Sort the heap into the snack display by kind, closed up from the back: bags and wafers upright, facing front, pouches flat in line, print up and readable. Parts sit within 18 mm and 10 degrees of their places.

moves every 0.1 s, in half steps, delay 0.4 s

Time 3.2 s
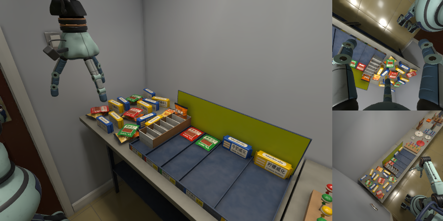C529 R445551368500600500425499566142t500418647i571541647m429541647e358488366

hold
R500494500
R500478500e498480499
R502460501501500498500e499460497
R503450503e500448496
R503460503e501452496
R500470500e502456494
R497484497499500502500e501470496
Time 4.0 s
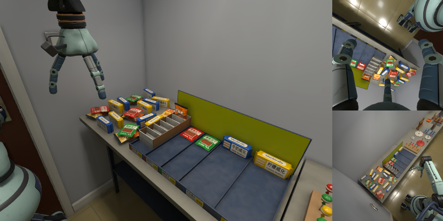C529 R444547367500600501425500566142t500418647i571541647m429541647e358487366

R498498499
hold
hold
hold
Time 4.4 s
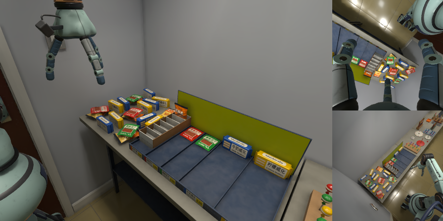C529 R445538368500600501425500566142t500418647i571541647m429541647e357475365

hold
B504498500
B512494498
B523488496
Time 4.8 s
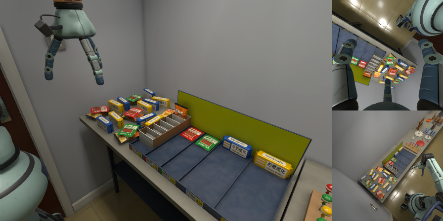C529 R444539367500600501425499566142t500418647i571541647m429541647e358475365

B534483495
B544478494
B551475493
B555473493
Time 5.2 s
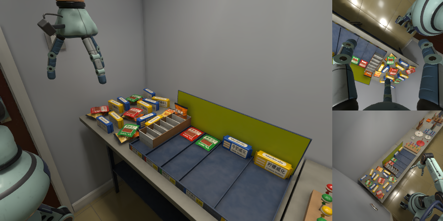C529 R448539369500600501425500567142t500418647i571541647m429541647e363475367

B556472492
B555472492
B550474493
B545477494
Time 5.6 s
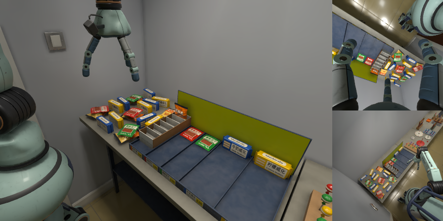C529 R469539375500600501427499568142t500418647i571541647m429541647e378475373

B536482495
B526488496
B514494498
hold
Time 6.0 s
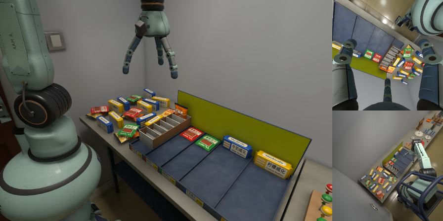C529 R496539383499600501428499570142t500418647i571541647m429541647e409475384

hold
hold
hold
hold
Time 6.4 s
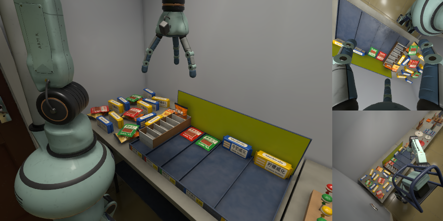C529 R504539385499600500429499570142t500418647i571541647m429541647e417475387

hold
hold
hold
R494502526500496500500t500511500i491495500m509495500
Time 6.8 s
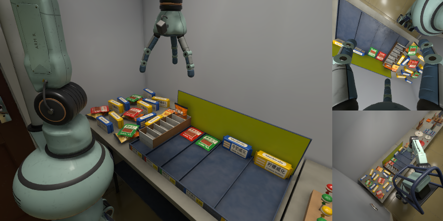C529 R503539385500600501429499570142t500418647i571541647m429541647e416475387

R490506558500492500500t500512500i490494500m510494500
R482514590503486499500t500511499i491495499m509495499
R477524611504480500500t500507499i491495499m509495499
R476534622504478500500t500506500i490495500m510495500
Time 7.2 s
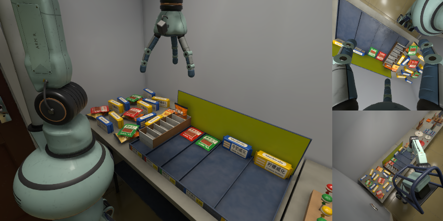C529 R503539386500600501429499570142t500419647i570541647m430541647e416475387

R477542624504476500500t500505500i489494500m511494500
R477548624505474498500t500506500i489494500m511494500
R476552620507472498500t500507500i490494500m510494500
R476558622507470498500t500508500i490494500m510494500
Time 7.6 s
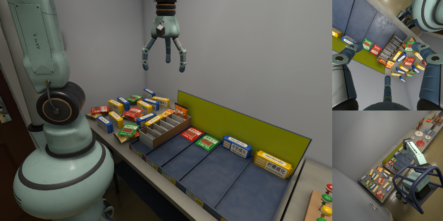C529 R498544409500600502420499559113t500434646i555532646m445532646e415475385

R477560618507470498500t500508500i496497500m504497500
R478562616505470498500t500509500i496497500m504497500
R476562615505470498500t500509500i497498500m503498500
R476564615507468498500t500505500i499499500m501499500
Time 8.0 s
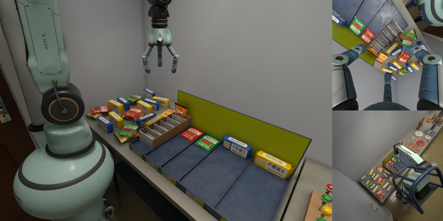C529 R493554433501600504410499544091t500441647i544526647m456526647e419475386

R478566614507468498500i493496499m507496499
R478568616506468496500t500504500i498499500m502499500
R478568616506468496500i496498500m504498500
R478568614506468496500i502501500m498501500
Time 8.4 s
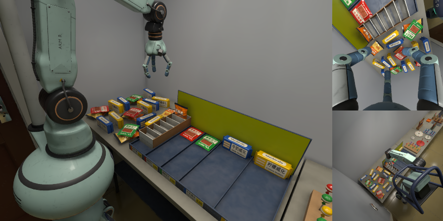C529 R488569461501600507402499520075t500453647i539522647m461522647e430477397

R478568614506468496500
R478570614506468496500i502501500m498501500
R479568612506468496500
R478568614506470496500
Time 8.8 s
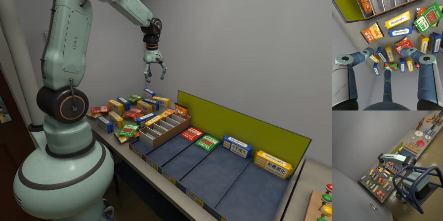C529 R483581482501600510400501499068t500456647i535520646m465520646e437481409

R478570616507470494500
R478568616507470494500
R478566616506472496500
R478566616506474496500
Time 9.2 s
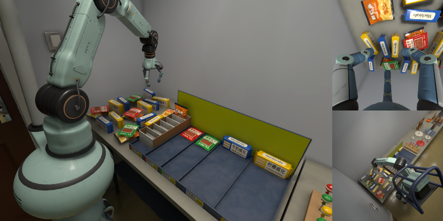C529 R478596507502599513403505475070t500457647i537521646m463521646e442491428

R478564616504476495500
R478558616504478495500
R481552609506480496500
R487538587506484496500
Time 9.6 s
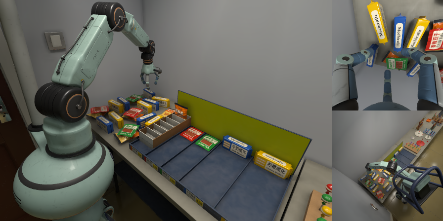C529 R473610532502599516411509455070t500457647i537521646m463521646e444507447

R490524563503490497500
R496512533
hold
hold
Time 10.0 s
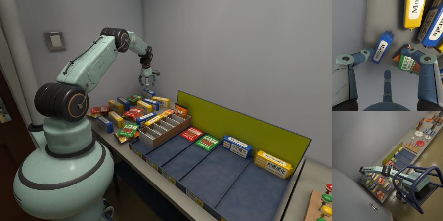C529 R468623558502598518420513441070t500457647i537521646m463521646e443536466

hold
R503518499
R503538497
R503548497500498500500
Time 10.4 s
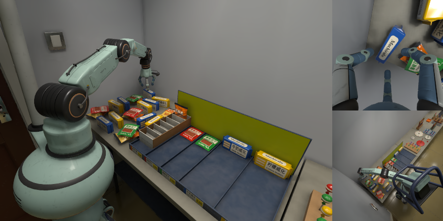C529 R467624562502598519421514440070t500457647i537521646m463521646e442543469

R503546499
R501546498
R500540500
R500524500
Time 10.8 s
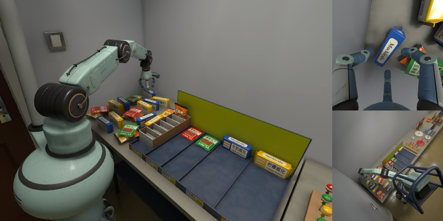C529 R468631561502598519422514439070t500457647i537521646m463521646e443545469

hold
hold
R500500500
Rt500506500i495497500m505497500
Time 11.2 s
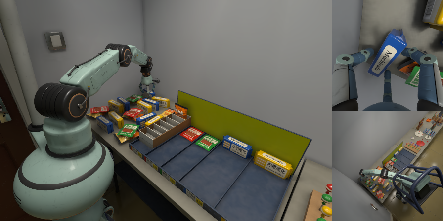C529 R468639561502598519422514439070t500457647i537521646m463521646e443550470

Rt500512500i490494500m510494500
Rt500512500i490494500m510494500
Rt500512500i490494500m510494500
Rt500501500i499500500m501500500
Rt500504498i496497498m503498498
Rt500507497i493494497m507495497
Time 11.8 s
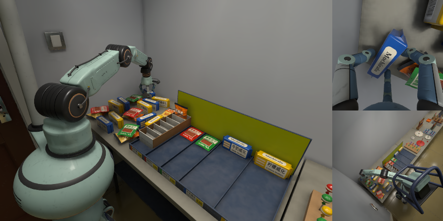C529 R468639561502598519422514439055t500465647i531518646m469518646e443549470

Rt500509497i491493497m509494497
R500498500t500510497i490493497m510494497
R500494500m508494497
R500488500
R500480500t500510497
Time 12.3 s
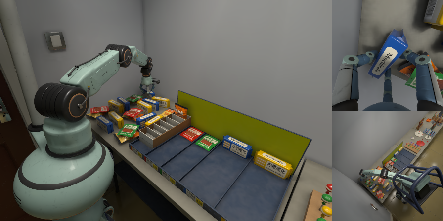C529 R468639561502598519422514439047t500468647i527516646m474516646e443550470

R500472500
R500458496500504500500
R499444487500508500500
R497430460499518502500
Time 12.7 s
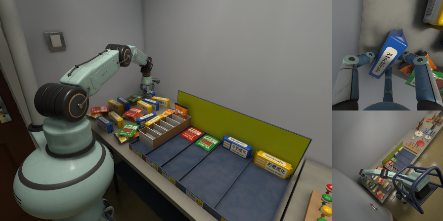C529 R468637561502598519422514439040t500469646i522515645m478515645e443548470

R496424428499530504500
R499426405500538504500
R502434391500542504500i496493497m504493498
R508440383500546506500
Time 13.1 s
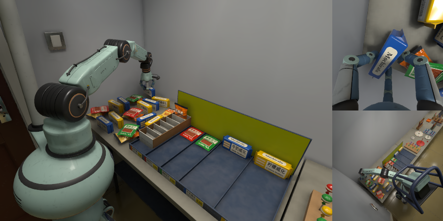C529 R468629560503598520420514441040t500469646i522515645m478515645e443542468

R513448380500548506500
R519454376498550506500i495495498m505495498
R522462380498552506500
R529466378500554506500
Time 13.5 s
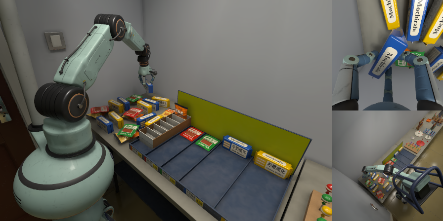C529 R468612538506598519406512468040t500469646i522515645m478515645e441509450

R536470377502556505500
R542476377502558505500
R546482378502560505500
R551488382502560505500
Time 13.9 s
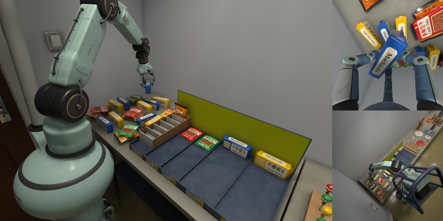C529 R471603515508598518400508501040t500469646i522515645m478515645e440495435

R556492385502560505500
R563496385503560503500
R570500388503560503500
R573506391505562504500
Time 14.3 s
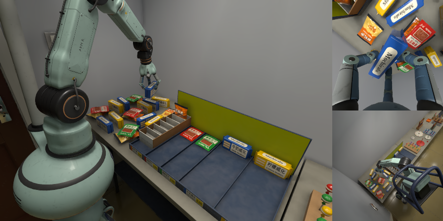C529 R480598488511598516410503543040t500469646i522515645m478515645e438485417

R579510394506562502500
R583514399506560500500
R589518400506560500500
R593522406507558503500
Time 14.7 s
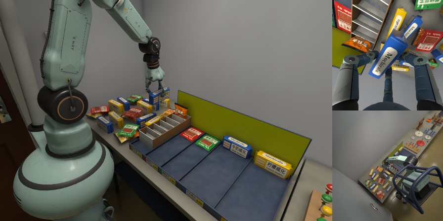C529 R493597464515598514437498577040t500469646i521515645m479515645e438481405

R596524411508558501500
R598528414508556501500
R601530418508554501500
R606532422509554499500
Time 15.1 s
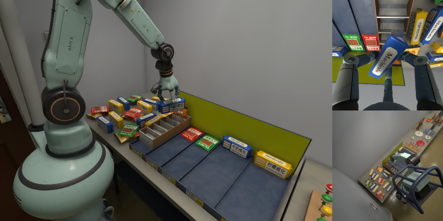C529 R512600439519598512482491598040t500469646i521515645m479515645e445482400

R609532427507552498500
R612532430507548498500
R612530435509544499500
R612528439509542499500
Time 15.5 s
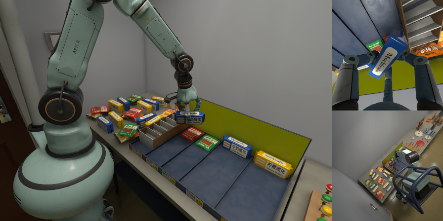C529 R533606421521597511523485596040t500469646i521515645m479515645e460487397

R605524447507536498500
R585516458505528498500
R560508472503518497500
R531502487
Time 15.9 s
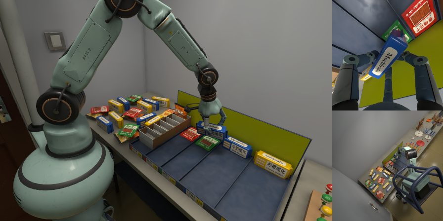C529 R557613407524597509554479581040t500469646i521515645m479515645e477498393

R510500496501504498500
hold
hold
R500522500502500501500
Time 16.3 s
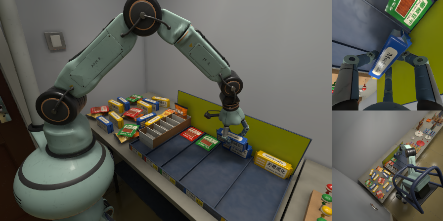C529 R572616399526596508567476570040t500469646i521515645m479515645e484505391

R499542502504500500500
R501552503i495494498m505493498
R503554503
R503552503
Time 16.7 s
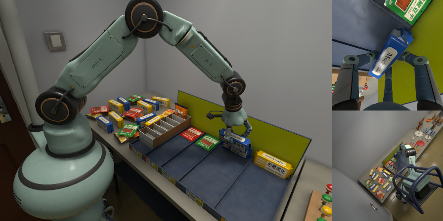C529 R573616399527596508568475569040t500469646i521515645m479515645e486507390

R503544503
R502526501
hold
hold
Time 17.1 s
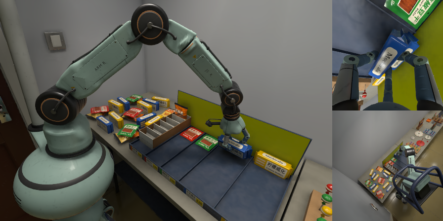C529 R573626399527596510569474568040t500469646i521515645m479515645e489511390

hold
R498500499503500497500t500507498i496496498m504496498
R496498499507498492500t500502499i499499499m501499499
R496490499513498488500t500499500i501500500m499500500
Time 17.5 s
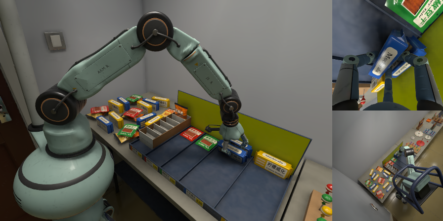C529 R574632400527596509568474568039t500469646i521515645m479515645e492514391

R496480499519498484500t500497500i503501500m497501500
R496478499521498480500t500496500i505502500m495502500
R500482500521498480500t500494500i510504501m490504501
R506490507514498486500t500494500i509503501m489503501
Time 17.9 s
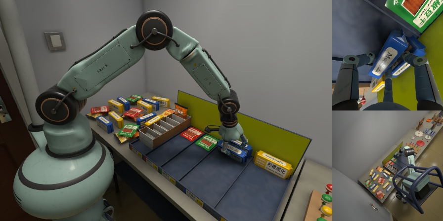C529 R573632399530594513567469567041t500468646i521516645m479516645e490512389

R511496511t500498500m493502501
R514500514501500498500t500501500i503500501m498500501
R512500513
R508500507
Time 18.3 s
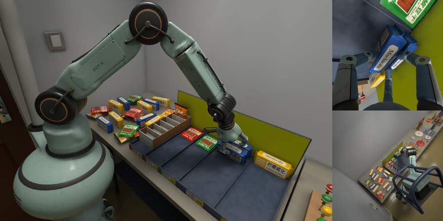C529 R573628400541588525562453563051t500463647i526518645m474518645e488509386

R503500503
R498496499
R494490493
R493482491
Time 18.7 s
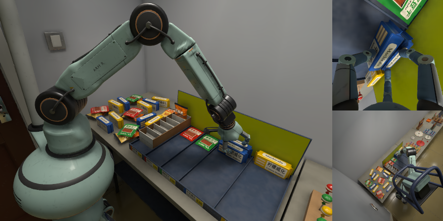C529 R576627402544586527560450562061t500461647i533519647m467519647e489510387

R492472493
R489466500
R481466510499500502500
R457472528498500506500
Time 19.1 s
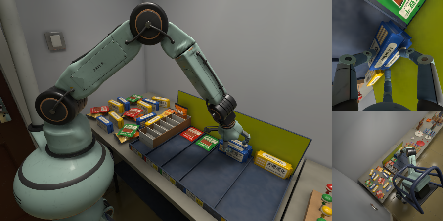C529 R575626402544586527560450562060t500462647i533519647m468519647e488509386

R429480543496500509500
R406486558494502510500
R397490565494502510500
R392494571493502512500
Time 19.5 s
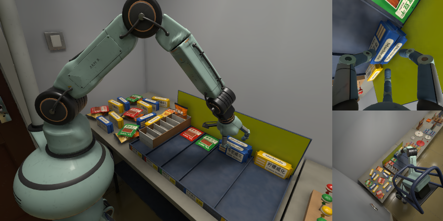C529 R573620402543586527560450562060t500462647i533519647m468519647e484504387

R394498572492502514500
R395500575492502516500
R397500575493500517500
R401502577493502517500
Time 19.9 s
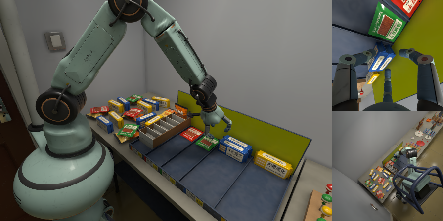C529 R551616415537590523565457563060t500462647i533519647m468519647e470493395

R401502577492502516500
R402502579492502516500
R402504579492502516500
R403504582492502514500
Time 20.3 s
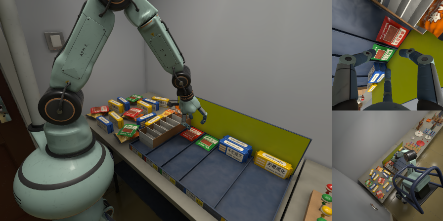C529 R528616431528595517569468565060t500462647i533519647m468519647e459488403

R404506585492504514500
R407506584494504515500
R406506585494502515500
R405506587494502515500
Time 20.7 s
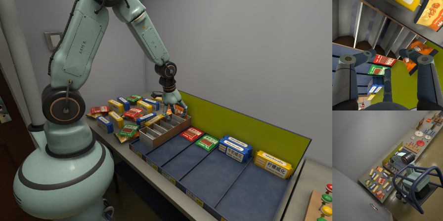C529 R510616445519598511573478565060t500462647i533519647m468519647e453487409

R409508589494502515500
R408510591495502513500
R408510591496502511500
R410510591
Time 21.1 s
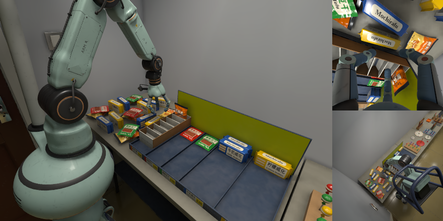C529 R489618463510599505575489565060t500462647i533519647m468519647e447488418

R412510592500500504500
R410510596
R412512596
R415514595
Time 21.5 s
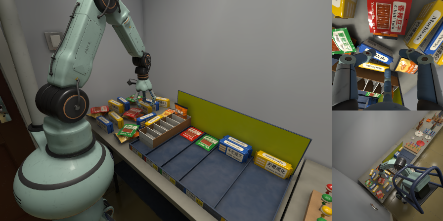C529 R466619484501600499577499564060t500462647i533519647m468519647e440493432

R417516596
R423516592
R428518585
R443516568
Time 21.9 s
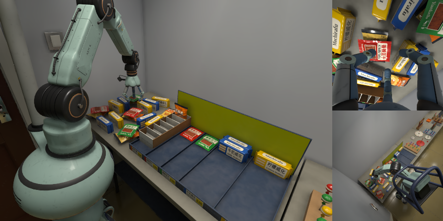C529 R450621502501600499577500564060t500462647i533519647m468519647e434499441

R462512547
R482506523
hold
hold
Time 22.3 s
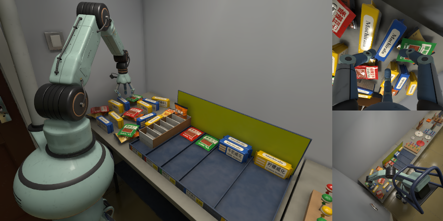C529 R431625524500600499577500564060t500462647i533519647m468519647e425511456

hold
R503512499t500495500i504502500m495502500
R503526497
R503534497i504502500
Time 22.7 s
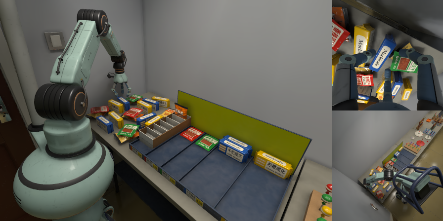C529 R427627528500600499577500564060t500462647i533519647m468519647e424513458

R503534499
R500532500
R500526500
R500516500
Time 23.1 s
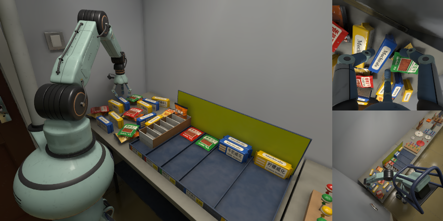C529 R427629528500600500577500564066t500458647i535520647m465520647e424515458

hold
hold
Rt500506500i495497500m505497500
Rt500512500i489494500m511494500
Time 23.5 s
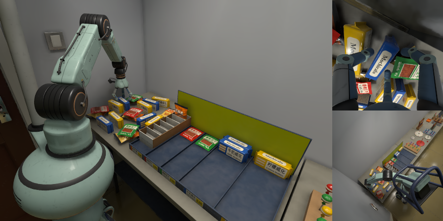C529 R428636528500600500577500564069t500457647i537521647m463521647e425518461

Rt500512500m511494500
Rt500512500i489494500m511494500
Rt500501499i498499499m502499499
Rt500503498i496496497m504497497
Rt500507497i492493496m507494496
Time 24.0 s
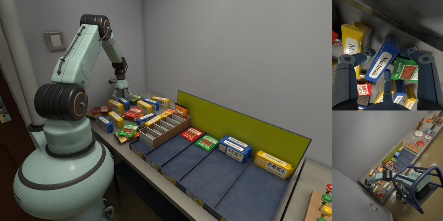C529 R428637528500600500577500564054t500465647i530518647m469517647e425518461

Rm507494497
R500498500t500510497i493494498m507494498
R500494500t500511497m506494498
R500488500i495494498m505494498
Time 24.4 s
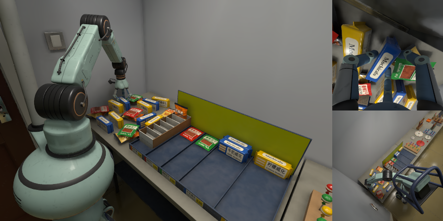C529 R428637528500600500577500564047t500467647i526516646m474516646e425518461

R500480500
R500472500
R501458496t500509497i496493498m504493498
R508446490
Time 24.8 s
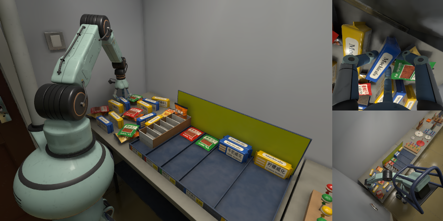C529 R428636528500600500577500564041t500468646i523515645m477514645e425518461

R532442468501500498500
R560442442
R580452422503498499500
R590464413503498497500
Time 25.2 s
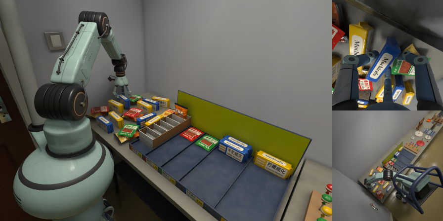C529 R428630527500600500577500564041t500469646i523515645m477514645e425514458

R592474409501498496500i497493498m503492498
R594478408501498496500
R594482408501498496500
R595486406502498494500
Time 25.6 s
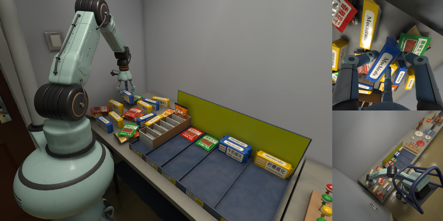C529 R439618516501600502576498565041t500468646i523514645m477514645e429502447

R594488408502498494500
R595490406502498494500i498493499m503493498
R598492405502498494500
R597492407502498494500
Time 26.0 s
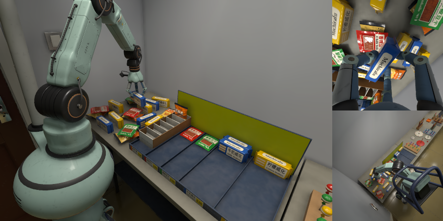C529 R460613497503600504575495566041t500468646i523514645m477513645e437492432

R594494408501498496500
R598496405502498494500
R597496407502498494500
R595496406502498494500
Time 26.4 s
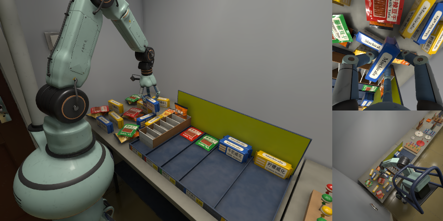C529 R483611474507599508574490567042t500468646i523514646m477513645e444487417

R595498406502498494500
R594500408502498494500
R597500407502498494500
R598502405502498494500
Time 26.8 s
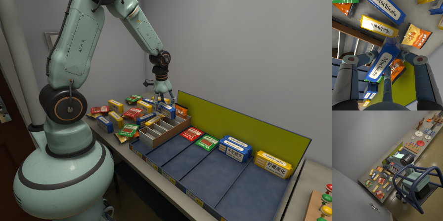C529 R504610454509599511572486568041t500468646i523514646m477513645e450486408

R598504403502498494500
R597504407501498496500
R596506409501498496500
R594510408502498494500
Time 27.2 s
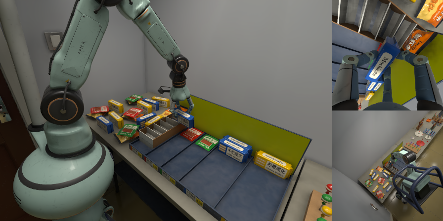C529 R522610436512598513571482568041t500468646i523513646m477513645e457487403

R594512408
R585514415500500496500
R567514434
R545512458501500498500
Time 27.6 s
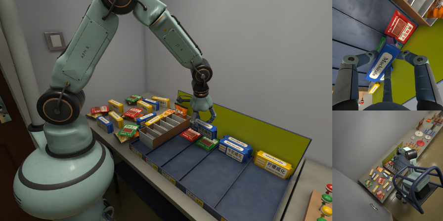C529 R545611413514598516569478569041t500468646i523513646m477513645e472495393

R523506479501500498500
hold
hold
hold
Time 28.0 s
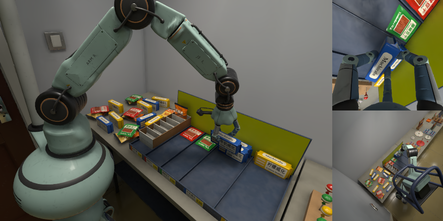C529 R561613398516597517568477569041t500468646i523513646m477513645e480501387

hold
hold
R499520504501498498500
R498540506501498496500
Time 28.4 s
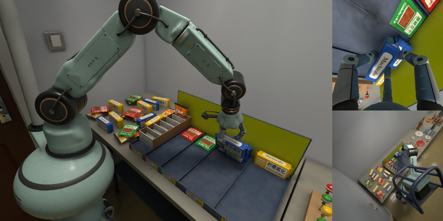C529 R564614395517597518568476569041t500468646i523513646m477513645e482503386

R499552504
R503552503t500511497i499493499m502493499
R503552503
R503544503
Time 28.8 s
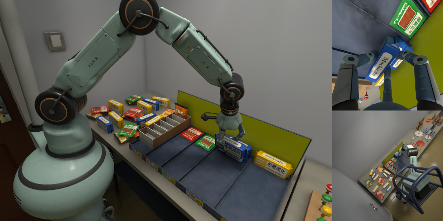C529 R564619396518597518567475570041t500468646i523513646m477513645e484505386

R502524501
R500508500
hold
hold
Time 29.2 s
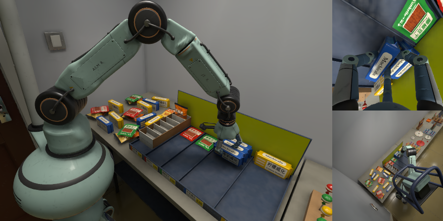C529 R564629397518597518567475570042t500468646i524513646m477513646e488509387

R498500499503500497500t500509498i498495499m502495499
R498498499509500493500t500503499i500498499m501498499
R497494497513500488500t500499500i501501500m499501500
R497492497517500483500t500497500i503502500m497502500
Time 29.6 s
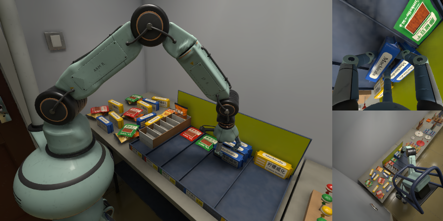C529 R564631397518597518567474570042t500468646i524513646m477513646e489511387

R496490500521500480500t500496500i505502500m495502500
R499490504521500478500t500494499i509505500m490505500
R507494509514500486500i507504500
R512498513t500501500m495503501
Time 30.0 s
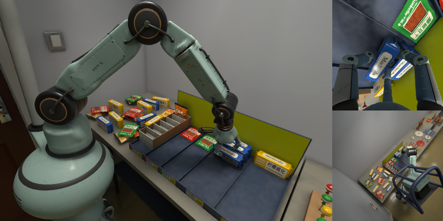C529 R564630397524594525565465568044t500465647i524514646m476514646e488509385

R510500513t500502500
hold
R499496497m501500500
R494490493
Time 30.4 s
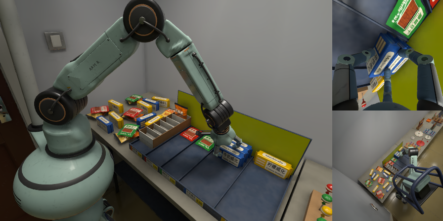C529 R565628398535587536560450562061t500460646i532518646m467519646e486507382

R492480493
R492472493
R492464499
R484462507497498501500
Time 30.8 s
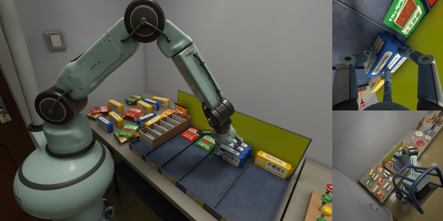C529 R565627399535587536560450562061t500462646i533519646m467519647e487508382

R456462524495498502500
R425466541494498504500
R404472559491496507500
R395478570488496508500
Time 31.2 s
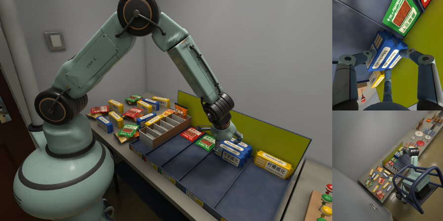C529 R563621398535587536560450562060t500462646i533519646m467519647e483504382

R394484578487496510500
R398488584487496510500
R402490590487496512500
R405492594487496512500
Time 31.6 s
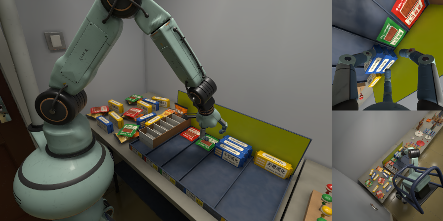C529 R544614410531590530560457567060t500462646i533519646m467519647e468491390

R410494598487494512500
R417494601487494512500
R419496606486496514500
R424498610486496514500
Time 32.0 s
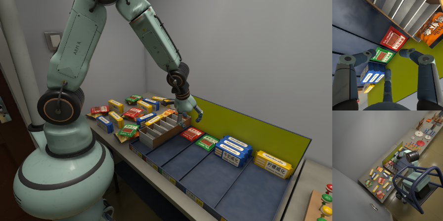C529 R524611426524594523561467572060t500462646i533519646m467519647e457486396

R428502616487494512500
R434504618489494513500
R438508618489496513500
R443510622489496513500
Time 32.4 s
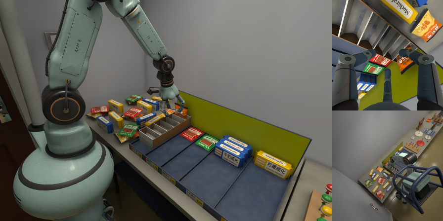C529 R506610448515598513560480577060t500462646i533519646m467519647e449484405

R449514624489494513500
R454518626489494513500
R460524628489496513500
R464530628491496512500
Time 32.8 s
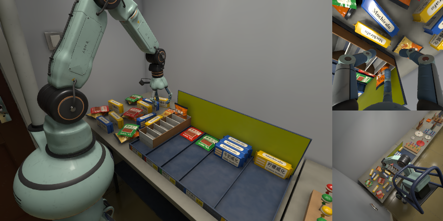C529 R491612473507600503558493581060t500462646i533519646m467519647e447488419

R472538620494496510500
R478542610494496509500
R486540585495498507500
R491532555
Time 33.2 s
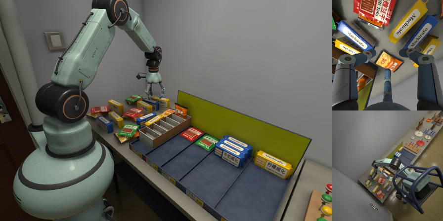C529 R482616500498600493555507583060t500462646i533519646m467519647e449501438

R496520526
R499506508502500501500
R502500501
hold
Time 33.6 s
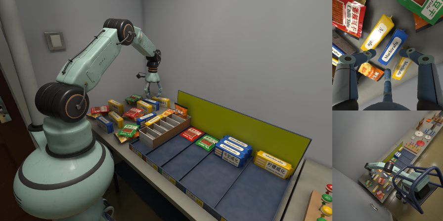C529 R477624521493599488553514584060t500462646i533519646m467519647e450522456

R501504498t500498501i501501501m498501500
R503516499
R503530497t500499500i501501500
R503538499
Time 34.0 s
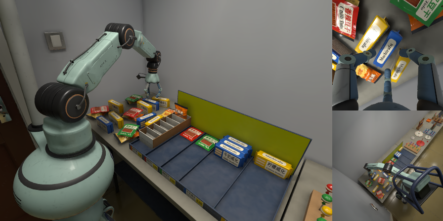C529 R477626523493599488553514584060t500462646i533519646m467519647e451526458

R502540501
R500540500
R500534500
R500520500
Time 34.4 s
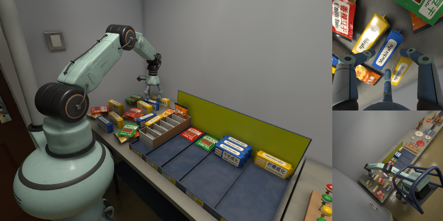C529 R477631523492599489553514584064t500460647i534520647m466520647e451528459

hold
hold
hold
Rt500512500i490494500m510494500
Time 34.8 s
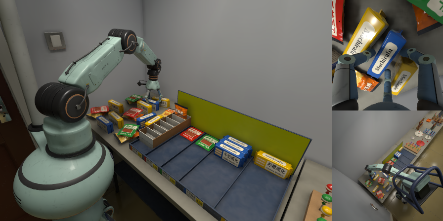C529 R477638523492599488553514584064t500460646i534520646m465520647e452532460

Rm511494500
Rt500508500i490494500m511493500
Rt500501499i499499499m502498499
Rt500505498i496497498m504496497
Rt500509497i492495497m508494496
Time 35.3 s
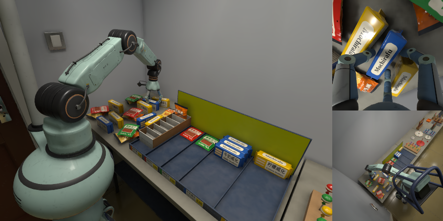C529 R477638523493599489553514584053t500466647i530518647m470518647e452532461

R500496500i491494497m509494496
R500492500t500511497i491493497m509493497
R500484500
R500476500
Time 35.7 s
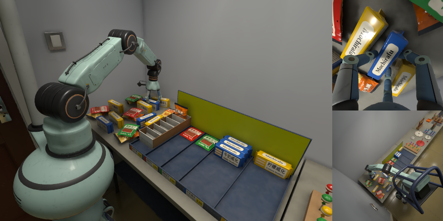C529 R477638523493599489553514584046t500468647i526516646m475516646e452532461

R499462497500502500500
R500444494501508498500
R501426477500522496500
R502416445501538492500
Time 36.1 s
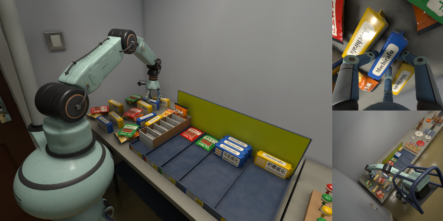C529 R477636523493599489553513584040t500469646i522515645m478515645e452530460

R507420412504552491500
R512434389504560489500
R519454376506566490500
R525468372506570490500
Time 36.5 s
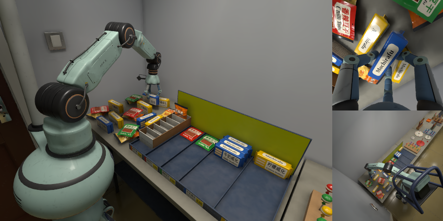C529 R477625521493599489560512579040t500469646i522515645m479515645e451523456

R530478374508572490500
R537484375510576491500
R540490378509576493500
R543494380510578496500
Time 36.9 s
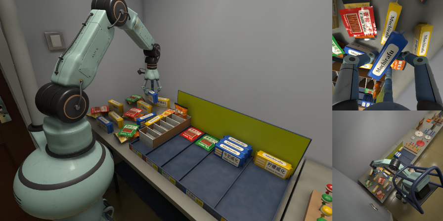C529 R481610495499600497591502541040t500469646i522515645m479515645e447496432

R548496384512576496500
R552498390514576497500
R557502389516578498500
R561504391516578498500
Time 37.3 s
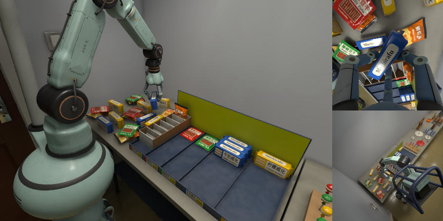C529 R489607468505600504599495484040t500469646i522515645m479515645e444485414

R564504394517576500500
R568506398519574501500
R574508400520574504500
R578510400522574504500
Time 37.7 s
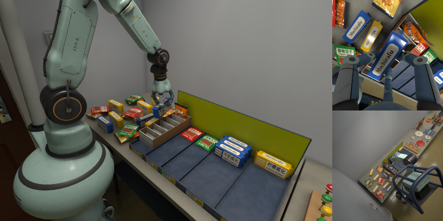C529 R501607444511599511574500432040t500469646i521515645m479515645e444482402

R584512402522572504500
R588514402521570506500
R593514406523568507500
R598516410525566508500
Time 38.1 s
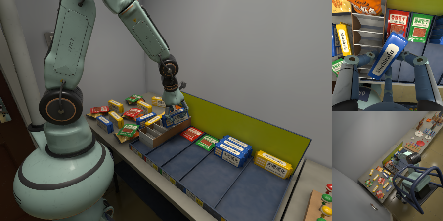C529 R514608424516597517532511406040t500469646i521515645m479515645e448482396

R601520413522560509500
R601522418520554508500
R586518435517542505500
R563516454512530503500
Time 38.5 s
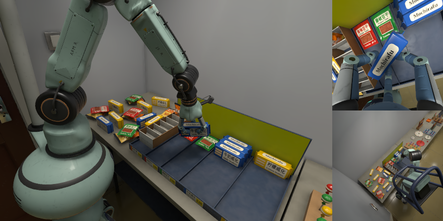C529 R532611404522595524479528406040t500469646i521515645m479515645e460487388

R538510474506518502500
R517504490
hold
R499500502501500498500
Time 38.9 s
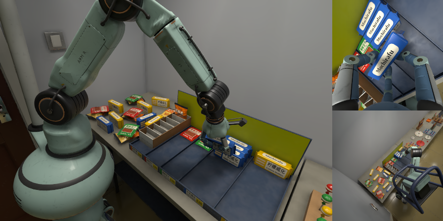C529 R553615386527592529442539428040t500469646i521515645m479515645e475496379

hold
hold
hold
R497520503496500499500
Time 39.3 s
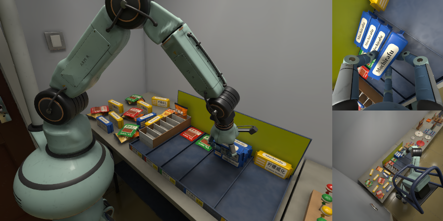C529 R558616383528592529436540434040t500469646i521515645m479515645e478499377

R494540504494502498500
R499552504
R501554503
R503552503
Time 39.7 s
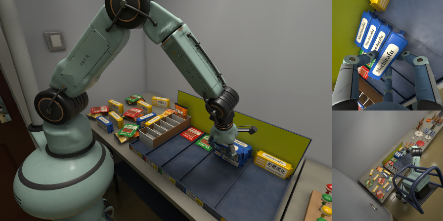C529 R558617383529591529436541435040t500469646i521515645m479515645e479500377

R503544503
R501526503
hold
hold
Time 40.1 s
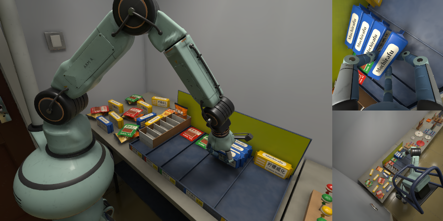C529 R558627383530592526436540434040t500469646i521515645m479515645e483504377

hold
R499502497501500498500t500508498i496495498m504495498
R496502494503500497500t500502499i502499500m498498500
R495496496507500494500t500496500i509502501m491502501
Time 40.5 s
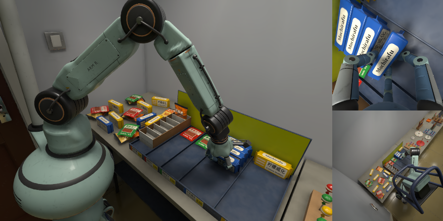C529 R558633384530592527436540434039t500469646i521515645m479515645e486507377

R498490499507498492500t500494500i511504501m489504501
R502488501508498490500t500494500i511504501m489504501
R505490504510500491500m494503501
R510494508t500499500i502501500m498501500
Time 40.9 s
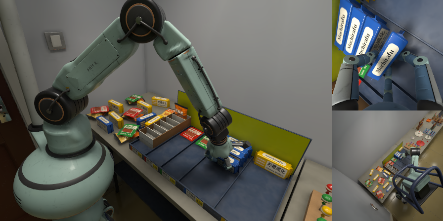C529 R558633383532590529437543435044t500467647i523516646m477516646e486507376

R513498511
R509500510
R502500505
R498496499
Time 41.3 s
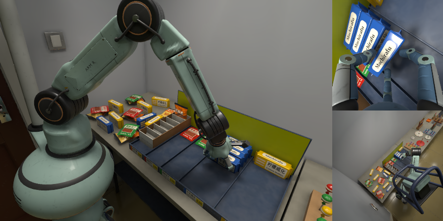C529 R558631384536587534440550438061t500461647i533520646m467519647e485506375

R494490493
R493480491
R492472493
R492462499498496499500
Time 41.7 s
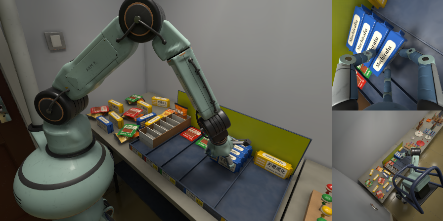C529 R560630386536587534440550437061t500462647i533519646m467519646e486507376

R488454508494492498500
R468446526490480494500
R445440547482466491500
R429438566477454489500
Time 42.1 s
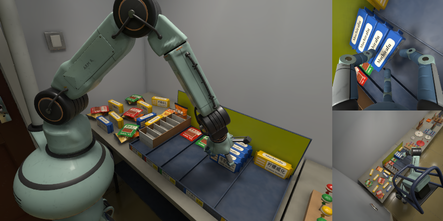C529 R558624384536587534441550437061t500462647i533519646m467519646e481502375

R421444580474446490500
R418450588470438488500
R418458594470434488500
R422466598470432488500
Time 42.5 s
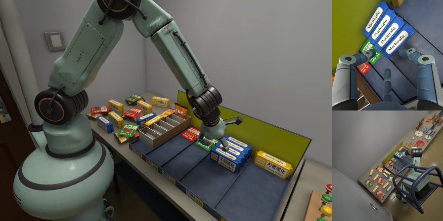C529 R548612393535588531461544419061t500462647i533519646m467519646e468491382

R428474601471430491500
R432480602471428491500
R436486602473426492500
R441492601475428492500
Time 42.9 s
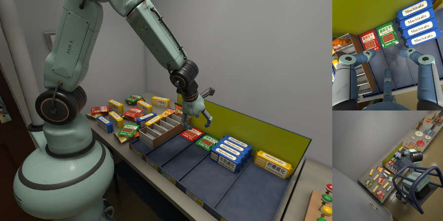C529 R530602413530592526507525404061t500462647i533519646m467519646e451482391

R444498603475428492500
R450502605476426495500
R454508606478426496500
R457514608480426496500
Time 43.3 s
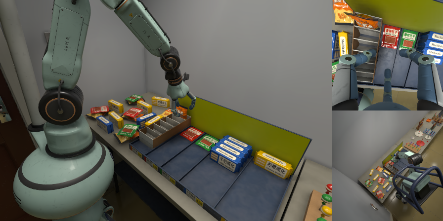C529 R517599432524595522553506415061t500462647i533519646m467519646e444480395

R462518607482426497500
R464522608481426499500
R467526610483426500500
R471532611485426500500
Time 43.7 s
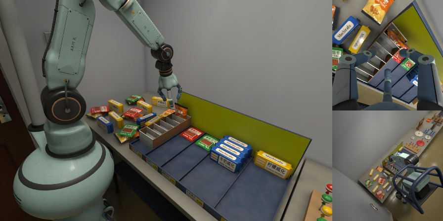C529 R507600454519597516589490456061t500462647i533519646m467519646e443481403

R474536614487424501500
R476540620486424503500
R480544621488426504500
R487548620490430503500
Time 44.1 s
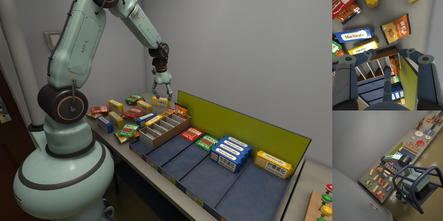C529 R499605478512599510598487511061t500462647i533519646m467519646e447488417

R490550619492432503500
R493550616494438504500
R497546611496446505500
R500534586497460503500
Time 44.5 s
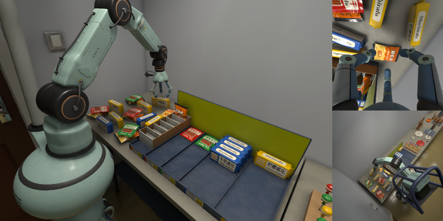C529 R494616507505600504572494569061t500462647i533519646m467519646e453506441

R502522559499474502500
R503510531502486501500
hold
hold
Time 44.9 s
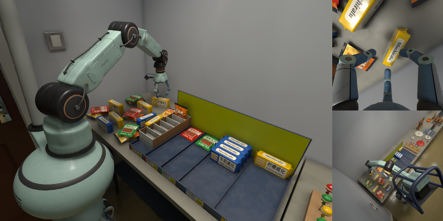C529 R492625529501600499540500592061t500462647i533519646m467519646e456529457

R501498498500502500500
hold
R500500500
R500504500t500495500i504502500m496502500
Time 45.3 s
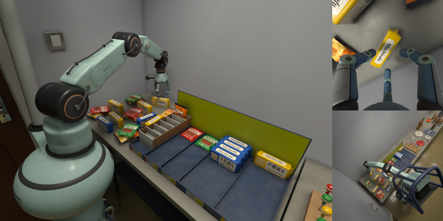C529 R492627533500600500534500594061t500462647i533519646m467519646e456534460

R503514499
R504528500
R504536500
R502536501
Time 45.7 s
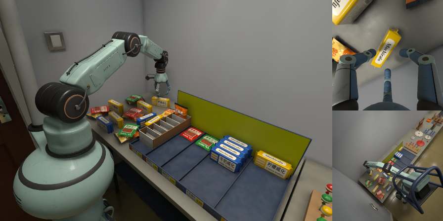C529 R492627533500600500534500594061t500462647i533520646m467519646e456534460

R500536500
R500530500
R500518500
hold
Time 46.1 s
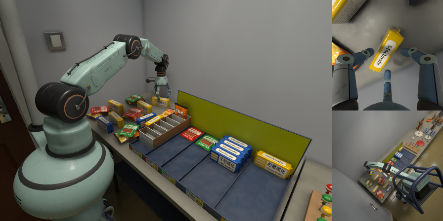C529 R493634533500600500535500594069t500457647i537521646m464521646e457538461

hold
hold
Rt500512500i490494500m510494500
hold
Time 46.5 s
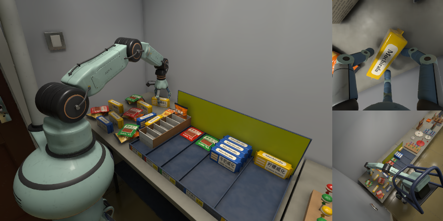C529 R493638533500600500535500594069t500457647i537521646m464521646e457541462

Rt500512500i490494500m510494500
Rt500498500i490494500m509495500
Rt500503499i498498499m502498499
Rt500508497i496497497m505496497
Rt500511496i494496496m507496496
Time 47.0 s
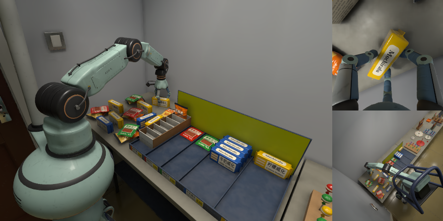C529 R493638533500600500535500594050t500467647i529517647m472516647e457541462

Rt500509497m507495497
R500498500t500510498i493494498m507494498
R500492500
R500484500
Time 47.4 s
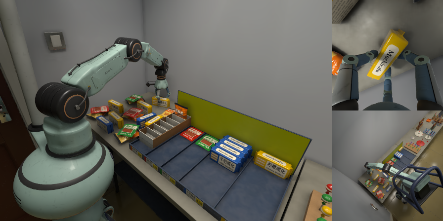C529 R493638533500600500535500594044t500468646i525515645m476515646e457541462

R501476498
R499462497
R499444497501502498500
R499418487503506497500
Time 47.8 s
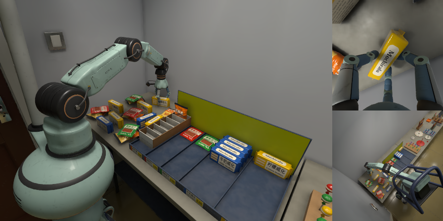C529 R493636533500600500535500594041t500469647i522515645m478515645e457540461

R497398464503510497500t500510497i496494498m504493498
R496392438506512496500
R500404414507514494500
R503422394507516492500
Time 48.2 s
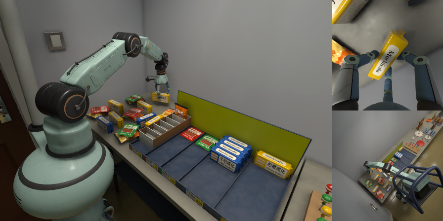C529 R493624532501600501536498593040t500469647i522515645m478515645e456531458

R508436383509518493500i495495498m506495497
R514448377509518495500
R519462376509518495500
R524472374509518495500
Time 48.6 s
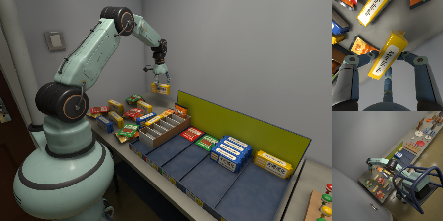C529 R493604514507600506546491589040t500469647i522515645m478515645e451505441

R531478368509518495500
R538484371509516495500
R544488373508516497500m504494498
R549494377506514496500
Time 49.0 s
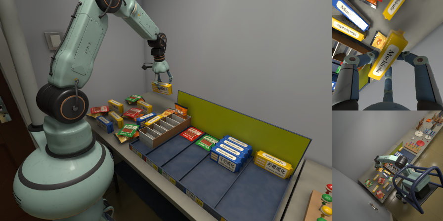C529 R496595491512598513555483581040t500469647i522515645m479515645e446491425

R554498379505510498500
R562500382503506499500
R570504384501504498500
R573506387
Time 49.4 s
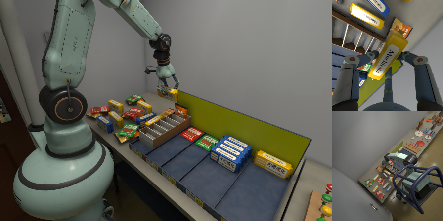C529 R505592463517597518564475572040t500469647i522515645m479515645e441482406

R578510389
R583512393
R590514398
R595516402
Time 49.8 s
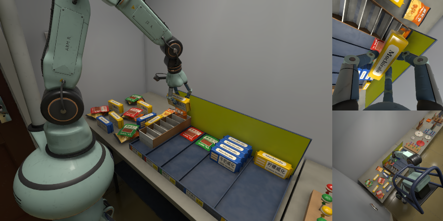C529 R518592438519596521567472569040t500469647i522515645m479515645e442480398

R597520407m503493498
R600522411
R602524416498500499500
R606526424m505495498
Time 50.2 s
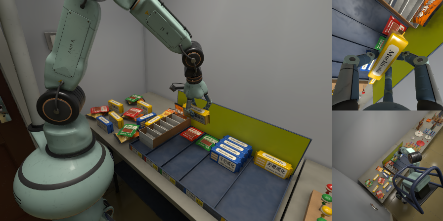C529 R537595415519596520567472569040t500469647i522515645m479515645e453483393

R609528425
R612532430
R614536435
R613540442
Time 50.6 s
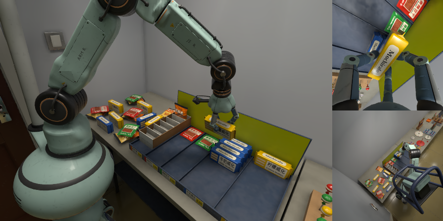C529 R561600394519596520567473569039t500469647i521515645m479514645e474496385

R611544447
R596542458
R569534472
R543522485
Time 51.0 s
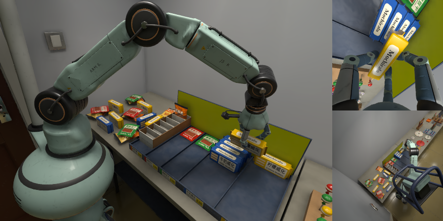C529 R582606381518596520567473569039t500469647i521515645m479515645e488509379

hold
hold
hold
hold
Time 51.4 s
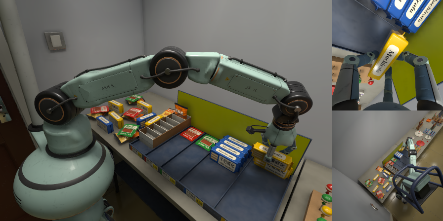C529 R600615373518596520567473569039t500469647i521515645m479515645e504539372

R503522503
R504544506501500503500
R502554505
R503556503
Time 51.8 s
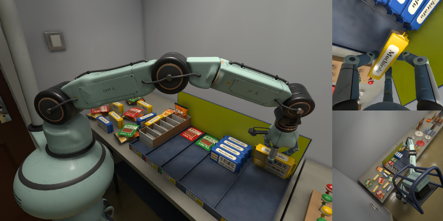C529 R601615373519596520567472569039t500469647i522515645m479515645e504539372

R503550503
R503544503
R501526503
R500510500
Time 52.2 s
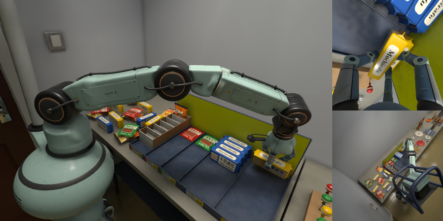C529 R602626373518596520567473569039t500469647i521515645m479515645e506546372

hold
hold
hold
R500500500503500497500t500507498i496496499m503496499
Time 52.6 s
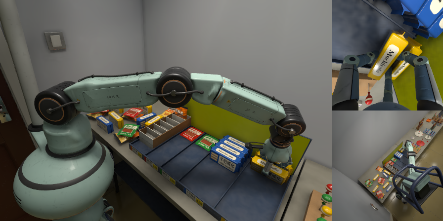C529 R602632374518596520567473569039t500469647i522515645m479515645e507550372

R499498497507500494500t500502499i499499499m501499499
R497490497511500489500t500499500i501500500m499500500
R497484497517500483500t500497500i503501500m497501500
R497484497521498480500t500496500i505502500m495502500
R501486498520500482500t500494500i510504501m490504501
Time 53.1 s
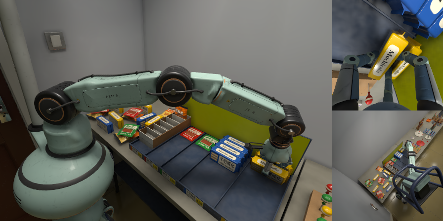C529 R602632374520596522567471568040t500469647i522515645m479515645e507549372

R509492506513500488500t500495499i510503501m491503501
R515498512t500498499i506502501
R512500513t500501500m497500501
hold
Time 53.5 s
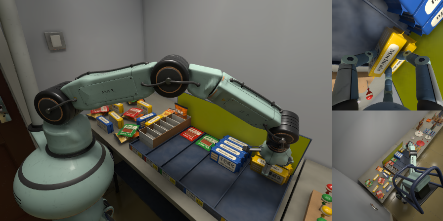C529 R602629374531589533562455564049t500464647i525517645m475517645e504540369

R496496499
R494490493
R493480491
R492472493
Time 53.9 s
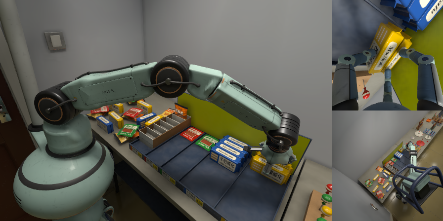C529 R604628376534587537561450562061t500461647i533519646m467519646e504540368

R492466499
R485466505
R460468519497500501500
R429476532496500505500
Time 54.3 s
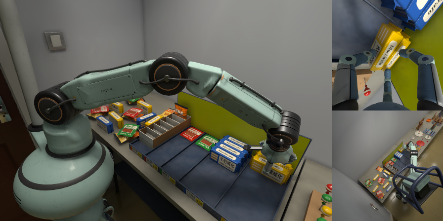C529 R603624374534587537560450562060t500462647i533519646m467519647e503536368

R404482546493500506500
R392488554493500506500
R387492563495500507500
R387496567494500509500
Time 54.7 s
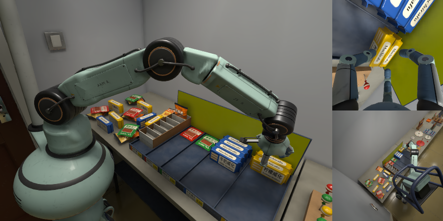C529 R596618377534587536561451562060t500462647i533519646m467519647e500529369

R390500571493498508500
R393500574493498508500
R396502579492500510500
R397502580492500510500
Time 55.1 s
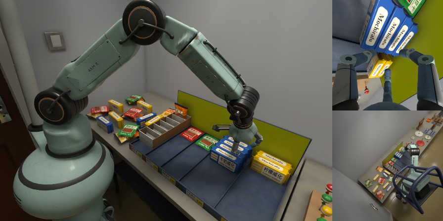C529 R573616389530590532563456564060t500462647i533519646m467519647e487508377

R400504583492500510500
R402504586492500510500
R404504589492498510500
R408504591492498510500
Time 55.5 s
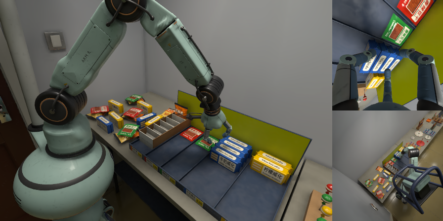C529 R547616407525593526565464567060t500462647i533519646m467519647e472494389

R412506592494500510500
R413506595494500510500
R417506596493500508500
R418508599493500508500
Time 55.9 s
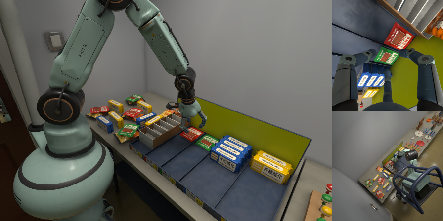C529 R526617425519596519567473569060t500462647i533519646m467519647e461489399

R418508603493502508500
R422508605492502510500
R426510606494500510500
R430510606494500509500
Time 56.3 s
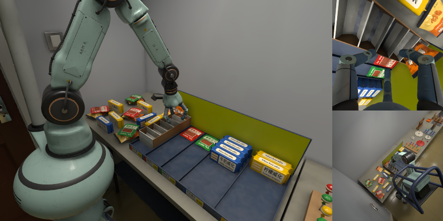C529 R510618443514598514568480571060t500462647i533519646m467519647e456487406

R433510609494500509500
R434512614494500509500
R438514613495500507500
R442514615495502507500
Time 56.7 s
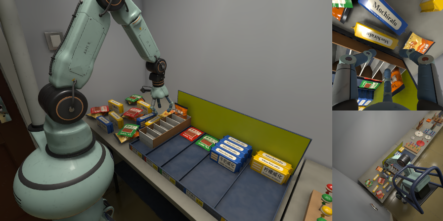C529 R491620469508599507569489571060t500462647i533519646m467519647e450491421

R448516610495502507500
R452518606498500506500
R463516582499500504500
R476512555499500504500
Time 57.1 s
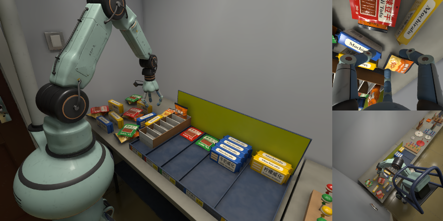C529 R479623490504600503569495572060t500462647i533519646m467519647e447496433

R489506528
R499502508
hold
hold
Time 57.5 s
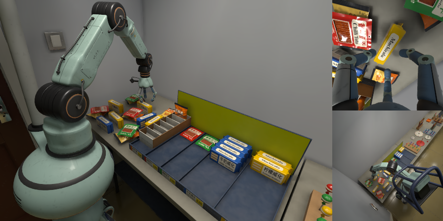C529 R469626510501600499570500571060t500462647i533519646m467519647e445507447

R500514496t500495500i505502500m496502500
R500528494
R500534494
R499536497m498501500
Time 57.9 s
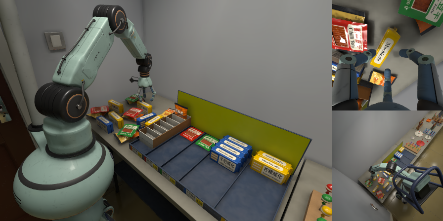C529 R468627512500600499570501572060t500462647i533519646m467519647e444509449

R500534500
R500530500
R500518500
hold
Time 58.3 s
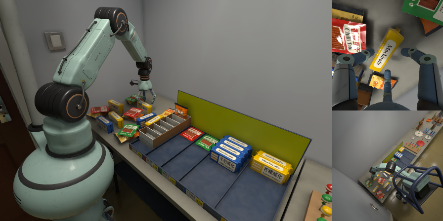C529 R468632511500600499570501572069t500457647i537521646m464521647e445511450

hold
hold
Rt500512500i490494500m510494500
hold
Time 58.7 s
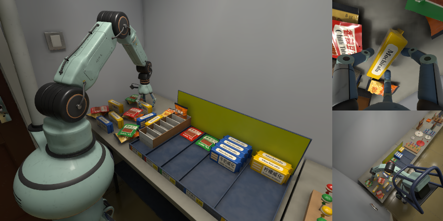C529 R468638511500600499570501572070t500457647i537521646m463521647e446515453

Rt500513500i490494500m511494500
Rt500499500i490494500m510495500
Rt500503499i497498499m503498499
Rt500507497i495496497m505496497
Rt500512496i495496497m505495496
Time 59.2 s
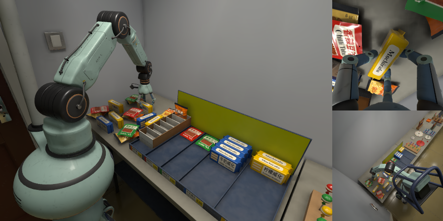C529 R468638511500600499570501572051t500467647i530517646m471517647e446515453

Rm505494497
R501496498t500512497i494494498m506493498
R500492500i494493498
R500484500m505492498
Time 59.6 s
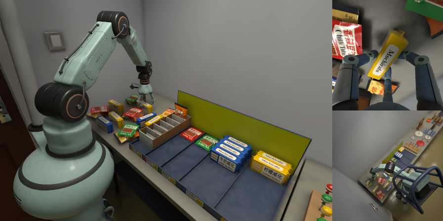C529 R468638511500600499570501572044t500468646i525515645m476515646e446515453

R500476500
R501468498t500510497i495492497
R501460496
R512452481
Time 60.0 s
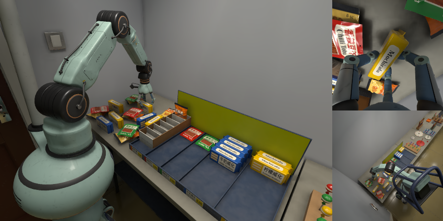C529 R468636511500600500570500572042t500469647i524515646m476515646e446514452

R527448453501500498500i496493498
R542448426
R553448409503500497500
R561450400503500497500
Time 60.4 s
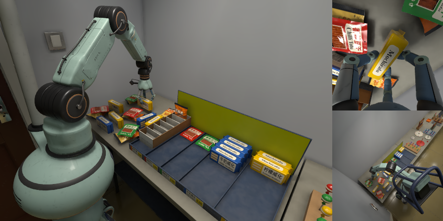C529 R469627509500600500570500572042t500469647i524515645m476514646e445508448

R567454395501500496500i497492498m504492498
R570460394501500496500
R574464396501500496500
R573468398501500496500
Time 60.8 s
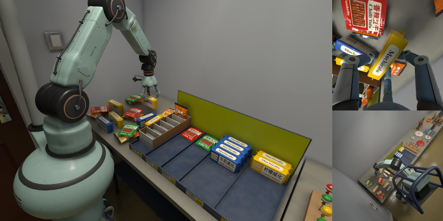C529 R478618494502600502570497572042t500469647i524515646m476514646e446499437

R575470398501500496500
R577472397504500495500i497493498m503492498
R578476400504500495500
R582480397502500494500
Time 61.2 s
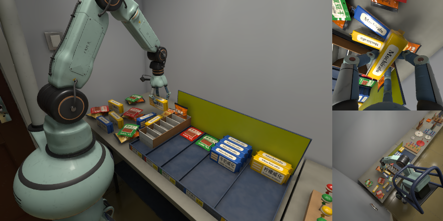C529 R496608468505600505570493572042t500469647i525514646m476514646e449488417

R584482398502500494500i492496497m508495497
R585484400502500494500
R587488401501500496500
R588492402503500497500i495494498m507493497
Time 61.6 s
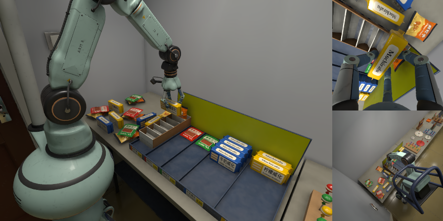C529 R513603446508599509569489571042t500469647i525514646m476514646e451485406

R590494402504500495500
R590496404502500494500
R589500406502500494500
R591504407502502494500
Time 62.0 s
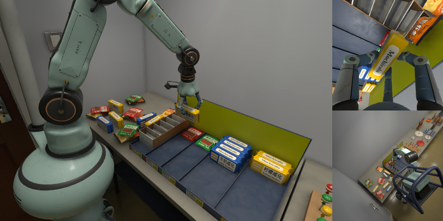C529 R531600425510599512569485571040t500469647i522515645m478515646e458487398

R592508409502502494500
R593512412504500495500
R594518410504500495500
R595524413502500494500
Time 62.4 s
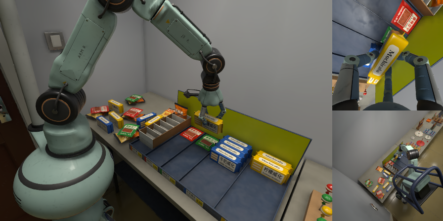C529 R549600407513598514568481571040t500469647i522515645m478515646e466490392

R593528416502500494500
R594534419502500494500
R590542424502500494500i495495498m506494497
R576542440
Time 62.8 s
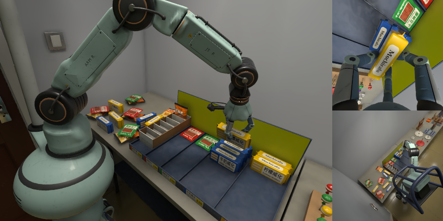C529 R569603387515597517568477570040t500469647i522515645m478515646e480501383

R553534459501502496500
R530522478
R512508492
R503502499
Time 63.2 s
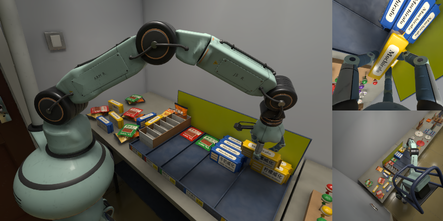C529 R589611370518596519567474570040t500469647i522515645m478515646e495519373

hold
hold
R501520503501500503500
R500540504503498503500
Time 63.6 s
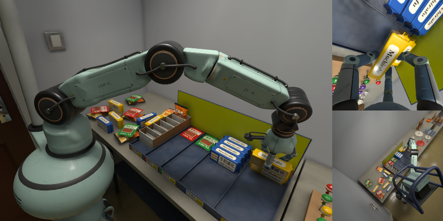C529 R595615366519596520567472569040t500469647i522515645m479515645e501531369

R501552503
R503554503
R503552503
R503544503
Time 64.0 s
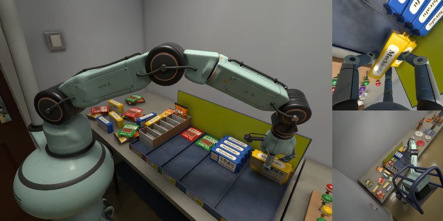C529 R595619366518596521567473569040t500469647i522515645m479515645e502534369

R502524501
hold
hold
hold
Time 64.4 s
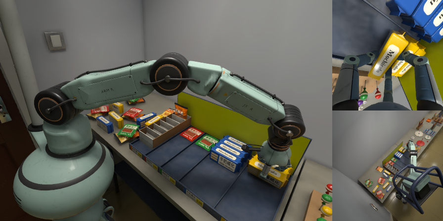C529 R595629367518596521567473569040t500469647i522515645m479515645e504539369

R500500500m504493498
R500500500503500499500t500505499i497497499m502497499
R498500499506500496500t500501500i500499500m501500500
R497494497510500491500t500498500i502501500m498501500
R495488496514500486500t500496500i504502500m496502500
R497486497517500483500t500493499i508504500m491504500
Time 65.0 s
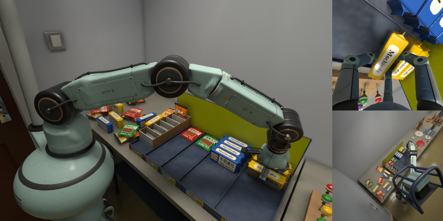C529 R595631367518596521567472569040t500469647i522515645m479515645e504540369

R501488498520500482500t500494499i510503501m491503501
R506490502517500485500t500497499
R511496511507500492500t500501500i504500501
R512500513m498500500
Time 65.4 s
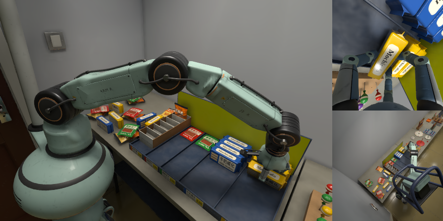C529 R595630367524593528565463567045t500466647i523516645m477517646e502536367

R509500510
R504498501
R495494496
R492486493
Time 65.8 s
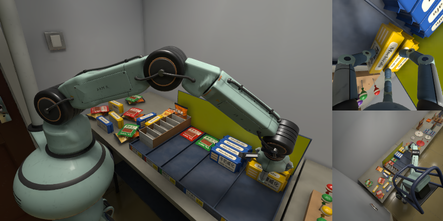C529 R596628368533587537561450562060t500461646i533519646m468519646e501534364

R492476493
R493468495
R493464502
R477468519
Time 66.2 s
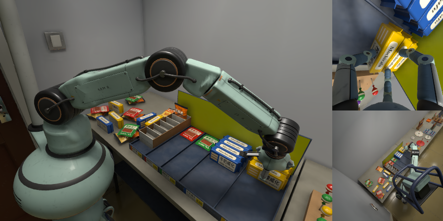C529 R597627368533587537560450562060t500462647i533519647m467519646e501534365

R451472543497500501500
R426480563497498503500
R409486578496498505500
R405492583493500506500
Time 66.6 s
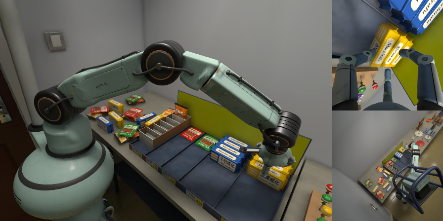C529 R596621367533587537561450562060t500462647i533519647m467519646e499529365

R402494586493498506500
R402496586495498507500
R400498585495498507500
R402500584493498506500
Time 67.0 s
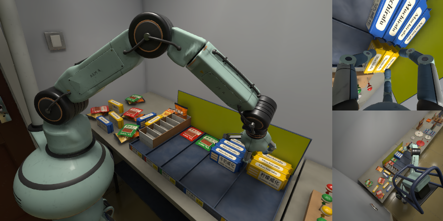C529 R581617380532588535561452563060t500462647i533519647m467519646e490513372

R402500584493498508500
R402502586493498508500
R402502586493498508500
R400502585494498509500
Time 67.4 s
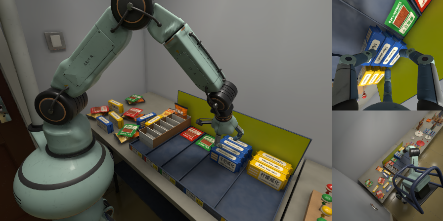C529 R559616398529591531562458566060t500462647i533519647m467519646e478499384

R399504587494498509500
R400504585493498508500
R402504584493498508500
R402504584493498508500
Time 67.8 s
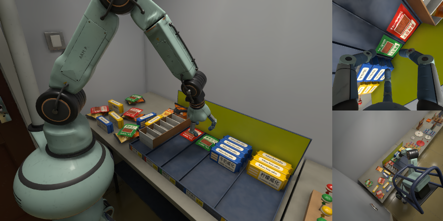C529 R537616416524594526563465569060t500462647i533519647m467519646e466491394

R400504585493498508500
R399504587493498508500
R402506586494500509500
R399506587494500509500
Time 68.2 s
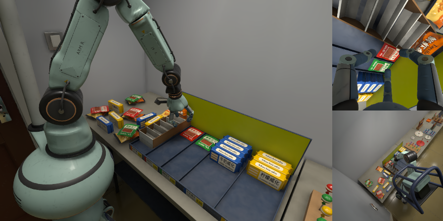C529 R513617437519596520564473572060t500462647i533519647m467519646e453486404

R400506585493498508500
R400508585493498508500
R401508588494500509500
R401508588494500509500
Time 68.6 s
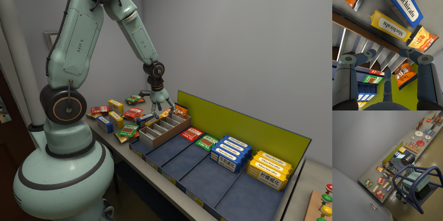C529 R494618453515598515564479574060t500462647i533519647m467519646e447485410

R402508584494500509500
R402510586495498507500
R398512589495498507500
R399512587495500507500
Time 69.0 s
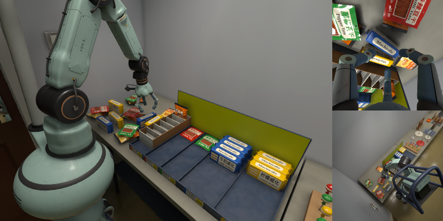C529 R472619471510599510564486576060t500462647i533519647m467519646e440487420

R400512585494500509500
R403514582
R406516581497500507500
R418516571498500506500
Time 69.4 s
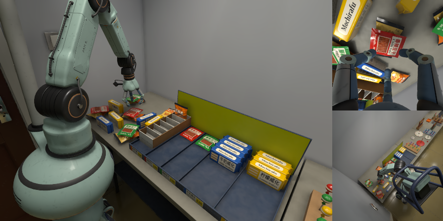C529 R450621489506600505563492577060t500462647i533519647m467519646e433491432

R441514552499500504500
R464508531
R487504512501500503500
hold
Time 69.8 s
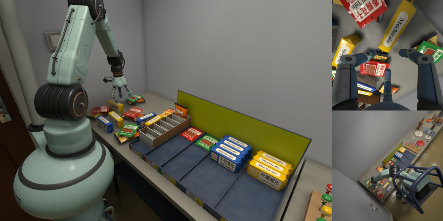C529 R429624507502600501563498577060t500462647i533519647m467519646e425500445

hold
hold
R501514498t500495500i504503500m496502500
R502528494
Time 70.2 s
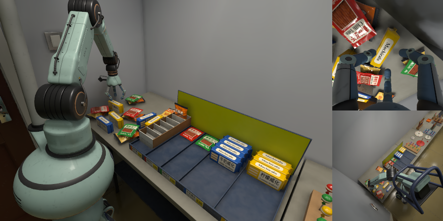C529 R420626514500600500563500577060t500462647i533519647m467519646e421504450

R501536496m496502500
R501538498i502501500
R500536500
R500530500
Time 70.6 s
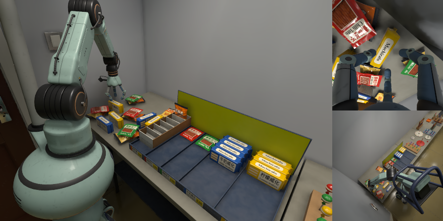C529 R420627514500600500563500577062t500461647i534519647m467520646e421505451

R500516500
hold
hold
Rt500506500i495497500m505497500
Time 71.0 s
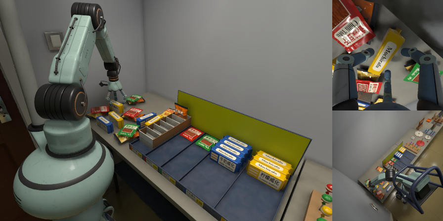C529 R420636513500600500563500577069t500458646i537521646m463522646e421509455

R500502500t500512500i490494500m510494500
Rt500512500i490494500m510494500
R500500500t500509500i490494500m510494500
Rt500501500i499499500m501499500
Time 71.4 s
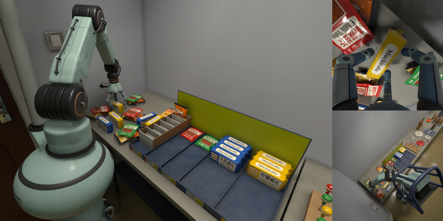C529 R420637513500600501563500577068t500459647i536521647m464521646e421510455

Rt500504498i496497498m503497498
Rt500508497i493495497m507495497
Rt500509497i491494497m508494497
Rt500511497i491493497m509493497
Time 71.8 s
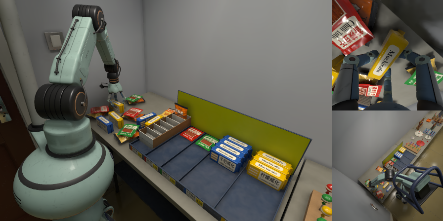C529 R420637513500600500563500577048t500468647i527517647m473517647e421510455

R500494500i493493497
R500488500t500511497i495493498m506493498
R500480500t500510497m505493498
R500472500
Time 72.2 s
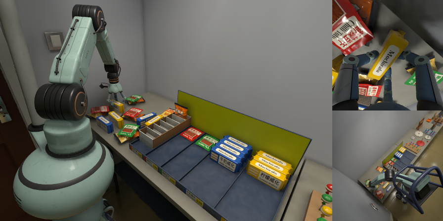C529 R420637513500600500563500577043t500469646i524515646m476515645e421510455

R501458496i496492498m504493498
R508448490
R533440470
R561442444501500498500
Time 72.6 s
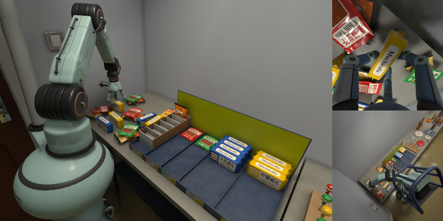C529 R420634513500600500563500577042t500469646i523515646m476515646e421509454

R581450427501502496500
R591458418501502496500m503492498
R594466415
R595472413501500496500
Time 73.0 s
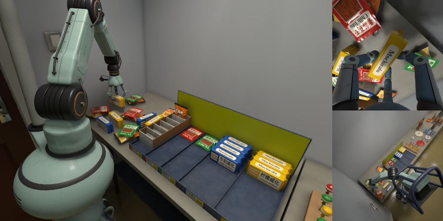C529 R425623509500600501563499577042t500469646i524515646m476515646e423501447

R597476412501502496500i497492498
R596478409501502496500
R598480410501502496500
R599482408502502494500
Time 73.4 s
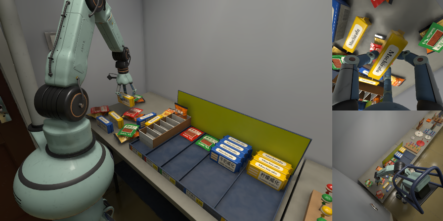C529 R447614489502600503564496577042t500469647i523514646m476514646e431488428

R598484410502502494500
R597484412502502494500i498492498m502492498
R597486412501502496500
R598488410501500496500
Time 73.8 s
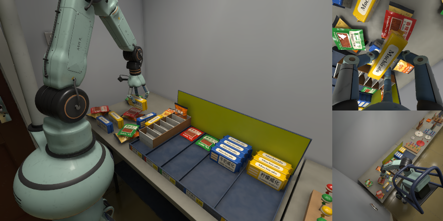C529 R465610472504600506565493576042t500469647i524514646m476514646e435484417

R601490409502502494500
R601490409502502494500i492496497m508496497
R601492409502502494500
R598494410502502494500
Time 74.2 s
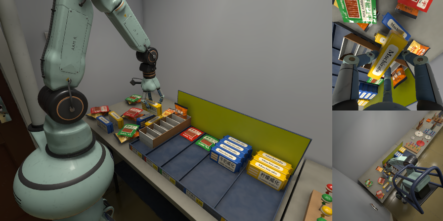C529 R486606453506599508566490575042t500468647i524514646m476514645e439481406

R601494409502502494500i495494497m505493497
R598496410502502494500i495494497m505494498
R598496410502502494500
R598498410503502497500
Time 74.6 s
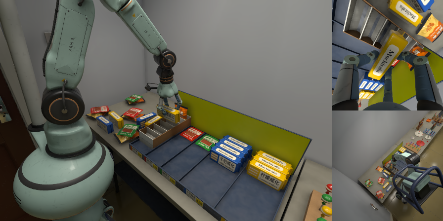C529 R507605433510599511566485574040t500469647i522515645m478515645e444481400

R601500409503502497500
R598502410502502494500
R596504411502502494500
R596506411
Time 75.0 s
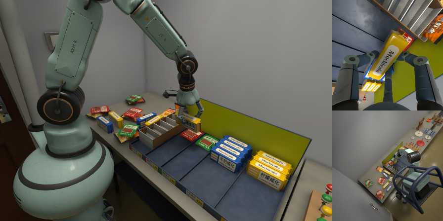C529 R531603412512598514566481572039t500469647i521515645m478515645e457486393

R597510412501502496500
R598514410502502494500
R598518410502502494500
R596522411501502496500
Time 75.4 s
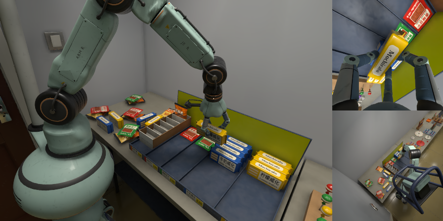C529 R552604392515598517567478571039t500469647i521515645m478515645e471493385

R592530414501502496500
R587534422501502496500
R567532440501502496500
R543526461501500496500
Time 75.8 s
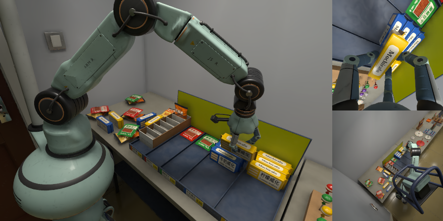C529 R573608373517597518567475570039t500469647i521515645m478515645e486507375

R520514482
R506504496
hold
hold
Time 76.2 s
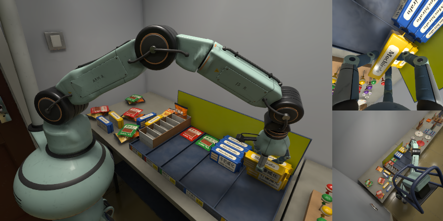C529 R587614360518596520567473569039t500469647i521515645m478515645e495521368

R499520504
R498540506
R500552504502500501500
R503552503
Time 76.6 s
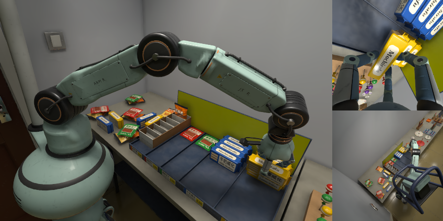C529 R588615359519596520567473569039t500469647i521515645m478515645e497525366

R503552503i496494499
R503544503
R501526503
hold
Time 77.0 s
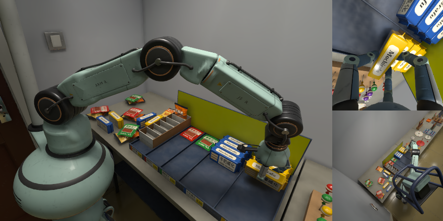C529 R588624360519596520567472569039t500469647i521515645m478515645e499528366

hold
hold
R499498497503500497500t500507498i497495498m504496498
R499498497507500494500t500502499i499498499m501499499
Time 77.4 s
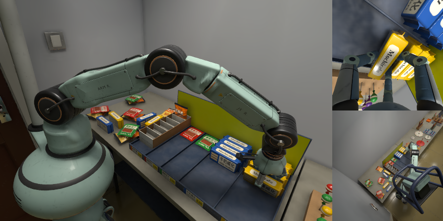C529 R589631360519596521567472569040t500469647i521515646m478515645e501533366

R497492497511500489500t500499500i501501500m499500500
R497488497517500485500t500497500i503502500m497501500
R499486497521500480500t500496500i504502500m495502500
R504488500519500480500t500493500i510504501m491504501
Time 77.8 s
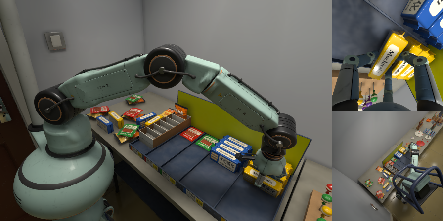C529 R589631360521595523566469568040t500469647i522515646m478515645e500532365

R509492504511500487500i510503501m490503502
R513498511t500498500i507501501m494501501
R511500511t500501499
R504500506t500502500
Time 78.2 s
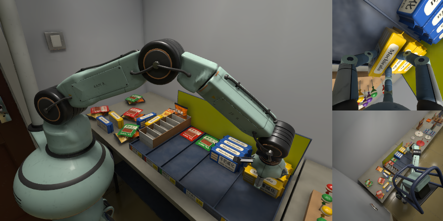C529 R589629360531589533562454564049t500464647i525517646m475517645e498529362

R498496499
R494490493
R492480493
R491472494
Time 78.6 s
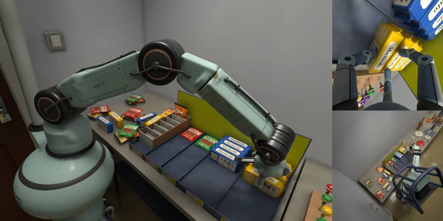C529 R591628362534587536560450562060t500461646i533519647m468519646e498529362

R492466499500498500500
R487466506498494499500
R465468523493486497500
R437476544487478495500
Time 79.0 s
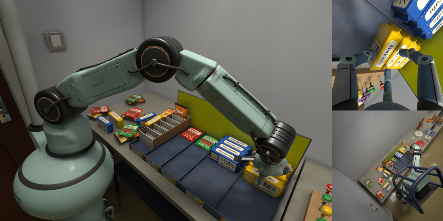C529 R590624361535587536560450562060t500462647i533519647m467519646e496526361

R414482560484468492500
R399488570480460490500
R396494573478454491500
R396496573478452491500
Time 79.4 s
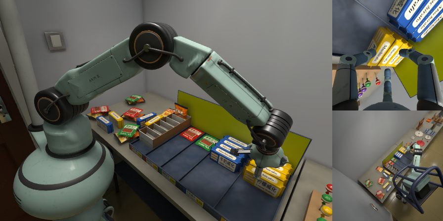C529 R582617365533588535552452570060t500462647i533519647m467519646e491515365

R396498573478450491500
R393500574476446490500
R393502574476444490500
R395502575477442493500
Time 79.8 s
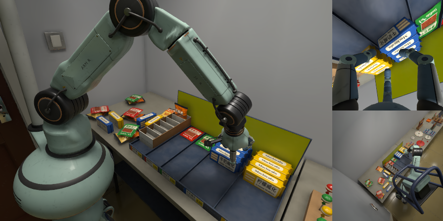C529 R563616378530590532527460588060t500462647i533519647m467519646e482503373

R393504574477438493500
R396504573477438493500
R396504573477438493500
R394506572478436496500
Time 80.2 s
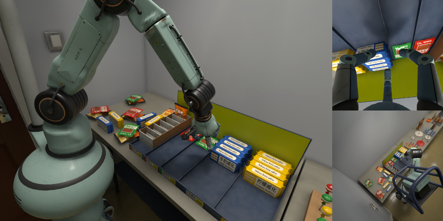C529 R539616394526593526487476596060t500462647i533519647m467519646e469492382

R393506574480436496500
R395506575482436497500
R396506573481436499500
R396508573481436499500
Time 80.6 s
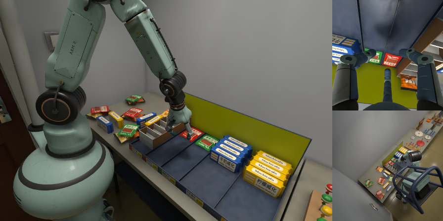C529 R513617411520596520439496579060t500462647i533519647m467519646e454484393

R393508574485436500500
R396506573487436501500
R396508573486438503500
R395510575488442504500
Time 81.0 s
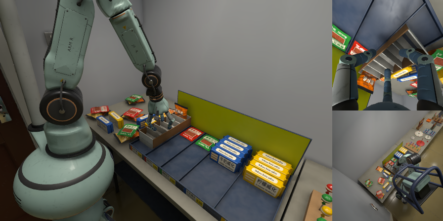C529 R493618425515598514412507546060t500462647i533519647m467519646e446481398

R393512576488442504500
R393512574490444504500
R394514572491448505500
R395516575493450508500
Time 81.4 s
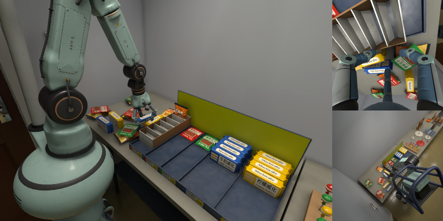C529 R471620440509599509400509500060t500462647i533519647m467519646e438480404

R396518573493454508500
R406518564495462507500
R426516550498472506500
R449512536498482506500
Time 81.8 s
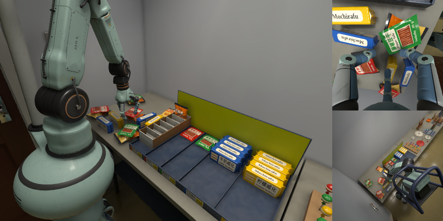C529 R447622456505600503409506459060t500462647i533519647m467519646e432482414

R476508518499492504500
hold
R500500500
R500500500502500501500
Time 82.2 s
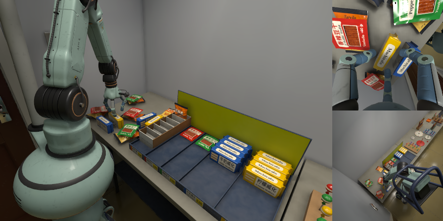C529 R428626468501600500424500435060t500462647i533519647m467519646e425487427

hold
hold
R501514498t500499500i501501500m499501500
R500528496
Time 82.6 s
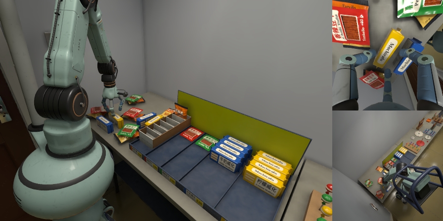C529 R427626469500600500424500435060t500462647i533519647m467519646e425487428

R500536496
R499536497
R500534500
R500530500
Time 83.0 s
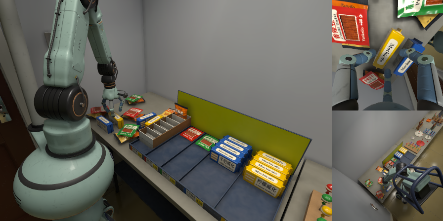C529 R427629469500600500424500434061t500462647i534519647m467519646e425489430

R500516500
hold
R500500500
hold
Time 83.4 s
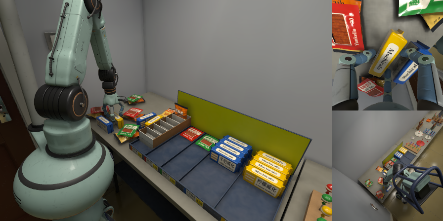C529 R427637468500600500424500435062t500461647i534520647m467520646e426493436

Rt500506500i495497500m505497500
Rt500512500i489494500m510494500
Rt500512500i489494500m510494500
Rt500501499i499499499m501499500
Rt500503498i498497498m502497498
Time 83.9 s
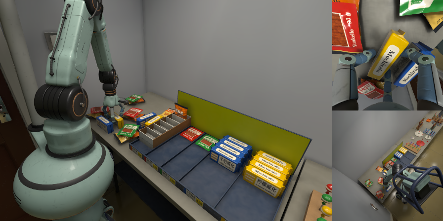C529 R427637468500600500424500434062t500461647i534520647m467520646e426493437

Rt500507497i494494497m506494497
Rt500509497i491494496m509494496
R500494500m508495497
R500488500t500511497i492494497m508494497
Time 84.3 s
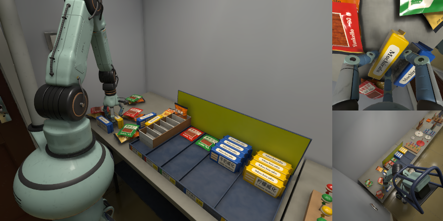C529 R427637468500600500424500434048t500468647i527517647m473517647e426493437

R500480500i494494498m505495498
R500472500i495494499m504494499
R501458496500504500500
R509444493500508500500
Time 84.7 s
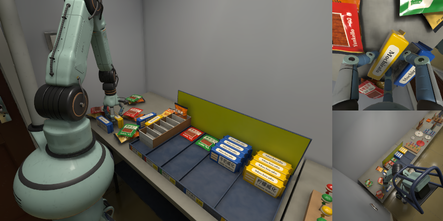C529 R427636468500600500424500435041t500469646i523515645m477515645e426493436

R534436475500520500500i496493498m504493498
R559436454501532498500
R580442439503540497500
R593452429503546497500
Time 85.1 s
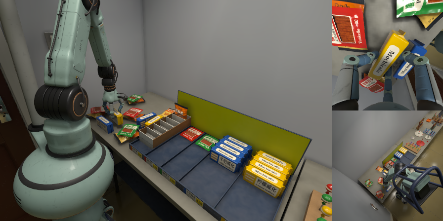C529 R428627468500600501423501437041t500470646i523516646m477515645e426487427

R599462423503552497500
R599470423503554497500i496492498
R599476423503556497500
R602480422503558497500
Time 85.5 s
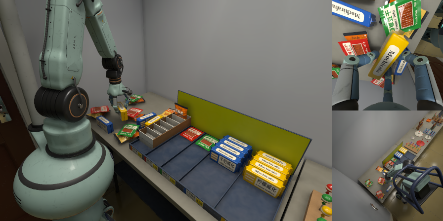C529 R441616458501600502410502457041t500469646i523515646m477515645e428481413

R604484421505560498500t500509497i493494497m506495497
R604486421505562498500
R605490419505564498500
R603494420507564498500
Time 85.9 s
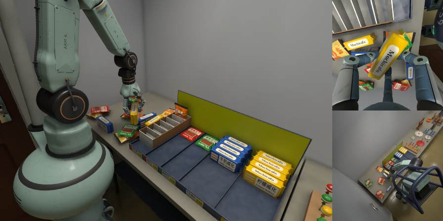C529 R462610442504600505400504496041t500469647i523515646m477515645e429477399

R603496420507564498500
R603498420508566501500
R603500420508566501500
R605502419508566501500
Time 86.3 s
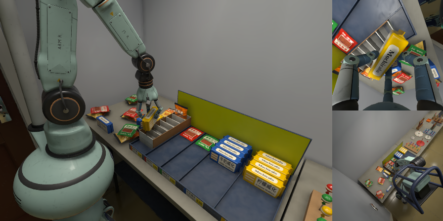C529 R484607425506599508409502542040t500469646i522515645m478515645e431477394

R602506422510564502500
R603508420510566502500
R603508420510564502500
R602510422510562502500
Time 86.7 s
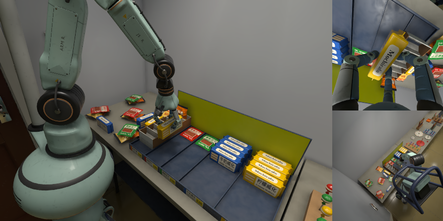C529 R509607406510599512444496583040t500469647i522515645m479515645e445480391

R602512422511560504500
R600512421511558504500
R602514422511558504500
R599514423511554504500
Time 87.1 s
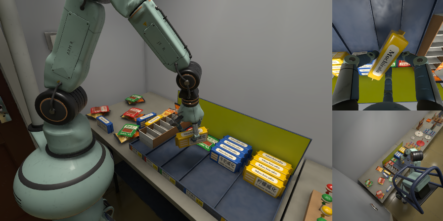C529 R529608391513598514484488598040t500469647i522515645m479515645e457485387

R602516422511552504500
R602516422512550503500
R599514425510546502500
R589512432507538503500
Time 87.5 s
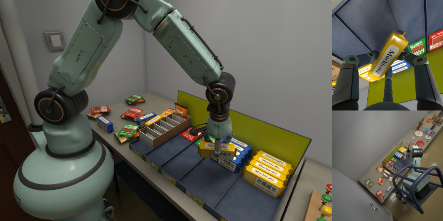C529 R550611375515597517527480594040t500469647i522515645m479515645e472494379

R571508444506528502500
R546504465504518500500
R523500481503510499500
hold
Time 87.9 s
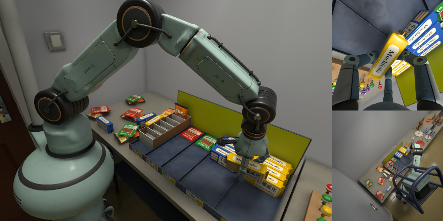C529 R575614356518597519561474575040t500469646i521515645m479515645e489513366

hold
R501500503
R502504501
R503520503502498501500
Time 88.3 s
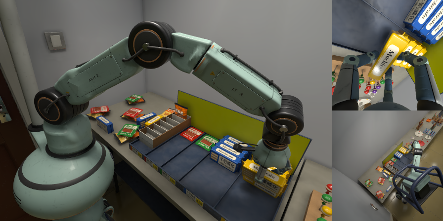C529 R581615351519596520567473569040t500469647i521515645m479515645e493519363

R503538508503498503500
R503552508
R505556504
R504552501
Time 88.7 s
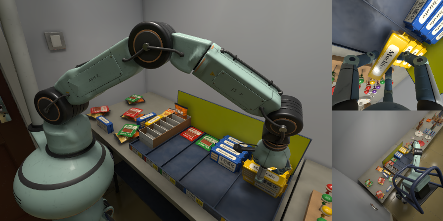C529 R581616352519596520567472569040t500469647i521515645m479515645e494520363

R504546501
R501528503
hold
hold
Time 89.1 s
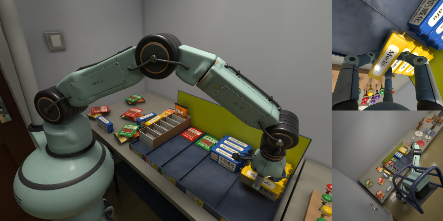C529 R582628353517596521567473569040t500469647i521515645m479515645e497527362

hold
R499500497503500497500t500507498i496496498m503496499
R497498497507500494500t500502499i499498499m501499499
R495490496513500490500t500499500i501500500m499501500
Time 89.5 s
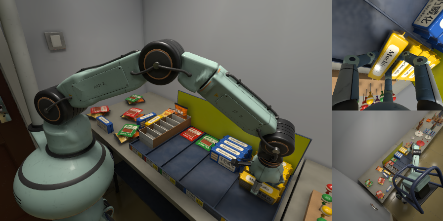C529 R582631353517596521567473569040t500469647i521515645m479515645e498529362

R495486496517500483500t500497500i503501500m497502500
R499484497519500480500t500496500i505502500m495502500
R504486500520500482500t500494500i510504501m491503501
R510492506513500488500t500495500i509503501m491502502
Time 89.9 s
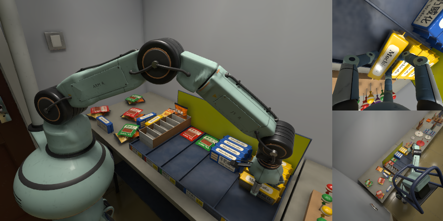C529 R582631353522594526566466567042t500468647i522516645m478516645e497527360

R515498512t500498500
R510500513m497500501
R504500506t500501500i501500500
R497498497
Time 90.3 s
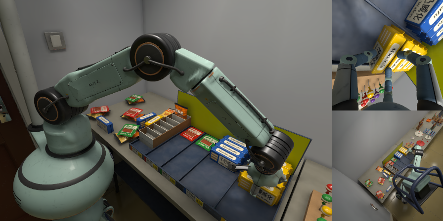C529 R583628353533587537561450562057t500461647i530519646m470519646e495525357

R494492493
R492480493
R493472495
R494466500
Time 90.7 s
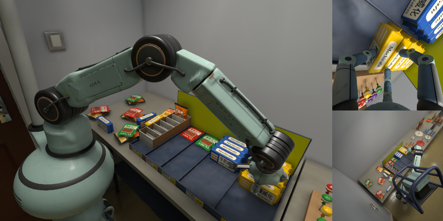C529 R584627355533587537560450562060t500461647i533519646m467519647e495525358

R491464512499500502500
R473468541497500503500
R453476570495500502500
R436482591495500502500
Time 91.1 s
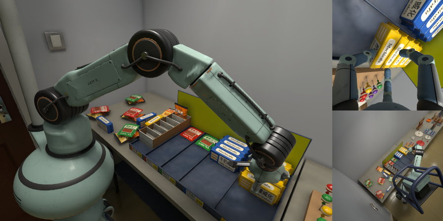C529 R583622354534586537560450562060t500462647i533519646m467519647e493522358

R424488599494500504500
R418492599491500505500
R412494598491500505500
R410498596491500505500
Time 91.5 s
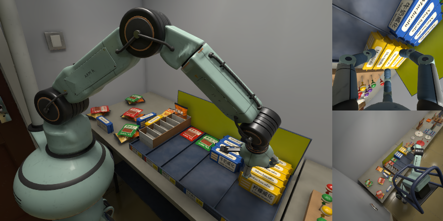C529 R575617364533588535561452563060t500462647i533519646m467519647e489513363

R407500594491500507500
R403500593491500507500
R402500590491500507500
R399502587491500507500
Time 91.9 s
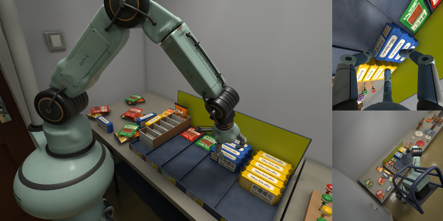C529 R554615388530591528563459566060t500462647i533519646m467519647e475496380

R399504582491500507500
R396504579491500507500
R394504578491500507500
R393504574491500507500
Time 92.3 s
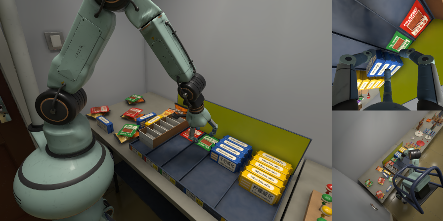C529 R533615407526594521565467568060t500462647i533519646m467519647e462488391

R390504571491500507500
R387506569489502506500
R386506565489502506500
R385508562491500507500
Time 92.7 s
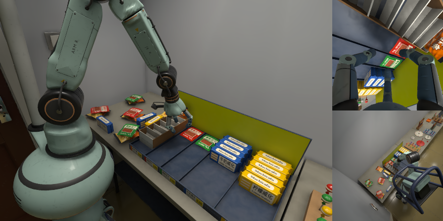C529 R510616423523596514566474571060t500462647i533519646m467519647e450483399

R384510559491502507500
R381510556491502507500
R377510555491502507500
R379512549493502508500
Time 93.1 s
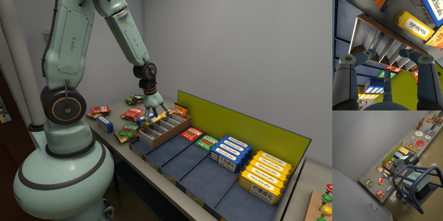C529 R485617437519598506567482572060t500462647i533519646m467519647e440481404

R376514546493500508500
R375514543493500508500
R374516541493502508500
R376518537493502508500
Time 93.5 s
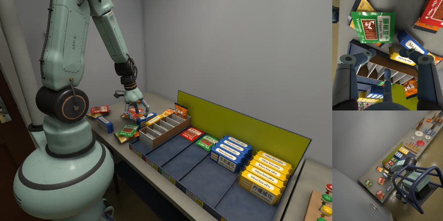C529 R462619447516599499568489573060t500462647i533519646m467519647e434481409

R382518531493502506500
R409516522496502505500
R438512514496500505500
R469508507
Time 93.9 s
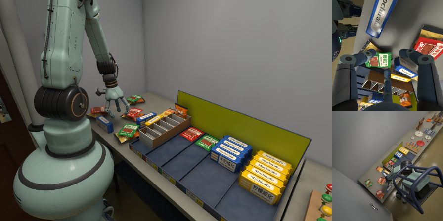C529 R432622457513599493568496573060t500462647i533519646m467519647e423483420

hold
hold
hold
R501516498t500495500i504502500m495503500
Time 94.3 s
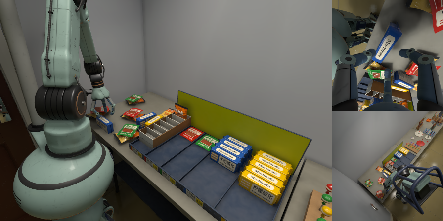C529 R418625460511599490568500573060t500462647i533519646m467519647e418486425

R501534496
R503542497i504502500m496502500
R503544499t500499500
R500542500
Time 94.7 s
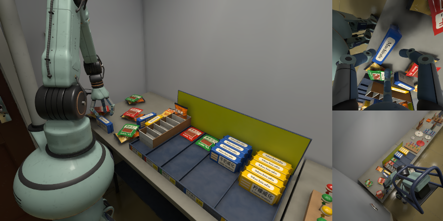C529 R418626460510599490568500573062t500461647i533520646m466519647e417487427

R500536500
R500522500
hold
hold
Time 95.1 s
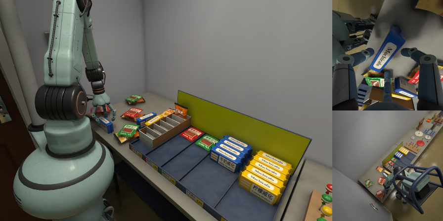C529 R418635459510599490568500573070t500457647i537522646m463521647e417490434

hold
Rt500512500i490494500m510494500
hold
Rt500513500i490494500m511494500
Rt500499500i490494500m510495500
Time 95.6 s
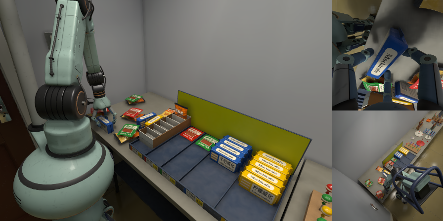C529 R418638459510599490568500573070t500457647i537522646m463521647e417494438

Rt500503499i498498499m503498499
Rt500507497i495496497m505496497
Rt500512496i495496497m505495496
Rm505494497
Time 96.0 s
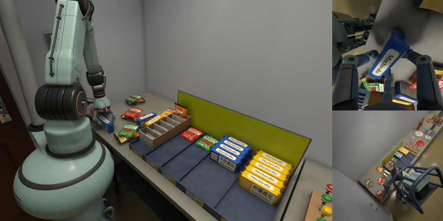C529 R418638459510599490568500573050t500468647i529517647m471517647e417494438

R500496500t500512497i494494498m506493498
R500492500t500510497i492494497m508494497
R500484500
R500476500
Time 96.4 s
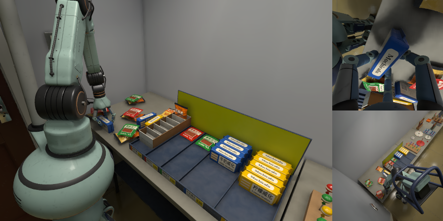C529 R418638459510599490568500573044t500468646i524515645m476515646e417494438

R501466498t500510497i495494498
R503458497
R524452492
R559446482501500498500i496494498m505493498
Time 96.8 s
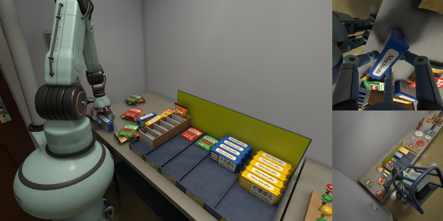C529 R418637459510599490568500573041t500469646i522515645m477515645e417493437

R589444471504500495500
R608448461504502495500
R615456455504502495500
R621460449505500493500
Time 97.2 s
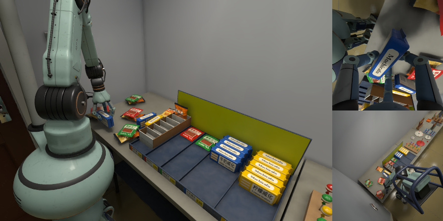C529 R420628459510599490568500573040t500469646i522515645m478515645e419487428

R623464445506500491500
R622470443504500491500i496493498m504492497
R620474442504500491500
R619478438506500491500
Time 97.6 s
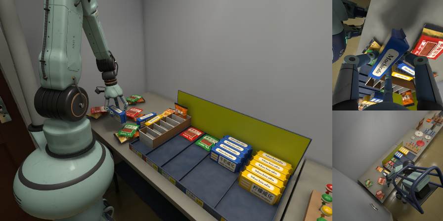C529 R445616450512599494569495572040t500469646i522515645m478515645e427479407

R618482435506502491500
R620486431506502491500
R618490431506500491500
R617494426504500491500
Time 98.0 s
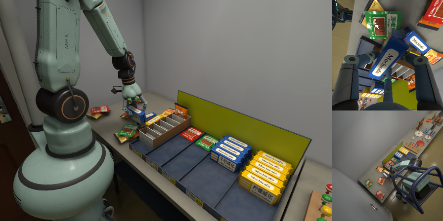C529 R471610438517599499568489572040t500469646i522515645m478515645e429477397

R614498425504500491500
R617502422506500491500
R613506420506502491500i497494498m503492498
R612508418506502491500
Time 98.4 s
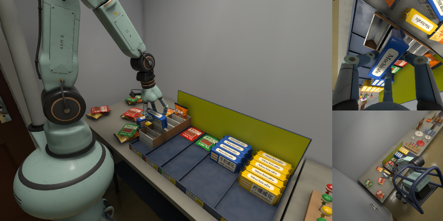C529 R493607425521598504568483571040t500469646i522514645m478514645e434478395

R609512414505500493500i495495498m506495498
R607518413505500493500
R603524414503500493500
R599526412503502493500
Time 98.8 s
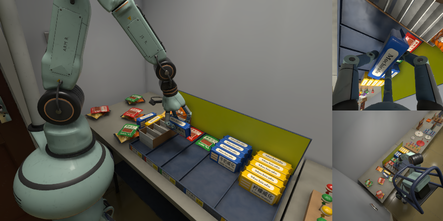C529 R520608407526596509568475569040t500469646i522514645m478514645e450482392

R584526424502502494500
R561522444501500496500
R537514467
R516506487
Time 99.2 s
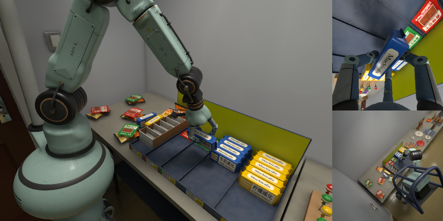C529 R540611391530595512566471569040t500469646i522515645m479515645e462488386

hold
hold
hold
R497520501503500499500
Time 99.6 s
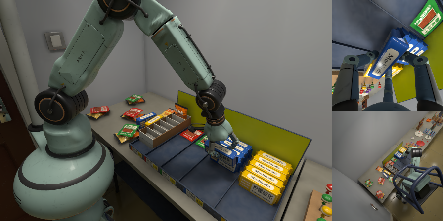C529 R554615378532594514566468568040t500469646i522515645m479515645e474495380

R497542503506500500500
R499554504m504493498
R501554503
R503552503
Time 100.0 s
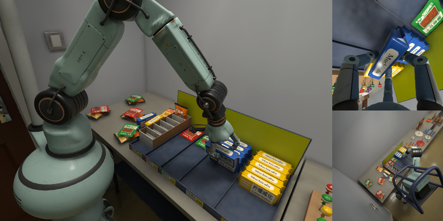C529 R554616378532594513566468568040t500469646i522515645m479515645e473495380

R503544503
R501528503m506495497
hold
hold
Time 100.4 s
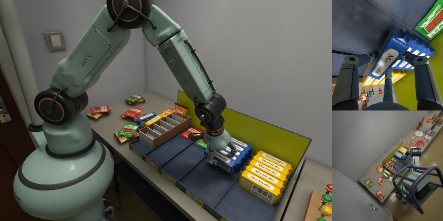C529 R554626379532594516566466567040t500469646i522515645m478515645e479500379

hold
Rm504494498
Rt500507498i496496498m503495499
R499498497503500499500t500503500i499499500m501498500
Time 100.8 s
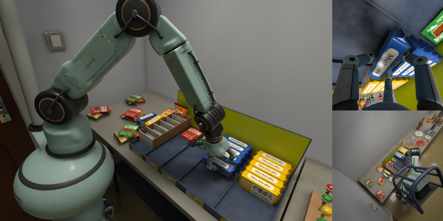C529 R554632380532594516566466567039t500469646i521515645m479515645e483504379

R497494497506500496500t500499500i501501500m499501500
R497486497510500491500t500497500i503501500m498502500
R496480499511498487500t500496499i505502500m496502500
R497480501514498486500t500494500i509503501m490503501
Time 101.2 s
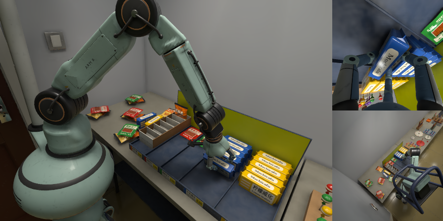C529 R554632380532593516566466567040t500469647i521515645m479515645e483504379

R499482502514498486500t500495499i508503501m491502501
R509488510508498490500t500498500m493501501
R513496516503500497500
R512500513t500501500i502500500
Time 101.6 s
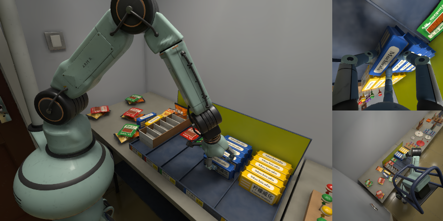C529 R554629379538590523563457565048t500464647i525517645m476518645e481502377

Rt500501500
R499496497t500501500
R494490493
R492482493
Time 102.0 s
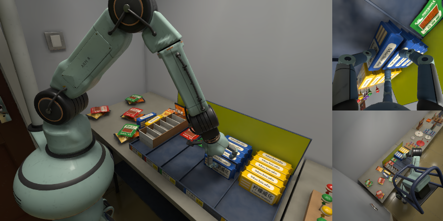C529 R555627382543586528560450562060t500461647i532519646m468519646e480501376

R491472494
R491466501496496499500
R487464512494492500500
R466468538485482500500
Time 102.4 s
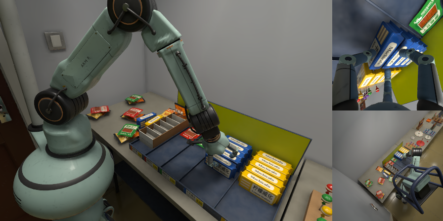C529 R555626381543586528560450562060t500462647i533519646m468519646e480501376

R443474563476470501500
R427484581468456500500
R419492591462448502500
R418498588462444504500
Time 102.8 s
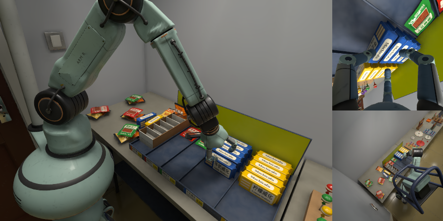C529 R551618384541587526555454569060t500462647i533519646m468519646e472494379

R418500588463440507500
R420504589463438511500
R420504589463436513500
R420506589464436514500
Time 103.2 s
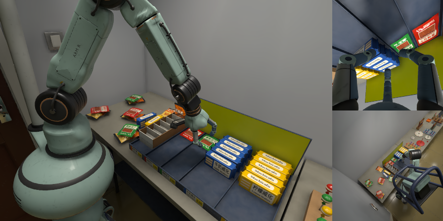C529 R534615402533593515525476594060t500462647i533519646m468519646e461487390

R417506590468436515500
R417508590472440517500
R419510591478446517500
R416512592483458515500
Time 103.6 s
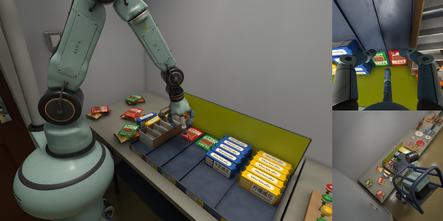C529 R518616419522597504485499599060t500462647i533519646m468519646e455485398

R415514591489470511500
R415516591497484507500
R415518589
R419522586
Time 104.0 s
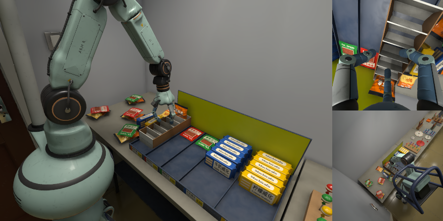C529 R500618438512599491445514582060t500462647i533519646m468519646e451486409

R425524582
R440522564
R459518544
R479512520
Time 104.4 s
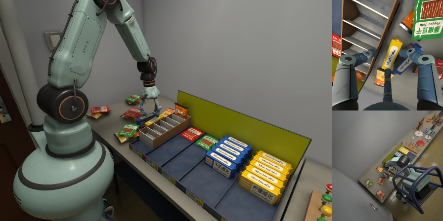C529 R479622460510599489436515576060t500462647i533519646m468519646e445490423

hold
R499500502
hold
R502502501t500495500i504502500m495503500
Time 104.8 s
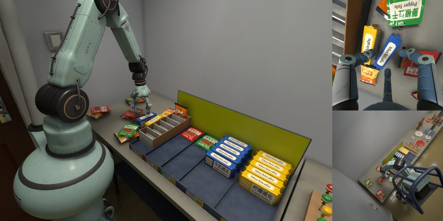C529 R470625470509599489436514576060t500462647i533519646m468519646e442493430

R503516499
R503532499m496502500
R502540501
R499542502
R500540500
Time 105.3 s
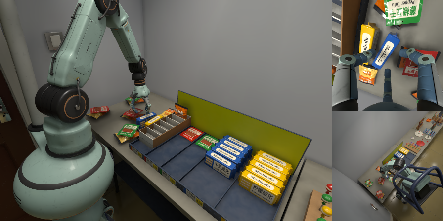C529 R470626470509599490436514576061t500461647i533519646m467519646e442493430

R500538500
R500524500
hold
hold
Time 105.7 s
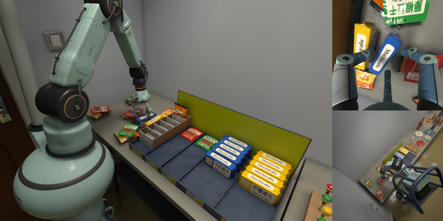C529 R470633470509599489437514576069t500457646i536521646m463521646e445497435

Rt500505500i496498500m504498500
Rt500512500i490494500m510494500
Rt500512500m510494500
Rt500512500i490494500m510494500
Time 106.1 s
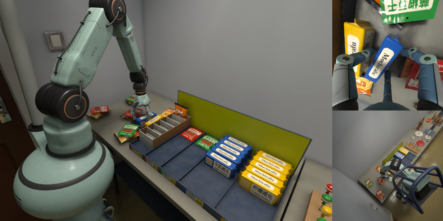C529 R470639470509599489436514576069t500457646i536521646m463521646e446500438

Rt500501500i499499500m501499500
Rt500503498i497497498m503498498
Rt500507497i493494497m507495497
Rt500509497i491493497m509494497
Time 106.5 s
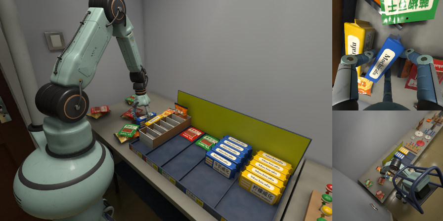C529 R470639470509599490436514576050t500467647i529517646m472517647e446500438

Rm507494497
R500496500t500510497i491494497m508494497
R500490500
R500480500
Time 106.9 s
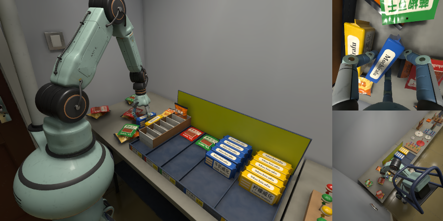C529 R470639470509599490436514576044t500468646i525515645m475516646e446500438

R500472500
R500456500i496494498
R501440498
R506414490
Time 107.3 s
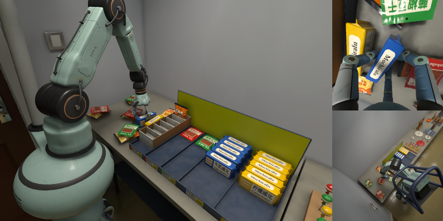C529 R470637470509599489436514576040t500469646i522515645m478515645e446500438

R514396480
R530392462
R544404444498502499500
R557428426501508498500
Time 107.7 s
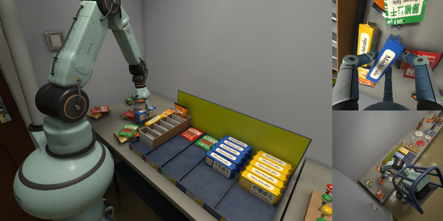C529 R470626470509599490436514576040t500469646i522515645m479515645e443494432

R568450411503518497500
R572474404506528496500
R575490403509538495500
R576504401510546496500
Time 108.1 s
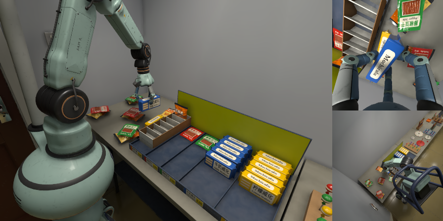C529 R479603458509599490438513578040t500469646i522515645m479515645e437482411

R577512399512550496500
R579518398513554494500
R576522401513554494500
R576526401514556497500
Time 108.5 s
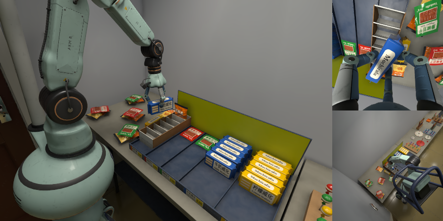C529 R495600437509599495461508592040t500469646i522515645m479515645e438479400

R577530399516558498500
R576532401516556498500
R577532399515556500500
R577530399514554501500
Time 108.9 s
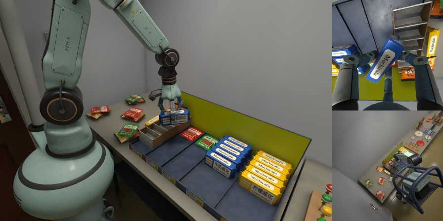C529 R510603418511599501496499600040t500469646i522515645m479515645e443480397

R576530401514550501500
R572528404513546501500
R568524409510540502500
R554514429508528501500
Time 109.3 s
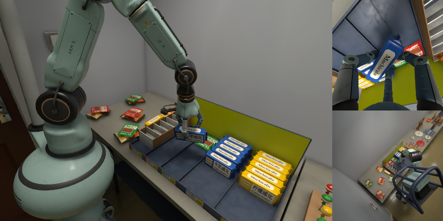C529 R526610397512599509537487592040t500469646i522515645m479515645e456484391

R537508450506518500500
R520502476502510501500
R507500492
hold
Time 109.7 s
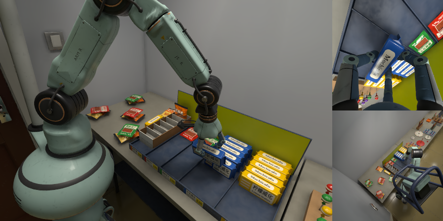C529 R541615377514598514564480574040t500469646i522515645m479515645e469492381

hold
R499520504501500498500
R500542506
R502554507501500498500
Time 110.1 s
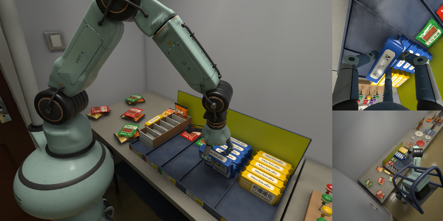C529 R545615373514598515568479570040t500469646i522515645m479515645e473495377

R504556506
R503552503
R504544501
R502526501
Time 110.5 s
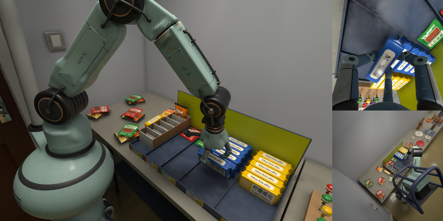C529 R545621373515598515568479570040t500469646i522515645m479515645e475497377

hold
hold
hold
R500500500
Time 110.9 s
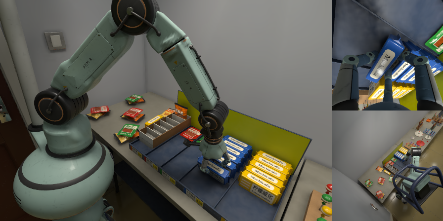C529 R546632374515598515568478570040t500469646i522515645m479515645e482503376

R500500500503500499500t500508498i496496499m503495499
R498498499507500494500t500502499i502499500m497499500
R494494498511500489500t500496500i509503501m491503501
R495486496517500483500t500494500i511504501m489504501
R498482495523500479500t500494500i511504501m489504501
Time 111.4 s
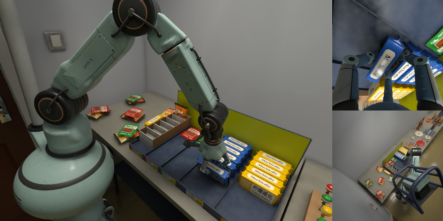C529 R546632374516598516568478570040t500469646i522515645m479515645e482503376

R499482497525500475500i505502501m494502501
R506488502519500480500t500499500
R510494506511500489500m500500501
R511500511m501500500
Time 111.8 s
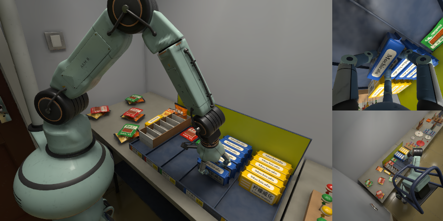C529 R545630374527592528565462566057t500463646i531519646m469519646e480501372

R513500511
R510500508
R506500507
R501498503
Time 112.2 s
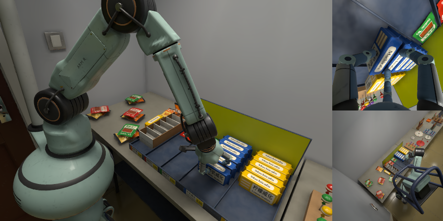C529 R546628375535587536561450562061t500462646i533519647m466519647e479501369

R495494496
R492486493
R492476493
R493466497
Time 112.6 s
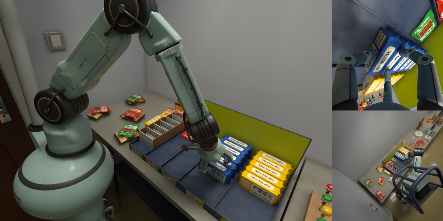C529 R548628377535587536561450562061t500462646i533519647m467519646e480502370

R491456505499504502500
R480454529496512509500
R458456563493524517500
R443464585491532522500
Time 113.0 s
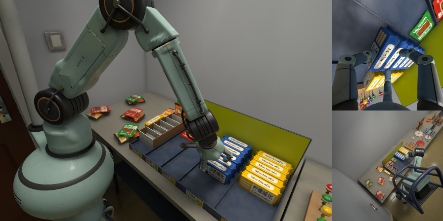C529 R547623375535587536561450562061t500462646i533519647m467519646e476498370

R439472590489536528500
R443480585489538528500
R443486585490544526500
R439488590490548524500
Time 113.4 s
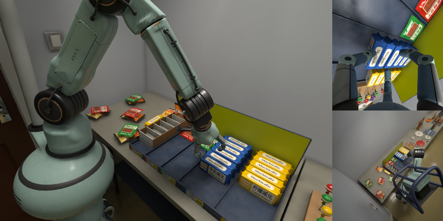C529 R540615384532590528572458555061t500462646i533519647m467519646e469492377

R434490596492552520500
R426494604495558517500
R422500609498562510500
R422506611499562502500
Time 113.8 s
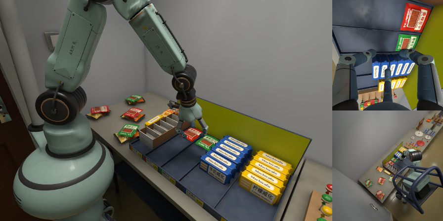C529 R525610405519598511593479529061t500462646i533519647m467519646e455484392

R422510611500560496500
R422520611497558490500
R424530605496554490500
R429544603495550491500
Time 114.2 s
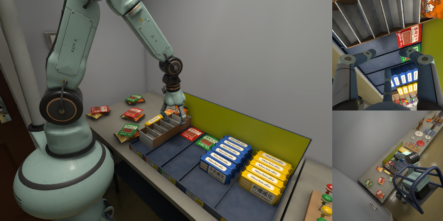C529 R511610425514599502599486493061t500462646i533519647m467519646e450483399

R440552586494542493500
R455550564496530494500
R475536535499518497500
R490518513
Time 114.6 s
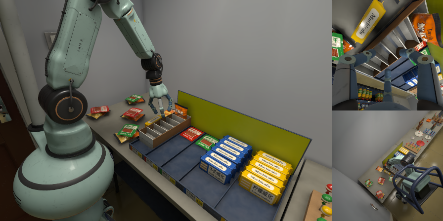C529 R493616450520597489585477452061t500462646i533519647m467519646e445486416

hold
R501500498
hold
R500506500t500498500i501501500m498501500
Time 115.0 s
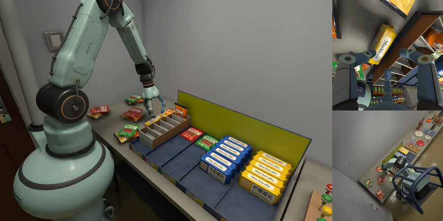C529 R486624460521596483576473440061t500462646i533519647m467519646e446492427

R499518497
R500530496
R500536496
R501536498
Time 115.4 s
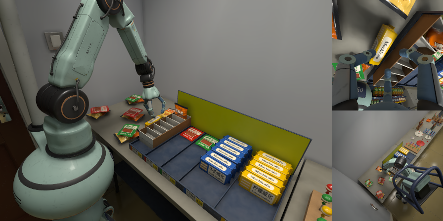C529 R486624460521597484576474440061t500461646i533519647m467519646e447493427

R500536500
R500534500
R500532500
R500526500
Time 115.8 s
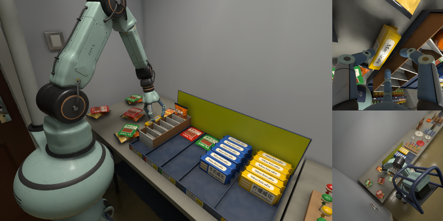C529 R486630459520597484576474440064t500460646i534520647m466520646e449495430

R499514502
hold
hold
Rt500503500i497498500m503498500
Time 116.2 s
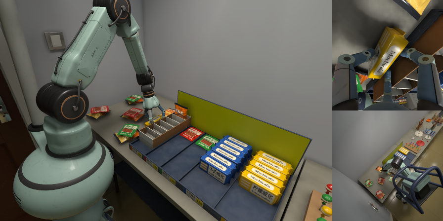C529 R486638459520597484576474440064t500460646i534520647m466520646e452499434

Rt500511500i489494500m510494500
Rt500511500i489494500m510494500
Rt500511500i490494500m510494500
Rt500501499i498498498m502498499
Rt500504498i495495497m505496497
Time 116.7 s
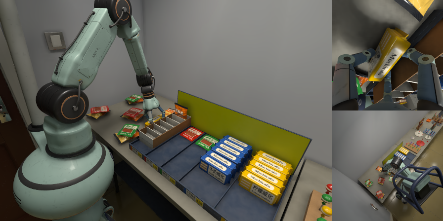C529 R486639459521597484576474440063t500460646i534520647m466520646e452501435

Rt500508497i491493495m508494496
R500496500t500508497
R500492500t500511497i491493497m508494497
R500482500
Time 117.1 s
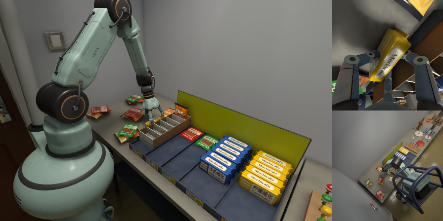C529 R486639459520597484576474440047t500467647i525517648m474517647e452501435

R500474500
R501456498
R501438496
R508412490
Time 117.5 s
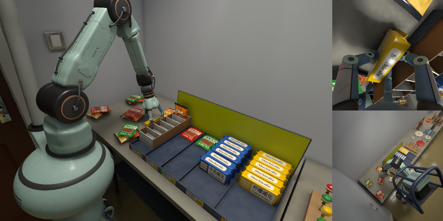C529 R486637459520597484576474440040t500468646i520514645m479515645e451499434

R517390479
R530392456
R547400437
R562422419500496500500
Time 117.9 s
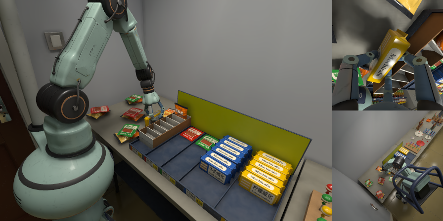C529 R486629458521597484576474440039t500468646i520514645m479514645e448495429

R573446408500492500500
R579466398500480500500
R580480396502468501500
R581492394503462499500
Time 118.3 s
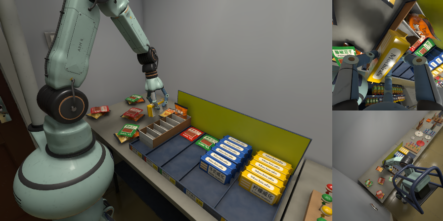C529 R494604448521597485576474440038t500468646i520514645m479514645e440482408

R581500392503456497500
R581508394503452497500
R581512394504450495500
R581516392503448493500
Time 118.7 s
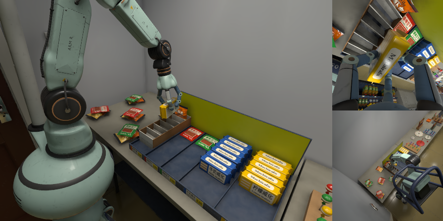C529 R511597427522597491586477454038t500468646i520514645m480514645e441480398

R581520392502446490500
R579524398502448490500
R577526397503448488500
R577528397501448486500
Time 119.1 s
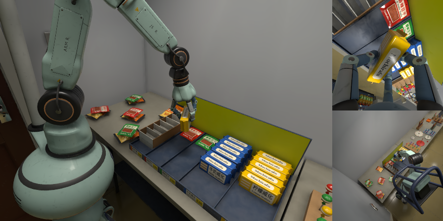C529 R526599407525597502595476481038t500468646i520514645m480514645e446481393

R578528395500450483500
R577530399500452483500
R577532397500454483500
R575532403500460483500
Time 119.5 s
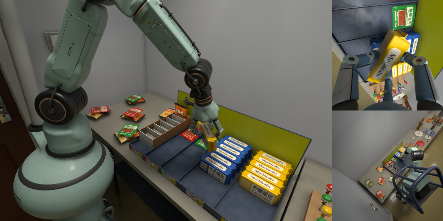C529 R546604382529594517592468522038t500468646i520514645m480514644e465489380

R572534404500464483500i496493497m504494498
R556528423499474487500
R538522448499484491500
R521512474500492494500
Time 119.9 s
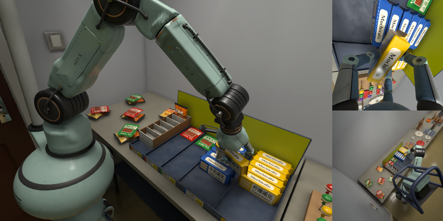C529 R563611360531590529575458551038t500468646i520514645m480514644e480503364

hold
R502498501498500499500
hold
hold
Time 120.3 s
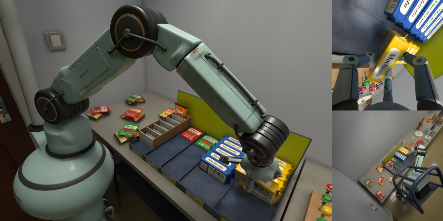C529 R573616346533588535562452562038t500468647i520514645m480514644e487513356

R501520503491500505500
R502540505487500512500
R503552508490502509500
R505554504
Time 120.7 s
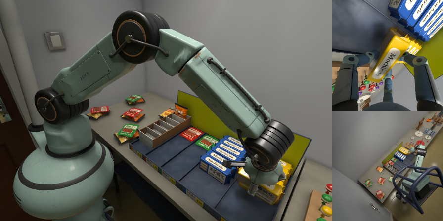C529 R575616345534588535561452563038t500468647i520514644m480514644e487514355

R503554503
R503544503500500500500
R501526503
R500508500
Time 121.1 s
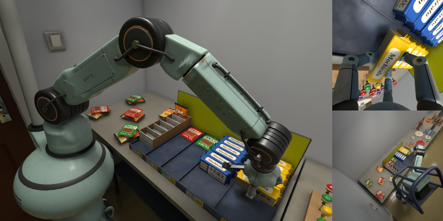C529 R575623346529591529564459565038t500468647i520514644m480514644e490518357

hold
hold
hold
R498498499t500508498i497495499m502496499
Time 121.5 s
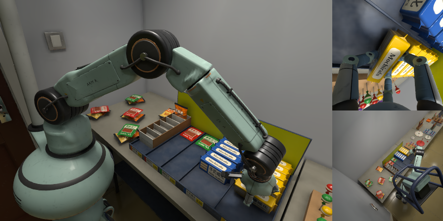C529 R576633347529591529564459565038t500468647i520514644m480514644e493523356

R499496497503500497500t500503500i499498500m501499500
R497488497507500494500t500499500i501501500m499501500
R497480497507500492500t500497500i503501500m497502500
R500478500507500492500t500496499i504502500m495502500
R501482503507500492500t500494499i511504501m490504501
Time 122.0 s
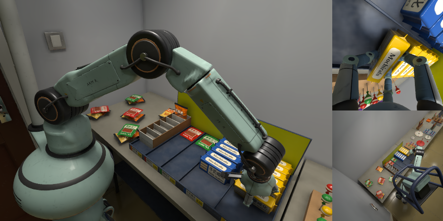C529 R575633346530591529564458565039t500467647i520514645m479514645e493523356

R507490509506500496500
R514496514t500499500m493502501
R513500511t500502500i504501501
hold
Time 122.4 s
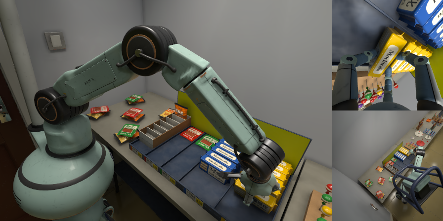C529 R575629346534588534561452563047t500463647i523516645m476516645e491521354

R498496499t500502500
R493490495
R492480493
R494472493
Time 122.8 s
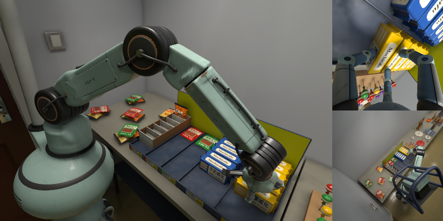C529 R577628348535587535561450562060t500461646i532519646m468518646e492521355

R494466498
R490464509497498501500
R473468535492498503500
R456474562489498506500
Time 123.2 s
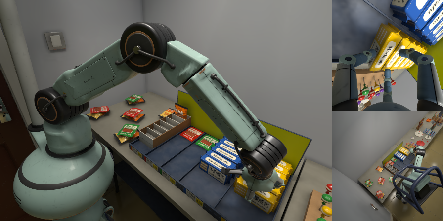C529 R576625347535587535561450562059t500462646i533519647m468519646e491519355

R438482585483498510500
R429488599479496515500
R424492605476494516500
R424496605476494518500
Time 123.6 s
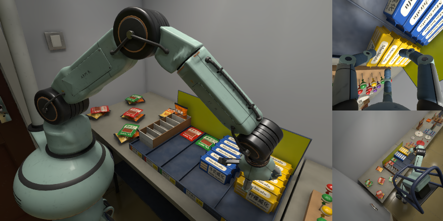C529 R570617354533589531561455565059t500462646i533519647m468519646e485509361

R425498604477496519500
R425498604478494517500
R425500602481494516500
R425502602483494515500
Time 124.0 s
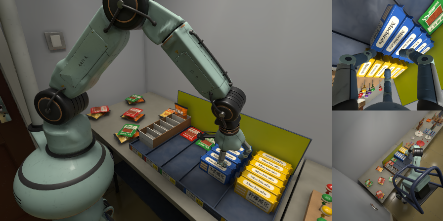C529 R556616373524595519563470572059t500462646i533519647m468518646e478500373

R425504602486494514500
R425504602489494513500
R425504604489492511500
R422504605489492511500
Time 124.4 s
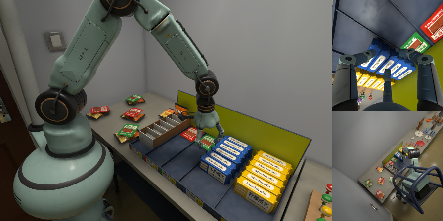C529 R539616395512599504562490578059t500462646i533519647m468518646e470493388

R423504601490494509500
R423506603490494509500
R425508602487494510500
R425508604487492512500
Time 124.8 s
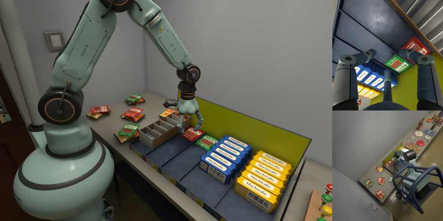C529 R522616417504600494558503582059t500462646i533519647m468518646e464490400

R424508605482492512500
R422510605480494513500
R425512604476496516500
R425512604474496518500
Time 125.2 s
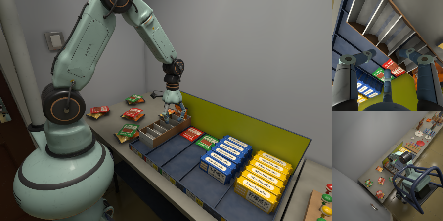C529 R503618441497598483552516584059t500462646i533519647m468518646e458492416

R424512605473494519500
R425514604473494519500
R425516602470496521500
R425518602470498521500
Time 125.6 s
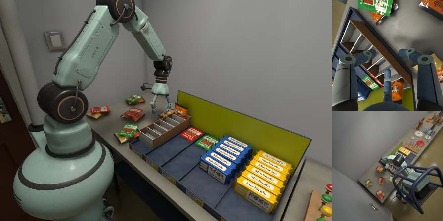C529 R488619460489594467547534582059t500462646i533519647m468518646e456499429

R427520598476498518500
R432520591481498516500
R446518571487498512500
R467514545493500508500
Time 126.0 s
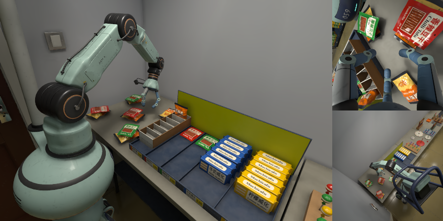C529 R469622485477580444536560571059t500462646i533519647m468518646e453523455

R485508522
hold
hold
hold
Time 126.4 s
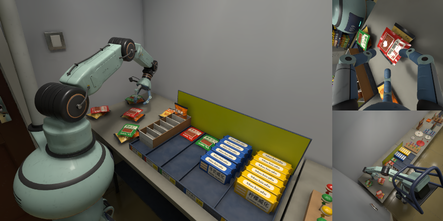C529 R457625501472571435529571564059t500462646i533519647m468519646e448544467

R501518498t500497500i503502500m497502501
R501538498500498500500
R501546498
R500544500
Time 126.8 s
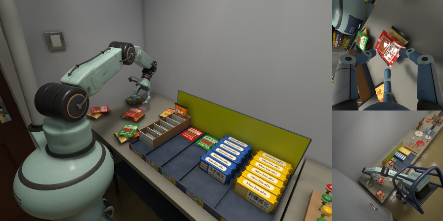C529 R457626501471571435529571564059t500462646i533519647m468519646e448546467

R499532497
R498522495
R496510490
R493502484
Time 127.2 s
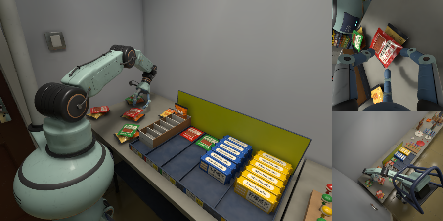C529 R457633501472570435529571564065t500459646i535521647m465520647e448550468

R492496482
R491496484
R494492487
R496490490
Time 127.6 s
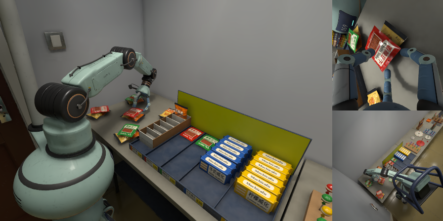C529 R456637499472570435529571564065t500459646i535521647m465520647e449550468

hold
R499498497
hold
hold
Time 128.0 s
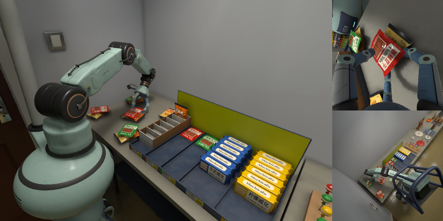C529 R455636496472571435529571565065t500459646i535521647m465520647e448545467

Rt500507500i496497500m505497500
Rt500504502i497498501m503498501
Rt500504501m503498501
Rt500504501i497498501m503498501
Rt500504501i497498501m503498501
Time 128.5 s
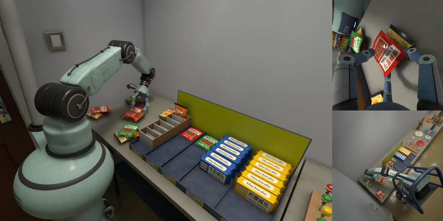C529 R454636495472571435529571564065t500460646i535521647m465520647e448544467

Rt500504501i497498501m503498501
Rt500504501i497498501m503498501
Rt500504501i497498501m503498501
Rt500504501i497498501m503498501
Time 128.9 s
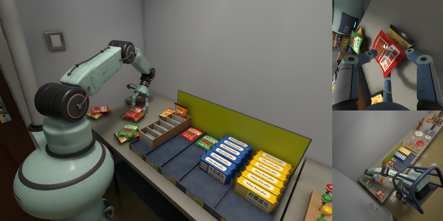C529 R454636495472571435529571564055t500466648i532518648m469518648e448544467

Rt500504501i497498501m503498501
Rt500506501i497498501m503498501
Rt500507500i497498501m504498500
Rt500508498i496498500m505497499
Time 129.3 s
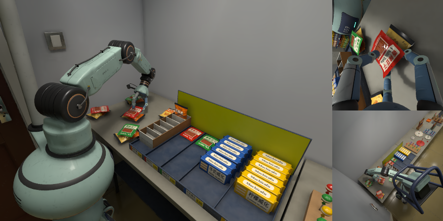C529 R454636495472571435529571564046t500471649i528516649m473516649e448544467

R500498500t500509497i495497499m506497499
R500496500t500509498i494497499m505497499
R500494500t500507498i495497499m505497499
Rt500507498i495497499m505497499
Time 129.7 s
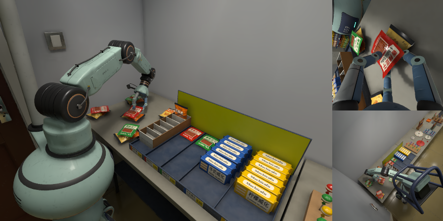C529 R454636495472571435529571564036t500478650i525514650m476514650e448544467

R500498500t500506498i495497499m505497499
R500498500i495497499m505497499
Ri495497499m505497499
Ri495497499m505497499
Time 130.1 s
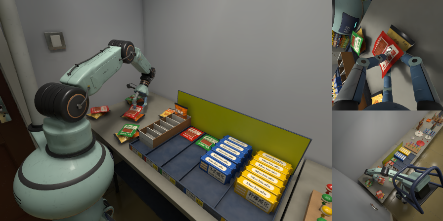C529 R454635495472571435529571564018t500489647i518511649m483510649e448544467

Ri495497498m505497498
Ri495497498m506497498
Ri495497498m506497498
Ri495497498m505497498
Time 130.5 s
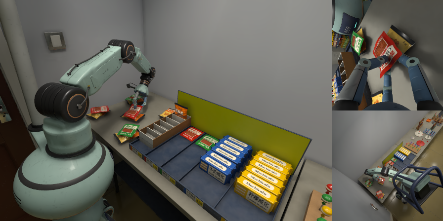C529 R454634495472571435529571564009t500493646i514508648m487507648e448544467

Ri495497498
hold
hold
hold
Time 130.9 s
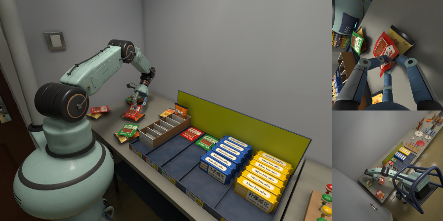C529 R454634495472571435529571564005t500492646i510506647m491506648e448544467

hold
hold
hold
hold
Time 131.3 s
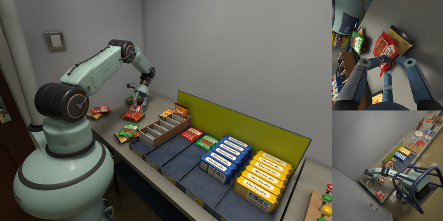C529 R454634495472571435529571564004t500492646i509506647m491506648e448544467

hold
hold
hold
hold
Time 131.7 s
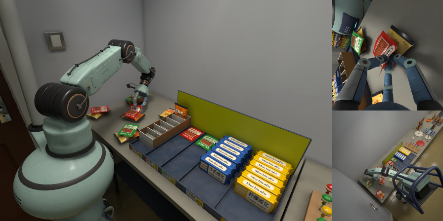C529 R454634495472571435529571564003t500491647i508505647m493506647e448544467

hold
hold
hold
hold
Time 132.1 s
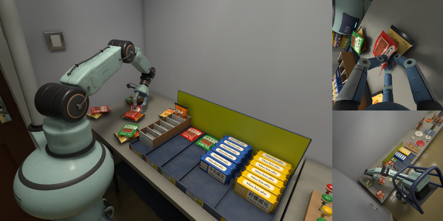C529 R454634495472571435529571564003t500491647i508505647m493506647e448544467

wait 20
R500498500
R500492500503500499500
R499482497505500498500
R497470492512500496500
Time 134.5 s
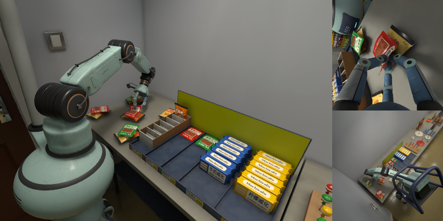C529 R454634495472571435529571564003t500491647i508505647m493506647e448544467

R496460490518500492500
R492448482524500488500
R490440477529500488500
R487430473530500488500
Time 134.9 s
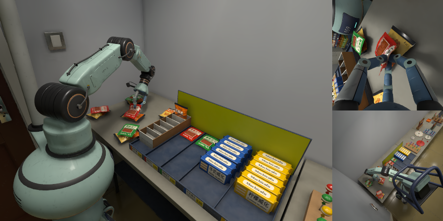C529 R454631495473574438530567568003t500491647i508505647m493506647e447537465

R489428474526500489500
R495434485516500493500
R507444498505500498500
R537456504
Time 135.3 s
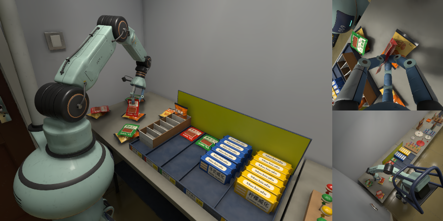C529 R452619491480587455535549580003t500490647i507506647m493506647e443512452

R568458503
R594454486
R611450464
R612452441501502498500
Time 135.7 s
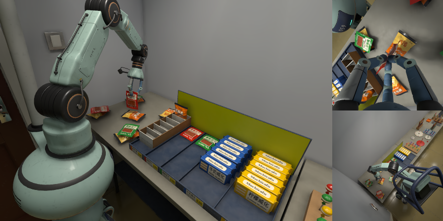C529 R455606489483591462537542583003t500490647i507506646m493506647e441503444

R604456427501504496500
R595456413504506495500
R586460403507510492500
R574468394508512490500
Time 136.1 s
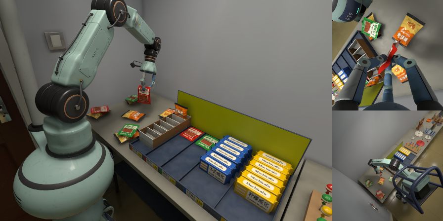C529 R477596483482591462537542583003t500490647i507505647m493506647e449501438

R565474386508514490500
R552482379510514491500
R542490372510516491500
R530502370509516493500
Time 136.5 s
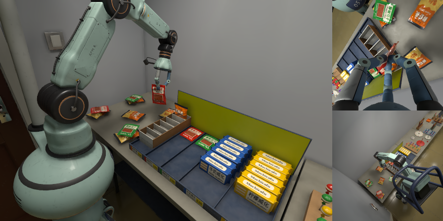C529 R496588462484594468545535582003t500490647i507505646m493506647e453493423

R519518370509516493500
R506542377509514493500
R493564387509514493500
R487588409509514495500
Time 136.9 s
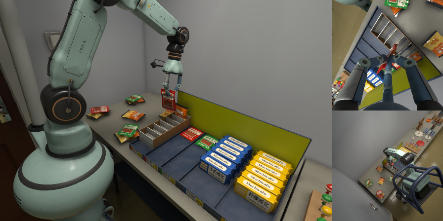C529 R506586435486597478556526579002t500490647i507505646m493506647e450485406

R483598435506512496500
R485586462503508497500
R490562483503504497500
R493534495
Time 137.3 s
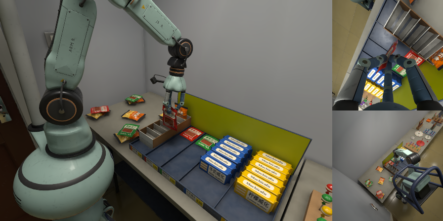C529 R505599411489599487566517573002t500490647i507505646m493506647e448482397

hold
hold
hold
hold
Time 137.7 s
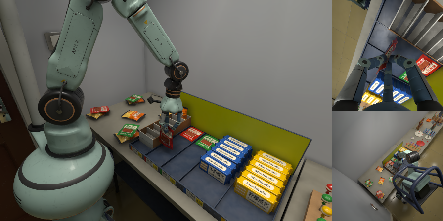C529 R503613406490599490569514571002t500490647i507505646m493506647e454484397

hold
R510518513500504500500
R520534525497506501500
R532540534493504506500
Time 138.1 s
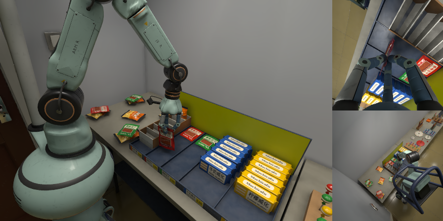C529 R503613406490599490569514571002t500490647i507505646m493505646e454485397

R538536539490500509500
R541532542489500511500
R541532544487500512500
R540534541483500515500
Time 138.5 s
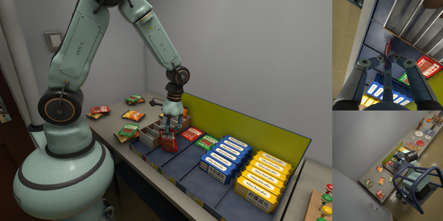C529 R506619410488599488570517569002t500490647i507505646m493505647e462489401

R540536540483500517500
R534536535486500514500
R526534527490500509500
R514522514494500504500
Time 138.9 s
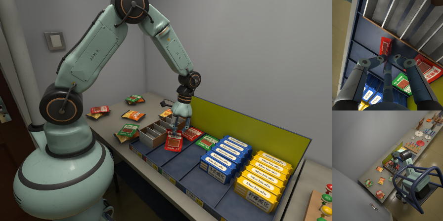C529 R515626419478595478568531566002t500490647i507505646m493506647e475502411

hold
hold
hold
hold
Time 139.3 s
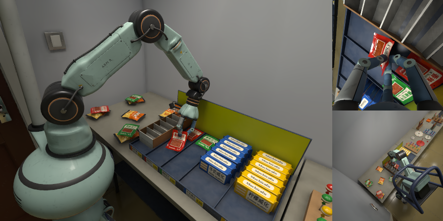C529 R521633425470590469565543563002t500490647i507505646m493505647e483514417

hold
R487482489506500496500
R475466475510500491500
R465458463515500484500
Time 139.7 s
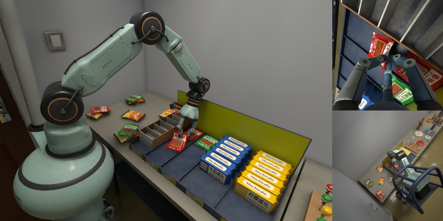C529 R520633425471591470565542563002t500490647i507505646m493505647e483514417

R460460459517500483500
R457462457517500483500
R457464457516500487500
R462458459513500490500
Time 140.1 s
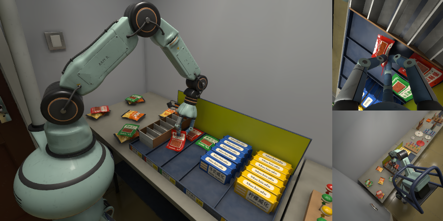C529 R517628421475593474567536565002t500490647i507505646m493506647e480508414

R469456469507502492500
R477466487504510495500
R485482505503520499500
R493504512500522500500
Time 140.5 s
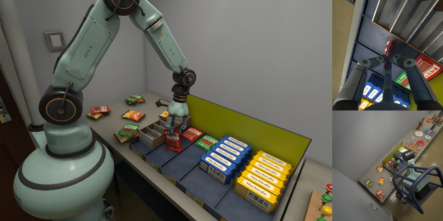C529 R508620412487598487570519569002t500490647i507505646m493506647e466492404

R500522515499518502500
R519534523496510505500
R538538530492502510500
R548536536490500513500
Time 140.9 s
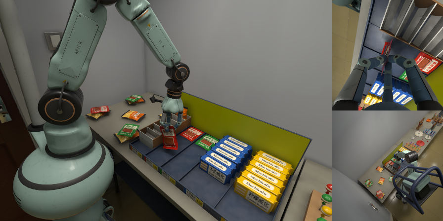C529 R504614410489599491577514562002t500490647i507504646m493506647e456486399

R550534537489500517500
R550536537486500518500
R548538536486500520500
R539538531487500516500
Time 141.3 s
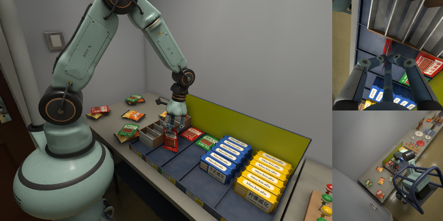C529 R510622417482597487580522556002t500491647i507505646m493506647e468495405

R528534522491500512500
R515520510
hold
hold
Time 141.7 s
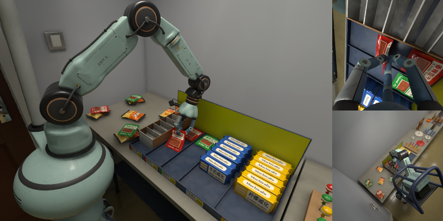C529 R520630424468592477575540553002t500491647i507505646m492506647e483511414

hold
hold
hold
hold
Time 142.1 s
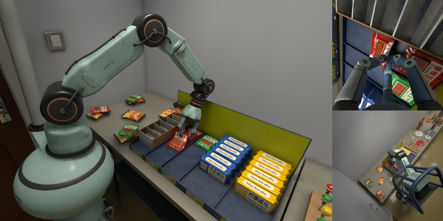C529 R522632425466591475574542552003t500491647i507506646m492506647e485516416

hold
R485482490504500495500
R470464477509500488500
R457456468514500482500
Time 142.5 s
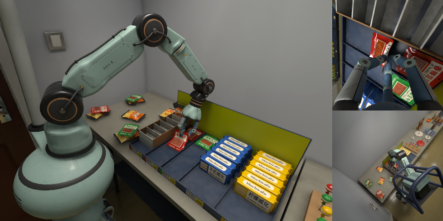C529 R522632425466591475574542552002t500491647i507505646m493506647e485516416

R448458462515500478500
R446458462514500480500
R448458462513500484500
R455456467509502488500
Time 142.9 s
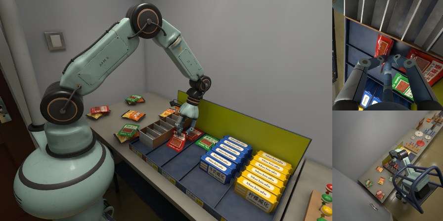C529 R518628422472594480577535554002t500491646i507505646m492506647e481509413

R465458475506506491500
R478476489502514494500
R491502501500518500500
R512526513498512506500
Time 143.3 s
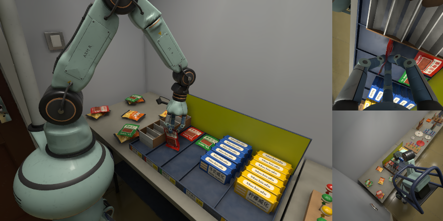C529 R506617414486599490581517556002t500491646i507505646m492506647e461489402

R532540521494504509500
R549542528492502514500
R556538533491500518500
R558538534487500521500
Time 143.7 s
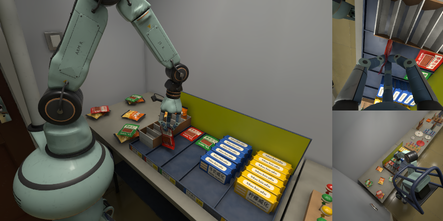C529 R503616413488599493586514549003t500491646i508505647m492506647e457486400

R556540533487500523500
R549540528488500519500
R535536520492500514500
R518522509495500507500
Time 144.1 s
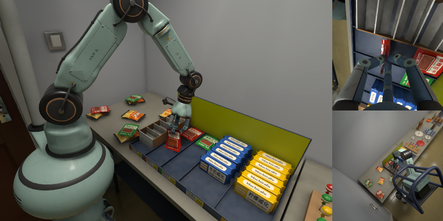C529 R515625420474595485584530546003t500491647i507505646m492506647e476502408

R506508502
hold
hold
hold
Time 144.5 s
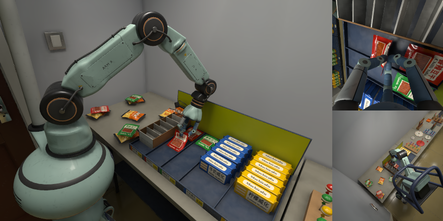C529 R522632424463591479579542544003t500491647i507505646m492506647e485514413

hold
R502500501t500490500i509505500m492504499
R503502503t500488500i512506500m490504499
R509502506503500499500i510505501m491504500
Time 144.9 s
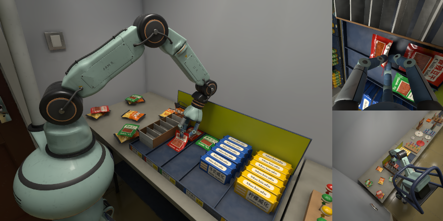C529 R523632424464591479580542543003t500491647i507505646m492506647e486516414

R514500508503500497500t500498500i503502500m497501500
R525496514506500490500
R531494519509500482500t500502500i499499500
R528486517509500482500m501500500
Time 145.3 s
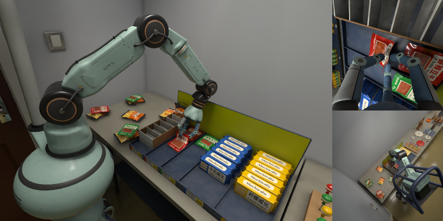C529 R523633424464591479580542544019t500482647i515509646m485508646e487516414

R521474513510500485500
R512456507510500485500
R504448501508500486500
R500466500
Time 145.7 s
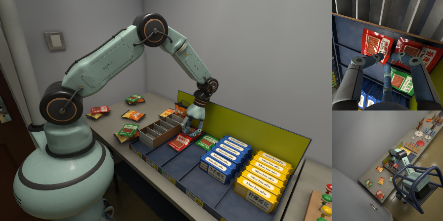C529 R529632428472595484583533545021t500482647i516509646m484509646e486515414

R500488500
hold
hold
R496478500503494499500t500494500i505503500m494503500
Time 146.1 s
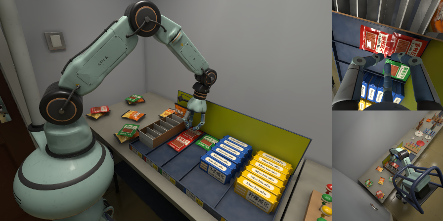C529 R531622429482598490586521547020t500482647i516509646m484509646e480506411

R485452505507484498500t500482500i516509500m484509500
R454438518513466499500t500478500i519511500m481511500
R425434533519448497500t500484500
R407442545522438494500
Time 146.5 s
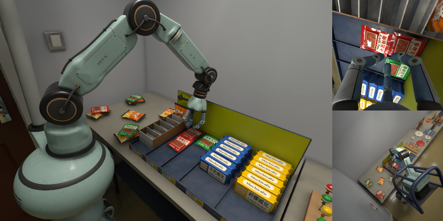C529 R531622429482598490585521548021t500482647i516509646m484509646e480506411

R400452553523430492500
R400462557522426489500
R406470558522428487500
R411474562521426485500
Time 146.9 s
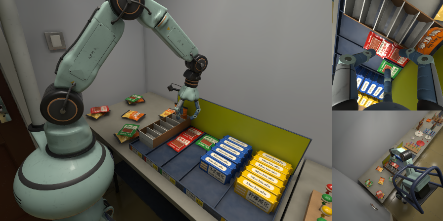C529 R517607436488599498563510577064t500459647i535520646m466520646e463492408

R417478562517428483500
R421482563516428482500
R424484562516428481500
R427486566516428476500
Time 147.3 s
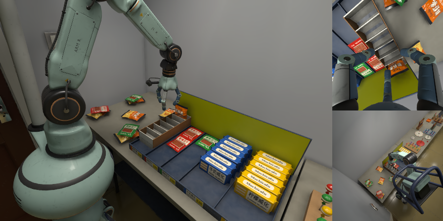C529 R497600449497600509513491599066t500459647i536520646m465521646e444482404

R429488566513428473500
R430490569511428472500
R433492570510430470500
R437496572508432469500
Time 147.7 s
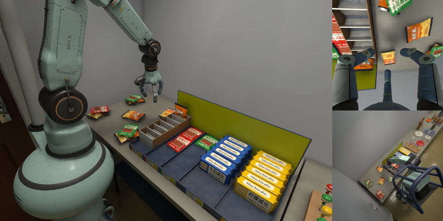C529 R480597463505598521458483589066t500459647i536520646m465521646e433478401

R436498574505432465500
R439502579504432463500
R440506580505434461500
R446510577502440462500
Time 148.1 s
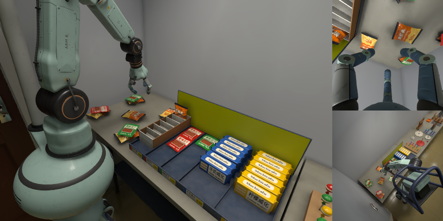C529 R466595478513594532416493554066t500459647i536520646m465521646e428478401

R451514575502444462500
R455518575502448462500
R458522574500450463500
R460530579498450461500
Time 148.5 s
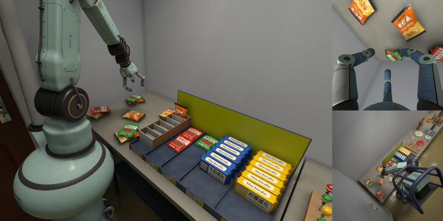C529 R453596495521588542402520507066t500459647i536520646m465521646e426479408

R461548583499448454500
R462568584496446451500
R471588574496448451500
R483594554496456455500
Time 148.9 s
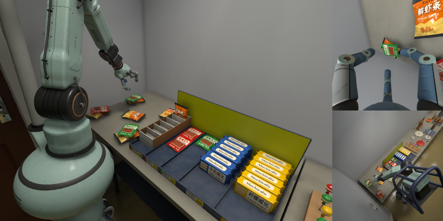C529 R445600509526583550413543475066t500459647i536520646m465521646e424483418

R491578529498468467500
R498552510499480480500
R502526501
hold
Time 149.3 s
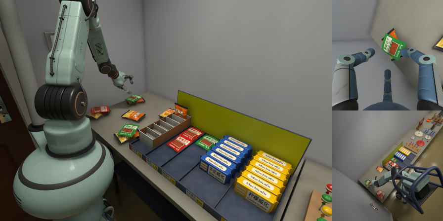C529 R437619527533574559454567442066t500459647i536520646m465521646e420498444

R503500499501500498500
hold
R500500500
R501504498
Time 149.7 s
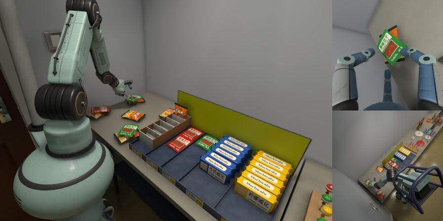C529 R437626528534571562465570438066t500459647i536520646m465521646e419504450

R501518496500502500500
R502532494
R501540496
R501540498
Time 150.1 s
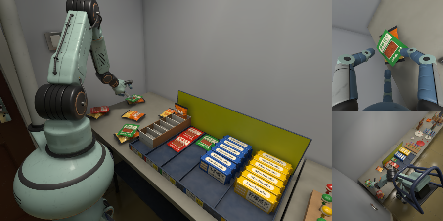C529 R437626528535571562466571438066t500459647i536520646m465521646e419504450

R500536500
R501526503
R504516506
R507508509
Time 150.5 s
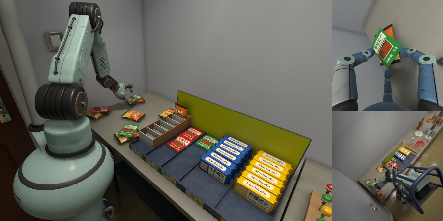C529 R437633527535571561465571439066t500459647i536520646m465521646e419508453

R508502512
R507498514
R507498514
R507496514
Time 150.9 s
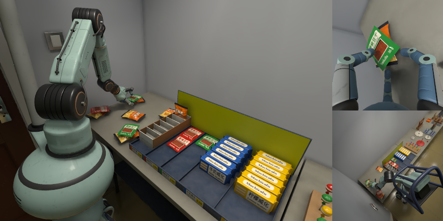C529 R438638528535571561465571439066t500459647i536520646m465521646e420513458

R506492511
R503490508
hold
R500498500
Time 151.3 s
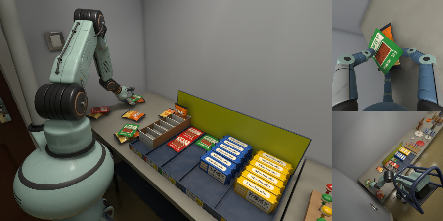C529 R440638531535571561465571439066t500459647i536520646m465521646e421514458

hold
hold
Rt500507501i496498501m503498501
Rt500504501i497498501
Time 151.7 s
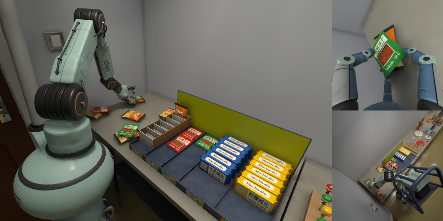C529 R440636532535571562465571439066t500459647i536520646m465521646e421513457

Rt500504501m503498501
Rt500504501i497498501m503498501
Rt500504501m503498501
Rt500504501i497498501m503498501
Rt500504501i497498501m503498501
Rt500504501i497498501m503498501
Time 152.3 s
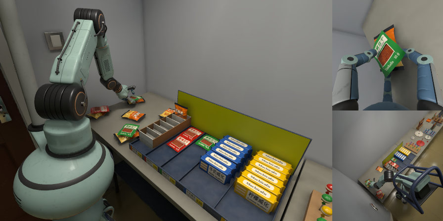C529 R440636532535571562465571439058t500465648i532519648m468519648e421513457

Rt500504501i497499501m503498501
Rt500505501i497499501m503498501
Rt500506500i497498501m503498501
Rt500507499i497498500m504498500
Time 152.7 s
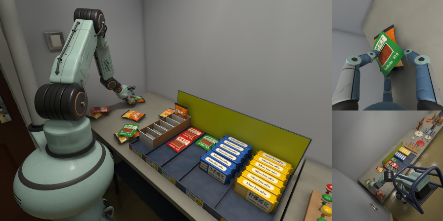C529 R440636532535571562465571439049t500470649i529517649m471517649e421513457

Rt500508498i496497500m504498500
R502498501t500508499i495497500m505497500
R502496501t500507499m505497500
R500494500t500507498i495497499m505497499
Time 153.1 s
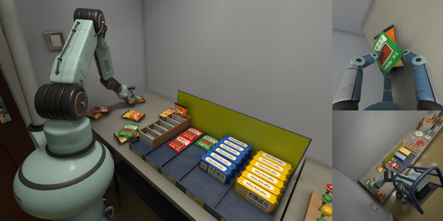C529 R440636532535571562465571439039t500477650i526515650m474515650e421513457

Rt500508498i494497499m506497499
R500498500t500508498i494497499m506497499
R500498500i495497499m505497499
Ri495497499m506496498
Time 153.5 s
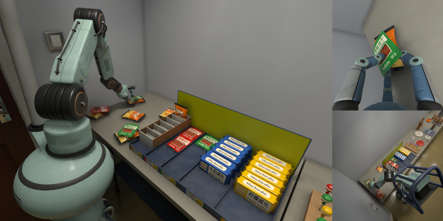C529 R440636532535571562465571439027t500485648i522513650m479512650e421513457

Rt500501499i494497498m506496498
Ri494497498m506496498
Ri494497498m506497498
Ri495497498m506497497
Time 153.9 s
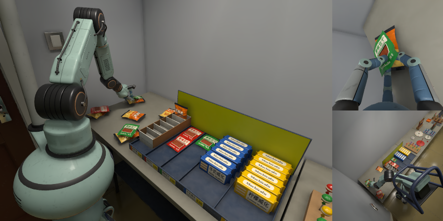C529 R440635532535571562465571439012t500493646i516509649m485509649e421512457

Ri495497498m506497497
Ri495497498
Ri495497498m505497498
Ri495497498
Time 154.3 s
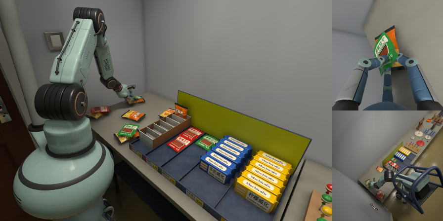C529 R440635532535571562465571439006t500493646i511507648m489506648e421512457

R500496500
R501488503497500501500
R505476504490500504500
R508464507484502509500
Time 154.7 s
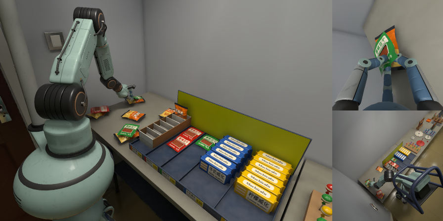C529 R440635532535571562465571439005t500492646i510506648m489506648e421512457

R509460510481502510500
R508462512481500510500
R508464512484500509500
R508464512486500509500
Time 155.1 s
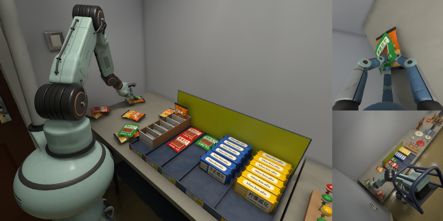C529 R441632533534574558463567435005t500492646i510506648m489506648e421510455

R507462514484500509500
R507460514484500509500
R507458514483500510500
R505452509487502512500
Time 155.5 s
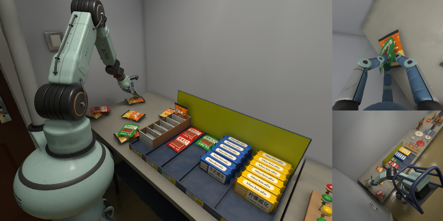C529 R442623535528583548459556428005t500492646i510506648m490506648e423505450

R501440498494508510500
R502436479502524512500
R505444448508546518500
R512456427511560526500
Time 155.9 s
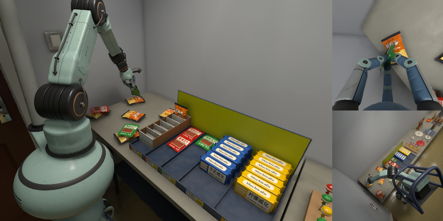C529 R444613539522590537454543423005t500492646i509506648m490506648e426502447

R517464419512568529500
R519474419512570529500
R520482422510570528500
R523486425510572528500
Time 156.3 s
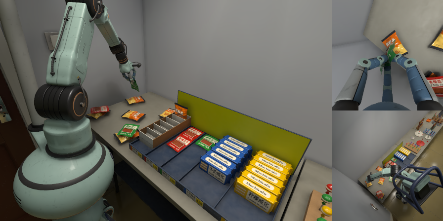C529 R445602531521591536433540438005t500492647i509506648m490506648e426496440

R526486429510572528500
R525488430509570525500
R527490433509570525500
R528490436511572526500
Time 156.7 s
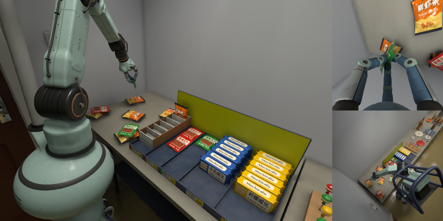C529 R449597514520592534404526485005t500491647i510506648m490506648e427487426

R531492439509572525500
R532494440509570525500
R532494440510572523500
R532494442510572523500
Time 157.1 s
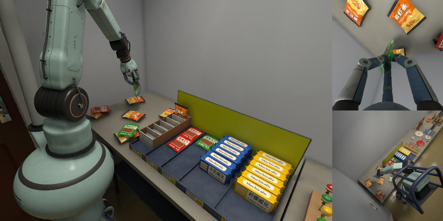C529 R455594499519593531408505539005t500491647i510505648m490506648e427482415

R534494442510572523500
R535496445508572523500
R536496448508574523500
R537496450509572521500
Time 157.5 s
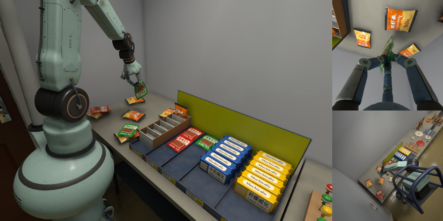C529 R463592484518594529448484584005t500491647i510505648m490506647e427478403

R538498448509574521500
R538498448509572521500
R540498449509574521500
R541498452507572520500
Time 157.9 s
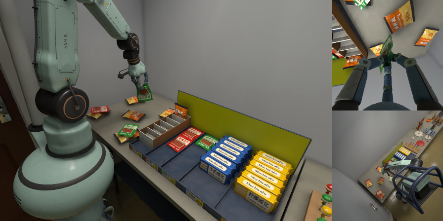C529 R470592472517595526503473596005t500491647i510505648m491506647e426477397

R542500454508572518500
R544500453508574518500
R544500455508572518500
R546500456506572517500
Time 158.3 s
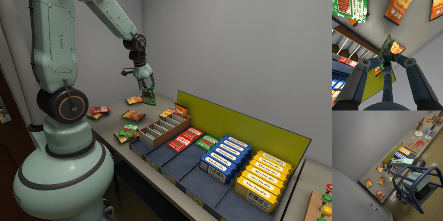C529 R478591463515596524551471581005t500491647i510505648m491506647e426476394

R546502456506574517500
R547504456507576516500
R549504457507576516500
R551502458507574516500
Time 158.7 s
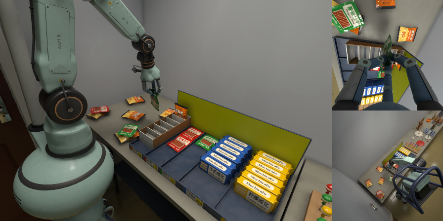C529 R488591451514597522592479534005t500491647i510505648m491506647e428476393

R553504459507576516500
R552506460507576516500
R554506461506574513500
R556508462506574513500
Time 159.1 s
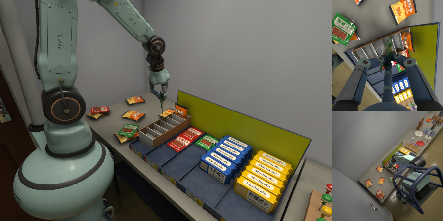C529 R497592443513597519598490485005t500491647i510505648m491506647e431477394

R558508463506574513500
R560510463506574513500
R562512464504574512500
R563516465504576510500
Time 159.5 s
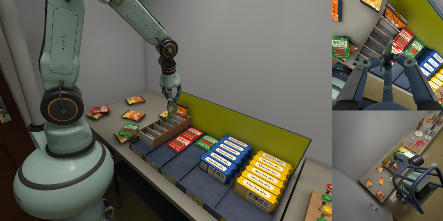C529 R509593434512598517575502433005t500491647i510505648m491506647e438479395

R567518466504576510500
R569522467504576510500
R573528469504576510500
R572538470505576509500
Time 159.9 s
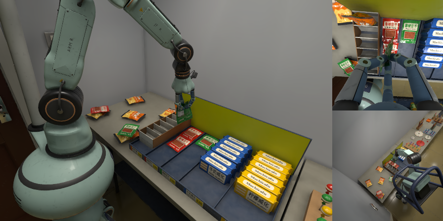C529 R523596426511598514527511404005t500491647i510505648m491506647e447482396

R570550476503574508500
R554554483504562506500
R532550491503548503500
R514536497501530503500
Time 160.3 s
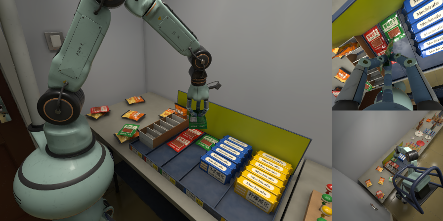C529 R538601419510599512470514406005t500491647i510505648m491506647e460488397

R502518501
hold
R498500499501500498500
hold
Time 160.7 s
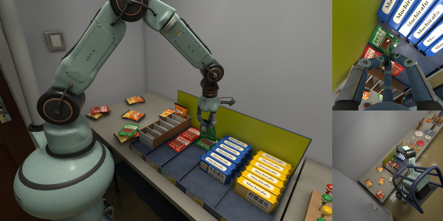C529 R548613416509599510432513428005t500491647i510505648m491506647e474497397

R500498500
hold
hold
hold
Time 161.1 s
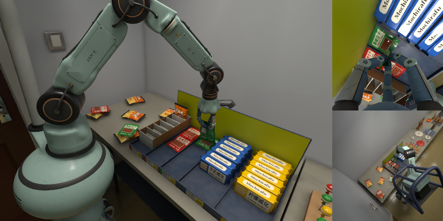C529 R548613416510599510431514429005t500491647i510505648m491506647e474497397

R500498500
hold
hold
hold
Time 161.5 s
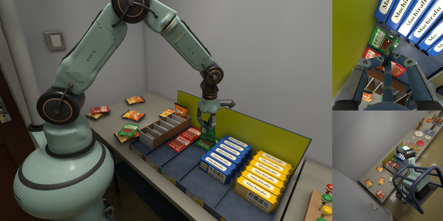C529 R548613416510599510431514429005t500491647i510505648m491506647e474497397

hold
hold
R488518493500506500500
R475538486503510499500
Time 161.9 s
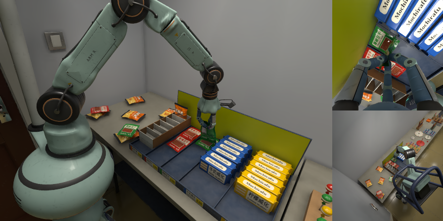C529 R548613416510599510431514429005t500491647i510505648m491506647e474497397

R467542474506508496500
R463536464509504493500
R460532460513500488500
R458532460517500485500
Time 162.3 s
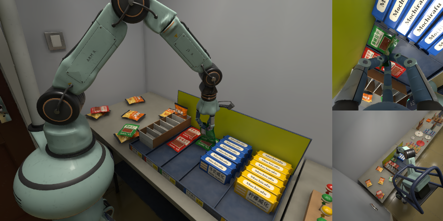C529 R546616415510599510429514431005t500491647i510505648m491506647e474497397

R462530461517500485500
R465530464515500484500
R469532469514500486500
R475534471511498487500
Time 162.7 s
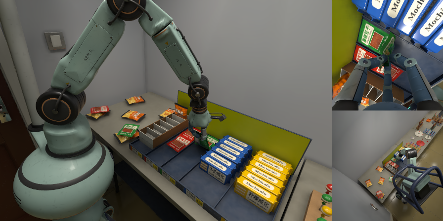C529 R537624407519596519429527435005t500491647i510505648m491506647e472495392

R482526480508498490500
R495512491
hold
hold
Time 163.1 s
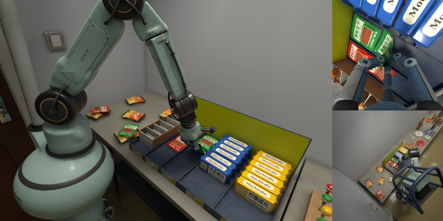C529 R531630401527592528432539438005t500491647i510505648m491505647e473495387

R499498502
hold
Rt500498500i500501499m499500499
R498500499t500489500i506505499m493504499
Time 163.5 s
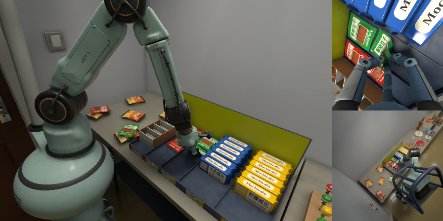C529 R529633399529591530433542439005t500491647i510505648m491505647e475496384

R497502497500502500500t500488499i507505498m492505499
R494502493499502502500t500493500m494504500
R488500491497500503500t500499500i502501500m498501500
R482498484493500508500
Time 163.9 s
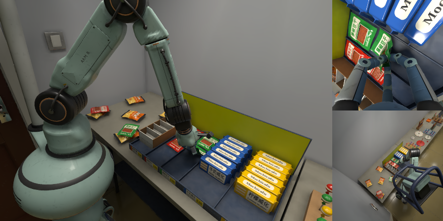C529 R529632399529591530433542438006t500490647i511505647m490505647e475496384

R474498474487500512500t500501500
R474490474486500514500t500501500
R480478479485500516500
R490462487486500514500
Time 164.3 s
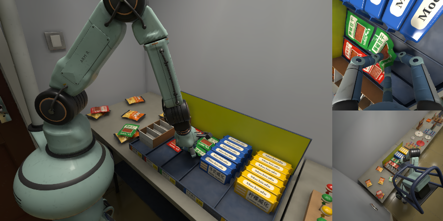C529 R527633397528592529432540438022t500481647i517510646m484509646e475496384

R496450494487500510500
R497460497491500507500
R497482497
hold
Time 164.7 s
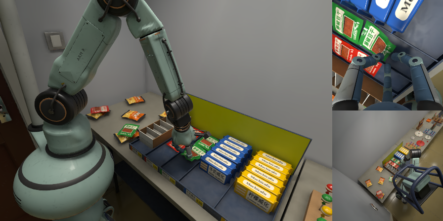C529 R522628392518597518429525435021t500482646i516509646m484509646e468491385

hold
hold
hold
hold
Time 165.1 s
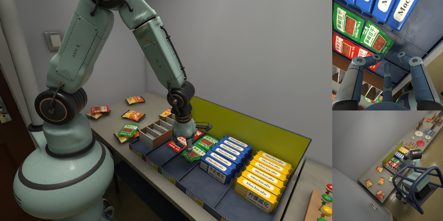C529 R522622391515598514428521434021t500482646i516509646m484509646e464489386

R500502500
hold
hold
hold
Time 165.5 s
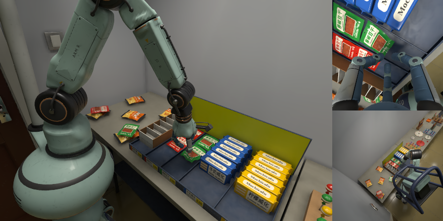C529 R522622391515598514428521434021t500482646i516509646m484509646e464489386

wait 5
R501482503499502502500t500490500i509505500m491505500
R503464503496504505500t500478500i519511500m481511500
R511468511495508507500
R523488522492510510500
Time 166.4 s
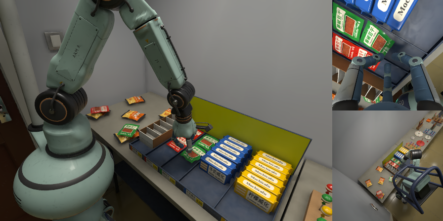C529 R522623391515598514428521434021t500482646i516509646m484509646e464489386

R537516536488516515500
R546536546484520518500
R541538542487516516500
R529526529492512510500
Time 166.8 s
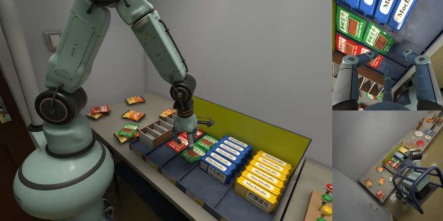C529 R523617393512599511425516436059t500462647i532519646m468518646e463488388

R516512515
hold
hold
R500500500500500500500
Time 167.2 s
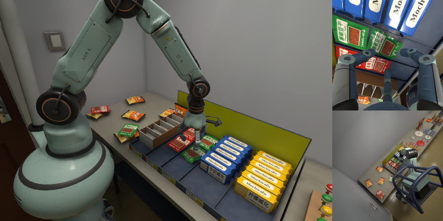C529 R531623401501600501417502444064t500460646i535520646m465520646e472495394

hold
R500502500t500506500i495497500m505497500
R500516500t500512500i490494500m510494500
R500534500t500512500i490494500m510494500
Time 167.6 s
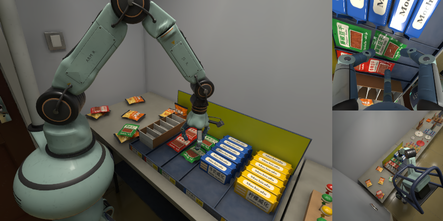C529 R533624402500600500416500446064t500460646i535520646m465520646e475497395

R502544501t500510500i490494500m510494500
R502544501t500503499i496498499m504498499
R500544500t500503500i497498500m503499500
R500542500t500503499i497498499m502499499
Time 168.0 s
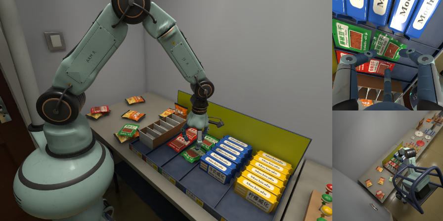C529 R533627402500600500416500446049t500469647i529517646m471516646e477499396

R499528502500494500500t500506499i494496498m506496498
R499512502500490500500t500501500i499499500m501499500
R501502503500490500500t500503499i496498499m504498499
R501500503500488500500t500497501i502501502m498501502
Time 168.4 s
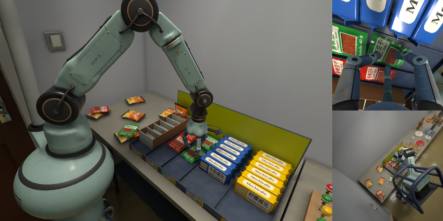C529 R533637403500600500416499446035t500475646i522513646m478513646e483505397

R501502503500488500500
R499502502500490500500i503502502m497502502
R500500500500494500500
R500500500
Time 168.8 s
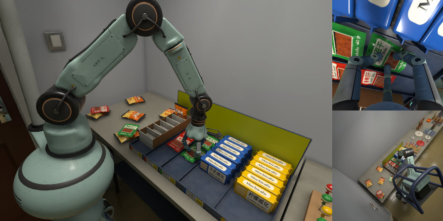C529 R533639403499600500420499441027t500479645i519511645m481511645e483505397

Rm498502501
hold
hold
Ri502500500m498501501
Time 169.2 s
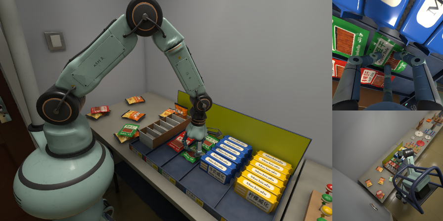C529 R533639403499600500423499436031t500476646i520512647m480511646e483505397

Rt500498500i505501500m496502501
R500496500t500486500i517508500m484509500
R500486500t500484500i521511499m480512499
R500472500i520510499m480512499
R500458500i507504499m495503499
R500444500t500498500i498499500m502498500
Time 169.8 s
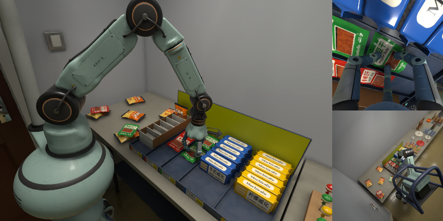C529 R533639403499600500423499436035t500474646i522513647m478513647e483505397

R500436500i494498500m505497500
R493442506499496502500
R481454516499488504500m502499500
R457466537497476507500
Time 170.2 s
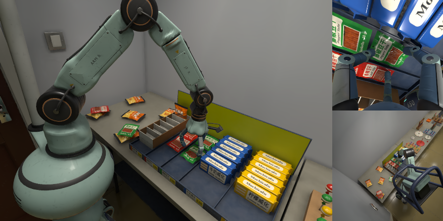C529 R533632403500600500423499436073t500460646i541523646m460523646e480502397

R430476558497464512500
R411484572499452514500
R404490578500444517500
R401496581501440520500i500500501
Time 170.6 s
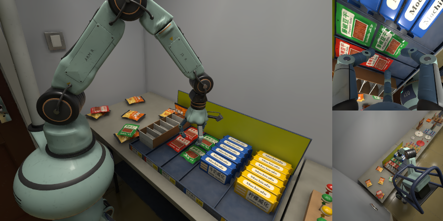C529 R529620407497600499430497429067t500459646i536521646m464521646e471494397

R403498582505436521500
R401500581508434524500
R401502581509432527500
R401504581510430528500
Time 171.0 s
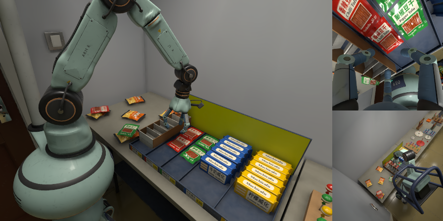C529 R511617421489599495458491410067t500459646i536521646m464521647e464491403

R403504582515430527500
R404504580519430529500
R404506578518432531500
R404508578520434532500
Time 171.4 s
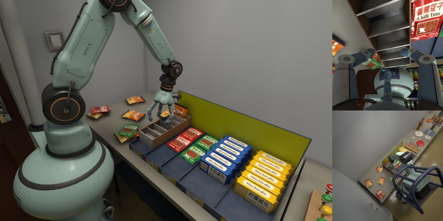C529 R487617440474596489515493401067t500459647i536521647m464521647e457491414

R404510578524436533500
R404508580528438533500
R403510582530438533500
R401512581530440533500
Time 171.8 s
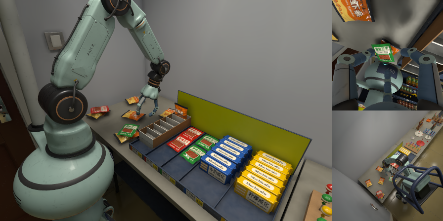C529 R468618455462591485557510418067t500459647i536521647m464521647e454493422

R401514581532444534500
R400514583532448532500
R400516583532452532500
R404520578529458529500
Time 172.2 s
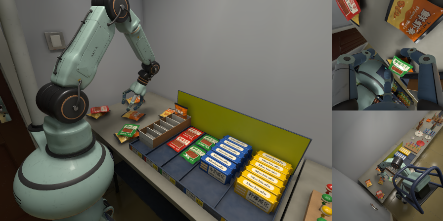C529 R447619472450584481581539457067t500459647i536521647m464521647e451499434

R408522575528462526500
R424520560522472521500
R446518543516484515500
R471512525510492508500
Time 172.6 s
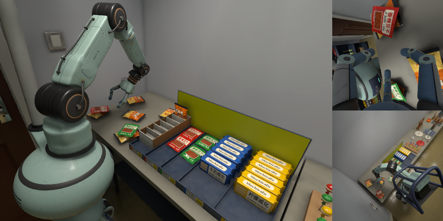C529 R423622491438575476577564504067t500459647i536521647m464521647e443511451

R490504509505498504500
hold
hold
R503516499500498500500
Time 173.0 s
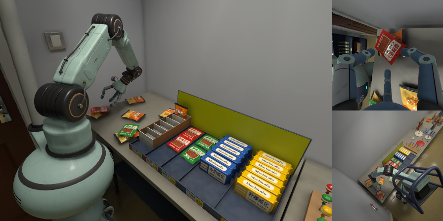C529 R410626501434571475567570524067t500459647i536521647m464521647e438518458

R503532499500496500500
R503540499
R501540498
R501534498
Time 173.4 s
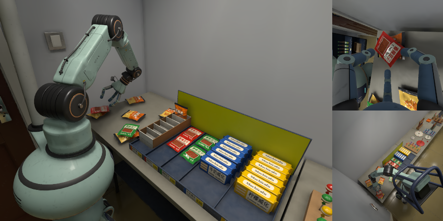C529 R410626501433571476566571524067t500459647i536521647m464521647e438518458

R498526499
R494516500
R489510496
R487504495
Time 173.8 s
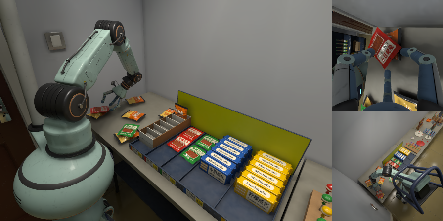C529 R410634500434570474566571525067t500459647i536521647m464521647e439523461

R485500494
R485498494
R485496494
R487492495
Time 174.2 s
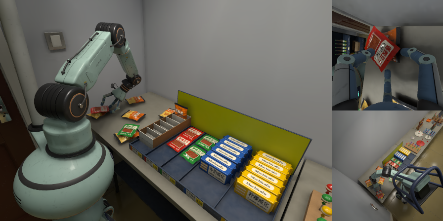C529 R409638500434571475566571525067t500459647i536521647m464521647e439526462

R491490496
R496492499
hold
R500500500
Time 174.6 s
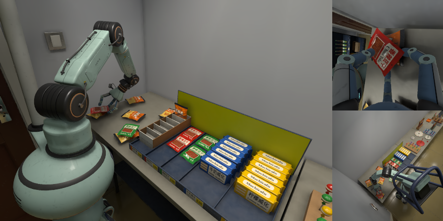C529 R405637499434571475566571525067t500459647i536521647m464521647e437524462

hold
Rt500507501i495497500m504497501
Rt500504502i497498501m503498501
Rt500504501i497498501m503498501
Rt500504501i497498501m503499501
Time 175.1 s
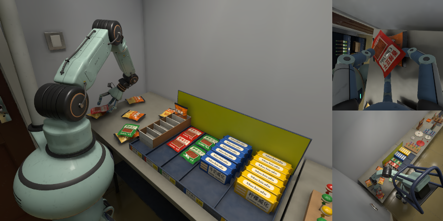C529 R405636498434571475566571525067t500459647i536521647m464521647e436523461

Rt500504501i497498501m503499501
Rt500504501i497498501m503498501
Rt500504501i497498501m503498501
Rt500504501i497498501m503498501
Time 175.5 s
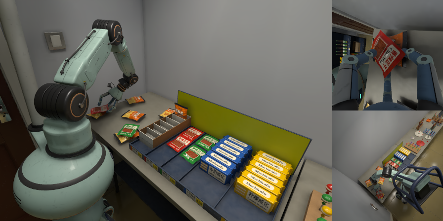C529 R405636498434571475566571525058t500464648i533519648m467519648e436523461

Rt500504501i497498501m503498501
Rt500505501i497498501m503498501
Rt500506500i497498501m503498501
Rt500508499i496498500m504498500
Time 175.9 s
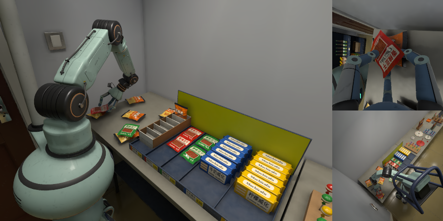C529 R405636498434571475566571525048t500470650i529517649m471517649e436523461

Rt500509499i495497500m505497500
Rt500508498i495497499m505497499
R500498500t500509498i495497499m505497499
R500496500t500509497i494497499m505497499
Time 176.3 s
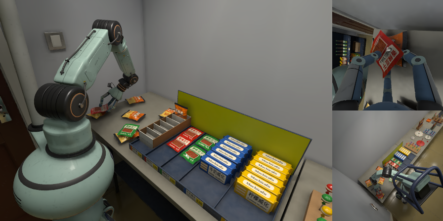C529 R405636498434571475566571525038t500477650i525515650m475515650e436523461

R500494500t500508497i495497499m505497499
Rt500505498i495497499m505497499
R500496500i495497499m505497499
Ri495497499m505497499
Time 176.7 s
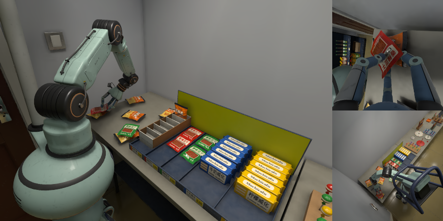C529 R405635498434571475566571525022t500489647i519511649m480511649e436523461

Rt500501500i495497498m505497499
Ri494497498m505497498
Ri495497498m505497498
Ri495497498m505497498
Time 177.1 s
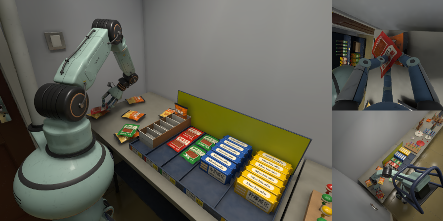C529 R405635498434571475566571525010t500493646i514508648m486508648e436522461

Ri496496498m505497498
Rm505497498
R500498500
R498490499501500498500
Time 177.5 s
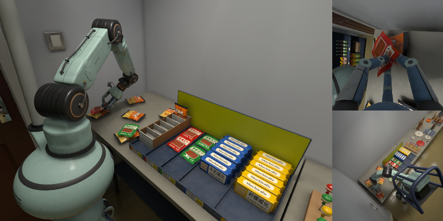C529 R405635498434571475566571525006t500492646i510507647m489506647e436522461

R496478499503500493500
R491466496506500485500
R485456494508500480500
R480446492510500474500
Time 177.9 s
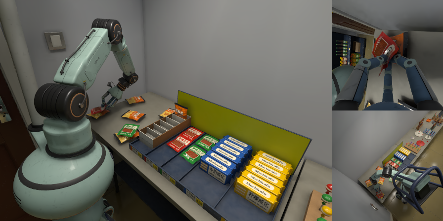C529 R405634498434571475566571525003t500491647i507506646m492506647e436522461

R476438490511500472500
R472430489510500470500
R474428490508500473500
R488434493
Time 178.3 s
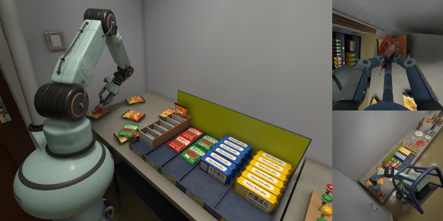C529 R402625497445581479576558529003t500491647i508505647m492506647e430509453

R508446486501498496500i498498499
R529460464501496498500
R548472437503494497500
R566480414504492495500
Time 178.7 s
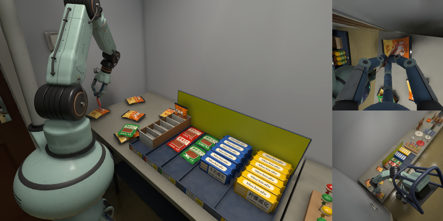C529 R398612496460591485585543532003t500491647i507505646m493506647e423497442

R576488401504490495500
R577496399503490493500
R580498396503488493500
R580500396503486493500
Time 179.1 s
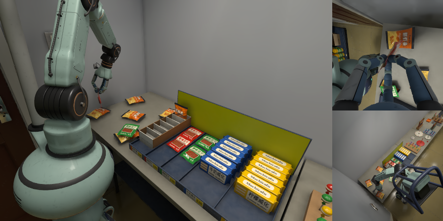C529 R408603483463592486584539537003t500491647i507506647m493506647e425487428

R580502396504486491500
R580504396504488491500
R580506396504486491500
R579508398504486491500
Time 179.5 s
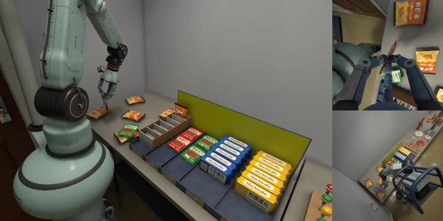C529 R423603464467594487583535544003t500491647i507506647m493506647e428482416

R580508396502486490500
R580508396502486490500
R579510398502486490500
R580512396502486490500
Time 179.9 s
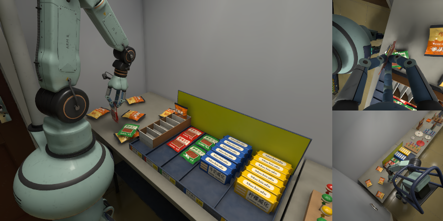C529 R440604442474596488580528553003t500491647i507506647m493506647e428478401

R582512397502486490500
R579514398499488491500
R579518398499490491500
R575520403501490492500
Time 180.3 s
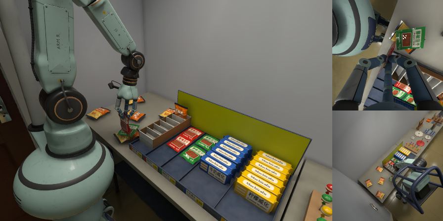C529 R459606417482598490575521562003t500491647i507506647m493506647e427476392

R568520411500490494500
R552518434498494495500
R534514458497496497500
R516508481
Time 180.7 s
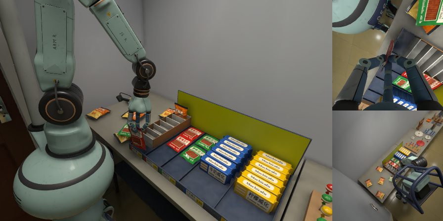C529 R475610395487599491571515569003t500490647i507506647m493506646e433477390

hold
hold
hold
hold
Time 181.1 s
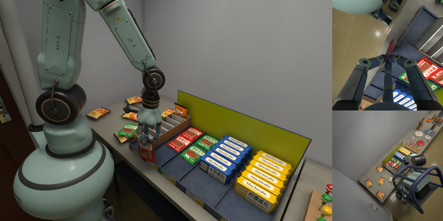C529 R483613385489599491569514571003t500490647i507506647m493506646e440479389

hold
hold
R502500501
hold
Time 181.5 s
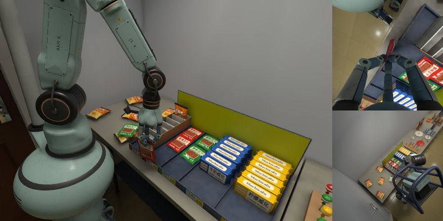C529 R483613385490599490569514571003t500490647i508506647m493506646e441479389

hold
hold
hold
hold
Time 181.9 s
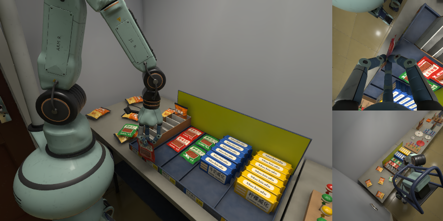C529 R483613385490599490569514571002t500490647i507505647m493506646e441479389

R508518512498512499500
R518534526496520499500
R528540537493516502500
R535538542491508507500
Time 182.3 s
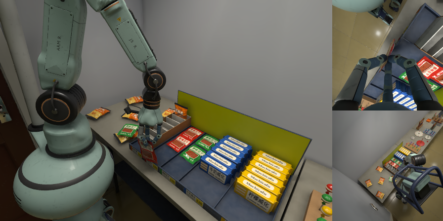C529 R483613385490599490569514571002t500490647i507505646m493506646e441479389

R541534544489502513500
R543532543486500514500
R541532542483500515500
R540536541483500517500
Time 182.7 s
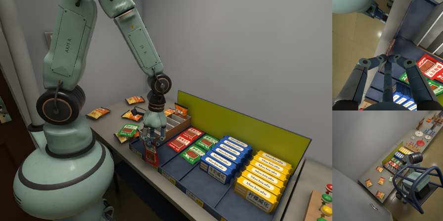C529 R488619391488598487576518562002t500490648i507505646m493505646e449482392

R534538535486500514500
R526534527490500509500
R514520514494500504500
hold
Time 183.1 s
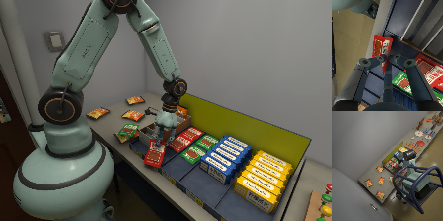C529 R496626400477594476573533559003t500490648i507506646m493506646e465491401

R500500500
hold
hold
hold
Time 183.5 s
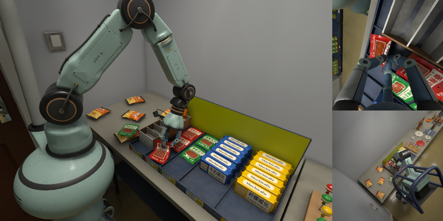C529 R501632405471591469571542556002t500490647i507505646m493506646e476502408

R488484487506500496500
R476468473512500492500
R463460462516500487500
R459460458517500483500
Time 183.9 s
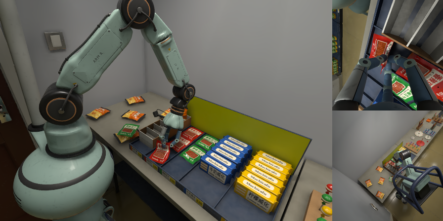C529 R501632405471591469571542557002t500490647i506505646m493505647e476502408

R458462455517500483500
R458464455515500484500
R462458459511500487500
R468454468507502492500
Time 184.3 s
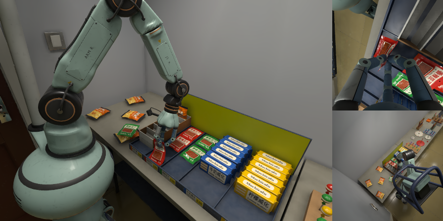C529 R494625398480596480574528560003t500490647i506505646m492506647e463490400

R474466485504512495500
R482486502503520499500
R493506508500520500500
R502522512499516502500
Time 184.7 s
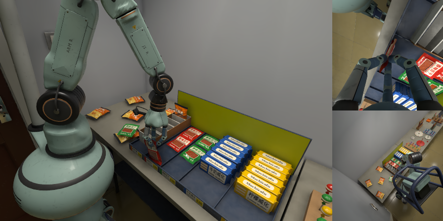C529 R487617390489599489577516562002t500490648i506506646m493505646e451482393

R518532520495510507500
R536536529492502510500
R548536536490500513500
R552534538489500517500
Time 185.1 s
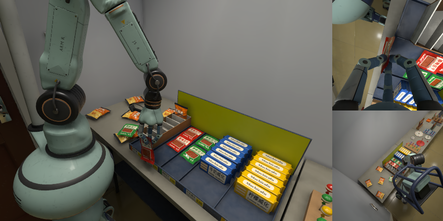C529 R484616391489599491585514551003t500490648i508506647m494506646e445480391

R552536538486500520500
R548538536486500520500
R539538531487500516500
R530534523491500512500
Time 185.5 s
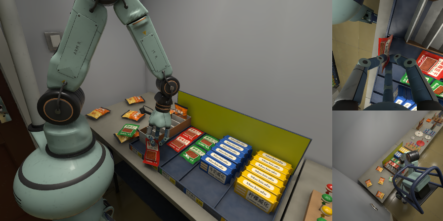C529 R493624397479596484583526548003t500490648i508505647m494506646e462489398

R515520512496500505500
hold
R500500500
R500500500
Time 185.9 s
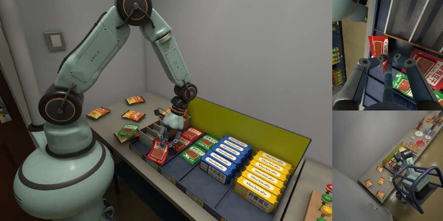C529 R501632404466591475579542545003t500490648i508505647m494506646e477502406

hold
hold
hold
hold
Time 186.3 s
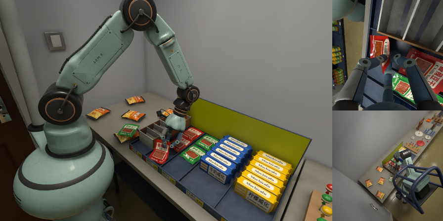C529 R502632404466591475579542545003t500490647i508505647m494506646e478503406

R485482488504500495500
R470464477509500488500
R457458468514500482500
R450460463514500480500
R448462462514500482500
R450460463513500484500
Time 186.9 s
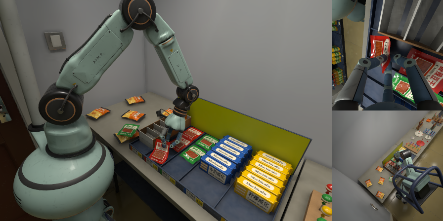C529 R500630403469592477580539546003t500490647i508505647m494506646e472497403

R457456468510500487500
R465456475506504491500
R478470491504516495500
R491488507503526499500
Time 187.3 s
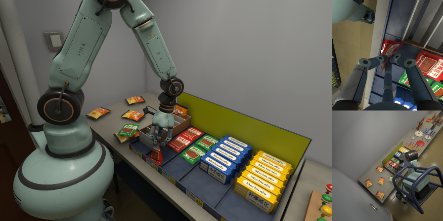C529 R491622396481597486584524549003t500491647i507506647m493506647e459487396

R499504514500528500500
R505516515499524502500
R519530516498514506500
R538538519496504511500
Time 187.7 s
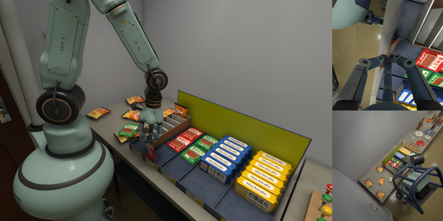C529 R484614391489599492588514546003t500491647i507506647m492506647e443480391

R552540525494500515500
R560536528491500518500
R560538528489500522500
R557538525490500524500
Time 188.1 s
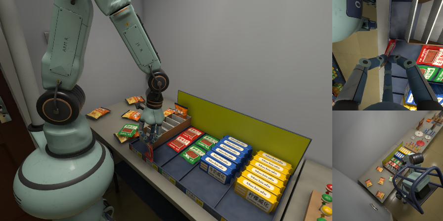C529 R485617395486599494594515530003t500490647i507506646m492505647e448481392

R548540521492500520500
R536536517492500514500
R520522510
hold
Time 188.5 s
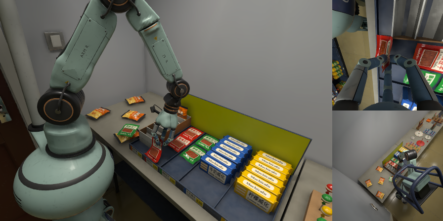C529 R497625400472595487591530529003t500491647i507506647m492506647e468492399

hold
hold
hold
hold
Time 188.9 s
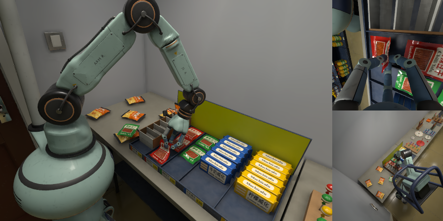C529 R505632404461590482587542526003t500490647i507506647m493506646e480504403

Rt500495499i506502500m494502500
R503500499t500490499i511504500m490504500
R507500503503500499500t500489499i512505500m489505500
R515500506503500497500t500495500i505503500m495503500
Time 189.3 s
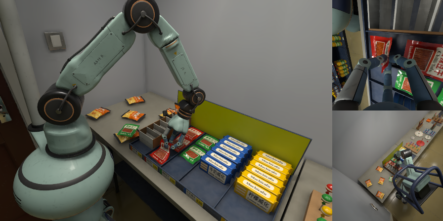C529 R504632404462591482587542527003t500490647i507506647m493505646e480504403

R526498510504500489500t500500501i501501500m499501500
R535494516507500481500t500502500
R529486514508500480500i499499500m501499500
R520474510508500484500
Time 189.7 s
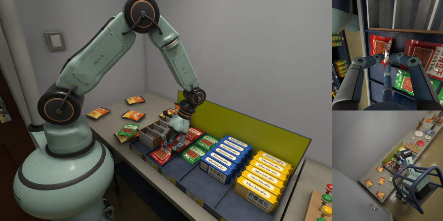C529 R505632404462591483587541527022t500480646i517509646m484509646e480504403

R513456505508500486500
R507448503505500487500
R500464500504500491500
hold
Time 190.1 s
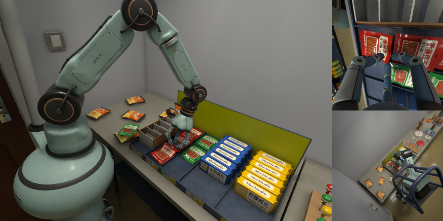C529 R511631407472595487591530529021t500482646i516509646m484510646e478502402

hold
hold
hold
hold
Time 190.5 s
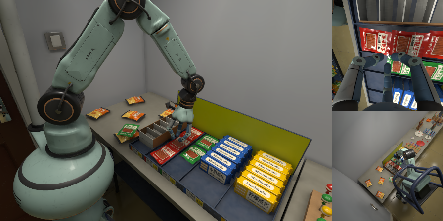C529 R513622407482598492593520530020t500482646i516509646m484509646e470494400

hold
hold
hold
hold
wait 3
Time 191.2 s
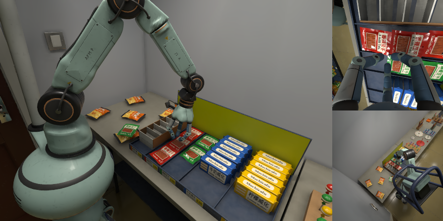C529 R513622407481598492593520530020t500482646i516509646m484509646e470495400

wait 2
R494478504497496501500t500493500i506504500m494503500
R484456513496490500500t500481500i516510500m484509500
R457448537490478503500t500478500i519511500m481511500
R428452562484466507500t500485500
R410470581478456511500
R398492589475448514500
R397512591474446518500
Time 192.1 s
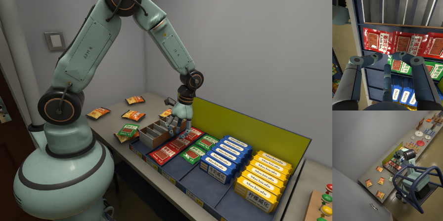C529 R512618409481598490592521533034t500474646i521512646m479512646e467492400

R396526590473446524500
R398538589474448528500
R402546586476452529500
R402554584477458530500
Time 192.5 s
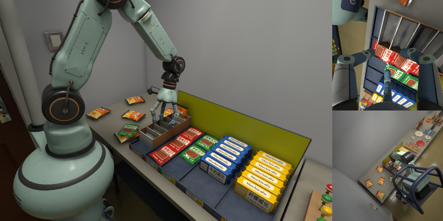C529 R491611426482592466573536559066t500459646i535520646m464520646e454490415

R410552576480464529500
R426540561485474522500
R449524542492486516500
R477510521496494509500
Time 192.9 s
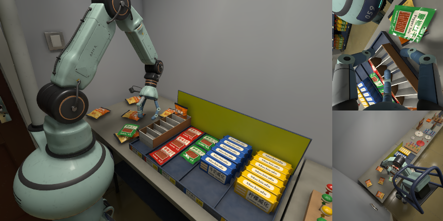C529 R470619444483580442538559571066t500459646i536520646m464520646e451502438

R494504504
hold
R500500500
hold
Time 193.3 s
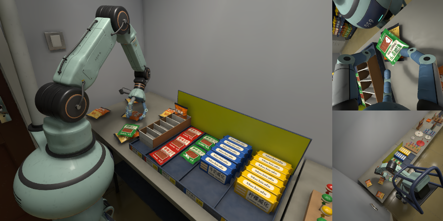C529 R456625454484571431518570569066t500459646i536520646m464520646e447511449

hold
R503516499
R504532500
R504540500
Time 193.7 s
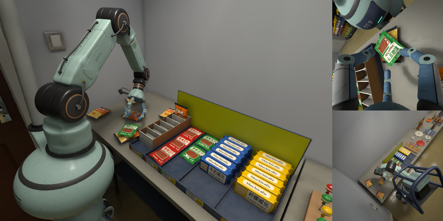C529 R455626455483570431516571569066t500459646i536520646m464520646e447512450

R502540501
R500536500
R499526497
R498516493
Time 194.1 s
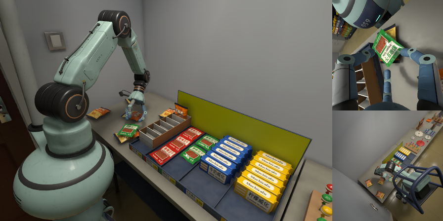C529 R456631455483570431516571568066t500459646i536520646m464520646e448515452

R498508488
R497504486
R497500486
R495498485
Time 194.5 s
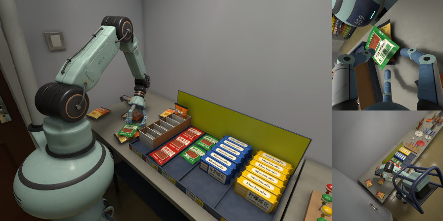C529 R456637455483570431516571568066t500459646i536520646m464520646e449519454

R495496485
R496492488
R497490490
hold
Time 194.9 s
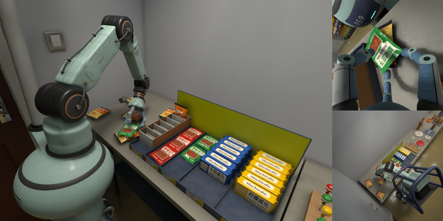C529 R455637451483571431517571569066t500459646i536520646m464520646e449518454

R501498498
hold
hold
Rt500507501i496498501m504498501
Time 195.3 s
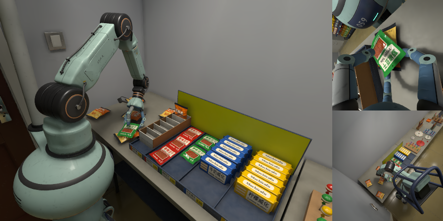C529 R454636449483571431517571569066t500459646i536520646m464520646e449516452

Rt500504502i497498501m503499501
Rt500504501m503499501
Rt500504501i497498501m503498501
Rt500504501m503498501
Rt500504501i497498501m503498501
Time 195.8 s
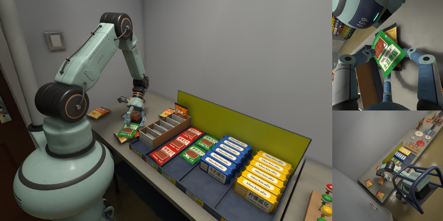C529 R455636449483571431517571569060t500464648i534519647m466519647e449516452

Rt500504501i497498501m503498501
Rt500504501i497498501m503498501
Rt500504501i497499501m503498501
Rt500505501i497499501m503498501
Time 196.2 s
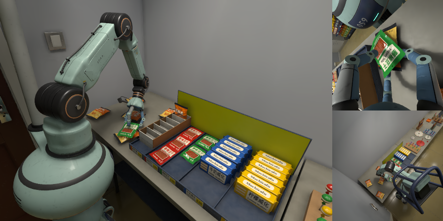C529 R455636449483571431517571569053t500468649i531518648m469518648e449516452

Rt500506500i497498501m503498501
Rt500508499i497498501m503498501
Rt500508498i496498500m504498500
R500498500t500508498i495497500m505497499
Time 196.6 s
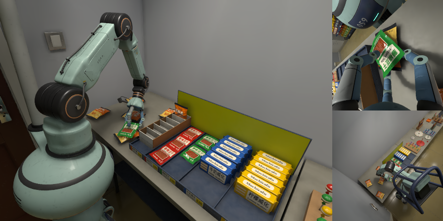C529 R455636449483571431517571569046t500472650i528516649m472516649e449516452

R500494500t500508498i495497499m505497499
R500494500t500507498i495497499m505497499
R500496500t500507498i495497499m505497499
Rt500506498i495497499m505497499
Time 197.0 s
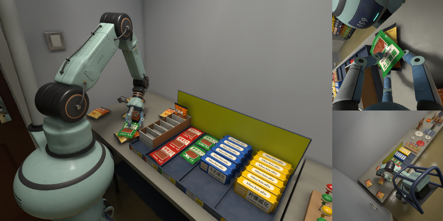C529 R455636449483571431517571569032t500483648i524514650m477513650e449516452

R500498500i495497499m505497499
Ri495497499m505497499
Rt500501500i495497499m505497499
Ri495497499m505497499
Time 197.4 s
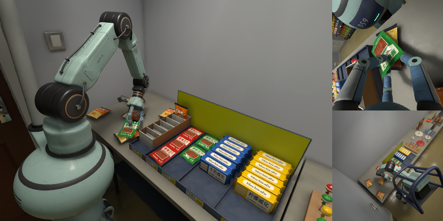C529 R455635449483571431517571569017t500491646i518510649m483510649e449515452

Ri495497498m505497498
Ri495497498m506497498
Ri495497498m506497498
Ri495497498
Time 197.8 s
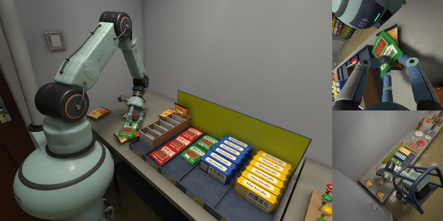C529 R455635449483571431517571569008t500493646i512507648m488507648e449515452

R498492499503500499500i495497498
R499484497505500498500
R498472493512500498500m503497498
R497460486519500497500
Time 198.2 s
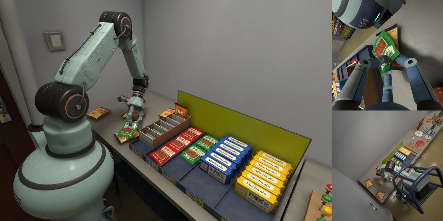C529 R455635449483571431517571569004t500492646i509506647m491506647e449515452

R495448481524500492500
R494440476529500492500
R494432472531500493500
R492428471528500494500
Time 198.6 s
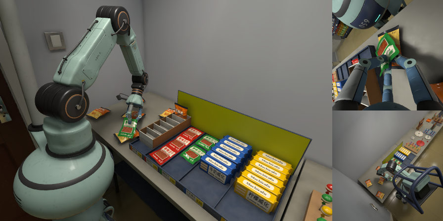C529 R454629448484577438518564574003t500491647i508506647m492506647e447507445

R495430479519502497500
R500436483508502497500
R508450458503506497500
R518466423504512495500
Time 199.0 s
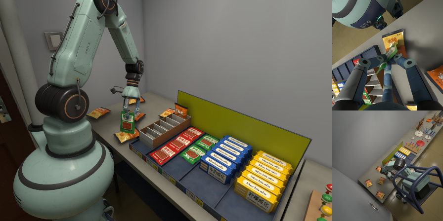C529 R453617443489588454521547586003t500490647i507506647m493505647e441492430

R532480392507516494500
R542490377509520493500
R551498372510522491500
R559504377510524491500
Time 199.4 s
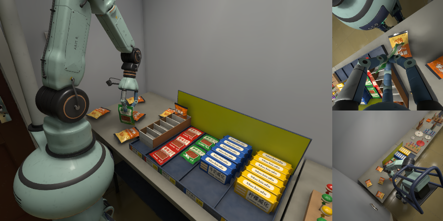C529 R454605436490592462525539588003t500490647i507506647m493505647e434482412

R569508381510524491500
R576510384509524493500
R582514391509524493500
R591520394509524493500
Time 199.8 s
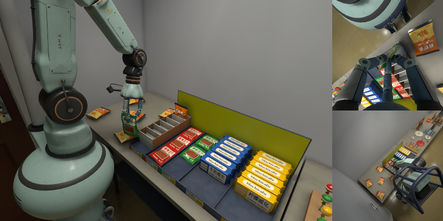C529 R465603406489596473543529585003t500490647i508506647m493505646e427476392

R594524404509522495500
R596528411509520495500
R578526434504514495500
R557524454501510496500
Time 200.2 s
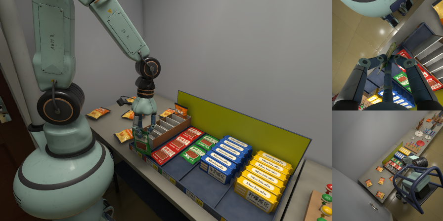C529 R480606386489598483557520579002t500490647i507505646m493505646e431477389

R530516478
Ri498498499
hold
R500500500500500500500
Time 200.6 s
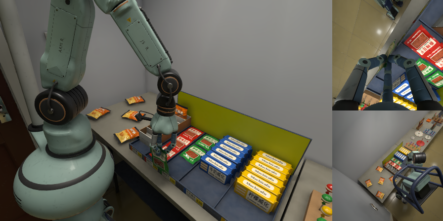C529 R497611370490599490568514572002t500490647i507505646m493505647e448481385

hold
hold
hold
hold
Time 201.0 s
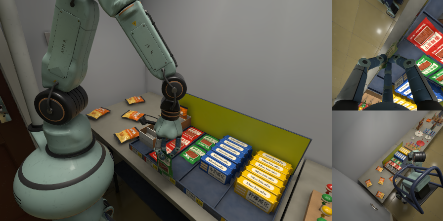C529 R500613368490599490569514571002t500489648i506505646m493506647e452482383

hold
R510518513498508499500
R522534526497514501500
R533540537494510504500
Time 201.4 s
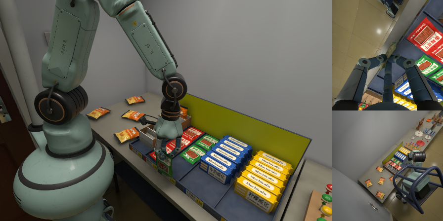C529 R500613368490599490569514571002t500489648i506504646m493506646e452483383

R540536540491504507500
R541534542487502510500
R541532544486500514500
R541534544483500515500
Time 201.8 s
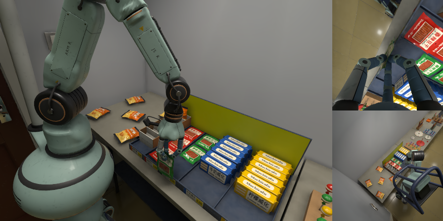C529 R504618373488599488573517566002t500489648i507504646m493505646e460486385

R541536542483500517500
R535536536486500514500
R526534527490500509500
R514522514494500504500
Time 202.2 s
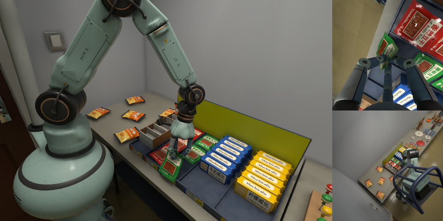C529 R512626381478595477571531563004t500489648i506506646m491506647e474496392

hold
R500500500
hold
hold
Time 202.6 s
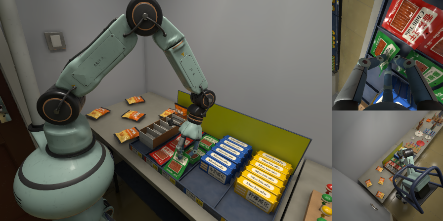C529 R518632387471591470568542560003t500489648i506505646m492506647e483505398

hold
Rt500496499i506502500m494502500
Rt500492498i511505500m489504500
R503500503502500501500
R509500510503500497500t500496500i505503500m495502500
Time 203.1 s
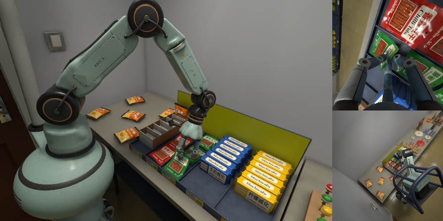C529 R518632387471591470568542560003t500489648i507505646m493506647e484506398

R520498521510500491500m499501500
R526494527514500486500m501500500
R523484524514500486500
R517474517514500486500
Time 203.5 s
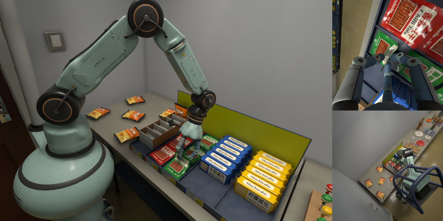C529 R519632388471591470568541560021t500482646i516509646m484509646e484506398

R510458508513500488500
R503448503510500491500
R501464503507500494500
R500488500
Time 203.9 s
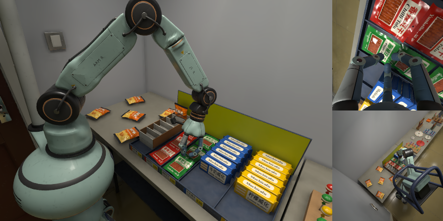C529 R523631393478595478571531563021t500482646i516509646m484509646e482504398

hold
hold
hold
hold
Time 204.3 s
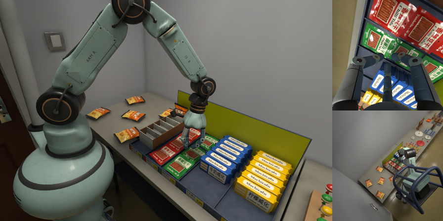C529 R525622394486598485573521565021t500482647i516509646m484509646e475497396

R499484504t500496500i503502500m496502500
R493470512t500484500i514508500m486508500
R478470539500502500500t500473500i523513500m476514500
R462478569t500466500i530517500m470518500
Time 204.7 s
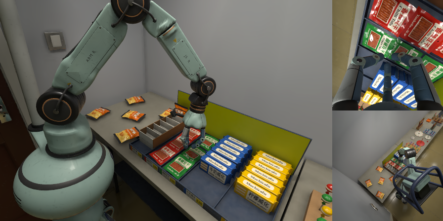C529 R525622394486598485573521565021t500482647i516509646m484509646e475497395

R452486595500504500500t500470500i528516500m472516500
R444494609502506501500
R439500616501506503500
R440504614501506503500
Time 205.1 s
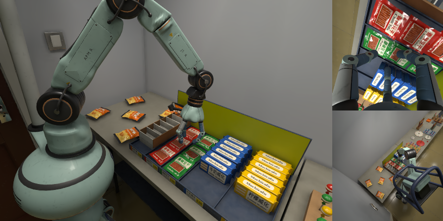C529 R520616402486598485574521564071t500455647i537521647m463522647e469493399

R439506616501506503500
R440506614501506503500
R439508616502508501500
R439510616502508501500
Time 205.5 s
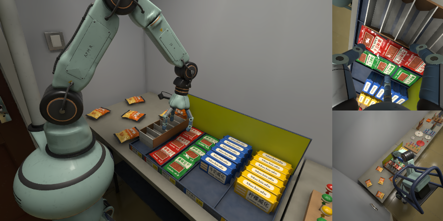C529 R509616423485598485576521562110t500437647i555532647m445532647e464492406

R438510618501506503500
R440510614503506503500
R440510614504508501500
R440512614502508501500
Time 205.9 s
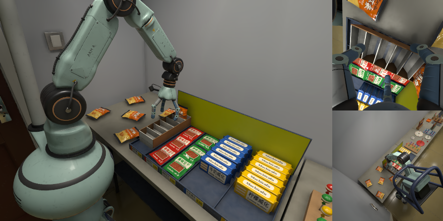C529 R494617451484598486579522557111t500437647i555532647m445532647e458494420

R439514616501508503500
R440514614501508503500
R442514613502506501500
R439514616502506501500
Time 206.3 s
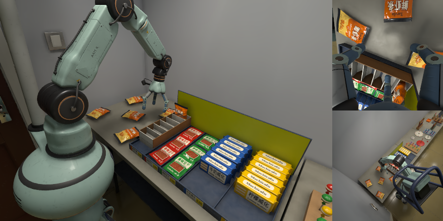C529 R483619473482598487581522554111t500437647i555532647m445532647e455498429

R440516614501508503500
R440518614501508503500
R441518612502506501500
R440520614502506501500
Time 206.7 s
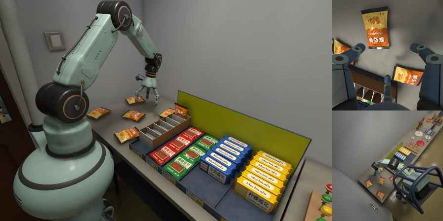C529 R468622500481597487584523549111t500437647i555532647m445532647e450509446

R443522611
R447522602502504501500
R458520580504504501500
R472516554
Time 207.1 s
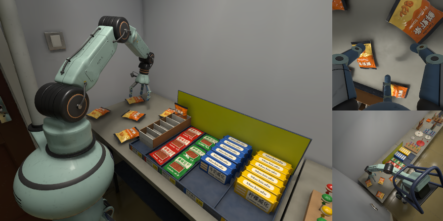C529 R456625522480597488586524545111t500437647i555532647m445532647e446519456

R489508528
hold
hold
hold
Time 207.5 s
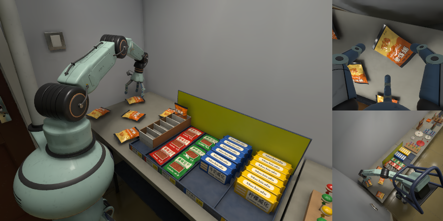C529 R445630542478597489587524543111t500437647i555532647m445532647e439542469

R500502500
hold
hold
hold
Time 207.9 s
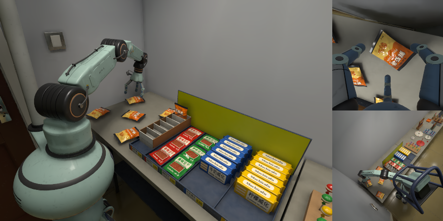C529 R445630543478597490587524543111t500437647i555532647m445532647e439543469

R503516499
R507530498498502499500
R504538500
R502538501
R502536501
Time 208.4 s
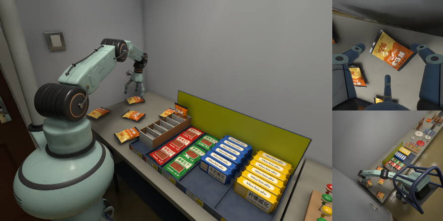C529 R445631543478597490587524543111t500437647i555532647m445532647e439544470

R500532500
R500520500
hold
hold
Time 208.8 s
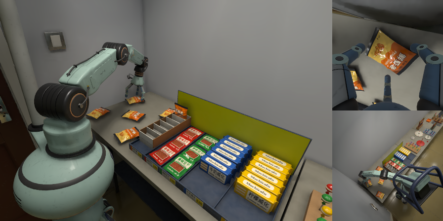C529 R446639543478597489587524542111t500437647i555532647m445532647e440549471

hold
hold
hold
R500498500
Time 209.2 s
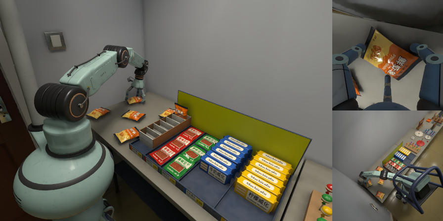C529 R446642543479597489588524542111t500437647i555532647m445532647e440551471

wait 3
Ri487492501m514492501
hold
Ri487492500m514492500
Ri487493499m513492499
Ri489494499m510494499
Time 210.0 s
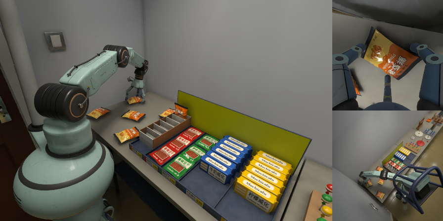C529 R446642543479597489588524542111t500437647i555532647m445532647e440550471

hold
hold
hold
hold
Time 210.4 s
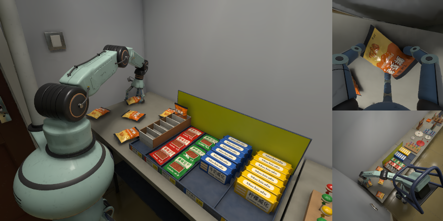C529 R446642543479597489588524542088t500436647i541523647m460523647e440550471

hold
R496490499499500504500t500516500i497499500m503499500
R493480497498500506500t500517500
R486464492497500507500t500515500
R478452489497500507500t500511500
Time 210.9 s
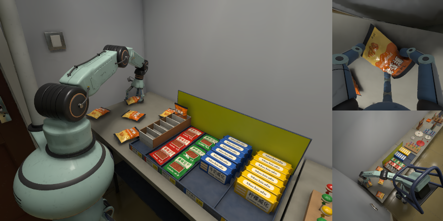C529 R446642543479597489588524542080t500436647i535519647m465519647e440550471

R475450488495500507500t500501499m503499499
R473456487496500505500t500506498i489494497m511494497
R469464486498500506500t500505500i499500500m501500500
R468468483498500506500t500504500i500501500
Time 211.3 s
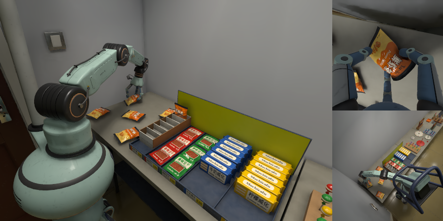C529 R443635542474596487586529541065t500455647i534519647m466519647e440546470

R475464488i499500500m501501500
R484456492t500502500i500501500m500501500
R494452493
R503446488m500501500
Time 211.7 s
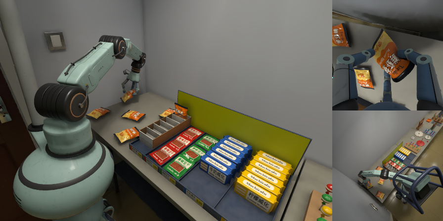C529 R436627539470594485585533541059t500461646i532518647m468517647e437537468

R515450461503496497500
R531454428507494494500
R547460403507492492500i498500499
R558468392509490488500m502500499
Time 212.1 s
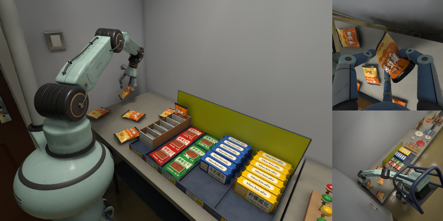C529 R435616537470594485585533541060t500463646i533519647m467518647e436530465

R564474388510490487500
R569476385510488487500i498500500
R574480389510488485500
R579482394511488483500i497499500m502500500
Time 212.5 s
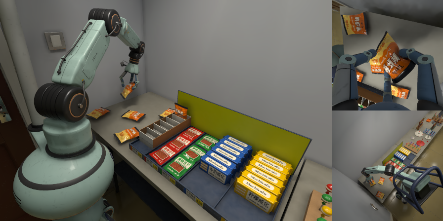C529 R444608518476597490584525547060t500463646i533519646m467519647e438507449

R584484396511486483500
R587484399508486484500
R593484401508488484500
R594486404509488482500m502499500
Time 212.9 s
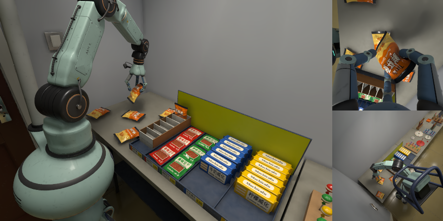C529 R460603493488599498582511556059t500463646i533519647m468519646e439491429

R598488410507488481500
R604488412507488483500
R605490419506490485500
R600494426505492487500
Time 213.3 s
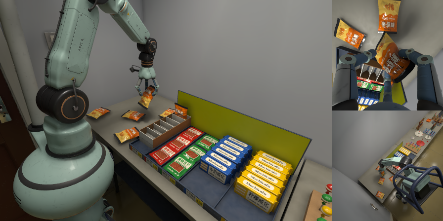C529 R477600475497600504577499563059t500463646i532519647m468519646e440485417

R583496443503494488500
R558496463501496492500
R531498482
R510500496i499499500
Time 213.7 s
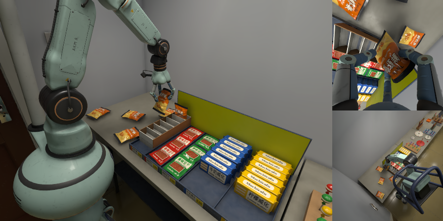C529 R499598456508599511571487569058t500463646i532519647m468519647e441482406

R502500501
hold
hold
Ri498500500
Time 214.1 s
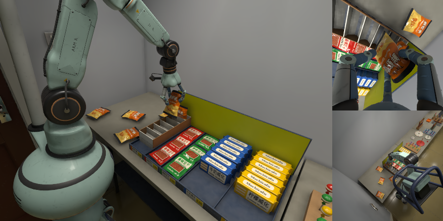C529 R509598449512599512569483571058t500463646i532518647m468518647e445482403

hold
R507502505506500500500
R521504513517498500500
R531506519526498500500m502500500
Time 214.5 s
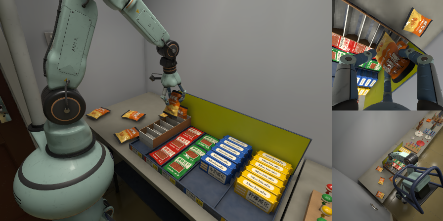C529 R509598449512599512569483571058t500463646i532518647m468518647e445482403

R539508522532498500500
R538512519530498499500i498500499
R527522513522498498500
R514530508512500498500
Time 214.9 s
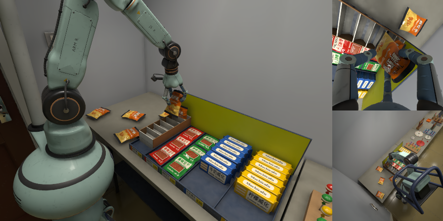C529 R512598452512597520568477570058t500463646i532518647m468518647e446483403

R505534504504500500500
R504530500i498501500
R508524490
R509520488499500497500
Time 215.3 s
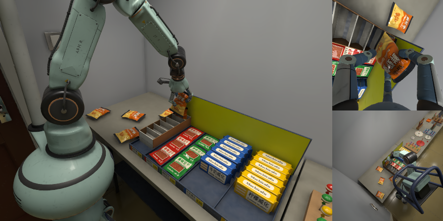C529 R519602456512592538567464565058t500463646i532518646m468519647e453485403

R503522497496502494500
R493524502492502493500m502499500
R483522500491502490500i499499500
R474518494491502490500
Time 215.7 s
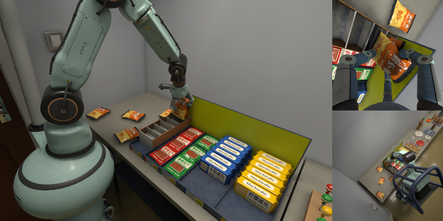C529 R520608455512591539567464565058t500463646i532519647m468519647e457488405

R468518489490504492500m501499499
R464520488490504492500
R467522487493502491500
R472524489494502493500
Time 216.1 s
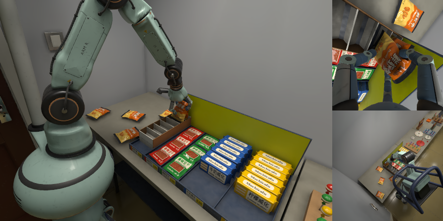C529 R518613454519593533566463566058t500463646i532519647m469518647e456488407

R482530491m501500500
R493528495
R499516497
Rm501500500
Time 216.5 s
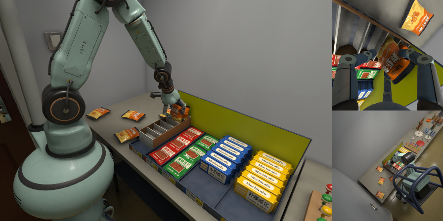C529 R511617451525593527565463566058t500463646i532519647m468518646e454487408

Ri498499499m501501500
hold
hold
hold
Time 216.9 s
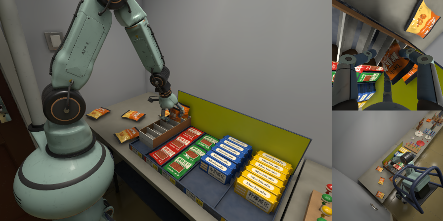C529 R510621450526593526565463567058t500463646i532519647m468518646e456489410

hold
hold
Ri499499500
hold
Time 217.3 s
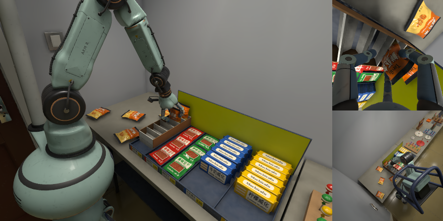C529 R510621450526593526565463567058t500463646i532518646m468519647e456489410

hold
Ri498500500
Rm502499500
hold
Ri498500500
Rt500494500i504503500m496503499
R499498497t500482500i517511500m483510499
R495498496t500474500i528517499m472517498
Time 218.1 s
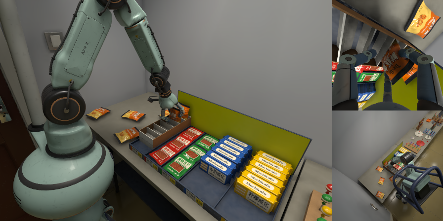C529 R510621450526593526565463567058t500463646i532518646m468519647e456489410

R495498496m475515498
R494502493t500480500i510505499m490506500
R494502493t500481500i500499500m500500501
R497496497t500496500m504497501
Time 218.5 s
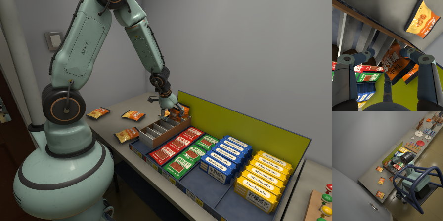C529 R510621450526593526565463567072t500456647i538522647m463522646e455488410

R498492499t500502500
R498486499
R498472499
R498460499
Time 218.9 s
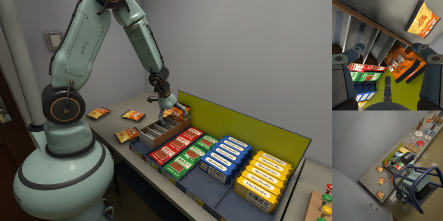C529 R509621449526593526565463567117t500433647i557533646m443534646e454488409

R498444499499500502500
R493430502497498503500
R472430517491498505500
R446444539486496509500
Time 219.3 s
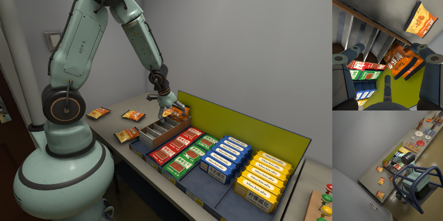C529 R508616449526593526565463567113t500435647i556532647m445532646e450485406

R426472567479494515500
R423500592473494519500
R448532610472492521500
R482554616473492524500
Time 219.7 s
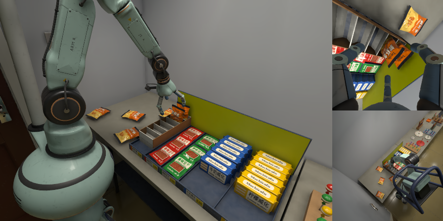C529 R504602451522595523565468569113t500436647i556532647m445532646e439480402

R520572611473490526500
R552580598475490525500
R569586581479492522500
R575584566482494519500
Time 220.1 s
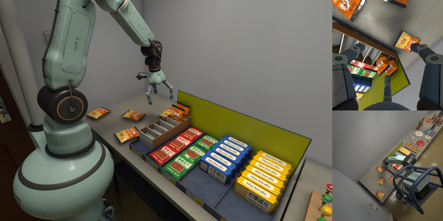C529 R490604471508600505564491576113t500436647i556532647m445532646e446488420

R560572545486494514500
R539550526493496508500
R520528510
hold
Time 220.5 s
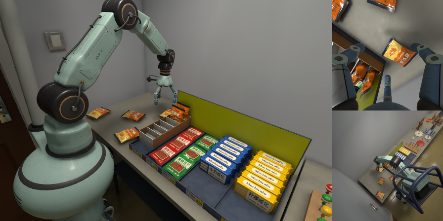C529 R499619489493599487559514579113t500436647i556532647m445532646e460508439

hold
hold
R501514503
R503530503
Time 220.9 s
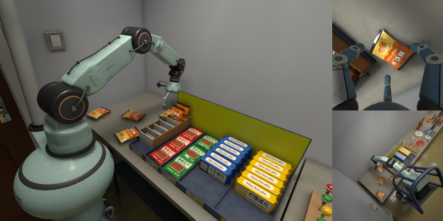C529 R508630495486597479555525580113t500436647i556532647m445532646e469529448

R503538503
R502538501
R500536500
R500532500
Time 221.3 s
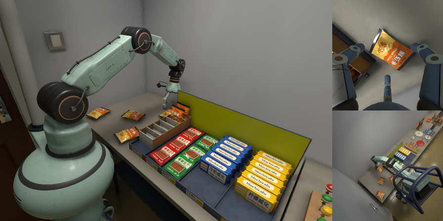C529 R508632495486597480555524580113t500436647i556532647m445532646e470530449

R500518500
R500506500
hold
R500500500
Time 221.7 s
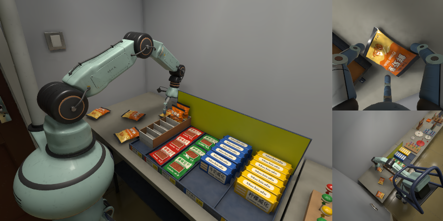C529 R508640496486597480555524580113t500436647i556532647m445532646e471535450

Ri492495500m508495500
Ri486492501m514492501
Ri486492501m514492501
Ri487492500m513493500
Ri488493499m512493499
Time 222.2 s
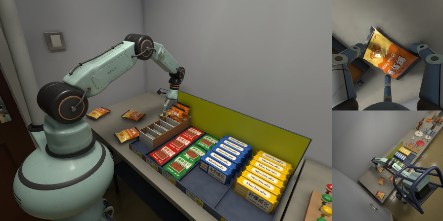C529 R508642496486597480555524580113t500436647i556532647m445532646e471535450

hold
hold
Rm503499500
hold
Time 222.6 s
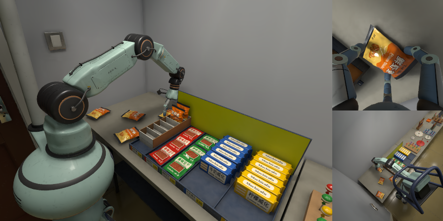C529 R508642496486597480555524580091t500436647i542524648m459524647e471535450

hold
hold
hold
hold
hold
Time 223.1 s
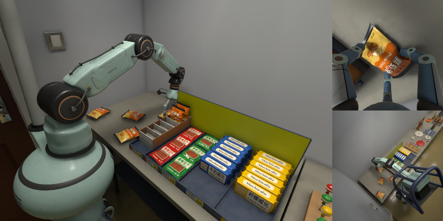C529 R508642496486597480555524580080t500436647i535519647m466519647e471535450

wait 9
R497490497497500501500t500516500i497499500m502499500
R496478494494500504500t500518500
R492464488494500504500t500515500
R488454480494500504500t500512500
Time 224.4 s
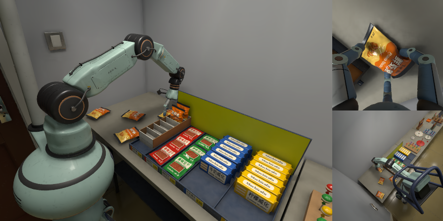C529 R508642496486597480555524580080t500436647i535519647m466519647e471535450

R484452476494500504500t500501500m503499500
R482456476494500504500t500505499i489494497m511494497
R481462473494500504500t500505500i499500500m502500500
R479468470494500504500t500505500
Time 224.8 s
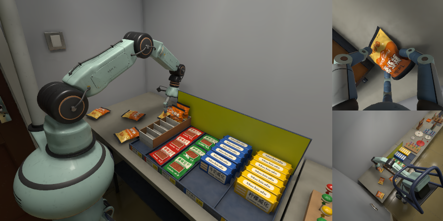C529 R507635493484596476555529579065t500455647i533519647m466519647e470531449

R484464476t500501500i498500500m502500500
R489456485t500502500i500501500m499501500
R493450491
R490450494500500500500
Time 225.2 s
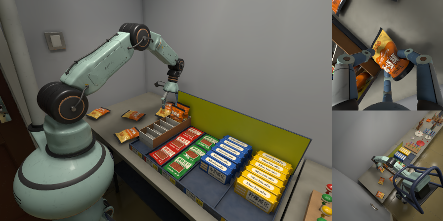C529 R502626487481594473554533578059t500461647i532518647m468518647e467523446

R462454487503502497500
R430458476507504492500
R403460462513506488500i498501499m502500499
R389462450517506485500
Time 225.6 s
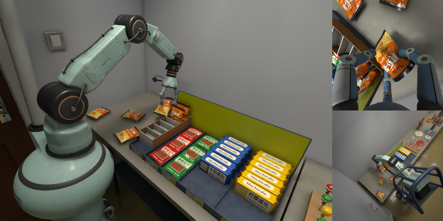C529 R501618485481594472554534577060t500462647i533518647m467518647e465517443

R394464432519508486500i498500499
R412466418519508486500
R454468409519508486500i498499500m502500500
R502472408516506487500
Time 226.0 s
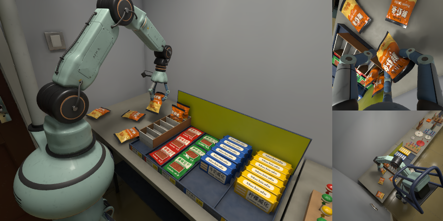C529 R481608477489598482559521578060t500463647i533519646m467519646e449495430

R552478413516506487500
R588482419517508485500i498499500m502500500
R606486432516508487500
R610490445515506489500
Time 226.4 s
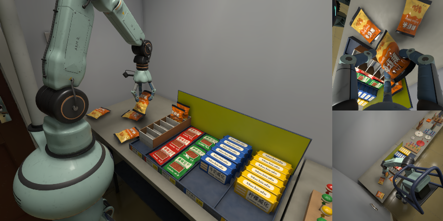C529 R471601459500600496565503576059t500463647i533519646m467519646e435481407

R591494461510504491500i498499500m502500500
R564498474506502491500
R535500488
R512500498501500498500m502499500
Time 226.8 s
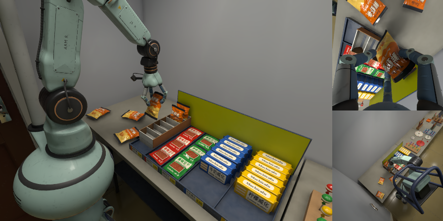C529 R489598445508599508568489573059t500463647i532519647m468519646e433478399

R502500501i498500499
hold
Rm502499500
hold
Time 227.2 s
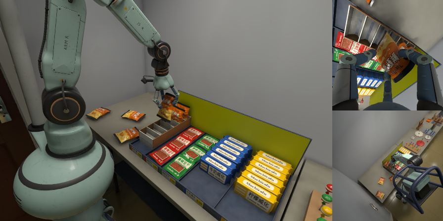C529 R501597441512598513568483571059t500463647i532518647m468519647e437479398

hold
R510502506506500502500i498500500
R528504517517500505500
R540506524526498506500
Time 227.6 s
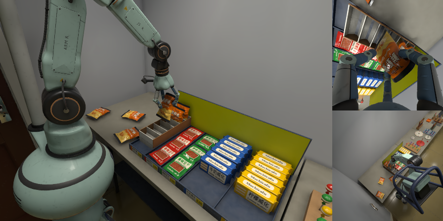C529 R501597441512598513568482571058t500463647i532518646m468518647e437479398

R547508527528498505500m502500499
R541516523523498503500
R523530513514498503500
R509536506
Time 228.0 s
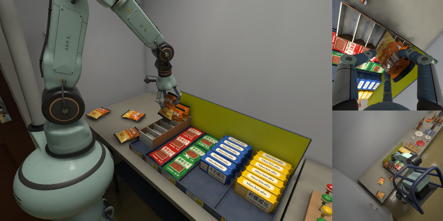C529 R504598443510597520569478569058t500463647i532519646m468518647e440480398

R502534501503500499500
R504526495
R511520487
R510520491497502497500
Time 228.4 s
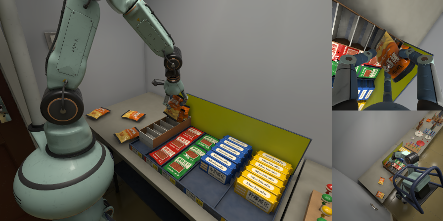C529 R511603448507594534569471567058t500463647i532519646m468518646e449483400

R500524500492502493500
R486522503490502492500m501501500
R477518497492502493500
R471516491493502491500i499499500
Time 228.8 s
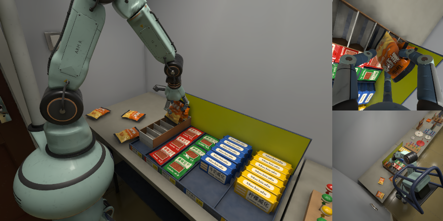C529 R513608446508594534568470567058t500463647i532519646m468518646e453485402

R467518487491502490500m501500500
R465518486490502492500
R465520486492502493500i498500500
R475524488496502494500
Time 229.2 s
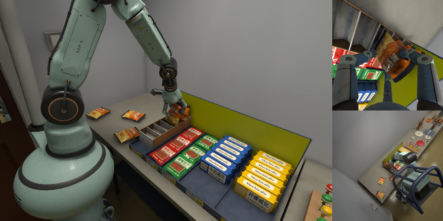C529 R509613445515595527567470568058t500463647i532519647m468519646e452485404

R485530490497500497500
R493526495m501499500
R498512499
hold
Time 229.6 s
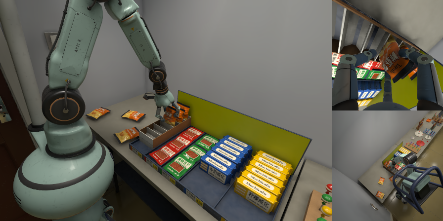C529 R503617443520595522567470568059t500463647i532518647m468519647e449484404

hold
hold
hold
hold
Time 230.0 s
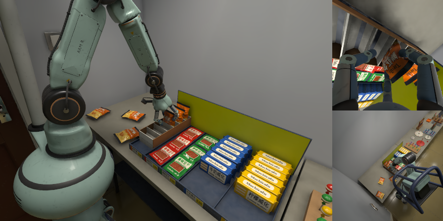C529 R501621442521595521566470569059t500463647i532519647m467519647e451485406

R499498497t500491500i507504500m493505500
R497498497t500479500i520512499m480512499
R495498496t500475500i528516498m472517498
R495500496i520512499m480512499
R495498496i508504500m493504500
R497496497i499499500m501499500
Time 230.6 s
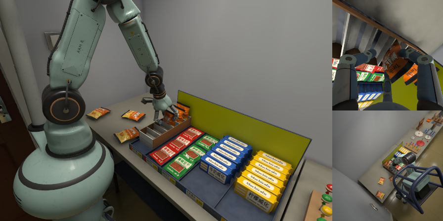C529 R501621441521595521566470569068t500458647i536521647m464521647e451485406

R499492497m503498500
R499486497i498499500
R499472497
R499460497
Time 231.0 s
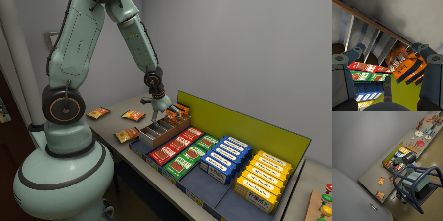C529 R500621441521595521566470569117t500437647i558534646m441534646e450485406

R501450498
R497446501
R478456511
R456474524
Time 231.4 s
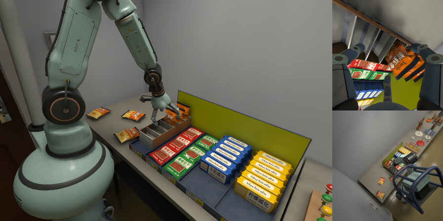C529 R500617440521595521566470569113t500436647i556532646m444532646e447483403

R426492540
R404504552
R388512559499500502500
R386520560497498503500
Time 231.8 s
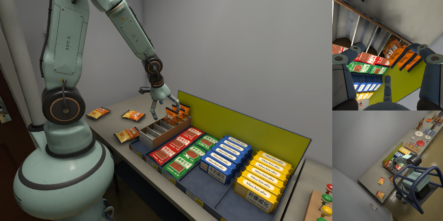C529 R498607441521595522566470568113t500436647i556532646m444532646e438479398

R388524561491496507500
R387526563487494512500
R384528564484492513500
R388530561481490514500
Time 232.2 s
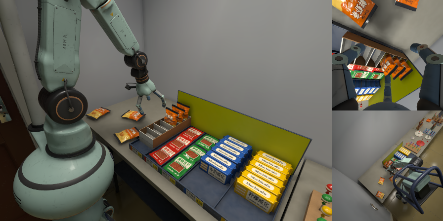C529 R479607451521595521566470569113t500436647i556532646m444532646e431478398

R385532562480488518500
R385532562480488518500
R388532561480490518500
R390534562479490520500
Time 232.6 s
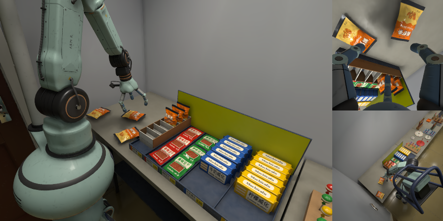C529 R452612465514598511564482575113t500436647i556532646m444532646e428481412

R390536562481490520500
R390538562484490519500
R394536557484490518500
R400536553487492516500
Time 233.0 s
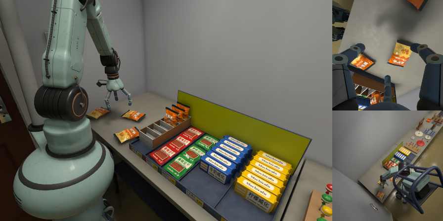C529 R428619478503600496559501581113t500436647i556532646m444532646e423488430

R421530542491494512500
R445524530494496509500
R474512516
R491504505
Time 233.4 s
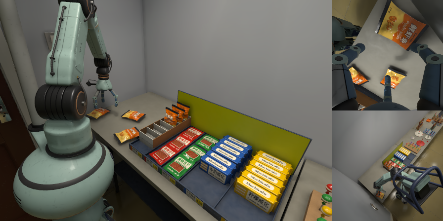C529 R407626489494599484552517584113t500436647i556532646m444532646e417497443

hold
hold
R503516499
R504532500499502502500
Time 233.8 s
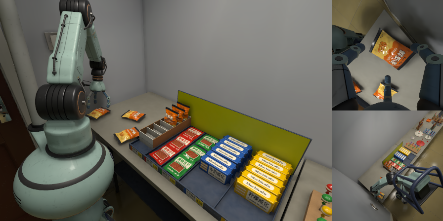C529 R395630495489597479549524584113t500436647i556532646m444532646e412505451

R504538500
R502538501
R500536500
R498532499
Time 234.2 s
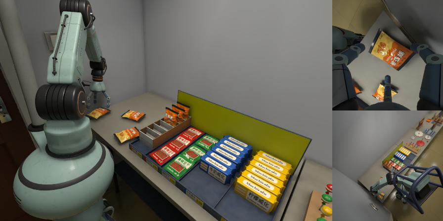C529 R395632495488597479549524584113t500436647i556532646m444532646e412505451

R500518500
R500506500
hold
hold
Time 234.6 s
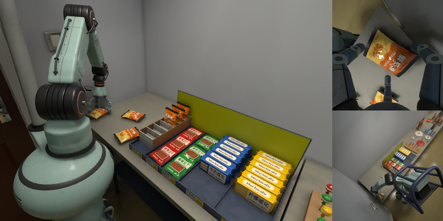C529 R395640495487597479549525584113t500436647i556532646m444532646e412510455

Ri491495500m509495500
Ri487492501m513492501
Ri487492501m513492501
Ri488493500m512493500
Ri488493500m512493500
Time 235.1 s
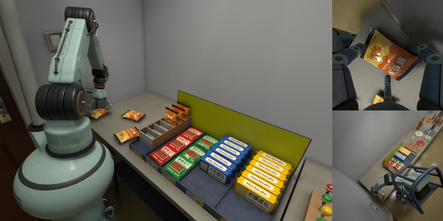C529 R395642495487597479549525584112t500436647i555532646m445532646e412512457

hold
hold
hold
Ri497499499
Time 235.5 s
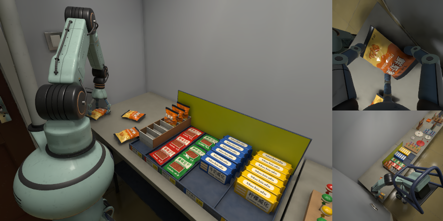C529 R395642495487597479549525584092t500436647i542524647m458524647e412512457

hold
hold
R499490497497500501500t500505500m503499500
R496480494495500502500t500518500
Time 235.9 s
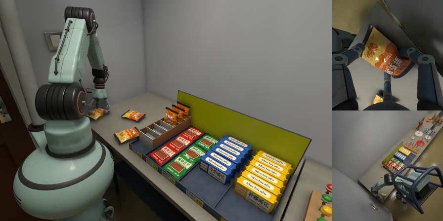C529 R395642495487597479549525584080t500436647i535519647m465520647e412512457

R493464486494500504500t500517500
R490452481494500504500t500513500
R487450478494500504500t500512500
R484456474492500503500t500502499i495498499m506497498
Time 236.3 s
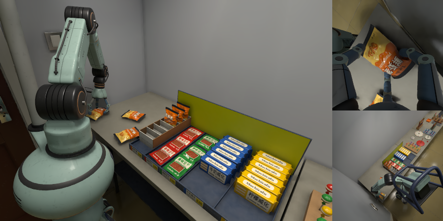C529 R395641494487597478549526583077t500439647i534519647m466519647e412511456

R482462469492500503500t500508498i485492496m516491495
R481466467494500504500t500503500i497499500m504498499
R484462474t500512498i489494497m511494497
R491456484t500501501i505504501m494505502
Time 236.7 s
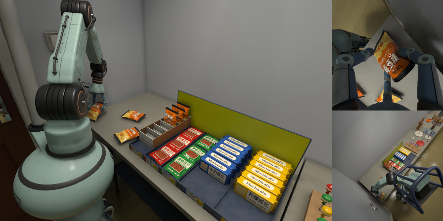C529 R392630489484595473548531582062t500459647i533519647m467518647e412504450

R499450491t500499501i505504501m493506502
R509448493i507505502m491507502
R537452482501502496500i503503500
R567456466505504493500i501502500m498502500
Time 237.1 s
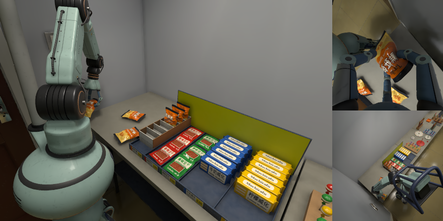C529 R389623484482594471548534581047t500466645i527515645m474513645e411500446

R595460451510506491500i499501500m500501500
R611468443511506489500i498499500m502499499
R619474439511506487500m503498499
R616478441511508487500i498498500
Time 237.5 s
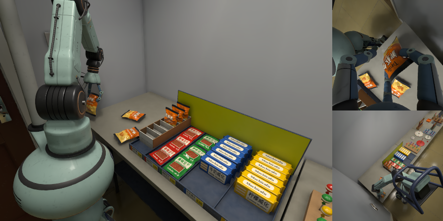C529 R397611480484595473550531581063t500463647i535520647m465521647e415491435

R618480441514508486500m503498500
R621482438515508484500i498498499
R621484438515508484500i498499499m503498500
R619484438514508486500i497499499
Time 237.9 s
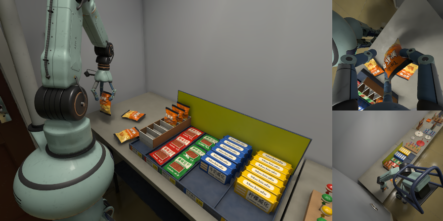C529 R421605468490598483556520580061t500463647i534520647m466520647e423482417

R617486439514508486500
R619488439514508486500
R618488441514508486500
R620488440513508488500
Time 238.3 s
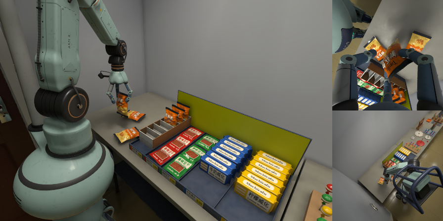C529 R444602456497600494561507579058t500463647i533518646m468518647e426478404

R618490441511508489500m501500499
R613494444511506489500
R589496455508504490500
R559498470i499500500m501501500
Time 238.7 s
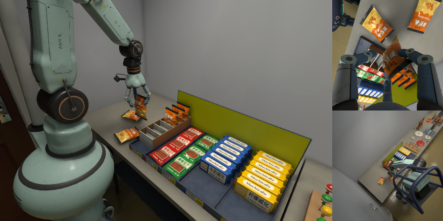C529 R473599442506600506567491574057t500463647i532518646m468518647e426476392

R532498485501502496500
hold
hold
hold
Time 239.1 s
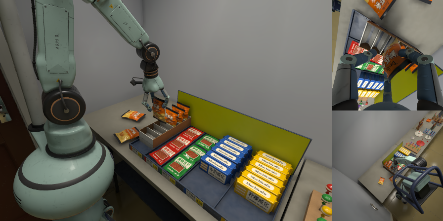C529 R491598432511599512568484571058t500463647i532518646m468518646e429477392

Ri498501500
hold
R504502501501500503500i498500501
R513504501504498512500
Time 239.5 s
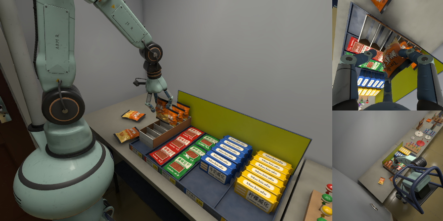C529 R493598432512598513569483570058t500463647i532518646m468519646e430477392

R523508501508498523500
R527512502511498526500
R523516503508498523500i499499499
R510522502504498512500m501500501
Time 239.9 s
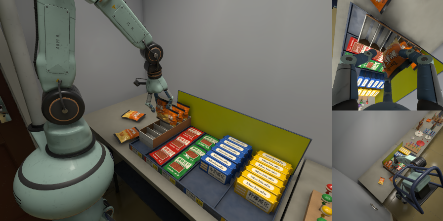C529 R494598432508599514569484571058t500463647i532519647m468519646e432477393

R504528500
R507524492
R511520487m501500500
R506522496496500494500i500500499
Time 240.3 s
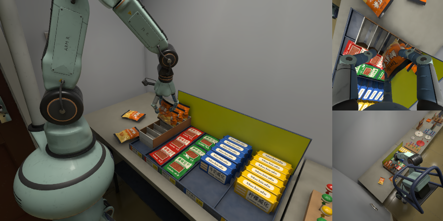C529 R498601433493598519570491571058t500463647i531518647m468519646e442480396

R496526505491502490500m501500499
R485528511487502489500
R481532514488500487500
R480536513488500487500i499500500
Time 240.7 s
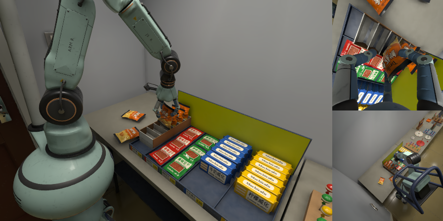C529 R499606431493598519570491571058t500463647i532518647m468519647e447482397

R482536512489500489500
R487536506494500493500m501499499
R493532502
R498520499i498500500
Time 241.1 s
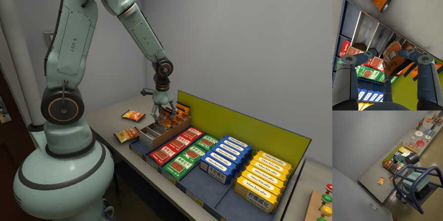C529 R496614434503600509569491571059t500463647i532518646m468519647e447483402

Rm501500500
hold
hold
hold
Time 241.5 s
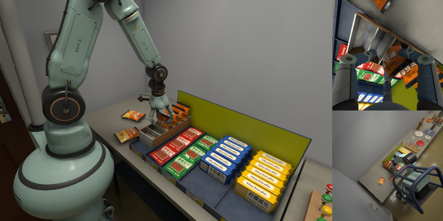C529 R494620434506600506569491572058t500463647i533519646m468518646e449484405

hold
R497498497t500497500i501501501m499502501
R495498496t500485500i513508501m487509501
R495498496t500478500i524514500m477514500
R497498497t500482500i522512499m479512499
R497498497i510505499m490505499
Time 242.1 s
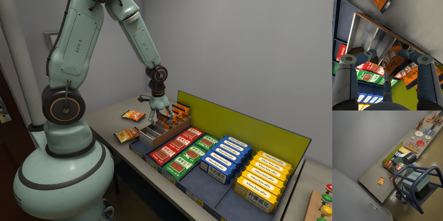C529 R494620434506600507569491572059t500462647i532519647m467519646e450484405

R497496497i501500499m499500499
R497492497
R499486497i498499500
R499472497
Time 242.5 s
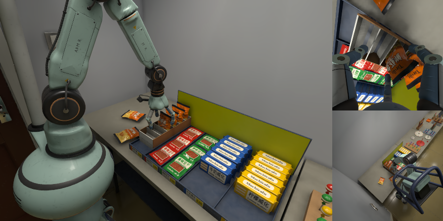C529 R493620433506600507569491572107t500441647i554532647m446532647e449484405

R498458499
R498446499
R496442500
R474454505497502503500
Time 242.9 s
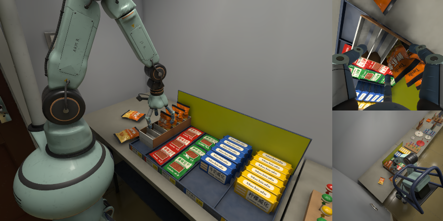C529 R493617433506600507569491572104t500440647i552530647m448530646e447483404

R447470514495506507500
R417494530494508510500
R396512545490510513500
R390524560489512517500
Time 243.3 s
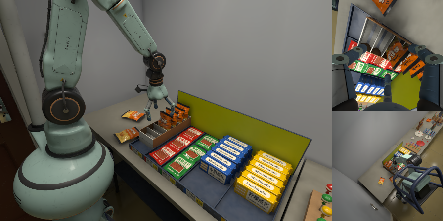C529 R492606433506600507569491571104t500440647i552530647m448530646e439479399

R394530572488514519500
R404534585486514518500
R413536595487512516500
R425534604490512515500
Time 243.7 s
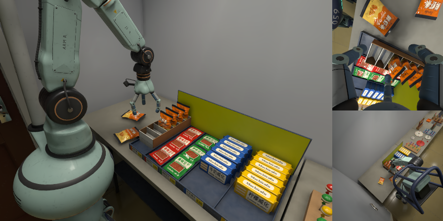C529 R470606442497600499575503566104t500440647i552530647m448530646e432478400

R438528602490512513500
R457518582494508510500
R473510558497504507500
R486504531
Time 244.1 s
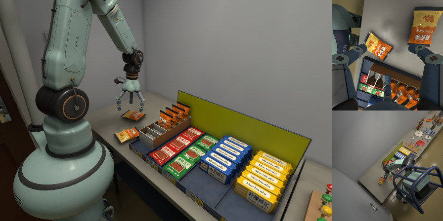C529 R452612458487599490579516558104t500440647i552530647m448530646e435482412

R496502511501502503500
hold
hold
hold
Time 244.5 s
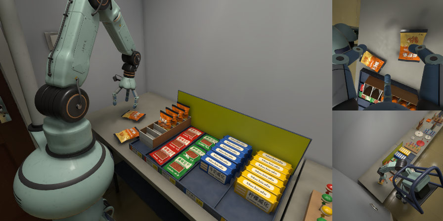C529 R444615473481597486581524553104t500440647i552530647m448530646e436489427

B499497500
B497492500
B495486500
B493480500
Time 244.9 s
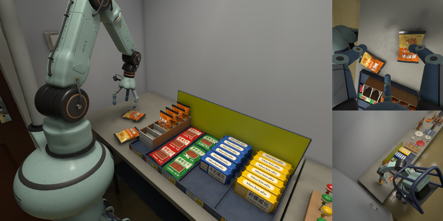C529 R444615474480597486581524553104t500440647i552530647m448530646e436490428

B491475500
B489471501
R501500498 B488468501
B488465500
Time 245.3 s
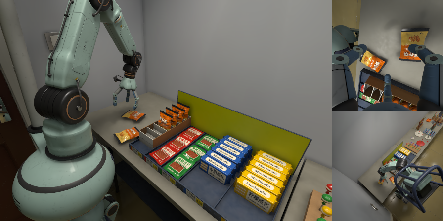C529 R445615470480597486581524553104t500440647i552530647m448530646e438490425

B488465500
B488464501
B488465501
B488467500
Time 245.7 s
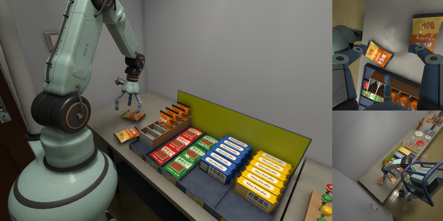C529 R452615456480597486581524553104t500440647i552530647m448530646e445490410

B489470500
B490473500
B492478500
B494483500
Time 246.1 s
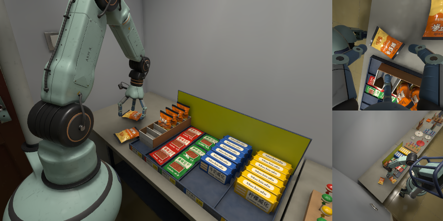C529 R459615441480597486581524553104t500440647i552530647m448530646e452490395

B496488501
B498494500
hold
hold
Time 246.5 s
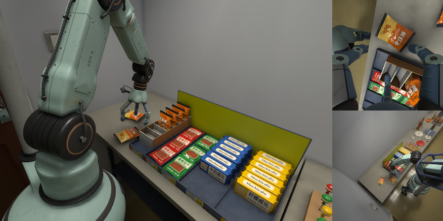C529 R464615431480597487581524553104t500440647i552530647m448530646e457490386

hold
hold
R497498501
R482496512
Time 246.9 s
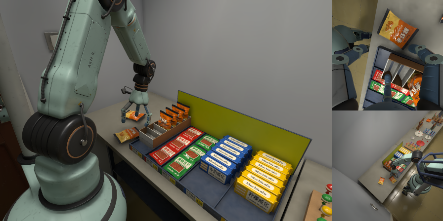C529 R465615430480597486581524553104t500440647i552530647m448530646e458490384

R467494524
R459502529
R459518529
R467548524
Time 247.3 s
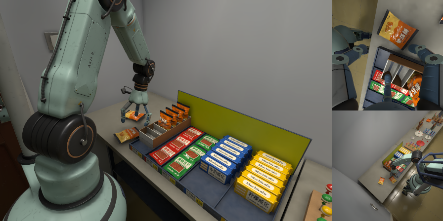C529 R463615431480597486581524553104t500440647i552530647m448530646e457490385

R476570518502498501500
R485566511
R493546506
R497524501
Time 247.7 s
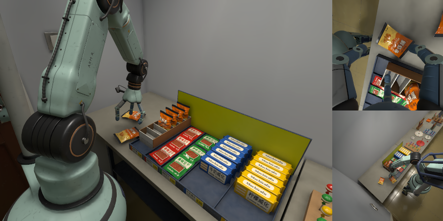C529 R455620437480597486581524553104t500440647i552530647m448530646e454493390

R498508499
hold
hold
R500514500
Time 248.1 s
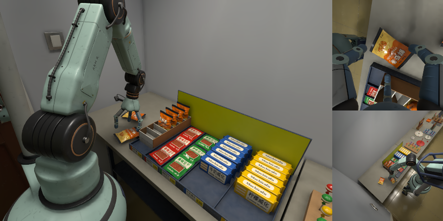C529 R453630439480597486581524554104t500440647i552530647m448530646e455498398

R501530503
R501538503
R500540500
R500536500500502500500
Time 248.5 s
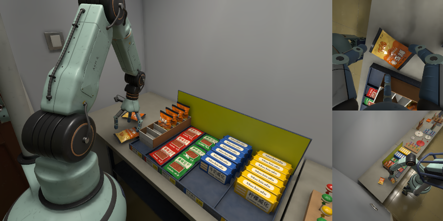C529 R453631439480597487581524554104t500440647i552530647m448530646e455498398

R500530500
R500518500
R500506500
hold
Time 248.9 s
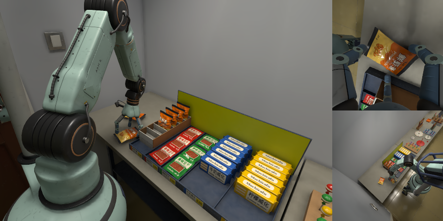C529 R452639439480597486581524554104t500440647i552530647m448530646e456503402

hold
Ri487492500m513492500
hold
Ri487492500m512493500
Ri489494500m510494500
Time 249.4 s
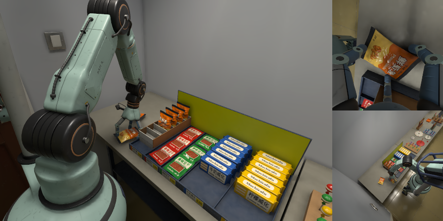C529 R453642439480597487581524553104t500440647i552530647m448530646e457505405

Rm509495500
hold
hold
hold
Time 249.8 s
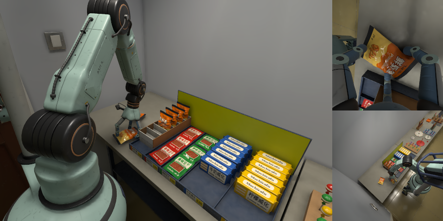C529 R453642439480597487581524553085t500440647i540522647m460523646e457505405

hold
Rm502500500
R500498500499500502500t500511500
R496490499499500504500t500515500
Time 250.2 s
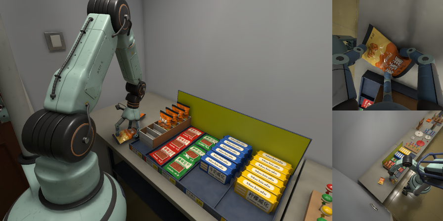C529 R453642439480597487581524553077t500440647i535519647m466519647e457505405

R491478494496500505500t500513500m502499500
R485462490495500507500t500512500
R482452486495500507500t500501499i496498499m504498499
R478452485496500505500t500507499i486493497m513493497
R474458483496500505500t500503500i498499500m502500500
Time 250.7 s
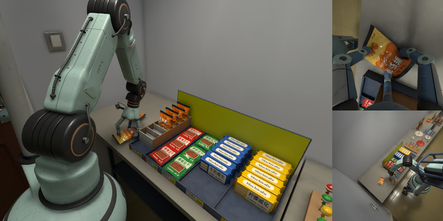C529 R452639438478596485581527553067t500453647i534519647m466519647e457504404

R469464479495500507500t500511498i490495497m510495497
R471466480t500502500i504503500m496503500
R478462485499500504500m496503500
R487452490499500502500i505504501m494505501
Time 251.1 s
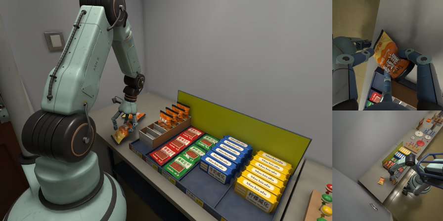C529 R448631435474595483580531552055t500459646i529516646m471516646e455499399

R498436495501498498500m497503501
R515422495507496492500
R543408489515490484500m501500500
R572404481522486477500i499500500m502500500
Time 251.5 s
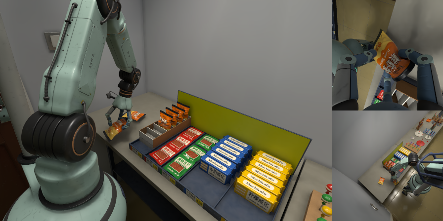C529 R442622432472594482579534552058t500463646i533518646m467518646e452494393

R599416477525484469500i498500500m503499500
R615444475527484465500
R624478476525484465500m503499500
R618504478521486469500i498499500
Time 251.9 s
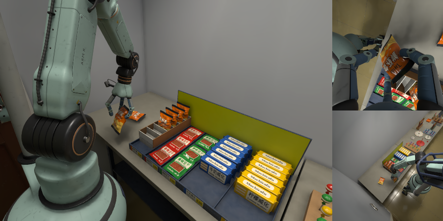C529 R451602430483598491578519560062t500463646i534520647m465520647e448482372

R593514483513490477500m502499500
R560514489508494486500i497499499
R530508495m502499499
R510502497501498496500
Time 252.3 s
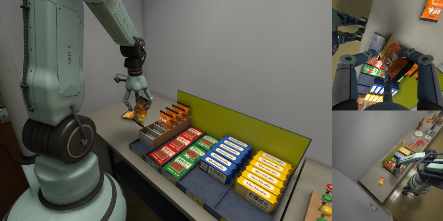C529 R476596425506599508572490569060t500463646i533520647m467519647e448478358

Rm502499499
Ri498499500
hold
hold
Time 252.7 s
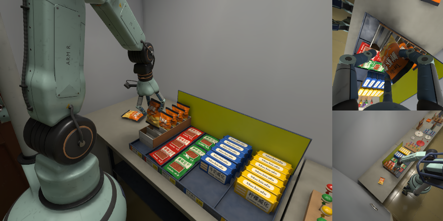C529 R484597424512599512569483571058t500463646i532519646m468519647e449478357

R503504510498502488500
R505506521499502476500
R506508528499502470500i499500500
R506510528499502470500
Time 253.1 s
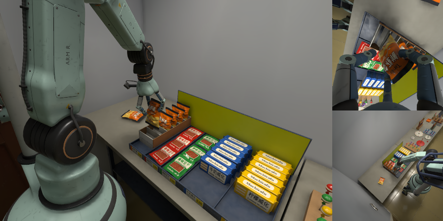C529 R484597424512598513568483571058t500463646i532518647m468518646e449478357

R505518521501502477500m501500500
R502528512501502487500
R500532504
R497528503501500498500
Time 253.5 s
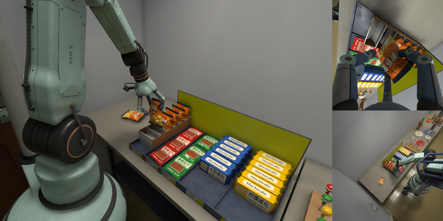C529 R486599429531594511565470570058t500463646i532518647m468518646e448479362

R493524508
R489518511504498501500
R497520503506498507500
R506524491509498510500
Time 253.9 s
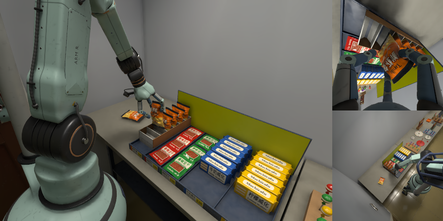C529 R486605430537592511563467570058t500463646i532518647m468518646e449481368

R509528482511498511500
R507530477511496511500
R503532475511496511500
R501534477511498511500
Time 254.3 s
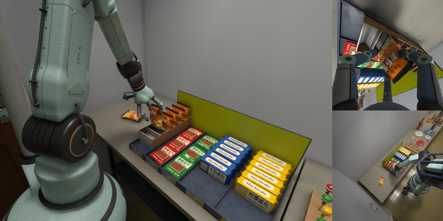C529 R485609431534593514564466569058t500463646i532518647m468518646e450482371

R500536483m502501500
R498532493
R496520499502500501500
hold
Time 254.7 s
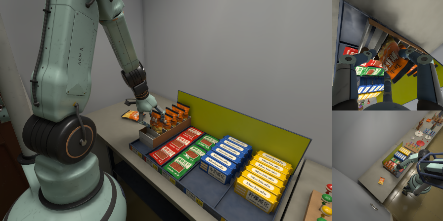C529 R486616427526594522565466568058t500463646i532518647m468518646e453482371

Rm501499500
Ri499500499
hold
hold
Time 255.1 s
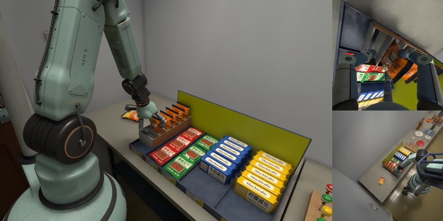C529 R485621425524594524566466567058t500463646i532518647m468519647e456484374

hold
Ri499500500
Rt500490500i509506500m492505500
R497500497t500478501i522513500m479512500
R496498494t500475500i529517498m472517498
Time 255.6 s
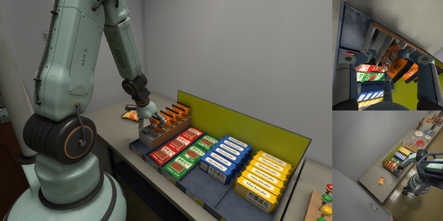C529 R486621425524594524566466567059t500463646i532519646m468519647e456484374

R496498494i517510500m481511499
R494500493t500481499i505503500m494503499
R494502493t500481499
R496496499t500496499i498498500
R498490499t500502500
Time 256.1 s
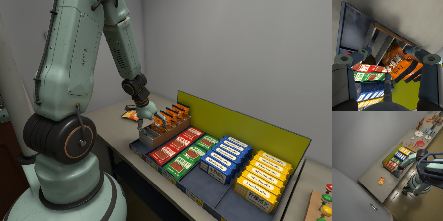C529 R485621425524594525566465567095t500451647i551530647m450529647e456484374

R499482497i499499500
R499470497t500502501
R499456497
R498444499
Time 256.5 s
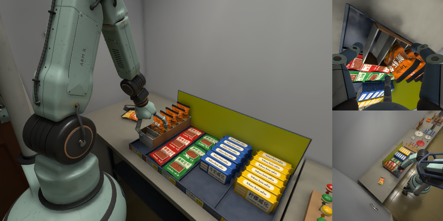C529 R484621424524594525566466567116t500432646i556533647m444533646e455484373

R488440508499500502500m501500500
R464446526
R441458550499502502500
R423480575500508506500
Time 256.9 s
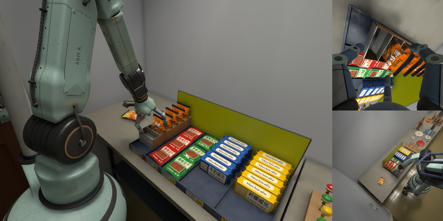C529 R484612424524594525566465567113t500436647i556532646m444532646e451479363

R415502595502520516500
R424524605504542527500
R436538606502560538500
R451548603500568543500
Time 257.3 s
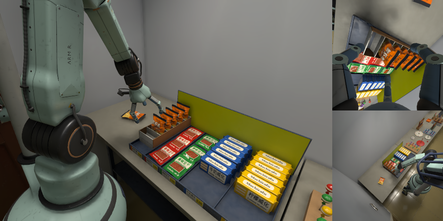C529 R477602429524594524566466567113t500435647i556532646m444532646e447478359

R462556601498570544500
R472562597494570543500
R481566598491572539500
R489570599488568536500
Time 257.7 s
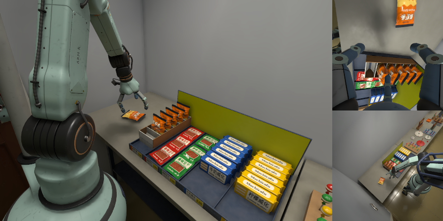C529 R461606450513597520587479544113t500435647i556532646m444532646e446484377

R494570592487560532500
R500556571491542522500
R503536546495526513500
R505516521498512506500
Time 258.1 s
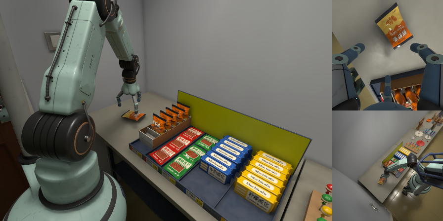C529 R453618471492599513599509494113t500435647i556532646m444532646e450498399

hold
hold
hold
hold
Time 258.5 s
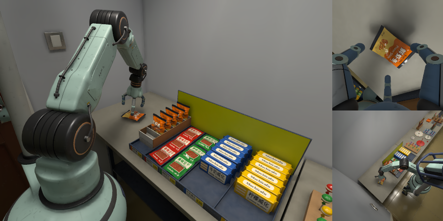C529 R451630487478597509589523460113t500435647i556532646m444532646e454516414

hold
R502502501
hold
hold
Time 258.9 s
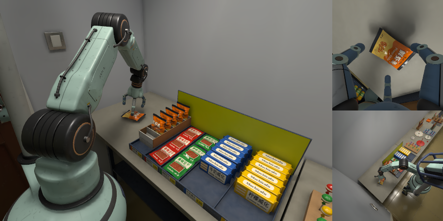C529 R452630488478597510588524459113t500435647i556532646m444532646e454516414

hold
R500514500
R500528500
R500536500
R500538500
R500536500
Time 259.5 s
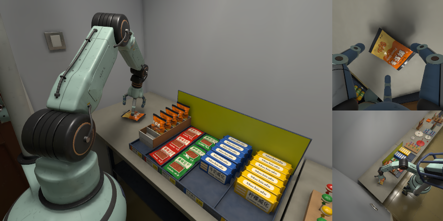C529 R452631488478597510588524459113t500435647i556532646m444532646e454517414

R500532500
R500518500
R500506500
hold
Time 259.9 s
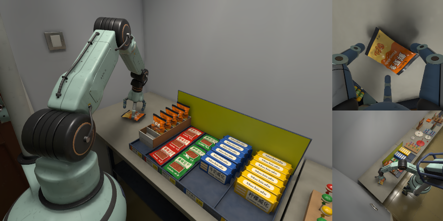C529 R452639488478597510588524459113t500435647i556532646m444532646e455521417

hold
hold
hold
hold
hold
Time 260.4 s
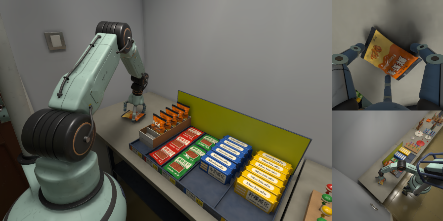C529 R452642488478597510588524459113t500435647i556532646m444532646e455523418

Ri486492501m513492501
hold
Ri486492500m513492500
Ri487493500m512493500
Rm511494500
Ri492496500
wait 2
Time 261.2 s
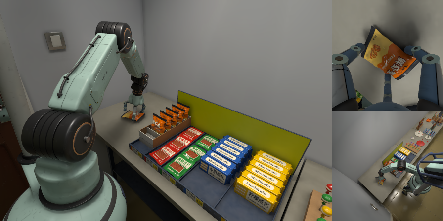C529 R452642488478597510588524459094t500435647i543525647m456525647e455523418

Ri498499499
hold
hold
hold
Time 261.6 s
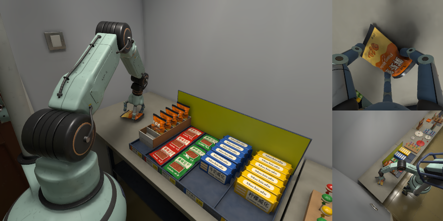C529 R452642488478597510588524459080t500435647i534520648m465520647e455523418

hold
R496490500501500503500t500511500i498499500m503499499
R492480503502500505500t500518500
R486464507503500508500t500516500
R479452509503500508500t500512500
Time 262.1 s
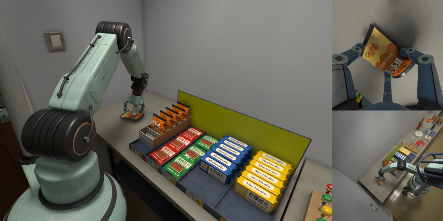C529 R452642488478597510588524459080t500435647i534519647m465520647e455523418

R474450511503500508500t500512500
R473456513502500505500t500505499i491496498m508495498
R469464513502500505500t500504500i498500500m502499500
R466468515502500505500t500507498i491496497m508496498
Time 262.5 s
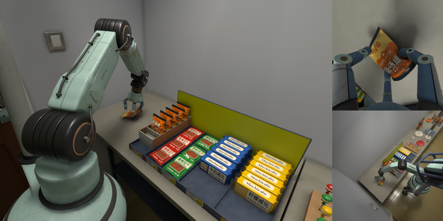C529 R449636489474596512587528460067t500453647i534519647m466519647e455520417

R473464513t500503500i501502500m499502501
R484458509501500503500i502502500
R493452502502498501500m497503501
R495446491501494498500
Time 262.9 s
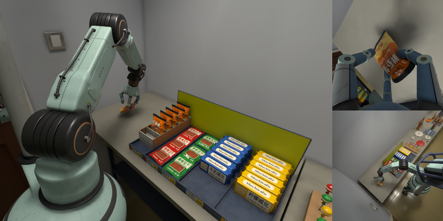C529 R442626492470594514586533460056t500462646i531517646m469517646e452515414

R486450464504482491500
R479456434508468484500
R478462403512452475500m502500499
R482464383513440468500i498500500
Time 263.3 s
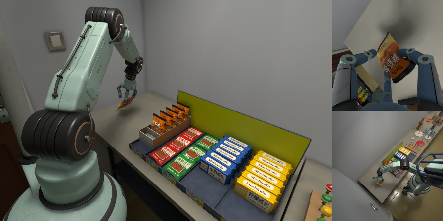C529 R440618493470594514586534462060t500463646i534519647m467519647e450512412

R494470379510434465500m503499499
R509476381505432465500
R523478382501430464500i497500500
R536478383499430465500i497499500m502499500
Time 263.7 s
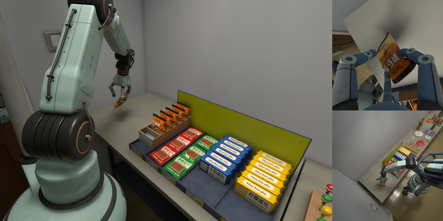C529 R436609477480597514597522490060t500463646i534519647m466520647e446499400

R552480390495436468500
R570482394495442470500m502499500
R583486404495462481500
R595486413496482490500
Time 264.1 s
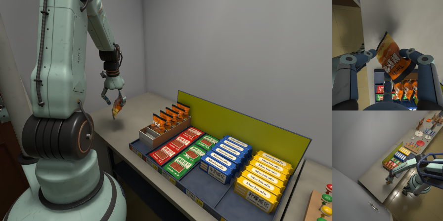C529 R440602448500599514589493546059t500463646i533519647m467519646e442482374

R601488424
R603492435497500497500m502500500
R585496454
R558498473
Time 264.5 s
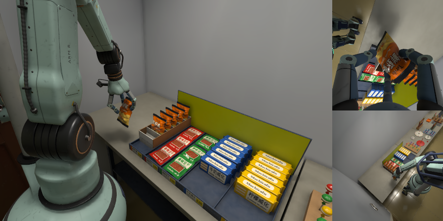C529 R457599426511598514569483570058t500463646i532519647m468518646e443477355

R530498488
hold
R503500499
Ri498499499
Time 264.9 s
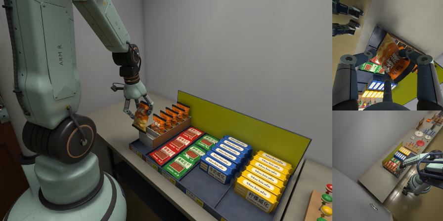C529 R474598416511599513568483571058t500463646i532519647m468518647e444476349

hold
hold
R517502511509498504500m502500500
R534506522519498507500
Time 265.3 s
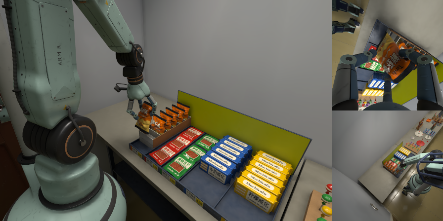C529 R476598415512598513569483571058t500463646i532519647m468518647e444476349

R545508527522498509500
R547510527522498509500
R535518520517498505500i499500500
R519530512510500502500
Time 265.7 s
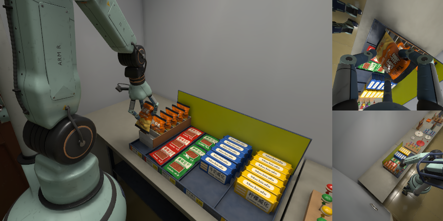C529 R478598417510598517568481570058t500463646i532518646m468519647e445476350

R507534503
R503530499
R507524492
R511518487i499500500
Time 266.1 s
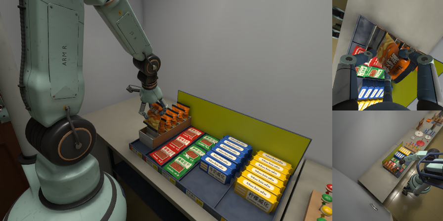C529 R487602422505595531569475568058t500463646i532518646m468519647e451478356

R506520491495500496500m502499499
R495524502491502490500
R482522502491502490500
R474518496493502491500
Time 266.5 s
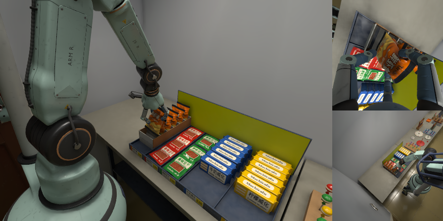C529 R488607421505595531569474567058t500463646i532518646m468519647e453479359

R470516488493502491500
R465518484490502492500m501500500
R465518486490502492500
R468520487492502493500i498500500
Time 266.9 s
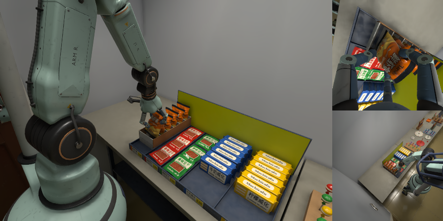C529 R487612421510596526568474568057t500463646i532518647m469518646e454480362

R480526490m501501500
R490530494499500497500
R497520497
R498508499m501500500
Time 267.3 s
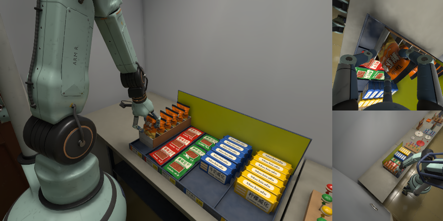C529 R479616418517597520567474569058t500463646i532518647m468518646e452480365

hold
hold
hold
hold
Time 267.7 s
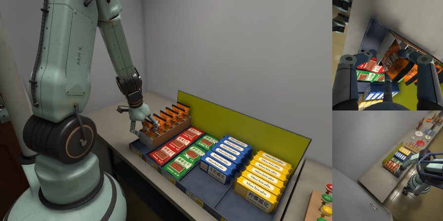C529 R477621416518597519567474569058t500463646i532519647m468519647e453482369

R499498497t500496500i501501499m498501500
R498498495t500484500i513508499m486508500
R496498494t500473500i527516499m473516499
R495500496t500466500i540523496m461523496
R496498499t500470499i527515499m473516498
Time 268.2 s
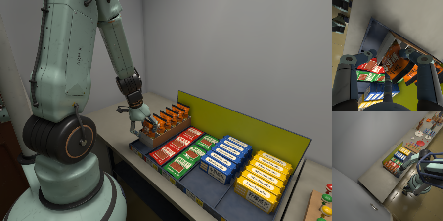C529 R477621416518597519567474569058t500463646i532519647m468519647e453482369

R496496499t500481499i514508499m486507499
R499492497t500493500i502501501m498501501
R499486497t500498500m501499501
R498472499
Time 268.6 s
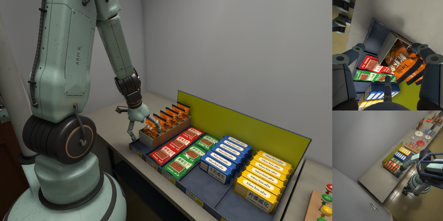C529 R476620415518597518567474570140t500425647i569540645m431541646e452481368

R498458499
R501440498497500501500t500501500
R501426498493500506500
R500408500483502517500
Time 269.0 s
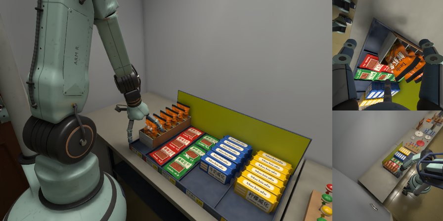C529 R476617415518597519567474569142t500417646i571541646m429541646e450480364

R499396502474500526500
R499410504477498525500
R499438502483500517500
R501470498490500509500
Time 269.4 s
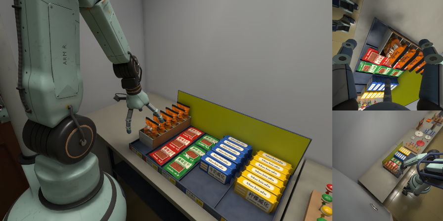C529 R476601414514598513569481570142t500418646i571541646m429541646e445476351

R501492498
hold
hold
hold
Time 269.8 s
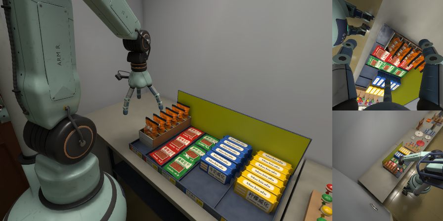C529 R475587415500600501569500572142t500418646i571541646m429541646e444476349

hold
R502502501
hold
hold
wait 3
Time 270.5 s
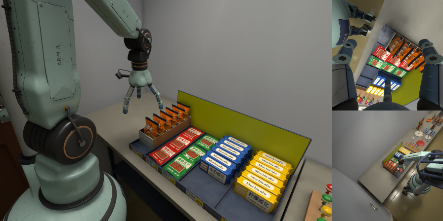C529 R475587414500600500569500572142t500418646i571541646m429541646e444476349

hold
hold
hold
hold
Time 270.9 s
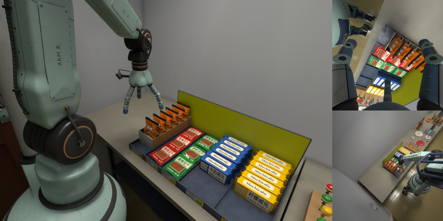C529 R476587414500600500569500572142t500418646i571541646m429541646e444476349

hold
hold
hold
hold
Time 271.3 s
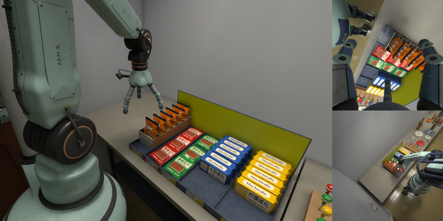C529 R476587414500600500569500572142t500418646i571541646m429541646e444476349

done
